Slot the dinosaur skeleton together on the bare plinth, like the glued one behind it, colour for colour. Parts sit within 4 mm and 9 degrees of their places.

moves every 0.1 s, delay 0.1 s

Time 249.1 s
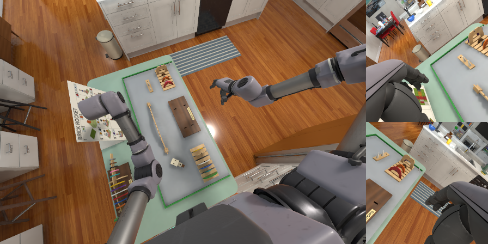C572 R547648341500600500460500592096t515488623i526605624m505606625r484606622l460602603e611541300 L416643321500600500540500408096t515512623i526395624m505394625r484394622l460398603e464632240 E476572

hold
R500497500 L500497500
R500490500e501491500 L500490500e500491500
R500483500e499482500 L500482500e500482500
R500479500e499478501 L500479501e500478499
R500481500e499480501 L500482500e500480499
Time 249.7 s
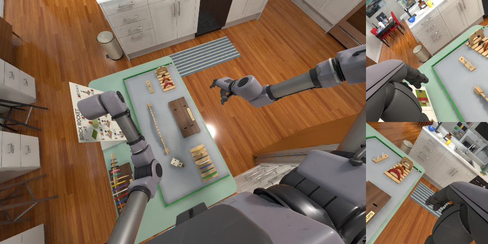C571 R549648340500600500460500592096t515488623i526605624m505606625r484606622l460602603e613542298 L418643320500600500540500408096t515512623i526395624m505394625r484394622l460398603e466634239 E476572

R500488500e499487501 L500489499e500487499
hold
hold
hold
hold
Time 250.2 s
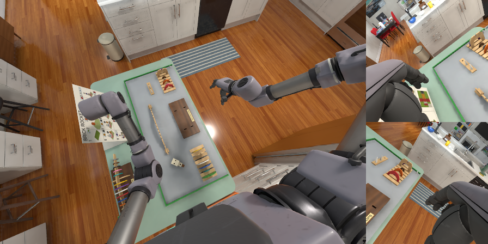C571 R550649340500600500460500592096t515488623i526605624m505606625r484606622l460602603e613542298 L418644320500600500540500408096t515512623i526395624m505394625r484394622l460398603e467633239 E476572

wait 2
Lr501507501l500501500
Lr503533498l504518506
Lr505561474l510548499
Lr504554453l512561473
Lr502530450l508542454
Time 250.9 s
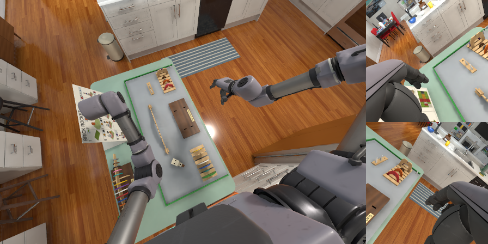C571 R550649340500600500460500592096t515488623i526605624m505606625r484606622l460602603e613542298 L418644320500600500540500408096t515512623i526395624m505394625r487430618l465420609e467633239 E476572

Lr500508473l503516459
hold
Lr500500495l500500494
Ll500500498
Rr501494501l500499500
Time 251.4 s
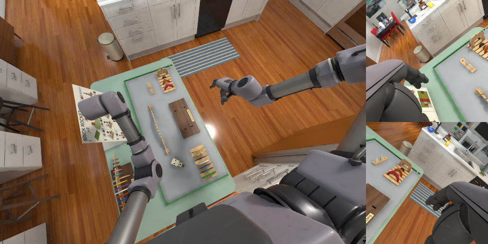C571 R550649340500600500460500592096t515488623i526605624m505606625r484606622l460602603e613542298 L418644320500600500540500408096t515512623i526395624m505394625r489461568l473463560e467633239 E476572

Rr503467498l504482506
Rr505439474l510452499
Rr504445453l512439473
Rr502470450l508458454
Rr500493470l503484459
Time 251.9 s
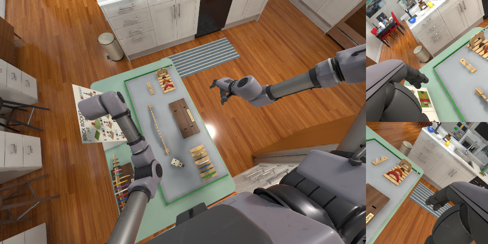C571 R550649340500600500460500592096t515488623i526605624m505606625r489542587l472543591e613542298 L418644320500600500540500408096t515512623i526395624m505394625r489460566l473463560e467633239 E476572

hold
Rr500500496l500500494
R504501501500499500500t500503501i500497501m500497500l500500498 L496501500500501499500t500497501i500503501m500503500
R512504503499497501500t500506501i499494501m500493500 L487502499499503498500t500494501i499506501m500507500
R522507505499494502500t500509501i499491501m500490500 L477504496498507497500t500491501i499509501m500510500
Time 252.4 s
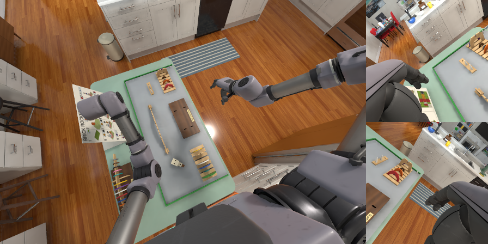C571 R550649340500600500460500591096t515488623i526605625m505606625r489540567l473537560e614542298 L418644320501600500539500408096t515512623i526395625m505394625r489460566l473463560e466634239 E476572

R533511507499490503500t500510501i499490500m500490500 L467506491497511495500t500490501i499510500m500510500
R539513507498488504500t500511500i499490500m500490500 L464507485497513494500t500489500i499510500m500510500
R537512506498489503500t500511500i499490500m500489500 L470507481497512495500t500489500i499510500m500511500
R532511505499491502500t500511500i499490500m500489500 L479506479498511497500t500489500i499510500m500511500
R530510504499491502500t500510500i499490500m500489500 L484506479499511498500t500490500i499510500m500511500
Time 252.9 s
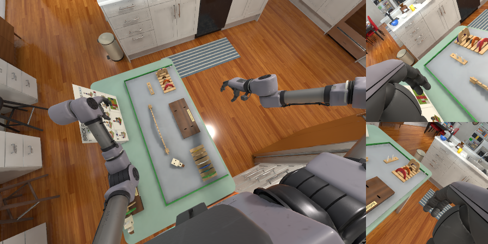C571 R568655343495600496444500583067t515506624i524587626m505588625r489540566l473537560e632556283 L402648313508599493520492402067t515494624i524413626m505412625r489460566l473463560e443634234 E476572

R526509502500491502500t500511500i499490500m500489500 L489505479500509498500t500489500i499510500m500511500
R523508501500492501500t500510500i499489500m500489500 L494504479500507499500t500490500i499511500m500511500
R522508500500493500500t500510500i499489500m500489500 L497504479500507500500t500490500i499511500m500511500
R521508500499493500500t500510500i499489500m500489500 L498504479500507500500t500490500i499511500m500511500
R520508499499493501500t500510500i499493500e496490506 L498504479500506499500t500490500i499507500m500507500
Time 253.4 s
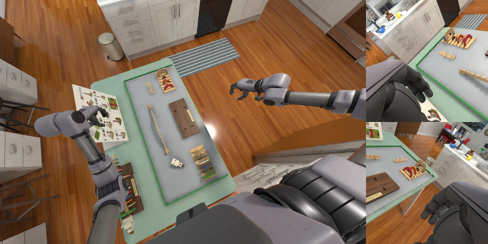C571 R581660344492600495433498574035t515521625i523571626m505571625r489540566l473537560e639564275 L398650301508599492504492400035t515479625i523429626m505429625r489460566l473463560e432637223 E476572

R520506499500493500500t500509500i499493500m500495500e496489506 L499504480501506499500t500491500i499507500m500505500
R519505497500493500500t500504500m500496500e509518486 L501504480501505500500t500496500m500504500
R518507497500493501500t500502499i500497499m500498499e515546470 L503503480501505501500t500497499i500504499m500502499
R516509496499493501500t501510497i500494498m500494498r500500498l500500498e509540477 L504503480501505500500t501489497i500506498m500507498r500500498l500500498
R517509497499493500500t500501500i500500499m500499500r500500499l500501500 L503503481501505500500t500499500i500499500m500501500r500499500l500499500
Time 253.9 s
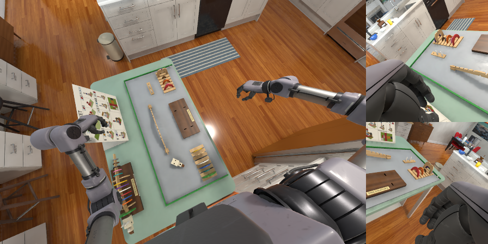C571 R591664343490599493424497565017t515530624i522562625m505563625r489540566l473537560e641571270 L398652290507599493493493400016t515469624i522439625m505437625r489460566l473463560e426640210 E476572

R525511495500490500500l500500501 L506504473501506501500r500500501l500500501
R535515489501486501500i500503501m500502501r500500501l500500501 L512505459502508502500i500497501r500500501l500500501
R540518483501483502500 L517507450503509502500
R540520480502482502500 L520506448504510503500
R537520476502482501500 L519505454504509502500
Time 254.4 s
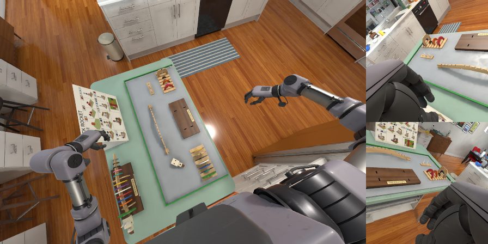C571 R607671337489599492411494545016t515531624i522562625m505562625r489540566l473538560e642581265 L404655271503600496480497402016t515469624i522437626m505438625r489460566l473462560e419640184 E476572

R536520473502481500500 L518504460503507502500
R533520469503481500500 L510503480502505501500
R532520466504482500500 L499501505
R529518464504482499500 L489500527
R526518461505482499500 L485500536
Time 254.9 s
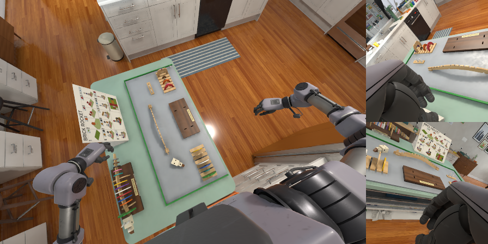C572 R623681323490599494402491517016t515531625i522562625m505562625r489540566l473538560e642588262 L409656260500600500471500404016t515469624i522438626m505438625r489460566l473462560e411629160 E476572

R523518459505483499500 L484500537
R519516460505485499500 L486500533
R515513466504488499500 L489500527
R510509475502491499500 L493500519
R505505485501495500500 L495500510
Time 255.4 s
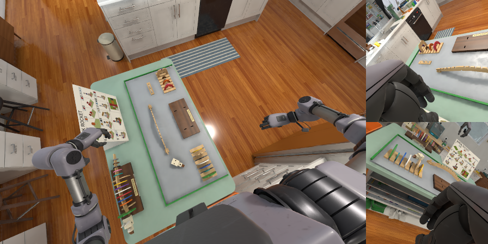C571 R635690302492600501401492486016t515531625i522562625m505562625r489540566l473538560e644585258 L401656278501600500471500404016t515469624i522438626m505438625r489460566l473462560e419640186 E476572

hold
hold
hold
hold
R500500500 B500499502
B499496506
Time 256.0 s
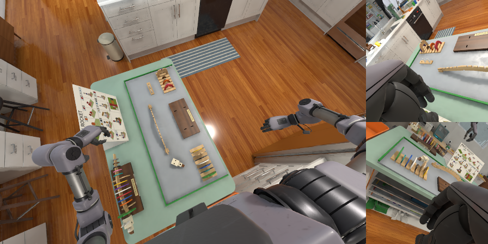C571 R636691300492600502402492483016t515531625i522562625m505562625r489540566l473538560e644585258 L400656280500600500471500404016t515469624i522438626m505438625r489460566l473462560e420640190 E476572

B498491511
B498486518
L501500501 B498482524
B497478530
B496475535
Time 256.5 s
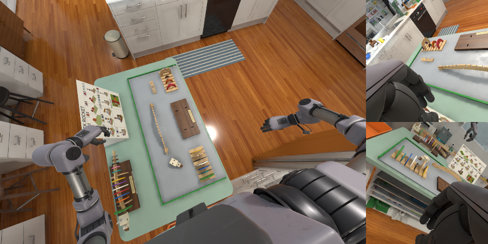C572 R634691298492600502402492484016t515531625i522562625m505562625r489540566l473538560e642584256 L399656279500600500471500404016t515469624i522438626m505438625r489460566l473462560e418640188 E476572

B495470541
B495466546
B495462551
L500500500 B495458557
B495455561
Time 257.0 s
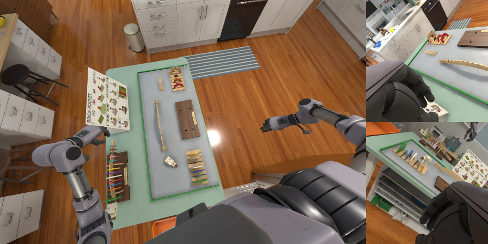C571 R636692304492600501402492482016t515531625i522562625m505562625r489540566l473538560e644585258 L401657280500600500473500404016t515469624i522438626m505438625r489460566l473462560e420641192 E476572

B495453564
B494449569
B494446573
B494444576
B494442578
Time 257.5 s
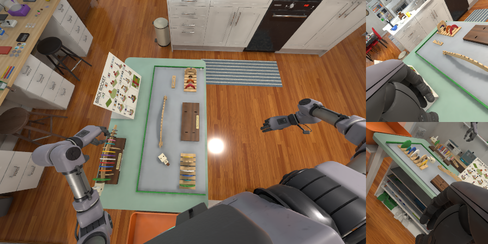C571 R635692306492600501402492481016t515531625i522562625m505562625r489540566l473538560e643586260 L400658279500600500474500403016t515469624i522438626m505438625r489460566l473462560e419642191 E476572

B494441580
B494439582
B494437586
B494436587
B494436586
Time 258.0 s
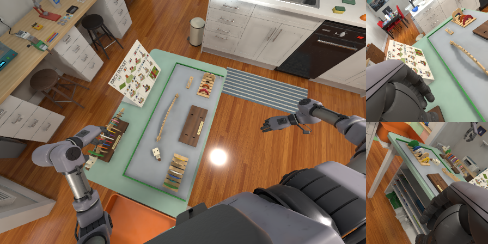C571 R633690306492600501402492481016t515531625i522562625m505562625r489540566l473538560e641584260 L398656279500600500474500403016t515469624i522438626m505438625r489460566l473462560e416640192 E476572

B494434589
B494435587
B494436588
B494436587
B494438584
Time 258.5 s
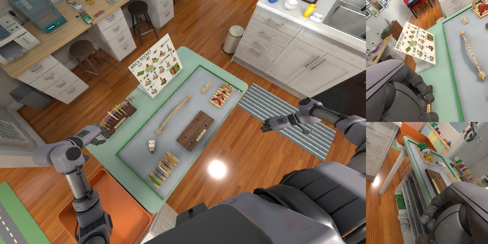C571 R635692306492600501402492480016t515531625i522562625m505562625r489540566l473538560e643586259 L400658278500600500474500403016t515469624i522438626m505438625r489460566l473462560e419642191 E476572

B494439582
B494439583
B494442579
B494444576
B494446573
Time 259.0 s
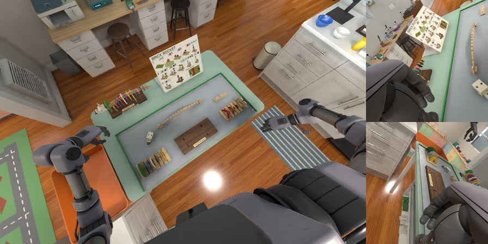C571 R634692304492600501402492480016t515531625i522562625m505562625r489540566l473538560e642586257 L399657276500600500474500403016t515469624i522438626m505438625r489460566l473462560e418641189 E476572

B494450568
B494452565
B494454562
B495458556
B495462553
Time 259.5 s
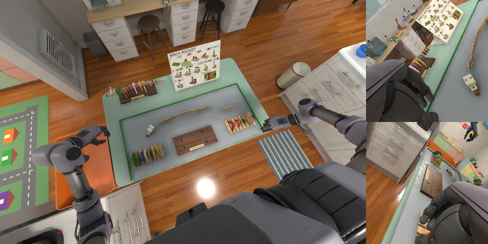C572 R633692301492600501402492483016t515531625i522562625m505562625r489540566l473538560e641586259 L398657282500600500471500404016t515469624i522438626m505438625r489460566l473462560e417641191 E476572

B496466547
B496470541
B496473536
B496478530
B497482525
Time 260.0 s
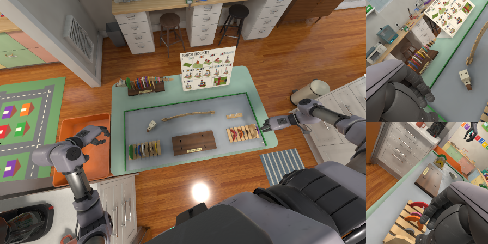C572 R636692304492600501402492482016t515531625i522562625m505562625r489540566l473538560e644586260 L400657280500600500473500404016t515469624i522438626m505438625r489460566l473462560e420641191 E476572

B498486519
B499491513
B499495507
hold
hold
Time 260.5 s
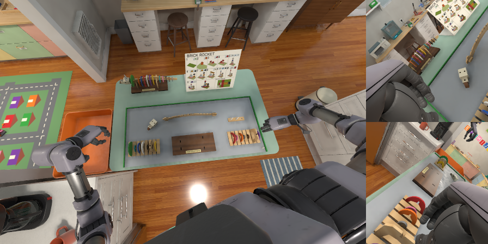C572 R638691300492600502402492482016t515531625i522562625m505562625r489540566l473538560e647585258 L403656278500600500472500404016t515469624i522438626m505438625r489460566l473462560e423640188 E476572

hold
hold
hold
E509499
E532496
E562493
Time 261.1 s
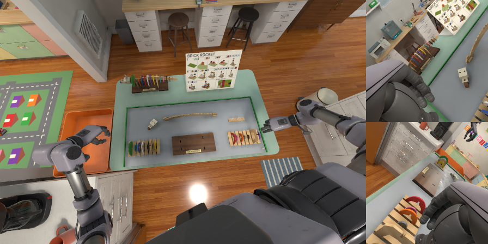C572 R638691299492600502402492483016t515531625i522562625m505562625r489540566l473538560e647584257 L403656278500600500472500404016t515469624i522438626m505438625r489460566l473462560e423640188 E477571

E583490
E583490
E560493
hold
hold
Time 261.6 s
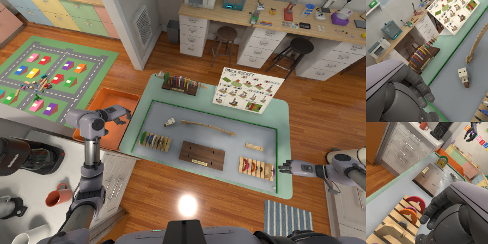C569 R654696251493600504402492518016t515531625i522562625m505562625r489540566l473538560e647590209 L426662314500600500440500420016t515469624i522438626m505438625r489460566l473462560e413646223 E498569

hold
hold
hold
hold
R501505501 L500492500m500499500
R501511501 L500485497t500501500i500499500
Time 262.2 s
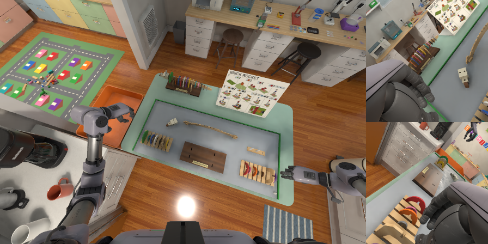C569 R654697244493600505403492523016t515531625i522562625m505562625r489540566l473538560e645590202 L430661317500600500436500423016t515469624i522438626m505438625r489460566l473462560e413646227 E500569

R501518502 L500489483m500499500
R502522503 L501502467m500499500
R501520502 L502521463
R501514502 L502536468
R502507501 L502545474
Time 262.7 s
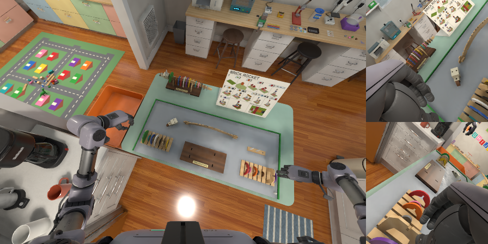C569 R655706246493600505403492523016t515531625i522562625m505562625r489540566l473538560e640606200 L430663305500600500436500423018t515470624i522437626m505437625r489460566l473462560e405644215 E500569

L501547477
R500500500 L501546480
L501542483
L501532488
L500521492
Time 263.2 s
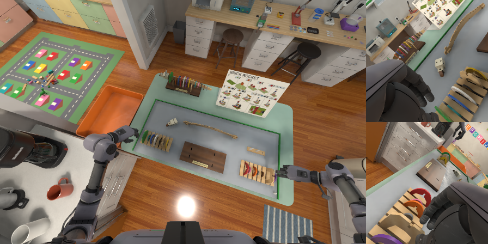C569 R655707246493600505403492523016t515531625i522562625m505562625r489540566l473538560e639608201 L431686294500600500436500423018t515470624i522437626m505437625r489460566l473462560e410647198 E500569

L501510496
hold
L500501500
hold
B500501500
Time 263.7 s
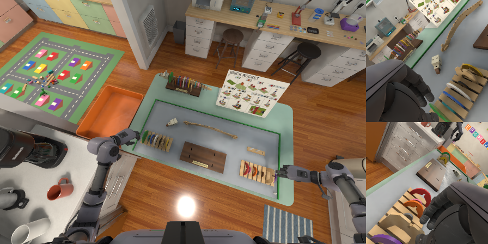C569 R655707246493600505403492523016t515531625i522562625m505562625r489540566l473538560e639608201 L431691293500600500436500423018t515470624i522437626m505437625r489460566l473462560e413648195 E500569

B500507497
B499516494
L498499500 B499520493
hold
hold
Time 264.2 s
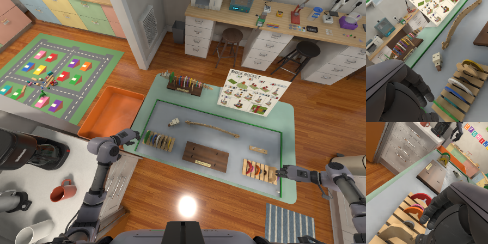C569 R651702241493600505403492524016t515531625i522562625m505562625r489540566l473538560e636603197 L428685290500600500435500424018t515470624i522437626m505437625r489460566l473462560e410642193 E500569

hold
hold
hold
hold
hold
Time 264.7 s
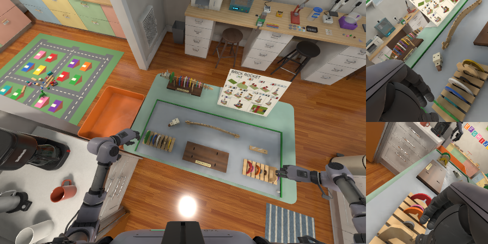C569 R653702241493600505403492524016t515531625i522562625m505562625r489540566l473538560e636603196 L429685290500600500435500424018t515470624i522437626m505437625r489460566l473462560e410642193 E500569

hold
R499506500
R500513500
R499518499
R500517500
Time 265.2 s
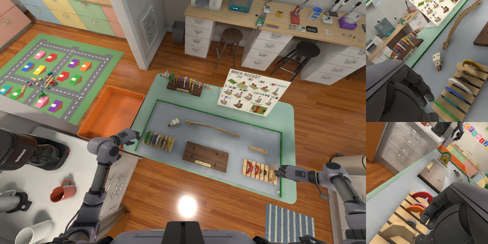C569 R653705241493600505403492524016t515531625i522562625m505562625r489540566l473538560e634606197 L429685290500600500435500424018t515470624i522437626m505437625r489460566l473462560e410642193 E500569

R500513500
R500509500
hold
hold
hold
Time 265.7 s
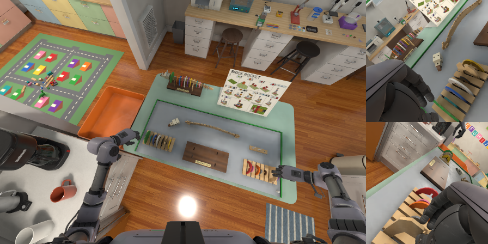C569 R652710241493600505403492524016t515531625i522562625m505562625r489540566l473538560e630613201 L429685290500600500435500424018t515470624i522437626m505437625r489460566l473462560e410642193 E500569

R500500500t500503500i500498500m500498500
Rt500506500i500495500m500495500
hold
Rt500505500i499495500m500495500
Rt500505500i499495500m500495500
Rt500505500i499494500m500495500
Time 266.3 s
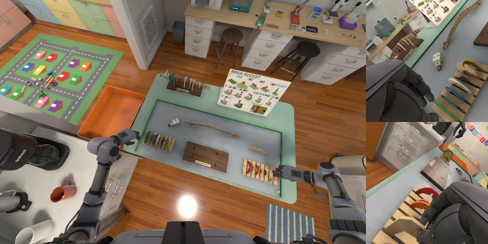C569 R652710241493600505403492524006t515536625i521558625m505558625r489540566l473538560e630613201 L429685290500600500435500424018t515470624i522437626m505437625r489460566l473462560e410642193 E500569

Rt500502499i500498499m500499499
Rt501510496i500495498m500497498r500500499l500500499
Rt502519492i499492496m500493496r500500497l500500497
Rt503524490i499489495m500490495
R500499500t503522491i499488495r500500497l500500497
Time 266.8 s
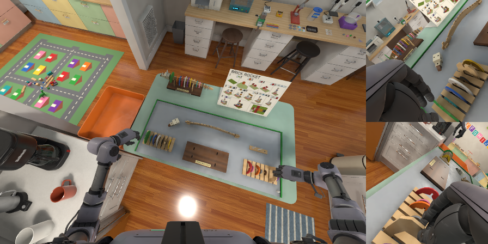C569 R652710241493600505403492524001t515538624i521555626m505555625r489540566l473538559e630613201 L429685290500600500435500424018t515470624i522437626m505437625r489460566l473462560e410642193 E500569

R501494500m500490495r500500497l500500498
R501487500l500500498
R501477500r500500497l500500498
R500469500
R494461503500500499500r500501497l500501498
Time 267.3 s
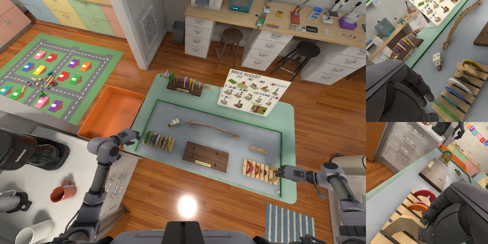C569 R653705241494600505403493524000t514540624i521555625m505554625r489540560l473538555e634607198 L429685290500600500435500424018t515470624i522437626m505437625r489460566l473462560e410642193 E500569

R486458508500500498500
R470469515499500497500
R456486520499500497500t504521491r500501498l500501498
R448496520499500496500
R449499519498500496500
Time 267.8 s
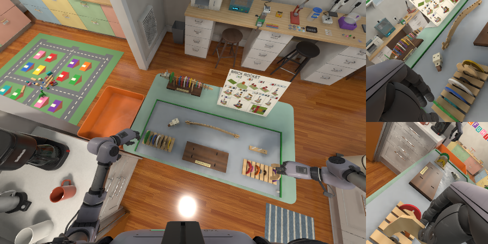C569 R644690246498600504403497524000t515540624i521555625m505554625r488541558l473539553e644574206 L429685290500600500435500424018t515470624i522437626m505437625r489460566l473462560e410642193 E500569

R456500517498500496500
R461500514499500497500
R464500513500500497500
R465500512500500497500
R466500511
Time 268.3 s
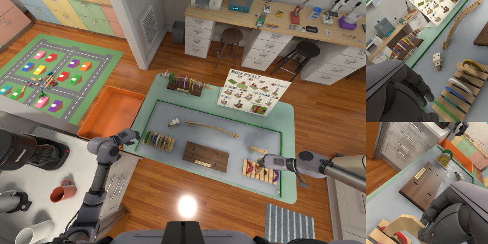C569 R620689254506600500403505524000t515540624i521555625m505554625r488542556l472539551e644570212 L429685290500600500435500424018t515470624i522437626m505437625r489460566l473462560e410642193 E500569

R467500511500500497500
R461501511500500496500
R452501512499501495500
R448501512499501495500
R447501511500500495500
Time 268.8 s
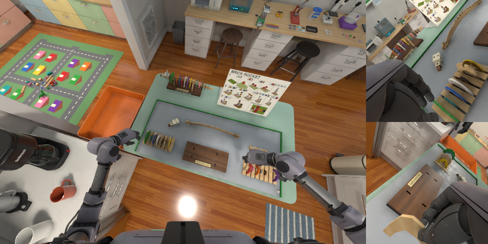C569 R597689260512599499403512523000t515540624i521555625m505554625r488542556l472539551e634604187 L429685290500600500435500424018t515470624i522437626m505437625r489460566l473462560e410642193 E500569

R447501509499500495500
R445501508499500495500
R444502508499500496500
R447505506498500496500
R459517504
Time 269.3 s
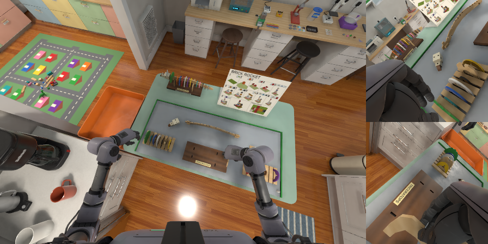C569 R572689265519598498405519524000t515540624i521555625m505554625r488542556l472539551e583645185 L429685290500600500435500424018t515470624i522437626m505437625r489460566l473462560e410642193 E500569

R471531502498499498500
R488533500499499498500
R496525500
R500514500
hold
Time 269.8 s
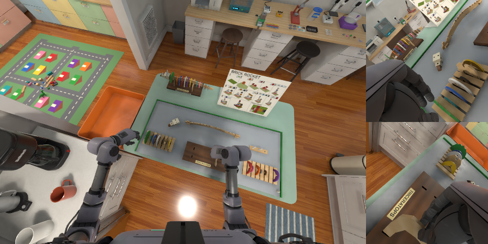C569 R557701267523597496406523523000t515540624i521555625m505554625r488542556l472539551e555650189 L429685290500600500435500424018t515470624i522437626m505437625r489460566l473462560e410642193 E500569

hold
R500500499
hold
R500501500500499500500i499487494r500501500l500501500
R501503500500497501500
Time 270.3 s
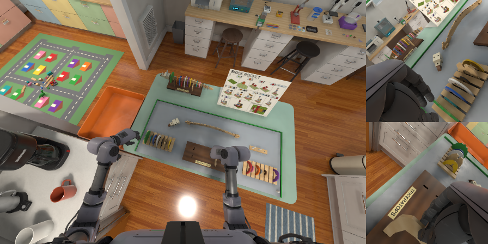C569 R557703267523597496406524523000t515540624i521555625m505554625r488542556l472539551e555650188 L429685290500600500435500424018t515470624i522437626m505437625r489460566l473462560e410642193 E500569

R501504500499496501500
R501504500499496501500
R501504500499497501500
R501504500499497501500
R501504500
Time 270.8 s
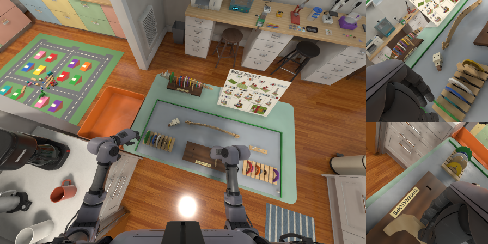C569 R557705267522597496404522517000t515540624i521555625m505554625r488543556l472540551e557650190 L429685290500600500435500424018t515470624i522437626m505437625r489460566l473462560e410642193 E500569

R500504500500499500500
R499504500
R498503500
R497502501
R497502501
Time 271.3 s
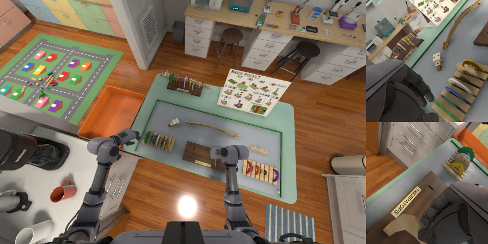C569 R557707267522598496404522515000t515540624i521555625m505554625r488543556l472540551e557650190 L429685290500600500435500424018t515470624i522437626m505437625r489460566l473462560e410642193 E500569

R497502501
R497501501
R499501500501500503500
R503500499502500506500
R507499498502500507500
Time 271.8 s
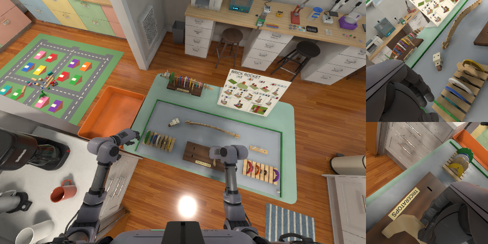C569 R555708267519598497403519515000t515540624i521555625m505554625r488543556l472540551e557650190 L429685290500600500435500424018t515470624i522437626m505437625r489460566l473462560e410642193 E500569

R508499498502500508500
R507500498502500508500
R507500497502500507500
R507500497502500507500
R507500498502500507500
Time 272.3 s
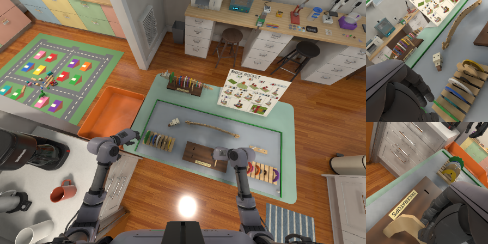C569 R559707266506600501401506516000t515540624i521555625m505554625r488543556l472540551e571649187 L429685290500600500435500424018t515470624i522437626m505437625r489460566l473462560e410642193 E500569

R507501498502500507500
R506501498502500506500
R507501497502500506500
R506501498502500506500
R505502498501500504500
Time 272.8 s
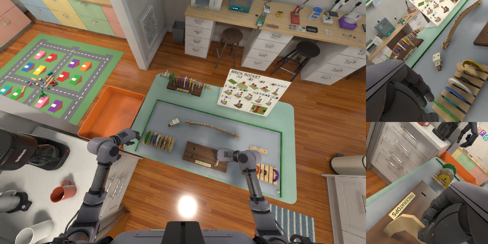C569 R562707266494600504401494516000t515540624i521556625m505554625r488543556l472540551e585645185 L429685290500600500435500424018t515470624i522437626m505437625r489460566l473462560e410642193 E500569

R502504499
R500506500
R500507500
R500507499
hold
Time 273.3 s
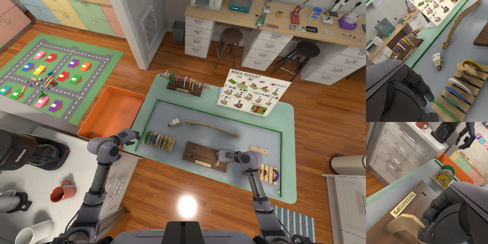C569 R563709265492600505402491515000t515540624i521555625m505554625r488543556l472540551e588644185 L429685290500600500435500424018t515470624i522437626m505437625r489460566l473462560e410642193 E500569

hold
hold
R500500500
hold
hold
hold
R500500500
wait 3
R500501500499500500500t502515495i499490497m500494497
R499502500t501504499i500497499m500498499
R499502500499500501500t500499500i500501500m500501500
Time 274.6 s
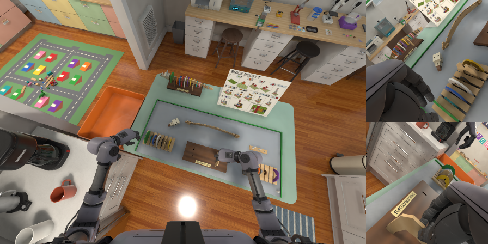C569 R563709265492600505402491515000t515540624i521555625m505554625r488543556l472540551e588644185 L429685290500600500435500424018t515470624i522437626m505437625r489460566l473462560e410642193 E500569

R500500500
R501492499i500501500m500501500
R503483499t500500499i500501500m500501500
R517480496500501499500t500497500i500503500m500503500
R534482492500502499500t500494500i500505500m500506500r500499503l500499503
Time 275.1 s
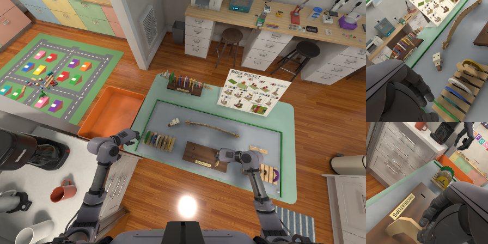C569 R563707265491600503402491516004t515538624i521558625m505555625r488543556l472540551e590643184 L429685290500600500435500424018t515470624i522437626m505437625r489460566l473462560e410642193 E500569

R547489488500502500500r500499505l501498505
R553496486500502500500t500496500m500504500r500499505l501498506
R554500486501503500500r500499506
R555500486501503500500r500499505l500499503
R554500486500502499500r500499504l500500502
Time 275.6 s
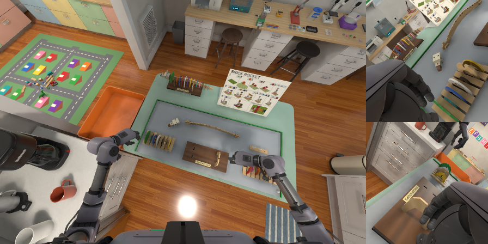C569 R586701259492600504402492519015t515532624i522562625m505562625r488541562l473538557e620621182 L429685290500600500435500424018t515470624i522437626m505437625r489460566l473462560e410642193 E500569

R554501487500502499500
R550504488500502500500l500500501
R545507489500502500500
R528512492
R511515496
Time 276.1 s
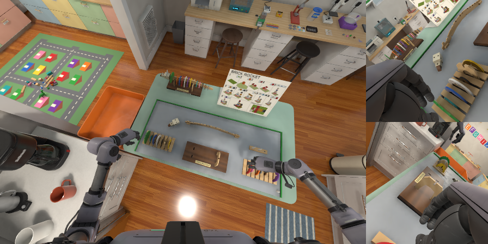C569 R614702253493600505403492523016t515532624i522562625m505562625r489540566l473538559e635602189 L429685290500600500435500424018t515470624i522437626m505437625r489460566l473462560e410642193 E500569

R500512499
hold
hold
R500500500
R500501500
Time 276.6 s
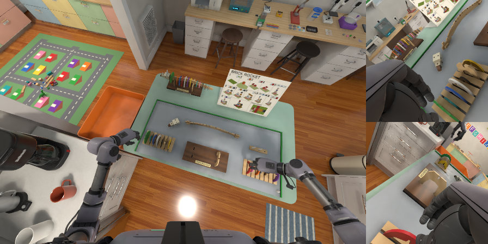C569 R617707252493600505403492524016t515531624i522562625m505562625r489540566l473537559e632607188 L429685290500600500435500424018t515470624i522437626m505437625r489460566l473462560e410642193 E500569

R500506500500501500500
R499512500
R499517501
R500517501500500499500
R500514500
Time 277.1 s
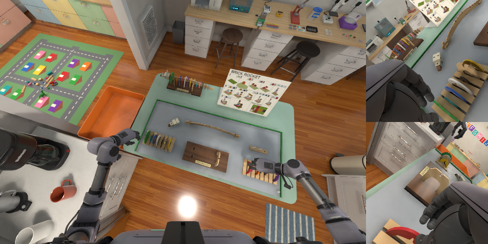C569 R617711252493600505403492524016t515531624i522562625m505562625r489540566l473537559e629613188 L429685290500600500435500424018t515470624i522437626m505437625r489460566l473462560e410642193 E500569

R500509500
R500504500
R500501500
hold
Rt500502500i500496500m500497500
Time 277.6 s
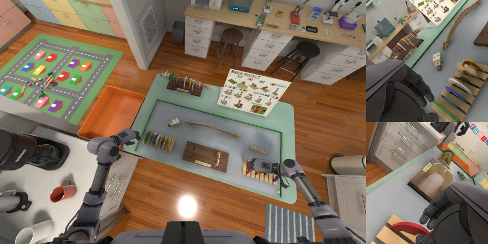C569 R617715252494600505403493524016t515531624i522562625m505562625r489540566l473537559e625617188 L429685290500600500435500424018t515470624i522437626m505437625r489460566l473462560e410642193 E500569

Rt500504500i500495500m500496500
Ri499494500
Rt500504500i499494499m500496500
Rt500503500i499494499m500496500
Rt500503500i500495500m500496500
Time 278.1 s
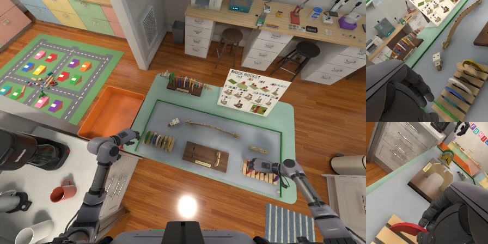C569 R617715252494600505403493524005t515536624i521555625m505557625r489540566l473537559e625617188 L429685290500600500435500424018t515470624i522437626m505437625r489460566l473462560e410642193 E500569

Rt500499500i500501500m500496500
Rm500496500
Rt501506498i500496498m500499499
Rt502516495i499491497m500496497r500500498l500500498
Rt502523491i499488496m500493495r500500497
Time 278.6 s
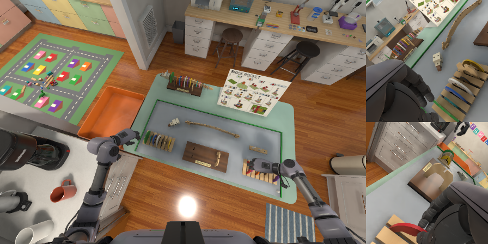C569 R617715252494600505403493524004t515535624i521555625m505553625r489540566l473537559e625617188 L429685290500600500435500424018t515470624i522437626m505437625r489460566l473462560e410642193 E500569

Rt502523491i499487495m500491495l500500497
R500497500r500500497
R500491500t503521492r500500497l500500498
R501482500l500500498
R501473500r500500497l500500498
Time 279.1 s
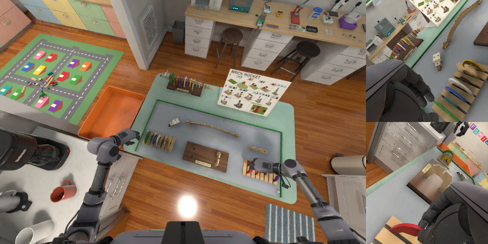C569 R617713252494600505403493524001t515538624i521553625m505554624r489540561l473537556e627616188 L429685290500600500435500424018t515470624i522437626m505437625r489460566l473462560e410642193 E500569

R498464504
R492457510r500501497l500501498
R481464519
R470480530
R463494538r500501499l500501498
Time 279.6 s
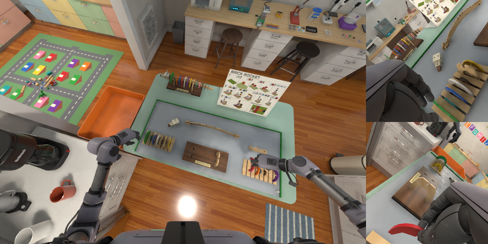C569 R613696256495600505403494524001t515538624i521553625m505554624r488541557l473538553e639594192 L429685290500600500435500424018t515470624i522437626m505437625r489460566l473462560e409642193 E500569

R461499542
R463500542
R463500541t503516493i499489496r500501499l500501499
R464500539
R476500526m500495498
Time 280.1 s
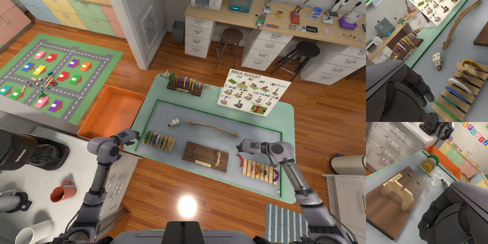C569 R594694277494600505403493524000t515544622i521551625m505549622r488542556l472539551e621624195 L429685290500600500435500424018t515470624i522437626m505437625r489460566l473462560e410642193 E500569

Rm500494498
Rt503517493
R501500499t503516493
Rt502508497i499493498m500499499r500501498l500501499
R501501499500499500500t501504498i500496498m500501500
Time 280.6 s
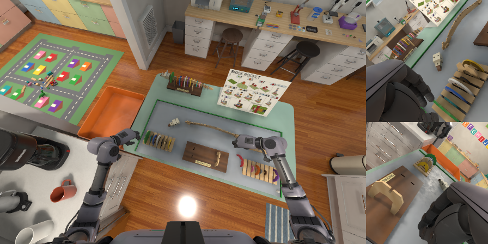C569 R588694283494600505403493524000t515543623i521551625m505549623r488543556l472540551e613632199 L429685290500600500435500424018t515470624i522437626m505437625r489460566l473462560e410642193 E500569

R505503495500497500500t500499499i500501499m500505501r500499502l500499502
R509506490500493500500t500492501i501509501m500510502r500497506l501498506
R515511483500489500500t500488501i501512501m500512502r500497510l501496507
R519514478500486500500r500498508l500498507
R522516475500483500500t500494501r500500506
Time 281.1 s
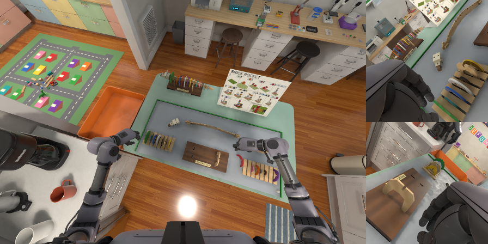C569 R592698278494600504401493512011t515534623i522560626m505560625r489540562l473537556e615631199 L429685290500600500435500424018t515470624i522437626m505437625r489460566l473462560e410642193 E500569

R523517474499482501500r500500503
R522516476499483501500
R519514479500486500500t500501500
R514510484500489500500i500499499
R508506490500493500500
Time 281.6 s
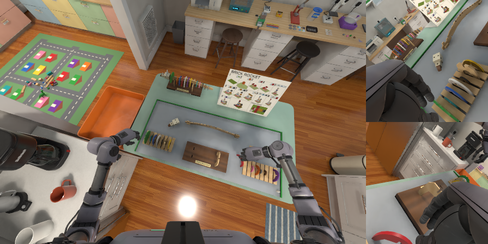C569 R603705266492600502401492485018t514530624i522563626m505563625r489540566l473537559e617629199 L429685290500600500435500424018t515470624i522437626m505437625r489460566l473462560e410642193 E500569

R504503496
R501501499
hold
hold
R500506500499500499500
R500513499
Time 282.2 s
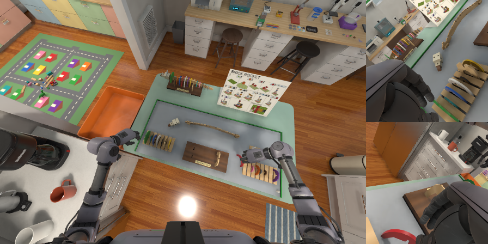C569 R605707264492600502402492479016t515531624i522562625m505563625r489540566l473537559e617629200 L429685290500600500435500424018t515470624i522437626m505437625r489460566l473462560e410642193 E500569

R499517499
R500518499
R500514500
R500509500500499499500
R500504500
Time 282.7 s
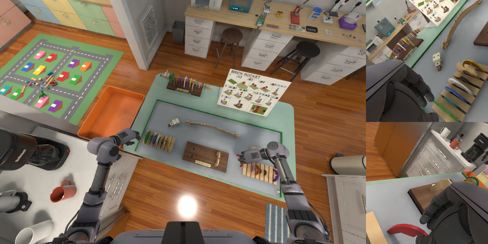C569 R605715263492600501402492479016t515531624i522562625m505563625r489540566l473537559e611634202 L429685290500600500435500424018t515470624i522437626m505437625r489460566l473462560e410642193 E500569

R500501500500500500500
hold
Rt500501500i500499500m500498500
Rt500504500i500496500m500495500
Rm500495500
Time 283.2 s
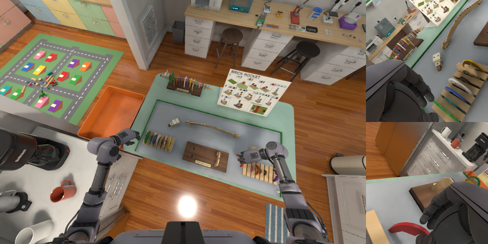C569 R605716263493600501402493479016t515531624i522562625m505562625r489540566l473537559e610634203 L429685290500600500435500424018t515470624i522437626m505437625r489460566l473462560e410642193 E500569

Rt500504500i500496500m500494500
Rt500504500i500496500m500494500
Rt500504500i500496500m500494499
Rt500504500i500496500m500495499
Rt500499500i500495500m500500499
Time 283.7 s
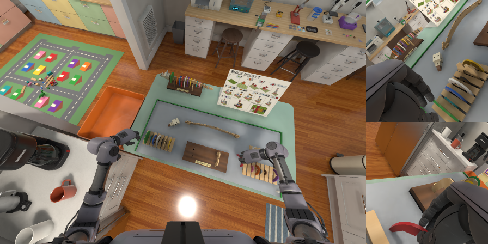C569 R605716263493600501402493479004t515536624i521557625m505555626r489540566l473537559e610634203 L429685290500600500435500424018t515470624i522437626m505437625r489460566l473462560e410642193 E500569

Rt501505498i500498499m500497498
Rt502514495i500495498m500494497r500500498l500501498
Rt503523491i499492496m500490495r500500497l500500497
Rt503523491i499490496m500489495
R500499500i499489495r500500497l500500498
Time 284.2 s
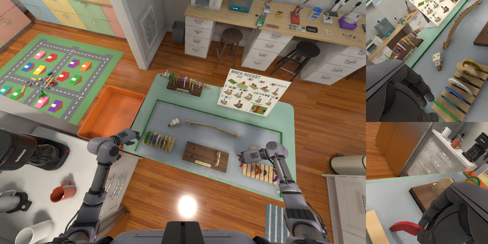C569 R605716263493600501402493479001t515538624i521555625m505553625r489540565l473538558e610634203 L429685290500600500435500424018t515470624i522437626m505437625r489460566l473462560e410642193 E500569

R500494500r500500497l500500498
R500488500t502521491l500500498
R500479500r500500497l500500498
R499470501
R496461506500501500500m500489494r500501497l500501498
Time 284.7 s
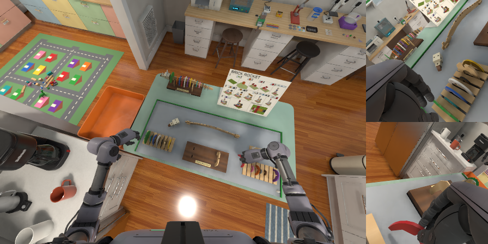C569 R605710263493600501402493479000t515538624i521555625m505553625r489540560l473538554e614631201 L429685290500600500435500424018t515470624i522437626m505437625r489460566l473462560e410642193 E500569

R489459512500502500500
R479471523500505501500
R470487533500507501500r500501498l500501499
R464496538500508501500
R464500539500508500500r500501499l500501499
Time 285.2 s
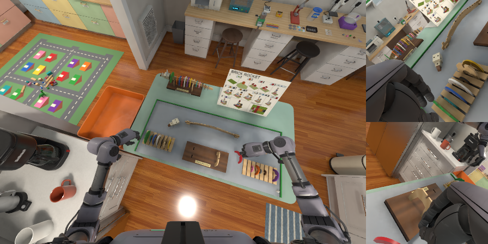C569 R597694273493600502401493485000t515544622i521552624m505548623r488541557l473539552e617628202 L429685290500600500435500424018t515470624i522437626m505437625r489460566l473462560e410642193 E500569

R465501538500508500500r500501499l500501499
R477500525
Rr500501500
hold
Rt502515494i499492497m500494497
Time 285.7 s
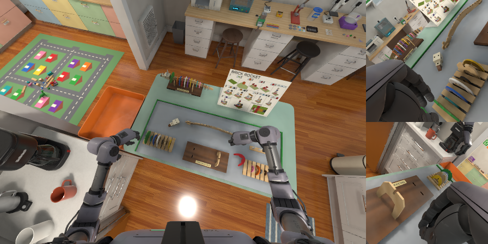C569 R583694287493600502400493495000t515544622i521552624m505548623r488543555l472540551e603639212 L429685290500600500435500424018t515470624i522437626m505437625r489460566l473462560e410642193 E500569

Rt501506498i500497499m500498499r500501498l500501498
R502501498t501502499i500499500m500501500
R508502493500501500500t500498500i500502500m500504501r500499502l500499502
R516505487500503500500t500491501i501507501m500510502r500497506l501497506
R527509478500505500500t499488502i501510501m500512502r501497510l501497509
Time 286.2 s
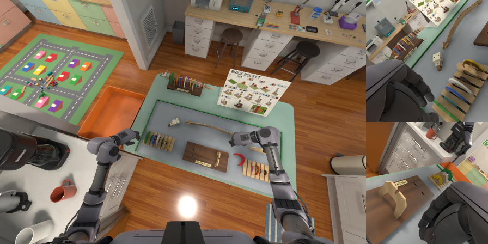C569 R584695287493600502400493495000t515543622i521553625m505550624r488544554l472541549e604638210 L429685290500600500435500424018t515470624i522437626m505437625r489460566l473462560e410642193 E500569

R535511471500506500500m500510501r500500507
R539512467500507500500t500494501i500504500m500505500r500499506l500500504
R540513467500507500500l500500502
R541513466500507500500t501500501i500499500
R540513467501507500500
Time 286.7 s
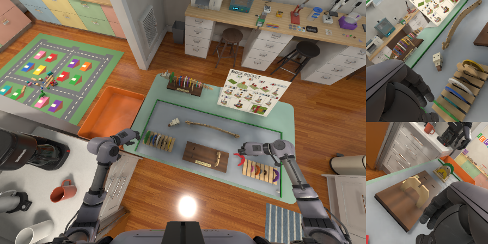C569 R602701271493600503400493507017t515531624i522563625m505563625r489540566l473538559e621625197 L429685290500600500435500424018t515470624i522437626m505437625r489460566l473462560e410642193 E500569

R540513466501507500500t500501500
R539513467500507500500
R538512468500507500500
R534510472500506500500
R525508479500504500500
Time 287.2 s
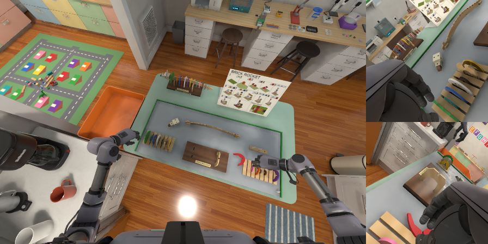C569 R623707254493600504402493520016t515532624i522562626m505563625r489540566l473537560e631610191 L429685290500600500435500424018t515470624i522437626m505437625r489460566l473462560e410642193 E500569

R515505487500502500500
R506502494500501500500
hold
hold
R500507500
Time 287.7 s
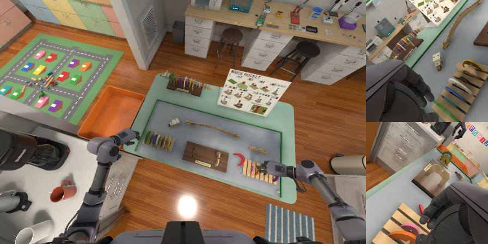C569 R631710247493600505403492524016t515532624i522562626m505563625r489540566l473537560e632608191 L429685290500600500435500424018t515470624i522437626m505437625r489460566l473462560e410642193 E500569

R500514500
R500518501
R500517501
R500513500
R499509499
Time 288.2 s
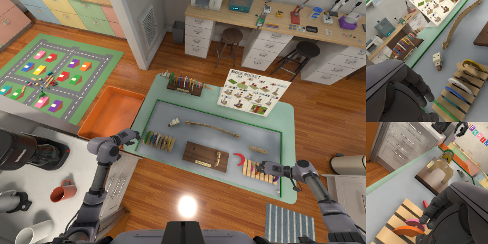C569 R631716248493600505403492524016t515532624i522562626m505563625r489540566l473537560e627616192 L429685290500600500435500424018t515470624i522437626m505437625r489460566l473462560e410642193 E500569

R500504500
hold
hold
R500500500499500500500t500502500i500498500m500498500
Rt500505500i499494500m500495500
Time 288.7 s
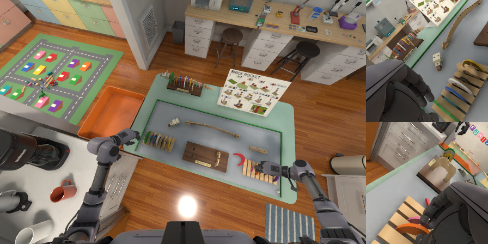C569 R631718248493600505403492524016t515532624i522562626m505563625r489540566l473537560e626618193 L429685290500600500435500424018t515470624i522437626m505437625r489460566l473462560e410642193 E500569

Rm500495500
Rt500505500i499494500m500495500
Rt500504500i499494500m500495500
Rt500505500i499494500m500495500
Rt500499500i500499499m500494500
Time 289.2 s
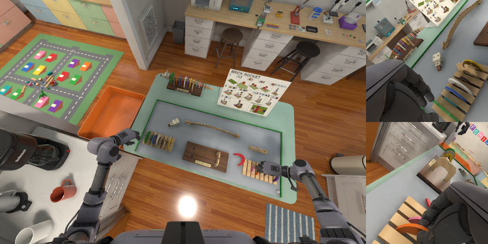C569 R631718247493600504403493524004t515537625i521556626m505556626r489540566l473537560e625619193 L429685290500600500435500424018t515470624i522437626m505437625r489460566l473462560e410642193 E500569

Rt501509497i499493497m500497498r500500499l500500499
Rt502518493i499490496m500494496r500500497l500500497
Rt503526489i499487495m500492494
R500499500t503524490r500500497
R501495500m500490495r500500497l500500498
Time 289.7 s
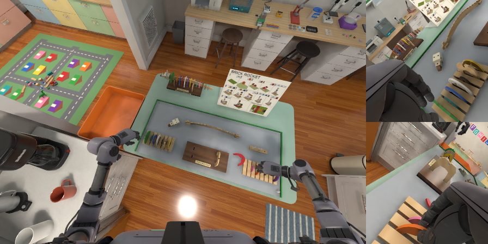C569 R631718247493600504403493524001t515538624i521554626m505554625r489540564l473538557e625618193 L429685290500600500435500424018t515470624i522437626m505437625r489460566l473462560e410642193 E500569

R501490500i499486494r500500497l500500498
R500488500r500500497l500500498
R500490500r500501497l500500498
R500494500
Rm500491495r500501498l500501498
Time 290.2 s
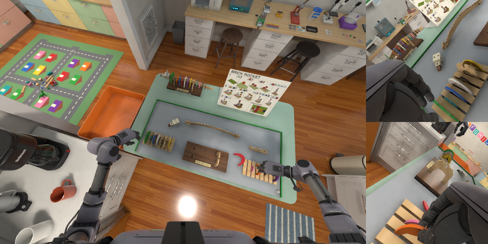C569 R631714248494600504403493524000t515538624i521553626m505554625r489540559l473537554e629614192 L429685290500600500435500424018t515470624i522437626m505437625r489460566l473462560e410642193 E500569

hold
Rr500501498l500501498
R500498500
R500490500
R500480500r500501499l500501499
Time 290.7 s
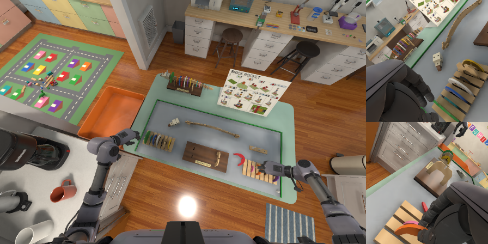C569 R631713248493600504403492524000t515538624i521553626m505554625r488542556l473539552e629613192 L429685290500600500435500424018t515470624i522437626m505437625r489460566l473462560e410642193 E500569

R498468503
R491461509501500500500
R477470520
R465484530
R457494535
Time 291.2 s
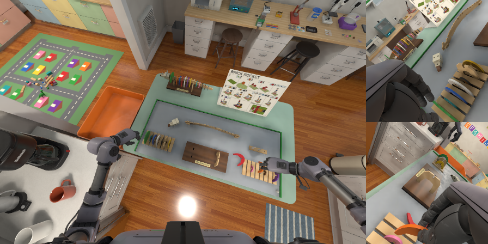C569 R627698252494600505403493524000t515538624i521553626m505554625r488543556l472540551e639594193 L429685290500600500435500424018t515470624i522437626m505437625r489460566l473462560e409642193 E500569

R458499537
R457500538
R458500537
R458500537
R458500537
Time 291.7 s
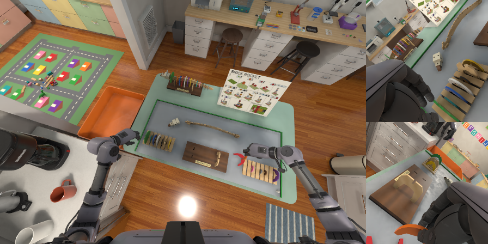C569 R602697273494600505403493524000t515538624i521553626m505554625r488543556l472540551e628616193 L429685290500600500435500424018t515470624i522437626m505437625r489460566l473462560e410642193 E500569

R457500538
R458500537
R458500536
R458500536
R458500537
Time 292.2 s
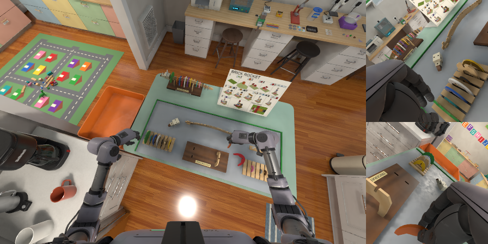C569 R580697293493600505403492524000t515538624i521553626m505554625r488543556l472540551e602640206 L429685290500600500435500424018t515470624i522437626m505437625r489460566l473462560e410642193 E500569

R458500537
R457500537
R458500536
R458499537
R458499538
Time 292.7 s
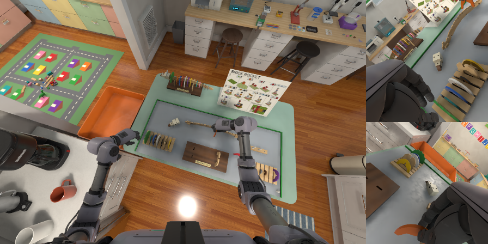C569 R557697312493600505403493524000t515538624i521553626m505554625r488543556l472540551e576647226 L429685290500600500435500424018t515470624i522437626m505437625r489460566l473462560e410642193 E500569

R458501537
R460504535
R468517527
R479529518
R491530508
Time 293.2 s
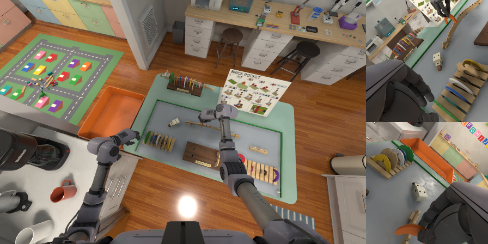C569 R537702329494600504403493524000t515538624i521553626m505554625r488543556l472540551e556642245 L429685290500600500435500424018t515470624i522437626m505437625r489460566l473462560e410642193 E500569

R498523502
R501513500
hold
hold
hold
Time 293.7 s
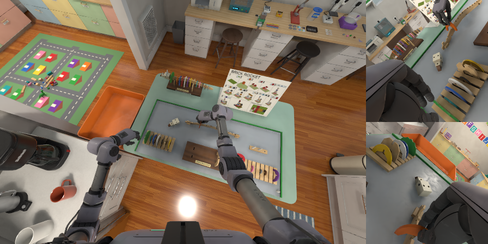C569 R536710331494600505403493524000t515538624i521553626m505554625r488543556l472540551e555639250 L429685290500600500435500424018t515470624i522437626m505437625r489460566l473462560e410642193 E500569

hold
R500501500499500500500
R500503500497501500500
R500504501496501500500
R500504501497501500500t504523490l500501500
R500503501497500501500
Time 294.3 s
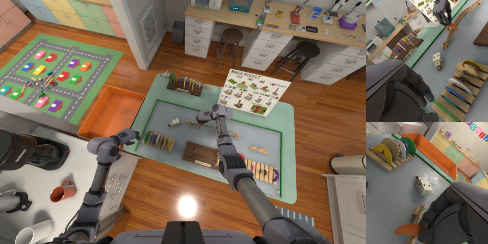C569 R536711331494600502403493525000t515538624i521553626m505554625r488543556l472540551e555638252 L429685290500600500435500424018t515470624i522437626m505437625r489460566l473462560e410642193 E500569

R500504500497500501500
R500504501
R500505500
R500506500
R500506500
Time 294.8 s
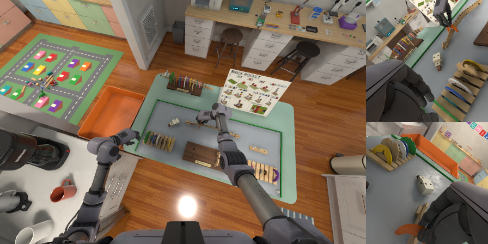C569 R536713331493600498404493526000t515538624i521554626m505554625r488543556l472540551e556635256 L429685290500600500435500424018t515470624i522437626m505437625r489460566l473462560e410642193 E500569

R500505500
R500505499
R500504499
hold
hold
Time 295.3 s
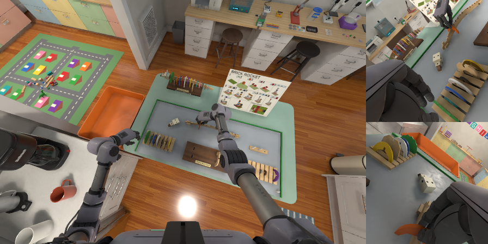C569 R536715331493600498404493526000t515539624i521554626m505554625r488543556l472540551e556634257 L429685290500600500435500424018t515470624i522437626m505437625r489460566l473462560e410642193 E500569

hold
R500500500
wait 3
R500501499499500500500t502514495i499491497m500495498
R500501499498500500500t500502500i500498500m500499500
Rt500499500i500501500m500501500
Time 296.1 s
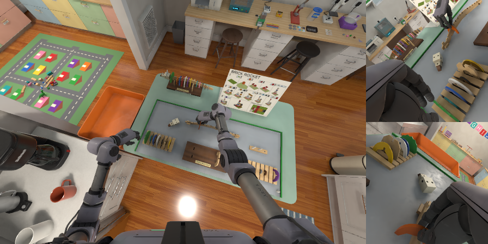C569 R536715331493600497404494526001t515539624i521555626m505554625r488543556l472540551e556634258 L429685290500600500435500424018t515470624i522437626m505437625r489460566l473462560e410642193 E500569

R500500499
R500498499t500499499i500500499m500501499
R500494500t500499500i500501500
R498490501501501500500t500496500i500504500m500504500
R496489501502501499500t500495500i501506499m500504500r500498504l500498503
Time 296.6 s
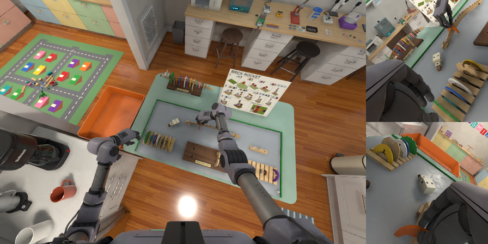C569 R536714331493600496404494526005t515536624i521556626m505556625r488543556l472540551e556634257 L429685290500600500435500424018t515470624i522437626m505437625r489460566l473462560e410642193 E500569

R492493501503502498500t500497500i500504499r500497506l500499504
R491499503504503498500t500499500r500497507l500499504
R494502502t500501500r500499506l500499505
R498504500r500500504
R500506500r500501503l500499504
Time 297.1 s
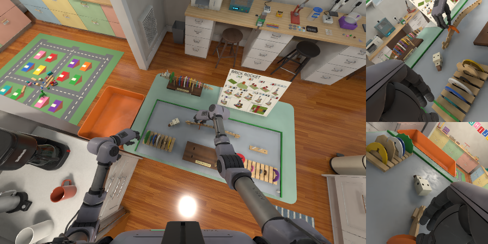C569 R533712332495600501404495529012t515533624i522561625m505560625r489539564l473538557e553637252 L429685290500600500435500424018t515470624i522437626m505437625r489460566l473462560e410642193 E500569

R501508500
R502508499
R502508499t500499501
R500506499
R499503500
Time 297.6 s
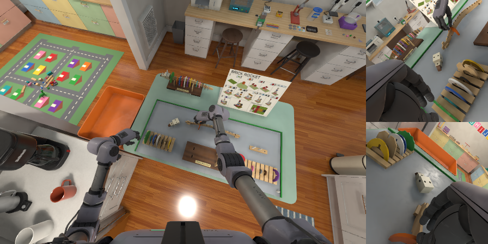C569 R533715332495600501404495529011t515535624i522561625m505560625r489540566l473538560e553636254 L429685290500600500435500424018t515470624i522437626m505437625r489460566l473462560e410642193 E500569

R498503499
Rt499498501
hold
hold
R499499499t499498500
R500494498t498496500i500501500m500502500
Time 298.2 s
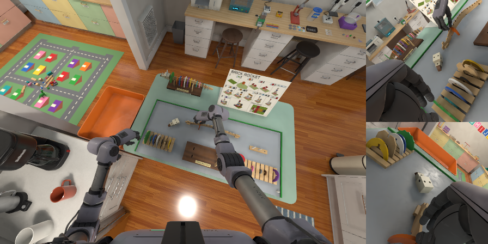C569 R533715332496600501404495529011t516534625i522561625m505560625r489540566l473538560e553636254 L429685290500600500435500424018t515470624i522437626m505437625r489460566l473462560e410642193 E500569

R505486495t499496500
R513480490t500499500i500501500
R525486479500499500500
R536494469
R542499463500499500500
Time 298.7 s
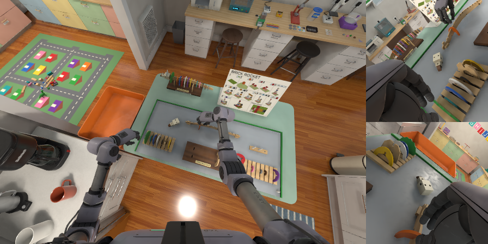C569 R540708326496600502404495528016t515531625i522562625m505562625r489540566l473538560e556641246 L429685290500600500435500424018t515470624i522437626m505437625r489460566l473462560e410642193 E500569

R542500463
R542501464500499500500
R542501465500499501500
R543501464500499501500
R543500463500499500500
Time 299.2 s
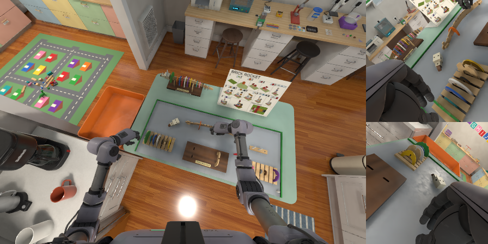C569 R562708306495600502404495527016t515531625i522562625m505562625r489540566l473538560e574648226 L429685290500600500435500424018t515470624i522437626m505437625r489460566l473462560e410642193 E500569

R542500464500499500500
R542500464
R542500464501499501500
R542501464
R542501465500499500500
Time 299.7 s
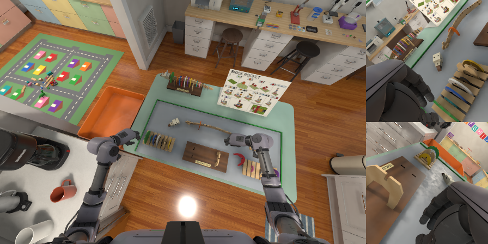C569 R585708287495600504403494525016t515531625i522562625m505562625r489540566l473538560e598642207 L429685290500600500435500424018t515470624i522437626m505437625r489460566l473462560e410642193 E500569

R542500465500499500500
R542500464
R541500464500499500500
R542500464
R541500465500499500500
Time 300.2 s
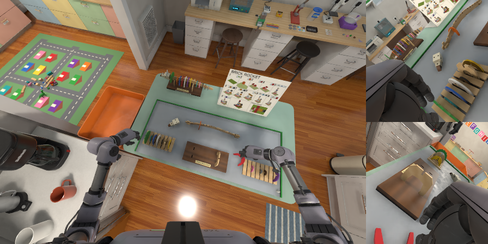C569 R607708268495600504403494523016t515531625i522562625m505562625r489540566l473538560e619626194 L429685290500600500435500424018t515470624i522437626m505437625r489460566l473462560e410642193 E500569

R542500464501499501500
R541500465
R542500463500499500500
R541500464
R538500467500499500500
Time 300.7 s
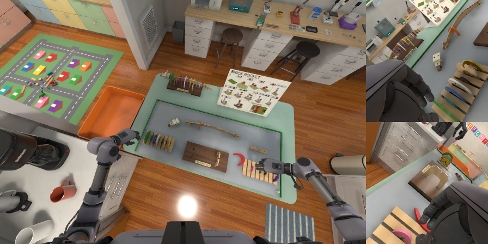C569 R629708249494600505403493522016t515531625i522562625m505562625r489540566l473538560e632608191 L429685290500600500435500424018t515470624i522437626m505437625r489460566l473462560e410642193 E500569

R536500469
R527500476
R517500485
R508501493500499500500
R503501497
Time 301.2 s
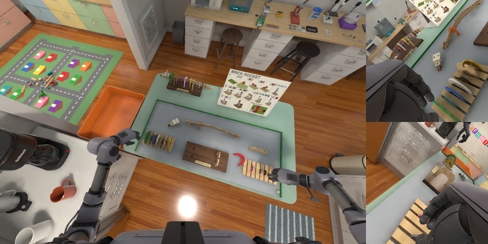C569 R644708237494600505403493521016t515531625i522562625m505562625r489540566l473538560e635603191 L429685290500600500435500424018t515470624i522437626m505437625r489460566l473462560e410642193 E500569

hold
hold
B501499500
B505492497
R500499501 B511479492
B517468487
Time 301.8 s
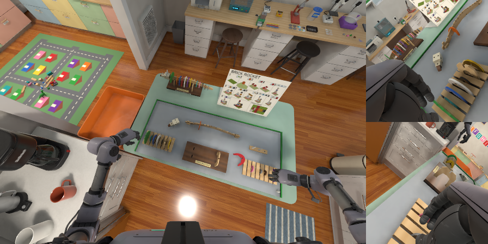C569 R644708236494600505402493521016t515531625i522562625m505562625r489540566l473538560e636603191 L429685291500600500435500424018t515470624i522437626m505437625r489460566l473462560e410642194 E500569

B519466487
B515473490
B507487495
hold
hold
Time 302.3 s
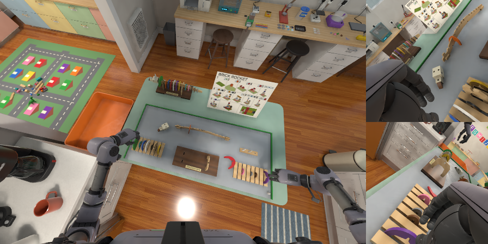C569 R644712239494600505403493522016t515531625i522562625m505562625r489540566l473538560e634608193 L430690296500600500434500424018t515470624i522437626m505437625r489460566l473462560e409647198 E500569

hold
hold
hold
hold
R500506501
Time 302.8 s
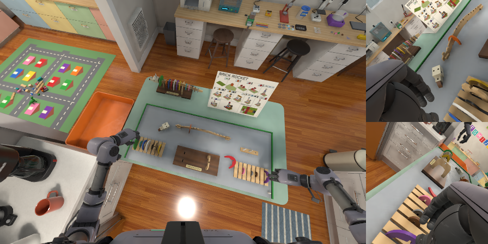C569 R643712238494600505403493522016t515531625i522562625m505562625r489540566l473538560e634608194 L429690295500600500435500424018t515470624i522437626m505437625r489460566l473462560e409647198 E500569

R500513501
R499518501
R500518501499500500500
R500514501
R500509501
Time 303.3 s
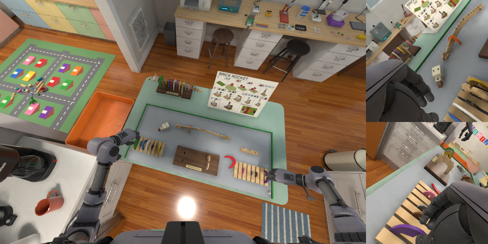C569 R643719239493600505403493522016t515531625i522562625m505562625r489540566l473538560e629616196 L429690295500600500435500424018t515470624i522437626m505437625r489460566l473462560e409647198 E500569

R500505500
hold
R500500500
Rt500503499i500498500m500499500
Rt500507499i500495500m500496500
Rt500506500
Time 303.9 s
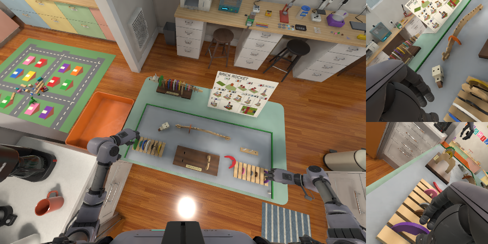C569 R643721239494600504403493522014t515533624i522561625m505561625r489540566l473538560e627619197 L429690295500600500435500424018t515470624i522437626m505437625r489460566l473462560e409647198 E500569

Ri500495500m500496500
Rt500504500i500495500m500496500
Rt500505500i499494500m500496500
Rt500500499i500499499m500495500
Rt501505498i500496498m500499499
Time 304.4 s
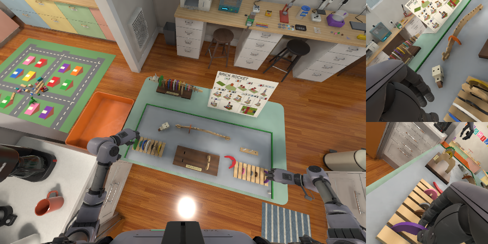C569 R643721239494600504403493522003t515537625i521556626m505556625r489540566l473538560e627619197 L429690295500600500435500424018t515470624i522437626m505437625r489460566l473462560e408647198 E500569

Rt502514495i499492497m500496497r500500498l500500498
Rt503523491i499489496m500493495r500500497
R500499500t503524490i499487495m500491495l500500497
R500494500r500500497
R501487500t503522491r500500497l500500498
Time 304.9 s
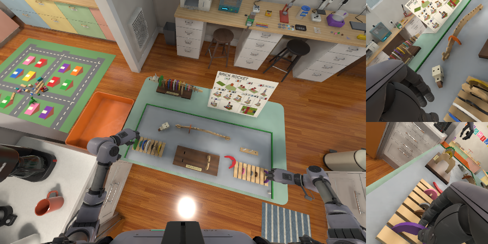C569 R643721239494600504403493522001t515539624i521555626m505555624r489540563l473538557e627619197 L429690295500600500435500424018t515470624i522437626m505437625r489460566l473462560e409647198 E500569

R502477500l500500498
R500467501r500500497l500500498
R493459506
R483458513r500501497l500501498
R470472523
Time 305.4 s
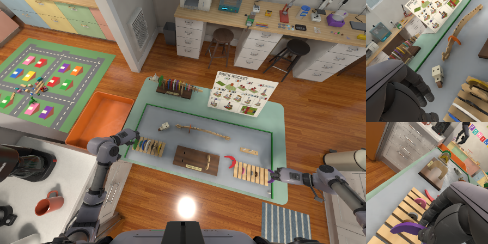C569 R641705241494600504403494522000t514539624i521555626m505555624r489540559l473538554e637600194 L429690295500600500435500424018t515470624i522437626m505437625r489460566l473462560e408647198 E500569

R459488531
R454498533r500501498l500501498
R455500534501500501500
R456500535
R454500536
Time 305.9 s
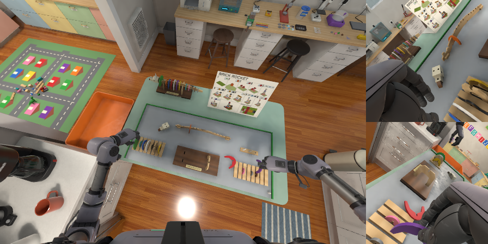C569 R620700257494600504403493521000t514539624i521555626m505555624r488542556l472540551e639594197 L429690295500600500435500424018t515470624i522437626m505437625r489460566l473462560e409647198 E500569

R455500535
R456500535
R455500535
R454500535
R455501534
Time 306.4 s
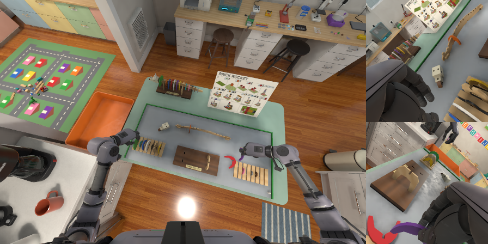C569 R596699276493600505403492521000t514539624i521555626m505555624r488542556l472540551e624623196 L429690295500600500435500424018t515470624i522437626m505437625r489460566l473462560e409647198 E500569

R456500534
R456500535500500500500
R455500535
R455500534
R456500534
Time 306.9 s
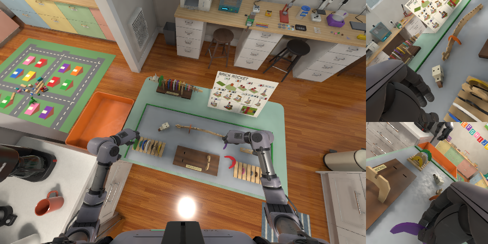C569 R572700295493600504403492522000t514539624i521555626m505555624r488542556l472540551e596647209 L429690295500600500435500424018t515470624i522437626m505437625r489460566l473462560e409647198 E500569

R456500534
R456500534
R455500534
R456502534
R464513528
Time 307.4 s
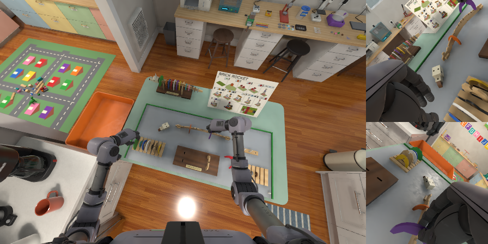C569 R551700312493600504403492522000t514539624i521555626m505555624r488542556l472540551e568653229 L429690295500600500435500424018t515470624i522437626m505437625r489460566l473462560e409647198 E500569

R475524519
R487527509
R496521503
R501512500
hold
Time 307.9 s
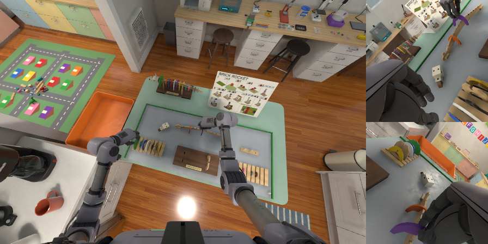C569 R539710321493600504403492521000t514539624i521555626m505555624r488542556l472540551e556650239 L429690295500600500435500424018t515470624i522437626m505437625r489460566l473462560e409647198 E500569

hold
hold
R501501500499500500500
R501503501498500501500
R502504501497501501500
R502504501497501501500
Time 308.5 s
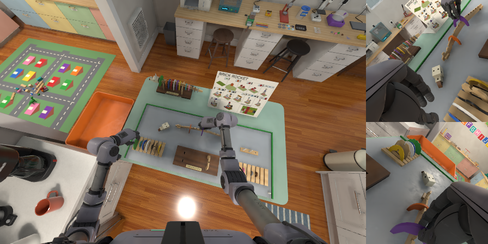C569 R540711321493600504403493522000t514539624i521555626m505555624r488542556l472540551e557650240 L429690295500600500435500424018t515470624i522437626m505437625r489460566l473462560e409647198 E500569

R502505500497501501500
R501505501498501500500
R501505500
R499505500
R500506499
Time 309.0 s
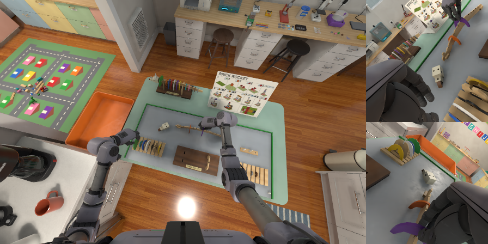C569 R541714321492600499403492524000t514539624i521555626m505555624r488542556l472540551e558649242 L429690295500600500435500424018t515470624i522437626m505437625r489460566l473462560e408647198 E500569

R500505500
R500507499
R500507499
R500506499
hold
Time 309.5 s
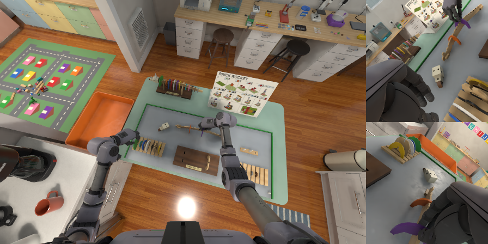C569 R541717321492600499403492524000t514539624i521555626m505555624r488542556l472540551e558649243 L429690295500600500435500424018t515470624i522437626m505437625r489460566l473462560e409647198 E500569

R499502499
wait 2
R499501500
R498500501
hold
R498500500
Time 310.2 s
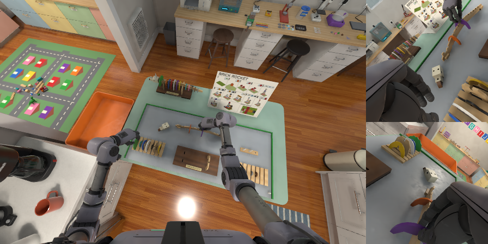C569 R541717321492600499403493524000t514539624i521555626m505555624r488542556l472540551e558649243 L429690295500600500435500424018t515470624i522437626m505437625r489460566l473462560e409647198 E500569

hold
hold
Rt503517494i499489496m500494497r500501500
R500500500499500500500t501506498i500496499m500498499r500501500
Rt500499500i500501500m500501500r500499500
R500499501r500499500
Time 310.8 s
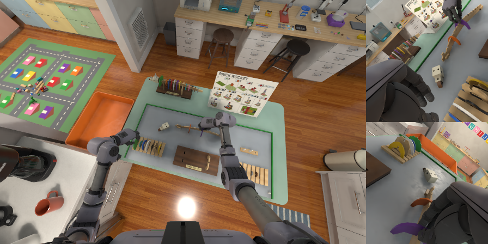C569 R540717321492600499403493524001t515539624i521555626m505555624r488543556l472540551e557649243 L429690295500600500435500424018t515470624i522437626m505437625r489460566l473462560e409647198 E500569

R500496500i500501500m500501500
R500493500t500500499i500501500
R499490500t500498500i500503500m500503500
R497489501t500496500i500503500
R492494502501501498500t500497500i500504499r500499503l500499502
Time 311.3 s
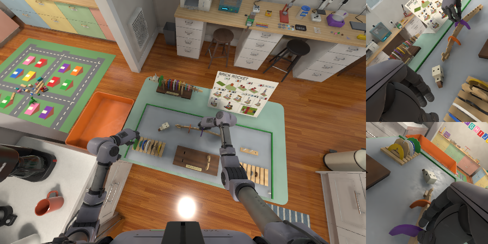C569 R540715321492600498403493524004t514537624i521557626m505557625r488542556l472540551e557649243 L429690295500600500435500424018t515470624i522437626m505437625r489460566l473462560e409647198 E500569

R488500502501502497500r500499505l500499504
R491503501501502498500i500501499r500500507l500499505
R498504501t501499500r500499506l500499505
R502506500m500501500r500499505l500499504
R501507500i500500501
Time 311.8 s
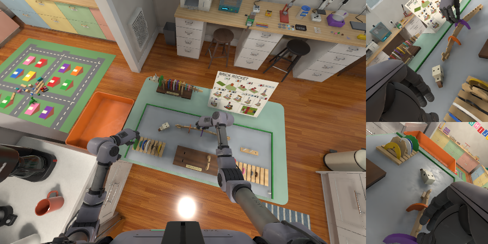C569 R536714322495600500404495526011t515534624i522561625m505559625r489541563l473538556e553649242 L429690295500600500435500424018t515470624i522437626m505437625r489460566l473462560e409647198 E500569

R501508498t500498501
R501507498
R501505499
R499504499t500497501
Rt500496501
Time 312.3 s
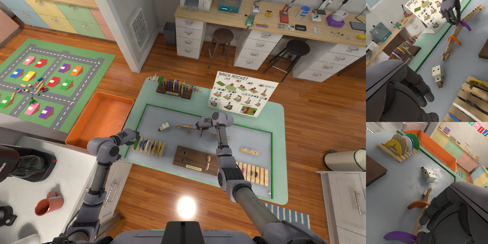C569 R537716322495600500404495526010t515535624i522561626m505560625r489540565l473538559e554649242 L429690295500600500435500424018t515470624i522437626m505437625r489460566l473462560e409647198 E500569

R500503499
hold
hold
R500499498t499496501
R501494497t499494501i500502499m500502500
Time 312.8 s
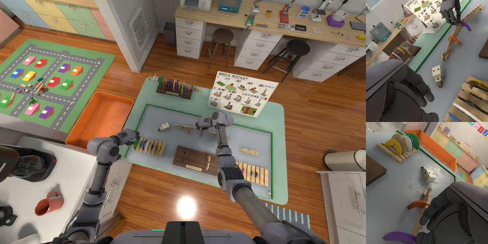C569 R536716323495600500404495526011t515534624i522561626m505560625r489540565l473538559e553649243 L429690295500600500435500424018t515470624i522437626m505437625r489460566l473462560e409647198 E500569

R506489493
R514487488t500499500r500500501
R524492477t501502499l500500501
R532497467500499501500
R536500462501499501500
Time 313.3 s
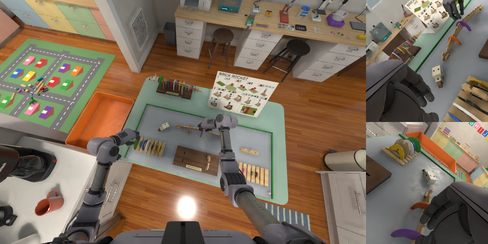C569 R542711317495600500404495526018t515530625i522563625m505562625r489540566l473538559e557652235 L429689295500600500435500424018t515470624i522437626m505437625r489460566l473462560e408647198 E500569

R538501462
R537501463
R537501463500499500500
R537500462
R537500462501499501500
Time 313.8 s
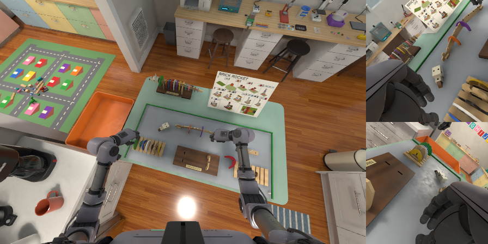C569 R561711297495600502403494524016t515531624i522563625m505562625r489540566l473538560e577654215 L429690295500600500435500424018t515470624i522437626m505437625r489460566l473462560e408647198 E500569

R537501463
R538501462
R536500463
R537500463501499500500
R537500463
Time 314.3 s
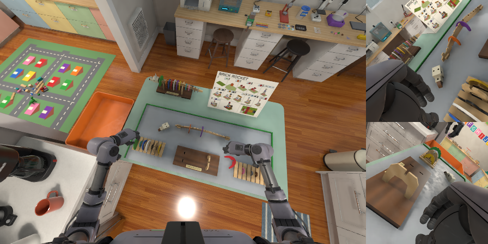C569 R580711276494600503403493524016t515531624i522563625m505562625r489540566l473538560e602643195 L429690295500600500435500424018t515470624i522437626m505437625r489460566l473462560e408647198 E500569

R538501462
R537501462500499501500
R536501463501499501500
R533507467
R528513472
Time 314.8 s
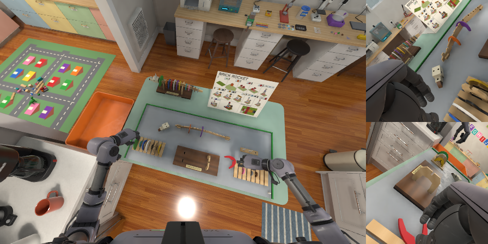C569 R600712256493600504403492522016t515531624i522563625m505562625r489540566l473538560e624620186 L429690295500600500435500424018t515470624i522437626m505437625r489460566l473462560e408647198 E500569

R516517484
R505517494
R499511500
R499504500
hold
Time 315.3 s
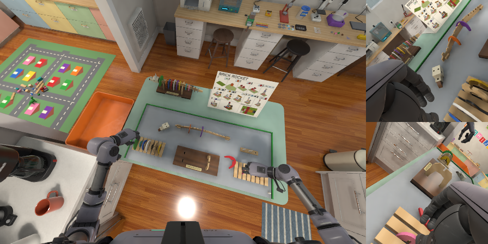C569 R607719249493600505403492522016t515531624i522563625m505562625r489540566l473538560e624619185 L429690295500600500435500424018t515470624i522437626m505437625r489460566l473462560e409647198 E500569

hold
R499506500500499499500
R499513500
R498517500
R500517500
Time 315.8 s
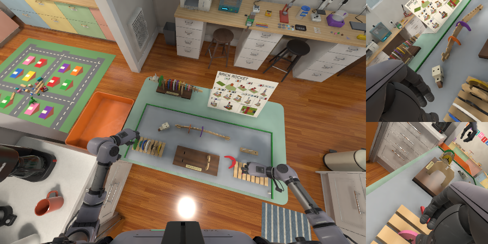C569 R607721248494600505402493521016t515531624i522563625m505562625r489540566l473538560e622622185 L429690295500600500435500424018t515470624i522437626m505437625r489460566l473462560e409647198 E500569

R500514500
R500509500
R500504500
R501501500500500499500
hold
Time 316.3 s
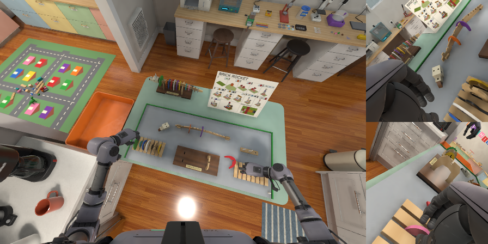C569 R607727249494600505402493521016t515531624i522563625m505562625r489540566l473538560e617628186 L429690295500600500435500424018t515470624i522437626m505437625r489460566l473462560e409647198 E500569

Rt500502500i500498500m500498500
Rt500504500i500497500m500496500
hold
Rt500503500i500497500m500496500
Rt500503500i500497500m500496500
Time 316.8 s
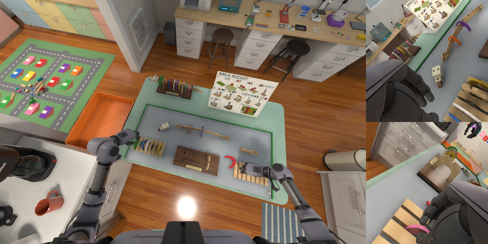C569 R607728249494600505402494521010t515534624i522560625m505559625r489540566l473538560e617628186 L429690295500600500435500424018t515470624i522437626m505437625r489460566l473462560e409647198 E500569

Rt500503500i500497500m500496500
Rt500503500i500496500m500496500
Rt500504500m500498500
Rt500499500i500496500m500501500
Rt500504499i500499500m500498499
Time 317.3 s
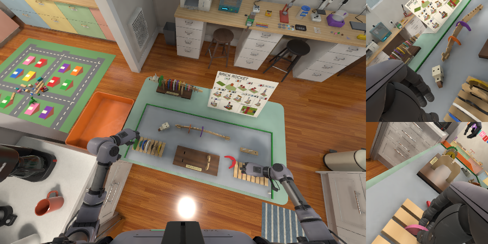C569 R607727249494600505402494521003t515537624i521556625m505555625r489540566l473538560e617628186 L429690295500600500435500424018t515470624i522437626m505437625r489460566l473462560e409647198 E500569

Rt501513495i500495498m500493497r500500497l500500498
Rt502522491i499492496m500490495
R500497500t502522491i499490496m500490495r500500497l500500497
R500491500m500489495r500500497
R501483500t503520492r500500497l500500498
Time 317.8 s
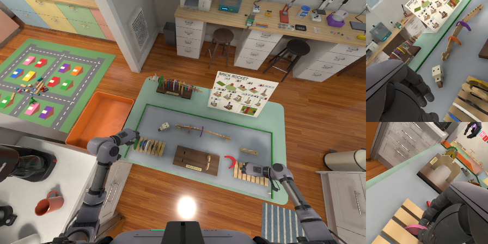C569 R607727249494600505402494521001t515539624i521555625m505554625r489540563l473538558e617628186 L429690295500600500435500424018t515470624i522437626m505437625r489460566l473462560e409647198 E500569

R501474500i499489496r500500497l500500498
R497467505r500500497l500500498
R490462515
R482470527r500501497l500501498
R474484537
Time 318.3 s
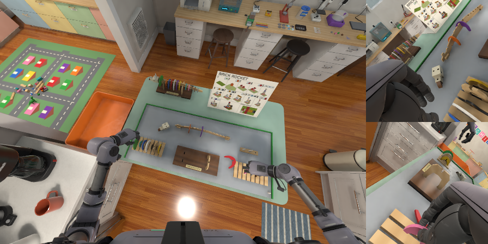C569 R605713251495600504402494521000t515539624i521555625m505554625r489540559l473538555e627615185 L429690295500600500435500424018t515470624i522437626m505437625r489460566l473462560e408647198 E500569

R470497543500500501500
R469501545r500501499l500501498
R470500545
R470500545500500500500
R471500544
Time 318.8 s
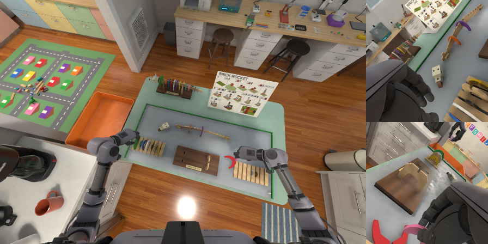C569 R591709273494600504402493521000t515539624i521555625m505554625r488542556l472539552e613634194 L429690295500600500435500424018t515470624i522437626m505437625r489460566l473462560e409647198 E500569

R471500544500500500500
R470500545
R470500544
R471500543500500500500
R471500543
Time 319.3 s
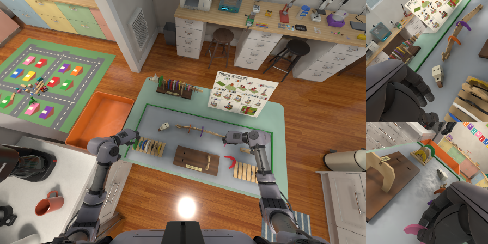C569 R575709297493600504402493521000t515539624i521555625m505554625r488542556l472539551e590649215 L429690295500600500435500424018t515470624i522437626m505437625r489460566l473462560e409647198 E500569

R475503537
R482509526
R490515514
R497517505
R500513501500500500500
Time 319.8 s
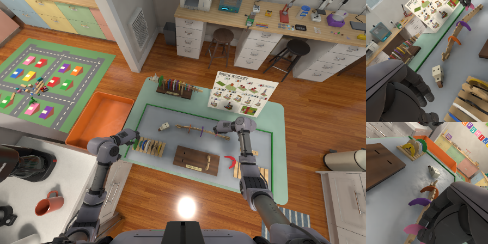C569 R564713314493600503402493521000t515539624i521555625m505554625r488542556l472539551e576650234 L429690295500600500435500424018t515470624i522437626m505437625r489460566l473462560e409647198 E500569

hold
R500501500
hold
hold
R501501500
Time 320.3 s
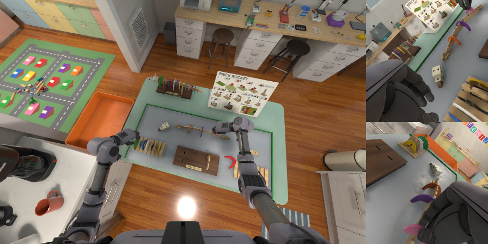C569 R564716314493600503402493521000t515539624i521555625m505554625r488542556l472539551e575650235 L429690295500600500435500424018t515470624i522437626m505437625r489460566l473462560e409647198 E500569

R501503500500498500500
R501505501501497500500
R501505501501496500500
R501505500
R500505500500498500500
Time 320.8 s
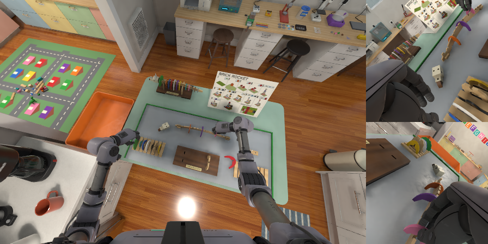C569 R565718314493600504402492517000t515539624i521555625m505554625r488542556l472539551e575649237 L429690295500600500435500424018t515470624i522437626m505437625r489460566l473462560e409647198 E500569

R500506500
R500505500
R500506499
R500507499
R500507499
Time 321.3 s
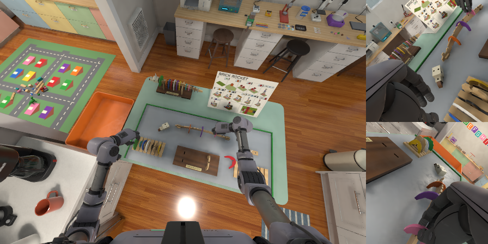C569 R565720314493600504401492515000t515539624i521555625m505554625r488542556l472539551e575649238 L429690295500600500435500424018t515470624i522437626m505437625r489460566l473462560e409647198 E500569

R500506499
R500506499
R500504499
hold
hold
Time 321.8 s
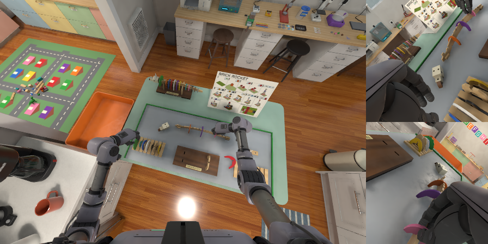C569 R565722314493600504401492515000t516539624i521555625m505554625r488542556l472539551e574648239 L429690295500600500435500424018t515470624i522437626m505437625r489460566l473462560e408647198 E500569

hold
hold
R500500500
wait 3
R499501499t501512496i499493497m500494497r500501500l500501500
R499502499499500500500t500502500i500499500m500499500r500501500l500501500
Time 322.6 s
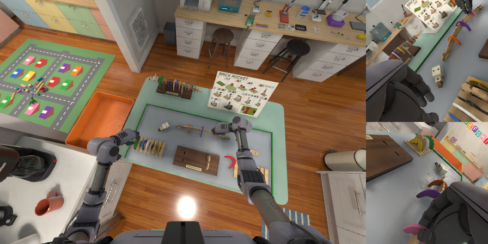C569 R565722314493600504401492515000t516539624i521555625m505554625r488542556l472539551e575648239 L429690295500600500435500424018t515470624i522437626m505437625r489460566l473462560e409647198 E500569

Rt500499500i500501500m500501500r500499500l500499500
R500501499r500499500l500499500
R500498498t500500499i500501500m500502500
R500494499t500500499m500502500
R500490500499501500500t500497500i500504500m500504500
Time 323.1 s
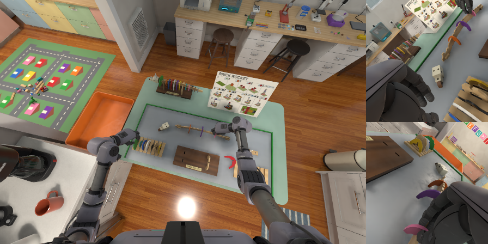C569 R565722314493600503401493515004t516537624i521557626m505555625r488542556l473539551e574648239 L429690295500600500435500424018t515470624i522437626m505437625r489460566l473462560e409647198 E500569

R501488499t500497500
R504492497497504500500i500503500m500504500r500500502l500500502
R506498495495506500500r500499505l500499505
R506500495494507500500r500499505l500498505
R505501495495506500500r500499506l500499505
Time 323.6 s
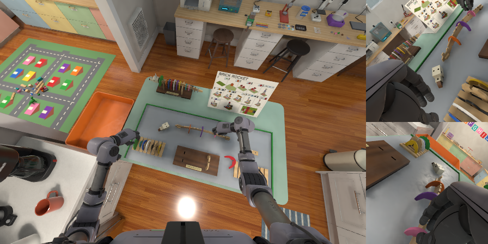C569 R566718312493600498403494522011t515534624i522561626m505560625r488541559l473538555e576649237 L429690295500600500435500424018t515470624i522437626m505437625r489460566l473462560e408647198 E500569

R502503497r500499505
R500504499l500500502
R499505501r500500502
R499507501l500500501
R499508500
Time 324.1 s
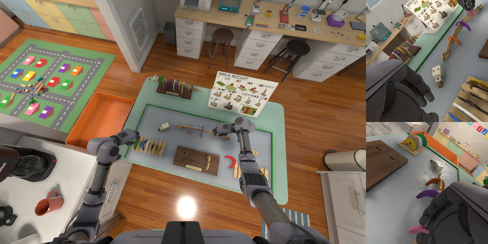C569 R567719312493600495404494526011t515534624i522561626m505559624r489540565l473537559e577649236 L429690295500600500435500424018t515470624i522437626m505437625r489460566l473462560e409647198 E500569

R498507499m500502502
R499505499m500503503
R501504499m500504503
hold
R501504498499500500500m500505503
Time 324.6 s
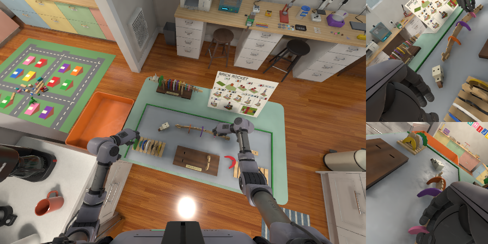C569 R567721312493600496404494526011t515534624i522561626m505558624r489540566l473538559e576649237 L429690295500600500435500424018t515470624i522437626m505437625r489460566l473462560e409647198 E500569

Rm500505503
hold
R500503498m500506503
R500499498
R501494497t500498501i500502500m500508503
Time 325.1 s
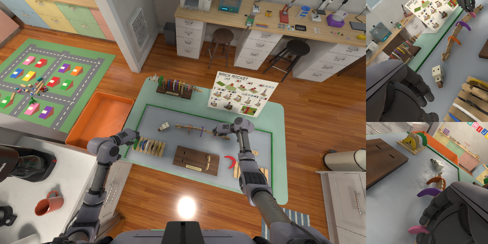C569 R567721312492600495404494526011t515534624i522561626m505559625r489540566l473538559e576649237 L429690295500600500435500424018t515470624i522437626m505437625r489460566l473462560e409647198 E500569

R504488493500500500500m500508503
R511484488m500501500
R522488476501499500500m500497498
R531495467501499500500
R535499461501499500500
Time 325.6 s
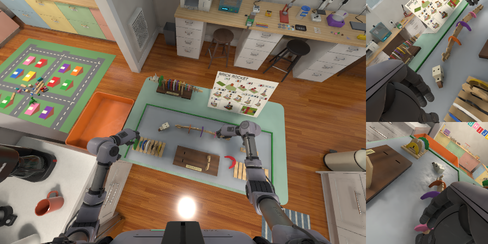C569 R573715304493600496404494526017t515532625i522563626m505564626r489540566l473538559e582650229 L429689295500600500435500424018t515470624i522437626m505437625r489460566l473462560e408647198 E500569

R536500461502499500500
R536500460m500499500
R536501461501500500500
R536500461501500500500
R536500460502499500500
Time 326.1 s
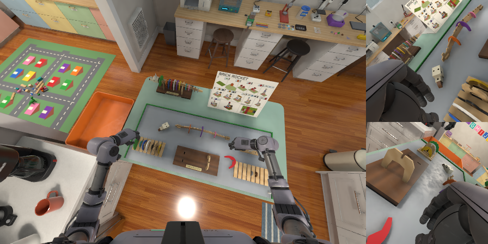C569 R592715283494600499403494525016t515532625i522563626m505563626r489540566l473538559e602644209 L429690295500600500435500424018t515470624i522437626m505437625r489460566l473462560e408647198 E500569

R536500460
R536500461502499500500
R536500462
R537501460501499500500
R536500460502499500500
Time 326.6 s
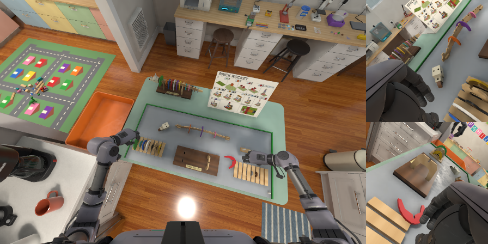C569 R609715264494600502403494523016t515532625i522563626m505562626r489540566l473538559e621627194 L429690295500600500435500424018t515470624i522437626m505437625r489460566l473462560e408647198 E500569

R536500461
R533503464501500500500
R528506469501499500500
R517511480
R507514492
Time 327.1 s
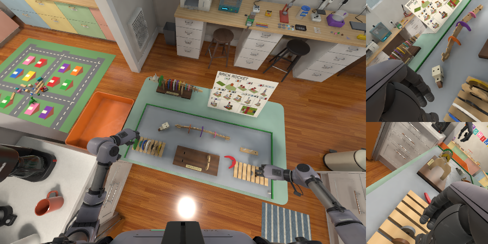C569 R628717243494600505403493521016t515532625i522563626m505562626r489540566l473538559e630612190 L429690295500600500435500424018t515470624i522437626m505437625r489460566l473462560e408647198 E500569

R501511499
R500504500
hold
hold
R499506500
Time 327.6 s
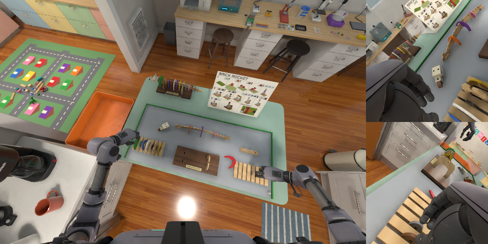C569 R629720242494600505403493521016t515532625i522563626m505562626r489540566l473538559e628616190 L429690295500600500435500424018t515470624i522437626m505437625r489460566l473462560e408647198 E500569

R499513500
R499518501
R500518501
R500513500
R499509500
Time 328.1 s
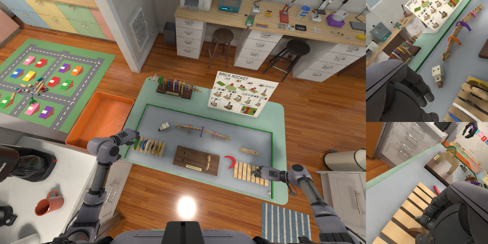C569 R628727243494600505403493521016t515532625i522563626m505562626r489540566l473538559e623623193 L429690295500600500435500424018t515470624i522437626m505437625r489460566l473462560e409647198 E500569

R500504500500500500500
hold
hold
Rt500503500i500497500m500498500
Rt500506500i499494500m500494500
Rt500506500
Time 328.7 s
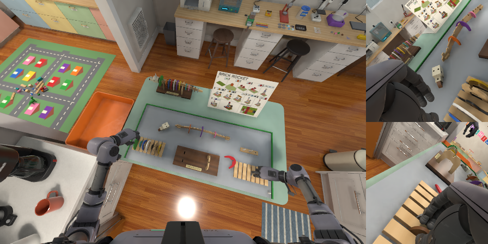C569 R628729243494600505403493521015t515532625i522562626m505562626r489540566l473538559e621626194 L429690295500600500435500424018t515470624i522437626m505437625r489460566l473462560e409647198 E500569

Rt500506500i499494500m500494500
Rt500506500i499494500m500494500
Rt500501499i499494499m500494499
Rt501510496m500496497
Rt502520492i499492496m500493495r500500497l500500498
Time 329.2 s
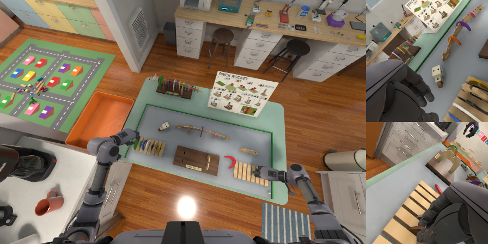C569 R628729243494600505403493521003t515537626i521555626m505555626r489540566l473538559e622626194 L429690295500600500435500424018t515470624i522437626m505437625r489460566l473462560e408647198 E500569

R500500500t503528488i499490495m500491494
R500495500t503525490i499489495r500500497l500500497
R500487500i499488495r500500497
R501477500l500500498
R500469502t503523490r500500497l500500498
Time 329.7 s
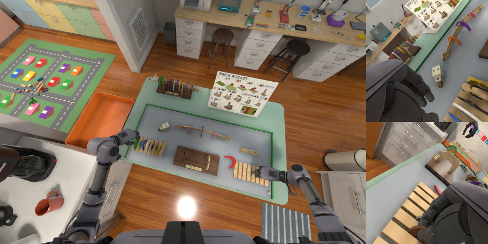C569 R628726243494600505403493521000t515539624i521555626m505554625r489540562l473538556e623623192 L429690295500600500435500424018t515470624i522437626m505437625r489460566l473462560e409647198 E500569

R491467512
R481469524r500501497l500501498
R473482534
R469493540r500501498l500501498
R465499544
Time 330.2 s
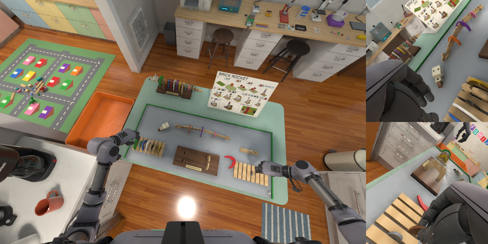C569 R622712251494600504403493521000t515539624i521555626m505554625r488541558l473538554e631611191 L429690295500600500435500424018t515470624i522437626m505437625r489460566l473462560e408647198 E500569

R465500545r500501499l500501498
R466500544
R466501544
R466500545
R466500544
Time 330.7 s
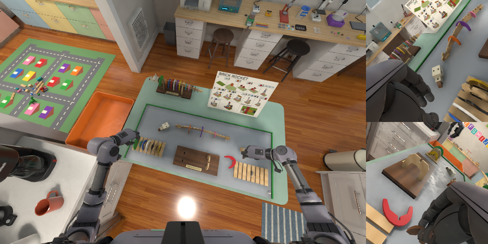C569 R604712275494600504403493521000t515539624i521555626m505554625r488542556l472540551e617631199 L429690295500600500435500424018t515470624i522437626m505437625r489460566l473462560e409647198 E500569

R468500543
R467500543
R466500543500500500500
R467501542
R472507537
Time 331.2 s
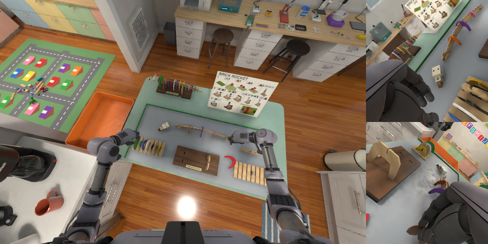C569 R587712298493600504403493521000t515539624i521555626m505554625r488542556l472540551e597646219 L429690295500600500435500424018t515470624i522437626m505437625r489460566l473462560e409647198 E500569

R477513530500500500500
R487517516
R496517505
R500511499
R500504499
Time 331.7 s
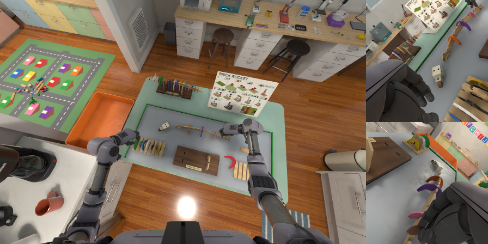C569 R577718311493600504403492521000t515539624i521555626m505554625r488542556l472540551e584648234 L429690295500600500435500424018t515470624i522437626m505437625r489460566l473462560e409647198 E500569

hold
hold
hold
R501502500
R501505500
R500506500500501500500
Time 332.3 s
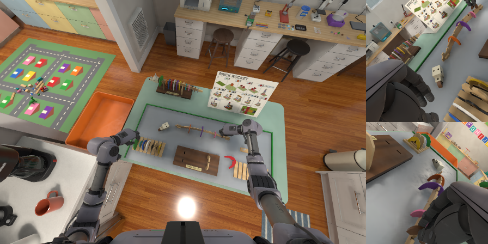C569 R577720311493600504403492522000t515539624i521555626m505554625r488542556l472540551e584648234 L429690295500600500435500424018t515470624i522437626m505437625r489460566l473462560e409647198 E500569

R500506500
R500505500
R500505500
R500505500
R500506499
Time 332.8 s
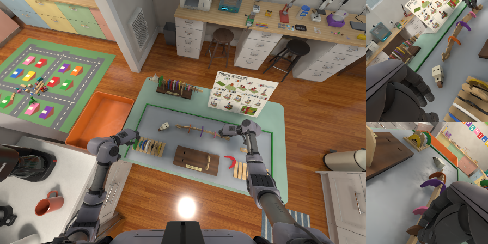C569 R577722311493600504403492522000t515540624i521555626m505554625r488542556l472540551e583647235 L429690295500600500435500424018t515470624i522437626m505437625r489460566l473462560e408647198 E500569

R500507499t504523490i499487494m500490495r500501499l500501499
R500507499
R500506499
R500506499
hold
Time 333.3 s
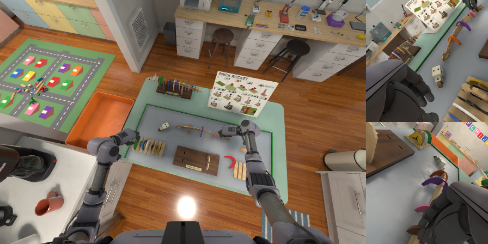C569 R577725311493600504403492522000t515540624i521555625m505554625r488543555l472540550e583647237 L429690295500600500435500424018t515470624i522437626m505437625r489460566l473462560e409647198 E500569

hold
hold
R500500500
hold
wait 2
R500501499499500500500t502515495i499491497m500494497
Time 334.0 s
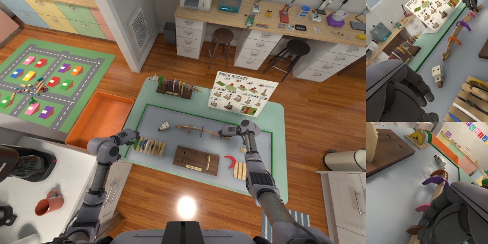C569 R577725311493600504403492522000t515540624i521555625m505554625r488543555l472540550e583647237 L429690295500600500435500424018t515470624i522437626m505437625r489460566l473462560e408647198 E500569

R500502499498500501500t500504499i500498499m500498499
Rt500499500i500501500m500501500
R500501499
R499498498t500499500m500501500
R500494499t500499500i500501500
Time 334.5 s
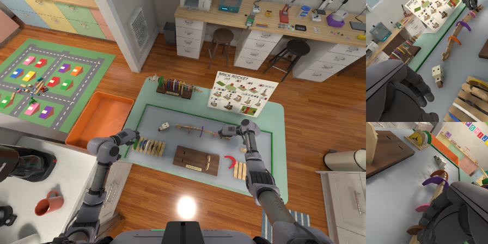C569 R577725311492600503403492523004t515538625i521557626m505556625r488543555l472540550e583647238 L429690295500600500435500424018t515470624i522437626m505437625r489460566l473462560e408647198 E500569

R500490500t500497500i500504500m500503500
R501489500t500496500m500504500
R503493497498501500500i500502500m500503500r500499503l500499503
R506497494495502499500r500499505l500499504
R506498494494503499500r500499505l500499505
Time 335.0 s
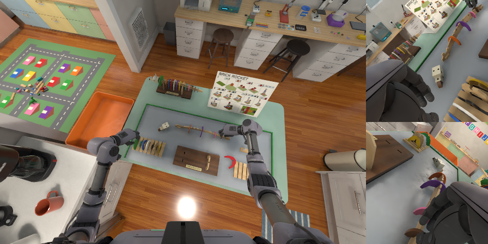C569 R578721310493600501403493524012t515533625i522561626m505560625r488542557l472540552e584647235 L429690295500600500435500424018t515470624i522437626m505437625r489460566l473462560e408647198 E500569

R505500496495502500500r500499505l500499505
R503502497497501500500r500499505l500499504
R500504499r500499504l500499503
R498506500r500499503l500499502
R498507500
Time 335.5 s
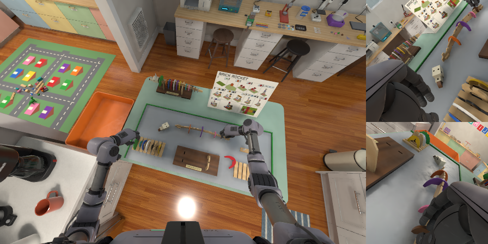C569 R580722308493600495404495526012t515533625i522560625m505560625r489541565l473538558e585647236 L429690295500600500435500424018t515470624i522437626m505437625r489460566l473462560e408647198 E500569

R499507500
R499507499m500502501
R500505500
R501504499
R501503499m500503502
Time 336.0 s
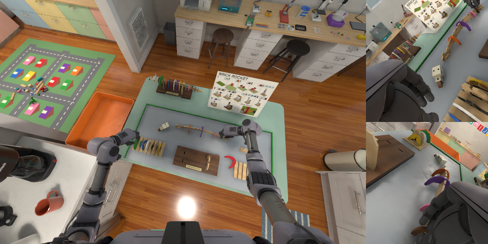C569 R579724308493600495404495526011t515533625i522560625m505559624r489540566l473538559e584647237 L429690295500600500435500424018t515470624i522437626m505437625r489460566l473462560e409647198 E500569

Rm500504502
hold
Rm500504503
Rm500504503
R500499499
R501494497t500499500i500501500m500506503
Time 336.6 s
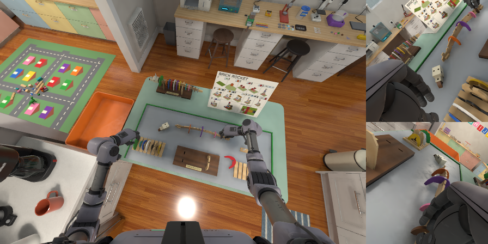C569 R580724308493600495404495526011t515533625i522560625m505559625r489540566l473538559e584646237 L429690295500600500435500424018t515470624i522437626m505437625r489460566l473462560e409647198 E500569

R504484494t500498500i500502500m500507502
R509478487501500500500m500501500
R519483472m500498498
R527493459502499500500
R532499453
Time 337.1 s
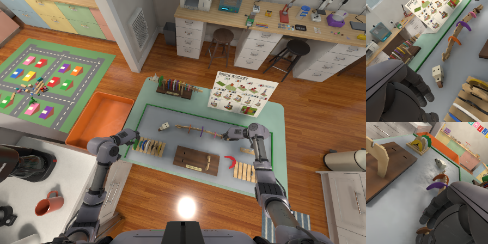C569 R585717300494600496404495526016t515532625i522562626m505563626r489540566l473538559e590647227 L429690295500600500435500424018t515470624i522437626m505437625r489460566l473462560e408647198 E500569

R533500452502499501500
R532500453502499501500
R532500452502499500500
R532500452502499500500
R533500452502499500500
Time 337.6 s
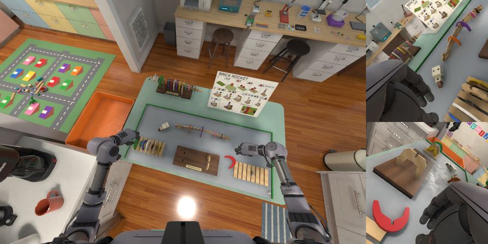C569 R600716277494600500403494524016t515531625i522562626m505563625r489540566l473538559e610638203 L429690295500600500435500424018t515470624i522437626m505437625r489460566l473462560e408647198 E500569

R532500454502499501500
R532501453502499501500
R531502455502499500500
R527504460
R518509473501499500500
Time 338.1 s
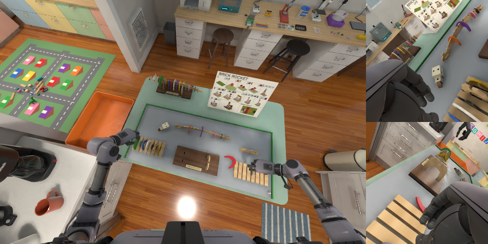C569 R617717252494600504403493522016t515531625i522562626m505563625r489540566l473538559e627618190 L429690295500600500435500424018t515470624i522437626m505437625r489460566l473462560e408647198 E500569

R508514487
R501511497
hold
hold
hold
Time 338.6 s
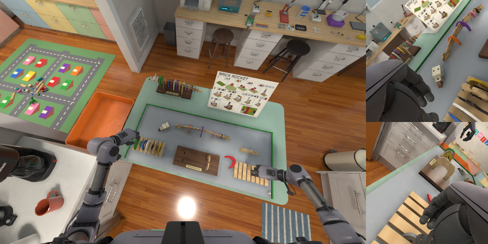C569 R622721244493600505403493521016t515531625i522562626m505563625r489540566l473538559e626618188 L429690295500600500435500424018t515470624i522437626m505437625r489460566l473462560e409647198 E500569

R499506500
R499513500
R499517501500500501500
R499517501
R500514500
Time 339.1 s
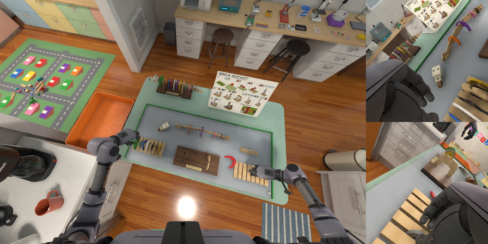C569 R621726245492600505403492521016t515531625i522562626m505563625r489540566l473538559e623623190 L429690295500600500435500424018t515470624i522437626m505437625r489460566l473462560e409647198 E500569

R500510500
R500504500
hold
hold
Rt500502500i500498500m500498500
R500500500t500506500i499494500m500495500
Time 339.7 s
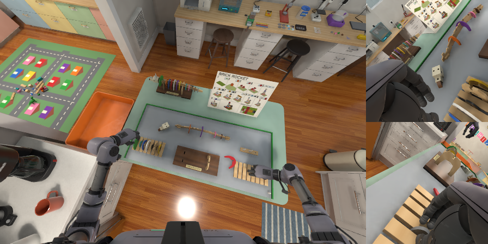C569 R621730245493600505403492521016t515531625i522562626m505563625r489540566l473538559e620627192 L429690295500600500435500424018t515470624i522437626m505437625r489460566l473462560e409647198 E500569

hold
Rt500506500i499494500m500495500
Rt500505500i499494500m500495500
Rt500502500m500495500
Rt500500499i500499499m500497500
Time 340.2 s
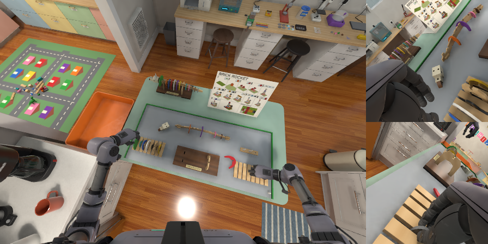C569 R621730245493600505403492521003t515537625i521555626m505556626r489540566l473538559e620627192 L429690295500600500435500424018t515470624i522437626m505437625r489460566l473462560e408647198 E500569

Rt501512496i500494497m500497498r500500499
Rt502521492i499490496m500494496r500500497l500500498
Rt503527489i499487495m500491494
R500499500r500500497l500500497
R500494500t504524490i499486494r500500497
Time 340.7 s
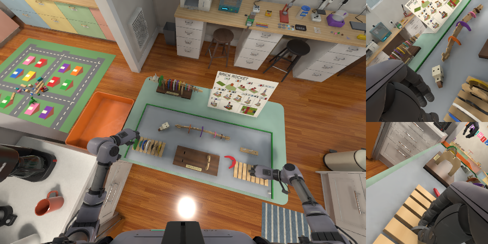C569 R621730245493600505403492521000t514539624i521555626m505555625r489540563l473538557e620627192 L429690295500600500435500424018t515470624i522437626m505437625r489460566l473462560e408647198 E500569

R501487500m500490495l500500498
R501477500r500500497l500500498
R499469503
R492467513r500501497l500501498
R484470526
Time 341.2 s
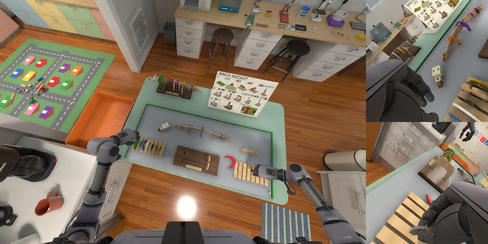C569 R621719246493600504403492521000t514539624i521554626m505555625r489540559l473538554e626618189 L429690295500600500435500424018t515470624i522437626m505437625r489460566l473462560e408647198 E500569

R477482538r500501498l500501498
R472493546
R470500548
R470501549r500501499l500501499
R472500547
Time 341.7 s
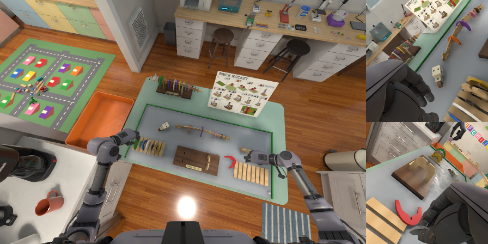C569 R609712265492600504403492521000t514539624i521554626m505555625r488541557l473539552e623624194 L429690295500600500435500424018t515470624i522437626m505437625r489460566l473462560e409647198 E500569

R470500548
R471500548
R471500549
R471500548
R471501547500500499500
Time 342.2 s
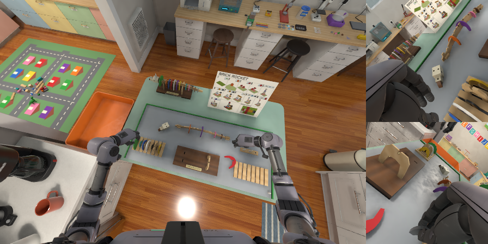C569 R593713293492600504403492521000t514539624i521554626m505555625r488542556l472540551e605642212 L429690295500600500435500424018t515470624i522437626m505437625r489460566l473462560e409647198 E500569

R475508540
R481516531
R489520518
R496519506
R500512499
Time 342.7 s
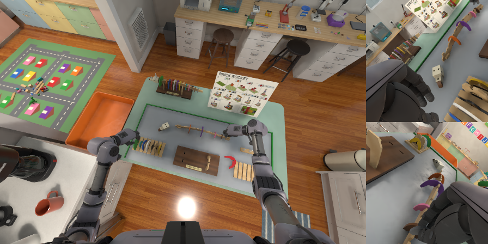C569 R583719310493600504403492521000t514539624i521554626m505555625r488542556l472540551e589646233 L429690295500600500435500424018t515470624i522437626m505437625r489460566l473462560e409647198 E500569

hold
hold
hold
R501500500
R501502500499501500500
R501505500499502500500
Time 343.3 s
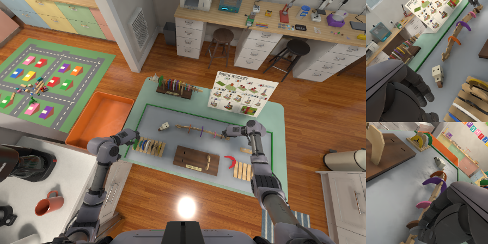C569 R583721309493600504403493521000t514539624i521554626m505555625r488542556l472540551e588646234 L429690295500600500435500424018t515470624i522437626m505437625r489460566l473462560e409647198 E500569

R500506500500502500500
R500506500500502500500
R500506500
R500506500
R500505499
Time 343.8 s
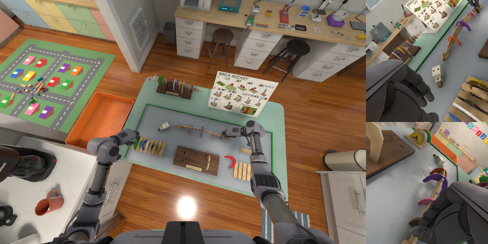C569 R583724309493600504403493524000t514539624i521554626m505555625r488542556l472540551e587646235 L429690295500600500435500424018t515470624i522437626m505437625r489460566l473462560e409647198 E500569

R500505499
R500506499
R500507499
R500507499
hold
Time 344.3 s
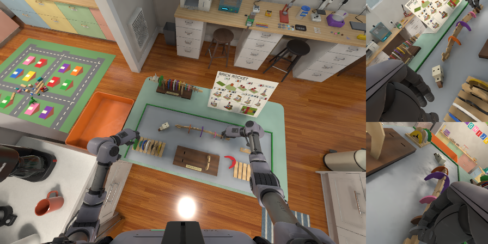C569 R583726309493600504403493524000t514539624i521554626m505555625r488542556l472540551e586646237 L429690295500600500435500424018t515470624i522437626m505437625r489460566l473462560e409647198 E500569

R500503499
R500500499
hold
Rt505524490r500501500l500501499
hold
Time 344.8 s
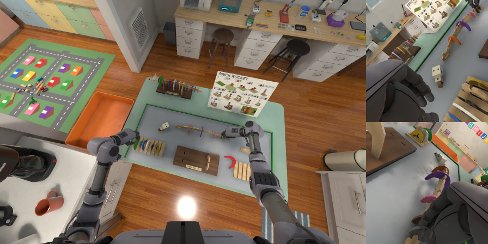C569 R583727309493600504403493524000t514539624i521554626m505555625r488542556l472540551e586646237 L429690295500600500435500424018t515470624i522437626m505437625r489460566l473462560e409647198 E500569

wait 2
Rt502512496i499493498m500495498
R500500500499500501500t499500500i500499500m500499500
Rt500499500i500501500m500501500
R500499500499500500500
R500497499t500500499i500501499m500501499
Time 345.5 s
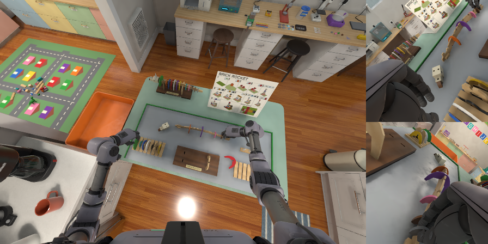C569 R583727309493600503403492525004t514537625i521556626m505556625r488543556l472541551e586646238 L429690295500600500435500424018t515470624i522437626m505437625r489460566l473462560e408647198 E500569

R500493499t500499500m500501500
R500491500t500496500i500505500m500505500l500500501
R501490500t501496500r500498504l500499504
R503493497498500501500t501497500i500504500m500503500r500499505l501497505
R505496495496501501500i500501500r500499505l501498506
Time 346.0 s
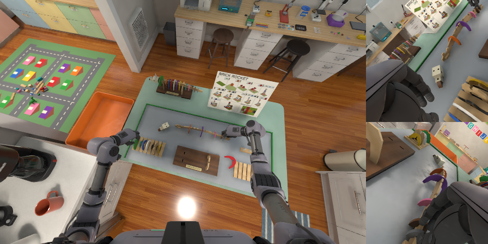C569 R584723309493600502403493525012t515533625i522561626m505561625r488542558l472540553e587646235 L429690295500600500435500424018t515470624i522437626m505437625r489460566l473462560e409647198 E500569

R506499494496501501500m500499500r500499505l500498505
R505500495496501501500r500499505
R503503496r500499504
R500505499499500500500l500500501
R499506500
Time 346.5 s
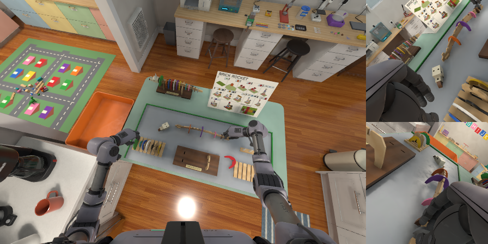C569 R586723306491600496404493526013t515533625i522561626m505560625r489541565l473537559e589645236 L429690295500600500435500424018t515470624i522437626m505437625r489460566l473462560e408647198 E500569

R499508500m500501501
R499510499
R498509499m500504503
R500506499
R501505499m500505503
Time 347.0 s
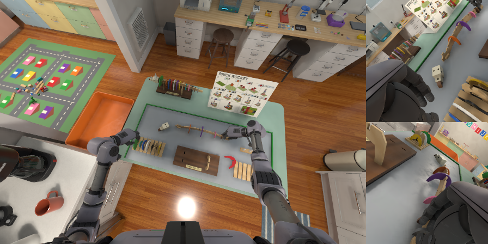C569 R585726306491600496404492526011t515533625i522561626m505558624r489540566l473537559e588645238 L429690295500600500435500424018t515470624i522437626m505437625r489460566l473462560e409647198 E500569

hold
Rt500501500m500505503
Rm500506503
hold
R500503498
R500500498m500507504
R500493498
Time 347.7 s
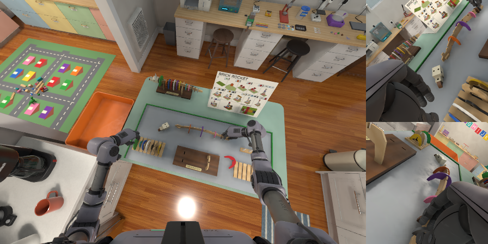C569 R586726307491600497404492526011t515534625i522561626m505559624r489540566l473537559e588645238 L429690295500600500435500424018t515470624i522437626m505437625r489460566l473462560e409647198 E500569

R499481498
R500467500m500499499
R501456500m500496498
R500454500m500496498
R500462500
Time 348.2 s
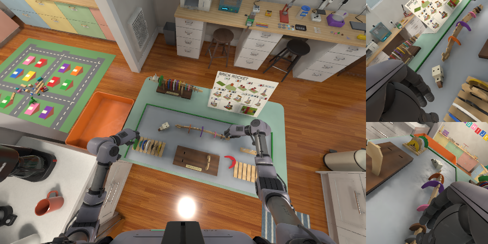C569 R586713306492600496404493526013t515534625i522561626m505563627r489540566l473537559e592645231 L429690295500600500435500424018t515470624i522437626m505437625r489460566l473462560e408647198 E500569

R500475500
R500487500
hold
hold
hold
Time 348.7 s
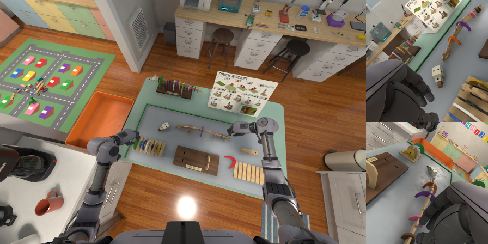C569 R586701306492600496404493526012t515534625i522561626m505561626r489540566l473537559e597644227 L429690295500600500435500424018t515470624i522437626m505437625r489460566l473462560e408647198 E500569

hold
Rt500495501i501506501m500496497
Rt499481503i502520503m500486485
R500499500t499466501i503535501m500482467
Rt500462497i503536497m500489459
R500500500t501472496m500498467
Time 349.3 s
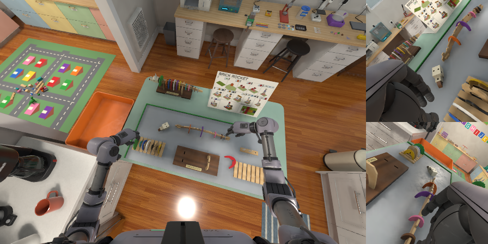C569 R586701306491600496404493526042t514509627i524588628m505544601r489540566l473537559e597644227 L429690295500600500435500424018t515470624i522437626m505437625r489460566l473462560e409647198 E500569

Rm500501482
Rm500500493
Ri500501500
hold
hold
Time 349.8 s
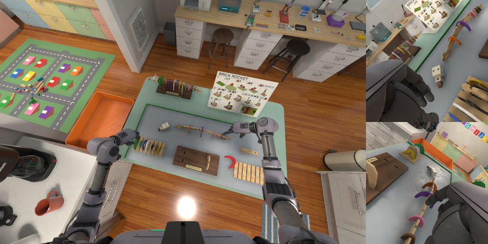C569 R586701306491600496404493526071t515488623i526605624m505544575r489540566l473537559e597644227 L429690295500600500435500424018t515470624i522437626m505437625r489460566l473462560e409647198 E500569

R500501496499503500500t500506501i500494501
R501503490498507500500t500510501i499491501
R502505482497511501500t500512501i499489501
R502506478496514501500t500511499i499490499
R502507474495517501500t500511493i499489494
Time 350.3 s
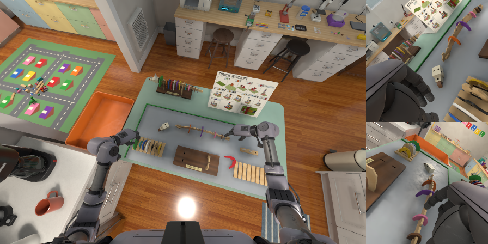C569 R586702301490599494408493537054t515499624i525594626m505544575r489540566l473537559e599644222 L429690295500600500435500424018t515470624i522437626m505437625r489460566l473462560e408647198 E500569

R502507473495518502500t500511488i499489489
R502507473495518502500t500510485i500490486
R502507473495518501500t500510490i500491490
R501507473495518501500t500510495i500491494
R501507473495518502500t500510499i499490499
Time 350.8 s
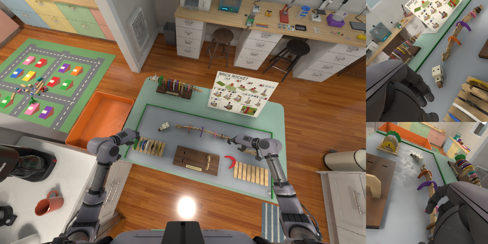C569 R587706286485598488425497566028t516517609i524576611m505544575r489540566l473537559e606641202 L429690295500600500435500424018t515470624i522437626m505437625r489460566l473462560e408647198 E500569

R502507473495517502500t500511500i499490500
R503508472495518501500t500503500i500495500
R502508472495518501500t500502500i500495500
R502507473495518501500t500498500
R502507473495518501500t500500499i500498500
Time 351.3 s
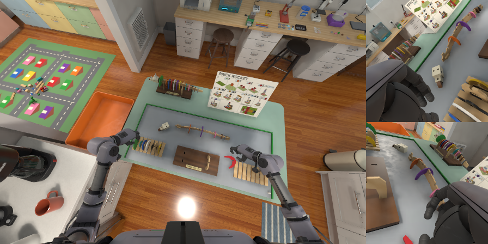C569 R587710272478596485451502587013t516526609i522565610m505544575r489540566l473537559e610634185 L429690295500600500435500424018t515470624i522437626m505437625r489460566l473462560e408647198 E500569

R502508472495518501500t500502500
R501510472495518502500t500501499i500498499
R501514474496517502500t500504499i499495498m500500498r500500499l500500499
R501526480497512501500t500502500i500501500m500500499r500500501l500501500
R501538487497508500500i500502501l500500501
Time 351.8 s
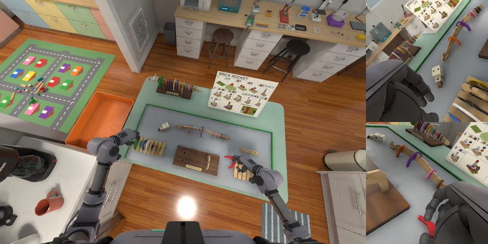C569 R588714259471594485478508597010t516528608i522561609m505544574r489540566l473537559e608629171 L429690295500600500435500424018t515470624i522437626m505437625r489460566l473462560e408647198 E500569

R500535496i500503501m500500501r500500501l500500501
R500524499
R500511500
R500504500
hold
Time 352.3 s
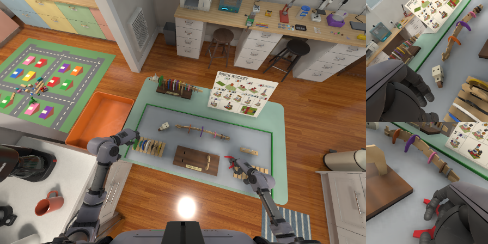C569 R588729256469594485485511598009t516529608i522563610m505544574r489540566l473538560e598636172 L429690295500600500435500424018t515470624i522437626m505437625r489460566l473462560e409647198 E500569

hold
R501502500499499501500
R501504500497498502500
R502505501496498502500
R502506502495498502500
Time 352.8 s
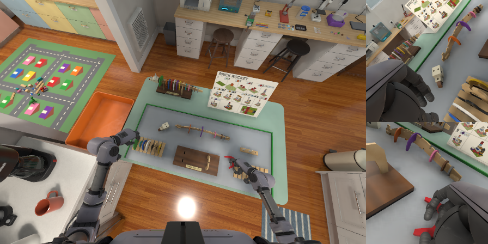C569 R588730255468593482483513598009t516529608i522563610m505544574r489540566l473538560e599637173 L429690295500600500435500424018t515470624i522437626m505437625r489460566l473462560e409647198 E500569

R502509501496498502500
R501510501497498502500
R500511500
R499510501
R499507500
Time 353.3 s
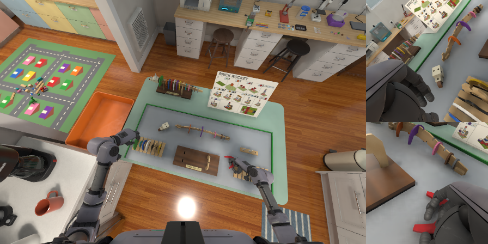C569 R588735256466591476480518596009t516529608i522563610m505544574r489540566l473538560e598640179 L429690295500600500435500424018t515470624i522437626m505437625r489460566l473462560e409647198 E500569

R500505500
hold
hold
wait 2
Rt500504500i500496500
Rt500506500i500495500
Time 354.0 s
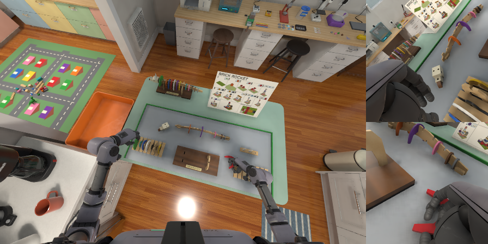C569 R588736256467592477480517597009t516529608i522563610m505544574r489540565l473538560e597641179 L429690295500600500435500424018t515470624i522437626m505437625r489460566l473462560e409647198 E500569

Ri500495500
Rt500498500i500495500
Ri500495500
Ri500495500
Rt500503499i500497498m500500499r500501500l500500499
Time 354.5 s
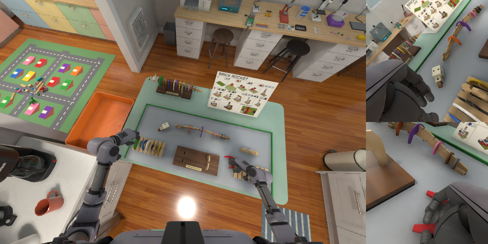C569 R588736256467592477480517597003t516532608i522557610m505544574r489540565l473538560e597641179 L429690295500600500435500424018t515470624i522437626m505437625r489460566l473462560e409647198 E500569

Rt501508497i500495495m500500497r500501498l500500497
Rt501511496i499492494r500500497
Rm500500497r500500497l500500497
Rt501511496i499490495m500500497r500500497l500500498
Rm500500497r500500497l500500498
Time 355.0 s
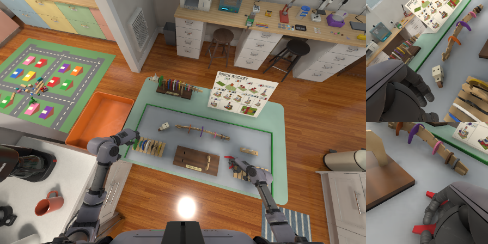C569 R588736256467592477480517597002t516532608i522556609m505544571r489540562l473538557e597641180 L429690295500600500435500424018t515470624i522437626m505437625r489460566l473462560e409647198 E500569

Rm500500497r500500497l500500498
Rt501512495m500500497l500500498
Ri499491494m500500497r500501497l500501498
R501502496
R501499497m500500497l500501498
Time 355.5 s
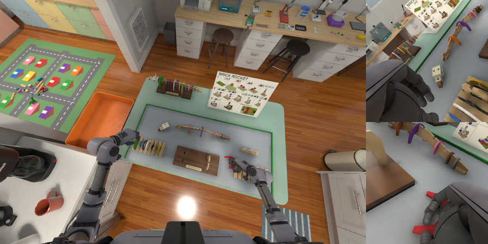C569 R588736256467591477480517596002t516532609i522555610m505544567r489540559l473538554e597641180 L429690295500600500435500424018t515470624i522437626m505437625r489460566l473462560e408647198 E500569

R501496497r500501499
R500493499t502509496i499492495m500501498l500501498
R500492500t503505498i500495497r500501499
R500493500t503504498i500496498r500501499l500501499
R500495500t502504498r500501500
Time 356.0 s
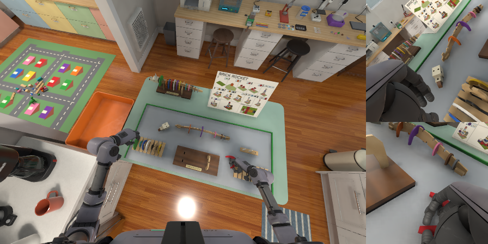C569 R588733256466591476480518596001t515534608i522555609m505545563r488542556l472539551e598640179 L429689295500600500435500424018t515470624i522437626m505437625r489460566l473462560e408647198 E500569

Rt501505498i500496498
Rl500500501
R500500500
hold
R498500501t500503499i500497499
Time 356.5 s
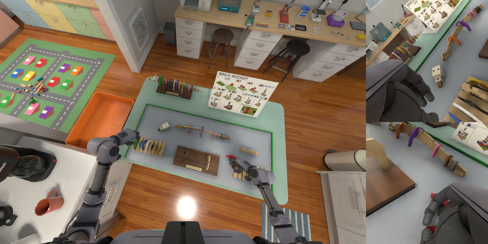C569 R588732256466591476480518596000t516537607i521552608m505545563r488543556l472540551e599639178 L429690295500600500435500424018t515470624i522437626m505437625r489460566l473462560e408647198 E500569

R495501504t500503499i500497499
R493502506t499500502i500500502m500499511r500497510l501498508
R495502504t500502502i500499502
R498501501t500503501
Rt500504500i500499500
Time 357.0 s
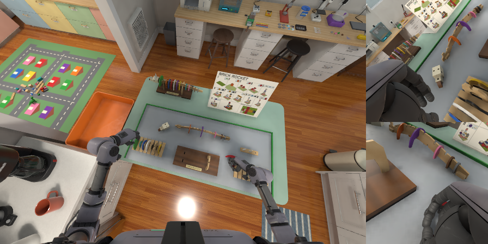C569 R586733257466591476480518596000t516539608i521551609m505543571r489540564l473538558e597641179 L429690295500600500435500424018t515470624i522437626m505437625r489460566l473462560e409647198 E500569

Rt500502499i500497498r500501500
R501498500t500502499m500500499r500500499l500500499
R505493501t500500499i500499499
R512489503t500499500i500503500m500499500l500499500
R524491507t500498500i500505500m500500501r500500501l500500501
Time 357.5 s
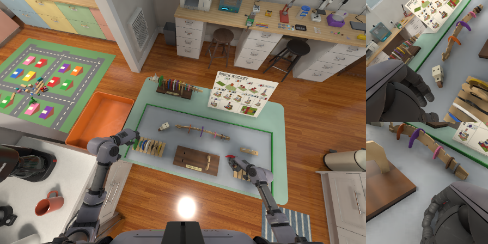C569 R587731257466591476480518596000t515540608i521550610m505544573r489540565l473538559e598640179 L429690295500600500435500424018t515470624i522437626m505437625r489460566l473462560e409647198 E500569

R533494509
R537496510i500503500
R535497509
R528498507
R519498505
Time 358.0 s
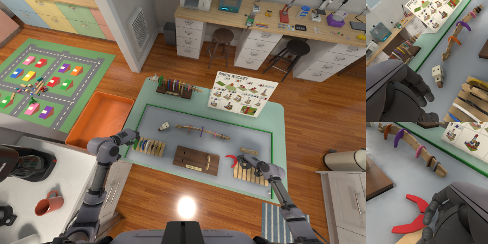C569 R603728261466591476480518596000t515538608i522556610m505544574r489540566l473538560e610634185 L429690295500600500435500424018t515470624i522437626m505437625r489460566l473462560e408647198 E500569

R509499502
R502500501
hold
hold
R494501498500497500500t500497500i500502500
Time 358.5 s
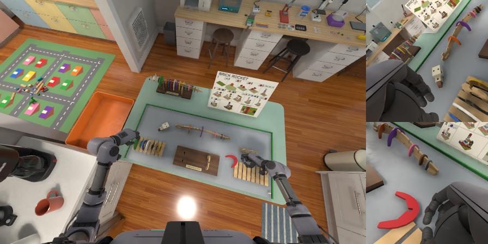C569 R608728263466591476480518596000t515538608i522556610m505544574r489540566l473538560e612633188 L429690295500600500435500424018t515470624i522437626m505437625r489460566l473462560e409647198 E500569

R487502496499494500500t500494500i500506500
R481503495499491500500t501491500i501508500
R479503495499490500500t500493500
R478503495499489500500t500496500
R479504495498490500500
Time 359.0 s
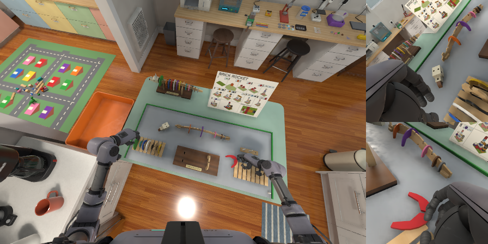C569 R602729261469591472471519594007t516531608i522562609m505544574r489540566l473538560e609636187 L429690295500600500435500424018t515470624i522437626m505437625r489460566l473462560e409647198 E500569

R483509496499492501500
R489512497499495501500
R495513498
R498512500500499500500
R500508500
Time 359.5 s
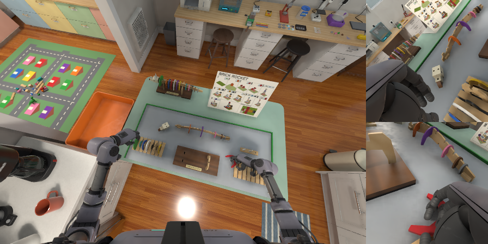C569 R594734259472590466458521588010t515529608i522564610m505544574r489540566l473538560e602641189 L429690295500600500435500424018t515470624i522437626m505437625r489460566l473462560e409647198 E500569

R500506500
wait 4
Rm500500501
hold
hold
Rt500502500i500499500
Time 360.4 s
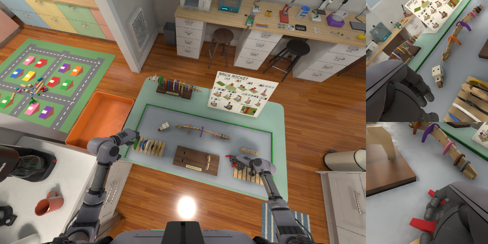C569 R594736259472590466457520588009t515529608i522564610m505543574r489540566l473538560e600643191 L429690295500600500435500424018t515470624i522437626m505437625r489460566l473462560e409647198 E500569

Ri500498500
Rt501503499i500497499m500500499r500500499l500500499
Rt501506498i500494498m500500497r500500497l500500497
Rt501509496i499492496
Rt501509496m500500497r500500497l500500497
Rt501509497i500494497m500500497r500500497l500500498
Rm500500497r500500497l500500498
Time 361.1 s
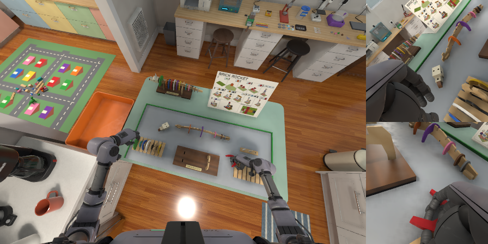C569 R594736259472590466457520588002t516533607i522558607m505544571r489540563l473538557e600643191 L429690295500600500435500424018t515470624i522437626m505437625r489460566l473462560e408647198 E500569

Ri500495498m500500497r500500497l500500498
Rt501506498i500496499m500500497r500500497l500500498
Rt500504498i500497499m500500497l500501498
Rt500503499i500498500
R501501499500500499500t500501500i500499500m500500501l500500501
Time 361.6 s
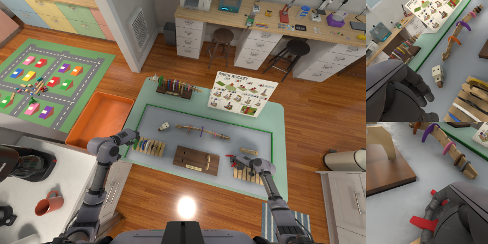C569 R593736259472590466457520588002t516534608i522558608m505544567r489540558l473538553e600643191 L429690295500600500435500424018t515470624i522437626m505437625r489460566l473462560e408647198 E500569

Rt500501500i500500499r500500501
R501500499501500498500t500499500i500500499
R500500499501500498500i500501499
R500500499501500498500t500499500
R500500500501500498500t500497500i500502500
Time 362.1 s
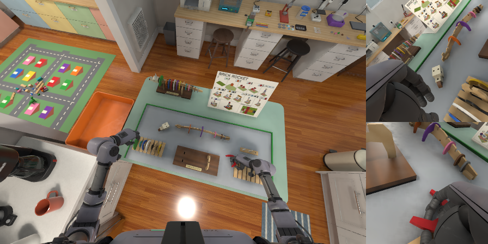C569 R594736259475591467458520588004t516532608i522560608m505544568r489540559l473538554e600643190 L429690295500600500435500424018t515470624i522437626m505437625r489460566l473462560e408647198 E500569

R500500500502500498500i500502500
hold
R500500500501500499500
R500500500501499498500
R500500500502499498500m500500502r500500502l500500501
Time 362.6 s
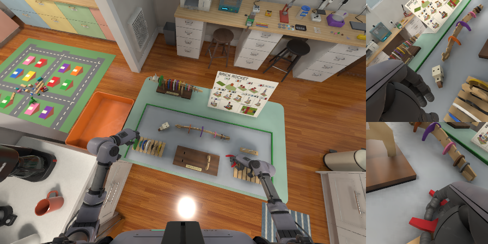C569 R594736259478593470458519589008t516530608i522562608m505544568r489540559l473538554e599642188 L429690295500600500435500424018t515470624i522437626m505437625r489460566l473462560e408647198 E500569

R500499500502500498500i500501501m500499504r500500504l500499503
Rm500499504r500500505l500499504
R500500499501500498500i500502501m500500504r500500504
R500500500502500498500r500500503l500500502
hold
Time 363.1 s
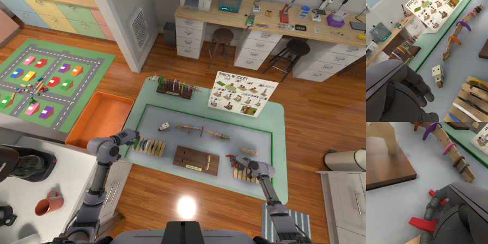C569 R594736259481594472458518589009t516529608i522563609m505543573r489540564l473537558e599642186 L429690295500600500435500424018t515470624i522437626m505437625r489460566l473462560e408647198 E500569

R500500500501499498500
R500500500502499498500
R499500499502500498500
hold
R500498500501500499500
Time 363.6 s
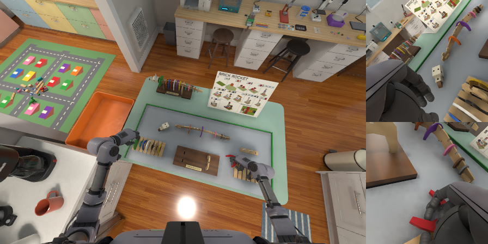C569 R594736259485596475458517589009t516529608i522564609m505544574r489540566l473537559e598642184 L429690295500600500435500424018t515470624i522437626m505437625r489460566l473462560e409647198 E500569

R500495501501499499500
R501493500501500499500
R500493500
R500495500500500500500
hold
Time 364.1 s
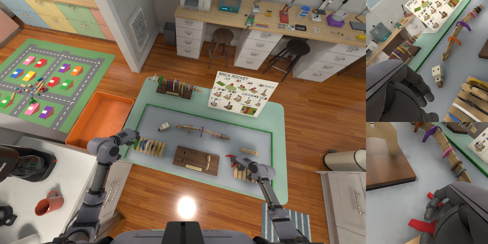C569 R594733259486596476459516590009t516529608i522564609m505544574r489540566l473537559e599641182 L429690295500600500435500424018t515470624i522437626m505437625r489460566l473462560e408647198 E500569

hold
hold
R500501500499500500500
R500501501498501501500
R500501501498502502500
R500501500497501502500
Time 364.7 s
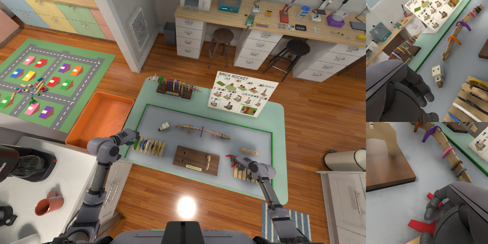C569 R594733259485596475459517589009t516529608i522564609m505544574r489540566l473537559e599641183 L429690295500600500435500424018t515470624i522437626m505437625r489460566l473462560e409647198 E500569

R500501500497501501500
R500500501498501501500
R500500501498501502500
R501501501498501502500
R500501501497502501500
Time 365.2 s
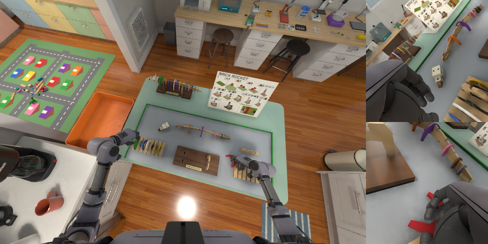C569 R594733259481594471460520590009t516529608i522564609m505544574r489540566l473537559e599641185 L429690295500600500435500424018t515470624i522437626m505437625r489460566l473462560e409647198 E500569

R500501500497502501500
R500501501498501501500
R501501501498501501500
R500501501498501501500
R500502500498501501500
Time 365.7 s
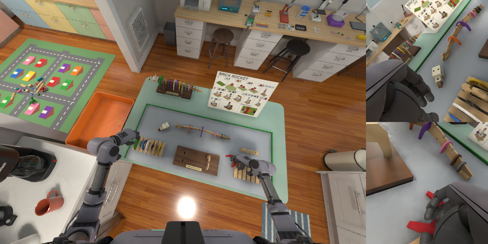C569 R594734260479592467462523590009t516529608i522564609m505544574r489540566l473537559e599642187 L429690295500600500435500424018t515470624i522437626m505437625r489460566l473462560e409647198 E500569

R500503500
R500504500
hold
R499501500
hold
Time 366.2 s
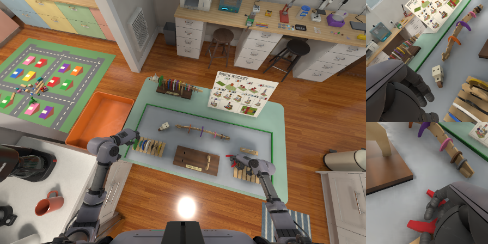C569 R594735260478591466463524590009t516529608i522564609m505544574r489540566l473537559e599643189 L429690295500600500435500424018t515470624i522437626m505437625r489460566l473462560e409647198 E500569

hold
Rt500502500i500499500
Rt500505500i500496500
hold
Ri500496500
Rt500502500i500496500
Rt500499500i500499500
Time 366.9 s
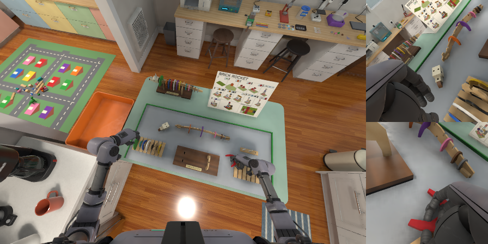C569 R594735260478591466463524590003t516534608i522560609m505544574r489540566l473537559e598643188 L429690295500600500435500424018t515470624i522437626m505437625r489460566l473462560e409647198 E500569

Rt501502498i500497498m500500498r500500498l500501499
Rt501506496i500494496m500500497r500500497l500500497
Rm500500497
Rt501507498i500493497m500500497r500500497l500500498
Rm500500497r500500497l500500498
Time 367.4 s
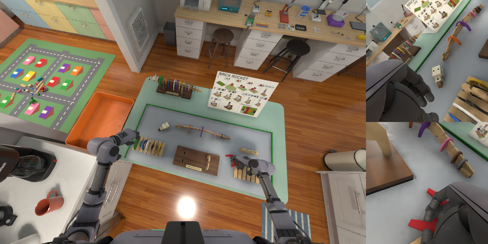C569 R594735260478591466463524590002t516534607i522559609m505544571r489540563l473537556e598643188 L429690295500600500435500424018t515470624i522437626m505437625r489460566l473462560e409647198 E500569

Rm500500497l500500498
Rt501507497i499492496m500500497r500500497l500500498
R500499500m500500497l500501498
R500496500
R500493500m500500497r500501498l500501498
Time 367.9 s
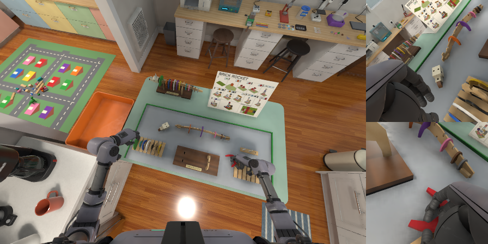C569 R594735260478591466463524590002t515534608i522558609m505544566r489540559l473538553e599643188 L429690295500600500435500424018t515470624i522437626m505437625r489460566l473462560e409647198 E500569

R500492500
R501492500
R501491500m500501498r500501499l500501499
R500492500
R499495500500500501500
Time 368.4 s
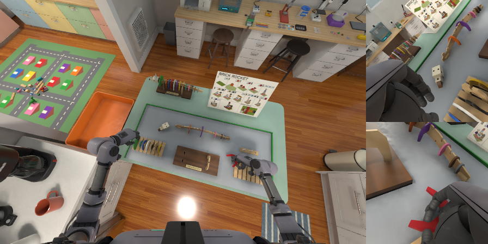C569 R594731260478591466463524589002t515534608i522558609m505544563r488541557l473539552e601641186 L429690295500600500435500424018t515470624i522437626m505437625r489460566l473462560e408647198 E500569

Rr500501499l500501499
hold
hold
R500491500
R501482499500500499500
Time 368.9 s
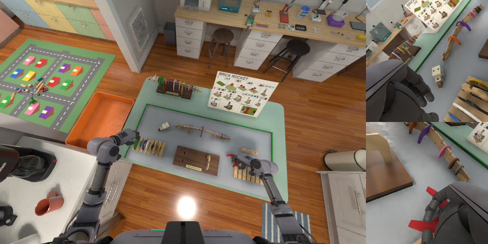C569 R594729260477591466462524590002t515534608i522558609m505545562r488543556l472540550e602640186 L429690295500600500435500424018t515470624i522437626m505437625r489460566l473462560e409647198 E500569

R505481495501502493500
R507484492502504487500
R508489489502506484500
R509493489502506482500
R510495489502506482500
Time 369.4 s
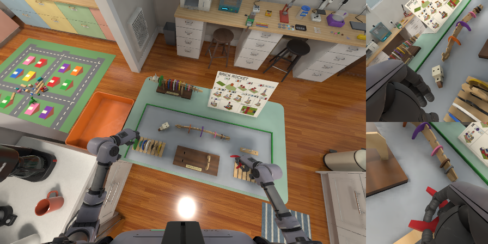C569 R598721256493595469473528592002t515534608i522558609m505545562r488543556l472540550e604635177 L429690295500600500435500424018t515470624i522437626m505437625r489460566l473462560e408647198 E500569

R510495489503506482500
R510495488503505482500
R509496488502505481500
R509496489502506481500
R509496489503506481500
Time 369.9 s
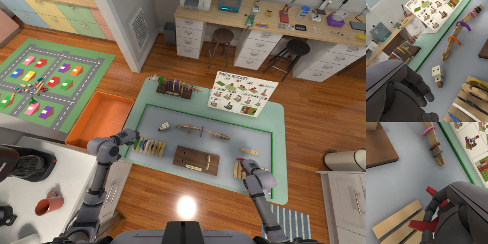C569 R604718250522594472493530595002t515534608i522558609m505545562r488543556l472540550e593636166 L429690295500600500435500424018t515470624i522437626m505437625r489460566l473462560e408647198 E500569

R510497488502506481500
R510497488502506481500
R510496489502506481500
R511496489502505481500
R511497489502505481500
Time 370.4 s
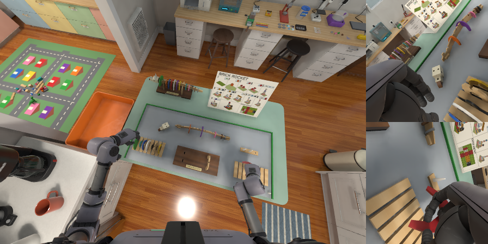C569 R610716245546584472512525596002t515534608i522558609m505545562r488543556l472540550e578639161 L429690295500600500435500424018t515470624i522437626m505437625r489460566l473462560e409647198 E500569

R511497489503506481500
R510497489503506481500
R511496490502505481500t503508497
R511497490502505481500
R511500490503506482500
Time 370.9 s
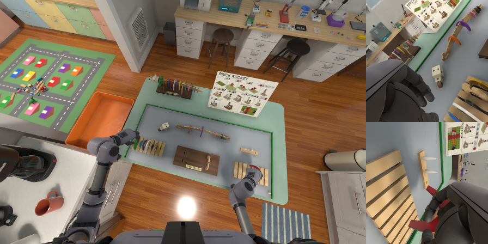C569 R617713238571563468530513594002t515534608i522558609m505545562r488543556l472540550e571640160 L429690295500600500435500424018t515470624i522437626m505437625r489460566l473462560e409647198 E500569

R509513492502505485500
R507526494501503489500
R504529497501502493500
R502523498
R500512500
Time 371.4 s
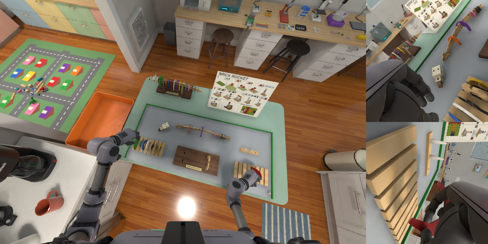C569 R621722235581548465539503592001t516535608i522557608m505545562r488543556l472540550e568645167 L429690295500600500435500424018t515470624i522437626m505437625r489460566l473462560e409647198 E500569

hold
hold
hold
R501501500498501500500
R501501501496503499500
R500502502494505499500
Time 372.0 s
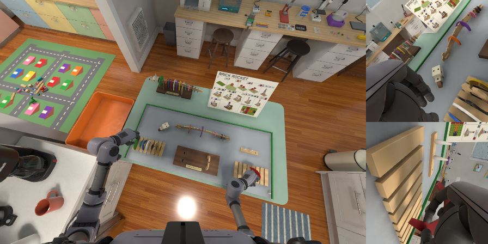C569 R621724234580548464539504592001t516535608i522557608m505545562r488543556l472540550e568646169 L429690295500600500435500424018t515470624i522437626m505437625r489460566l473462560e409647198 E500569

R500503501493507498500
R501503501492508497500
R501503502491509497500
R501503502491509497500
R501503502491509498500
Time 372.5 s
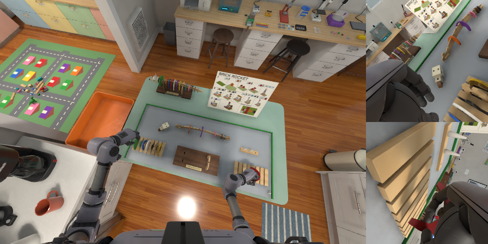C569 R622725234576539448551514585001t516535608i522557608m505545562r488543556l472540550e565650178 L429690295500600500435500424018t515470624i522437626m505437625r489460566l473462560e409647198 E500569

R501503501492507498500
R501502501493506498500t502509495i500494498
R500502501495504499500
R500501501497503499500
hold
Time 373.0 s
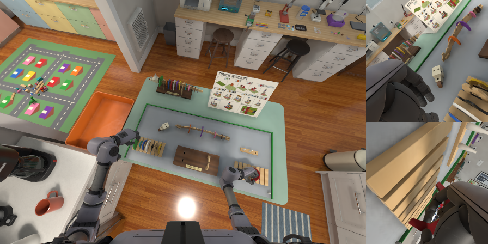C569 R622726235570528435561523576001t516535608i522557608m505545562r488543556l472540550e564653187 L429690295500600500435500424018t515470624i522437626m505437625r489460566l473462560e409647198 E500569

hold
hold
R500501499
R500502500501500501500
R499504500502500501500
R499505500
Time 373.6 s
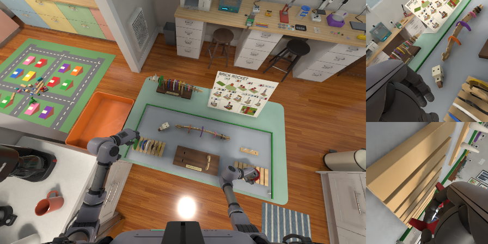C569 R622727234569528434562523575001t516535608i522557609m505545562r488543556l472540550e564653189 L429690295500600500435500424018t515470624i522437626m505437625r489460566l473462560e409647198 E500569

R499504499
R501502500
R502502499
R502501499
R502501499
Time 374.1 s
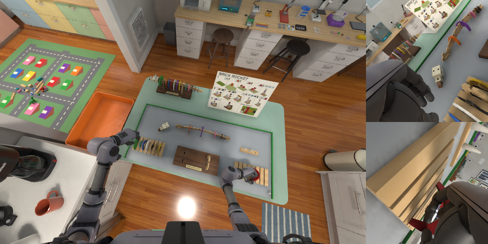C569 R622728234569529434562522575001t515534608i522556609m505545562r488543556l472540550e564654189 L429690295500600500435500424018t515470624i522437626m505437625r489460566l473462560e408647198 E500569

hold
R500501500
R499502500
hold
R500500500
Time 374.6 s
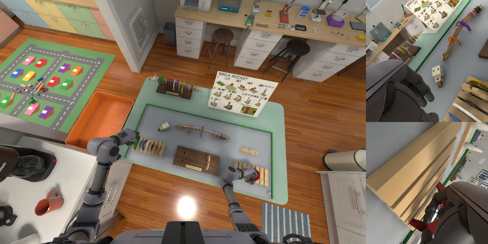C569 R622729234569529434562522575001t515535608i522556609m505545562r488543556l472540550e564654190 L429690295500600500435500424018t515470624i522437626m505437625r489460566l473462560e408647198 E500569

R499501500
hold
hold
Ri500495498
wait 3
R499501500500501500500
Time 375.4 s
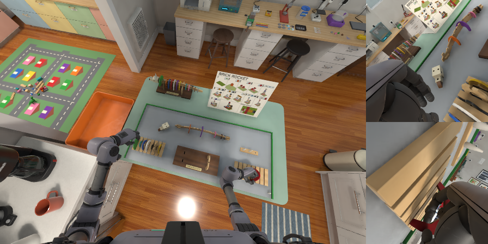C569 R622729234569529434562522575001t515535608i522557609m505545562r488543556l472540550e564654189 L429690295500600500435500424018t515470624i522437626m505437625r489460566l473462560e408647198 E500569

R500501501500502500500
R500501501500503500500
R499501501500503500500
R499501502
R499502502
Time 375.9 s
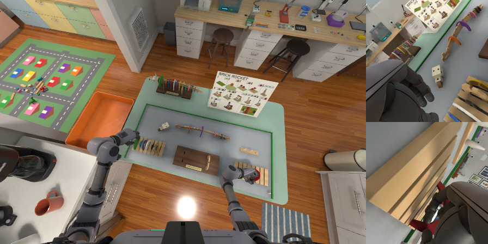C569 R623729234567529431565522573001t514534609i522556609m505545562r488543556l472540550e564654191 L429690295500600500435500424018t515470624i522437626m505437625r489460566l473462560e408647198 E500569

R499502503
hold
hold
hold
hold
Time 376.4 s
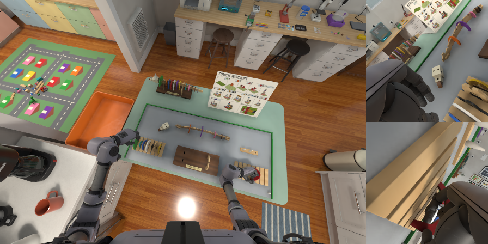C569 R623729235567529431565522573001t514535609i522556609m505545562r488543556l472540550e564654192 L429690295500600500435500424018t515470624i522437626m505437625r489460566l473462560e408647198 E500569

hold
R498502500
R498502501500501500500
R497501501501503500500
R496501501502504501500
R496501502502504500500t504510494i500496499
R496501502502503500500
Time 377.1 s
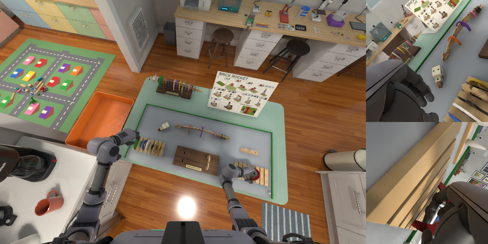C569 R622730235564530429568522570001t514535609i522556609m505545562r488543556l472540550e564654193 L429690295500600500435500424018t515470624i522437626m505437625r489460566l473462560e408647198 E500569

R496501502503503500500
R497501501503504500500
R497501500503504500500
hold
R498501500501501500500
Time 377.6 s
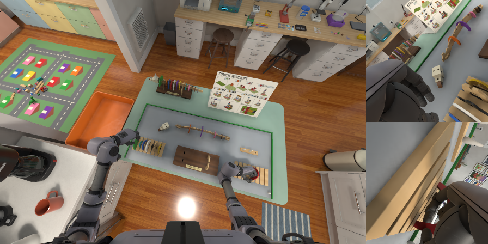C569 R620730235560533427572518567001t516535608i522557610m505545562r488543556l472540550e563655195 L429690295500600500435500424018t515470624i522437626m505437625r489460566l473462560e408647198 E500569

R499501500
hold
hold
hold
R500499500500499500500
R501499500500498500500
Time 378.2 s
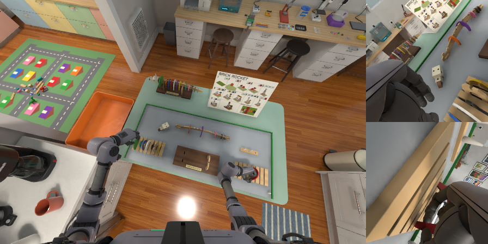C569 R620730235559534427572518567001t516535608i522557610m505545562r488543556l472540550e563655195 L429690295500600500435500424018t515470624i522437626m505437625r489460566l473462560e408647198 E500569

R502500499500497500500
hold
R501500500500498500500
R501500500
R501501500500499500500
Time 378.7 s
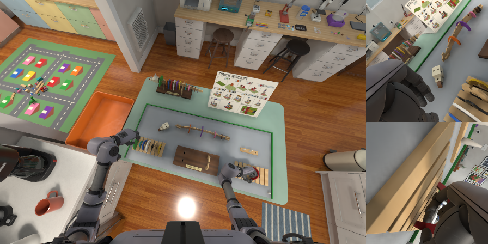C569 R620730235562534429570518569001t516535608i522557610m505545562r488543556l472540550e563654193 L429690295500600500435500424018t515470624i522437626m505437625r489460566l473462560e409647198 E500569

hold
R500501500
R500501500
R499501501
hold
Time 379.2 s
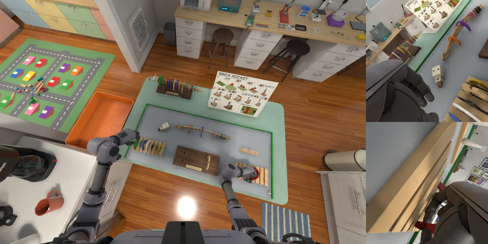C569 R621731235563534430569517570001t516535608i522557609m505545562r488543556l472540550e564654193 L429690295500600500435500424018t515470624i522437626m505437625r489460566l473462560e408647198 E500569

R499501500
hold
hold
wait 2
R499500499
R499500498
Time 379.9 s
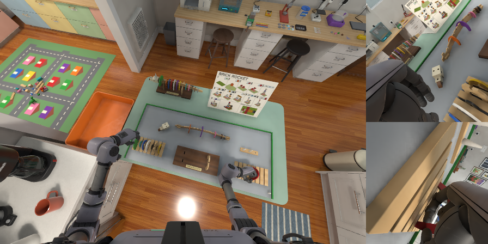C569 R621731235563534430569517570001t516535608i522557610m505545562r488543556l472540550e563654193 L429690295500600500435500424018t515470624i522437626m505437625r489460566l473462560e408647198 E500569

R499500496
R498501495t501508495i499494498
R498501495
R498500494
R498500493
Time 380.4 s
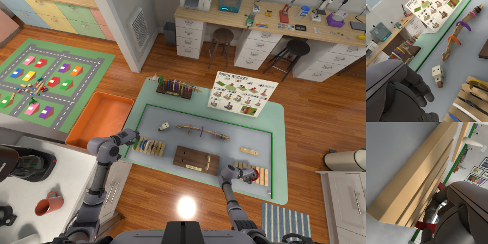C569 R620731233563534430569517570001t515536608i522557610m505545562r488543556l472540550e563654192 L429690295500600500435500424018t515470624i522437626m505437625r489460566l473462560e408647198 E500569

R499500493
R499500495
R498500495
R498501494
R498501493
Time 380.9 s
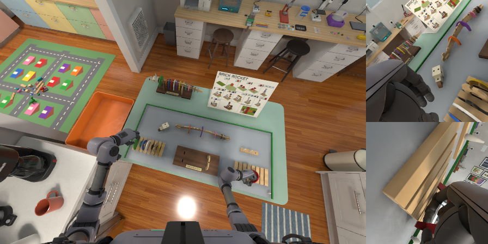C569 R619731230563534430569517570001t515535608i522557610m505545562r488543556l472540550e563654189 L429690295500600500435500424018t515470624i522437626m505437625r489460566l473462560e408647198 E500569

R499500493
R498500494
R498500494
R498500494
R499500493
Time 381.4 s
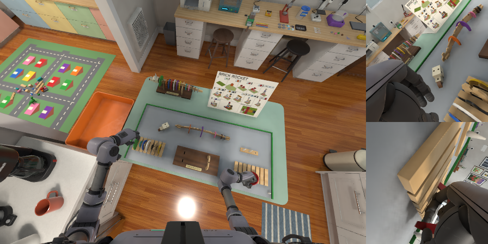C569 R618731228563534430569517570001t515535608i522557610m505545562r488543556l472540550e562653187 L429690295500600500435500424018t515470624i522437626m505437625r489460566l473462560e408647198 E500569

R499500494
R499500494
R498500495
R498500494
R498500494
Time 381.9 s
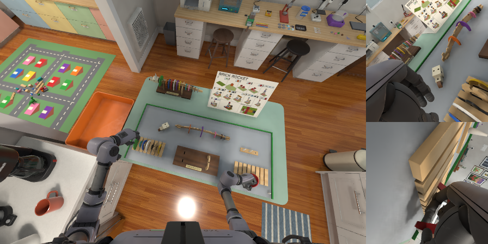C569 R618731224563534430569517570001t515535608i522557610m505545562r488543556l472540550e562652184 L429690295500600500435500424018t515470624i522437626m505437625r489460566l473462560e408647198 E500569

R499501493
R499501494
R499500494
R498500494
R498500494
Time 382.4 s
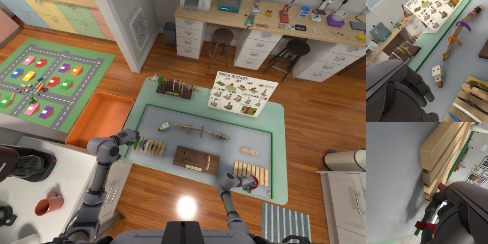C569 R617731221563534430569517570001t515535608i522557610m505545562r488543556l472540550e561652182 L429690295500600500435500424018t515470624i522437626m505437625r489460566l473462560e408647198 E500569

R498500494
R499500495
R499500496
hold
R500500499
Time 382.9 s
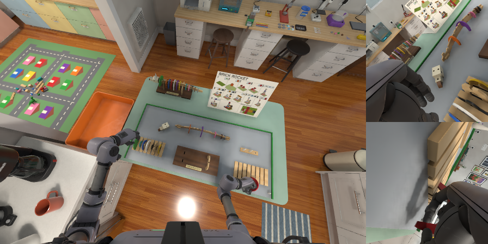C569 R616731219563534430569517570001t515535608i522557610m505545562r488543556l472540550e561651180 L429690295500600500435500424018t515470624i522437626m505437625r489460566l473462560e408647198 E500569

R500500499
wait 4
R500501499
hold
R499501500
Ri500494497
R499502500
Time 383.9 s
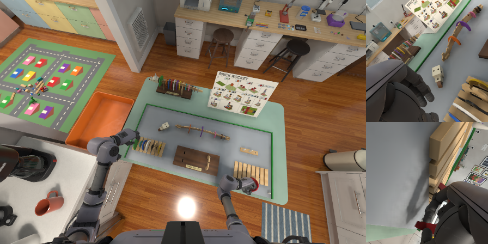C569 R616731218563534430569517570001t515535608i522557610m505545562r488543556l472540550e561651180 L429690295500600500435500424018t515470624i522437626m505437625r489460566l473462560e408647198 E500569

hold
hold
R499501501
R499502501
R500500500
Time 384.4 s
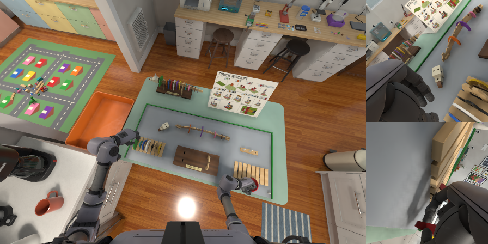C569 R616732218563534430569517570001t516535608i522557610m505545562r488543556l472540550e561651180 L429690295500600500435500424018t515470624i522437626m505437625r489460566l473462560e408647198 E500569

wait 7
R499501500
hold
R499501500
R499502500
R499502500499500500500
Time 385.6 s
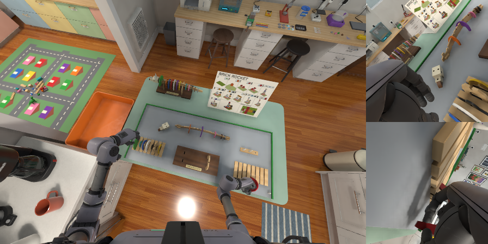C569 R616732218563534430569517570001t516535608i522557609m505545562r488543556l472540550e561651180 L429690295500600500435500424018t515470624i522437626m505437625r489460566l473462560e408647198 E500569

R499500500500500500500
hold
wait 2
R500500500499500500500
hold
hold
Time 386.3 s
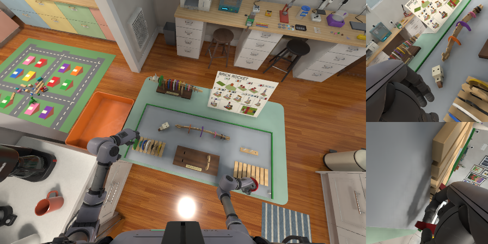C569 R616732218563534430569517570001t516535608i522557610m505545562r488543556l472540550e561651180 L429690295500600500435500424018t515470624i522437626m505437625r489460566l473462560e408647198 E500569

hold
R499501500499500501500
hold
R499501500500500501500
R500500500
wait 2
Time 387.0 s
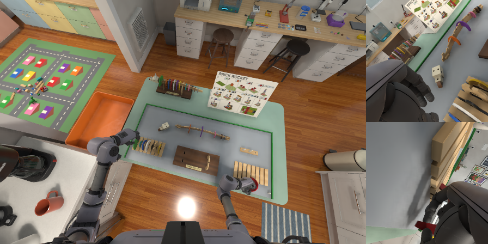C569 R616732218562535430569518570001t516535608i522557610m505545562r488543556l472540550e561651180 L429690295500600500435500424018t515470624i522437626m505437625r489460566l473462560e408647198 E500569

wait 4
R499501500
R499501500501501500500
R499501500502501501500
R499501500
R499502500501500500500
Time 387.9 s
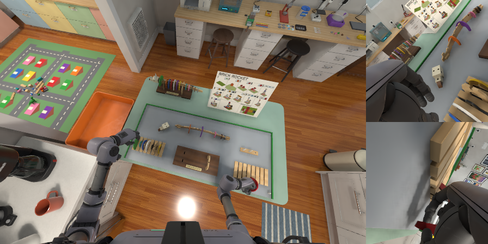C569 R616732218562536430570517570001t516535608i522557610m505545562r488543556l472540550e561651180 L429690295500600500435500424018t515470624i522437626m505437625r489460566l473462560e408647198 E500569

R499502500502500500500t501508496i500494496
R500500500500500500500
hold
hold
Rt501509496i499492496
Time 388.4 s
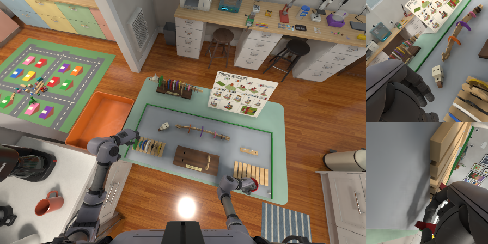C569 R616732218562536430570516570001t516535608i522557609m505545562r488543556l472540550e561651180 L429690295500600500435500424018t515470624i522437626m505437625r489460566l473462560e408647198 E500569

hold
hold
R499500500
R499500500501500500500
R499500499
R499500498
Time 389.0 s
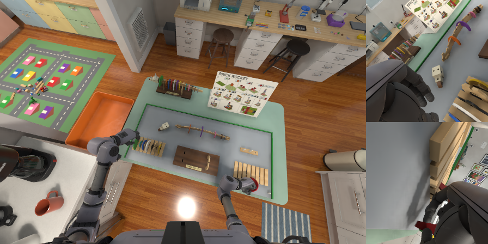C569 R616732218562537430570515570001t515536608i522557610m505545562r488543556l472540550e561651179 L429690295500600500435500424018t515470624i522437626m505437625r489460566l473462560e408647198 E500569

hold
R500500500
hold
hold
hold
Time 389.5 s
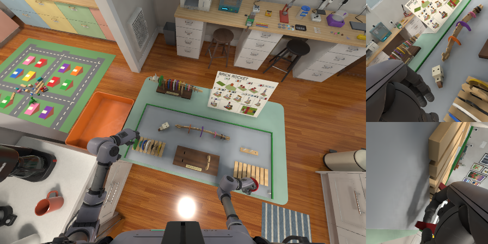C569 R616732218562537430570515570000t515536608i522557610m505545562r488543556l472540550e561651179 L429690295500600500435500424018t515470624i522437626m505437625r489460566l473462560e408647198 E500569

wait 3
R499500499
hold
R498500498
hold
R499500497
R499500496
R500500499
hold
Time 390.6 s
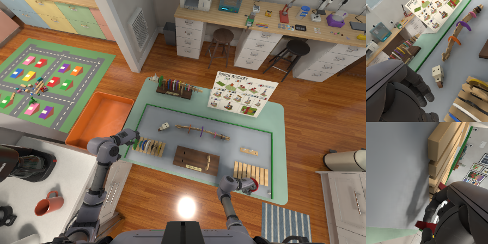C569 R615732218562537431570515570000t515536608i522558610m505545562r488543556l472540550e561651179 L429690295500600500435500424018t515470624i522437626m505437625r489460566l473462560e408647198 E500569

hold
hold
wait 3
R499501500t501506497i499494497
Rt501502499i500498499
R498500500t500499500i500501500
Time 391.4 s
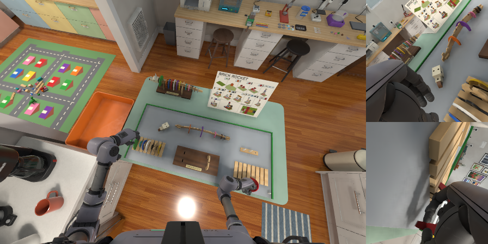C569 R616732218562537430570515570000t515536608i522557609m505545562r488543556l472540550e561651179 L429690295500600500435500424018t515470624i522437626m505437625r489460566l473462560e408647198 E500569

R496499501
R495498501t500499500i500501500
R495498502t500498500i500501500
R494498502t500496500i500503500
R492498502
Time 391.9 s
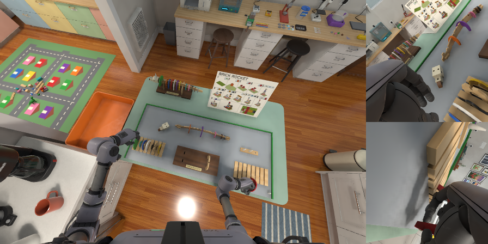C569 R613731218562537431570515570003t515534608i522559610m505545562r488543556l472540550e559651179 L429690295500600500435500424018t515470624i522437626m505437625r489460566l473462560e409647198 E500569

R491498502m500500501
R489497502m500499505r500498504l500498504
R487496503m500498507r500499505l501497505
R487495503m500498508r500499505l501498506
R489494503m500500506r500499506l500499505
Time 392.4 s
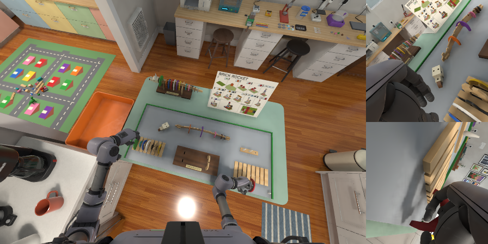C569 R608730220562537431570515570006t515531608i522562610m505544567r488541559l473538554e556651179 L429690295500600500435500424018t515470624i522437626m505437625r489460566l473462560e409647198 E500569

R492495502m500501505r500499505l500500504
R493496502r500499504
R496497501
hold
hold
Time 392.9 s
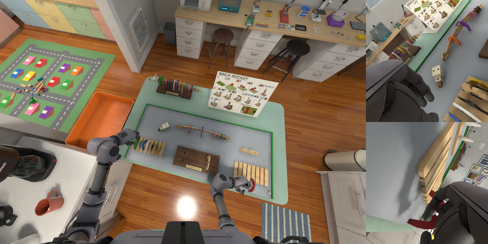C569 R604727221562537430570515570007t515531608i522562610m505544574r489540566l473538559e553650178 L429690295500600500435500424018t515470624i522437626m505437625r489460566l473462560e409647198 E500569

hold
hold
R501492500
R501481500
R500469500
R500460500
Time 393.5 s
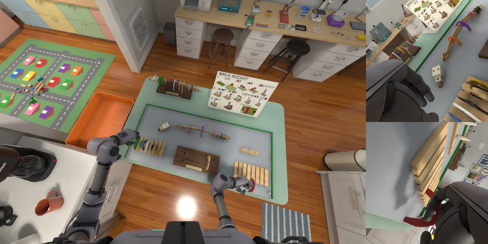C569 R604725221562537431570515570007t515531608i522562610m505544574r489540566l473538559e552649175 L429690295500600500435500424018t515470624i522437626m505437625r489460566l473462560e408647198 E500569

R500457500
R500457500
R500467500
R500478500
R500488499
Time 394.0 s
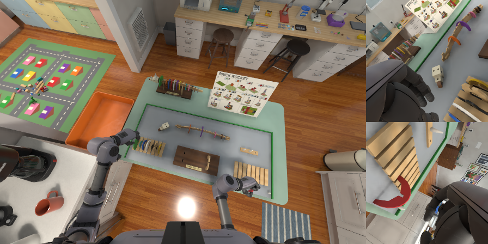C569 R604703221561538431570515570007t515531608i522562610m505544574r489540566l473538559e550644166 L429690295500600500435500424018t515470624i522437626m505437625r489460566l473462560e408647198 E500569

hold
hold
hold
hold
Rt500497504i500505506m500499504
Rt500486513i501518515m500503522
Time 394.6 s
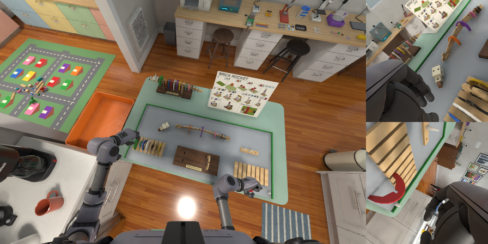C569 R604700221562537430570515570007t515531608i522562610m505544574r489540566l473538559e550644165 L429690295500600500435500424018t515470624i522437626m505437625r489460566l473462560e409647198 E500569

Rt500474516i503534515m500525542
Rt501467511i503533508m500549544
Rt500470502i502524499m500557527
Ri501511498m500536508
Rm500519500
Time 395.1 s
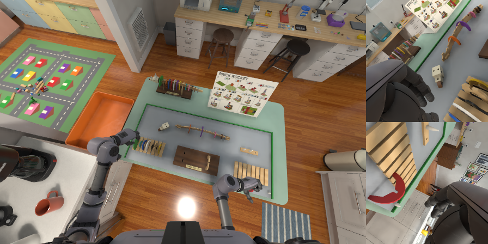C569 R604700221562537430570515570083t515496625i525601626m505587625r489540566l473538559e550644165 L429690295500600500435500424018t515470624i522437626m505437625r489460566l473462560e409647198 E500569

Rm500507500
hold
hold
R500500501500498502500t500507501i499495501m500497500
R499501502499495504500t500511501i499491501m500493500
R498502502499491507500t500513501i499489501m500490500
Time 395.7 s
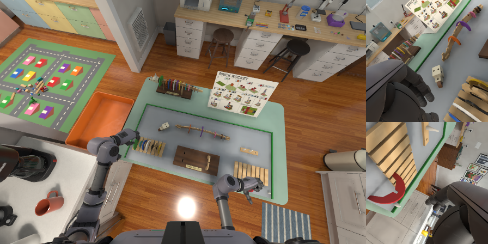C569 R604700221562538431569516571096t515489623i526604625m505606625r489540566l473538559e550644164 L429690295500600500435500424018t515470624i522437626m505437625r489460566l473462560e409647198 E500569

R497502502499488509500t500512500i499490500m500489500
R497502503499486511500t500511500i499490500m500489500
R497502504498485511500t500511500i499490500m500489500
R498502503498485511500t500511500i499489500m500489500
R499502503499484512500t500511500i499489500m500489500
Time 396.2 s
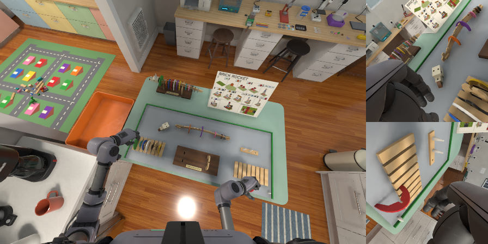C569 R603701223569547444548528583064t515508624i524587626m505589625r489540566l473538559e550639157 L429690295500600500435500424018t515470624i522437626m505437625r489460566l473462560e409647198 E500569

R500502503499485511500t500511500i499489500m500489500
R500502504499485511500t500510500i499489500m500489500
R500503505498485512500t500509500i499489500m500489500
R501502504498485512500t500509500m500489500
R502502504499485511500t500507500i499494500m500495500
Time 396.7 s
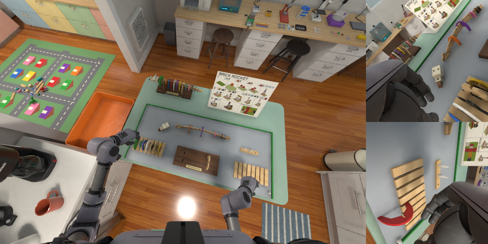C569 R603703226570560463516538591031t515524624i522570626m505572625r489540566l473538559e556633149 L429690295500600500435500424018t515470624i522437626m505437625r489460566l473462560e408647198 E500569

R502502505499485511500t500503500i500496500m500495500
R503502505498485511500t500499500i500498500m500499500
R504502505498486512500t501504499i500496499m500496499r500500499l500500499
R505502505499486512500t500500501i500499500m500498500r500500501l500500501
R506502506499485512500t500501500i500498500m500499500l500500501
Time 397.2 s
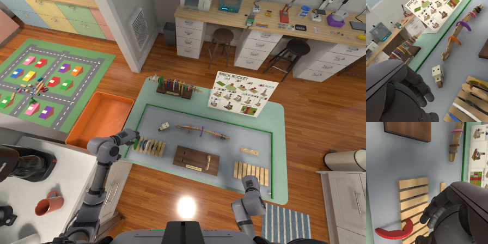C569 R604705229564574480483540590019t515530624i522563625m505564625r489540566l473538559e572626145 L429690295500600500435500424018t515470624i522437626m505437625r489460566l473462560e408647198 E500569

R506503506498485511500t500506498i500497499m500497499r500500499l500500499
R506502507498485511500t500501500i500501500m500499500r500501500l500500499
R507502506498486512500r500501500l500499500
R508502506498485512500m500501501r500500501l500500501
R509503507499485512500
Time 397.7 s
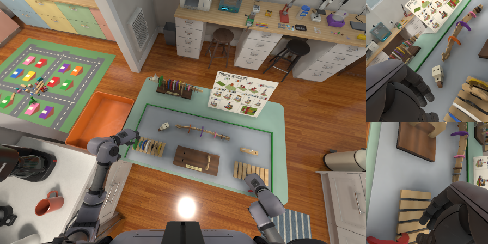C569 R606707233551586494451535579014t515533624i522562625m505562625r489541566l473537559e600615149 L429690295500600500435500424018t515470624i522437626m505437625r489460566l473462560e408647198 E500569

R509503508499485512500
R509503508498485512500
R509503507498485511500
R510503508498486511500
R511503508498487511500
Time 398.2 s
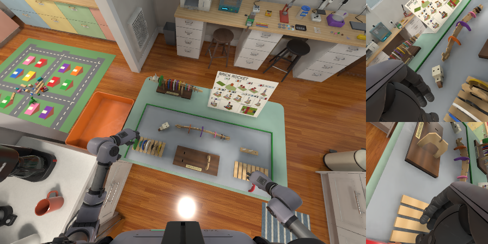C569 R610708237533594503424524561016t515532625i522563625m505562626r489540566l473538560e625601165 L429690295500600500435500424018t515470624i522437626m505437625r489460566l473462560e408647198 E500569

R510502508498488510500
R509502506498489508500
R509503505498490508500
R510503506498489509500
R510502508498487511500
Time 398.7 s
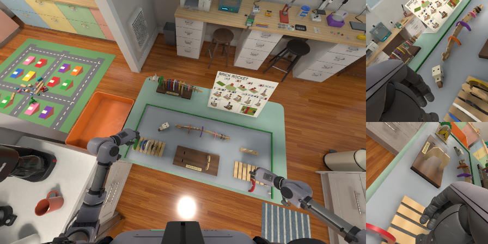C569 R615710241516599506410512542016t515532625i522563625m505562626r489540566l473538560e638592186 L429690295500600500435500424018t515470624i522437626m505437625r489460566l473462560e409647198 E500569

R510502509498486512500
R509503509498486512500
R507503507498489509500
R505502504499493506500
R503501501499496503500
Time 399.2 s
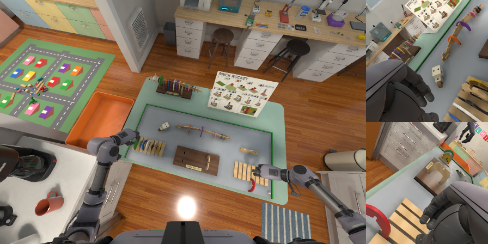C569 R620711245495600505402495519016t515532625i522563625m505562626r489540566l473538560e634605189 L429690295500600500435500424018t515470624i522437626m505437625r489460566l473462560e409647198 E500569

hold
R500500500
hold
hold
B497505492
B493514476
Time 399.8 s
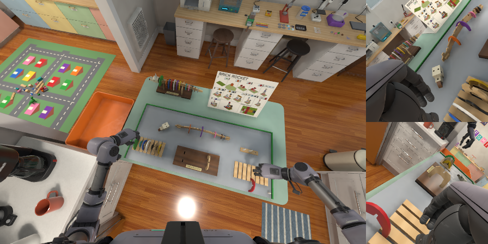C569 R621712246493600504402492516016t515532625i522563625m505562626r489540566l473538560e633608190 L429690295500600500435500424018t515470624i522437626m505437625r489460566l473462560e409647198 E500569

B489522462
B488524459
B490519468
B495509485
hold
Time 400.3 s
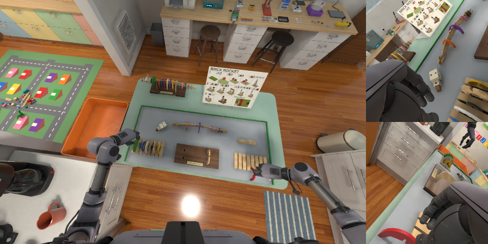C569 R619709244492600504402492516016t515532625i522563625m505562626r489540566l473538560e631605188 L427687294500600500434500425018t515470624i522437626m505437625r489460566l473462560e407644197 E500569

hold
hold
hold
hold
R501506499
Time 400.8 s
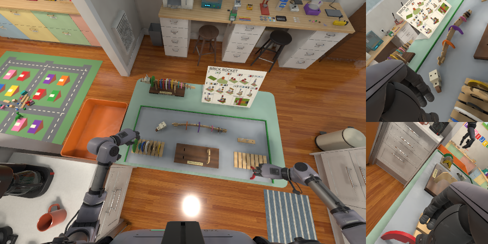C569 R619709246493600504402492515016t515532625i522563625m505562626r489540566l473538560e632605190 L427687294500600500435500424018t515470624i522437626m505437625r489460566l473462560e408644196 E500569

R501513499
R501517499500499500500
R501517499
R500514499
R499509500
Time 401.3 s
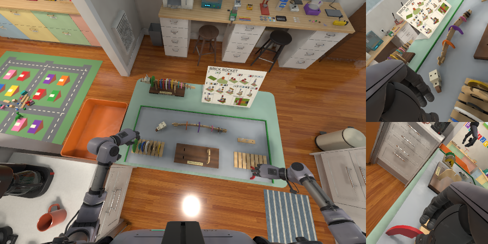C569 R620715245492600504401492515016t515532625i522563625m505562626r489540566l473538560e627613189 L427687294500600500435500424018t515470624i522437626m505437625r489460566l473462560e408644196 E500569

R500505500
hold
hold
Rt500503500i500498500m500498500
Rt500506500i499495500m500494500
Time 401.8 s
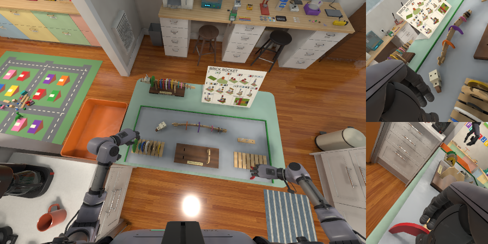C569 R620718245493600504401492515016t515532625i522563625m505562626r489540566l473538560e625617190 L427687294500600500435500424018t515470624i522437626m505437625r489460566l473462560e408644196 E500569

Ri499494500
Rt500505500i499494500m500494500
Rt500505500i499494500m500494500
Rt500501500i499494500m500494500
Rt501506498i500497499m500497498r500500499
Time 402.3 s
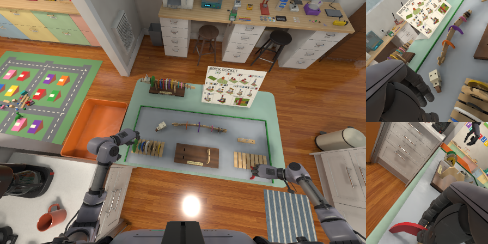C569 R620718245493600504401492515003t515537625i521556626m505555626r489540566l473538560e625616190 L427687294500600500435500424018t515470624i522437626m505437625r489460566l473462560e408644196 E500569

Rt502516494i500494497m500495496r500500497l500500498
Rt503525489i499491495m500492494
Ri499489495m500491495r500500497l500500497
R500499501i499487495m500489495r500500497
R501494501t502521491m500488494l500500498
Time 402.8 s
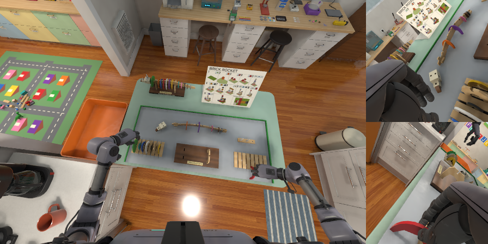C569 R620718245493600504401492515000t515540624i521556626m505555625r489540563l473538557e625616190 L427687294500600500435500424018t515470624i522437626m505437625r489460566l473462560e408644196 E500569

R501487500r500500497l500500498
R501476499m500489494r500500497l500500498
R500466501501500500500
R494457507t503522491r500501497l500501498
R486456513
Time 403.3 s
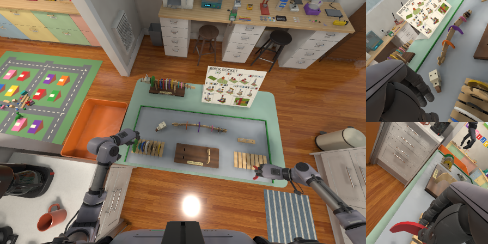C569 R620706246493600505401493515000t515539624i521555626m505554625r489540559l473538554e633603190 L427687294500600500435500424018t515470624i522437626m505437625r489460566l473462560e408644196 E500569

R471469523
R461488531r500501499l500501498
R455498535500499501500
R455499538
R456500540
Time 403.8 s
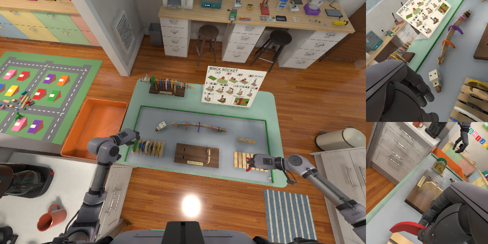C569 R602695260493600504401492513000t515539624i521555626m505554625r488542556l472539551e636597194 L427687294500600500435500424018t515470624i522437626m505437625r489460566l473462560e408644196 E500569

R457500537
R456500537
R456500537500499500500
R456500538
R457500537
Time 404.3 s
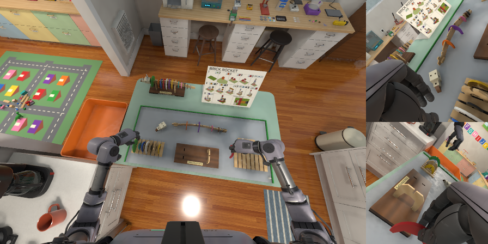C569 R579695280492600504401492513000t515539624i521555626m505554625r488542556l472539551e611634198 L427687294500600500435500424018t515470624i522437626m505437625r489460566l473462560e408644196 E500569

R457500536
R456500536500499499500
R455500537
R456500537501499500500
R457500536
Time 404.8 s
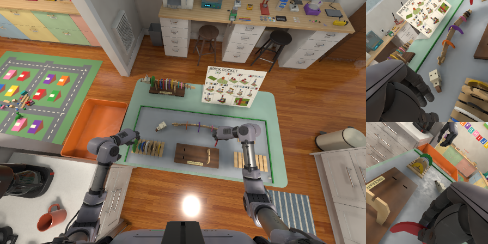C569 R556695300493600503401492512000t515539624i521555626m505554625r488542556l472539551e578650217 L427687294500600500435500424018t515470624i522437626m505437625r489460566l473462560e408644196 E500569

R457499537
R456499537500499500500
R456500538
R456501538
R459504534
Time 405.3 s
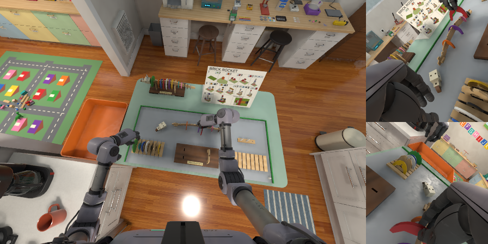C569 R532696320492600503401492510000t515539624i521555626m505554625r488542556l472539551e553648238 L427687294500600500435500424018t515470624i522437626m505437625r489460566l473462560e408644196 E500569

R468518526
R479531517501499499500
R491532508
R498525503
R501513500
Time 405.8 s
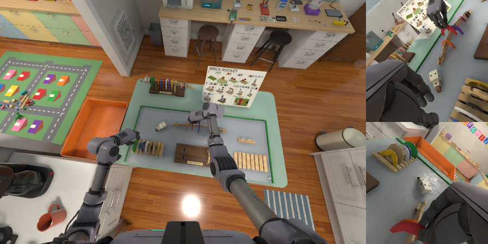C569 R520707331493600503401493509000t515539624i521555626m505554625r488542556l472539551e544639253 L427687294500600500435500424018t515470624i522437626m505437625r489460566l473462560e408644196 E500569

R501505499500501500500
hold
hold
hold
R501501500499499501500
R502503501498498501500
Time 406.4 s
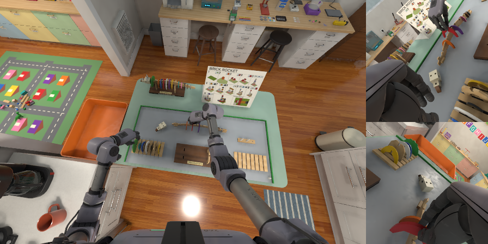C569 R520709330493600503401493510000t515539624i521555626m505554625r488542556l472539551e544639254 L427687294500600500435500424018t515470624i522437626m505437625r489460566l473462560e408644196 E500569

R502504502498497501500
R501505502498498501500
R501505501498498500500
R501505501
R500505501t503522491i499486494m500490495r500501500l500501499
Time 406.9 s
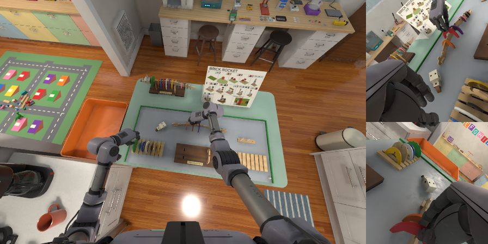C569 R521712331492600499401492506000t515539624i521555626m505554625r488542556l472539551e546636259 L427687294500600500435500424018t515470624i522437626m505437625r489460566l473462560e408644196 E500569

R500505500
R500505499
R500505499
R500506499
R500506499
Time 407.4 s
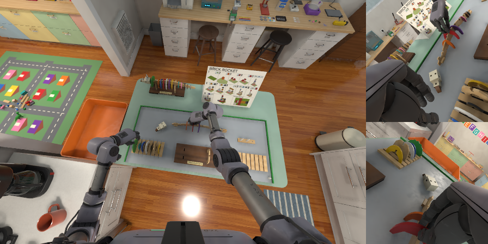C569 R521714331492600499401492506000t515539624i521555626m505554625r488543556l472540550e546634261 L427687294500600500435500424018t515470624i522437626m505437625r489460566l473462560e408644196 E500569

hold
hold
R500502499
hold
hold
R500500500
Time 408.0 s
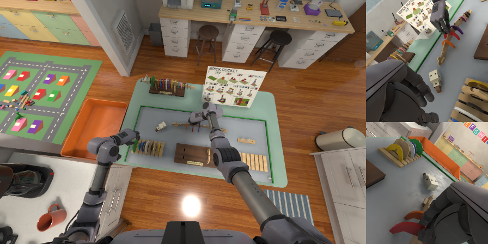C569 R521715331492600500400492506000t515539624i521555626m505554625r488543556l472540550e546634262 L427687294500600500435500424018t515470624i522437626m505437625r489460566l473462560e408644196 E500569

hold
hold
hold
R500501499499500500500t503519493i499489495m500491496
R500502499498500501500t501508497i500495498m500496498
Rt500499500i500501500m500501500
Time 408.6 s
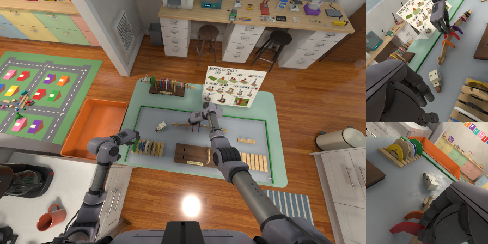C569 R521715331492600499400492506000t515539624i521555625m505554625r488543556l472540550e546633262 L427687294500600500435500424018t515470624i522437626m505437625r489460566l473462560e408644196 E500569

R500501499
R500498498t500499500m500501500
R500494499t500499500i500500499
R500490500t500498500i500502500m500502500
R499489501500500499500t500496500i500505500m500504500
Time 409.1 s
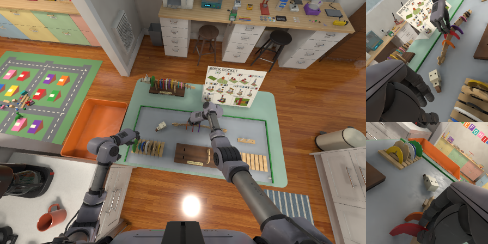C569 R521714331491600498401491506004t515537624i521557626m505556626r488543556l472540550e547633262 L427687294500600500435500424018t515470624i522437626m505437625r489460566l473462560e408644196 E500569

R495493501500503498500r500499501l500499501
R491497502501505498500t500498500i500502500r500499505l500499504
R491499502501506498500r500497507l500499505
R494499502501505498500r500498507l500499505
R497502501r500499505l500499504
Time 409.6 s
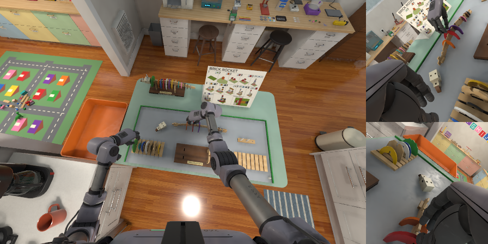C569 R518711332494600499401494512012t515533624i522561626m505560626r488541561l473539554e543636258 L427687294500600500435500424018t515470624i522437626m505437625r489460566l473462560e408644196 E500569

R499505500l500499504
R501506500
R501507500r500500501
R501508498
R502507499
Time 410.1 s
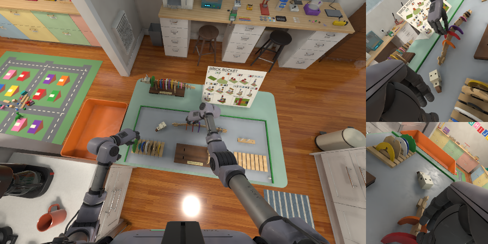C569 R518712332495600500401495514011t515534624i522561626m505560626r489540565l473538559e543636258 L427687294500600500435500424018t515470624i522437626m505437625r489460566l473462560e408644196 E500569

R500506499t500498501
R499504500
hold
hold
hold
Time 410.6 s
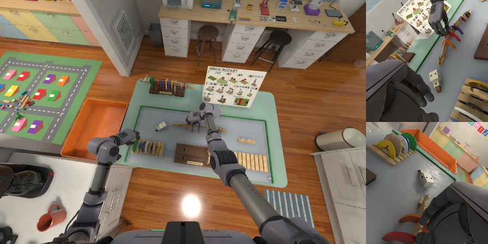C569 R518714332495600500401495514011t516534624i522561626m505560626r489540566l473538559e543635259 L427687294500600500435500424018t515470624i522437626m505437625r489460566l473462560e408644196 E500569

R499498498t499497501
R500493498t499496501i500501500m500501500
R504484497500502500500t500496500i500503500m500503500
R511478494500504500500t500498500
R524479484500508500500t500499499
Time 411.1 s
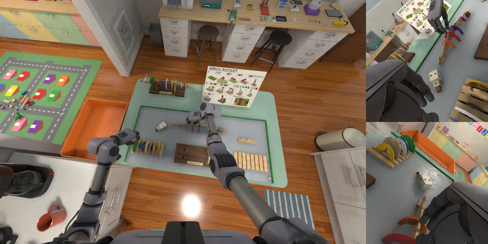C569 R519709331495600500401495516017t515530625i522562626m505562626r489540566l473538559e543637256 L427687294500600500435500424018t515470624i522437626m505437625r489460566l473462560e408644196 E500569

R537482476499513499500
R543485470499515499500
R544486471499515499500
R544486471499515499500
R544485471499515499500
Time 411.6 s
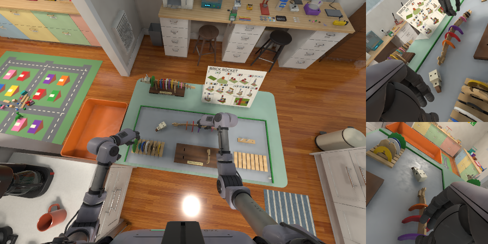C569 R538700318497600500408497539018t515530624i522564626m505563626r489540566l473538559e551649235 L427687294500600500435500424018t515470624i522437626m505437625r489460566l473462560e407644196 E500569

R544485471500515499500
R545485471500516499500t500501500
R544486471499516499500
R544486472499515499500
R541486474500514499500
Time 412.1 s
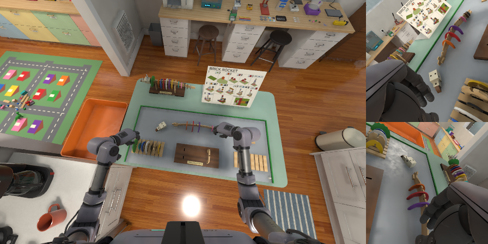C569 R561692303499600501423499563018t515530624i522564626m505563626r489540566l473538559e572652212 L427687294500600500435500424018t515470624i522437626m505437625r489460566l473462560e407644196 E500569

R537487476500513499500
R528490481499510500500
R519494487499507500500
R509498495
R502500498
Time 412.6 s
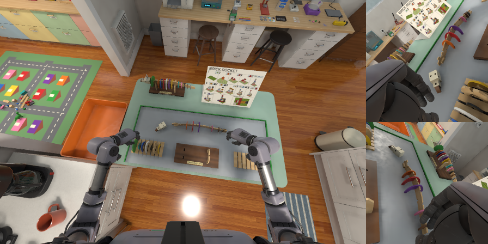C569 R576687293500600500435500576018t515531624i522564626m505563626r489540566l473538559e595643196 L427687294500600500435500424018t515470624i522437626m505437625r489460566l473462560e407644196 E500569

R500500500
hold
hold
B500497494
B501491484
B502483471
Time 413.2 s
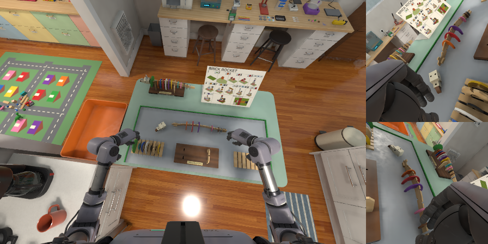C569 R576687293500600500435500576018t515531624i522564626m505563626r489540566l473538559e596643195 L427687294500600500435500424018t515470624i522437626m505437625r489460566l473462560e408644196 E500569

B503476460
B503470449
B502466441
B502462435
B503459429
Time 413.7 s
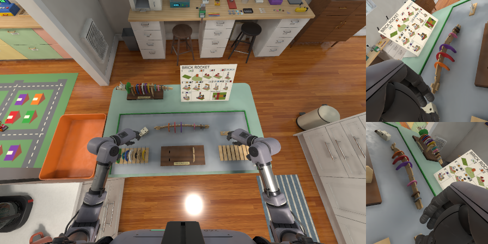C569 R579686286500600500438500578018t515531624i522564626m505563626r489540566l473538559e595641190 L430686291500600500433500426018t515470624i522437626m505437625r489460566l473462560e406643192 E500569

B503456424
B503454420
B502453419
B502454421
B503457425
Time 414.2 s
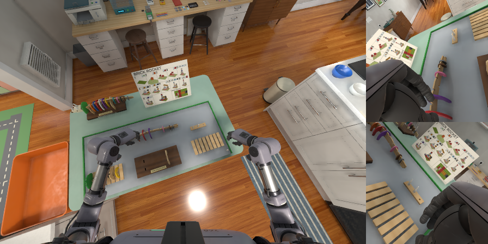C570 R581688283500600500438500579018t515531624i522564626m505563626r489540566l473538559e594644187 L431688290500600500432500426018t515470624i522437626m505437625r489460566l473462560e406645190 E500569

B503460430
B503464437
B502468444
B502473453
B502479465
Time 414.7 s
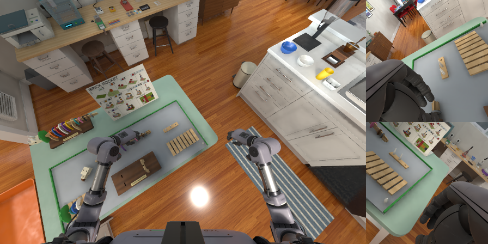C569 R578687290500600500435500576018t515531624i522564626m505563626r489540566l473538559e598642192 L428687289500600500436500423018t515470624i522437626m505437625r489460566l473462560e410644192 E500569

B502486476
B501493488
hold
hold
hold
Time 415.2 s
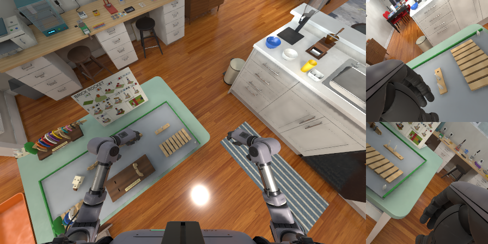C569 R575684291500600500436500576018t515531624i522564626m505563626r489540566l473538559e595640194 L425684293500600500435500424018t515470624i522437626m505437625r489460566l473462560e406641195 E500569

hold
hold
L500501501
L504505505t500501500
L508510510500499500500
L513516517500498500500
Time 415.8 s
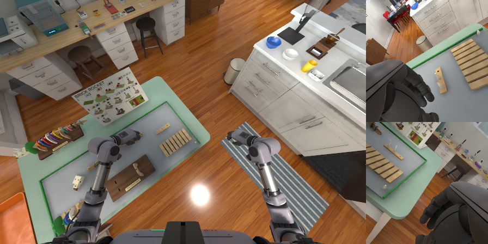C569 R575684291500600500436500577018t515531624i522564626m505563626r489540566l473538559e595640194 L426685294500600500435500424018t515470624i522437626m505437625r489460566l473462560e408642196 E500569

L517523523500497500500
L522528528500496500500
L523529529500496500500
L524530530500497500500
L523529530501497501500
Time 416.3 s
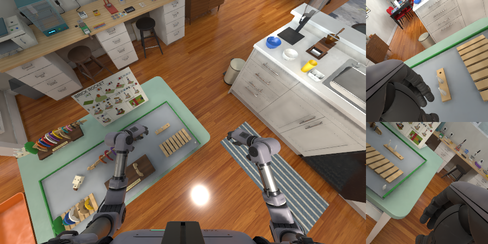C569 R575684291500600500436500577018t515531624i522564626m505563626r489540566l473538559e594640194 L436697306501600499439500421019t515470625i522437626m505437625r489460566l473462560e428649208 E500569

L521527527501496501500
L518524524
L514518519501498500500
L509511512501498500500
L504506505
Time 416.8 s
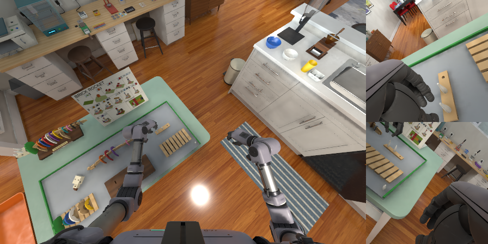C569 R575684291500600500436500577018t515531624i522564626m505563626r489540566l473538559e594640194 L446711319501600500443500418019t515470625i522437626m505437625r489460566l473462560e442649223 E500569

hold
hold
hold
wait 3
L499500499
hold
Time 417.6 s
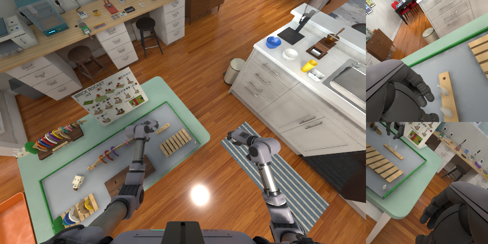C569 R575684291500600500436500577018t515531624i522564626m505563626r489540566l473538559e595640194 L447712321500600500444500417019t515470625i522437626m505437625r489460566l473462560e443649224 E500569

hold
hold
L505504499
L509509498499499501500
L508516498
L504520499
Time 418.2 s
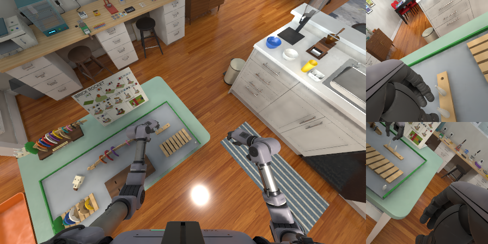C569 R575684291500600500436500577018t515531624i522564626m505563626r489540566l473538559e595640194 L449714320500600500444500417019t515471625i522437626m505437625r489460566l473462560e445649224 E500569

L501522499
L501521500
L500516500
L499511500
L500505500
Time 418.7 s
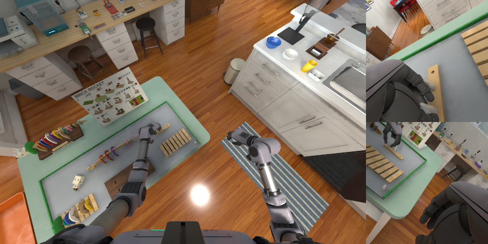C569 R575684291500600500436500577018t515531624i522564626m505563626r489540566l473538559e594640194 L450725320500600499445499417019t515471625i522437626m505437625r489460566l473462560e446648227 E500569

hold
L500500500
Lt500498500i500503500m500502500
Lt500494500i499506500m500505500
hold
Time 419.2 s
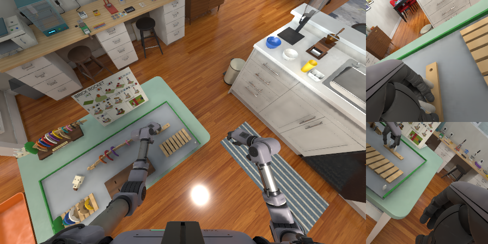C569 R575684291500600500436500577018t515531624i522564626m505563626r489540566l473538559e595640194 L450726320499600499445499417018t515470625i522437626m505437625r489460566l473462560e445648227 E500569

Lt500495500i499506500m500505500
Lt500495500i499506500m500505500
Lt500497500i499507500m500505500
Lt500496498i500504498m500502499
Lt501487495i499507496m500505497r500500498l500500498
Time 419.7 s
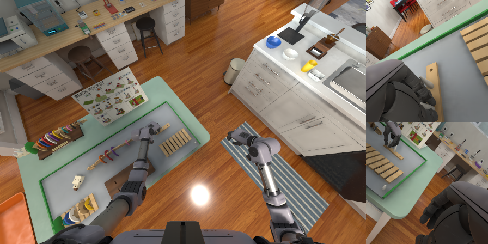C569 R575684291500600500436500577018t515531624i522564626m505563626r489540566l473538559e595640194 L450726320500600500445499417006t515465625i521445627m505444626r489460566l473462560e445648227 E500569

Lt502478491i499510495m500508495r500500497
L500500500t503476491i499511496m500510495r500500497l500500497
L500499500t503478491i499511495r500500497
L500494500i499512495m500510495r500500497l500500498
L500487500r500500497l500500498
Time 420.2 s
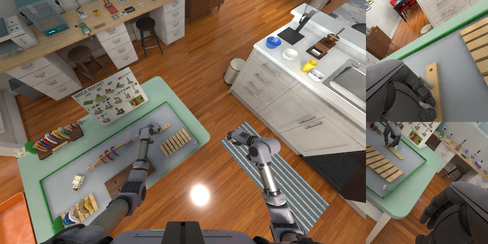C569 R575684291500600500436500577018t515531624i522564626m505563626r489540566l473538559e595640194 L450726320499600499445499417002t514462624i521446626m505444625r489460563l473462557e445648227 E500569

L500478500r500500497l500500498
L498469498500498500500
L488465492499494500500r500499497l500499498
L476466485498489500500
L465477479498485500500
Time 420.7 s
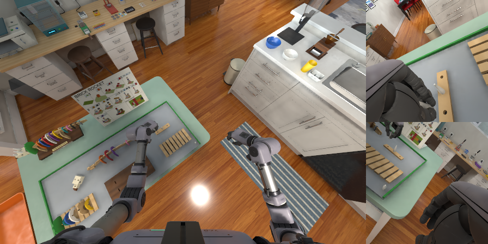C569 R575684291500600500436500577018t515531624i522564626m505563626r489540566l473538559e595640194 L447711317499600499450499413002t515462624i521446625m505444625r488459558l473462554e445649221 E500569

L460490475497482501500m500511494r500499499l500499498
L457497473497481501500
L458498474497481500500
L457498473497481500500
L457498473497481501500
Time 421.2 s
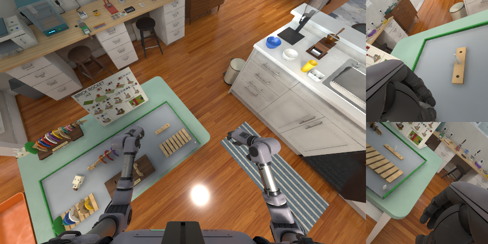C569 R575684291500600500436500577018t515531624i522564626m505563626r489540566l473538559e595640194 L425706304500600494481494402002t515462624i521446625m505444625r488458556l472461551e432650206 E500569

L457498473497480501500
L458498474497481501500
L458498474497481501500
L457497473497481501500
L457498473497480501500
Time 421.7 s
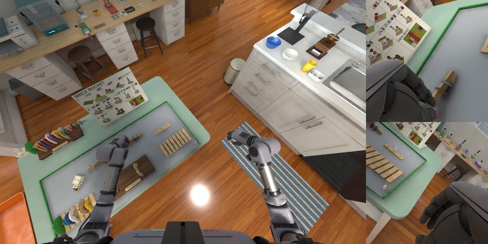C569 R575684291500600500436500577018t515531624i522564626m505563626r489540566l473538559e595640194 L405705291502599489513489401002t515462624i521446625m505444625r488458556l472461551e415644192 E500569

L457498473497480501500
L457498473497480501500t504480492r500499499l500499499
L457498473497481501500
L458499474497481501500
L458499474497481500500
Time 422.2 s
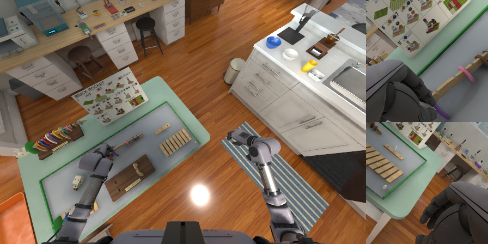C569 R575684291500600500436500577018t515531624i522564626m505563626r489540566l473538559e595640194 L380704275505599485550484415002t515462624i521446625m505444625r488457555l472460550e396632183 E500569

L457499473497480500500
L457499473497480501500
L457499473497481501500
L458499473497481501500
L458499473497481501500
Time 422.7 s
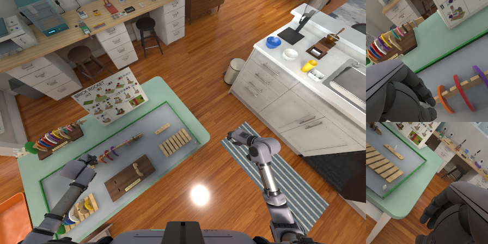C569 R575684291500600500436500577018t515531624i522564626m505563626r489540566l473538559e595640194 L357703261511598483577481439002t515462624i521446625m505444625r488457555l472460550e379615180 E500569

L458500473497480501500
L457500474497481501500
L457500473497481501500
L458499472497481501500
L458501473497481501500
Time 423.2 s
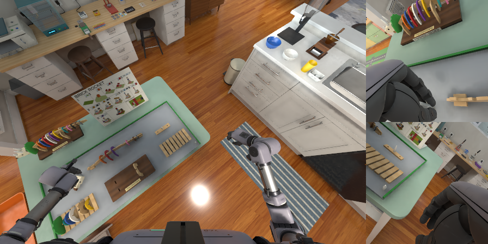C569 R575684291500600500436500577018t515531624i522564626m505563626r489540566l473538559e595640194 L334703247516597483593479471002t515462624i521446625m505444625r488457555l472460550e369602183 E500569

L461510476497483501500
L468520480497486501500
L483524488498492500500
L495522496499497500500
L500514500
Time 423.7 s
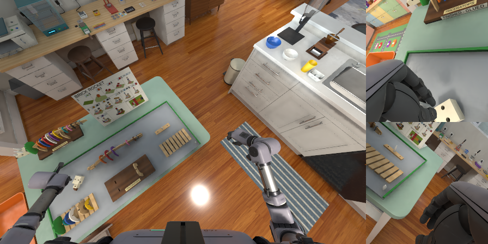C569 R575684291500600500436500577018t515531624i522564626m505563626r489540566l473538559e595640194 L318711237520596483598479495002t515462624i521446625m505444625r488457555l472460550e373610188 E500569

L501505500500500501500
hold
hold
hold
L500502501
L499505501
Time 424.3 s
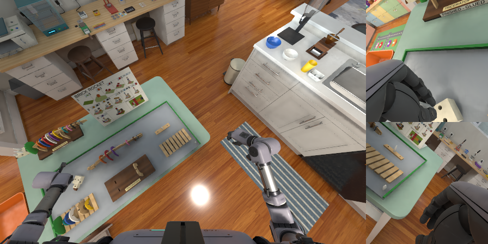C569 R575684291500600500436500577018t515531624i522564626m505563626r489540566l473538559e595640194 L319713237520597483598479495002t515462624i521446625m505444625r488457555l472460550e376615189 E500569

L499506501500501499500
L499506501
L498506500500500499500
L499506501500500499500
L499505501
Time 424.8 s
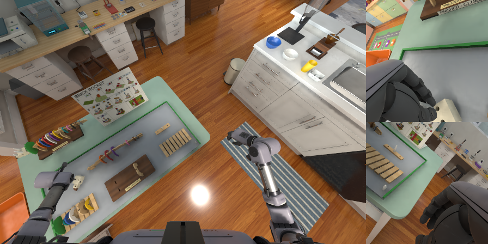C569 R575684291500600500436500577018t515531624i522564626m505563626r489540566l473538559e595640194 L318715237520596483597478494002t515462624i521446625m505444625r488457555l472460550e378618191 E500569

L500505501
L500505500
L499503501
L497501502
L497501502
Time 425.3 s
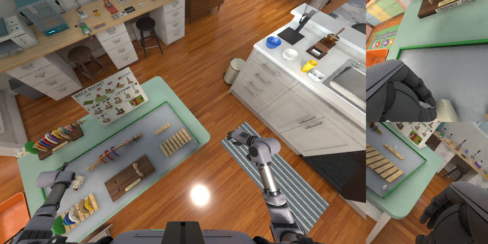C569 R575684291500600500436500577018t515531624i522564626m505563626r489540566l473538559e595640194 L318718237521596483597477494002t515462624i521446625m505444625r488457555l472460550e379621194 E500569

L499500501502500502500
L501500499506500508500
L504501495510500512500
L506502494512500513500
L506503496510500511500
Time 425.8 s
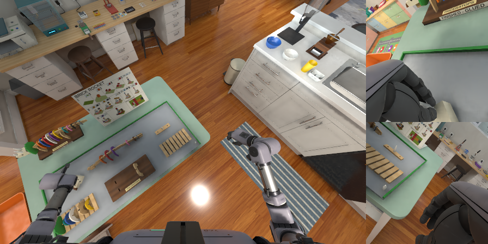C569 R575684291500600500436500577018t515531624i522564626m505563626r489540566l473538559e595640194 L317718238514598488599485493002t515462624i521446625m505444625r488457555l472460550e380620189 E500569

L504503498
L502504499
L500504499
L501505499
L501505500
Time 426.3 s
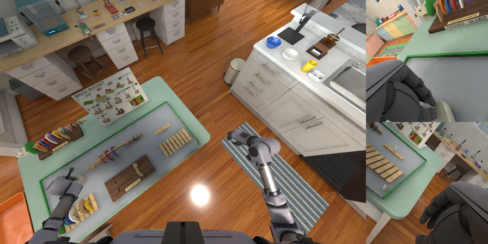C569 R575684291500600500436500577018t515531624i522564626m505563626r489540566l473538559e595640194 L318720237502600499600498492002t515462624i521446625m505444625r488457555l472460550e383621184 E500569

L501505500
hold
L501500500
L501501499500500500500
L500501500
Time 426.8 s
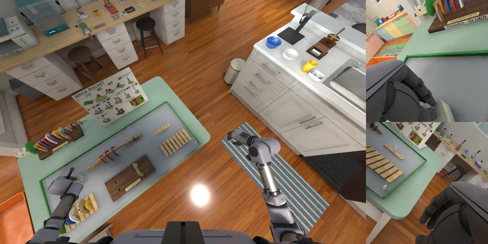C569 R576686292500600500435500576018t515531624i522564626m505563626r489540566l473538559e596642194 L319722236502600499600498493002t515462624i521446625m505444625r488457555l472460550e385624183 E500569

hold
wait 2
Lt502480492i499511496m500510495
Lt501490497i500505498m500505498
L500501499t500501500i500499500m500501500
Lm500499500
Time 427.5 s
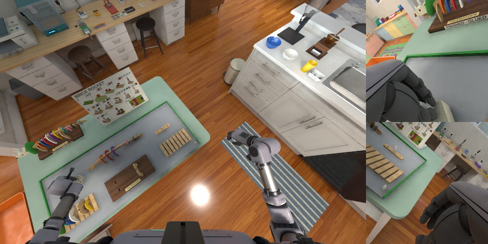C569 R575684291500600500436500577018t515531624i522564626m505563626r489540566l473538559e595640194 L318720237502600499600498492003t515463624i521445625m505444625r488457555l472460550e383622184 E500569

hold
L501501500t500501500i500499500m500499500
Li500499500m500498500
Lt500505500i501494500m500494500r500501501l500500501
Lt500508500i501491499m500492500r500501505l500501504
Lt500509500m500494500r500501506l501502506
Lt500508500i500497500m500498500r500500506l501502506
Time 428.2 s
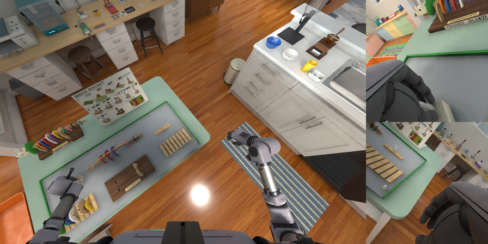C569 R575684291500600500436500577018t515531624i522564626m505563626r489540566l473538559e595640194 L318720237502600499600498492011t515466624i522441625m505439625r488458556l472460551e383622184 E500569

L500495500m500501500r500501505l500501504
L500487500t499503501r500501504l500501503
L499479500t499498501r500501503
L499475500t500496500r500501502
L504474503500503500500t500496500
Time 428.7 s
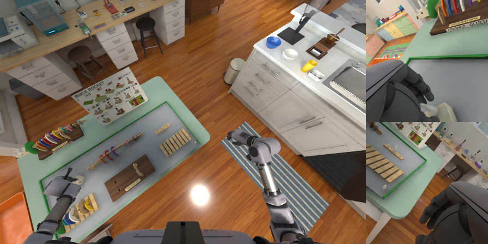C569 R575684291500600500436500577018t515531624i522564626m505563626r489540566l473538559e595640194 L318715237502600499600498492023t515474624i522436625m505436625r489459565l473463559e380617181 E500569

L512475508500506500500
L523481515500511499500
L532491522500516499500
L538498526500519499500
L539501525501519500500
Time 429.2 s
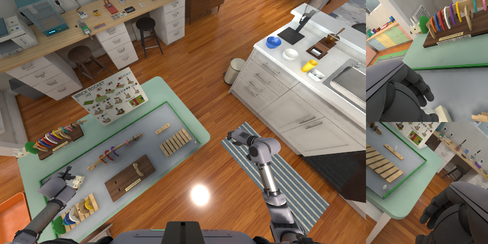C569 R575684291500600500436500577018t515531624i522564626m505563626r489540566l473538559e595640194 L327704243501600499597498477019t515471624i522436625m505436625r489460566l473463559e372603178 E500569

L539501526501520500500
L539501526500520500500
L538500527500520499500
L538500527501520499500
L539501526501520500500
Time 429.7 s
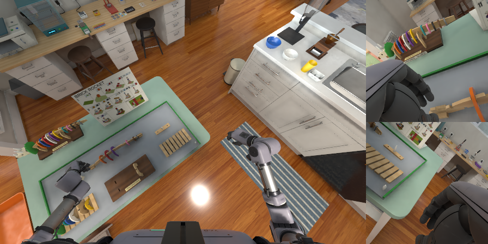C569 R575684291500600500436500577018t515531624i522564626m505563626r489540566l473538559e594640194 L346705255501600499585499447019t515471624i522436625m505436625r489460566l473463559e378611175 E500569

L538501526500519500500
L539501526500519500500
L539501527501520499500
L538502525500519499500
L538502526500520500500
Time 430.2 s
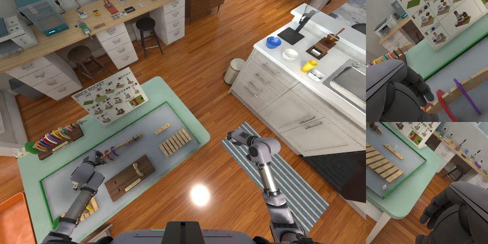C569 R575684291500600500436500577018t515531624i522564626m505563626r489540566l473538559e594640194 L366705269501600499561499420019t515471624i522436625m505436625r489460566l473463559e389623176 E500569

L539502527500520500500
L538502526501520500500
L538502526501520500500
L538502526500520500500
L538502526500519500500
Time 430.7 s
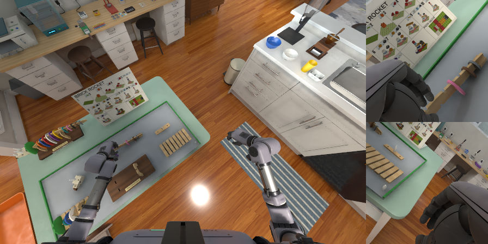C569 R575684291500600500436500577018t515531624i522564626m505563626r489540566l473538559e594640194 L389706284500600500525500403019t515471624i522436625m505436625r489460566l473463559e402636182 E500569

L539502526500520500500
L538503525500520499500
L538503526500520499500
L537503526500519500500
L538503526500519500500
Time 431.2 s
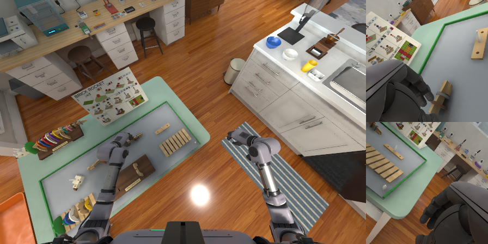C569 R575684291500600500436500577018t515531624i522564626m505563626r489540566l473538559e594640194 L410708298501600499489499401019t515471624i522436625m505436625r489460566l473463559e416645195 E500569

L539503527500520500500
L537503526500520500500
L538503526501520500500
L538504525501519500500
L538504526500519500500
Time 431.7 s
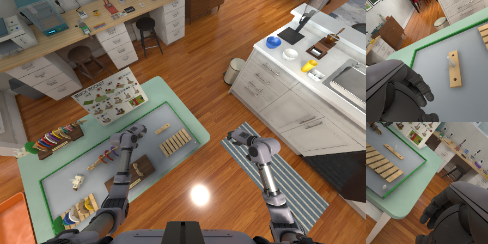C569 R575684291500600500436500577018t515531624i522564626m505563626r489540566l473538559e594640194 L430710312500600500454500411019t515471624i522436625m505436625r489460566l473463559e430649213 E500569

L537504526500519500500
L537503526500519500500
L536504523500518500500
L529503520500515500500
L520502514500511500500
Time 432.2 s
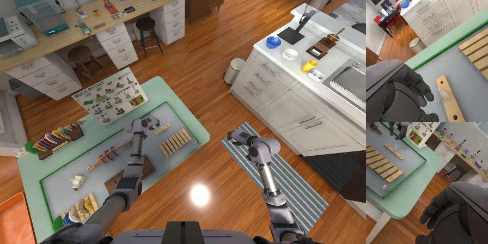C569 R575684291500600500436500577018t515531624i522564626m505563626r489540566l473538559e594640194 L450712325500600500426500432019t515471624i522436625m505436625r489460566l473463559e442646233 E500569

L511501508500506500500
hold
hold
L500500499
L504503496
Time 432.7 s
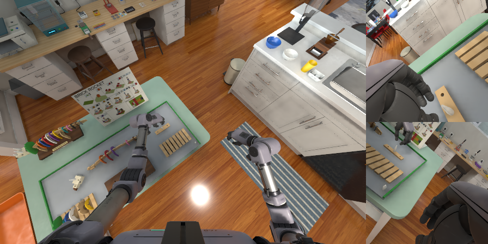C569 R575684291500600500436500577018t515531624i522564626m505563626r489540566l473538559e594640194 L456713329500600500420500441019t515471624i522436625m505436625r489460566l473463559e445644240 E500569

L508508493500500499500
L508514492
L506519494
L503522497
L501522499
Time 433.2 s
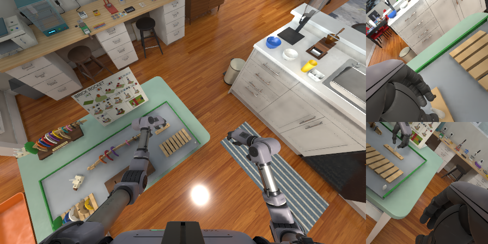C569 R575684291500600500436500577018t515531624i522564626m505563626r489540566l473538559e595640194 L459718326500600500420500441019t515471624i522436625m505436625r489460566l473463559e447644239 E500569

L499518500
L499511501
L500505500
hold
hold
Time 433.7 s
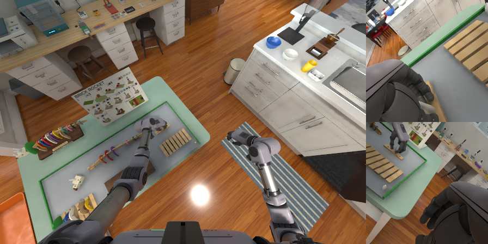C569 R575684291500600500436500577018t515531624i522564626m505563626r489540566l473538559e595640194 L459726326500600500420500441019t515471624i522436625m505436625r489460566l473463559e446643242 E500569

Lt500499500i500502500m500501500
Lt500495500i500505500m500504500
hold
Lt500495500i500505500m500504500
Lt500495500i500505500m500504500
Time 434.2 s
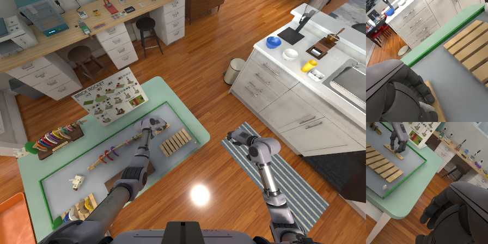C569 R575684291500600500436500577018t515531624i522564626m505563626r489540566l473538559e595640194 L459726326500600500420500441011t515466624i522440625m505440625r489460566l473463559e447643242 E500569

Lt500496500i500505500m500504500
Li499505500m500502500
Lt500500499m500499500
Lt501490497i500504498m500504498r500500499
Lt502483494i500506497m500507497r500500497l500500498
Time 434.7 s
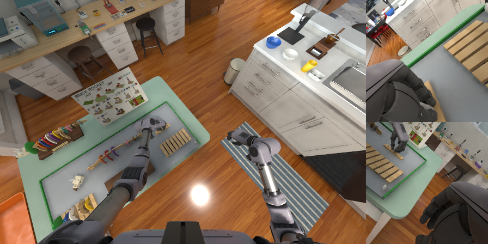C569 R575684291500600500436500577018t515531624i522564626m505563626r489540566l473538559e595640194 L459726326500600500420500441006t515465625i521445626m505442626r489460566l473463559e447643242 E500569

Lt502482494i500506497m500508496
L500495501t502485494m500509496r500500497l500500497
L500488501t501486495r500500497
L500480500l500500498
L500474499r500500497l500500498
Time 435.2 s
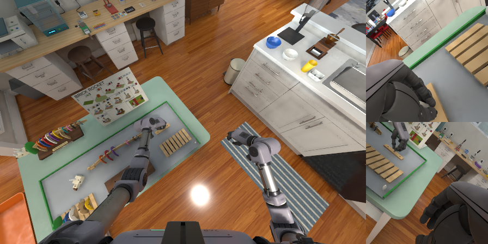C569 R575684291500600500436500577018t515531624i522564626m505563626r489540566l473538559e595640194 L459722326500600500420500441001t515461624i521447625m505442625r489460562l473463556e447643241 E500569

L500465500t501486495i500506498m500510496r500499497l500500498
L500457500t501483493i499507497m500511494l500499498
L499457500t501481493i499508497m500513494r500499498l500499498
L499462500t501480492r500499498l500499498
L500470501m500513494
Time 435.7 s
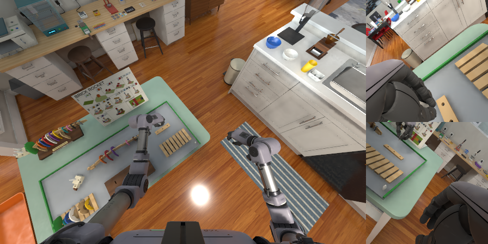C569 R575684291500600500436500577018t515531624i522564626m505563626r489540566l473538559e595640194 L459702326500600500420500440001t515461624i521448624m505442625r488459558l473462553e448646235 E500569

L501481501r500499499l500499499
L500490500t501484494i500506498m500512494r500499499
Lt501488495i500504498m500511494r500499499l500499499
Ll500499499
Lt501487495m500511495
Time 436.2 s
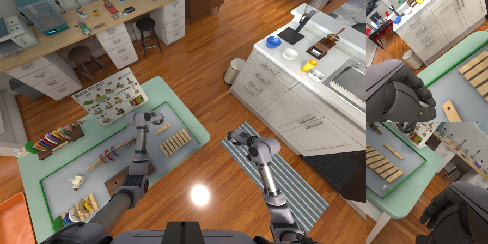C569 R575684291500600500436500577018t515531624i522564626m505563626r489540566l473538559e595640194 L459695326500600500420500441001t515461624i521448624m505442625r488457556l472461551e448646234 E500569

Lm500510495
hold
L501500500
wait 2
L500500501
hold
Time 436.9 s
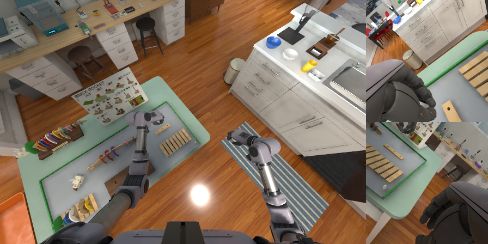C569 R575684291500600500436500577018t515531624i522564626m505563626r489540566l473538559e595640194 L459695326500600500420500441001t515461624i521448624m505442625r488457556l472460551e448646235 E500569

hold
B500502504
B499509516
L499500500 B497519533
Lt500487495i500503499m500511495 B494529548
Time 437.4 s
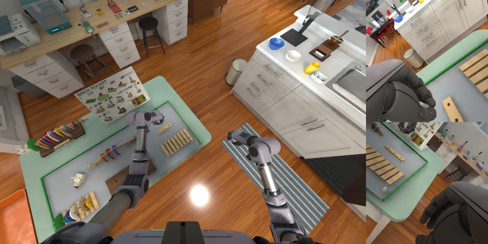C569 R574688293500600500433500574018t515531624i522564626m505563626r489540566l473538559e598644196 L457699324501600500422500438001t515461624i521448624m505442625r488457556l472460551e450650233 E500569

B493536561
B492539567
B492540569
B492537564
B493533556
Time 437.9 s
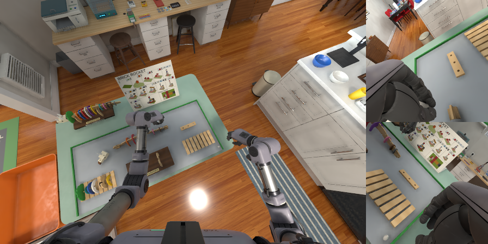C569 R570686293500600500433500574018t515531624i522564626m505563626r489540566l473538559e595641194 L453697324501600500422500438001t515461624i521448624m505442625r488457556l472460551e448647233 E500569

B495525543
B497516529
hold
hold
hold
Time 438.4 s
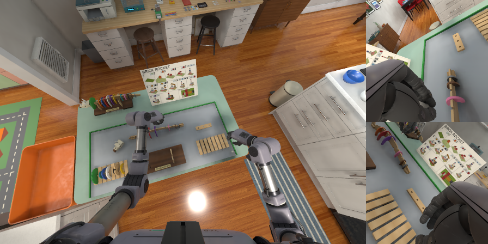C569 R577689286500600500436500577018t515531624i522564626m505563626r489540566l473538559e596645189 L461700321501600500419501441001t515461624i521448624m505442625r488457556l472460551e449651230 E500569

hold
hold
hold
L492501496500499501500
L481502492499498502500
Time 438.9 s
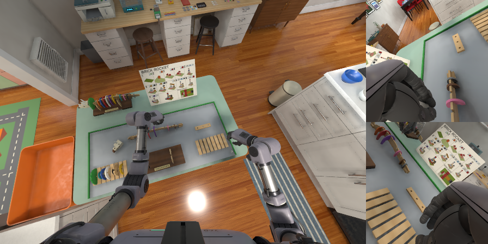C569 R576689286500600500436500577018t515531624i522564626m505563626r489540566l473538559e596645189 L461700321500600500419500441001t515461624i521448624m505442625r488457556l472460551e449651230 E500569

L467504486499497503500
L457504483499495504500t500487496i500503499m500512494
L451505479498494504500
L449505479498495505500
L448505479498495505500
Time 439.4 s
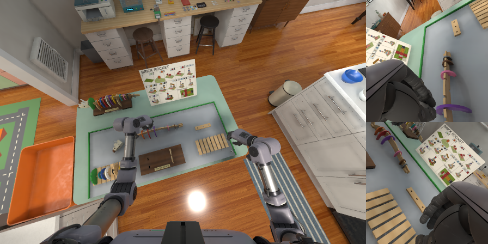C569 R576689286500600500436500577018t515531624i522564626m505563626r489540566l473538559e596645189 L440703313494600497425494435001t515461624i521448624m505442625r488457556l472460551e437653222 E500569

L448505479498494505500
L448505478498494505500
L448505478498495505500
L448505479498495505500
L449505479498494505500
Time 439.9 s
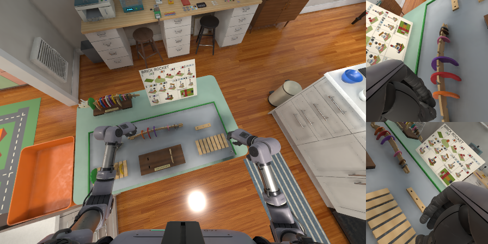C569 R576689286500600500436500577018t515531624i522564626m505563626r489540566l473538559e596645189 L412705302485599493432485428001t515461624i521447624m505442625r488457556l472460551e415650211 E500569

L449505479498494505500
L450508479499495505500
L456517482499496505500
L468527486499496503500
L483528493t500486495m500513493
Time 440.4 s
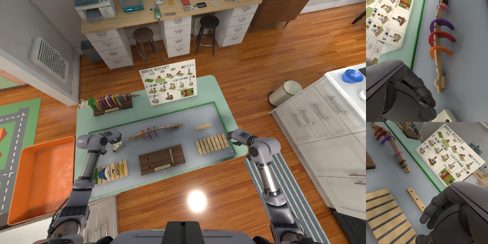C569 R576689286500600500436500577018t515531624i522564626m505563626r489540566l473538559e596645189 L388709292478597489440478423001t515461624i521448624m505442625r488457556l472460551e397641203 E500569

L493523497500499501500t500484493i500504498m500514492
L499512500t501482492i500505498m500515491
L501504500t500487495i500502499m500512493
hold
Lm500512494
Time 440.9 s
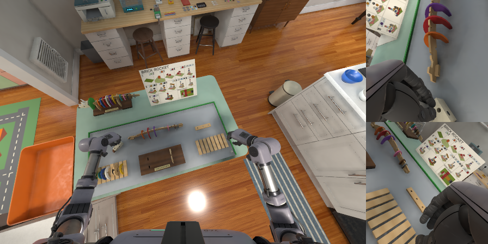C569 R576689286500600500436500577018t515531624i522564626m505563626r489540566l473538559e596645189 L383719290477597488442477422001t515461624i521448624m505442625r488457556l472460551e399643204 E500569

hold
L500502499
L500505499500501500500
L500506499500501499500
L500506499500501499500
L500505499
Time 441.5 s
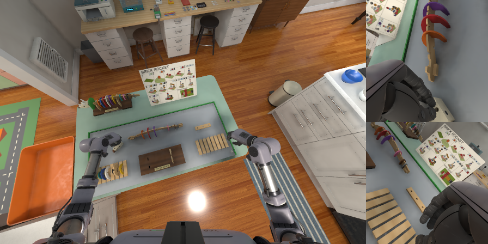C569 R576689286500600500436500577018t515531624i522564626m505563626r489540566l473538559e596645189 L384720290478597488442477422001t515461624i521447624m505442625r488457556l472460551e399643205 E500569

L500505499
L500505500
L501504500
L502502501
L503502501t500486495m500513493
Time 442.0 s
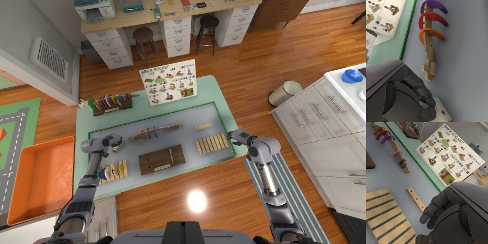C569 R576689286500600500436500577018t515531624i522564626m505563626r489540566l473538559e596645189 L383723290478597488441477422001t515461624i521447624m505442625r488457556l472460551e400644205 E500569

L503502501t500484494i500503499m500514493
L501502500502501495500t500486495i500502499m500513493
L498501498505501489500t500488496i500502500
L494501497507500485500t500486495
L494502497508500484500
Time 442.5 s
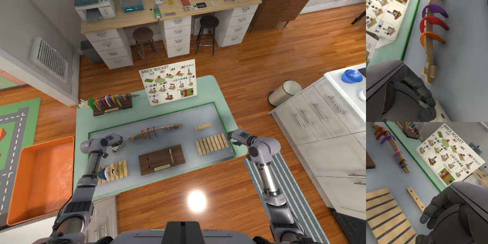C569 R577689286500600500436500577018t515531624i522564626m505563626r489540566l473538559e596645189 L385724290482598491440482422001t515461624i521447624m505442625r488457556l472460551e398642205 E500569

L495502498506500488500t500483494i500503499m500514493
L496502499503500495500t501481492i500504498
L499503499t500484494i500503499
L499504499t501482492i500504498m500515492
L499505499t501481492
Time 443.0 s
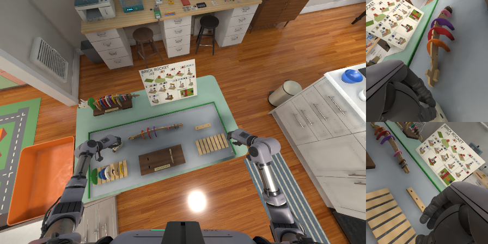C569 R576689286500600500436500577018t515531624i522564626m505563626r489540566l473538559e596645189 L383725289501600500438501422001t515461624i521448624m505442624r488457556l472460551e393638206 E500569

L500505500i500505498
L500504499
L500505499
L500504499
L501500500
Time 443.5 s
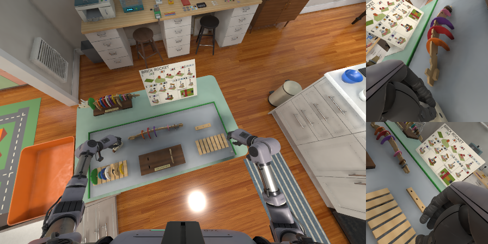C569 R576689286500600500436500577018t515531624i522564626m505563626r489540566l473538559e596645189 L383725289501600500438501422001t515461624i521448624m505442624r488457556l472460551e393639207 E500569

hold
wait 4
Lt500487495i500503499m500511495
Lt500496499i500501500m500503499
Lt500501500i500499500m500499500
L500501499
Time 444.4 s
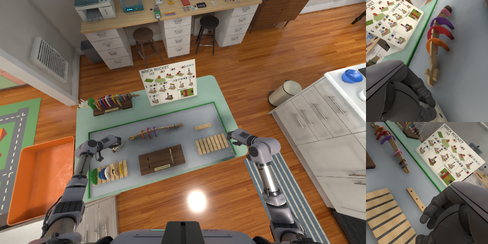C569 R576689286500600500436500577018t515531624i522564626m505563626r489540566l473538559e596645189 L383725289501600500438501422001t515462624i521448625m505442624r488457556l472460551e393639207 E500569

Li500499500m500499500
Lt500501500i500498500
Lt500503500i500496500m500497500
Lt500508500i501490500m500494500r500501503l500501503
Lt500509500m500494500r500502506l500501504
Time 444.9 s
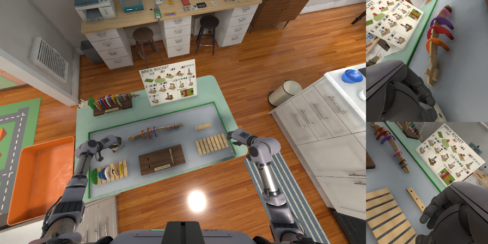C569 R576689286500600500436500577018t515531624i522564626m505563626r489540566l473538559e596645189 L383725289501600500438501422007t515464624i521444624m505438625r488457556l472460551e393639207 E500569

Lt500509501i501494501m500497501r500503507l500501505
L500498500t500507501m500500501r500501506l500501505
L500491500m500502500r500500504l500501504
L500483500t500499500m500501500r500500503l500501504
L499477500t500497500m500501500
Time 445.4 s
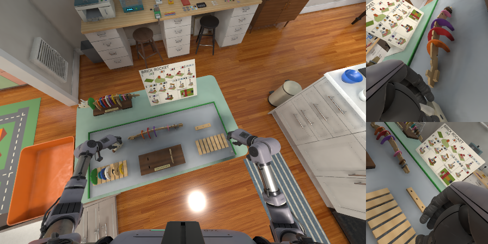C569 R576689286500600500436500577018t515531624i522564626m505563626r489540566l473538559e596645189 L383723289501600500438500422023t515474624i522436625m505435625r489460565l473462558e392638206 E500569

L500475499i500501500m500502500l500500501
L501476493500503499500m500501500
L502479485501507499500t500493498i500504499m500504498r500500499l500500499
L503487475501512499500t500499500i500501500m500501500r500500501l500501500
L504495468502515499500t500497500i500502500m500502500r500500501l500501500
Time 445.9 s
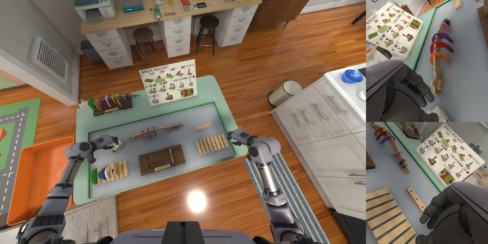C569 R576689286500600500436500577018t515531624i522564626m505563626r489540566l473538559e596645189 L383711285501600501433501426014t515468624i522439625m505438624r489460565l473462559e384631198 E500569

L504499464502517499500t501492498i500504499m500504499r500500498l500500498
L504499464501517498500t500501500i500499500m500499500r500500499l500499500
L504499464501517498500t500502501r500500501
L504499465502517499500m500497501r500500501
L504500464502517499500r500500501
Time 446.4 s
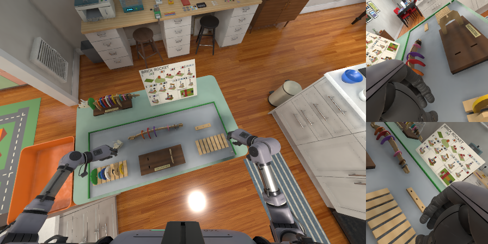C569 R576689286500600500436500577018t515531624i522564626m505563626r489540566l473538559e596645189 L386710266504600503414505450014t515468624i522438625m505438625r489460566l473462559e375619190 E500569

L505500465501516499500
L504499468501515498500
L504499471501514498500
L502499479501510499500
L502500486500506500500
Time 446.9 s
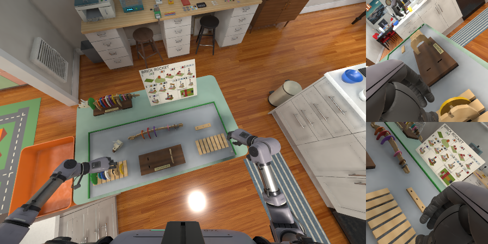C569 R576689286500600500436500577018t515531624i522564626m505563626r489540566l473538559e596645189 L388710250506600505404508474016t515468625i522438625m505437625r489460566l473462559e370609186 E500569

L500500494500503500500
L500500498
hold
hold
B500500501
B500500504
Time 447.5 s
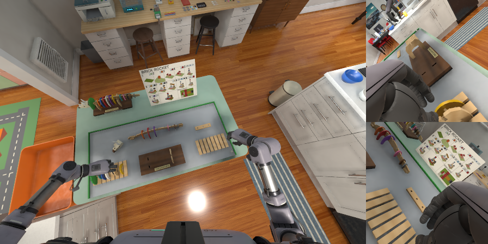C569 R576689286500600500436500577018t515531624i522564626m505563626r489540566l473538559e596645189 L388709247507600505402508479016t515468625i522438625m505437625r489460566l473462559e369607185 E500569

B500500507
B500500506
hold
hold
L500506500
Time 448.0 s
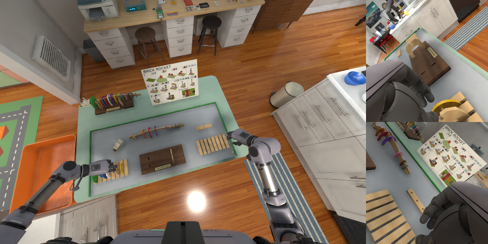C569 R576689286500600500436500577018t515531624i522564626m505563626r489540566l473538559e596645189 L388709247507600505402508479016t515468625i522438625m505437625r489460566l473462559e369607185 E500569

L500513501
L500517501
L500517501
L500513500
L500509500
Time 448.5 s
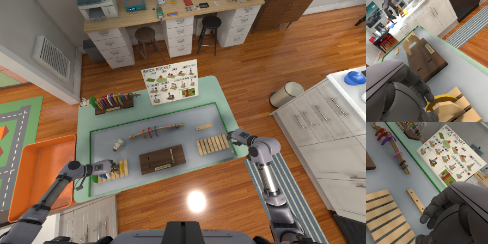C569 R576689286500600500436500577018t515531624i522564626m505563626r489540566l473538559e596645189 L388716247507600505402508479016t515468625i522438625m505437625r489460566l473462559e374616184 E500569

L500505500
hold
hold
Lt500497500i500501500m500501500
Lt500494500i500504500m500505500
hold
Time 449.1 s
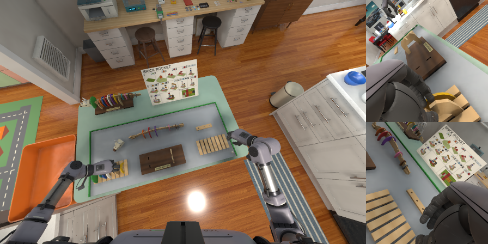C569 R576689286500600500436500577018t515531624i522564626m505563626r489540566l473538559e596645189 L388718247507600505402508479015t515468625i522438625m505437625r489460566l473462559e376619185 E500569

Lt500494500i500505500m500505500
Lt500495500i500505500m500505500
Lt500495500i500505500m500505500
Lt500497499i500501500m500501500
Lt501488496i500504498m500503498r500500499l500500499
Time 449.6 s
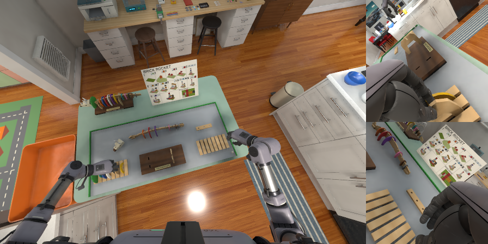C569 R576689286500600500436500577018t515531624i522564626m505563626r489540566l473538559e596645189 L388718247507600505402508479003t515462626i521444626m505444626r489460566l473462559e376619185 E500569

Lt502480491i499508496m500507495r500500497l500500497
Lt503476489i499512495m500510494
L500499500t503478490r500500497
L499494500m500511495r500500497l500500498
L499487500t504479491l500500498
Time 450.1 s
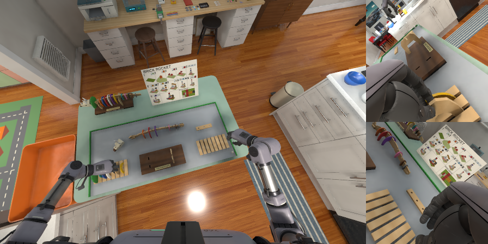C569 R576689286500600500436500577018t515531624i522564626m505563626r489540566l473538559e596645189 L388718247507600505402508479000t514459624i521444625m505444625r489460563l473462556e376619185 E500569

L499477500r500500497l500500498
L501469500499500501500r500500497l500499498
L511462503499500502500
L524463506499501503500m500509495r500499498l500499498
L540476507498501505500
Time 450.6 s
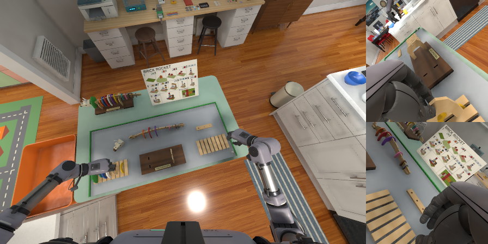C569 R576689286500600500436500577018t515531624i522564626m505563626r489540566l473538559e596645189 L391703248504600504402505479000t515459624i521443625m505445625r489460558l473461553e365601187 E500569

L550492508498501506500
L555500510499500507500i499513495r500499499l500499498
L555500513499499508500
L553500515498499509500
L552501514498500509500r500499499
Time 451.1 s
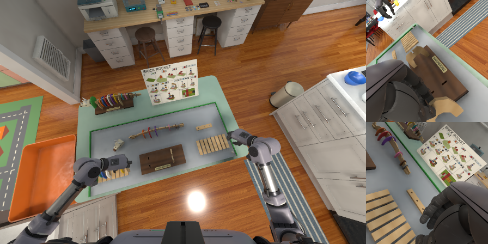C569 R576689286500600500436500577018t515531624i522564626m505563626r489540566l473538559e596645189 L414699252493600501402494480000t515459624i521443625m505445625r488458557l472460551e376616178 E500569

L551501513498500508500
L551501511498500508500
L543509509498500507500
L534522507498500505500
L520528503499501504500
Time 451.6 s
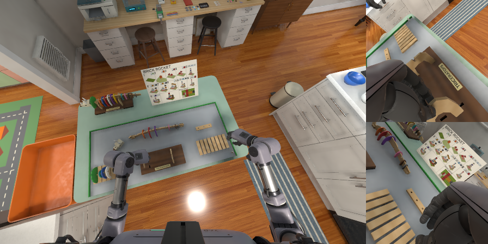C569 R577689286500600500436500577018t515531624i522564626m505563626r489540566l473538559e595645189 L440700258480598498404480480000t515459624i521443625m505445625r488457556l472460551e431651178 E500569

L508525501
L501516500
L499507500500500500500
hold
hold
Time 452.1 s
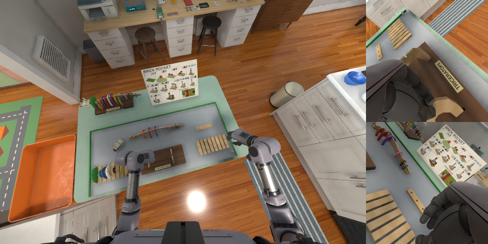C569 R576689286500600500436500577018t515531624i522564626m505563626r489540566l473538559e596645189 L445710259476597497405476481000t515459624i521443625m505445625r488457556l472460551e445653181 E500569

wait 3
L499502500499501499500
L499503500498503499500
L498503500498503499500
L499504500499503498500
L499504500499503498500
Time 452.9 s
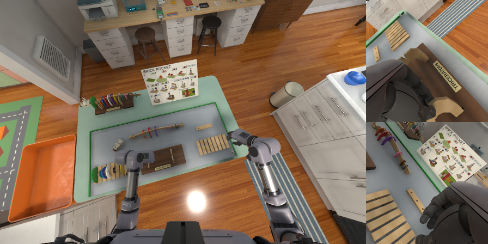C569 R576689286500600500436500577018t515531624i522564626m505563626r489540566l473538559e596645189 L445711259478597496404477484000t515459624i521443625m505445625r488457556l472460551e443653182 E500569

L499503500498502498500
L499504501499501499500
L500505500
L501504500
L502503500
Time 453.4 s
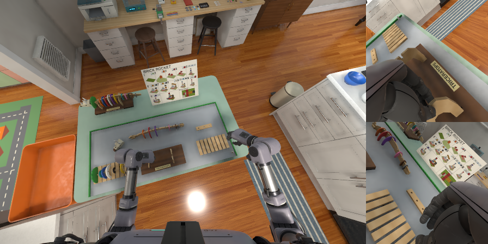C569 R576689286500600500436500577018t515531624i522564626m505563626r489540566l473538559e596645189 L444713259480598495403479487000t515459624i521443625m505445625r488457556l472460551e441653183 E500569

L503502501
L504502501
L504501501
L502501501500500499500t505479491i499514494m500509496
L499501500501500496500
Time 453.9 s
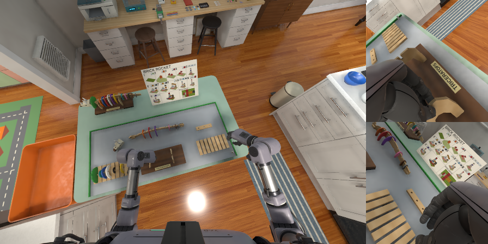C569 R576689286500600500436500577018t515531624i522564626m505563626r489540566l473538559e596645189 L446715259480598495403479487000t515459624i521443625m505445625r488457556l472460551e443654184 E500569

L495500499502500493500
L493499497502500491500
L492500497502500491500
L492500498502500491500
L493501497502500491500
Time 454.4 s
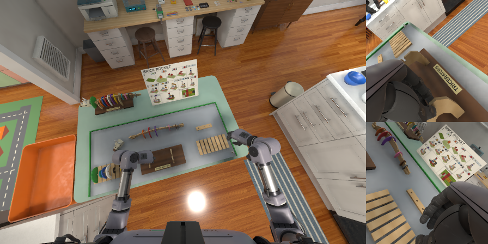C569 R576689286500600500436500577018t515531624i522564626m505563626r489540566l473538559e596645189 L444715259491600497401491487000t516459624i521444625m505445625r488457556l472460551e431652182 E500569

L492502498502500492500
L492502498502500492500
L492502498502500493500
L492503498502500493500t503479491
L495505499
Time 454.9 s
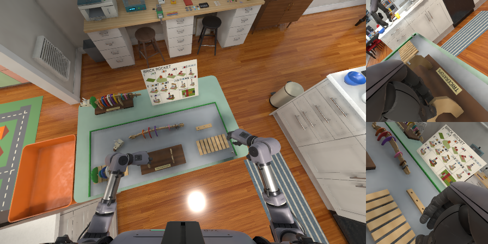C569 R576689286500600500436500577018t515531624i522564626m505563626r489540566l473538559e596645189 L441714258506600501401506487000t516459624i521443625m505445625r488457556l472460551e416648180 E500569

L498507499501500498500
L500509500
L500499500t502480492
hold
hold
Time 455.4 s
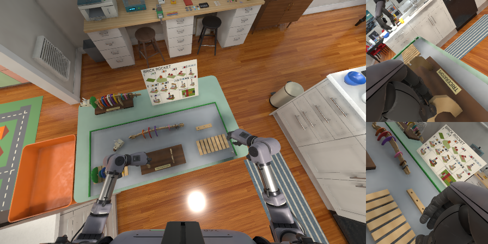C569 R576689286500600500436500577018t515531624i522564626m505563626r489540566l473538559e596645189 L440715258510599502401510487000t517458624i521443625m505445625r488457556l472460551e413646180 E500569

hold
L500500500
Lt501481492
L500498500
L500494500499500501500
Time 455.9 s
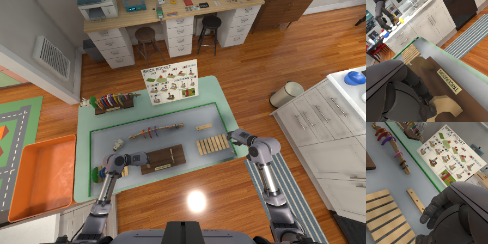C569 R576689286500600500436500577018t515531624i522564626m505563626r489540566l473538559e596645189 L440715258510599502401510487000t517458624i521443625m505445625r488457556l472460551e413646180 E500569

L501493500499500503500t500487496i499511496m500506497
L503496501499500505500
L505499501498500506500t500487495
L505499502498500507500
L504499502498500507500
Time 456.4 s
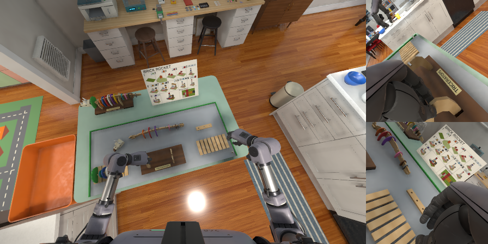C569 R576689286500600500436500577018t515531624i522564626m505563626r489540566l473538559e596645189 L440713258505600501401505487000t516459625i521444625m505445625r488457556l472460551e417648180 E500569

L504500501498500507500
L504500501498500507500
L505499501499500507500
L504499502499500507500
L505499501498500507500
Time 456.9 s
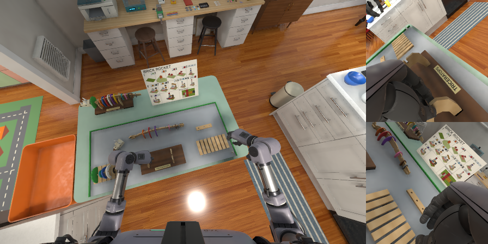C569 R576689286500600500436500577018t515531624i522564626m505563626r489540566l473538559e596645189 L442712258492600497401492487000t516459624i521444625m505445625r488457556l472460551e429651181 E500569

L504500501498500507500
L504500501498500506500
L502500501499500504500
L501499501
hold
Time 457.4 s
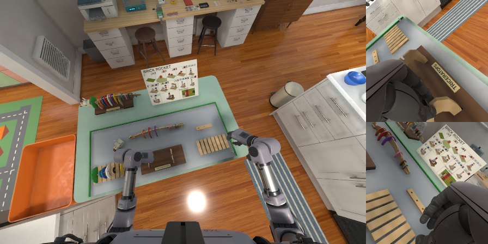C569 R576689286500600500436500577018t515531624i522564626m505563626r489540566l473538559e596645189 L444712259481598495403480487000t516459624i521444625m505445625r488457556l472460551e440653183 E500569

hold
hold
L500501500499499501500
L500502500498499502500
L501502501498499502500
L501501501499498502500
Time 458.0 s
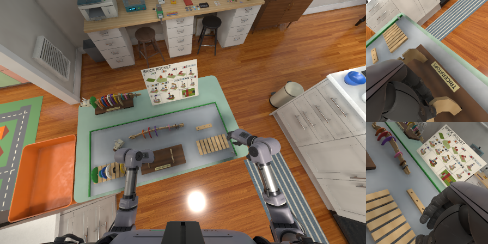C569 R576689286500600500436500577018t515531624i522564626m505563626r489540566l473538559e596645189 L444712259479597493403478487000t516459624i521444625m505445625r488457556l472460551e441653184 E500569

L501501501499498502500
L500502500498498503500
L500502501498499503500
L501502501498499502500
L501502501499499502500
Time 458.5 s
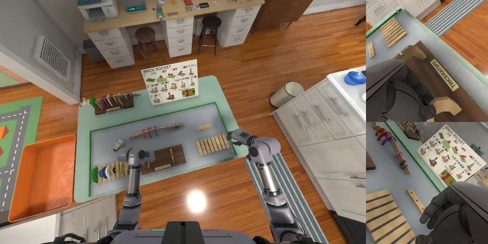C569 R576689286500600500436500577018t515531624i522564626m505563626r489540566l473538559e596645189 L444713259475596490405473485000t516459624i521444625m505445625r488457556l472460551e445654186 E500569

L500504500
L501504500
L501504500
L502503501
L503502501
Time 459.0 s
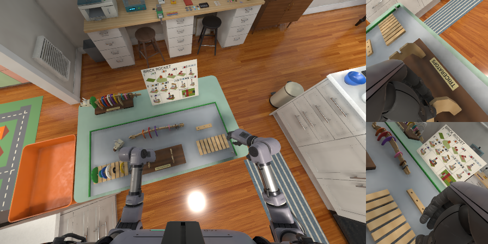C569 R576689286500600500436500577018t515531624i522564626m505563626r489540566l473538559e596645189 L444715259473596489405471484000t516459624i521444625m505445625r488457556l472460551e447654186 E500569

L503501501
L504501501
L502501500501500498500
L497500499502500494500
L493500498502500491500
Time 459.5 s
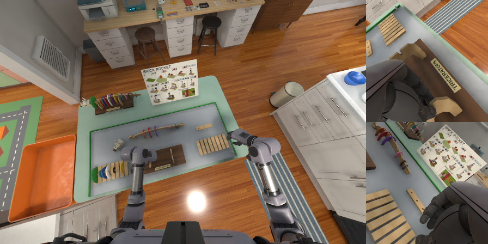C569 R576689286500600500436500577018t515531624i522564626m505563626r489540566l473538559e596645189 L446716260473596489405472484000t516459624i521444625m505445625r488457556l472460551e448654187 E500569

L492499498502500490500t499485494m500507496
L493499498502500491500t500483493i499512495m500508495
L493500498502500492500t500481492i499513494m500509495
L493500498502500491500t500487495i499510496m500506497
L493500498502500491500t500486495i499511496m500507497
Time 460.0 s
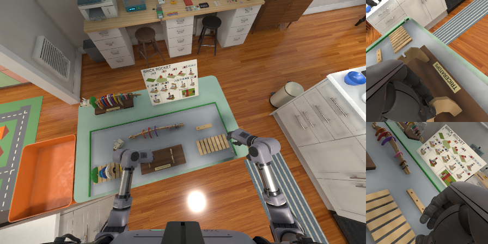C569 R576689286500600500436500577018t515531624i522564626m505563626r489540566l473538559e596645189 L443715259489599493402488483000t515459624i521444625m505445625r488457556l472460551e432653183 E500569

L493501498502500492500t501483493i499512495m500508496
L493501498502500493500t500485495i499511496m500507497
L494502498502500495500t501483493i499512495m500508496
L497504499501500497500t501481492m500509495
L500506500t501480491i499513494
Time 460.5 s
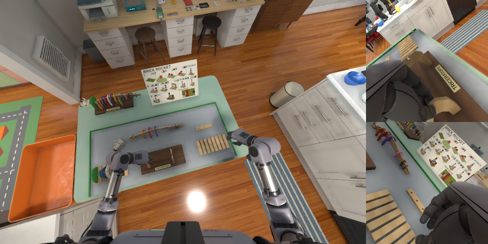C569 R576689286500600500436500577018t515531624i522564626m505563626r489540566l473538559e596645189 L440715258502600496401502483000t515459624i521444625m505445625r488457556l472460551e419649181 E500569

L500507500t501480492
L500506500
L500504500
hold
hold
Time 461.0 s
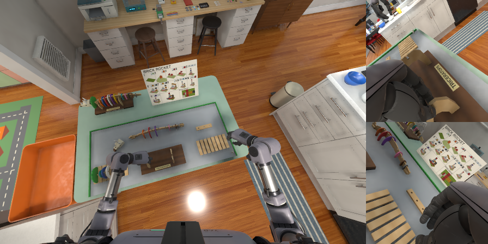C569 R576689286500600500436500577018t515531624i522564626m505563626r489540566l473538559e596645189 L440718258504600496401503483000t515459624i521444625m505445624r488457556l472460551e419649182 E500569

L500500500
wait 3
L500501500501500500500t501485494i499510496m500507497
L500502500t500495498i500503499m500502499
L500501500501500501500t500501500i500499500m500499500
L500499500
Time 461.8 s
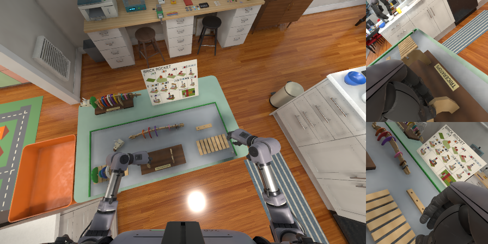C569 R576689286500600500436500577018t515531624i522564626m505563626r489540566l473538559e596645189 L440718258504600497401503483000t515460624i521444625m505445625r488457556l472460551e418649182 E500569

L500492500t500501500i500499500m500499500
L497483499
L484479496t500502500i500497500m500497500
L470480492501499499500t500507500i501494500m500495500r500501503l500501502
L457487490i500495500r500502506l500501504
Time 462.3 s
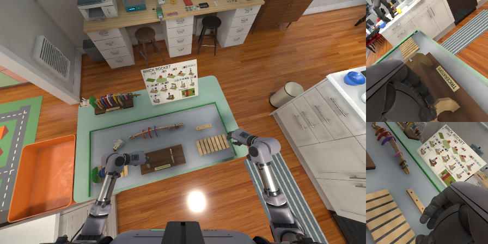C569 R577689286500600500436500577018t515531624i522564626m505563626r489540566l473538559e596645189 L437712257503600498401502483004t515462624i521442625m505443625r488457556l472460551e413646179 E500569

L450495488501499499500i500498500r500503507l500501505
L447500487r500501506l500501505
L446500486501500499500r500500504l500501504
L447500487501500499500l500501504
L447500487501499499500
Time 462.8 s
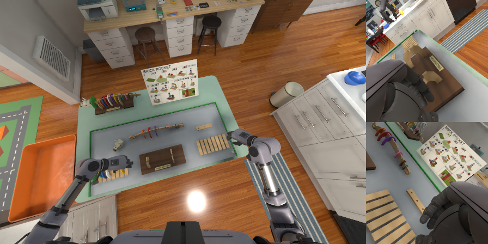C569 R576689286500600500436500577018t515531624i522564626m505563626r489540566l473538559e596645189 L409708251504600500402504482015t515468624i522438625m505438625r489460565l473462558e381623179 E500569

L447500487501499499500r500500501
L446500487
L446500487501499499500
L448500486502499499500
L449500486
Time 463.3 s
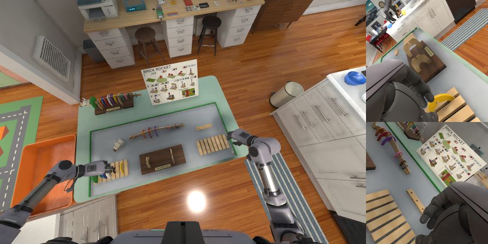C569 R576689286500600500436500577018t515531624i522564626m505563626r489540566l473538559e596645189 L380708244506600502402506480015t515468624i522438625m505438625r489460566l473462560e367605187 E500569

L447500487501500500500
L451500488
L455501489500500500500
L468505492500499500500
L482508495
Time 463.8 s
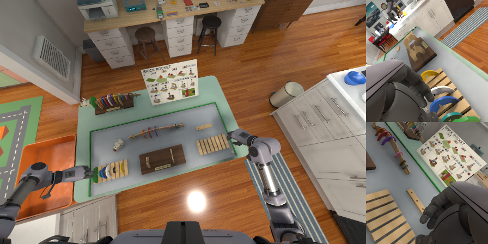C569 R576689286500600500436500577018t515531624i522564626m505563626r489540566l473538559e596645189 L355708238507600504402507480015t515468624i522438625m505438625r489460566l473462560e367607192 E500569

L493506497500500500500
hold
hold
hold
L500507501
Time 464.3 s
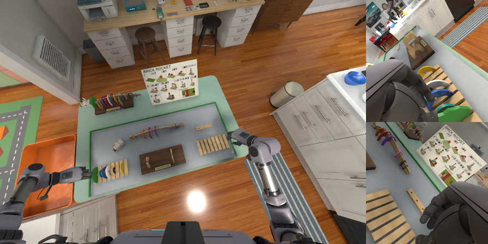C569 R576689286500600500436500577018t515531624i522564626m505563626r489540566l473538559e596645189 L352710237507600504402508480015t515468624i522438625m505438625r489460566l473462560e369611195 E500569

L499514502500500501500
L501518502
L500518501
L500514500
L500509500
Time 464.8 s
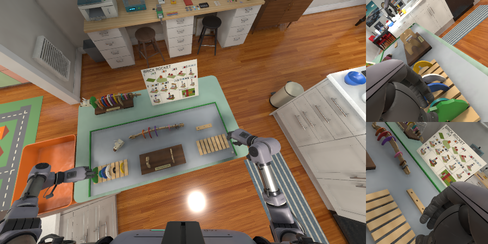C569 R576689286500600500436500577018t515531624i522564626m505563626r489540566l473538559e596645189 L352718238506600505402507480015t515468624i522438625m505438625r489460566l473462560e374619199 E500569

L500505500
hold
L499500500
Lt500498500m500501500
Lt500495500i500504500m500504500
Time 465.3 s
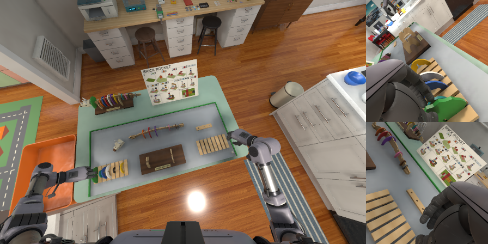C569 R576689286500600500436500577018t515531624i522564626m505563626r489540566l473538559e596645189 L352720238506600504402507480015t515468624i522438625m505438625r489460566l473462560e375621202 E500569

hold
Lt500495500i500504500m500504500
Lt500495500i500504500m500504500
Li500504500m500504500
Lt500499500i500504500m500505500
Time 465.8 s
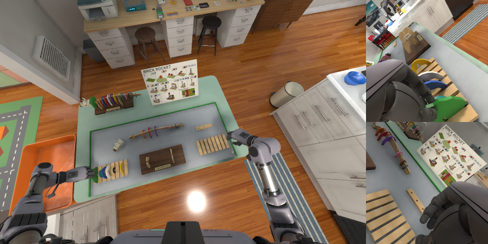C569 R576689286500600500436500577018t515531624i522564626m505563626r489540566l473538559e596645189 L351719238506600504402507480005t515462625i521442625m505443625r489460566l473462560e375621202 E500569

Lt500495498i500501499m500502499
Lt502486495i500505498m500504497r500500498l500500498
Lt503477490i499508496m500507495r500500497
L500499500t503477490i499510496m500510495l500500497
L500494500i499511496r500500497
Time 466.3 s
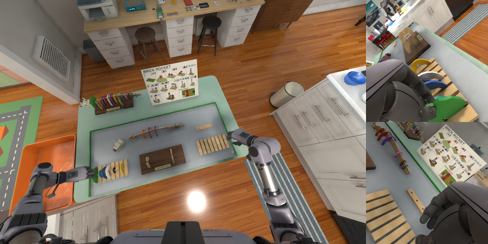C569 R576689286500600500436500577018t515531624i522564626m505563626r489540566l473538559e596645189 L351719238506600504402507480001t515460624i521444625m505444625r489460564l473462558e375621202 E500569

L499487500t502480492r500500497l500500498
L499477500l500500498
L500467501m500510495r500500497l500500498
L504457505
L511454512r500499497l500499498
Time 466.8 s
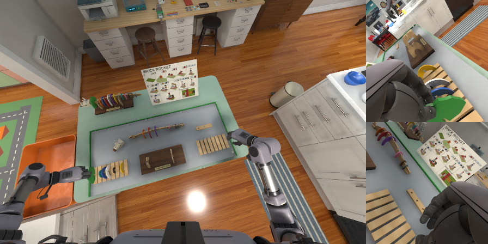C569 R576689286500600500436500577018t515531624i522564626m505563626r489540566l473538559e596645189 L351708238505600504402506480001t515460624i521444625m505445625r489460560l473462555e369611195 E500569

L523467525
L533484536500500499500
L538494541r500499498l500499498
L537498543
L536500543
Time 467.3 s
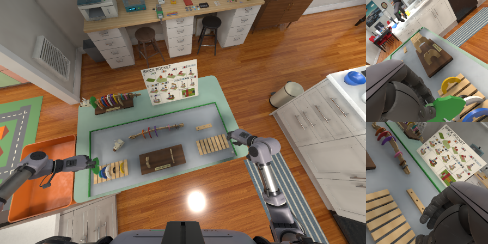C569 R576689286500600500436500577018t515531624i522564626m505563626r489540566l473538559e596645189 L366696254506600504402506480001t515460624i521444625m505445625r488458556l472461552e362594196 E500569

L537501544
L536501543500500500500
L537500544
L537500542500500500500
L536501541
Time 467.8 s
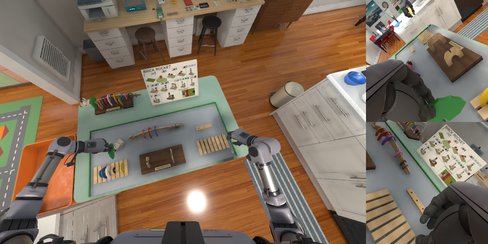C569 R576689286500600500436500577018t515531624i522564626m505563626r489540566l473538559e595645189 L384696275506600503402507480001t515460624i521444625m505445625r488458556l472461551e372617200 E500569

L537501543
L538500544500500500500
L536500542
L534503540
L529514534
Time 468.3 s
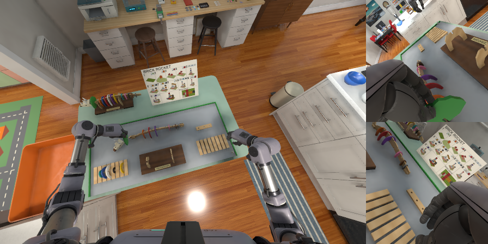C569 R576689286500600500436500577018t515531624i522564626m505563626r489540566l473538559e595645189 L403696297506600503402507480001t515460624i521444625m505445625r488458556l472461551e392637217 E500569

L522524525
L512526512
L504521504
L499513500
hold
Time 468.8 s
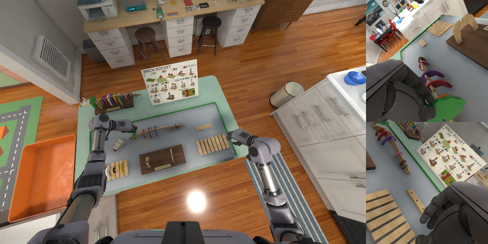C569 R576689286500600500436500577018t515531624i522564626m505563626r489540566l473538559e595645189 L413707308507600503402507480001t515460624i521444625m505445625r488458556l472461551e408642230 E500569

hold
Lt504480491i499511495r500499500l500499499
hold
L500502499500501499500
L500504499500502498500
L499505499
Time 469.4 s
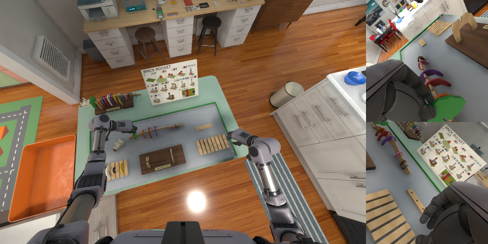C569 R576689286500600500436500577018t515531624i522564626m505563626r489540566l473538559e596645189 L413708308507600503402507481000t515460624i521444625m505445625r488457556l472460550e408642231 E500569

L499505499500501499500
L500506499
L500505500
L500505500
L500505500t502481492
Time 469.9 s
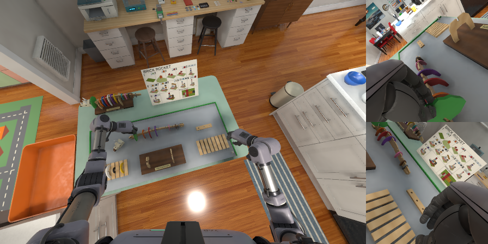C569 R576689286500600500436500577018t515531624i522564626m505563626r489540566l473538559e596645189 L413711307509600503402509482000t516460624i521444625m505445625r488457556l472460550e408642232 E500569

L500506500
L500506500
L500506499
L500506499
L500507499
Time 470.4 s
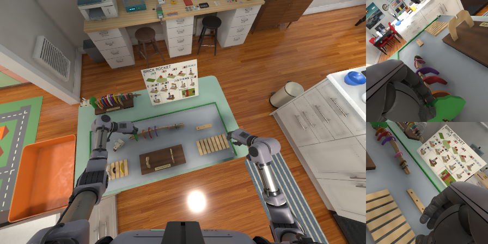C569 R576689286500600500436500577018t515531624i522564626m505563626r489540566l473538559e596645189 L413713307509600503402509482000t515460624i521444625m505445625r488457556l472460550e409642233 E500569

L500506500
L500506500
L500506500
L501506499
L501506499
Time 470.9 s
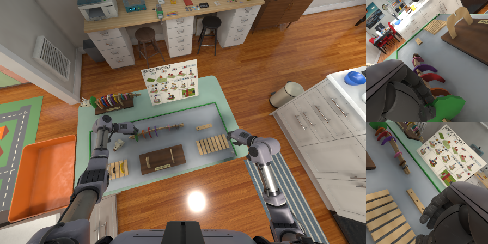C569 R576689286500600500436500577018t515531624i522564626m505563626r489540566l473538559e596645189 L413716307509600503402509482000t515460624i521444625m505445625r488457556l472460550e410642235 E500569

L500505499
L500503500
hold
hold
L500500500
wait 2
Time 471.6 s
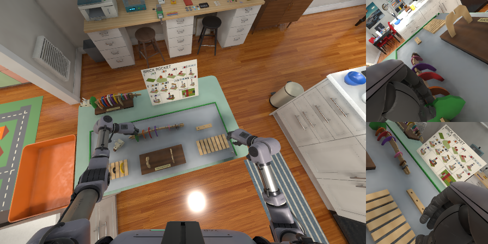C569 R576689286500600500436500577018t515531624i522564626m505563626r489540566l473538559e596645189 L413718307509600503402509482000t515460624i521444625m505445625r488457556l472460550e411642236 E500569

hold
L500501500t502484494i499510497m500509496
L500501499501500500500t501493498i500504499m500504499
Lt500501500i500500499m500499500
L500499499i500499500
L500492500i500499500
L499484498t500500499i500499500m500499500
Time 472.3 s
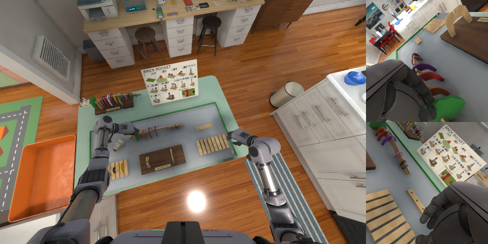C569 R576689286500600500436500577018t515531624i522564626m505563626r489540566l473538559e596645189 L413717307509600504402509482004t515462624i521442625m505443625r488457556l472460550e410642235 E500569

L492479488t500501500i500498500m500498500
L485479476t500506500i500495500m500495500r500501502l500501502
L479487464500499500500i500496500r500501505l501502505
L475495457t500505500i500498500m500497500r500501505l501502506
L473500454r500501505l500502505
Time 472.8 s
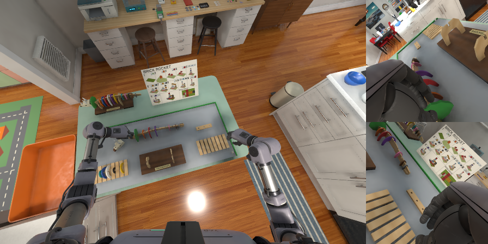C569 R576689286500600500436500577018t515531624i522564626m505563626r489540566l473538559e596645189 L406709296508600504402508481013t515466624i522438625m505439625r488458559l473461554e401641221 E500569

L472500455m500499500r500501505l500501504
L472500454500500500500r500501504
L473500454r500501503l500500502
L473501456500499500500
L472501454
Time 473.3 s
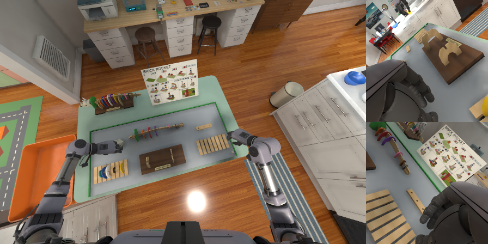C569 R577689286500600500436500577018t515531624i522564626m505563626r489540566l473538559e596645189 L391709272508600504402508481015t515468624i522438625m505438625r489460565l473463559e382629200 E500569

L472500454
L473500455500500500500
L474500458
L477501462
L484505474
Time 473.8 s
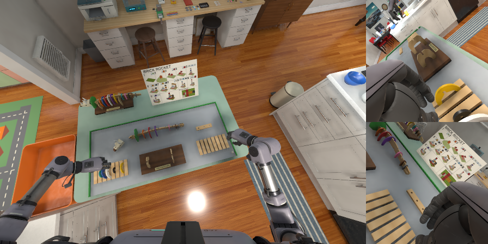C569 R576689286500600500436500577018t515531624i522564626m505563626r489540566l473538559e596645189 L378709251507600505402508480015t515468624i522438625m505438625r489460566l473463559e369609190 E500569

L492508486
L498506496
L499502499
L499500500500500501500
hold
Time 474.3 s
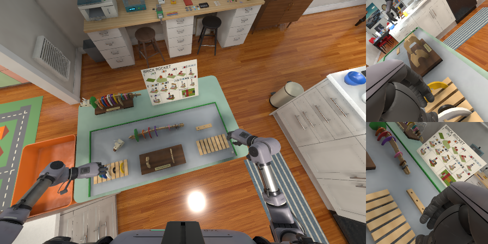C569 R576689286500600500436500577018t515531624i522564626m505563626r489540566l473538559e596645189 L373711243507600505402508480015t515468624i522438625m505438625r489460566l473463559e368608188 E500569

hold
L500507500
L500513501
L501517501500499500500
L500517500
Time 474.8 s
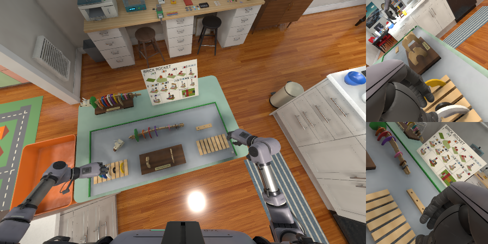C569 R576689286500600500436500577018t515531624i522564626m505563626r489540566l473538559e596645189 L373715243507600505402508480015t515468624i522438625m505438625r489460566l473463559e370611188 E500569

L500514500
L501510500
hold
hold
hold
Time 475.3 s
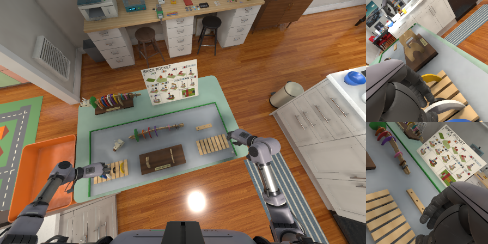C569 R576689286500600500436500577018t515531624i522564626m505563626r489540566l473538559e596645189 L374720243507600505402508479015t515468624i522438625m505438625r489460566l473463559e375619189 E500569

L500500500i500501500m500501500
Lt500497500i500504500m500504500
hold
Li500504500m500504500
Lt500497500i500504500m500504500
Li500504500m500504500
Lt500497500i500504500m500504500
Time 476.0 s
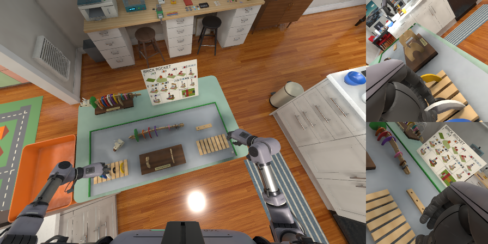C569 R576689286500600500436500577018t515531624i522564626m505563626r489540566l473538559e596645189 L374720243507600505402507479007t515465624i521443625m505443625r489460566l473463559e375619189 E500569

Lt500499500i500505500m500505500
Lt500501500i500501500m500501500
Lt501491497i500504498m500503498r500500499l500500499
Lt502482493i500507496m500505496r500500497l500500497
Lt503477491i499510496m500509495
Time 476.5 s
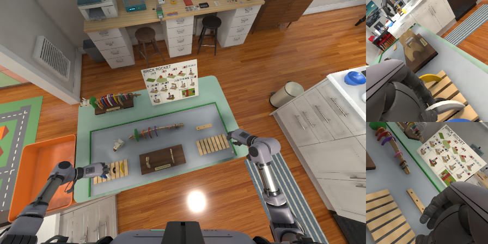C569 R576689286500600500436500577018t515531624i522564626m505563626r489540566l473538559e596645189 L374720243507600505402507479004t515465624i521446626m505446625r489460566l473463559e375619189 E500569

L500499500i499510496r500500497
L500494500t502480492r500500497l500500498
L499487500i499511495l500500498
L499477500r500500497l500500498
L499467501r500499497l500499498
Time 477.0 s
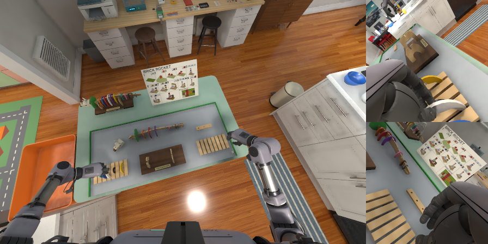C569 R576689286500600500436500577018t515531624i522564626m505563626r489540566l473538559e596645189 L374718243506600505402507479001t515462623i521446625m505446625r489460561l473463555e373616188 E500569

L502456504
L509452510r500499498l500499498
L521463522
L532481532
L539492537t503481492r500499499l500499499
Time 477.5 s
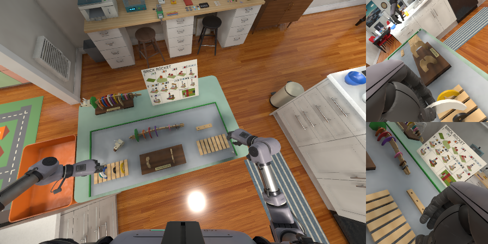C569 R576689286500600500436500577018t515531624i522564626m505563626r489540566l473538559e596645189 L376698246506600505402506480001t515462623i521446625m505446625r488459557l473461553e360586197 E500569

L539498540500500499500
L539500543
L540501542
L538500542
L538500541
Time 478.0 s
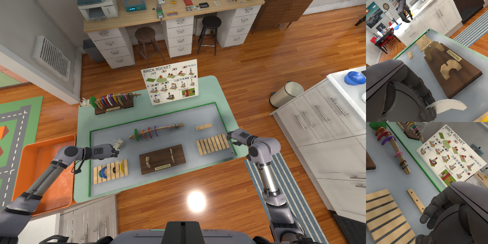C569 R576689286500600500436500577018t515531624i522564626m505563626r489540566l473538559e595645189 L398695269507600504402508480000t515462623i521446625m505446625r488458556l472460552e371613193 E500569

L538500541
L538501540
L539500541
L538500540
L539500541
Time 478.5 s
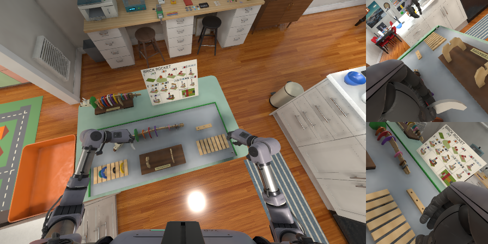C569 R576689286500600500436500577018t515531624i522564626m505563626r489540566l473538559e595645189 L419695290507600504402508479000t515462623i521446625m505446625r488458556l472460552e396641207 E500569

L539501540
L539503540
L536509537
L525523527
L514536515
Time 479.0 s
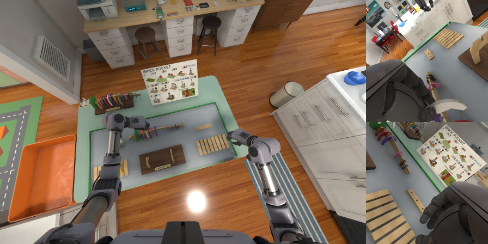C569 R576689286500600500436500577018t515531624i522564626m505563626r489540566l473538559e595645189 L440697311507600504402508480000t515462623i521446625m505446625r488458556l472460552e423649229 E500569

L505535505
L501524501
L499513499
hold
hold
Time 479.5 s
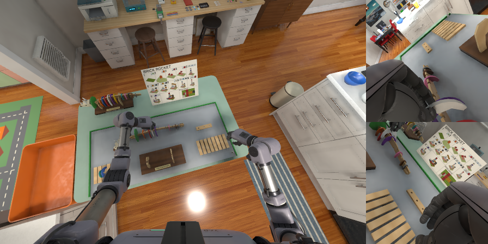C569 R576689286500600500436500577018t515531624i522564626m505563626r489540566l473538559e596645189 L443711315507600504402508480000t515462623i521446625m505446625r488458556l472460552e430648235 E500569

hold
L499500500
L499502500500501500500
L500505500
L501506499501501500500
L501505499
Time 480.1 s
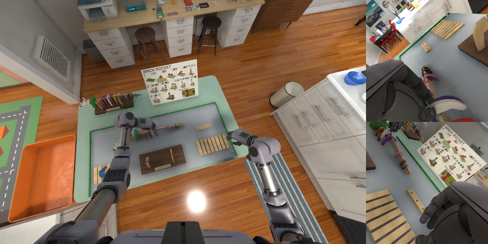C569 R576689286500600500436500577018t515531624i522564626m505563626r489540566l473538559e596645189 L443712315507600504402508480000t515462623i521446625m505446625r488458556l472460552e430648235 E500569

L500506499
L500506500
L500505500
L500504500
L500506499
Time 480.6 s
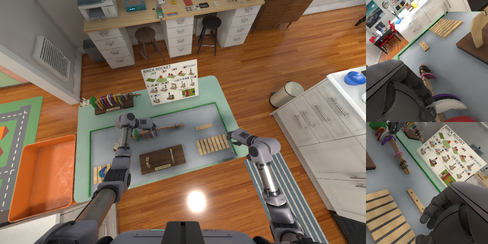C569 R576689286500600500436500577018t515531624i522564626m505563626r489540566l473538559e596645189 L443715315507600505402508481000t515461623i521446625m505446625r488458556l472460552e430648235 E500569

L500507499
L500506499
L500504500
L500503499
hold
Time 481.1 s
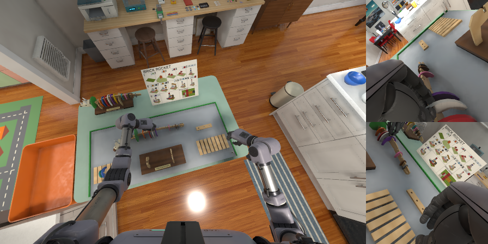C569 R576689286500600500436500577018t515531624i522564626m505563626r489540566l473538559e596645189 L443717315507600505402508481000t515461623i521446625m505446625r488458556l472460552e430648236 E500569

hold
L500500500
hold
hold
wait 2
L500501499501500500500t501490497i499507498m500506498
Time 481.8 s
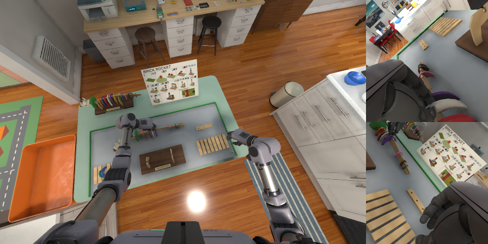C569 R576689286500600500436500577018t515531624i522564626m505563626r489540566l473538559e596645189 L443717315507600505402508481000t515461623i521446625m505446625r488458556l472460552e430648236 E500569

L501502499502500500500t500499500i500501500m500501500
Lt500501500i500499500m500499500
L500501499
L500498499t500501499i500499499m500499499
L500495499t500501500
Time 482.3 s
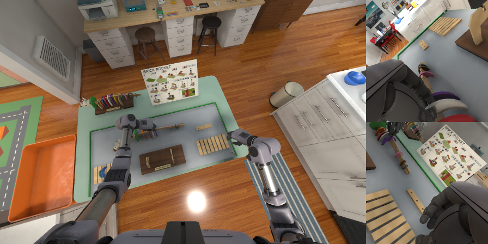C569 R576689286500600500436500577018t515531624i522564626m505563626r489540566l473538559e596645189 L443717315507600507402508481004t515463623i521444625m505445625r488458556l472460552e430648235 E500569

L500491500t500502500i500498500m500498500
L501490501t500502500m500498500
L504492502498499499500i500497500m500496500r500501502l500501502
L507495503497497498500t500501501i500498500m500497500r500501505l500501504
L507497504497496497500i500498500r500502506l500501505
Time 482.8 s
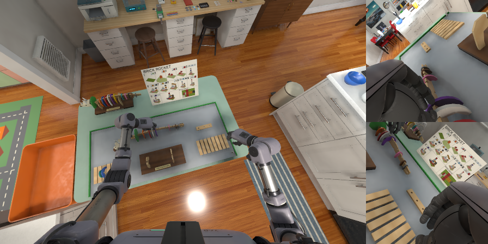C569 R576689286500600500436500577018t515531624i522564626m505563626r489540566l473538559e596645189 L444713315507600506402508480008t515465623i521442625m505442625r488458556l472461552e430648234 E500569

L506499503497497498500r500502506l500501505
L503501501r500501505l500501504
L501503500t500501500
L499506499
L498507500r500500501
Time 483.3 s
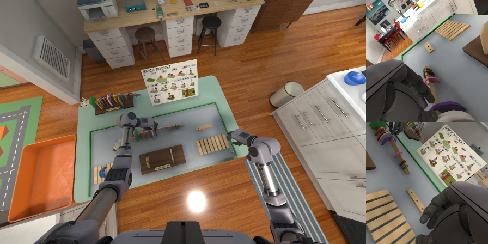C569 R576689286500600500436500577018t515531624i522564626m505563626r489540566l473538559e596645189 L446714316510599502403510476011t515466624i522440625m505440625r489460565l473462559e431648236 E500569

L498507500
L499507499
L500506499t500502501
L501505499
Lt500503501
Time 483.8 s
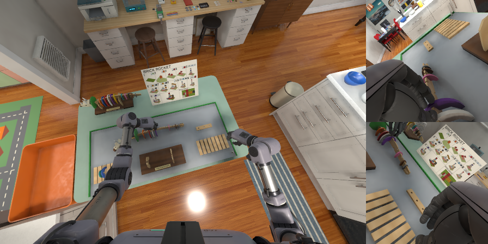C569 R576689286500600500436500577018t515531624i522564626m505563626r489540566l473538559e596645189 L446716316510599503403510476010t515465624i522440625m505440625r489460566l473463559e431647237 E500569

hold
hold
L501499498t500503501
L500493497t500506501i500498500m500498500
L495485494
L488480490t500501499
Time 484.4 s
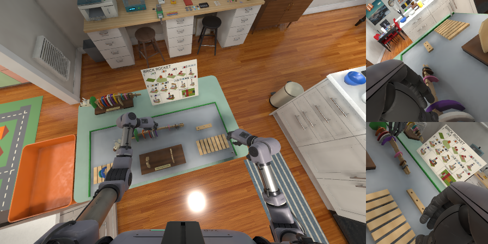C569 R576689286500600500436500577018t515531624i522564626m505563626r489540566l473538559e596645189 L446714315510600502403510476015t515469625i522439625m505439625r489460566l473462559e431648236 E500569

L476485478t500499499
L465493467
L460499461500500500500t500499500
L460500462501501500500
L459500462
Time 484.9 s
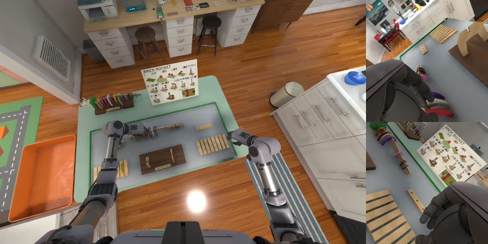C569 R576689286500600500436500577018t515531624i522564626m505563626r489540566l473538559e596645189 L431709301509600503403510476016t515469624i522438625m505438625r489460566l473462559e418649221 E500569

L459500462
L460500462500501501500
L460501462
L459501462
L459500462
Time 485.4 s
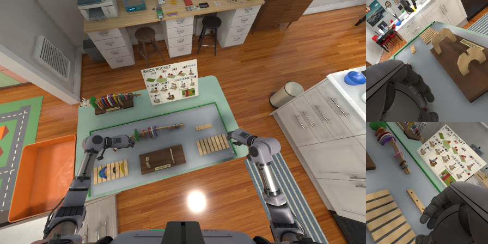C569 R577689286500600500436500577018t515531624i522564626m505563626r489540566l473538559e596645189 L409709281508600504403509478016t515469624i522438625m505438625r489460566l473462559e395640203 E500569

L460499462500501500500
L460500462
L459500461500501501500
L460500463
L460500462
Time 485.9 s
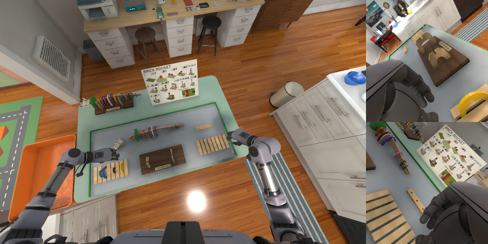C569 R576689286500600500436500577018t515531624i522564626m505563626r489540566l473538559e596645189 L387708261507600504403508479016t515469624i522438625m505438625r489460566l473462559e376620192 E500569

L461500463
L462501464500501501500
L465502467
L477507478
L490511490
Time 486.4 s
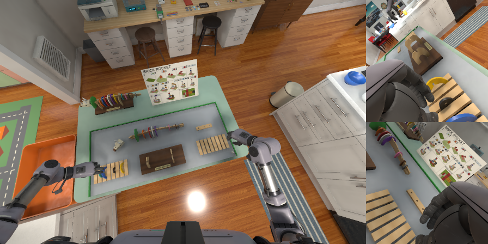C569 R576689286500600500436500577018t515531624i522564626m505563626r489540566l473538559e596645189 L367709243506600504402507480016t515469624i522438625m505438625r489460566l473462559e367606190 E500569

L499509497
hold
hold
hold
L499507501
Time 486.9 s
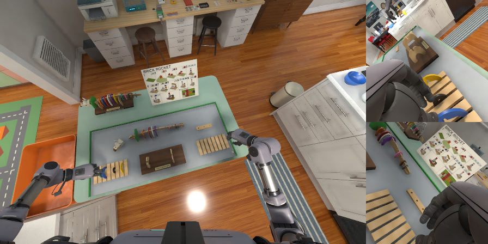C569 R576689286500600500436500577018t515531624i522564626m505563626r489540566l473538559e596645189 L366712241506600504402507480016t515469624i522438625m505438625r489460566l473462559e369609190 E500569

L499514501501500500500
L501518501
L501518500
L500514501
L501510500
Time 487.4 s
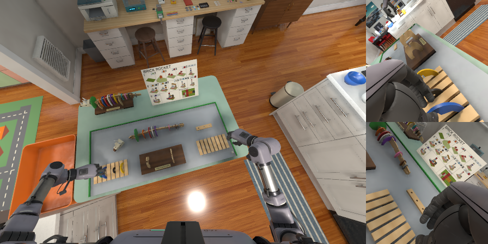C569 R576689286500600500436500577018t515531624i522564626m505563626r489540566l473538559e596645189 L366719242507600505402508480016t515469624i522438625m505438625r489460566l473462559e373617191 E500569

L500505500
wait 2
Lt500499500i500501500m500501500
Lt500496500i500504500m500504500
hold
Lt500496500i500504500m500504500
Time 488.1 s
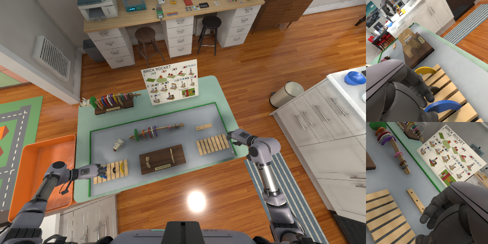C569 R576689286500600500436500577018t515531624i522564626m505563626r489540566l473538559e596645189 L366721242506600505402507480013t515467624i522439625m505439625r489460566l473462559e375620192 E500569

Lt500496500i500504500m500504500
Lt500496500i500504500m500504500
Lt500496500i500505500m500504500
Lt500499500i500501500m500501500
Lt501491497i500504498m500503498r500500499l500500499
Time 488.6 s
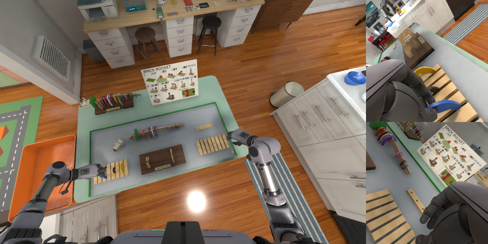C569 R576689286500600500436500577018t515531624i522564626m505563626r489540566l473538559e596645189 L366721242506600505402507480004t515463625i521444625m505445625r489460566l473462559e375620192 E500569

Lt502482493i499507496m500507496r500500497l500500498
L500499500t502477490i499511495m500510494l500500497
L500494500t502479491r500500497
L499487500i499512496m500510495r500500497l500500498
L499478500l500500498
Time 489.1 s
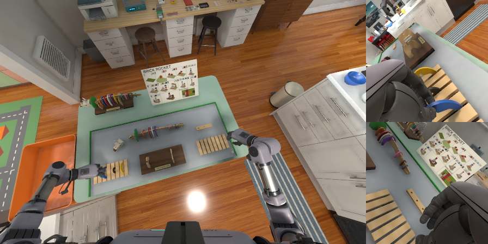C569 R576689286500600500436500577018t515531624i522564626m505563626r489540566l473538559e596645189 L366720242506600505402507480000t515460624i521445625m505445625r489460563l473462556e374619192 E500569

L500468500r500500497l500500498
L502457503
L507453509r500499497l500499498
L519463521
L530478531
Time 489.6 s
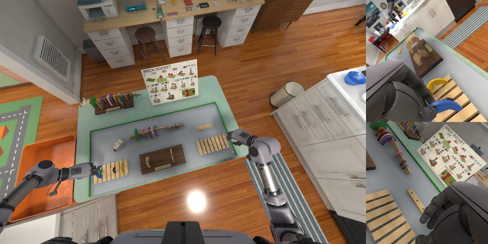C569 R576689286500600500436500577018t515531624i522564626m505563626r489540566l473538559e596645189 L366705243506600505402507480000t515461624i521445625m505445625r489460559l473462554e362595193 E500569

L537491537r500499499l500499498
L537497540500500499500
L537499541
L538500542i499512495r500499499l500499499
L538500542
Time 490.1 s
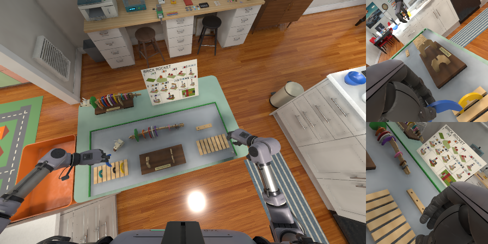C569 R576689286500600500436500577018t515531624i522564626m505563626r489540566l473538559e596645189 L385696262507600504402508480000t515461624i521445625m505445625r488458557l472461551e365602194 E500569

L537501541
L536500540
L536500540
L537500541
L537500541
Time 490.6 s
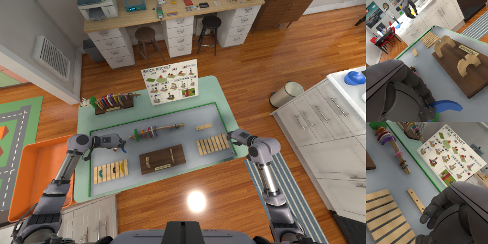C569 R576689286500600500436500577018t515531624i522564626m505563626r489540566l473538559e595645189 L405696284507600504402508480000t515461624i521445625m505446625r488458556l472460550e384631202 E500569

L538500541
L537501540
L536505539
L533511536
L524525526
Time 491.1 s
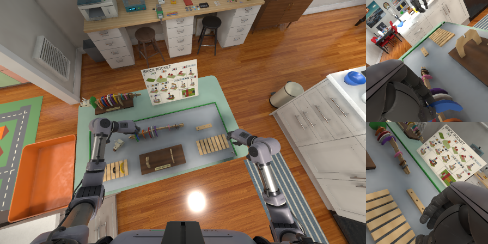C569 R576689286500600500436500577018t515531624i522564626m505563626r489540566l473538559e595645189 L425697305507600504402508480000t515461624i521445625m505446625r488458556l472460550e409646222 E500569

L512536513
L503534503
L500523500
L499512500
L500504500
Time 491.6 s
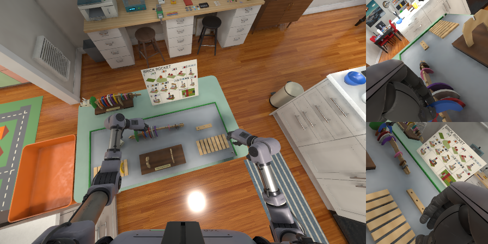C569 R576689286500600500436500577018t515531624i522564626m505563626r489540566l473538559e596645189 L432712312507600504402508480000t515461624i521445625m505446625r488458556l472460550e421647233 E500569

hold
hold
hold
L499502500
L499505501499500500500
L500506501498500499500
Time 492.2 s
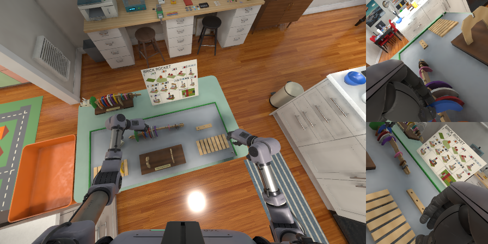C569 R576689286500600500436500577018t515531624i522564626m505563626r489540566l473538559e596645189 L432713312507600505402508480000t515461624i521445625m505446625r488458556l472460550e421647233 E500569

L500505500
L500505499
L500506500
L500505500
L500505500
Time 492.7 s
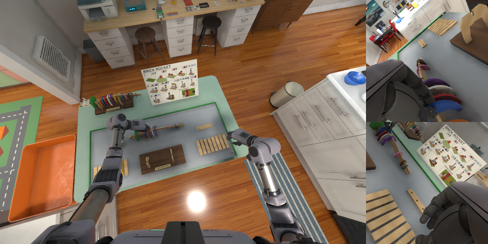C569 R576689286500600500436500577018t515531624i522564626m505563626r489540566l473538559e596645189 L432716312508600503402508480000t515461624i521445625m505446625r488458556l472460550e422646235 E500569

L500506499
L500507499
L500506499t504480492r500499500
L500505499
hold
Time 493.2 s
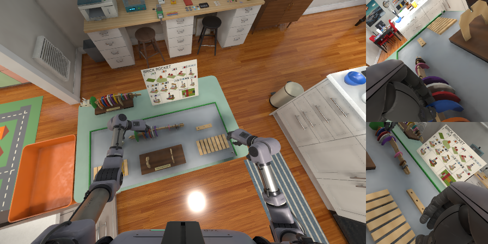C569 R576689286500600500436500577018t515531624i522564626m505563626r489540566l473538559e596645189 L431718312508600503402508480000t515461624i521445625m505445625r488457556l472460550e422646236 E500569

hold
L500500500
hold
hold
hold
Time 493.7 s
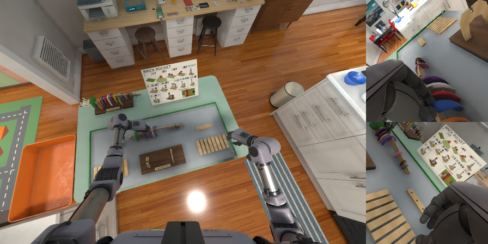C569 R576689286500600500436500577018t515531624i522564626m505563626r489540566l473538559e596645189 L431718313508600503402508480000t516461624i521445625m505446625r488457556l472460550e422646237 E500569

hold
L500502498501500500500t501489496i499507497m500505498
L500503498t500499500i500501500m500501500
L500503498t500501500i500499500m500499500
L500502498
L500499498t500500499i500498500m500499499
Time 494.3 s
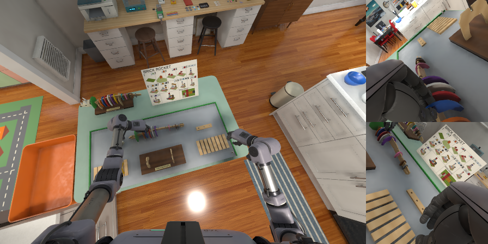C569 R576689286500600500436500577018t515531624i522564626m505563626r489540566l473538559e596645189 L432718312508600504402508480003t515463624i521445625m505444625r488457556l472460550e422646236 E500569

L500495499t500500499i500498500
L500491500t500503500i500496500m500497500
L499489499m500496500
L497493496497499501500m500497500r500501502l500501502
L494497494494497501500m500499500r500502505l500501504
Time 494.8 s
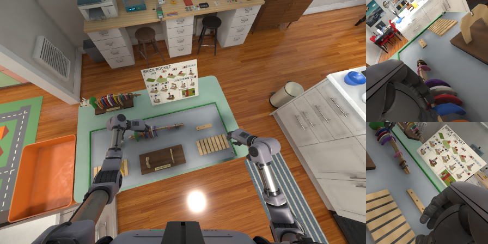C569 R576689286500600500436500577018t515531624i522564626m505563626r489540566l473538559e596645189 L431715312507600503402508480010t515465624i522440625m505441625r488457556l472460550e422646234 E500569

L494499495494496500500r500503507l500501504
L495500495496497500500t500501500m500500501r500502507l500501505
L498502497l500501504
L500504499499500500500r500500503l500501504
L501506501
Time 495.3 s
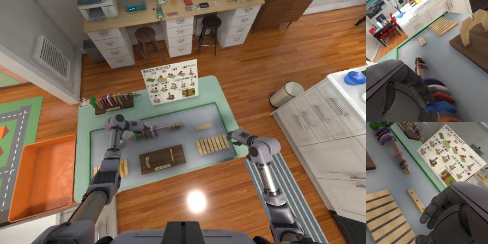C569 R576689286500600500436500577018t515531624i522564626m505563626r489540566l473538559e596645189 L429715309507600497403505475011t515467624i522440625m505441625r489460565l473462557e420646233 E500569

L502508499m500498500
L502510498m500497501
L502510498m500495503
L501508499m500494504
L500505499m500493504
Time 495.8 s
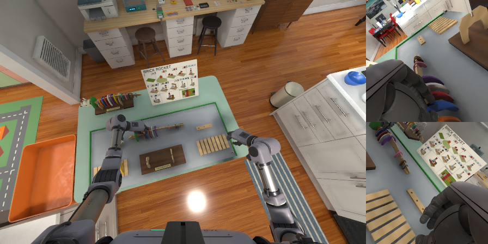C569 R576689286500600500436500577018t515531624i522564626m505563626r489540566l473538559e596645189 L430718309507600496403506475010t515467624i522440625m505444622r489460566l473462559e421646235 E500569

Lm500491505
L499504499m500490505
Lm500490505
Lm500490505
Lm500490505
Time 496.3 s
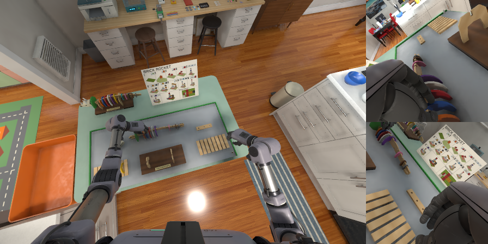C569 R576689286500600500436500577018t515531624i522564626m505563626r489540566l473538559e596645189 L429718309507600496403505475011t515467624i522440625m505442624r489460566l473462559e421646235 E500569

hold
L502501500
L502498500m500490504
L502492498t500502500i500498500m500488503
L499481495m500490502
L494476488m500501499
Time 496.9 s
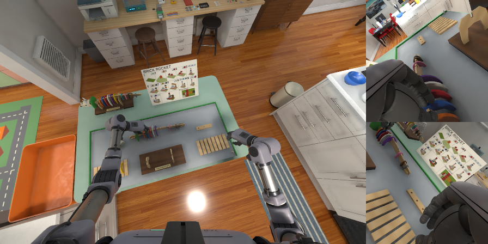C569 R576689286500600500436500577018t515531624i522564626m505563626r489540566l473538559e596645189 L429717309507600496403505475014t515467624i522440625m505436627r489460566l473462559e421646234 E500569

L485482473501500500500m500507497
L478492459502501500500
L474498452502501500500m500504498
L474500453502501499500
L474500453502501499500m500501500
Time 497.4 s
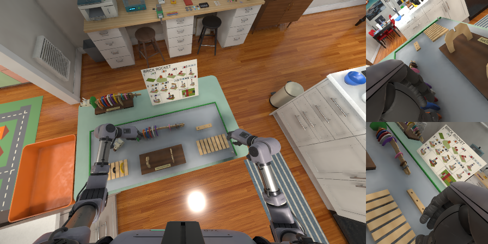C569 R576689286500600500436500577018t515531624i522564626m505563626r489540566l473538559e596645189 L421709294506600499403505476016t515468624i522438625m505437625r489460566l473462559e407646214 E500569

L473500451
L474500452502501500500
L475501454502501500500
L474501453502501500500
L474501453502501500500
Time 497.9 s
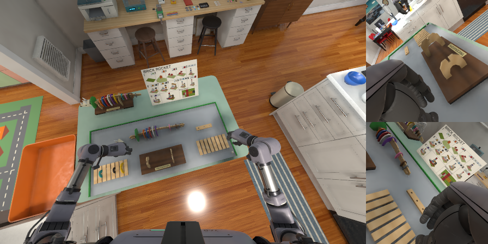C569 R576689286500600500436500577018t515531624i522564626m505563626r489540566l473538559e596645189 L407709269506600502403506478016t515468624i522438625m505437625r489460566l473462559e386632191 E500569

L476502456
L480506463501501499500
L488511479
L496513492
L500509498500500500500
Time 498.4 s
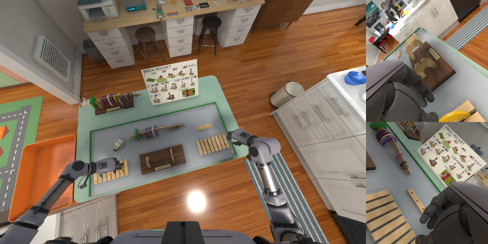C569 R576689286500600500436500577018t515531624i522564626m505563626r489540566l473538559e596645189 L395711249507600505402507479016t515469624i522438625m505437625r489460566l473462559e373613183 E500569

hold
hold
hold
L500506501
L499513502
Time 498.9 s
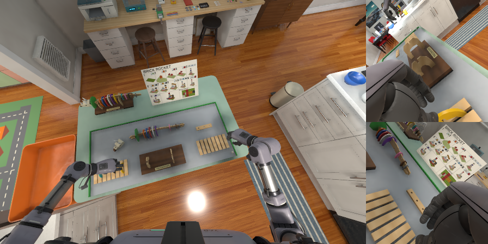C569 R576689286500600500436500577018t515531624i522564626m505563626r489540566l473538559e596645189 L395714248507600505402507479016t515469624i522438625m505437625r489460566l473462559e374616182 E500569

L499517501
L500517501
L500513500
L500509500
hold
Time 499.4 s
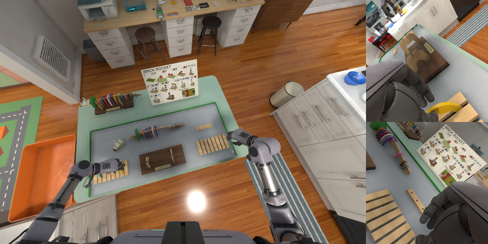C569 R576689286500600500436500577018t515531624i522564626m505563626r489540566l473538559e596645189 L395721249507600505402508479016t515469624i522438625m505437625r489460566l473462559e381625183 E500569

L500501500
hold
Lt500498500i500503500m500504500
Lt500496500i500505500m500505500
Lm500505500
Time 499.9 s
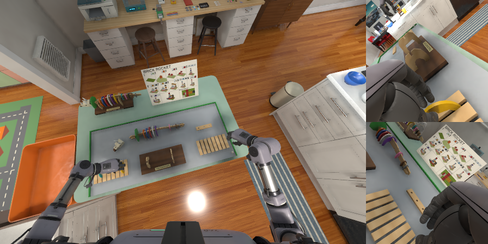C569 R576689286500600500436500577018t515531624i522564626m505563626r489540566l473538559e596645189 L395722249507600505402507479015t515468624i522438625m505438626r489460566l473462559e382626184 E500569

Lt500496500i500505500m500506500
Lt500496500i500505500m500506500
Li499505500m500506500
Lt500499500i500502500m500501499
Lt501491497i500504498m500504497r500500499l500500499
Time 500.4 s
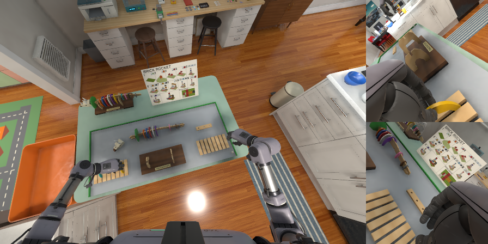C569 R576689286500600500436500577018t515531624i522564626m505563626r489540566l473538559e596645189 L395722249507600505402507479003t515464625i521445626m505446626r489460566l473462559e382625184 E500569

Lt502482493i499507496m500507495r500500497l500500497
Lt502477490i499510495m500510494
L500497500t502479491r500500497
L500492500i499511496m500511495r500500497l500500498
L499482500l500500498
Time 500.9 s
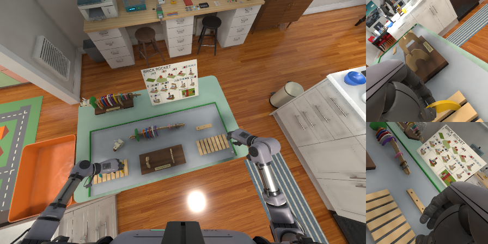C569 R576689286500600500436500577018t515531624i522564626m505563626r489540566l473538559e596645189 L395721249507600505402507479000t515461623i521446625m505446625r489460562l473462556e381625183 E500569

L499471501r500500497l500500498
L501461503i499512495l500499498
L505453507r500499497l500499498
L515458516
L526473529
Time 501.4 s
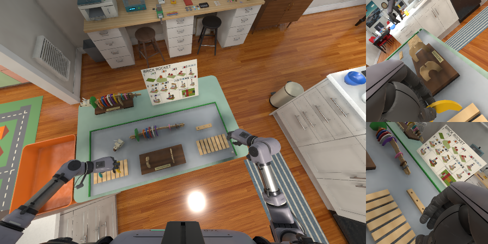C569 R576689286500600500436500577018t515531624i522564626m505563626r489540566l473538559e596645189 L396705250506600505402507479000t515461623i521445625m505447625r488459559l473461553e367605186 E500569

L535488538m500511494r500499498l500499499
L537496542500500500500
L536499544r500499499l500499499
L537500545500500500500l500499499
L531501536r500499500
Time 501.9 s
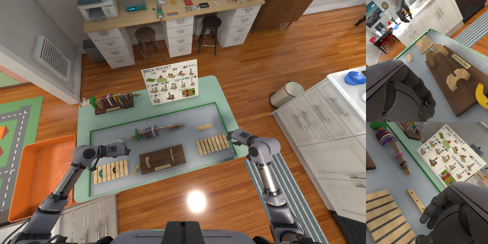C569 R576689286500600500436500577018t515531624i522564626m505563626r489540566l473538559e595645189 L415697272506600505402507480000t515456622i521448624m505452623r488458556l472460551e380625189 E500569

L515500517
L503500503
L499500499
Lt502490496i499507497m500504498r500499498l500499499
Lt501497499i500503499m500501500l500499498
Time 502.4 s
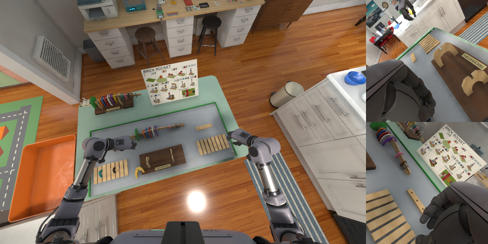C569 R576689286500600500436500577018t515531624i522564626m505563626r489540566l473538559e596645189 L421697279506600504402507480000t515456622i521448624m505452623r488457556l472460551e392638195 E500569

L494501496t501500500i500501500m500498501r500500499l500500499
L486503491t500506501i500495501m500493502r500503505l501502504
L474505483t499511502i501490501m500488502r500502507l501504508
L464508476t499511502i501490501m500488501r500502510l500502506
L456509472m500493500r500502507l500501505
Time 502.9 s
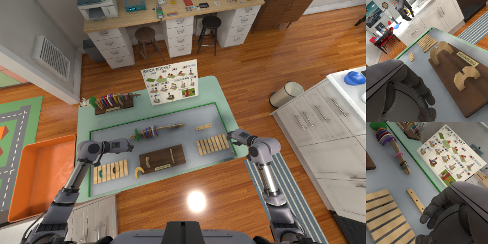C569 R577689286500600500436500577018t515531624i522564626m505563626r489540566l473538559e596645189 L413699274506600505402507480007t515464623i522441625m505442625r488459560l473462555e386632193 E500569

L454509471i500498500r500501505l500500504
L453510470
L452510469t501500500l500500501
L454510470
L453510470
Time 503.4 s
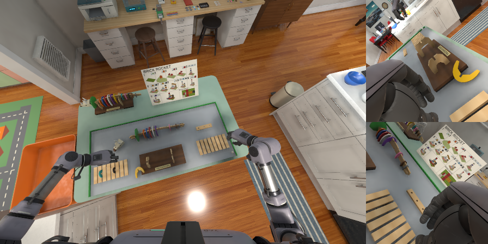C569 R576689286500600500436500577018t515531624i522564626m505563626r489540566l473538559e596645189 L391704260506600505402507480016t515469624i522437626m505438625r489460566l473462560e370611190 E500569

L454510470
L453510470
L456514472
L462519476
L475523482
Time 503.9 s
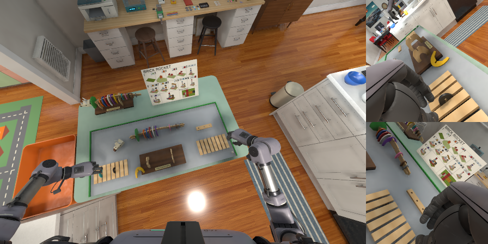C569 R576689286500600500436500577018t515531624i522564626m505563626r489540566l473538559e596645189 L364710243507600505402508480016t515469624i522437626m505438625r489460566l473462559e368607191 E500569

L490522492
L498515499
L501506501
hold
hold
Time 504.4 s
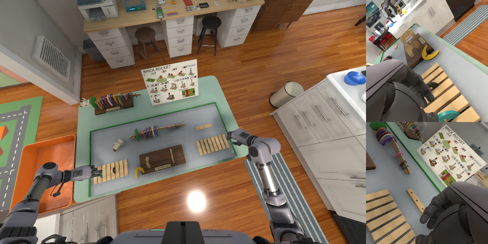C569 R576689286500600500436500577018t515531624i522564626m505563626r489540566l473538559e596645189 L359718240507600505402508480016t515469624i522437626m505438625r489460566l473462559e373618194 E500569

L499507500
L498513500
L500518500500500499500
L500518500
L500514501
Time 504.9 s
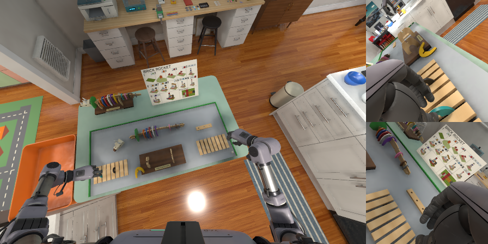C569 R576689286500600500436500577018t515531624i522564626m505563626r489540566l473538559e596645189 L359724239507600505402508480016t515469624i522437626m505438625r489460566l473462559e377623198 E500569

L500508501
L500504500
hold
hold
Lt500499500i500503500m500502500
Lt500496500i499506500m500505500
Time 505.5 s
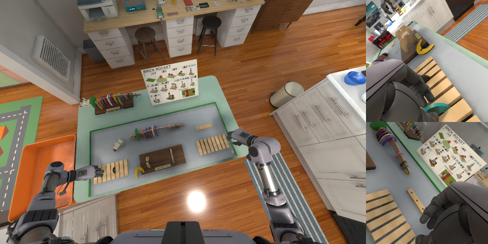C569 R576689286500600500436500577018t515531624i522564626m505563626r489540566l473538559e596645189 L359727240507600505402508480016t515469624i522437626m505438625r489460566l473462559e380627203 E500569

Lt500496500
Lt500496500i499507499m500505500
Lt500496500i499507499m500505500
Lt500496500m500505500
Lt500501500i500499500m500505500
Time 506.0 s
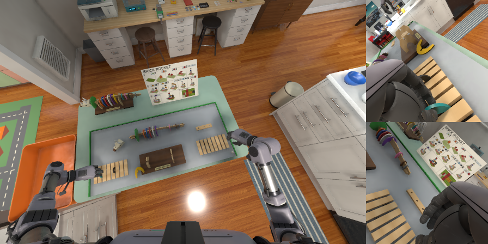C569 R576689286500600500436500577018t515531624i522564626m505563626r489540566l473538559e596645189 L359727240507600505402508480005t515464624i521445625m505444625r489460566l473462559e380627203 E500569

Lt500495498i500502499m500502499r500500499
Lt501486495i499507497m500504497r500500497l500500498
Lt502477491i499511496m500507495
L500499500t503478491i499511495m500509494r500500497l500500497
L499494500i499512495r500500497
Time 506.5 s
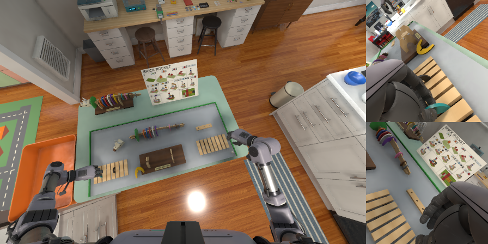C569 R576689286500600500436500577018t515531624i522564626m505563626r489540566l473538559e596645189 L359727240507600505402508480001t515462624i521446625m505447625r489460564l473462558e380627203 E500569

L499488500m500509495l500500498
L499478499r500500497l500500498
L500467500r500500497l500500498
L502457503
L509453508r500499497l500499498
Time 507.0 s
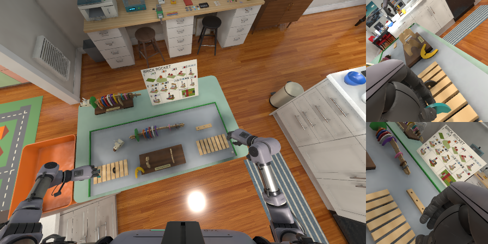C569 R577689286500600500436500577018t515531624i522564626m505563626r489540566l473538559e596645189 L359720240507600504402508480000t515462624i521446625m505447624r489460560l473462555e373618195 E500569

L524463517
L536479526
L544491532i499513495m500509496r500499499l500499498
L543497532
L545499534
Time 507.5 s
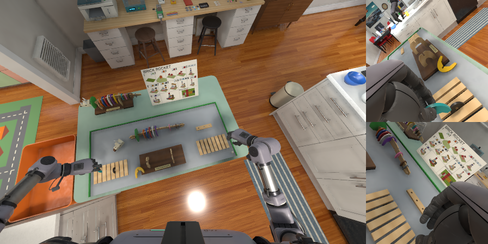C569 R576689286500600500436500577018t515531624i522564626m505563626r489540566l473538559e596645189 L370702248507600504402507480000t515462624i521446625m505447624r488459557l473461553e364599192 E500569

L544500534
L544500534
L544500533
L544500534
L544500534
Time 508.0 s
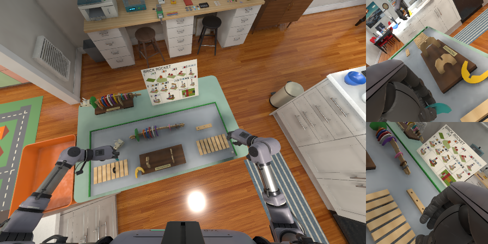C569 R576689286500600500436500577018t515531624i522564626m505563626r489540566l473538559e595645189 L396702267507600504402508480000t515462624i521446625m505447625r488458556l472461551e374619192 E500569

L544500533
L544500533
L544500533
L544500534
L544500533
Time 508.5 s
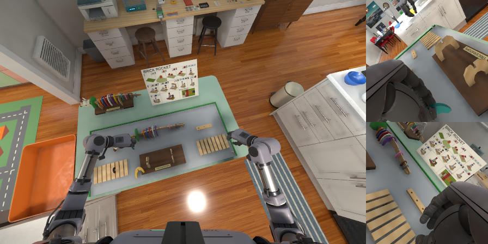C569 R576689286500600500436500577018t515531624i522564626m505563626r489540566l473538559e595645189 L420702285507600504402508480000t515462624i521446625m505447625r488458556l472461551e397642202 E500569

L544500533
L545499534
L544499533
L543500533
L543500532
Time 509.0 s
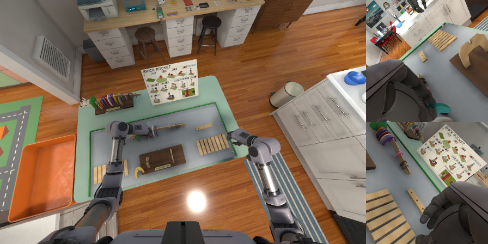C569 R576689286500600500436500577018t515531624i522564626m505563626r489540566l473538559e595645189 L444702303507600504402508480000t515462624i521446625m505447625r488458556l472461551e425652219 E500569

L543500533
L543503532
L534515526
L522527517
L511529508
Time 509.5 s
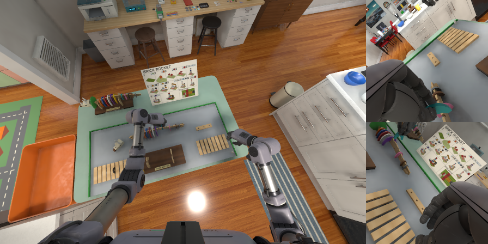C569 R577689286500600500436500577018t515531624i522564626m505563626r489540566l473538559e595645188 L466704319507600504402508480000t515462624i521446625m505447625r488458556l472461551e446649236 E500569

L503522502
L499512499
L499504500
hold
hold
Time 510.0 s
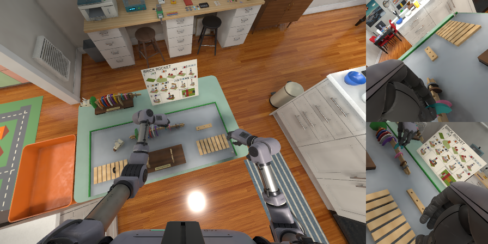C569 R576689286500600500436500577018t515531624i522564626m505563626r489540566l473538559e596645189 L469714321507600504402508480000t515462624i521446625m505447625r488458556l472461551e448647240 E500569

hold
L500502500499501500500
L501505500t503481493i499514494r500499500l500499500
L502505501499500500500
L502506500
L501506500
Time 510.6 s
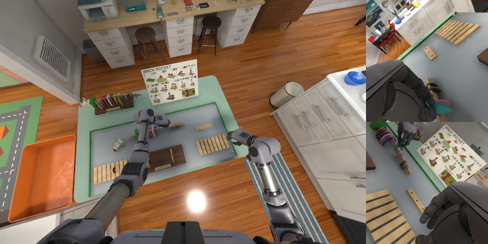C569 R576689286500600500436500577018t515531624i522564626m505563626r489540566l473538559e596645189 L469716321507600503402508480000t515463624i521447625m505447625r488457556l472460551e448646242 E500569

L500505500t503479492m500508496
L500505500
L500505500
L500505500
L500506499
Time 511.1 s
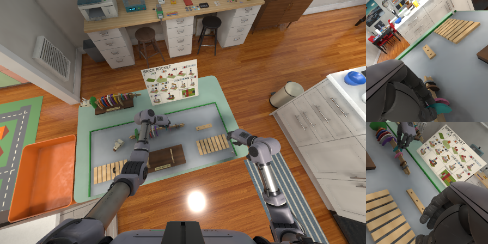C569 R576689286500600500436500577018t515531624i522564626m505563626r489540566l473538559e596645189 L469718321507600503402508480000t515462624i521447625m505447625r488457556l472460551e448645243 E500569

L500506499
L500505499
L500505499499500499500
hold
L500500500500500500500
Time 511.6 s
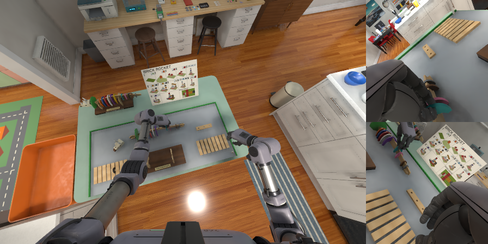C569 R576689286500600500436500577018t515531624i522564626m505563626r489540566l473538559e596645189 L469719322508600503402508480000t516462624i521447625m505447625r488457556l472460551e448645244 E500569

L500500498
hold
hold
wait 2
Lt503482493i499512495m500507497
L499500499501500500500t501492498i500506498m500503499
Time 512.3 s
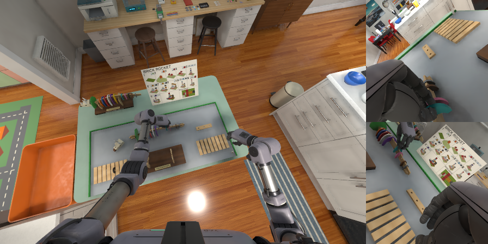C569 R576689286500600500436500577018t515531624i522564626m505563626r489540566l473538559e596645189 L469719321508600503402508480000t515462624i521447625m505447625r488457556l472460551e448645244 E500569

Lt500501500i500499500m500500499
L500499500m500500499
L500496500t500501500m500499500
L500493500t500501500i500500499m500499500
L501490500t500501500i500498500m500498500
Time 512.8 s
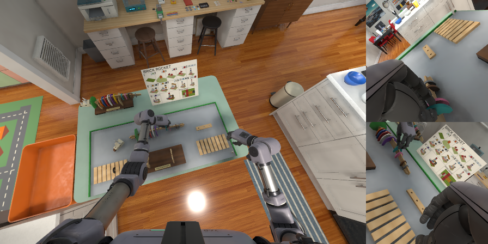C569 R576689286500600500436500577018t515531624i522564626m505563626r489540566l473538559e596645189 L469718321508600504402508480004t515464624i521445626m505445625r488457556l472460551e448646243 E500569

L503489502499499501500t500504500i500496500m500496500
L507493503498497502500t500503500i500495500m500496500r500501502l500501502
L510498505497496502500t500501500m500497500r500502506l501502505
L508502503m500498500r500503507l501502506
L502504501499499501500r500502506l500501505
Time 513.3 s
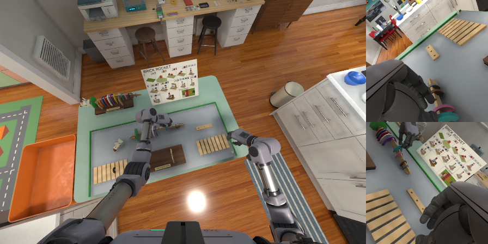C569 R576689286500600500436500577018t515531624i522564626m505563626r489540566l473538559e596645189 L472715322505600501403506476012t515467624i522440625m505441625r488459560l473461554e451646242 E500569

L499507500r500501504l500501504
L499509500
L499510499
L498510498
L500509498
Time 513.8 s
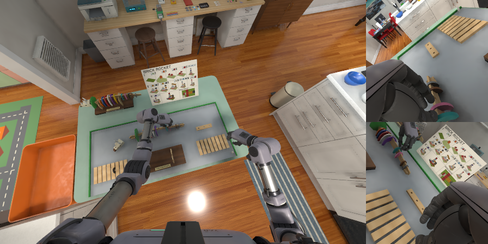C569 R576689286500600500436500577018t515531624i522564626m505563626r489540566l473538559e596645189 L472718323504600501403504476011t515466624i522440625m505440625r489460565l473463559e451645244 E500569

L501506499
Lt500502501
Lt500503501
hold
hold
L500500498t499503501
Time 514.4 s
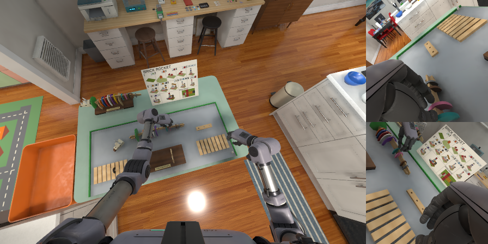C569 R576689286500600500436500577018t515531624i522564626m505563626r489540566l473538559e596645189 L472719323504600501403504476011t515466624i522440625m505440625r489460565l473463559e451644245 E500569

L500494497t499505501i500498500m500498500
L497482496t499505500r500500501
L491473493t500501499
L477477481
L464488469500501499500
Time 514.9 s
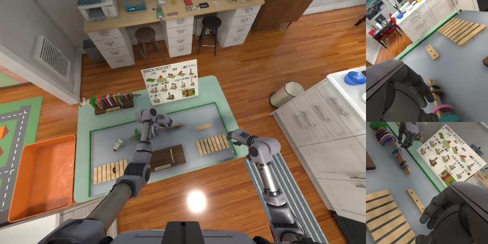C569 R576689286500600500436500577018t515531624i522564626m505563626r489540566l473538559e596645189 L470712321504600501403505476017t514470625i522438625m505438625r489460566l473463559e451647240 E500569

L457497463
L456499462
L456500462500501500500
L456501461501501500500
L456501463
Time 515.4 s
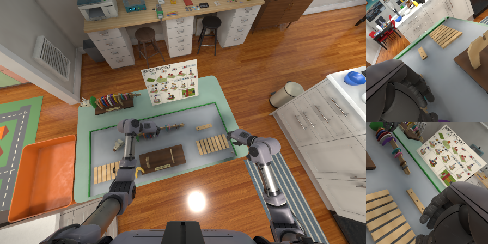C569 R576689286500600500436500577018t515531624i522564626m505563626r489540566l473538559e596645189 L449709303505600502403505477016t515469624i522438625m505438625r489460566l473463559e433653221 E500569

L456501462
L456500463500501499500
L456500463
L457500463
L458500463
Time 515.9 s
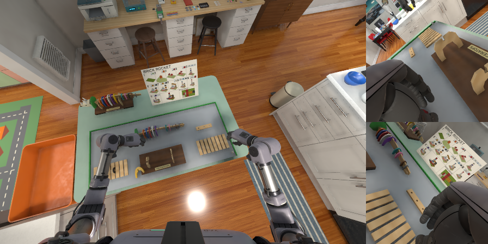C569 R576689286500600500436500577018t515531624i522564626m505563626r489540566l473538559e596645189 L428709285505600503403506478016t515469624i522438625m505438625r489460566l473463559e406647201 E500569

L456500462500501499500
L456500464501501499500
L456500463
L456501462
L456500462500501500500
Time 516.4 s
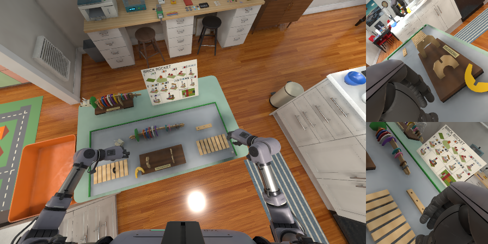C569 R576689286500600500436500577018t515531624i522564626m505563626r489540566l473538559e596645189 L403709264506600504402507479016t515469624i522438625m505438625r489460566l473463559e381626189 E500569

L457502464
L463511468
L472522475500500499500
L485525485
L495521495
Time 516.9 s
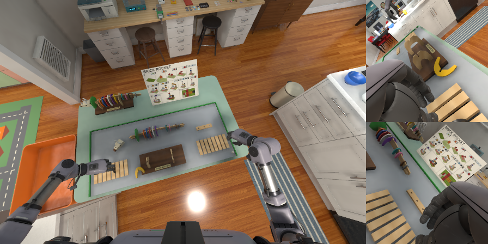C569 R576689286500600500436500577018t515531624i522564626m505563626r489540566l473538559e596645189 L382713246507600504402507480016t515469624i522438625m505438625r489460566l473463559e371612186 E500569

L499512500
L501505500
hold
L500500500
L500501500
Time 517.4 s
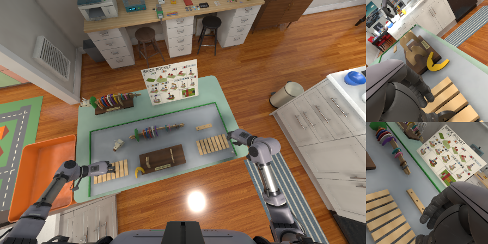C569 R576689286500600500436500577018t515531624i522564626m505563626r489540566l473538559e596645189 L381719245507600504402508480016t515469624i522438625m505438625r489460566l473463559e375619187 E500569

L500506500
L501512500501500500500
L501517499
L500518499
L500515500
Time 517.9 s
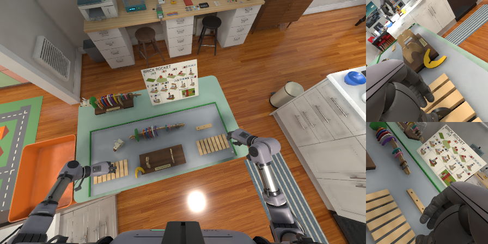C569 R576689286500600500436500577018t515531624i522564626m505563626r489540566l473538559e596645189 L381725245507600505402508480016t515469624i522438625m505438625r489460566l473463559e378623188 E500569

L500509500
L500504500
hold
hold
Lt500499500i500501500m500502500
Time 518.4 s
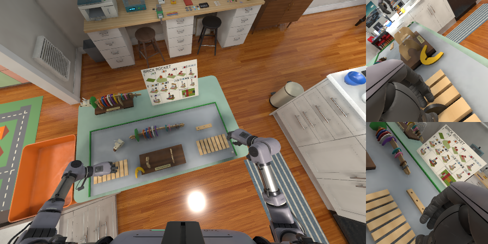C569 R576689286500600500436500577018t515531624i522564626m505563626r489540566l473538559e596645189 L381728245507600505402508480016t515469624i522438625m505438625r489460566l473463559e382627190 E500569

Lt500496500i500504500m500505500
hold
Lt500496500i500505500m500505500
Lt500496500i500505500m500505500
Li500505500m500505500
Lt500496500i500505500m500505500
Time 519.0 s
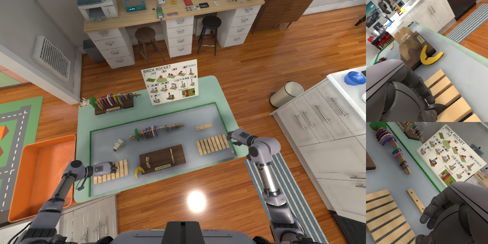C569 R576689286500600500436500577018t515531624i522564626m505563626r489540566l473538559e596645189 L381728245507600505402508480005t515464624i521443625m505444625r489460566l473463559e382627190 E500569

Lt501497499i500502499m500502499
Lt502488496i500505498m500505497r500499498l500499498
Lt502480492i499509496m500508495r500500497l500500497
L500499500t502478491i499510496m500510495r500500497
L499494500i499511495m500511494r500500497l500500498
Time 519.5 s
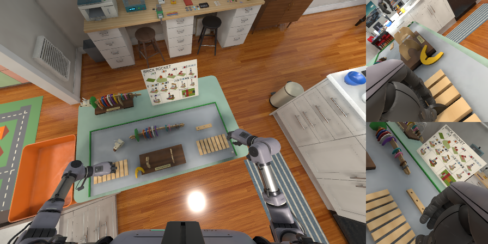C569 R576689286500600500436500577018t515531624i522564626m505563626r489540566l473538559e596645189 L381728245507600505402508480001t515462624i521446625m505447625r489460564l473462558e382627190 E500569

L499487500r500500497l500500498
L499477500r500500497l500500498
L500467500r500500497l500500498
L503455504
L511453509r500499497l500499498
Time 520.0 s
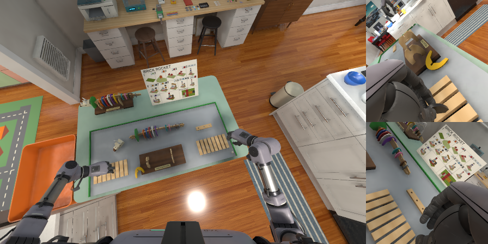C569 R577689286500600500436500577018t515531624i522564626m505563626r489540566l473538559e596645189 L381721245507600505402507480000t515462624i521446625m505447625r489460560l473463555e374617186 E500569

L525465519
L538480528
L545493534i499511496r500499499l500499499
L544498535
L545500537
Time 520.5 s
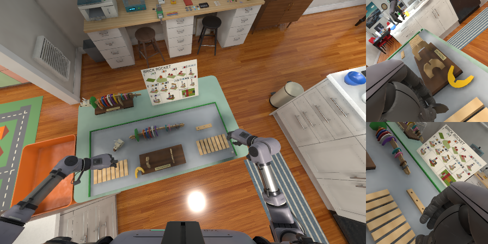C569 R576689286500600500436500577018t515531624i522564626m505563626r489540566l473538559e596645189 L393703254507600504402507480000t515462624i521446625m505447625r488459557l473462553e369608188 E500569

L545500536r500499499l500499499
L544500536
L545500536
L545500537
L545501536
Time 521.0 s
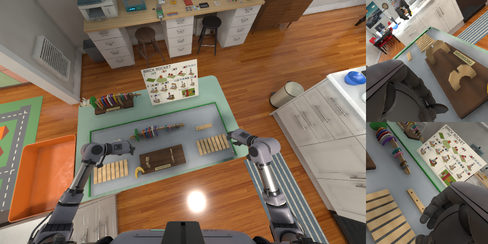C569 R576689286500600500436500577018t515531624i522564626m505563626r489540566l473538559e595645189 L419703275507600505402508480000t515462624i521446625m505447625r488457556l472460551e392637193 E500569

L545500536
L544500535
L545500536
L545500536
L545499535
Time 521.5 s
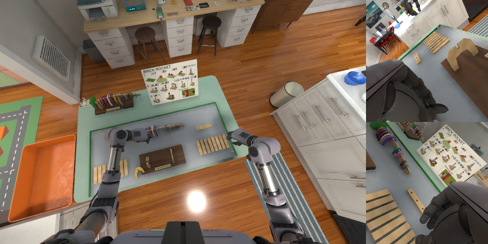C569 R576689286500600500436500577018t515531624i522564626m505563626r489540566l473538559e595645189 L443703294507600505402508480000t515462624i521446625m505447625r488457555l472460551e423652210 E500569

L544499535
L544500535501500501500
L544500536
L544501535
L542505534
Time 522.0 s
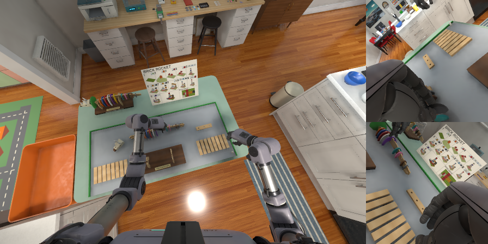C569 R576689286500600500436500577018t515531624i522564626m505563626r489540566l473538559e595645189 L467703313507600505402507480000t515462624i521446625m505447625r488457555l472460551e448651230 E500569

L533519526
L520532517
L508534507
L501524502
L499513499
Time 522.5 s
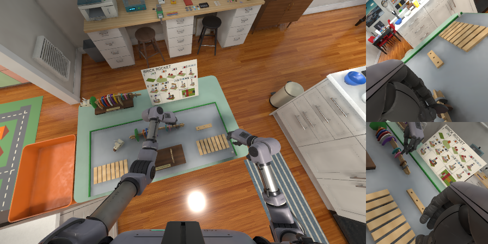C569 R576689286500600500436500577018t515531624i522564626m505563626r489540566l473538559e595645189 L482713324506600505402507481000t515462624i521446625m505447625r488457555l472460551e457644245 E500569

hold
hold
hold
L499502500
L499504500499501500500
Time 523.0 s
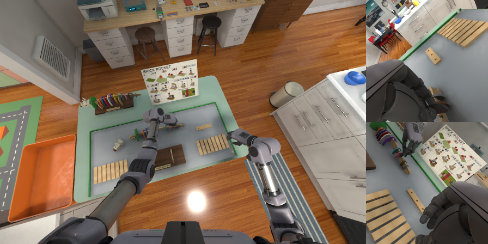C569 R576689286500600500436500577018t515531624i522564626m505563626r489540566l473538559e596645189 L482717324506600505402507480000t515462624i521446625m505447625r488457555l472460551e457643245 E500569

L499505500499502500500
L500505500500503500500
L500506499
L500506500500501499500
L500505500
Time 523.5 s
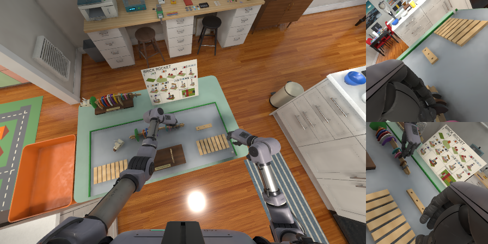C569 R576689286500600500436500577018t515531624i522564626m505563626r489540566l473538559e596645189 L481720324506600504402507483000t515462624i521446625m505447625r488457555l472460551e456642248 E500569

L500505500
L500506499
L500507499
L500506499
hold
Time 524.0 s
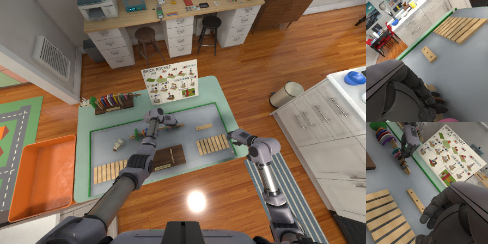C569 R576689286500600500436500577018t515531624i522564626m505563626r489540566l473538559e596645189 L481722324507600504402508484000t515462624i521446625m505447625r488457555l472460551e455641250 E500569

hold
L500500499
hold
hold
hold
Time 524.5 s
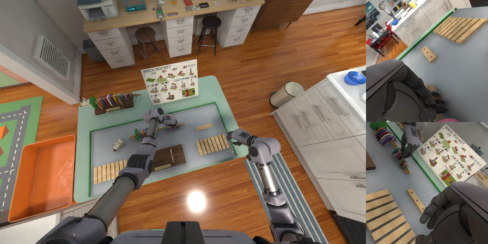C569 R576689286500600500436500577018t515531624i522564626m505563626r489540566l473538559e596645189 L481722324507600504402508484000t515462624i521446625m505447625r488457555l472460551e455641250 E500569

hold
L500503499501500500500t502490497i500506498m500505498
L500504499t501500500i500501500m500501500
L501504498501500501500t500501500i500499500m500499500
L500503498
L500500497t499502500i500500499m500499499
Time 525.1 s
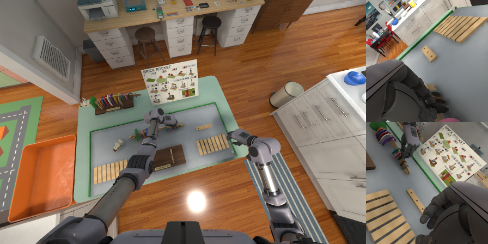C569 R576689286500600500436500577018t515531624i522564626m505563626r489540566l473538559e596645189 L482723325506600506402507484003t515462623i521444626m505445626r488457555l472460551e456641249 E500569

L500496498i500499499
L500492499t499505500i500497499m500497499
L500489501t500503500i500497500m500497500
L504491502499497500500t500502500m500497500r500500501l500500501
L508495503497495501500i500498500m500497500r500501505l500501504
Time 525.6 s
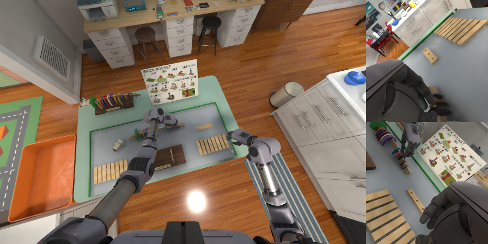C569 R576689286500600500436500577018t515531624i522564626m505563626r489540566l473538559e596645189 L482719324506600506402507483010t514467624i522441625m505442625r488457555l472460551e456642247 E500569

L508498504497495501500i500499500m500498500l501502505
L506498504498496501500r500501505l501502506
L503501502499497501500t500500501r500501505
L501504500r500501505l500500503
L499507499r500501504
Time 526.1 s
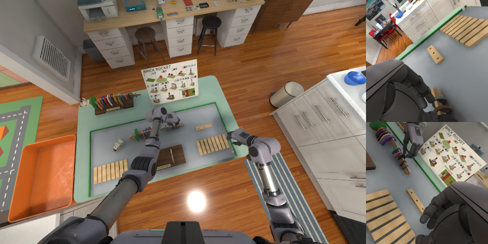C569 R576689286500600500436500577018t515531624i522564626m505563626r489540566l473538559e596645189 L485719325504600502403505475012t514467624i522440625m505440625r489459563l473462558e459642247 E500569

L498509499l500500501
L498511499
L498510499t500502500
L500507499
L501505499
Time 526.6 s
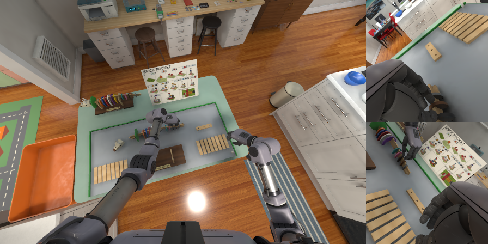C569 R576689286500600500436500577018t515531624i522564626m505563626r489540566l473538559e596645189 L484722326504600502403505475010t515465624i522440625m505440625r489460566l473462559e458640249 E500569

L502504499t500502501
Lt500502501
L501504498
hold
L500504497
L500500497
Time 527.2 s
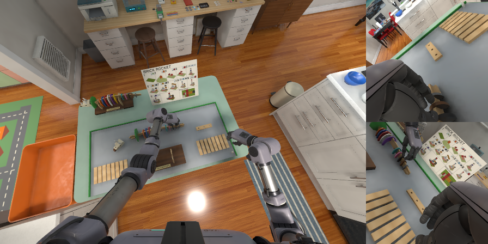C569 R576689286500600500436500577018t515531624i522564626m505563626r489540566l473538559e596645189 L484722326504600502403504475012t516467624i522440625m505440625r489460566l473462559e459640250 E500569

L500494497t499504501i500498500m500497500
L499481499t499505500i500497500
L495471498500499500500t500502500
L482469488499494500500
L468473478499490500500
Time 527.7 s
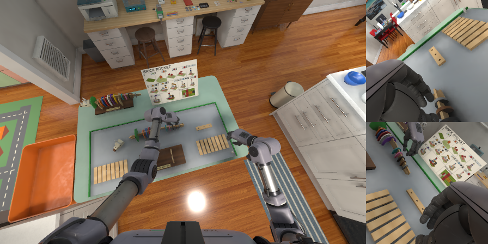C569 R576689286500600500436500577018t515531624i522564626m505563626r489540566l473538559e596645189 L483713325504600503404505474018t515471625i522437625m505437625r489460566l473462559e459643245 E500569

L459478472499488500500
L456482471499487501500
L455484470499487501500
L455484470498487501500
L454484470498486501500
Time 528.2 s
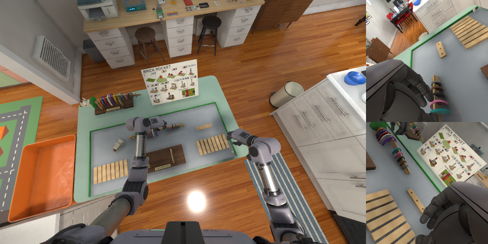C569 R576689286500600500436500577018t515531624i522564626m505563626r489540566l473538559e596645189 L461702310502600502412503453018t515470625i522437625m505437625r489460566l473462559e449653223 E500569

L455485471499486501500
L454484470499486500500
L456484472499487500500
L458485473499488501500
L462487475499489501500
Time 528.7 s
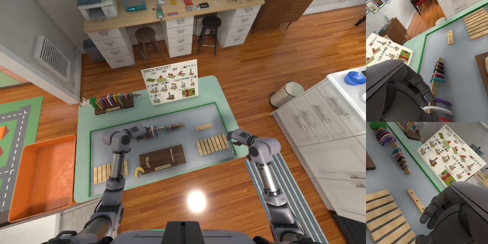C569 R576689286500600500436500577018t515531624i522564626m505563626r489540566l473538559e596645189 L439694296501600501425501434018t515470625i522437625m505437625r489460566l473462559e425653202 E500569

L470489480499491500500
L480492487500494500500
L492497494
L498500498
hold
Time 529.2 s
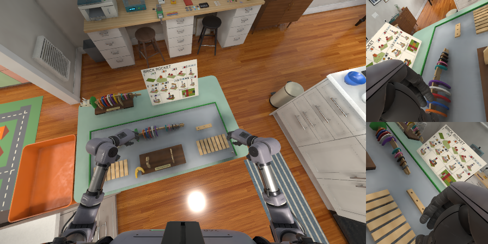C569 R576689286500600500436500577018t515531624i522564626m505563626r489540566l473538559e596645189 L426689288500600500435500424018t515470625i522437625m505437625r489460566l473462559e405645190 E500569

hold
hold
L500500500 B499500504
B499501510
B498502517
B497502525
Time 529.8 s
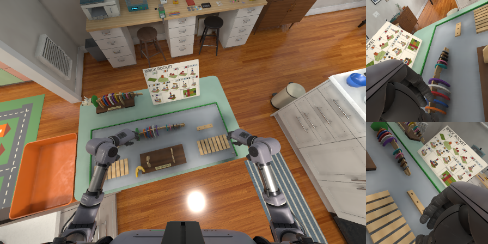C569 R575686292500600500436500576018t515531624i522564626m505563626r489540566l473538559e595642194 L425686293500600500435500424018t515470625i522437625m505437625r489460566l473462559e404642195 E500569

B495503532
B494503538
B493504545
B493504551
B492505557
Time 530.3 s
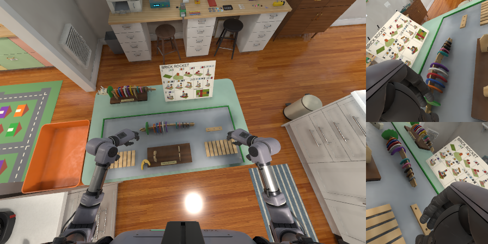C568 R576687296500600500434500575018t515531624i522564626m505563626r489540566l473538559e598643197 L425687293500600500437500423018t515470625i522437625m505437625r489460566l473462559e407643197 E500569

B491505563
B490505568
B490505571
B489506574
B488507580
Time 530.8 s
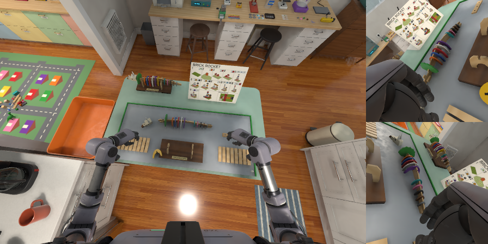C569 R573687291500600500434500575018t515531624i522564626m505563626r489540566l473538559e594643191 L422687289500600500436500423018t515470625i522437625m505437625r489460566l473462559e403643194 E500569

B488507582
B488506584
B488506586
B488507585
B487507587
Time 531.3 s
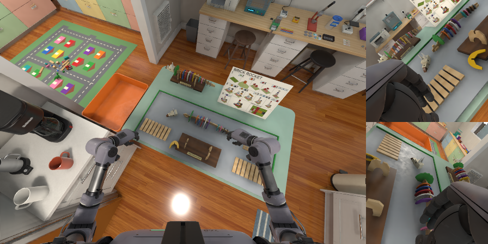C569 R569685296500600500433500574018t515531624i522564626m505563626r489540566l473538559e591641197 L418685292500600500437500422018t515470625i522437625m505437625r489460566l473462559e400641198 E500569

B487507585
B488506583
B488506583
B489506580
B489506576
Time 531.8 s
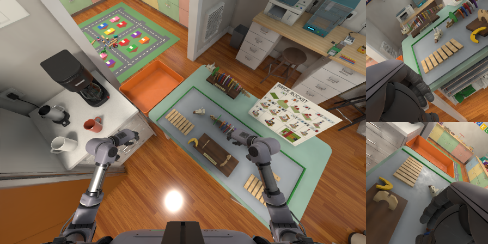C569 R569686293500600500433500574018t515531624i522564626m505563626r489540566l473538559e593642194 L419686288500600500438500422018t515470625i522437625m505437625r489460566l473462559e402642193 E500569

B489506574
B490506570
B491505566
B492505559
B492505555
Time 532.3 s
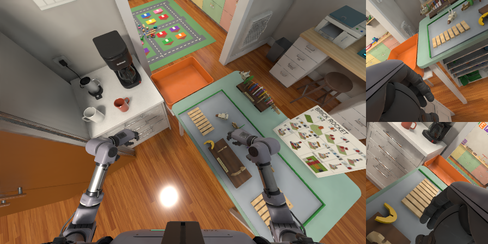C569 R575687291500600500435500576018t515531624i522564626m505563626r489540566l473538559e595643193 L424687291500600500435500424018t515470625i522437625m505437625r489460566l473462559e404643193 E500569

B493504549
B494503542
B495503535
B496503528
B497502521
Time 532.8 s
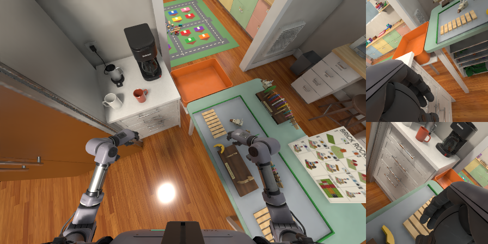C569 R573684290500600500435500576018t515531624i522564626m505563626r489540566l473538559e593640191 L422684289500600500436500423018t515470625i522437625m505437625r489460566l473462559e402640192 E500569

B498501513
B499500506
hold
hold
hold
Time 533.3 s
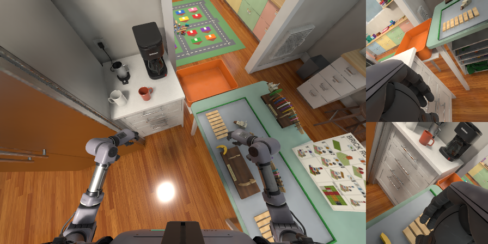C569 R578686292500600500436500576018t515531624i522564626m505563626r489540566l473538559e597642195 L427686293500600500435500424018t515470625i522437625m505437625r489460566l473462559e406642195 E500569

hold
Rt500499500i500501500
Rt500492502i501509502m500496497
Rt499478503i502524503m500482479
Rt500466500i503534500m500482463
Rt500466497i503530497m500487458
Ri502518496m500497471
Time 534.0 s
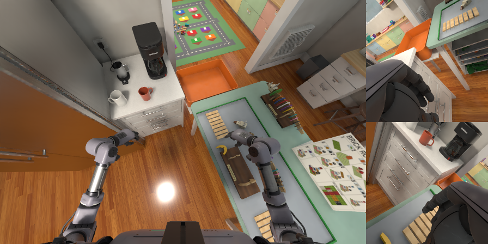C569 R577686292500600500436500576049t515504627i525593628m505544596r489540566l473538559e597642195 L427686293500600500435500424018t515470625i522437625m505437625r489460566l473462559e406642196 E500569

hold
Rm500500495
hold
hold
hold
R500502499497500501500t501505501i500498500
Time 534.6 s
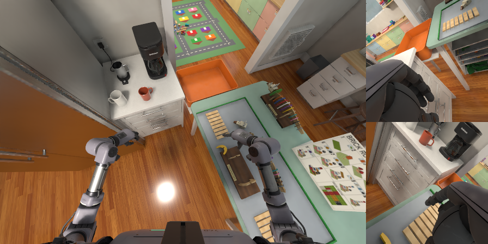C569 R577686292500600500436500576070t515488623i526604625m505543575r489540566l473538559e597642195 L427686293500600500435500424018t515470625i522437625m505437625r489460566l473462559e406642195 E500569

R501504498493500502500t500509501i499495501
R501508497489500503500t500511501i499492500
R502511495485500504500t500511500i499493499
R501512494483500505500t500511500i499494499m500501500
R502512494482499505500t500511500i499494499
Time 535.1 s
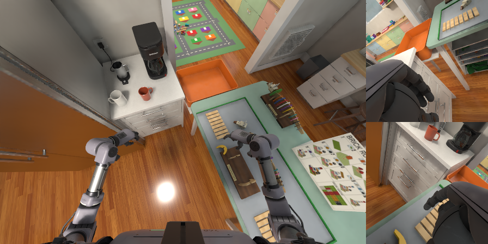C569 R578690290495598482435510575051t515502624i525593626m505543575r489540566l473538559e597643200 L427686293500600500435500424018t515470625i522437625m505437625r489460566l473462559e406642195 E500569

R502513494481499506500t500511500i499492500
R502513494481500506500t500511500i499490500
R502513494482500505500t500511500i499490500
R501514494482500505500t500509500i499489500
R502521494483500505500t500507500i499489500
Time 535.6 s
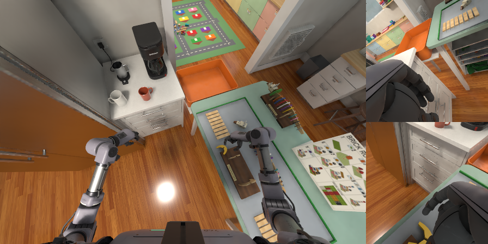C569 R579697285485586450433528568028t515518624i523580626m505544575r489540566l473538559e594644213 L427686293500600500435500424018t515470625i522437625m505437625r489460566l473462559e406642195 E500569

R502528495485499504500t500502500
R501538496490499502500t500503499i499494499m500500499r500500499
R499543498t500499500i500499500r500499500
R499537499t500502500i500497500r500500501
R500525499t500504499i499495499r500500501
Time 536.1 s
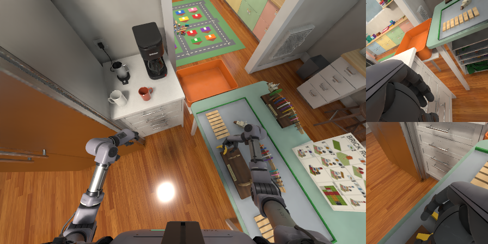C569 R579714282481574435430537562019t515523624i523570625m505544574r489540566l473538559e586645226 L427686293500600500435500424018t515470625i522437625m505437625r489460566l473462559e406642195 E500569

R501512501t501514497i499486496m500500497r500500498l500500498
Rt500501500i500500501m500500501r500500499l500500501
Rt500503500i500498500m500499500l500499500
R500500500500500500500t499494502i500507502m500500502r500500501l500500501
hold
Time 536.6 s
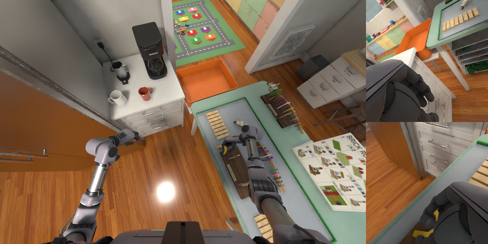C569 R579719283482574436431537562009t515529623i522563625m505543574r489540565l473537559e584646229 L427686293500600500435500424018t515470625i522437625m505437625r489460566l473462559e406642195 E500569

hold
R500503500499501499500t500498500i500502500
R501507500499501498500t500495500i500504500
R500510500499501498500i500504500
R500510500
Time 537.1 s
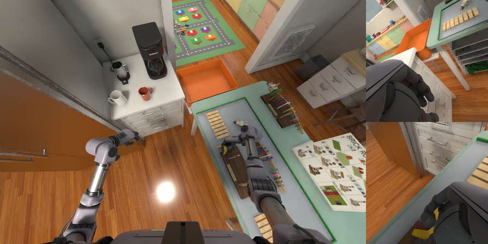C569 R579720283482574435432538562016t515525624i522568625m505544574r489540566l473538559e583646230 L427686293500600500435500424018t515470625i522437625m505437625r489460566l473462559e406642195 E500569

R501509500500501499500
R501509500
R500509501
R500508501
R500506500
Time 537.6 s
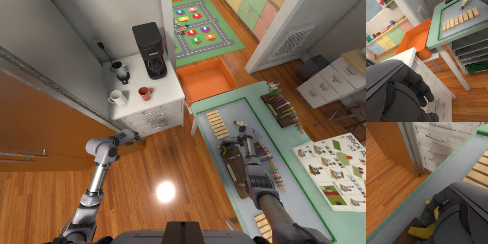C569 R579725283482574435433539563021t515521624i523571626m505544574r489540566l473538559e582645233 L427686293500600500435500424018t515470625i522437625m505437625r489460566l473462559e406642196 E500569

R500505499
hold
hold
hold
R499501501
R499501502501500500500
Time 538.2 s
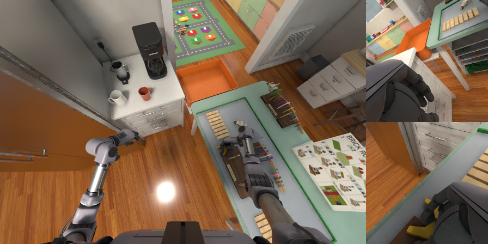C569 R579727283482574435433539563021t515521624i523571626m505544574r489540566l473538559e581645234 L427686293500600500435500424018t515470625i522437625m505437625r489460566l473462559e406642196 E500569

R498501503502499501500
R498501502
R498501503501500501500
R498501503502500500500
R498501503502500500500
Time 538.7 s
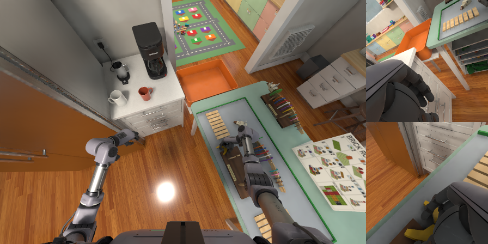C569 R578728284482575436432537563021t515521624i523571626m505544574r489540566l473538559e581645236 L427686293500600500435500424018t515470625i522437625m505437625r489460566l473462559e406642195 E500569

R498501502501500501500
R498501502501500501500
R499501502
R498501501501500500500
hold
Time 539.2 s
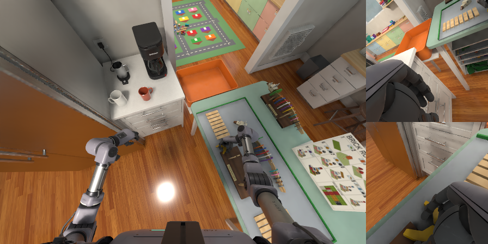C569 R577729285481576438432535564021t515521624i523571626m505544574r489540566l473538559e580645236 L427686293500600500435500424018t515470625i522437625m505437625r489460566l473462559e406642195 E500569

R500500501501500500500
hold
R500500500
hold
Rt500502500i500498500
R501499499t501505499i500496499
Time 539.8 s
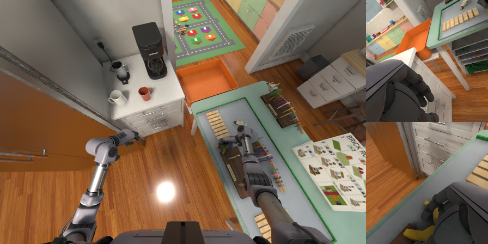C569 R577729286481577439432534565021t515521624i523571626m505544574r489540566l473538559e580645236 L427686293500600500435500424018t515470625i522437625m505437625r489460566l473462559e406642195 E500569

R502499498500501500500t500502500i500499500
R503499497500502499500
R502499497500502499500t500503500i500497500m500500499r500500499
R502499497500502499500t500501500i500499500m500499500r500501500
R502499497501502499500t500503500i500496500r500500501
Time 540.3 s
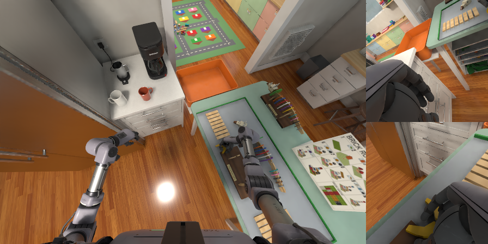C569 R578728285481577440434535566015t515525624i522568625m505544574r489540566l473538559e581645233 L427686293500600500435500424018t515470625i522437625m505437625r489460566l473462559e406642196 E500569

R503499497501502499500t500504500i500496500r500500501
R502499498500502500500
Rt500501500i500499500m500501500
R501500500t500506499i499494499m500501499r500500498l500500499
Rt500501500i500498500m500501500r500500499l500499500
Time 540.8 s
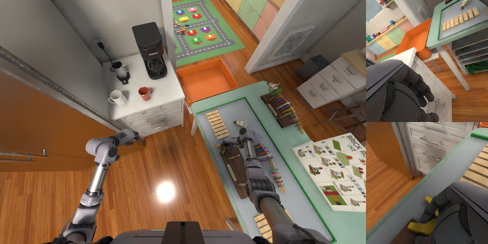C569 R579728284479578441436535568010t515529624i522564625m505543574r489540566l473538559e582646230 L427686293500600500435500424018t515470625i522437625m505437625r489460566l473462559e406642196 E500569

Rt500503500i500496500
Rt500502501i500497501r500500501l500500501
Rt500503500
Rt500504500i500499500
Rt500503499i500496499
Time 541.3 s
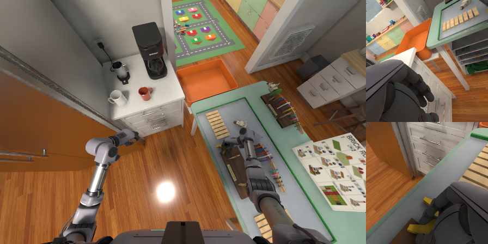C569 R579728284479578441436535568004t515532625i521559626m505544574r489540566l473537560e583646230 L427686293500600500435500424018t515470625i522437625m505437625r489460566l473462559e406642195 E500569

Rt501509497i499490496m500499498r500500498l500500498
Rt502514495i499485494m500500497r500500497
Rt502515495i499484493m500500497l500500497
Rt502515495i499485494m500500497r500500497
Rm500500497r500500497l500500498
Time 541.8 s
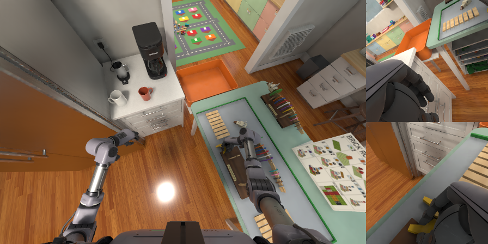C569 R579728284479578440436535568001t515534624i521557625m505544571r489540563l473538557e583646230 L427686293500600500435500424018t515470625i522437625m505437625r489460566l473462559e406642195 E500569

Rm500500497l500500498
Rm500500497r500500497l500500498
hold
R500497500m500500497r500501497l500501498
R499493499
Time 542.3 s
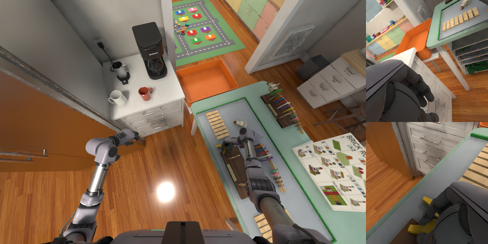C569 R579728284479578440436535568001t514534624i521557625m505544567r489540559l473538555e583646230 L427686293500600500435500424018t515470625i522437625m505437625r489460566l473462559e406642195 E500569

R500491499t503512496i499488495m500500497r500501498l500501498
R500491500t503507498i499493497r500501498l500501498
R500491500t503506499i499494498m500501498r500501499
R500491500m500501500r500501500l500501499
R500491500
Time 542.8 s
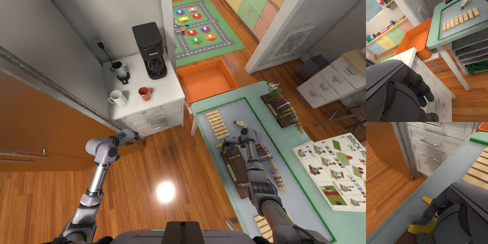C569 R579723283479578441436535568002t514534624i521557625m505544563r488542556l472539552e584646227 L427686293500600500435500424018t515470625i522437625m505437625r489460566l473462559e406642196 E500569

R500492501
R500495500
hold
hold
hold
R500491500
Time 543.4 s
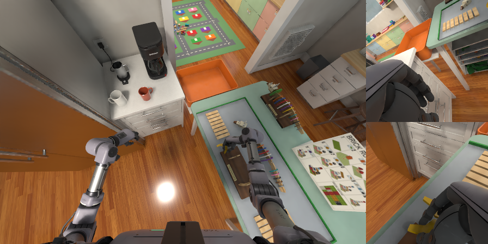C569 R579720283479578440436535568002t515534624i521558625m505545564r488542557l472540551e585646225 L427686293500600500435500424018t515470625i522437625m505437625r489460566l473462559e406642196 E500569

R500481500
R500473500
R500469500t502508497i499492497
R500466499t502510497i499490496
R501465498499501499500t502511497i499488496m500500499
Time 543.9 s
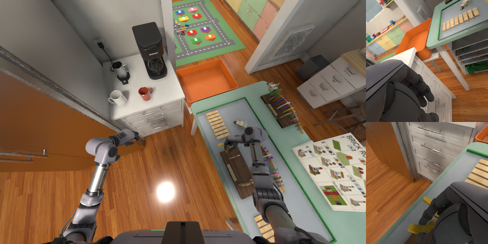C569 R579712283480578441436535568002t515534624i521558625m505545564r488542557l472540551e588646220 L427686293500600500435500424018t515470625i522437625m505437625r489460566l473462559e406642196 E500569

R502465492499503496500t503513496i499487495
R503467486499505493500t503514495i499486494r500501499
R505478479498506491500t503515495i499485494
R505489476498507489500
R505497475498507489500i499486494
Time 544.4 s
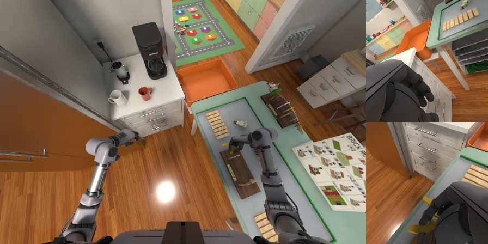C569 R580694279483579441443541571001t514534624i521557625m505545563r488543556l472540551e597643209 L427686293500600500435500424018t515470625i522437625m505437625r489460566l473462559e406642196 E500569

R506498475498507488500
R506499475498507488500
R505499475498508488500
R505500475498508488500
R506499475498507488500
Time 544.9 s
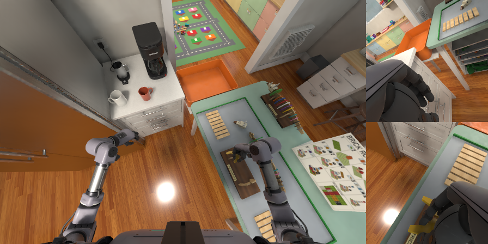C569 R583692265493580440465554576001t514534624i521557625m505545563r488543556l472540551e598641195 L427686293500600500435500424018t515470625i522437625m505437625r489460566l473462559e406642196 E500569

R506499475498507488500
R506499476498507488500
R505499476498507488500
R505499475498507487500t505513496i499488495
R506500475498507487500t505512497i499489496
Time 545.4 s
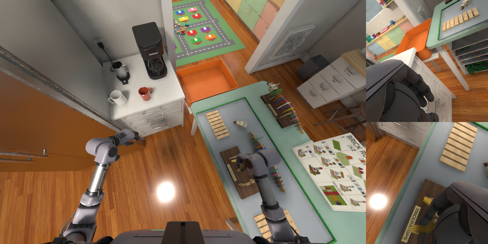C569 R587691251502578438489562578001t514535624i521557625m505545563r488543556l472540551e593641182 L427686293500600500435500424018t515470625i522437625m505437625r489460566l473462559e406642196 E500569

R506500475497507488500t505513496i499488495
R506500475497507488500t504515495i499486494
R506499476498507488500t503513496i499488495
R505499475498507487500t503511496i499490496
R506499475498507487500t503510497i499491497l500501499
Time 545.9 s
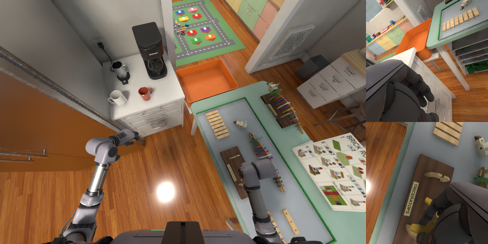C569 R590691238510575434514564575001t515534624i521557625m505545563r488543556l472540551e582641171 L427686293500600500435500424018t515470625i522437625m505437625r489460566l473462559e406642196 E500569

R505500475498507488500t503511496i499489496
R506500476498507488500t503509497i499491496
R506500476498507487500t502506499i499493498
R506499476498507487500t502507498r500499501l500499501
R506499476498507488500t502509498i499491497
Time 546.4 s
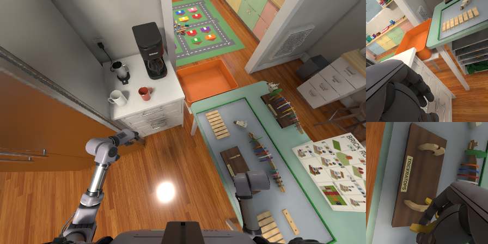C569 R593690225518569430538561570002t515534624i521557625m505545563r488543556l472541550e569639162 L427686293500600500435500424018t515470625i522437625m505437625r489460566l473462559e406642196 E500569

R506500476498507488500t502507498i499492497
R506500475498507488500i499493497m500500501
R506500476498507488500
R507499475498507487500
R506500476498507488500
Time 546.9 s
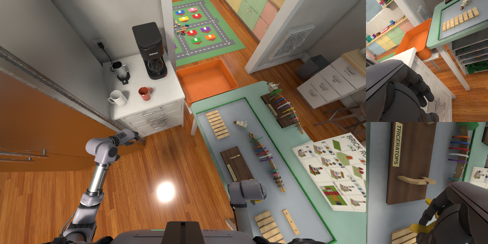C569 R597690211523562425560552561002t515534624i521557625m505545564r488542557l472540551e562634154 L427686293500600500435500424018t515470625i522437625m505437625r489460566l473462559e406642196 E500569

R506500476498507488500
R506500476498507488500
R506500476498507488500
R506500476499507488500
R507499476499507487500
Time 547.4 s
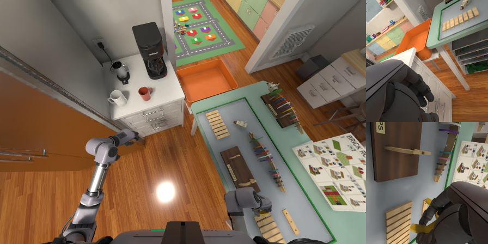C569 R600689199525555420576540551002t515534624i521558625m505545564r488542557l472540551e558629148 L427686293500600500435500424018t515470625i522437625m505437625r489460566l473462559e406642196 E500569

R506499476498507488500
R506500476498507488500
R507500475498508488500
R507501476498508488500
R507504477498507488500
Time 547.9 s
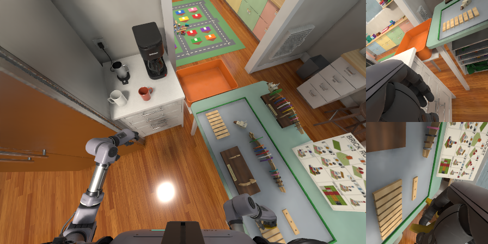C569 R604689185525546415590520538002t515534624i521558625m505545564r488542557l472540551e559626144 L427686293500600500435500424018t515470625i522437625m505437625r489460566l473462559e406642196 E500569

R506514477498507489500
R505524479498506490500
R504533487499504493500
R502537494500502496500t502508498
R500535498t502510497i499491497
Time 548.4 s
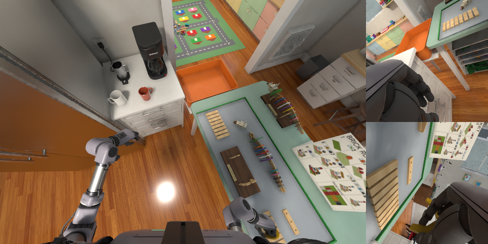C569 R606696174524539411596504527002t515534624i521558625m505545564r488542557l472540551e561628147 L427686293500600500435500424018t515470625i522437625m505437625r489460566l473462559e406642196 E500569

R500532499t502512496i499489496m500500499
R500531500t502513496i499488496r500501499
R500530501t503514495i499486494
R499527501t503514495i499485494
R500521500
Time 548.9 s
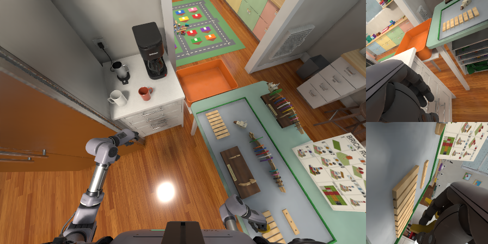C569 R607715173524538411596502526001t515535624i521557625m505545563r488543556l472540551e560636156 L427686293500600500435500424018t515470625i522437625m505437625r489460566l473462559e406642195 E500569

R500511500
R500504500t503512496i499488495l500501499
Rt503507498i499493497
Rt503506499i500494498
Rm500500501r500499501l500499501
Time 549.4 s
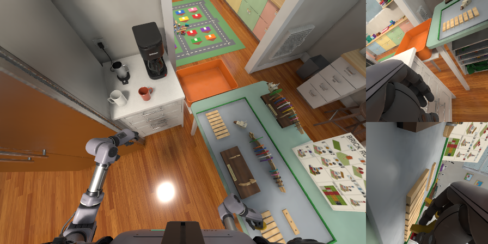C569 R607721173523538411596502526001t515534624i521557625m505545563r488543556l472541551e559638160 L427686293500600500435500424018t515470625i522437625m505437625r489460566l473462559e406642195 E500569

R500500499501500501500
R499501499503500501500
R499501498504499501500
R499501498504499501500
R499501498504499501500
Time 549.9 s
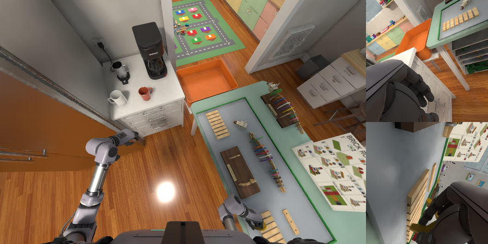C569 R606721173523542412596503527002t516534624i521558625m505545564r488542557l472540552e559637158 L427686293500600500435500424018t515470625i522437625m505437625r489460566l473462559e406642195 E500569

R499502499504500501500
R499502499504500501500
R499501499504499501500
R499501498504499501500
R499502498504499501500
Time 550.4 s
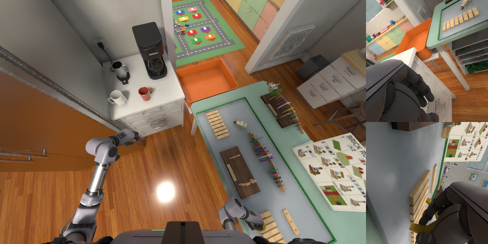C569 R606722172524548416596502528002t516534624i521558625m505545564r488542557l472540552e559635155 L427686293500600500435500424018t515470625i522437625m505437625r489460566l473462559e406642196 E500569

R500501499503499501500
R499501499503499501500
R499501499504500501500
R499502498504500501500t500506498r500500501
R500502498504499501500
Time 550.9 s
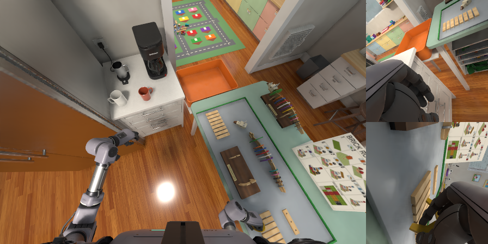C569 R605723172524554419596502530002t516534624i521558625m505545564r488542557l472540552e559633153 L427686293500600500435500424018t515470625i522437625m505437625r489460566l473462559e406642196 E500569

R499501498504499501500
R499501498504499501500
R499502499504499501500
R500504500
R500505500
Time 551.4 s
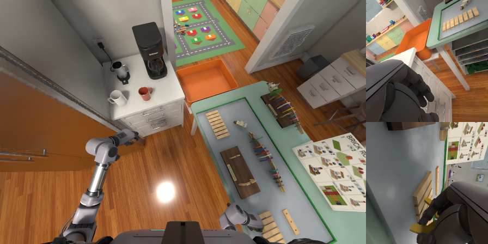C569 R605724171524561424595502531002t514534624i521558625m505545564r488542557l472540552e559631150 L427686293500600500435500424018t515470625i522437625m505437625r489460566l473462559e406642195 E500569

R500504500t503507498
R500502498
R501501497
hold
R501501499
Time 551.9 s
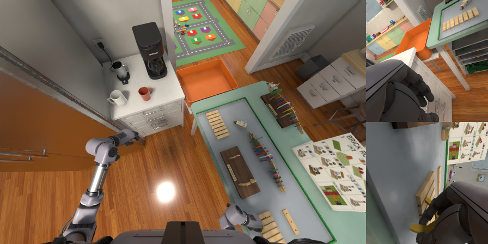C569 R605726170524561424595502531002t515534624i521558625m505545564r488542557l472540552e559631150 L427686293500600500435500424018t515470625i522437625m505437625r489460566l473462559e406642196 E500569

R500501499498500499500
R500501500496500499500
R499501502495500498500
R499501502496500499500
hold
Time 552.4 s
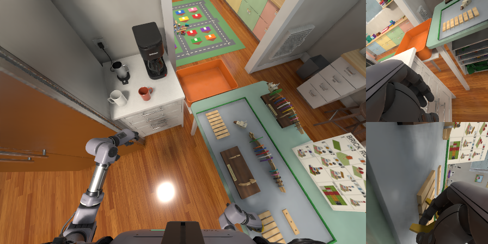C569 R605726170524558422595502531002t515534624i521558625m505545564r488542557l472540552e558633152 L427686293500600500435500424018t515470625i522437625m505437625r489460566l473462559e406642196 E500569

hold
hold
hold
R500499500499499501500
R501498500499498502500
R501497501499498503500
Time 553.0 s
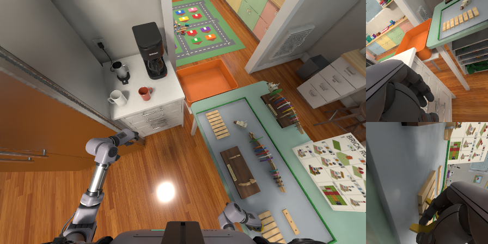C569 R605726170525555421595503532002t515534624i521558625m505545564r488542557l472540552e558633153 L427686293500600500435500424018t515470625i522437625m505437625r489460566l473462559e406642195 E500569

R500496502499499504500t501506498
R500497502499499504500
R500498502499499504500
R500500501
hold
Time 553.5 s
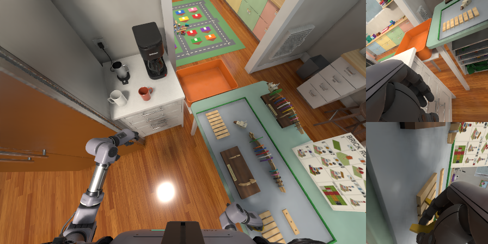C569 R605725171523556420594510534002t515534624i521558625m505545564r488542557l472540552e559632151 L427686293500600500435500424018t515470625i522437625m505437625r489460566l473462559e406642195 E500569

R500501500
R500501500
R500502500499500500500
R500502500498500499500
R500502501497500499500
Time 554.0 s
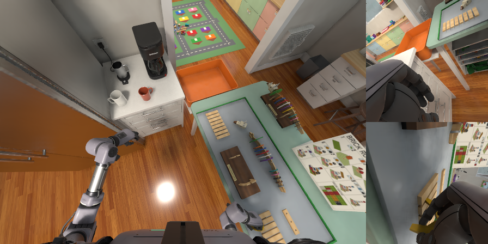C569 R605725171523556420593510534002t515534624i521558625m505545564r488542557l472540552e559632152 L427686293500600500435500424018t515470625i522437625m505437625r489460566l473462559e406642196 E500569

R500502501496500498500
R500502501495500498500
R499502501494500498500
R499502501494500498500
R499502502495500498500
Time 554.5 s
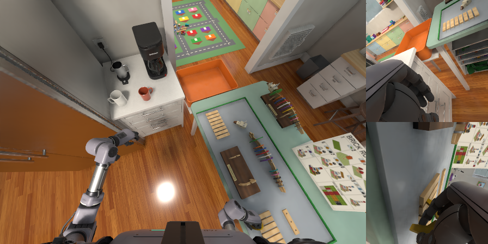C569 R605726171525548416594510533002t515534624i521558625m505545564r488542557l472540552e559635156 L427686293500600500435500424018t515470625i522437625m505437625r489460566l473462559e406642195 E500569

R500501501
R500501500499500500500
hold
hold
R500501501498500499500
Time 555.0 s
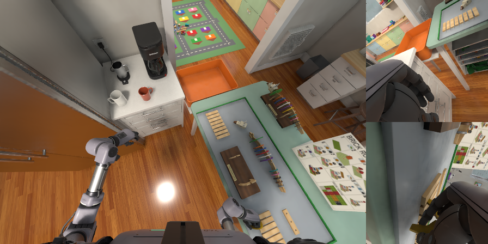C569 R605727172525543414594510533002t515534624i521558625m505545564r488542557l472540552e558637158 L427686293500600500435500424018t515470625i522437625m505437625r489460566l473462559e406642195 E500569

R500502501497500498500
R499503502496500498500
R499503501496500497500
R500503501497500497500
R500503500498500498500
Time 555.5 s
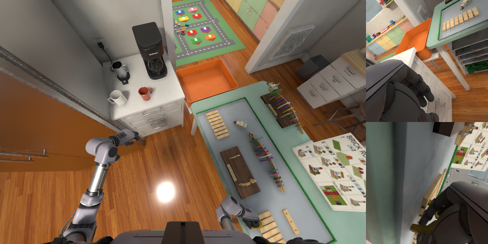C569 R605728172527538411594509532002t515534624i521558625m505545564r488542557l472540552e558640162 L427686293500600500435500424018t515470625i522437625m505437625r489460566l473462559e406642196 E500569

R500502500
Rt501505499i500495499
R500501500t500502500i500498500
Rt500499500i500501500
hold
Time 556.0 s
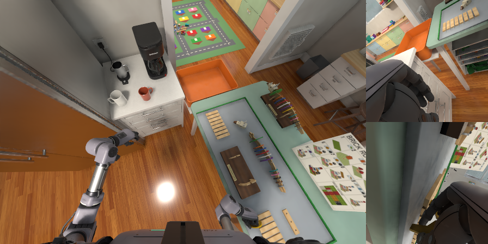C569 R605728172527536411594508532003t515534624i521558626m505545564r488542557l472540552e557641164 L427686293500600500435500424018t515470625i522437625m505437625r489460566l473462559e406642195 E500569

Rt500499500
Ri500501500
Rt500497500i500503500
Rt501495500i501506500m500499503r500499502l500499502
Rm500499506r500499505l500499504
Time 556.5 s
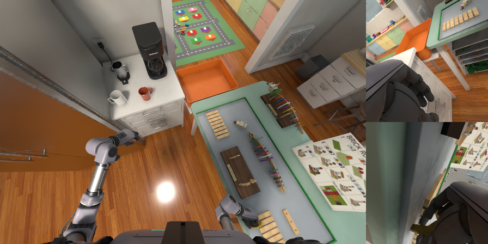C569 R605729172527536411594508532006t514532624i522560626m505545564r488542557l472540552e557641164 L427686293500600500435500424018t515470625i522437625m505437625r489460566l473462559e406642195 E500569

Ri500504500m500500506r500498506l500499505
Rt500499500m500500506r500499505l500499505
Rm500500505r500499504l500499504
R499500501
R498500504
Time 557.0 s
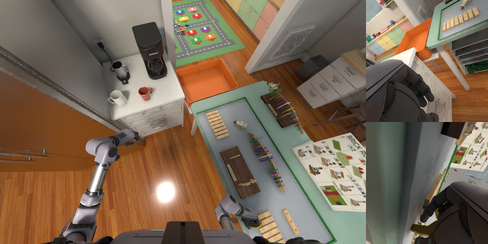C569 R605729172527536411594508532012t515527624i522566626m505544572r489540565l473538558e557641164 L427686293500600500435500424018t515470625i522437625m505437625r489460566l473462559e406642195 E500569

R497499507
R496497510
R496495512
R496493513
R496490513
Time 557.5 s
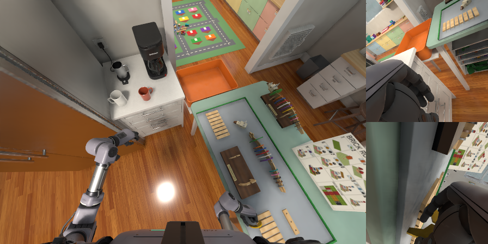C569 R603727177527536411594508532013t515527624i522566626m505544574r489540566l473538559e556642165 L427686293500600500435500424018t515470625i522437625m505437625r489460566l473462559e406642195 E500569

R496490512
R496491509
R498495505
hold
R500500500
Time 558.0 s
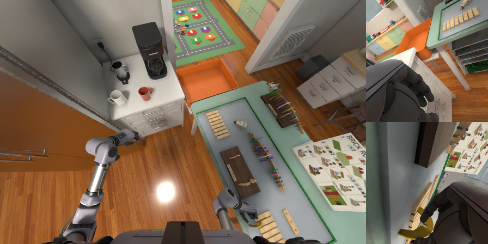C569 R602723181527536411594508532013t515527624i522566626m505544574r489540566l473538559e555641165 L427686293500600500435500424018t515470625i522437625m505437625r489460566l473462559e406642195 E500569

hold
R500499500
R500491500
R500482500
R500470500
R500460500
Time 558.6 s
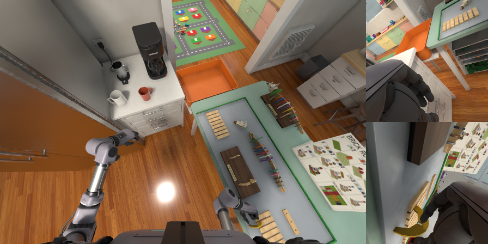C569 R601719182527536411594508532013t515527624i522566626m505544574r489540566l473538559e555640162 L427686293500600500435500424018t515470625i522437625m505437625r489460566l473462559e406642195 E500569

R500455500
R500458499
R500466499
R500477500
R500488500
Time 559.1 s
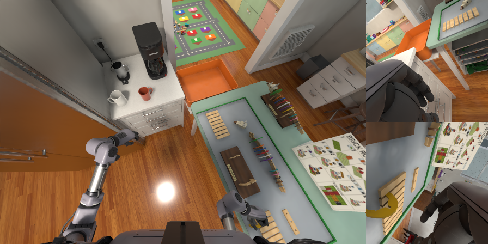C569 R601699182527536411594508532013t515527624i522566626m505544574r489540566l473538559e554632151 L427686293500600500435500424018t515470625i522437625m505437625r489460566l473462559e406642196 E500569

hold
hold
hold
hold
Rt500496501i501506501m500499504
Rt499484503i502519503m500505523
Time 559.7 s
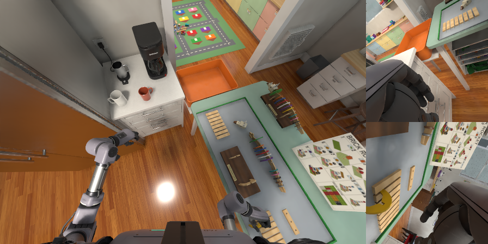C569 R601696181527536411594508532013t515527624i522566626m505544574r489540566l473538559e554631150 L427686293500600500435500424018t515470625i522437625m505437625r489460566l473462559e406642195 E500569

Rt500471501i503531501m500528544
Rt500467498i503531497m500554544
Rt501476496i502521496m500552526
Rm500537507
Rm500516500
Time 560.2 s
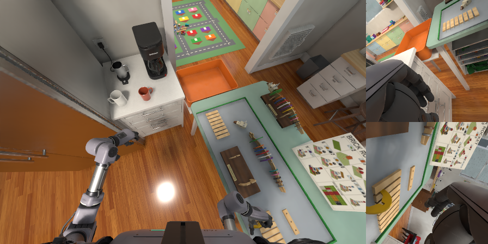C569 R601696181527536411594508532094t515490624i526603625m505595625r489540566l473538559e554631150 L427686293500600500435500424018t515470625i522437625m505437625r489460566l473462559e406642195 E500569

Rm500507500
hold
hold
R499500503500497501500t500508501i499493501m500496500
R499501507500494503500t500512501i499490501m500492500
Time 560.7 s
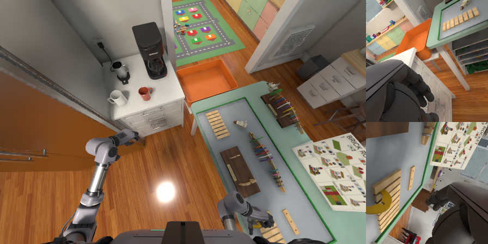C569 R601696182528536411594508533096t515488623i526606624m505606625r489540566l473538559e554631150 L427686293500600500435500424018t515470625i522437625m505437625r489460566l473462559e406642195 E500569

R499501512499489505500t500514501i499488501m500490500
R500501515499485506500t499512500i499490500m500489500
R499501517499483508500t499511500i499490500m500489500
R499502518500483508500t500511500i499489500m500489500
R499502518500483509500t500511500i499489500m500489500
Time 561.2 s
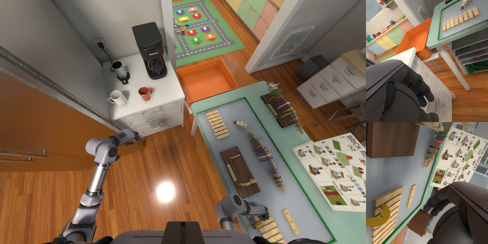C569 R602696189544538419582519553066t515508624i524587625m505590625r489540566l473538559e551629148 L427686293500600500435500424018t515470625i522437625m505437625r489460566l473462559e406642196 E500569

R499501517499482509500t500511500i499489500m500489500
R499501517499482509500t500510500i499489500m500489500
R499501517500483509500t500509500i499489500m500489500
R499501517500483509500t500509500i499489500m500489500
R499501516500483509500t500509500i499494500m500489500
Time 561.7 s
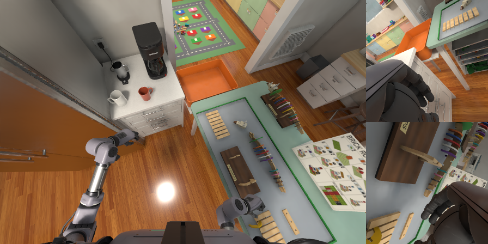C569 R602697200561546436557531576033t515523624i523570626m505573625r489540566l473538559e549625145 L427686293500600500435500424018t515470625i522437625m505437625r489460566l473462559e406642196 E500569

R498501516500483509500t500502500i499494500m500495500
R498501517500483510500t500503500m500495500
R498501516500483510500i500498499m500498499
R498501516500483511500t501507498i500496498m500496498r500500499l500500499
R498500515499484511500t500501500i500500499m500499500r500500501l500500501
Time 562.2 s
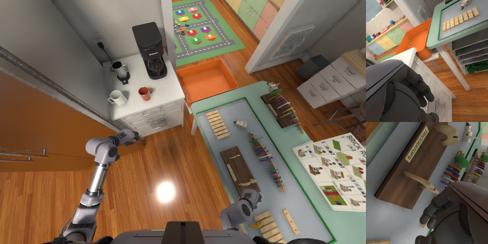C569 R601698209569557456524539589018t515530624i522562625m505563625r489540566l473538559e552621141 L427686293500600500435500424018t515470625i522437625m505437625r489460566l473462559e406642196 E500569

R497500516500484511500t500502499i500499500m500499500r500500501l500500501
R497501516500484511500t500506499i500497500m500497500r500500498l500500499
R497501514499484511500t501513496i500494499m500494498l500500497
R497500515499484511500t500497501i500502501m500501501r500500501l500500501
R496500515500484512500t500494502m500503501r500500502l500500501
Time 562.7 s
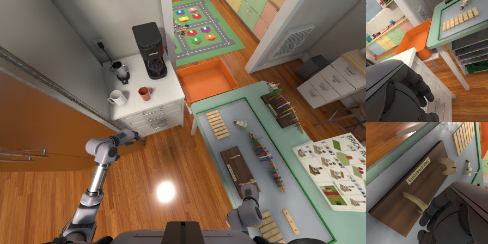C569 R599699218566571475489542590003t516540622i521557624m505558624r489540564l473538558e561618138 L427686293500600500435500424018t515470625i522437625m505437625r489460566l473462559e406642196 E500569

R496500514500485512500l500500502
R496501514499485512500
R495501515499485512500
R495500515499485513500
R495500513498485513500
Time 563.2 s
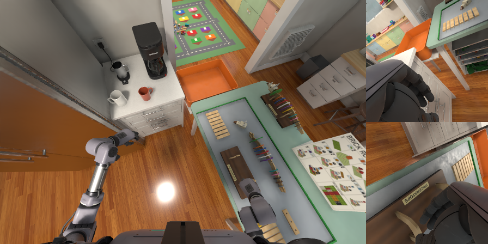C569 R596700227554584492456537582015t515532624i522562625m505562625r489540566l473538560e578615139 L427686293500600500435500424018t515470625i522437625m505437625r489460566l473462559e406642196 E500569

R495501513499485513500
R494501514499485513500
R494501514498485513500
R494501515498486513500
R494501514499486513500
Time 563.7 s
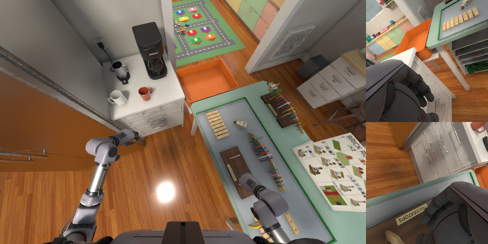C569 R593701233537593501430527566015t515532624i522562625m505562625r489540566l473538560e603610149 L427686293500600500435500424018t515470625i522437625m505437625r489460566l473462559e406642196 E500569

R494501514499485513500
R494501514498485513500
R494502514498486513500
R494502514499485513500
R494502514499486512500
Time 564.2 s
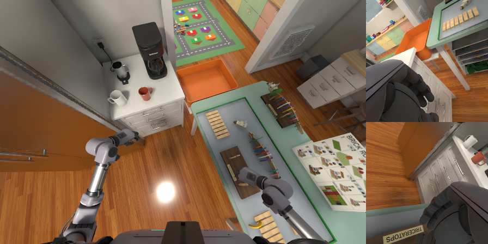C569 R588702242511599506409507541015t515532624i522562625m505562625r489540566l473538560e622605166 L427686293500600500435500424018t515470625i522437625m505437625r489460566l473462559e406642196 E500569

R494502513498487511500
R495503510499490509500
R497503506499494506500
R498502502499497503500
R499501501
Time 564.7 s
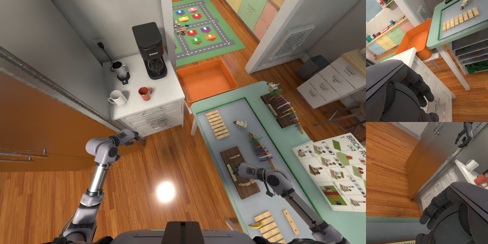C569 R586703247495600505403494525015t515532624i522562625m505562625r489540566l473538560e625610176 L427686293500600500435500424018t515470625i522437625m505437625r489460566l473462559e406642195 E500569

hold
hold
hold
B501499495
B503498486
B504497475
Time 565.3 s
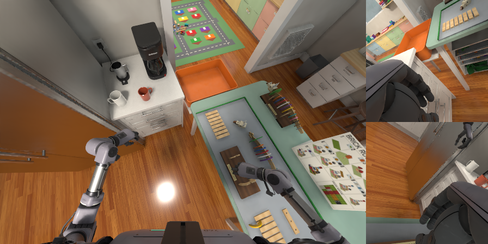C569 R585703247494600505403493524015t515532624i522562625m505562625r489540566l473538560e625611176 L427686293500600500435500424018t515470625i522437625m505437625r489460566l473462559e406642196 E500569

B506497465
B508495456
B509494447
B510493440
B511492432
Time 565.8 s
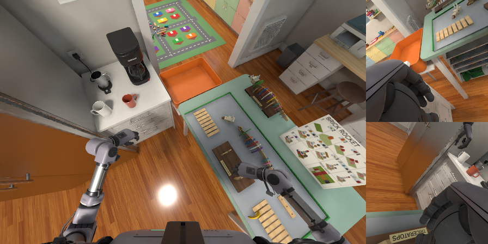C569 R584705242494600505404493526015t515532624i522562625m505562625r489540566l473538560e622613173 L426688291500600500434500425018t515470625i522437625m505437625r489460566l473462559e403644191 E500569

B512492428
B514491422
B514491422
B514490419
B513490418
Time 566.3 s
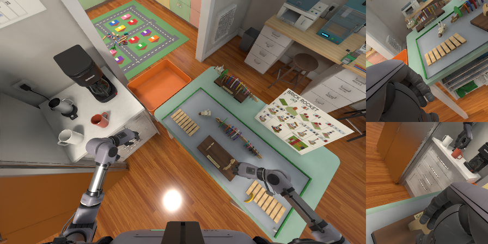C569 R586708242494600505404493526015t515532624i522562625m505562625r489540566l473538560e624616173 L428692291500600500433500425018t515470625i522437625m505437625r489460566l473462559e405647190 E500569

B513490418
B513491422
B513492424
B512492431
B511493436
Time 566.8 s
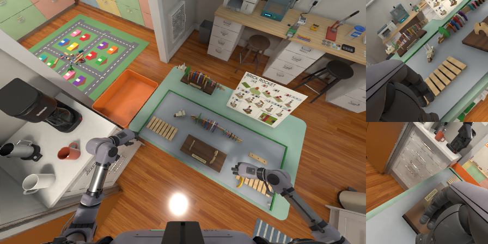C569 R585703244494600505404493526015t515532624i522562625m505562625r489540566l473538560e622610175 L427686295500600500433500426018t515470625i522437625m505437625r489460566l473462559e404642195 E500569

R500500500500500500500 B510494444
B508495452
B507495461
B505496471
B503498481
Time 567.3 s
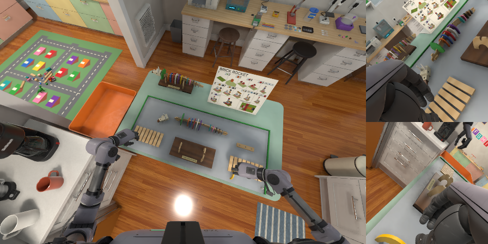C569 R583703246494600505403493523015t515532624i522562625m505562625r489540566l473538560e623611175 L424687290500600500436500423018t515470625i522437625m505437625r489460566l473462559e405642192 E500569

B501500492
hold
hold
hold
hold
R499507499
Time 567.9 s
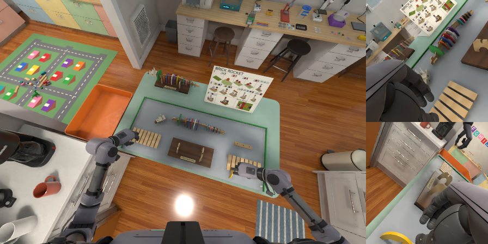C569 R586702249494600505403493523015t515532624i522562625m505562625r489540566l473538560e625610178 L427685294500600500435500424018t515470625i522437625m505437625r489460566l473462559e406641196 E500569

R498515498
R497517497500500501500
R498515498
R499509499
hold
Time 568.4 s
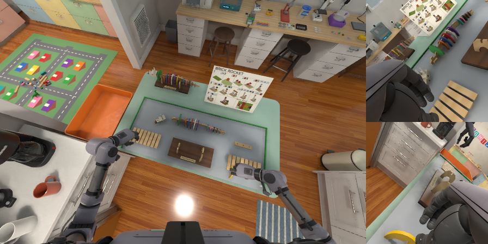C569 R585708248493600505403492523015t515532624i522562625m505562625r489540566l473538560e618617176 L427685294500600500435500424018t515470625i522437625m505437625r489460566l473462559e407641196 E500569

hold
hold
hold
R500506500
R500513500
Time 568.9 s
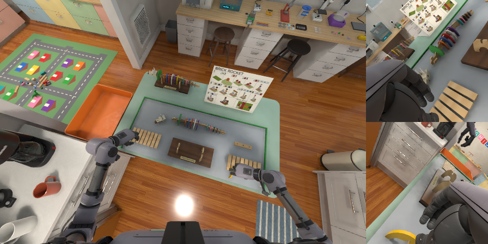C569 R584710248493600505403492523015t515532624i522562625m505562625r489540566l473538560e617618176 L427685294500600500435500424018t515470625i522437625m505437625r489460566l473462559e406641196 E500569

R500517500500499500500
R500517499
R500514499
R500509500
hold
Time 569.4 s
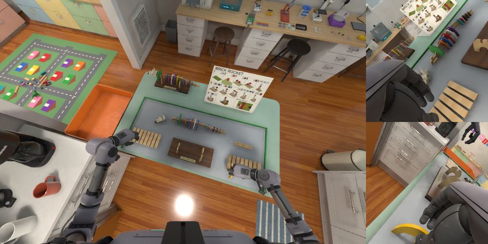C569 R584718247493600505403492523015t515532624i522562625m505562625r489540566l473538560e611625176 L427685294500600500435500424018t515470625i522437625m505437625r489460566l473462559e406641196 E500569

R500501500
hold
Rt500503500i500496500m500497500
Rt500505500i499495500m500495500
Ri499494500
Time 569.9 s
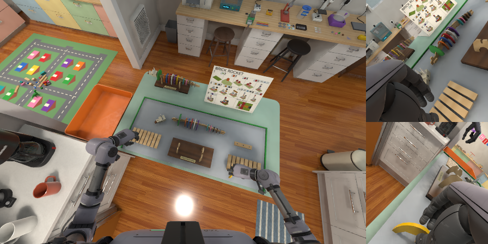C569 R585718247493600505403492523013t515533624i522561626m505561625r489540566l473538560e610626177 L427685294500600500435500424018t515470625i522437625m505437625r489460566l473462559e406641196 E500569

Rt500504500i499494500m500495500
Rt500504500i499494500m500495500
Rt500504500i499494499m500495500
Rt500499500i500499499m500497500
Rt501509497i500494498m500497498r500500499l500500499
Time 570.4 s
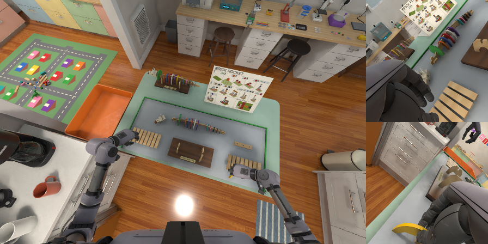C569 R584718247493600505403492523003t515536625i521554626m505555626r489540566l473538560e610626177 L427685294500600500435500424018t515470625i522437625m505437625r489460566l473462559e406641196 E500569

Rt502519493i499491496m500494496r500500497l500500497
Rt503525489i499487495m500491494
R500497500t502524490m500491495r500500497
R500491500i499487495r500500497l500500498
R501483500l500500498
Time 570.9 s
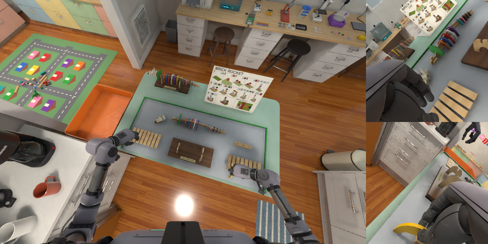C569 R584718247493600505403492523000t515539624i521554626m505554625r489540563l473538557e610626176 L427685294500600500435500424018t515470625i522437625m505437625r489460566l473462559e406641196 E500569

R501474501r500500497l500500498
R499465503r500500497l500500498
R496457508
R489462519r500501497l500501498
R481476532
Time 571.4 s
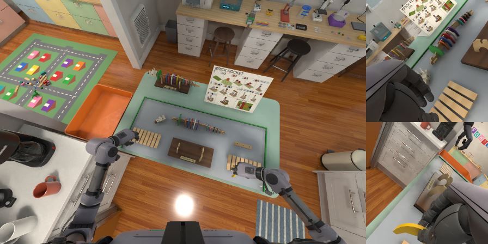C569 R584700250494600504403493522000t515538624i521554626m505554625r489540558l473538554e624612178 L427686294500600500435500424018t515470625i522437625m505437625r489460566l473462559e406641197 E500569

R475490542
R473497546t504522490i499486494r500502499l500501498
R473500548
R474500547
R474500547
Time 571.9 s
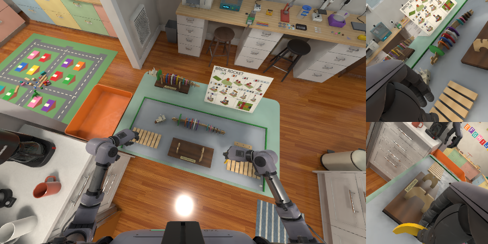C569 R572696270493600505403492523000t515538624i521554626m505554625r488542556l472539551e607633187 L427685294500600500435500424018t515470625i522437625m505437625r489460566l473462559e407641196 E500569

R474500547
R474500546501501499500
R475499545
R474499547
R474500547
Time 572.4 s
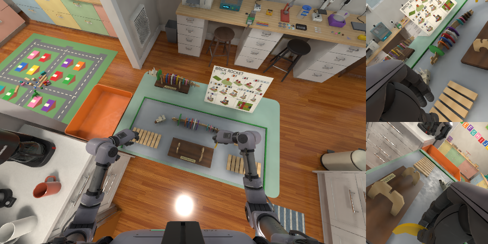C569 R557696297494600505403493523000t515538624i521554626m505554625r488543556l472539551e580649210 L427685294500600500435500424018t515470625i522437625m505437625r489460566l473462559e407641196 E500569

R474500547
R474499546
R474500545
R475501545
R478508540
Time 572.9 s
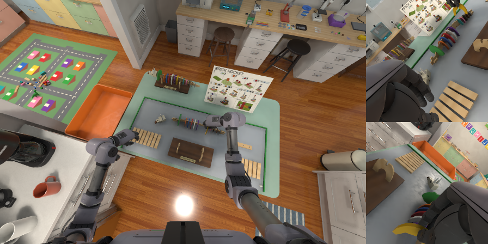C569 R543696322494600505403493523000t515538624i521554626m505554625r488543556l472539551e561647236 L427685294500600500435500424018t515470625i522437625m505437625r489460566l473462559e407641196 E500569

R484521529
R491528515
R498524505
R500516501
hold
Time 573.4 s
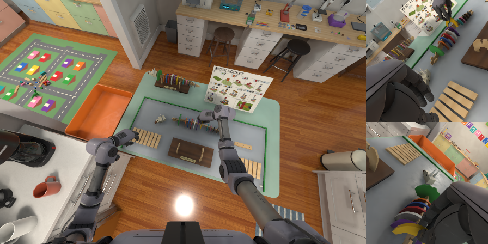C569 R537705333494600505403493523000t515538624i521554626m505554625r488543556l472539551e555641251 L427685294500600500435500424018t515470625i522437625m505437625r489460566l473462559e407641196 E500569

R500502500
hold
hold
R500501500
R500503501498500501500
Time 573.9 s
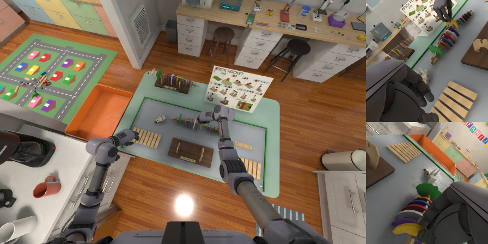C569 R537707333494600506403493523000t515538624i521554626m505554625r488543556l472539551e555641251 L427685294500600500435500424018t515470625i522437625m505437625r489460566l473462559e406641196 E500569

R500504501497500502500
R500503502497500502500
R499504501497500502500
R500505501498500501500
R500506501498500501500
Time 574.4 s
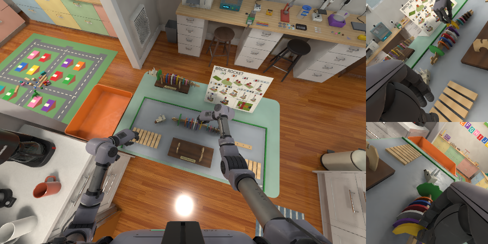C569 R537710334491600501403491524000t515538624i521554626m505554625r488543556l472539551e556638255 L427685294500600500435500424018t515470625i522437625m505437625r489460566l473462559e406641196 E500569

R500506500499500500500
R500505500
R500505499
R500507499
R500508499
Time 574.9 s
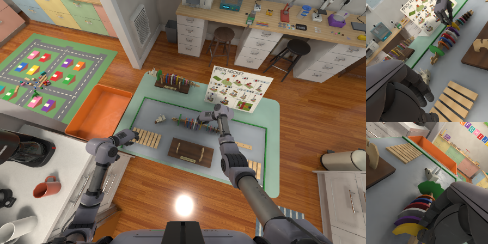C569 R537712334491600500403491524000t515538624i521554626m505554625r488543556l472539551e556637257 L427686294500600500435500424018t515470625i522437625m505437625r489460566l473462559e406641196 E500569

R500506498
R500504498
hold
hold
R500500499
Rt503522491l500501500
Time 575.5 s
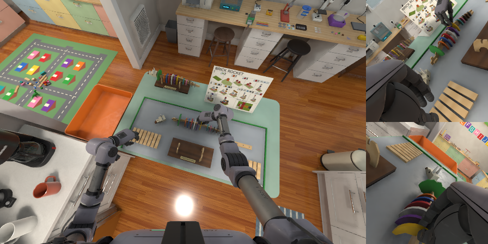C569 R537713334491600500403491524000t515538624i521554626m505554625r488543556l472539551e556636258 L427686294500600500435500424018t515470625i522437625m505437625r489460566l473462559e406641196 E500569

hold
hold
R500502500499500500500t502520493i499487495m500492497
R500503499498500501500t501509497i500494498m500496498
Rt501500500i500501500m500501500
R500502498t500500499
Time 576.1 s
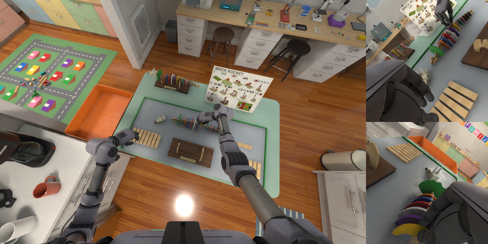C569 R537713334490599498403491524001t515537624i521554626m505554625r488543556l472540551e556636259 L427685294500600500435500424018t515470625i522437625m505437625r489460566l473462559e406641196 E500569

R500498499t500499500i500501500m500501500
R500494499i500501500m500501500
R501490499t500499500i500502500m500502500
R502489497500501499500t500497500i500504500m500504500
R506493494499503499500r500499502l500499502
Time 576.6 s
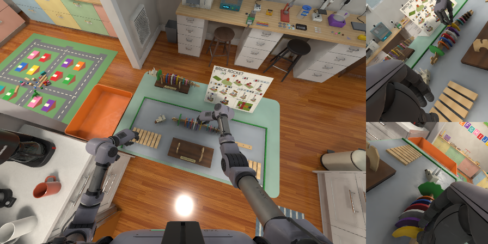C569 R537711333490599498403491524005t515536624i521556626m505556625r488543556l472540551e556637258 L427685294500600500435500424018t515470625i522437625m505437625r489460566l473462559e406641196 E500569

R508499490498504499500t500498500i500504499r500499505l500499504
R506503493i500502499m500501500r500499505l500499504
R501504498499501500500r500499505l500499505
R498506501r500499505l500499504
R499508500m500502501r500499504l500499503
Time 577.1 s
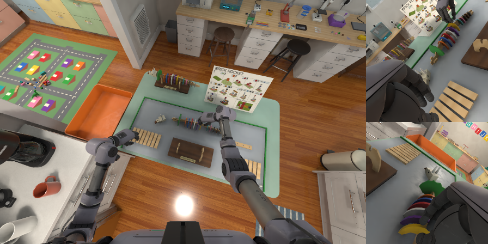C569 R539710330491600496404493528011t515533624i522561625m505559624r488541561l473539556e557640253 L427685294500600500435500424018t515470625i522437625m505437625r489460566l473462559e406641196 E500569

R499509498
R498509498m500505503
R499506499m500506503
R500504499m500507504
hold
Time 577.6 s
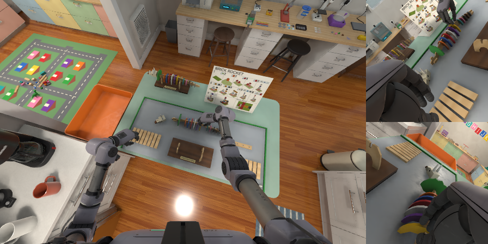C569 R539713331491600497404493529010t515533624i522561625m505557623r489540565l473538558e557639254 L427686294500600500435500424018t515470625i522437625m505437625r489460566l473462559e406641196 E500569

Rm500508504
R499503499m500508504
hold
Rm500509504
R498502499m500509504
R498498499m500510505
R498492499
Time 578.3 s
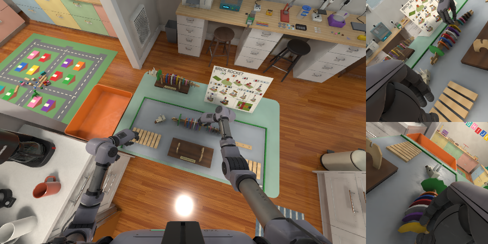C569 R539713331491600496404493529012t515533624i522561625m505559625r489540565l473538558e557639254 L427686294500600500435500424018t515470625i522437625m505437625r489460566l473462559e406641196 E500569

R498485500
R500477501m500497498
R500473500m500494497l500500501
R500473499m500494497r500500501
R500478500
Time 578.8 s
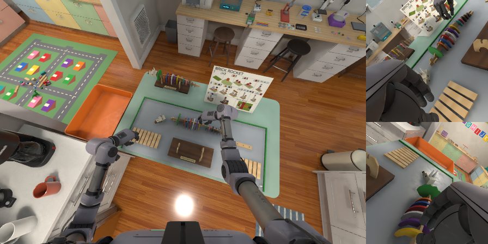C569 R539704330491600496404493529014t515533624i522561625m505564627r489540565l473538559e557641251 L427685294500600500435500424018t515470625i522437625m505437625r489460566l473462559e406641196 E500569

R500486500m500498499
R500493500
hold
hold
hold
B500500494
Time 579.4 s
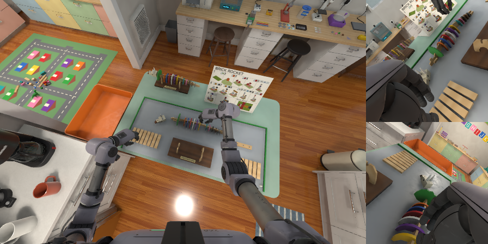C569 R539697330491600496404493529012t515533624i522561625m505560625r489540566l473538559e557642250 L427685294500600500435500424018t515470625i522437625m505437625r489460566l473462559e406641196 E500569

B498501481
B497502463
B496503447
B495503438
B495503437
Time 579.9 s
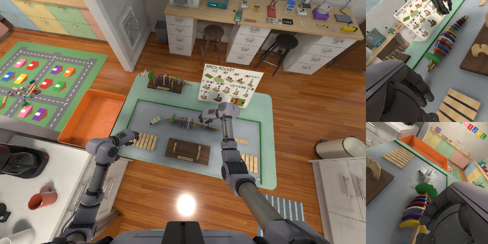C569 R541698327491600496405493530012t515533624i522561625m505560625r489540566l473538559e557643246 L428687293500600500434500425018t515470625i522437625m505437625r489460566l473462559e406642196 E500569

B495503445
B496502457
B498501474
hold
hold
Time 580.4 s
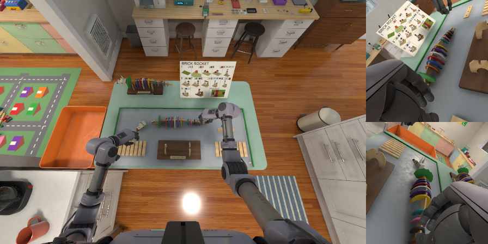C569 R534696327491600496404493529012t515533624i522561625m505560625r489540566l473538559e552640246 L422684291500600500435500424018t515470625i522437625m505437625r489460566l473462559e402640193 E500569

hold
hold
hold
hold
R501501501500503501500t500497500i500503500m500503500 L502503506500498498500
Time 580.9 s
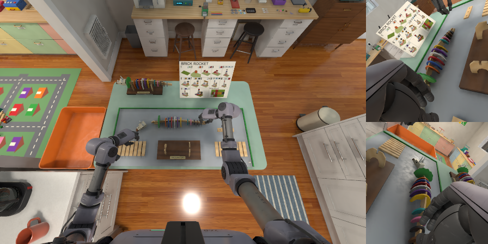C569 R534696327491600496404493528012t515533624i522561625m505560625r489540566l473538559e552640247 L421684291500600500436500423018t515470625i522437625m505437625r489460566l473462559e402640193 E500569

R502503502499507501500 L504506514499494497500
R504506503498511502500 L507509524499490494500
R504507505498515502500 L509512531499488492500
R505508505498518503500 L510514536499486491500
R505509505499519503500 L510516538499484491500
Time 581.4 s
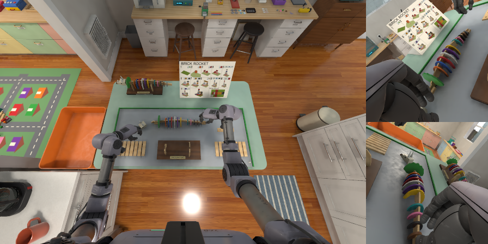C569 R535698329488599495410491542018t515530624i522564625m505563625r489540566l473538559e553641245 L424688300508600499446504416018t515470625i522437625m505437625r489460566l473462559e409644200 E500569

R506509505499519503500 L511516539499484491500
R505509505498518503500 L511516538499484491500
R505508505498518503500 L511516538499484491500
R505509505498519503500 L511516538499484491500
R504509505498519503500 L510516538499484491500
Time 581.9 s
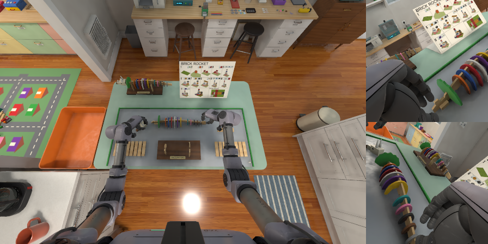C569 R537702332481598497430489570018t515530624i522564625m505563625r489540566l473538559e554644239 L431696320526597501473509404018t515470625i522437625m505437625r489460566l473462559e422648217 E500569

R504509505498518503500 L509519536499484491500
R505509505499518503500 L508527530499487493500
R505509504499519503500 L506534521499491495500
R504509504498519503500 L503531510500495498500
R503509505498518503500 L500522503
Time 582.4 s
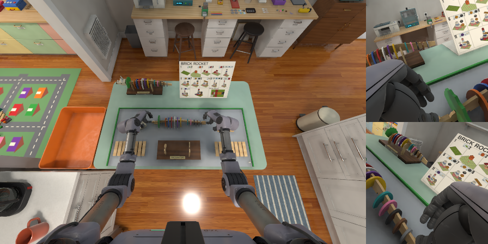C569 R540707335475597502462488592018t515530624i522564625m505563625r489540566l473538559e553645235 L436710338540592507499508400018t515470625i522437625m505437625r489460566l473462559e431645233 E500569

R504509505498518503500 L499512500
R505508505498518503500 L499504500
R504508504498517502500
R503509503499515502500
R502513502500509501500
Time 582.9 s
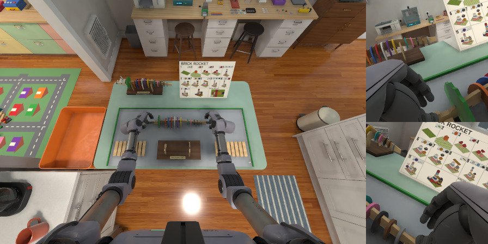C569 R542712337471595507494491599018t515530624i522564625m505563625r489540566l473538559e549646233 L436715338539592508500508400018t515470625i522437625m505437625r489460566l473462559e431644236 E500569

R501515501500504500500
R500510501
hold
hold
hold
R496506500 L499506501
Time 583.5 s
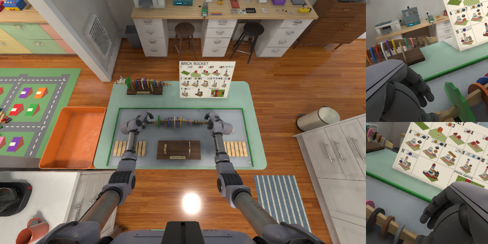C569 R542716338470595509501491600018t515530624i522564625m505563625r489540566l473538559e548646234 L436715338539592508500508400018t515470625i522437625m505437625r489460566l473462559e431644236 E500569

R491512501499499500500 L499512501500499500500
R489515502 L501516502
R491517502 L504517501
R495514501 L504513501
R497510500 L503508500
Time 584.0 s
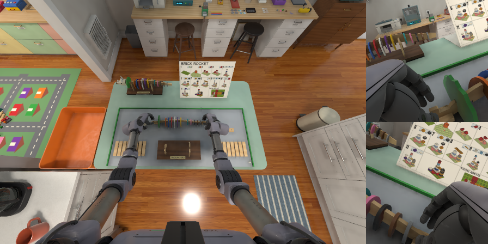C569 R538723338470595507500492600018t515530624i522564625m505563625r489540566l473538559e546644238 L436721339539592508501508400018t515470625i522437625m505437625r489460566l473462559e432643240 E500569

R498505500
L501501501
hold
Rt500501500i500499500m500499500 Lt500497499i500501500m500501500
Rt500505500i500496500m500495500 Lt500494499i500504500m500504500
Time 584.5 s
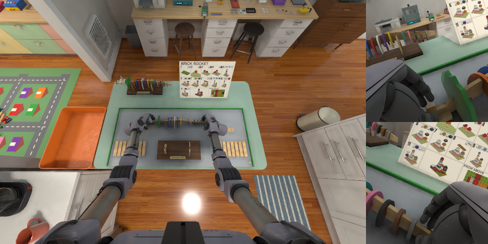C569 R537725338470595508500492600018t515530624i522564625m505563625r489540566l473538559e545643240 L437723339539592508501508400018t515470625i522437625m505437625r489460566l473462559e433642242 E500569

Lt500494500
Rt500504500i500496500m500499500 Li500505500m500504500
Rt500504500i500496500m500501499 L500500499t500497500i500505500m500504500
Ri500496500 Lt500496500i500505500m500504500
Rt500504500i500496500 Lt500496500i500505500m500504500
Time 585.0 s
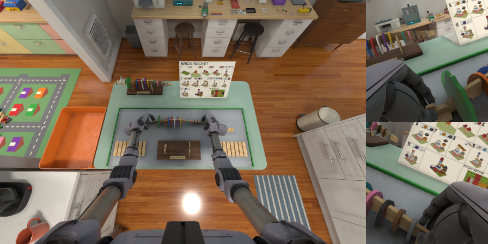C569 R537725339470595508500492600010t515535624i521559625m505562626r489540566l473538559e545643240 L437723339539592508501508400007t515464624i521442625m505442625r489460566l473462559e433642242 E500569

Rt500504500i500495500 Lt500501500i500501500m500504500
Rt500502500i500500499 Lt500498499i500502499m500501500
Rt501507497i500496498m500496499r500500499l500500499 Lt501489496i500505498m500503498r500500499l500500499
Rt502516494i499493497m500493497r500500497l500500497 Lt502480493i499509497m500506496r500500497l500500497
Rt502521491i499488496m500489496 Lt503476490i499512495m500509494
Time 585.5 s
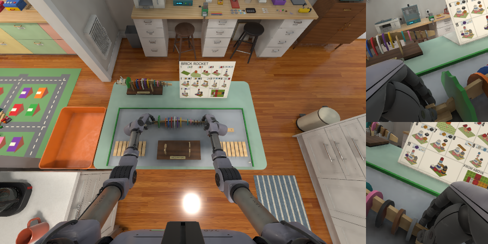C569 R537725338470595507500492600006t515538624i521557625m505562625r489540566l473538559e545643240 L437723339539592508501508400003t515463624i521445625m505445625r489460566l473462559e433642242 E500569

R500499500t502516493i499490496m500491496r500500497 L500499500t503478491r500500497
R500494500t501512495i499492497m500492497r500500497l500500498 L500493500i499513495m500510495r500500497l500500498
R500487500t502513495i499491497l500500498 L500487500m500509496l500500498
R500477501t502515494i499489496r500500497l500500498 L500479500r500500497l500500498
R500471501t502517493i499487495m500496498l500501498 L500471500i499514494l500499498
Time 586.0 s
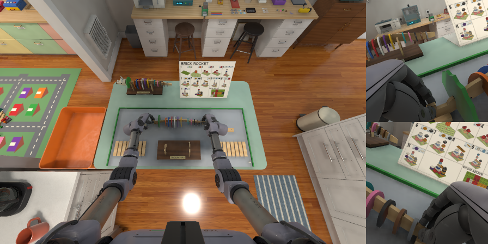C569 R537723338470595507500492600001t515540623i521557625m505557623r489540561l473538555e545644238 L437720339539592508501508400000t515460624i521444626m505447624r489460561l473462555e433643240 E500569

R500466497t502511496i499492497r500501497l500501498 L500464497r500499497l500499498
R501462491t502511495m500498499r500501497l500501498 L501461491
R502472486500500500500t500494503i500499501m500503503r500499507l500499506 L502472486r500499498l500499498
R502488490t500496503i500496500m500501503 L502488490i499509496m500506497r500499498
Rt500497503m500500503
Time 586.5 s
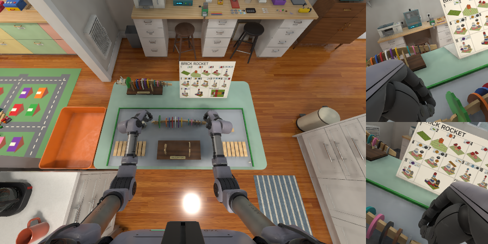C569 R538707336471595508500492600000t515546621i521554625m505555622r488541557l473539553e544647229 L438704336538592508501509400000t515455622i521448624m505449623r488459558l473461553e432647229 E500569

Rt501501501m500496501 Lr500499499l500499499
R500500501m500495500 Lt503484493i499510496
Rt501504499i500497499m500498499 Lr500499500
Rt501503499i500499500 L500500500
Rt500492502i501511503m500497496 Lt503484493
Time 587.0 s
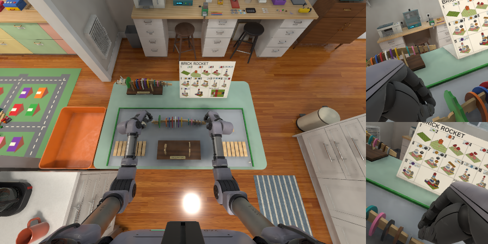C569 R538705334470595508500492600000t515542625i521553626m505552625r489540566l473538559e544647228 L438703335539592508501508400000t515455622i521447625m505450623r488457556l472460551e432647228 E500569

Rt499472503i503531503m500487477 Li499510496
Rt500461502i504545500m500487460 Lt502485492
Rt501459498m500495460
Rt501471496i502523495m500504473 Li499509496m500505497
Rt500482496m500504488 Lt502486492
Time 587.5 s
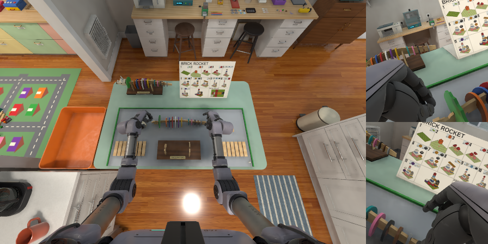C569 R538705335470595508500492600046t515506627i525595628m505539586r489540566l473538559e544647228 L438703335539592508501508400000t515455622i521447625m505450623r488457556l472460551e432647228 E500569

Lt502486493
Li499508497m500504498
R501503501t500505501i500500499 L499503501t502489494i500506497m500503498
R503510503500500501500t501509501i500497499 L498508502500500501500t500499498i500499500m500496501r500502504l500501503
R505515505t500511501i499494499 L497514504t499512501i501490501m500489502r500501506l500501504
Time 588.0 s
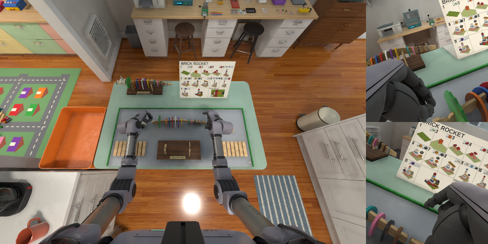C569 R538706335470595508500492600067t515490624i525599626m505543574r489540566l473538559e544647228 L438703335539592508501508400000t515455621i521447625m505450623r488457556l472460551e432647228 E500569

R506518506501500501500t500510500i499493499 L497517505500500501500t499517502i501486502m500486503r500502508l501503506
R505520506501500502500t499510500i499492500 L496517505500500502500t500515503i501489501r500502507l501502506
R505518505t500511500i499491500 L496515504i500495501m500495501r500501504
R504513505500500501500t500511500i499490500 L497512503t501502501i500500499m500499500
R502506502t500511500i499490500 L498506502i500501500
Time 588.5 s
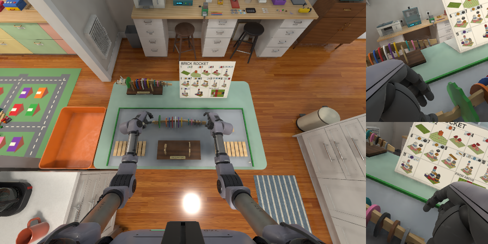C569 R541715338468594508500491600044t515507625i524588626m505543574r489540566l473538559e548646234 L436711337537593508500508400022t514471623i522434626m505435626r489460566l473463559e432645233 E500569

Rt500510500i499490500 Li500501500m500501500
R500501499t500508500i499489500 Lt500499500i500501500
Rt500507500i499489500
Rt500508500i499489500
Rt500509500i499494500 Lt500499501i500501500
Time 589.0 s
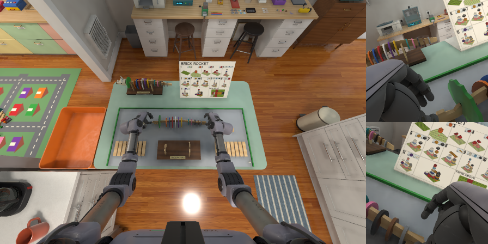C569 R541717338468594508500491600023t515520625i523573626m505543574r489540566l473538559e548645235 L436713338537593508500508400020t515471624i522435626m505436626r489460566l473463559e432645234 E500569

Rt500504500i499495500
Rt500504500
R499504500t500504499i499494499 L501504500500499501500
R498511500t501510497i499490496m500500497r500501498l500500498 L504510499
R497515501t500501500i500501500m500501500r500500501l500500501 L506515499
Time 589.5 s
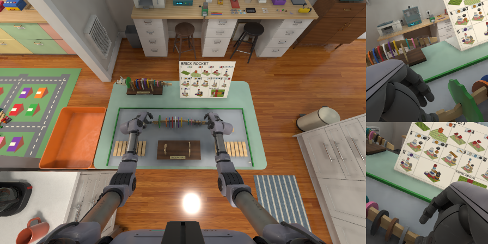C569 R541717338468594508500491600010t515528625i522563626m505543574r489540566l473538559e548645235 L436713338536593508500508400019t515470625i522436626m505436626r489460566l473463559e433645234 E500569

R495517501m500500501r500500501l500500501 L506516500
R495515502l500500501 L505514501
R496511501 L504510501
R498506501 L502506500
L501503500500499500500
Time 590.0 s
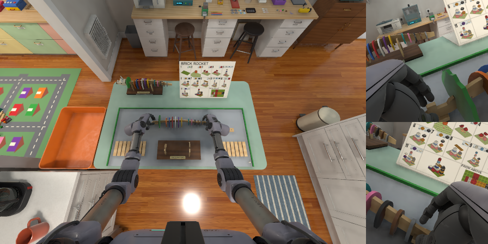C569 R539725339467594508500491600007t515531624i522563626m505544574r489540566l473538560e548643240 L438720338536593508501508400019t515470625i522436626m505436626r489460566l473463559e435644238 E500569

hold
Rt500501500i500499500 Lt500499500i500502500m500501500
Rt500505500i499495500 Lt500495500i500505500m500505500
Rt500506500i499494500 Lt500494500i499506500m500506500
Ri499494500 Lt500494500i499506500m500506500
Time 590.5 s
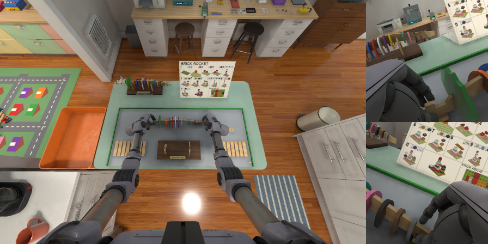C569 R539726339468594508500491600006t515532625i522562626m505544575r489540566l473538560e548643241 L439722338536593509502508400016t515469625i522438626m505438626r489460566l473463559e435644238 E500569

Rt500501500i499493500 Lt500494500i499507500m500506500
Ri500494500 Lt500495500i499507500m500506500
Rt500503499i500495499 Lt500498499i500504499m500506499
Rt500510497i499492496m500500499r500500499l500500499 Lt501490496i500506497m500504497r500500499
R500501499t502518494i499486493m500500497r500500497l500500497 Lt502481492i499509495m500507495r500500497l500500498
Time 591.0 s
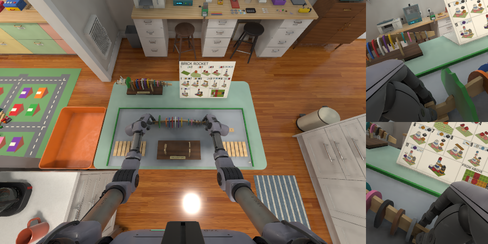C569 R539725339468594508500491600000t515533625i521554627m505544575r489540566l473538560e548643241 L439721338536593509502508400003t514464625i521446627m505446626r489460566l473463559e435644238 E500569

Rt502525490i498479488 Lt504473489i499510495m500508495
R500500500500499500500m500500497r500500497l500500497 L499499500t503476490i499511495m500509495r500500497l500500497
Rt502525491i498479489m500500497r500500497l500500498 Li499512495m500510495r500500497
Rm500500497r500500497l500500498 Ll500500498
Rm500500497r500500497l500500498 Lr500500497l500500498
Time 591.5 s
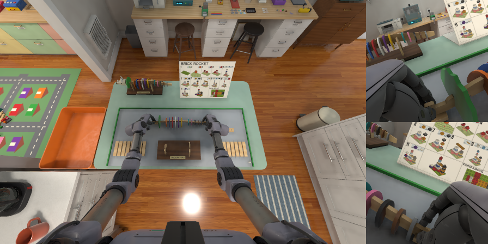C569 R539726338467594507499492600000t515535625i521553625m505544570r489540562l473538556e548643241 L439721337536593509502508400001t514461624i521446626m505446625r489460562l473463556e435644238 E500569

Rm500500497r500501497l500501498
Rm500500497l500501498 Lr500499497l500499498
Rm500500497r500501497l500501498
hold
R500499501m500501497r500501498l500501498 Lt504478491r500499498l500499498
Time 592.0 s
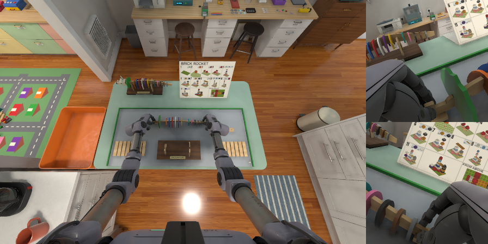C569 R539726338467594507499492600000t515535625i521553625m505544566r488541558l473539553e548643241 L439721337536593509502508400001t514461624i521446626m505446625r488459558l473462553e435644238 E500569

hold
hold
Rt502518494i499485493r500501500
Rt501505498i500496498m500500501r500500501 Lr500499500l500499499
Rt500499500i500501500r500499500l500500501
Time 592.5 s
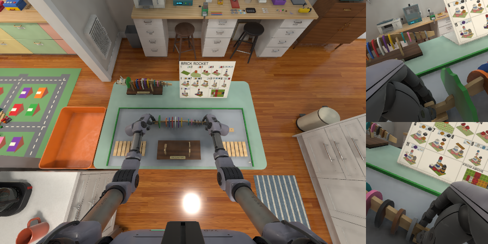C569 R539725339468594507499492600000t515535625i521553625m505545563r488542556l472540551e548643241 L439721337536593509502508400001t515461624i521446626m505446625r488458556l473461551e435644238 E500569

Rr500499500
Rt500499500i500501500
Rt500499500i500501500
Rt500497500i500503500
Rt500496500i501506500m500499503r500499503l500499502
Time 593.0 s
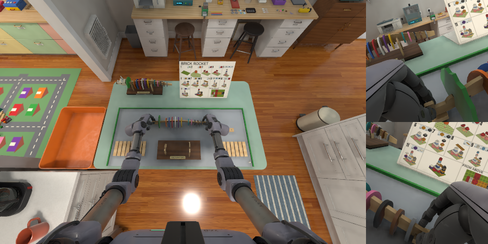C569 R539725339467594508499491600002t515533625i521555625m505545564r488542556l472540552e548643241 L439721337536593508502508400001t515461624i521446626m505446625r488457556l472460551e435644238 E500569

Rt500498499m500499507r500499505l500499504
Rm500499507r500500507l501498505
Ri500502500m500500506r500499506l500499505
Rt500501500m500500504r500499504l500499504
Rr500499503
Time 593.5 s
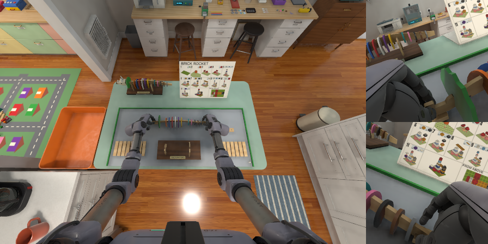C569 R539725339467594508499491600006t515530624i522561625m505543571r489541563l473538557e548643241 L439721337536593508502508400001t515461624i521446626m505446625r488457556l472460551e435644238 E500569

R500500500498500500500 L500500501498500500500
R500500500496500500500m500500501 L500500501496500500500
R499499502496500500500 L500499502495500500500
R499500501496500500500 L501499501494499500500
R500500500496500500500 L501500501495499500500
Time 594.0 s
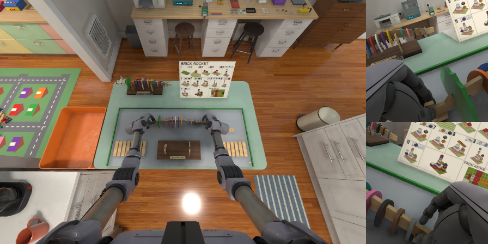C569 R539725339467595503499496600006t515531624i522561625m505543574r489540566l473537559e548642242 L439721338536593503502503400001t515461624i521446626m505446625r488457556l472460551e435643240 E500569

R500500501497500500500 L500500501496500500500
R500500501
hold
Ri500501500 L500500499
Rt500504500i500498500
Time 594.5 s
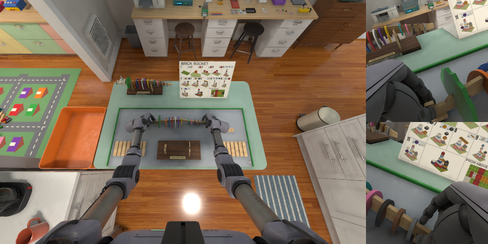C569 R539725339467595500499500600006t515531624i522561625m505543574r489540566l473537559e547641244 L439721338536593499502498400001t515461624i521446626m505446625r488457556l472460551e436642242 E500569

Rt500505500i500497500
Rt500505500
Rt500505500i500496500
Rt500499500
Ri500496500
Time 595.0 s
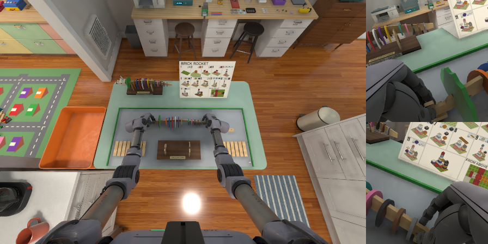C569 R539725339467595500499500600001t515535625i521558625m505543574r489540566l473537559e547641244 L439721338536593499502498400001t515461624i521446626m505446625r488457556l472460551e436642242 E500569

Ri500496500
Ri500496500
Rt500505499i500497499 L500500500
Rt501513496i499491495m500500498r500501498l500501498
Rt502520493i499484492m500500497r500500497l500500497
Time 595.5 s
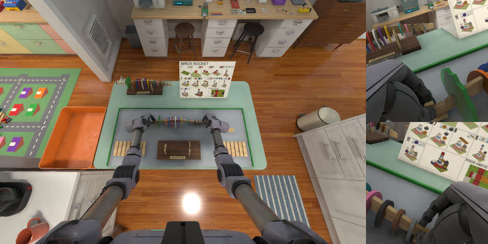C569 R539725339467595500499500600000t515536624i521555626m505543574r489540566l473537559e547641244 L439722338536593499502498400001t515461624i521446626m505446625r488457556l472460551e436642242 E500569

Rt502521492i498480490m500500497r500500497
Rm500500497r500500497l500500498
Rm500500497r500500497l500500498
Rt503519492m500500497r500500497l500500498
Rm500500497r500500497l500500498
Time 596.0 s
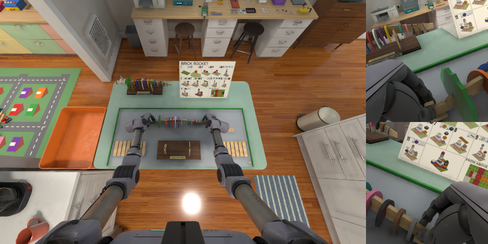C569 R539725339467595500499500600000t515539624i521554625m505543569r489540561l473538555e547641244 L439722338536593499502498400001t515461624i521446626m505446625r488457556l472460551e436642242 E500569

hold
R500496500m500500497r500501497l500501498 L500496500
R500491500 L500491500i499513494m500509496
R500485500m500500497l500501498 L500486500
R500481499500500499500m500501498r500501499 L500483501
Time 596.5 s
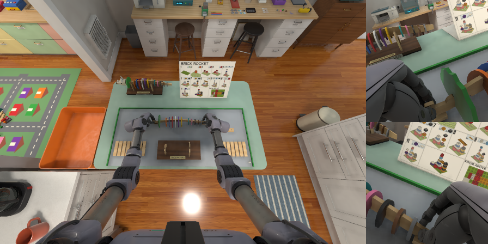C569 R539723339467595500499500600000t515539623i521554625m505544565r488541557l473538553e547642243 L439719337535593499502498400001t515461624i521446625m505446625r488457556l472460551e436643241 E500569

R500474498501500499500 L500477500501500499500
R499467497502500499500m500501499r500502499l500501499 L499472498502501498500
R500463491502500498500 L500470492502501498500
R501466482502500498500 L502472484502501498500
R504476472 L504480473
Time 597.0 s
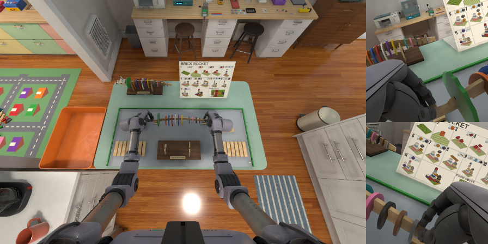C569 R539707336470595503500497600000t515539623i521554625m505545563r488543556l472540551e545646233 L439705336537593501502501400000t515461624i521446625m505448625r488457556l472460551e435645234 E500569

R505489464 L505491465
R505496461500500500500 L506497461500500499500
R505499460 L506500460i499514494m500506497
R505500459 L506500460
R506501459 L507500460
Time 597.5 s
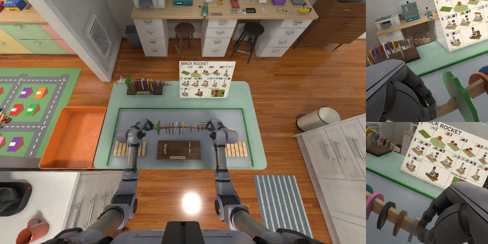C569 R542702317471596504501496600000t515539623i521554625m505545563r488543556l472540551e544650213 L442701316538592502502502400000t515461624i521446625m505448625r488457556l472460551e435650213 E500569

R506500459 L507500459
R506500460 L506501459
R506501461 L506501460
R506501460 L506500460
R505505462500500502500 L506500463500501501500
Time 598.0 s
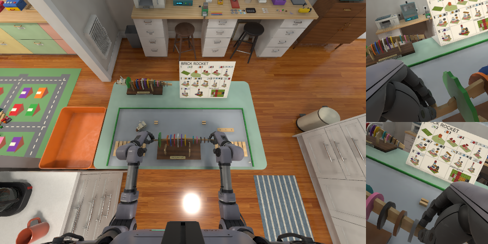C569 R545702297471596504500496600000t515539623i521554625m505545563r488543556l472540551e546649192 L445701297538592502502502400000t515461624i521446625m505448625r488457556l472460551e437649192 E500569

R504511468500500503500 L505500469500501503500
R503515480500499504500 L504500480500500504500
R502516491500499505500 L503501491499500504500
R501513499500500504500 L502500500499500503500
hold
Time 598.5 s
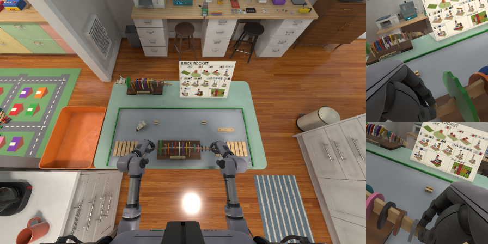C569 R547708283465594504500496600000t515539623i521554625m505545563r488543556l472540551e552646179 L447702283533594502502501400000t515461624i521446625m505448625r488457556l472460551e443646179 E500569

hold
hold
hold
R499500500 L500499500501501501500
R498501500501500501500 L499498500
R498501500 L499498500
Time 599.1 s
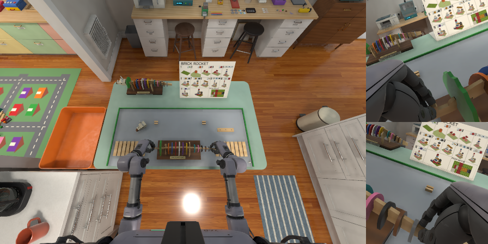C569 R546709283464593504501496600000t515539623i521554625m505545563r488543556l472540551e553646179 L447702283532595502501501400000t515461624i521446625m505448625r488457556l472460551e444646179 E500569

R498501500501500501500 L499498501501500501500
R498502501 L499498501
R499503500500499502500 L500499500500500501500
R499503500
R500503500 L501500501500500501500
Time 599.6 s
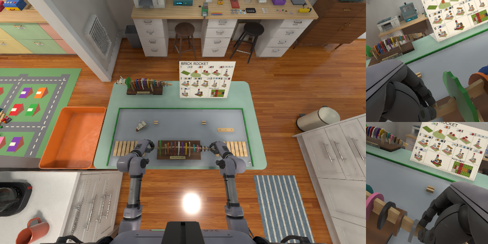C569 R545710283462592505501495600000t515539623i521554625m505545563r488543556l472540551e553646180 L446701284530595503501503400000t515461624i521446625m505448625r488457556l472460551e444646179 E500569

R499504500501500501500
R499504500 L501501500
R500504500500500501500 L501501500500501501500
R500505500
R500505500500500501500 L501502500500500501500t503478491m500505498
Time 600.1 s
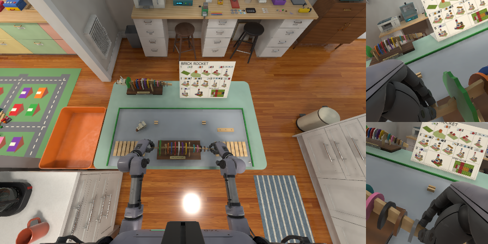C569 R545712283461592505501495600000t514539623i521554625m505545563r488543556l472540551e554646180 L446701284528596503501503400000t515461624i521446625m505448625r488457556l472460551e445646179 E500569

R499505500
R500505500500499501500 L501502499500500501500
R499505500
R500505499500500501500t504518492i498479489l500501500 L501501500500500501500
R499505499 L501501500
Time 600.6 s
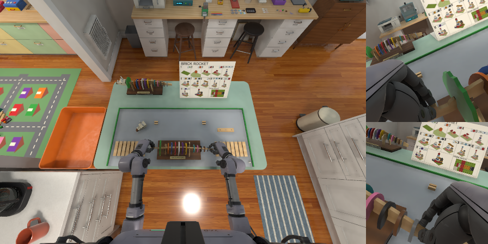C569 R545714284459591505501495600000t515539623i521554625m505545563r488543556l472540551e555647181 L446701284527596504501503400000t515461624i521445625m505448625r488457556l472460551e447646179 E500569

R499505499500500501500 L501502500500500501500
R499504500
R499504499
R499503499
hold
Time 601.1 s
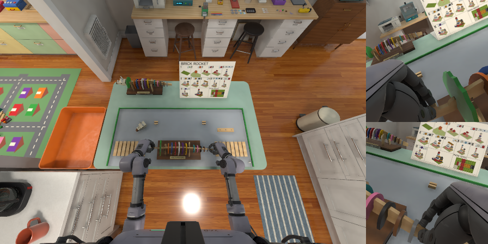C569 R545716284458591505501495600000t515539623i521554625m505545563r488543556l472541551e556647181 L446702284526597504501504400000t515461624i521445625m505447625r488457556l472460551e448646179 E500569

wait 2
R500500499 L501502499
R501500499 L501504499500501499500
R501500499501500499500 L501505499
R501500498501500498500 L501505500500501499500
R500499498 L501504500500500498500
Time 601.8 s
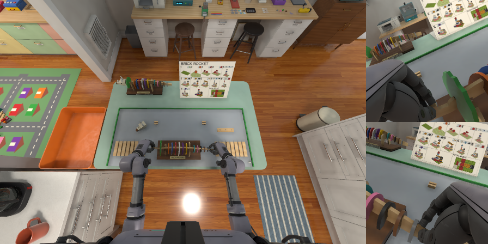C569 R546716284458591506502494600000t515539623i521554625m505545563r488543556l472541551e556647181 L447703284526596504500504400000t515460624i521445626m505447625r488457556l472460551e447646179 E500569

R500499499500500498500 L500504499500500498500
R499499499 L500504499t503479491i499516493m500505497
R499499499500500498500 L500505499500500499500
R500499499i499480490 L500504499500500498500
R499499499500499499500 L499504499
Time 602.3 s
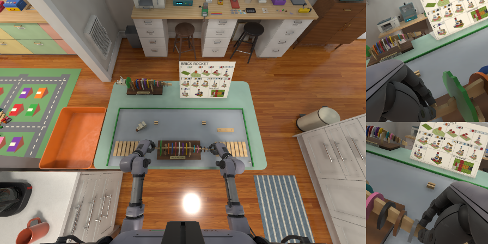C569 R546715283461592506502494600000t515539623i521554625m505545563r488543556l472541551e554646180 L447705284529596504501504400000t515460624i521445625m505447625r488457556l472460551e446646179 E500569

R500498499500499498500 L500505499500501498500
R500498500 L500505499
R500499500500500498500 L500504499500500498500
R500498500 L500504500
R499498499500500499500 L500504500500500498500
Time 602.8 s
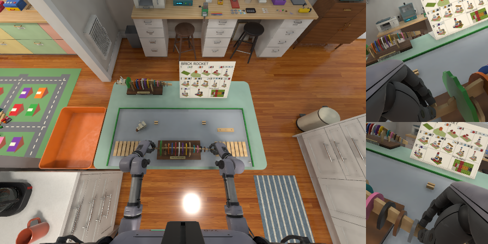C569 R546714283464593506501494600000t515539623i521554625m505545563r488543556l472541551e553646180 L447707284531595504500504400000t515460624i521445626m505447625r488457556l472460551e443646179 E500569

R500498500500500498500 L500504500
R499498500 L500504499500500498500
R499498500 L500504499
R500498499500499498500 L500504500500500498500
R500498499 L500504500
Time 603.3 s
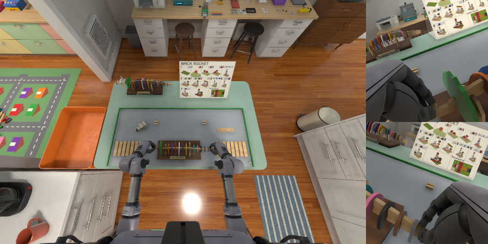C569 R546714283466594506502494600000t515539623i521554625m505545563r488543556l472541551e551646180 L446709284534594504501504400000t515460624i521445626m505447625r488457556l472460551e441646180 E500569

R500499500500500499500 L501504500500501499500
R500501500500500499500 L501504500500501499500
L501505500
R501502499500500499500 L501505500499500499500
L502505500
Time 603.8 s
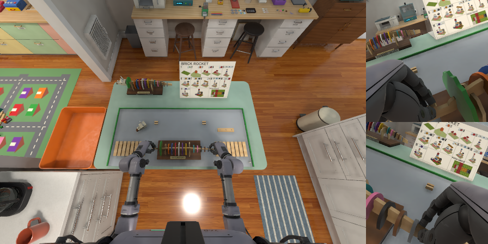C569 R546713283469595506501494600000t515539623i521554625m505545563r488543556l472541551e550646180 L446710284536593504501504400000t515460624i521445625m505447625r488457556l472460551e439647180 E500569

R501500500500500500500 L501500500500500500500
hold
hold
L501500500
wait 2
R500500499t503514495i499484493 L501501500t502484494i499512495m500503499
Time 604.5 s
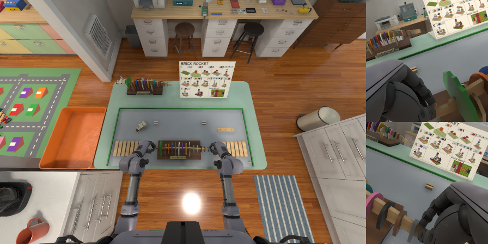C569 R546713283469595506501494600000t515539623i521554625m505545563r488543556l472541551e550646180 L446710284537593504501504400000t515460624i521445625m505447625r488457556l472460551e439647180 E500569

Rt501505499i500495498 Lt501495499i500504499m500501500
Rt500499500i500501500 L501501499t500501500i500499500m500499500
hold
Rt500499500 Lt500501500i500499500m500498500
Ri500500499
Rt500497500i500502500 Lt500503499i500498499m500496500
Rt500496500i500504500 Lt500507500i501493499m500491500r500501503l500501502
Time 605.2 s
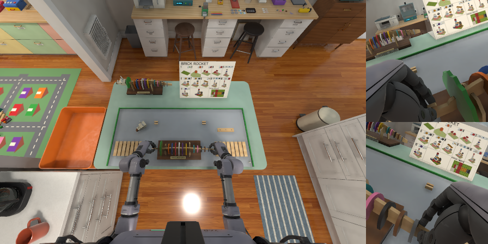C569 R546713283469595506501494600000t515537624i521556625m505545563r488543556l472541551e550646179 L446711284537593504501504400003t515463624i521443626m505446625r488457556l472460551e439647180 E500569

Ri500504500 Lt500507500i501492499m500490500r500501505l501502505
Ri500502500 Li500495500m500494500r500501505l501502507
R500499500 L500498501r500501505
R500494500 L500492501r500501505l500500504
R500487500 L500484500i500501500r500501504
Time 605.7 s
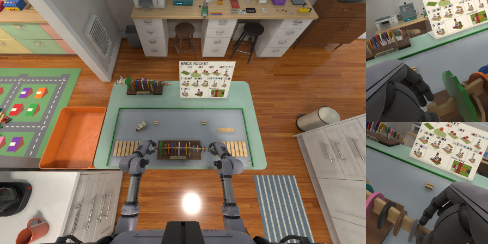C569 R546713283469595506501494600004t515533624i522560625m505545563r488543556l472541551e549646179 L446710284537593504501504400019t515470624i522436625m505436625r488458561l473462557e439647180 E500569

R501478500i500501500m500499503r500499502l500499502 L500477499r500501503
R502471501500498499500t500499500m500500506r500498506l500499504 L500472500
R507468503501494497500t500498501i500502501m500500506r500497507l500499504 L500466500
R513470506501489495500m500500506r500498506l500499505 L500466500
R518477507501486494500m500499505r500499504l500499504 L501472500
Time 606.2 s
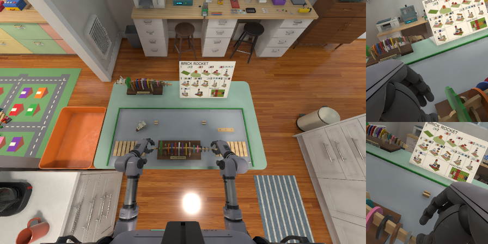C569 R547703283470595506499494600005t515532624i522561625m505544567r488541560l472540554e551646178 L446699284537593504501504400018t515470624i522437625m505436625r489460566l473462559e440646178 E500569

R519484507501485493500m500499504r500500503l500499503 L501481501
R519488506501484493500l500499502 L500490501
R519489507501484493500
R519489507501484493500m500500501
R519489506501485493500
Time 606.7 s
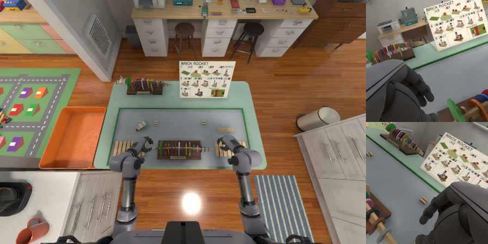C569 R558692287482598501469494595007t515531625i522562626m505543574r489540566l473538559e569646183 L446688284537593504501504400018t515470624i522437625m505436625r489460566l473462559e440646178 E500569

R519489506501484493500
R519489506501484493500
R518489507501486494500
R516491505501488494500
R512494504501490496500
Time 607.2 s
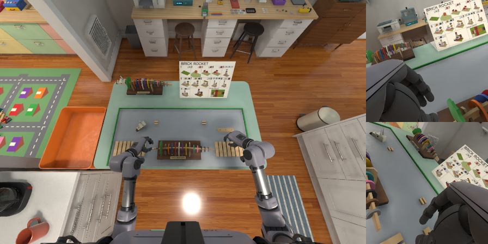C569 R567687290494600500445497583007t515531625i522562626m505543574r489540566l473538559e587642191 L446689284537593504501504400018t515470624i522437625m505436625r489460566l473462559e439646178 E500569

R507496502500493497500
R504498501
hold
hold
hold
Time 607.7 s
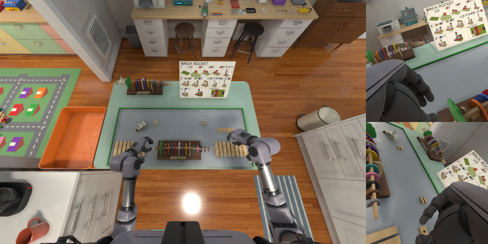C569 R572684291500600500435500576007t515531625i522562626m505543574r489540566l473538559e592640194 L446689284537593504501504400018t515470624i522437625m505436625r489460566l473462559e440646178 E500569

B501496500
B503484499
B505470498
B507463498
B506469498
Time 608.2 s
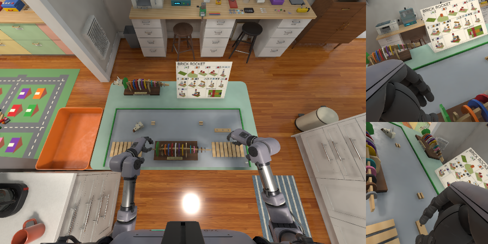C568 R568684296500600500436500577007t515531625i522562626m505543574r489540566l473538559e586640198 L442688291537593503499504400018t515470624i522437625m505436625r489460566l473462559e433646185 E500569

L498500500 B503484499
hold
hold
hold
hold
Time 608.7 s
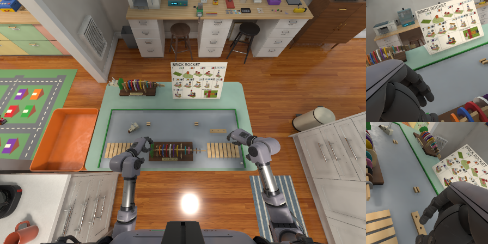C569 R576686291500600500435500576007t515531625i522562626m505543574r489540566l473538559e596642194 L450691285537593504500504400018t515470624i522437625m505436625r489460566l473462559e443648178 E500569

hold
L493500506500497500500t500502500i500497500m500498500
L486501513500494501500t500506500i501494500m500494500
L476502522499489502500t500509500i501491500m500491500
L469503529499486502500t500511500i501489500m500490500
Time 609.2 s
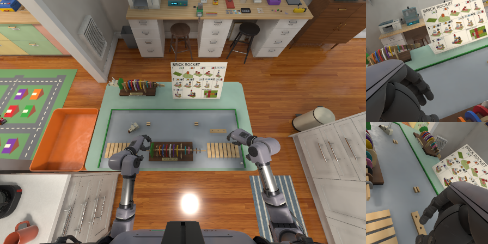C569 R576686291500600500435500576007t515531625i522562626m505543574r489540566l473538559e596642194 L447691287536593505504504400023t515472624i522434625m505434625r489460566l473462559e441648180 E500569

L463503535499483502500t500511500i501489500m500489500
L461503536499482502500t500510500i501490500m500490500
L461503537499481503500
L461503536499482503500
L460504537499482503500
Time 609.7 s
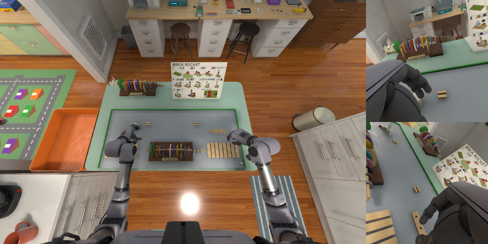C569 R576686291500600500435500576007t515531625i522562626m505543574r489540566l473538559e596642194 L427693307530595514536502407054t515488624i524418625m505418625r489460566l473462559e432651194 E500569

L460505537499482503500
L462508536499482503500
L466513533499483503500
L474526525499487502500
L485536515500492501500
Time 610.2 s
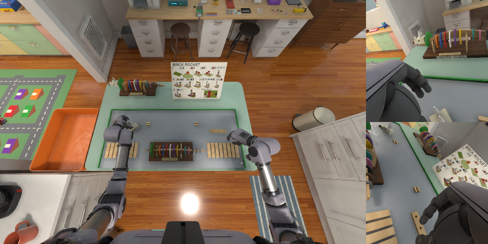C569 R576686291500600500435500576007t515531625i522562626m505543574r489540566l473538559e596642194 L406698326521596520563502422055t514488624i524418625m505418625r489460566l473462559e427650215 E500569

L494534505500496501500
L498525501
L500512500
hold
hold
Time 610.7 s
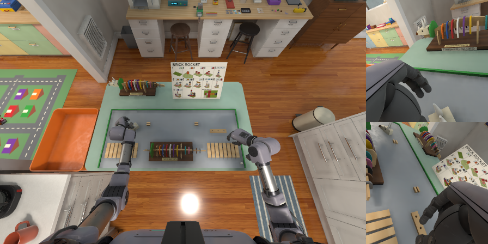C569 R576686291500600500435500576007t515531625i522562626m505543574r489540566l473538559e596642194 L403710328519596520567502426055t514488624i524418625m505418625r489460566l473462559e429649222 E500569

hold
L500508500
L500516500
L500523500
L500527499
L500528500
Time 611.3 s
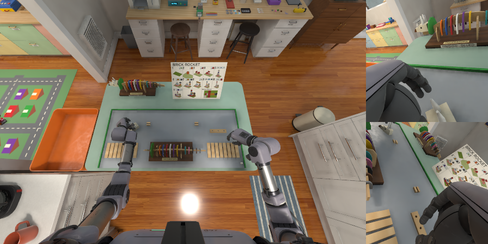C569 R576686291500600500435500576007t515531625i522562626m505543574r489540566l473538559e596642194 L404714328519596520567502426055t514488624i524418625m505418625r489460566l473462559e430649224 E500569

L500526500
L500519500
L500512500
hold
L500501500
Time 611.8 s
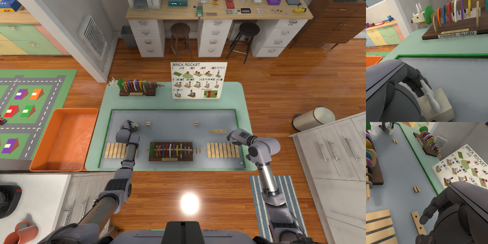C569 R576686291500600500435500576007t515531625i522562626m505543574r489540566l473538559e596642194 L403727328519596520567502426055t514488624i524418625m505418625r489460566l473462559e431648229 E500569

hold
Lt501495500i500504500m500503500
Lt501492500i499507500m500506500
Lt500489500i499510500m500509500
Lt500496500i499506500m500510500
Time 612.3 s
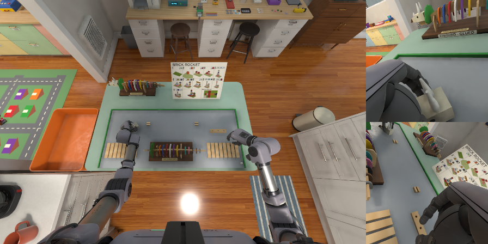C569 R576686291500600500435500576007t515531625i522562626m505543574r489540566l473538559e596642194 L404728328519596520567502426046t515483624i523423625m505422625r489460566l473462559e431648229 E500569

Lt500497500i500504500m500504500
Lt500502500i500499500m500499500
Lt501490498i500504499m500502499r500500499l500500499
Lt502479495i499509498m500509497r500500497l500500497
Lt502472492i499514497m500513496
Lt502475493r500500497
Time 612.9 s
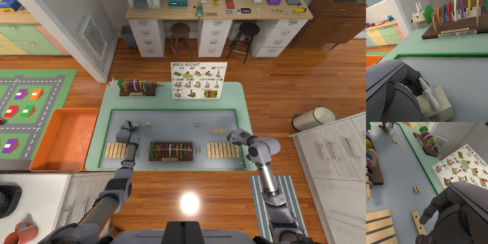C569 R576686291500600500435500576007t515531625i522562626m505543574r489540566l473538559e596642194 L403728328519596520567502426036t515478624i523427625m505427624r489460565l473462558e431648229 E500569

L500495500t502474493i499515497m500514496r500500497l500500498
L500487500l500500498
L500476500t503473492m500513496r500500497l500500498
L500464500r500499497l500499498
L501454500500501500500t503475492i499513497m500512496l500499498
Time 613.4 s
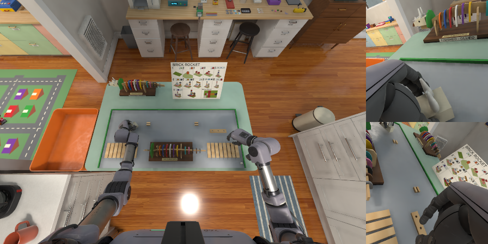C569 R576686291500600500435500576007t515531625i522562626m505543574r489540566l473538559e596642194 L404721328519596520567503426034t514478624i523429625m505428625r489460560l473462554e431649226 E500569

L501449498t503475493i499512497m500511497r500499497l500499498
L504448493499503500500t503476493r500499498l500499498
L509451487499506500500
L515464478500510500500t503477494r500499499l500499499
L522482467500515500500r500499499
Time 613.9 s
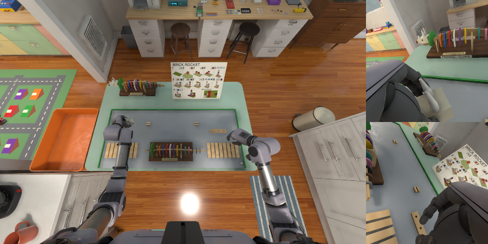C569 R576686291500600500435500576007t515531625i522562626m505543574r489540566l473538559e596642194 L406694324520596519562503422034t514478624i523428625m505428625r488458556l472460551e426650216 E500569

L526496460499518500500
L528500458500519499500
L527501459500518499500t503478494i499511498m500510497
L527501459500518499500
L528501458500519499500
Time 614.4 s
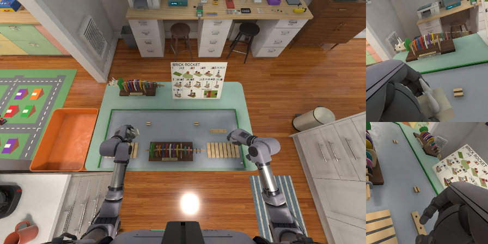C569 R576686291500600500435500576007t515531625i522562626m505543574r489540566l473538559e596642194 L420692303524596512535503406034t515478624i523428625m505428625r488457556l472460551e425649195 E500569

L528501457500519499500
L527503459500518500500
L525506462503516502500
L520510471506512504500
L511515483509506506500
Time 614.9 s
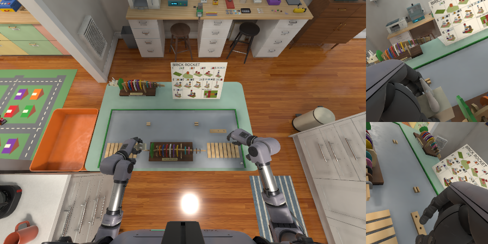C569 R576686291500600500435500576007t515531625i522562626m505543574r489540566l473538559e596642194 L433693284525597506506505400034t515478624i523428625m505428625r488457556l472460551e427645175 E500569

L504518494512501506500
L501518497512499506500
L501516498510499506500
L501512499508500505500
L501507499505500503500
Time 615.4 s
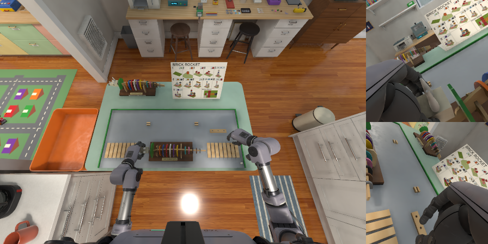C569 R576686291500600500435500576007t515531625i522562626m505543574r489540566l473538559e596642194 L436702279514596525500525403034t515478624i523428625m505428625r488457556l472460551e438642167 E500569

hold
hold
hold
L499501501
L499503501
L499505502
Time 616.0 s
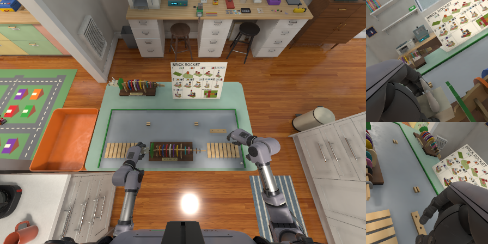C569 R576686291500600500435500576007t515531625i522562626m505543574r489540566l473538559e596642194 L436703279512595528500528404034t515478624i523428625m505428625r488457556l472460551e440642166 E500569

L499506502499501500500
L500505501
L500504500
L500503500
L500502502
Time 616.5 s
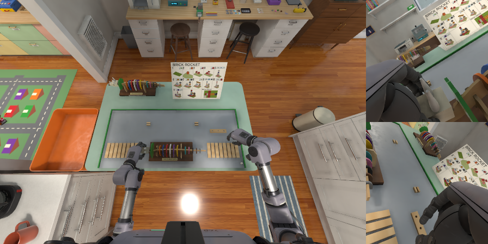C569 R576686291500600500435500576007t515531625i522562626m505543574r489540566l473538559e596642194 L436706280513596527499527404034t515478624i523428625m505428625r488457556l472460551e439643167 E500569

L500501504496500499500
L500500506489500499500
L498499507485500500500
L497499505487500499500
L496500504490500496500
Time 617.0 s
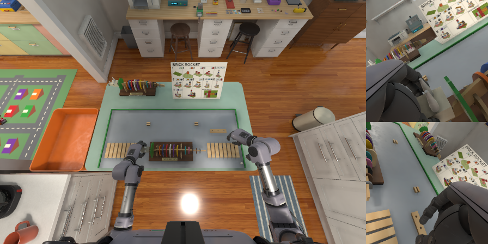C569 R576686291500600500435500576007t515531625i522562626m505543574r489540566l473538559e596642194 L435707281513598514499514401034t515478624i523428625m505428625r488457556l472460551e439645173 E500569

L495502503492500492500t502479495
L495503502494500491500
L497503501497500492500
L499504499499500494500
L499505499
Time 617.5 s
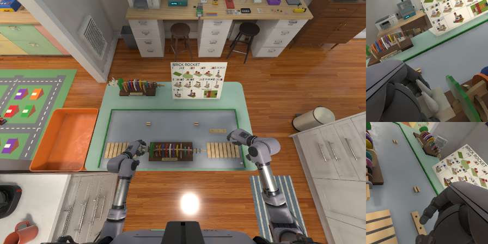C569 R576686291500600500435500576007t515531625i522562626m505543574r489540566l473538559e596642194 L434707282524597501499501400035t515478624i523428625m505428625r488457556l472460551e429646178 E500569

L500505499
L500503500
L500502500
hold
Lt502480495i499510498m500509497
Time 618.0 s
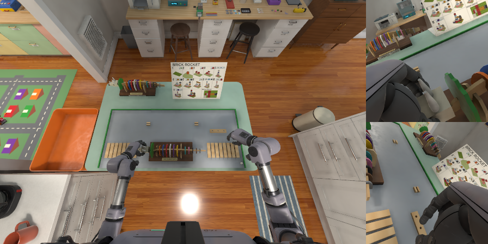C569 R576686291500600500435500576007t515531625i522562626m505543574r489540566l473538559e596642194 L434710282528596501500501400034t515478624i523428625m505428625r488457556l472460551e428646178 E500569

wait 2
Rt500498500i500503500
Rt500490501i501513502m500501511
Rt500475502i503528502m500515535
Rt500464500i503533500m500537547
Rt500467497i503529496m500558537
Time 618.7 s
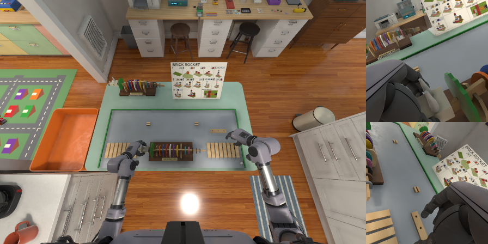C569 R576686291500600500435500576036t515514627i524583628m505549599r489540566l473538559e596642194 L434710282528596501500501400035t515478624i523428625m505428625r488457556l472460551e428646178 E500569

Ri502517496m500543517
Rm500527502
Rm500512499
Rm500507499
R503503497t500503501i500497500m500495500 Lt501490498i500505499m500505499
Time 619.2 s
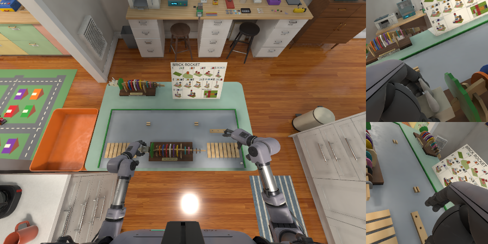C569 R576686291500600500435500576096t515488623i526603625m505605625r489540566l473538559e596642194 L434710282528596501500501400035t515478624i523428625m505428625r488457556l472460551e428646178 E500569

R508509492500501500500t500507501i499494500m500489500 Lt500499500i500501500m500501500
R517517485500503500500t500510501i499492500m500488500 L500496499t500501500i500499500m500499500
R525525478500504500500t500511501i499493499m500490500 L500488499i500499500
R530531473500505500500t500510500i499493499m500490500 L500481500t500500499i500499500m500499500
R533535470500505500500t500510500i499491500m500489500 L500476500t500501500i500499500m500499500
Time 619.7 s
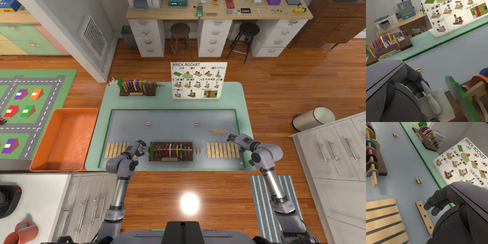C569 R584694284500600500439500579078t515499625i525593626m505591625r489540566l473538559e602637188 L434706282528596501500501400038t515480624i523426626m505427625r488457556l472460551e428646178 E500569

R534535469500505500500t500511500i499490500m500489500 L500475500t500505500i500495500m500495500
R534535469500505500500t500511500i499489500m500489500 L500475500t500507500i501493500m500493500r500502505l500501504
R533534470500505500500t500511500i499489500m500489500 L500473501500501500500t500496500i500505500m500505500r500503511l501502508
R531532473500505499500t500510500i499489500m500489500 L499471502501503501500t500490500i499512500m500511500
R527528476500504499500t500510500i499489500m500489500 L497474504501508503500t500487500m500512500
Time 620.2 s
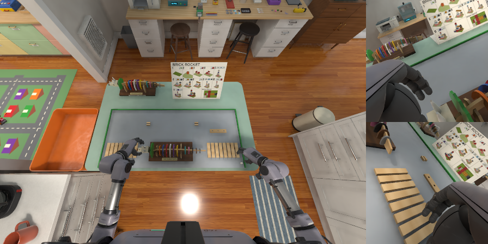C569 R602713268499600500446500584044t515516625i523577626m505574625r489540566l473538559e612626178 L434692282528596501499502400042t515482624i523425626m505425626r489460563l473462557e424644176 E500569

R519521483500503500500t500510500i499489500m500495500 L495486506501513505500t500490500i500505500m500505500
R510512491500502500500t500510500i499494500m500495500 L494494509502516506500t500497500i500504500m500505500
Rt500504500i500496500 L494498509502517506500t500497500
Rm500499500 L494499508502517507500t500496499i500505499m500504499r500500499
Rt501505499i500496499m500497499 L494498508502516507500t500501500i500501500m500501500
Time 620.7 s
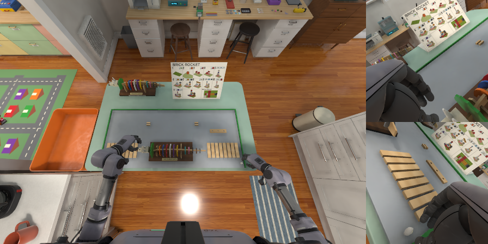C569 R609720262500600500450500587022t515528625i522565626m505564625r489540566l473538559e613625177 L431687285518598498473503404019t515471624i522436626m505436625r489460566l473462559e414643181 E500569

Rt500502500i500499500m500499500 L495498508502516507500t500500501
L494499508502517507500t500501500i500499500
Rm500501500 L494499508502516506500t500499500
Ri500501500 L494499508502515506500r500500501
L495499506502513505500
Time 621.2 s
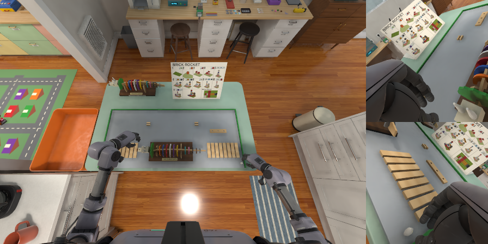C569 R609720262500600500450500587019t515530625i522563626m505563625r489540566l473538559e613625177 L428686289506600499448502415018t515470624i522437625m505437626r489460566l473462559e408642189 E500569

L497499504501509503500
L498499502500505502500
hold
hold
hold
R496504497
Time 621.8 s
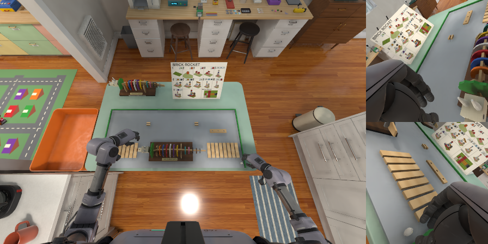C569 R609720262500600500450500587019t515529625i522564625m505564625r489540566l473538559e612625177 L426686291500600500436500423018t515470624i522437625m505437626r489460566l473462559e406642194 E500569

R492508495
R491514494
R494517496
R498515498
R499510500
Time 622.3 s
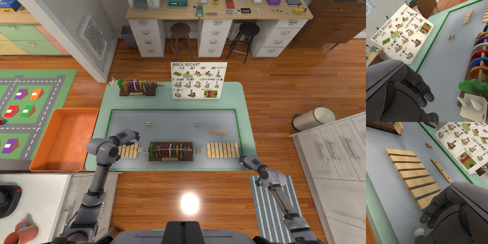C569 R606726260500600500450500587019t515529625i522564625m505564625r489540566l473538559e608629176 L426686291500600500436500423018t515470624i522437625m505437626r489460566l473462559e406642194 E500569

R500505500
hold
hold
Rt500503500i500498500m500499500
Rt500506500i499495500m500496500
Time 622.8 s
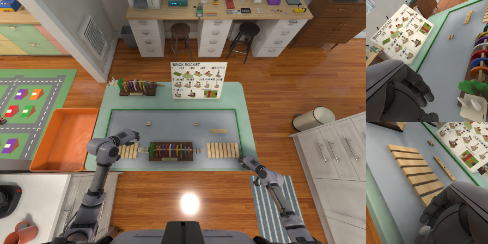C569 R606728260500600500450500587019t515529625i522564625m505564625r489540566l473538559e606631177 L426686291500600500436500423018t515470624i522437625m505437626r489460566l473462559e406642194 E500569

Rt500506500i499494500
Rt500506500i499494500m500495500
Rt500505500i499494500m500495500
Rt500505500i499494500m500495500
Rt500503499i500498499m500499500
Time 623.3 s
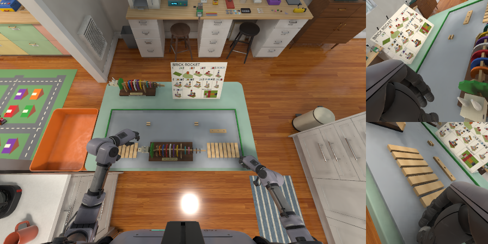C569 R606728260500600500450500587006t515536625i521557626m505558626r489540566l473538559e606630177 L426686291500600500436500423018t515470624i522437625m505437626r489460566l473462559e406642194 E500569

Rt501511496i500495498m500497498r500500499l500500499
R500501500t502520492i499492496m500493496r500500497l500500497
Rt503524490i499488495m500490494
R500499500t503522491m500489495r500500497
R500494500r500500497l500500498
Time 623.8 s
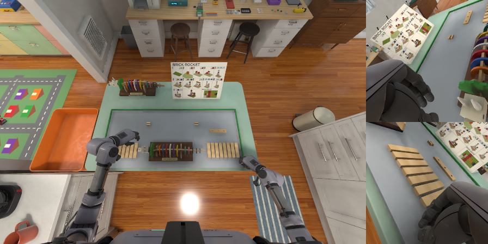C569 R606728260500600500450500587002t514539624i521555625m505558625r489540563l473538557e606631177 L426686291500600500436500423018t515470624i522437625m505437626r489460566l473462559e406642194 E500569

R500488500501499500500m500488495l500500498
R501480500501498500500r500500497l500500498
R501474500500495500500r500501497l500501498
R500468500500489500500
R500466500500485500500
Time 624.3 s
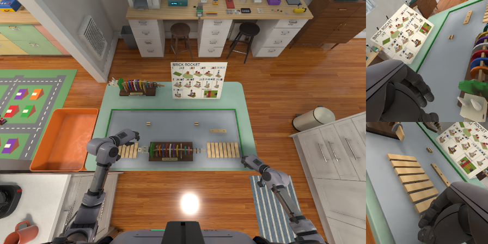C569 R606719260500600500445500584002t515539624i521555625m505558625r488541558l473538553e612624175 L426686291500600500436500423018t515470624i522437625m505437626r489460566l473462559e406642194 E500569

R500463501500482500500r500501498l500501498
R501464501500482500500
R500464500500482500500
R500464500499483501500
R500472500499486501500
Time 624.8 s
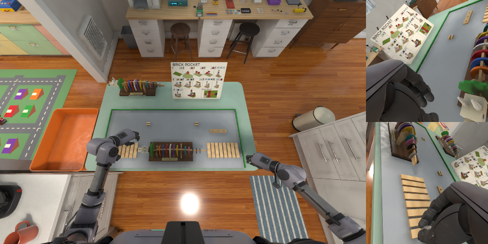C569 R606699259501600501421500562002t515539624i521555625m505558625r488542556l472540551e632601183 L426686291500600500436500423018t515470624i522437625m505437626r489460566l473462559e406642194 E500569

R500479501500490501500
R499483500500491501500
R500485499499492500500
R501486498499493500500
R500488500499495500500
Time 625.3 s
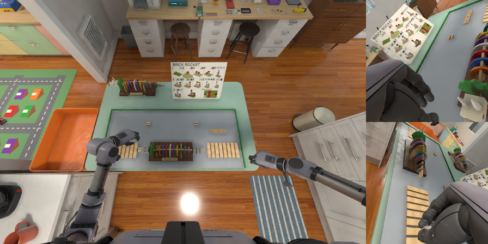C569 R606689259500600500411500546002t515539624i521555625m505558625r488542556l472540551e642573209 L426686291500600500436500423018t515470624i522437625m505437626r489460566l473462559e406642194 E500569

R499492503500497500500 L500500500
R499497501
hold
hold
hold
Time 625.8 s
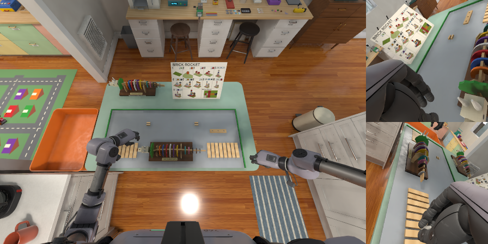C569 R605687260500600500410500543002t515539624i521555625m505558625r488542556l472540551e641565222 L426686291500600500436500423018t515470624i522437625m505437626r489460566l473462559e406642194 E500569

B500500501
B500501505
B499502512
B499504521
Rt504521491m500488493r500501500l500501499 B498505529
B498507537
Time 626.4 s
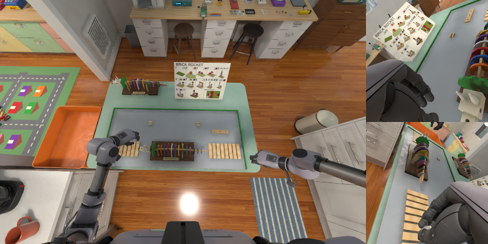C569 R604686256500600500410500543002t515539624i521555625m505558625r488542556l472540551e639564218 L424686288500600500436500423018t515470624i522437625m505437626r489460566l473462559e404642191 E500569

B498508544
B498509551
B497510556
B496511563
B495512569
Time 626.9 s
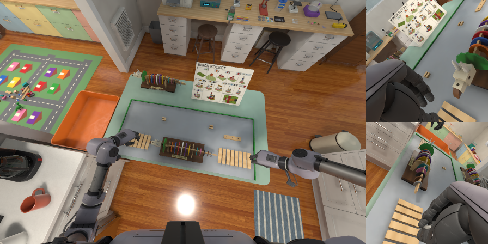C569 R600685262500600500408500540002t516539624i521555625m505557624r488543556l472540550e636563225 L420684289500600500438500422018t515470624i522437625m505437626r489460566l473462559e402640191 E500569

B495512573
B496513576
B496514580
B495515584
B494515585
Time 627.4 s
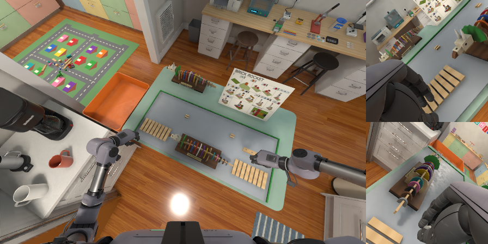C569 R604687259500600500408500539002t516539624i521555625m505557624r488543556l472540550e641566222 L423687284500600500439500421018t515470624i522437625m505437626r489460566l473462559e407643186 E500569

B495514584
B495514584
B495514583
Rt502521492m500489495 B495515583
B495514579
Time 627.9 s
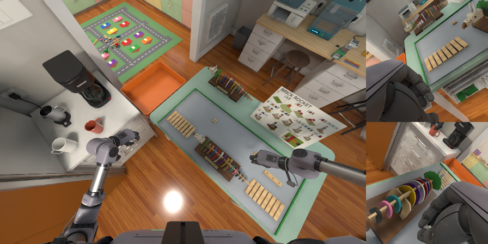C569 R603691259500600500409500542002t516539624i521555625m505557624r488543556l472540550e637569226 L423691289500600500437500422018t515470624i522437625m505437626r489460566l473462559e404647187 E500569

B496513576
B496513575
B496512568
B496511564
B497510557
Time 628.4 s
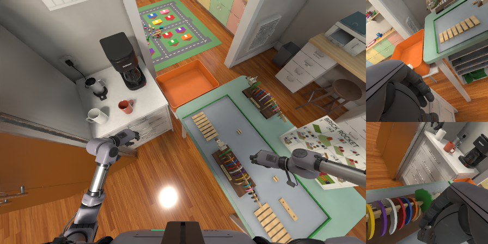C569 R604685262500600500408500540002t515539624i521555625m505557625r488543556l472540550e641563225 L424684289500600500438500421018t515470624i522437625m505437626r489460566l473462559e407641191 E500569

B497509551
B497508545
B498506536
B499505528
B499504522
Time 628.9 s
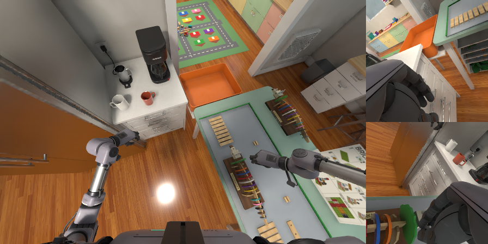C569 R599687261500600500409500542002t515539624i521555625m505557625r488543556l472540550e636565224 L420686290500600500437500422018t515470624i522437625m505437626r489460566l473462559e401643193 E500569

B499502514
hold
hold
hold
hold
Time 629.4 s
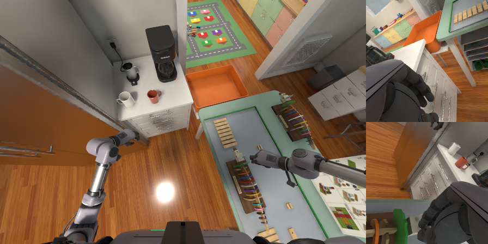C569 R607689258500600500410500543002t515539624i521555625m505557625r488543556l472540550e642567220 L428689291500600500436500424018t515470624i522437625m505437626r489460566l473462559e407645193 E500569

R504500505500503500500
R510500511499507499500
R516500518499511499500
R521500523498514499500
R523500526498517499500
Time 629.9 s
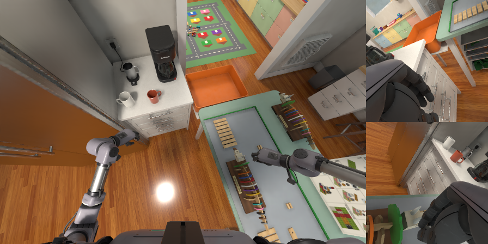C569 R610689263501600499414501551002t515539624i521555625m505557625r488543556l472540550e643569217 L427689291500600500436500423018t515470624i522437625m505437626r489460566l473462559e407645193 E500569

R523500526498518498500
R523500528499519497500
R523501527499519497500
R520501526498519498500
R519501524498519498500
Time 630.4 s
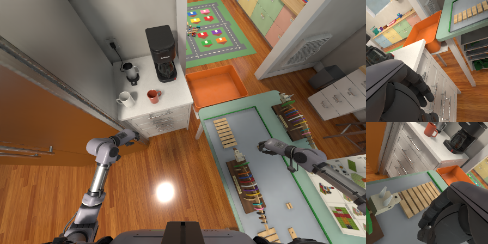C569 R623689276503600494435506576002t515539624i521555625m505557625r488543556l472540550e641589198 L427689291500600500436500423018t515470624i522437625m505437626r489460566l473462559e407645193 E500569

R517501523498519497500
R516500521498519497500t501521491m500488494
R512500519498519498500
R510500517498518498500
R507501515498518497500
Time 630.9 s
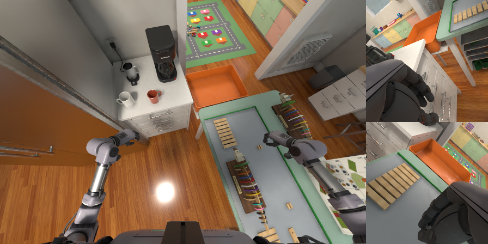C569 R631689287504599489461511592002t515539624i521555625m505558625r488543556l472540550e633608196 L427689291500600500436500423018t515470624i522437625m505437626r489460566l473462559e407645193 E500569

R505500513498519497500
R501500511498519497500
R498500509498519498500
R494501506498518498500
R491500503498518498500
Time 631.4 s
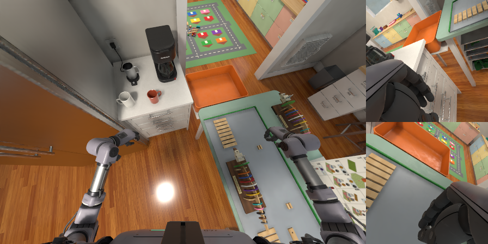C569 R633689294502599483499517599002t514539624i521555625m505558625r488543556l472540550e625622198 L427689291500600500436500423018t515470624i522437625m505437626r489460566l473462559e407645193 E500569

R486500499498518498500
R481500495498518497500
R476501491498519497500
R471501488498519498500
R466500485497519498500
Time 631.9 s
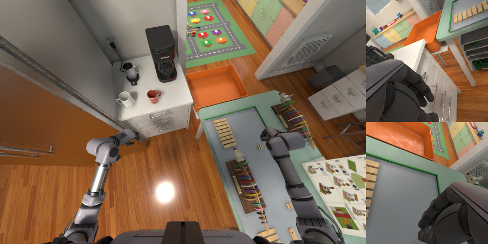C569 R625689293500598480533519593002t514539624i521555625m505558625r488543556l472540550e613634198 L427689291500600500436500423018t515470624i522437625m505437626r489460566l473462559e407645193 E500569

R464500483497518498500
R464500483497518498500
R464501482497518498500
R464502483497518498500
R464505483497518499500
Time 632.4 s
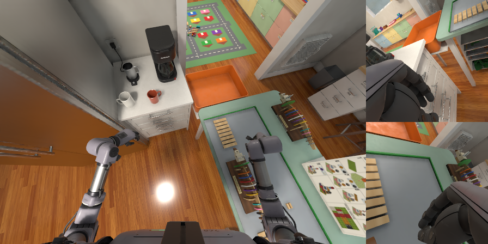C569 R606689284496597476563521575002t514539624i521555625m505558625r488543556l472540550e589649196 L427689291500600500436500423018t515470624i522437625m505437626r489460566l473462559e407645193 E500569

R471518486498514499500
R480533490498510499500
R490534495499505499500t503521491i499490496m500487493
R496527498
R499515500
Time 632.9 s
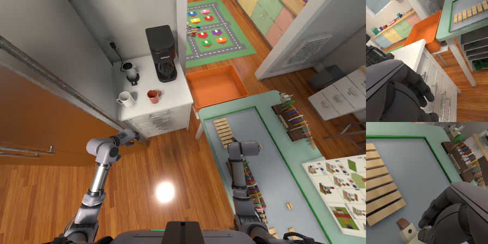C569 R593698278492596475578522558002t514539624i521555625m505558625r488543556l472540550e566654195 L427689291500600500436500423018t515470624i522437625m505437626r489460566l473462559e407645193 E500569

R500506500500500500500
hold
hold
hold
R500501500500500499500
R500504500500499498500
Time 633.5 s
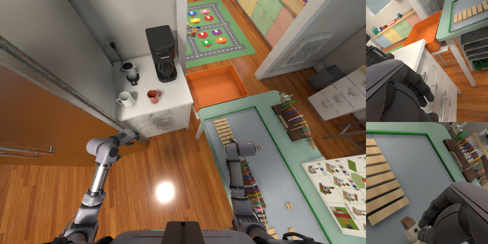C569 R593704278492596475579521558002t515539624i521555625m505557625r488543556l472540550e565654195 L427689291500600500436500423018t515470624i522437625m505437626r489460566l473462559e407645193 E500569

R500505500501499498500
R500505500501499498500
R500506500501499498500
R500506500501499497500
R500505500501500498500
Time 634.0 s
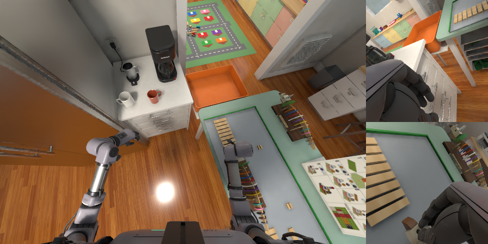C569 R593707278496597476579518559002t515539624i521555625m505557625r488543556l472540550e563654194 L427689291500600500436500423018t515470624i522437625m505437626r489460566l473462559e407645193 E500569

R500505500
R500503501
R500502502
R500501503
R501501503
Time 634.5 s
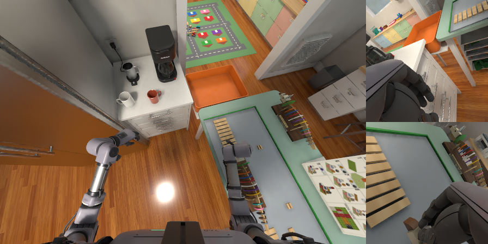C569 R593709278498597477579516559002t515539624i521555625m505557625r488543556l472540550e562654194 L427689291500600500436500423018t515470624i522437625m505437626r489460566l473462559e407645193 E500569

R501500500506500498500
R500500497513500497500
R498501494516500496500
R498502494515500496500
R498502496511500497500
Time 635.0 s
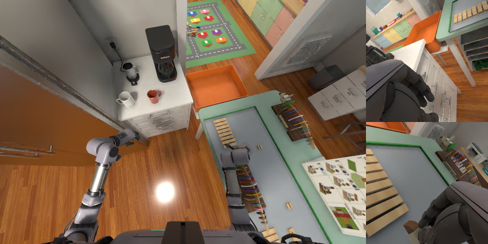C569 R593709278502600491579504561002t515539624i521554625m505557625r488543556l472540550e560653187 L427689291500600500436500424018t515470624i522437625m505437626r489460566l473462559e407645193 E500569

R499502498506500499500
R500501499
R500500499501500500500
hold
R500500500
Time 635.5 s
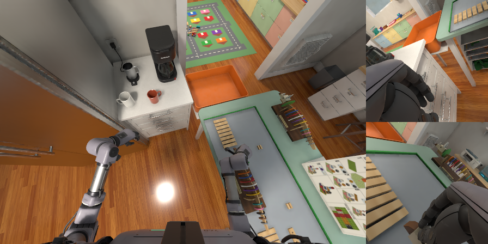C569 R593709277504600502579496561002t515539624i521554625m505557625r488543556l472540550e559652181 L427689291500600500436500423018t515470624i522437625m505437626r489460566l473462559e407645193 E500569

Rt502518493i499492497m500489494
Rt501508498i500497499m500495498
Rt500499500i500501500m500500501
Rm500501500
Ri500501500
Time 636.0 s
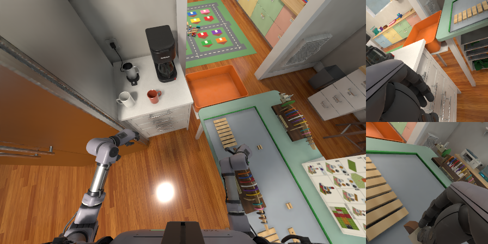C569 R593709277504600502579496561005t514537625i521556625m505558626r488543556l472540550e559652181 L427689291500600500436500423018t515470624i522437625m505437626r489460566l473462559e407645193 E500569

Rt500500499m500501499
Rt500499500i500502500m500502500
Rt500494500i501507500m500506500r500499502l500499502
Rt501492500i501509500m500508500r500499505l501498505
Rt501495500i501506500m500505500r500497506l501498506
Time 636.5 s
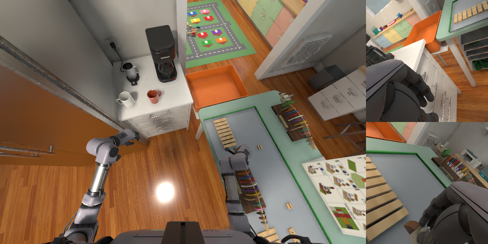C569 R593709277504600502579496561010t514535624i521559625m505562625r488543556l472540551e559652181 L427689291500600500436500423018t515470624i522437625m505437626r489460566l473462559e407645193 E500569

Ri500502500m500501500r500498506l500498505
Rm500497500r500499505l500499504
hold
R500497500r500500502l500500502
R500493500
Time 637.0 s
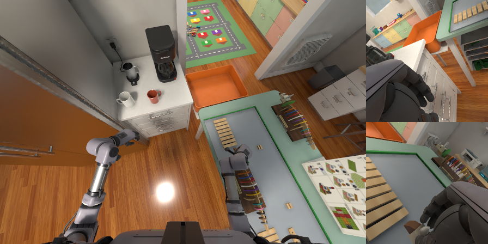C569 R593709277504600502579496561019t515530624i522564625m505564625r489540565l473537558e559652181 L427689291500600500436500423018t515470624i522437625m505437626r489460566l473462559e407645193 E500569

R500490500
R500487500i500499500
R500478500
R501469500500499500500
R503468500500494500500
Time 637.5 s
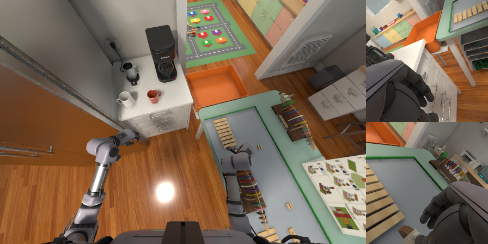C569 R593701277504600502579496561019t515530624i522563625m505564625r489540566l473538559e559652180 L427689291500600500436500423018t515470624i522437625m505437626r489460566l473462559e407645193 E500569

R506471499499487500500
R507482499499483500500
R508491499500481500500
R507497499500482500500
R508498499499481500500
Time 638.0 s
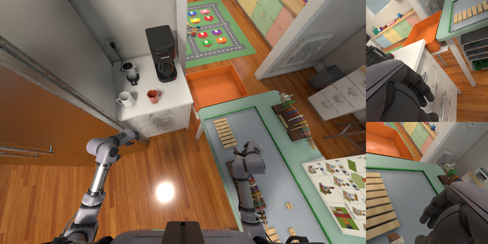C569 R596690277504600502561496579019t515530624i522563625m505564625r489540566l473538559e571649175 L427689291500600500436500424018t515470624i522437625m505437626r489460566l473462559e407645193 E500569

R508499500499481500500
R508499499500482501500
R507499498500482501500
R507498499500482500500
R507498499500481500500
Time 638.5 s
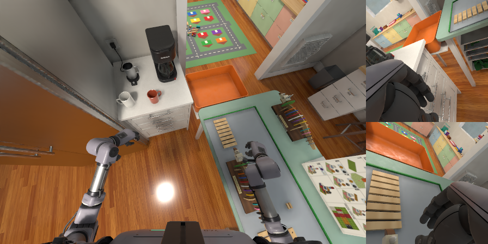C569 R600690276503600502531497595019t515530624i522563625m505564625r489540566l473538559e593639170 L427689291500600500436500424018t515470624i522437625m505437626r489460566l473462559e407645193 E500569

R508498499499481501500
R508498499499481501500
R508498500500482500500
R508498499500482500500
R507499499500481500500
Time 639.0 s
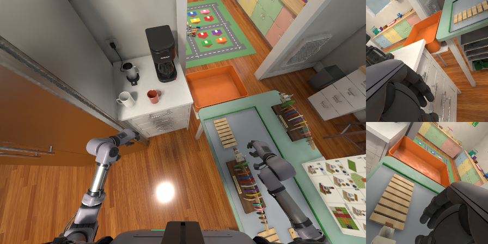C569 R604689276502600502496498600019t515530624i522563625m505564625r489540566l473538559e616623172 L427689291500600500436500424018t515470624i522437625m505437626r489460566l473462559e407645193 E500569

R508498499500482501500
R507498499499481501500
R508499499499481500500
R507499499500481500500
R508498499499481500500
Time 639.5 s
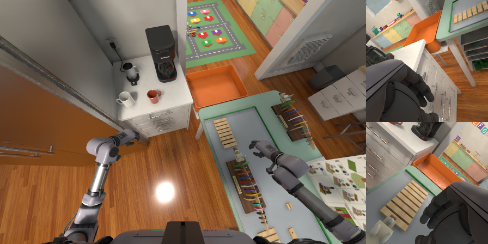C569 R607688275501600502465499594019t515530624i522563625m505564625r489540566l473538559e633603181 L427689291500600500436500423018t515470624i522437625m505437626r489460566l473462559e407645193 E500569

R509498500499482500500
R507498500499483501500
R506499499499484500500
R508499500499484499500
R508499499499483500500
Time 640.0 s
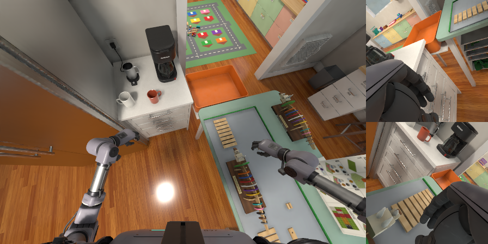C569 R611687275501600501437500578019t515530624i522563625m505564625r489540566l473538559e642583199 L427689291500600500436500423018t515470624i522437625m505437626r489460566l473462559e407645193 E500569

R506498498499482501500
R505498498499481501500
R505498498499481501500
R505498499499482500500
R505499499500485500500
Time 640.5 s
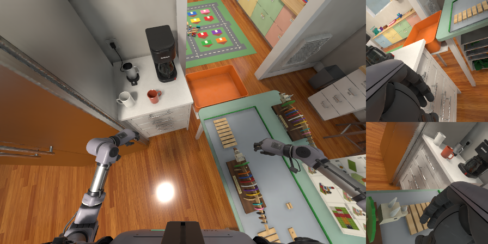C569 R615686274500600500414500550019t515530624i522563625m505564625r489540566l473538559e641588200 L427689291500600500436500423018t515470624i522437625m505437626r489460566l473462559e407645193 E500569

R504500499500489500500
R503499499499493500500
hold
R500500500
hold
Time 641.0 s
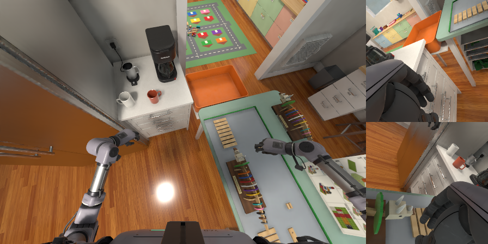C569 R617686274500600500407500537019t515530624i522563625m505564625r489540566l473538559e639595199 L427689291500600500436500423018t515470624i522437625m505437626r489460566l473462559e407645193 E500569

hold
hold
hold
hold
hold
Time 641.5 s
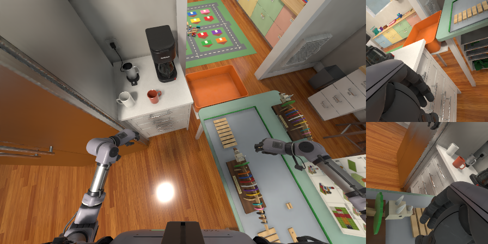C569 R616686274500600500407500537019t515530624i522563625m505564625r489540566l473538559e639596199 L427689291500600500436500423018t515470624i522437625m505437626r489460566l473462559e407645193 E500569

hold
hold
hold
hold
hold
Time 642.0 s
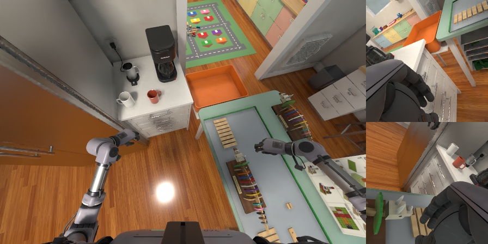C569 R616686274500600500407500537019t515530624i522563625m505564625r489540566l473538559e639596199 L427689291500600500436500423018t515470624i522437625m505437626r489460566l473462559e407645193 E500569

done
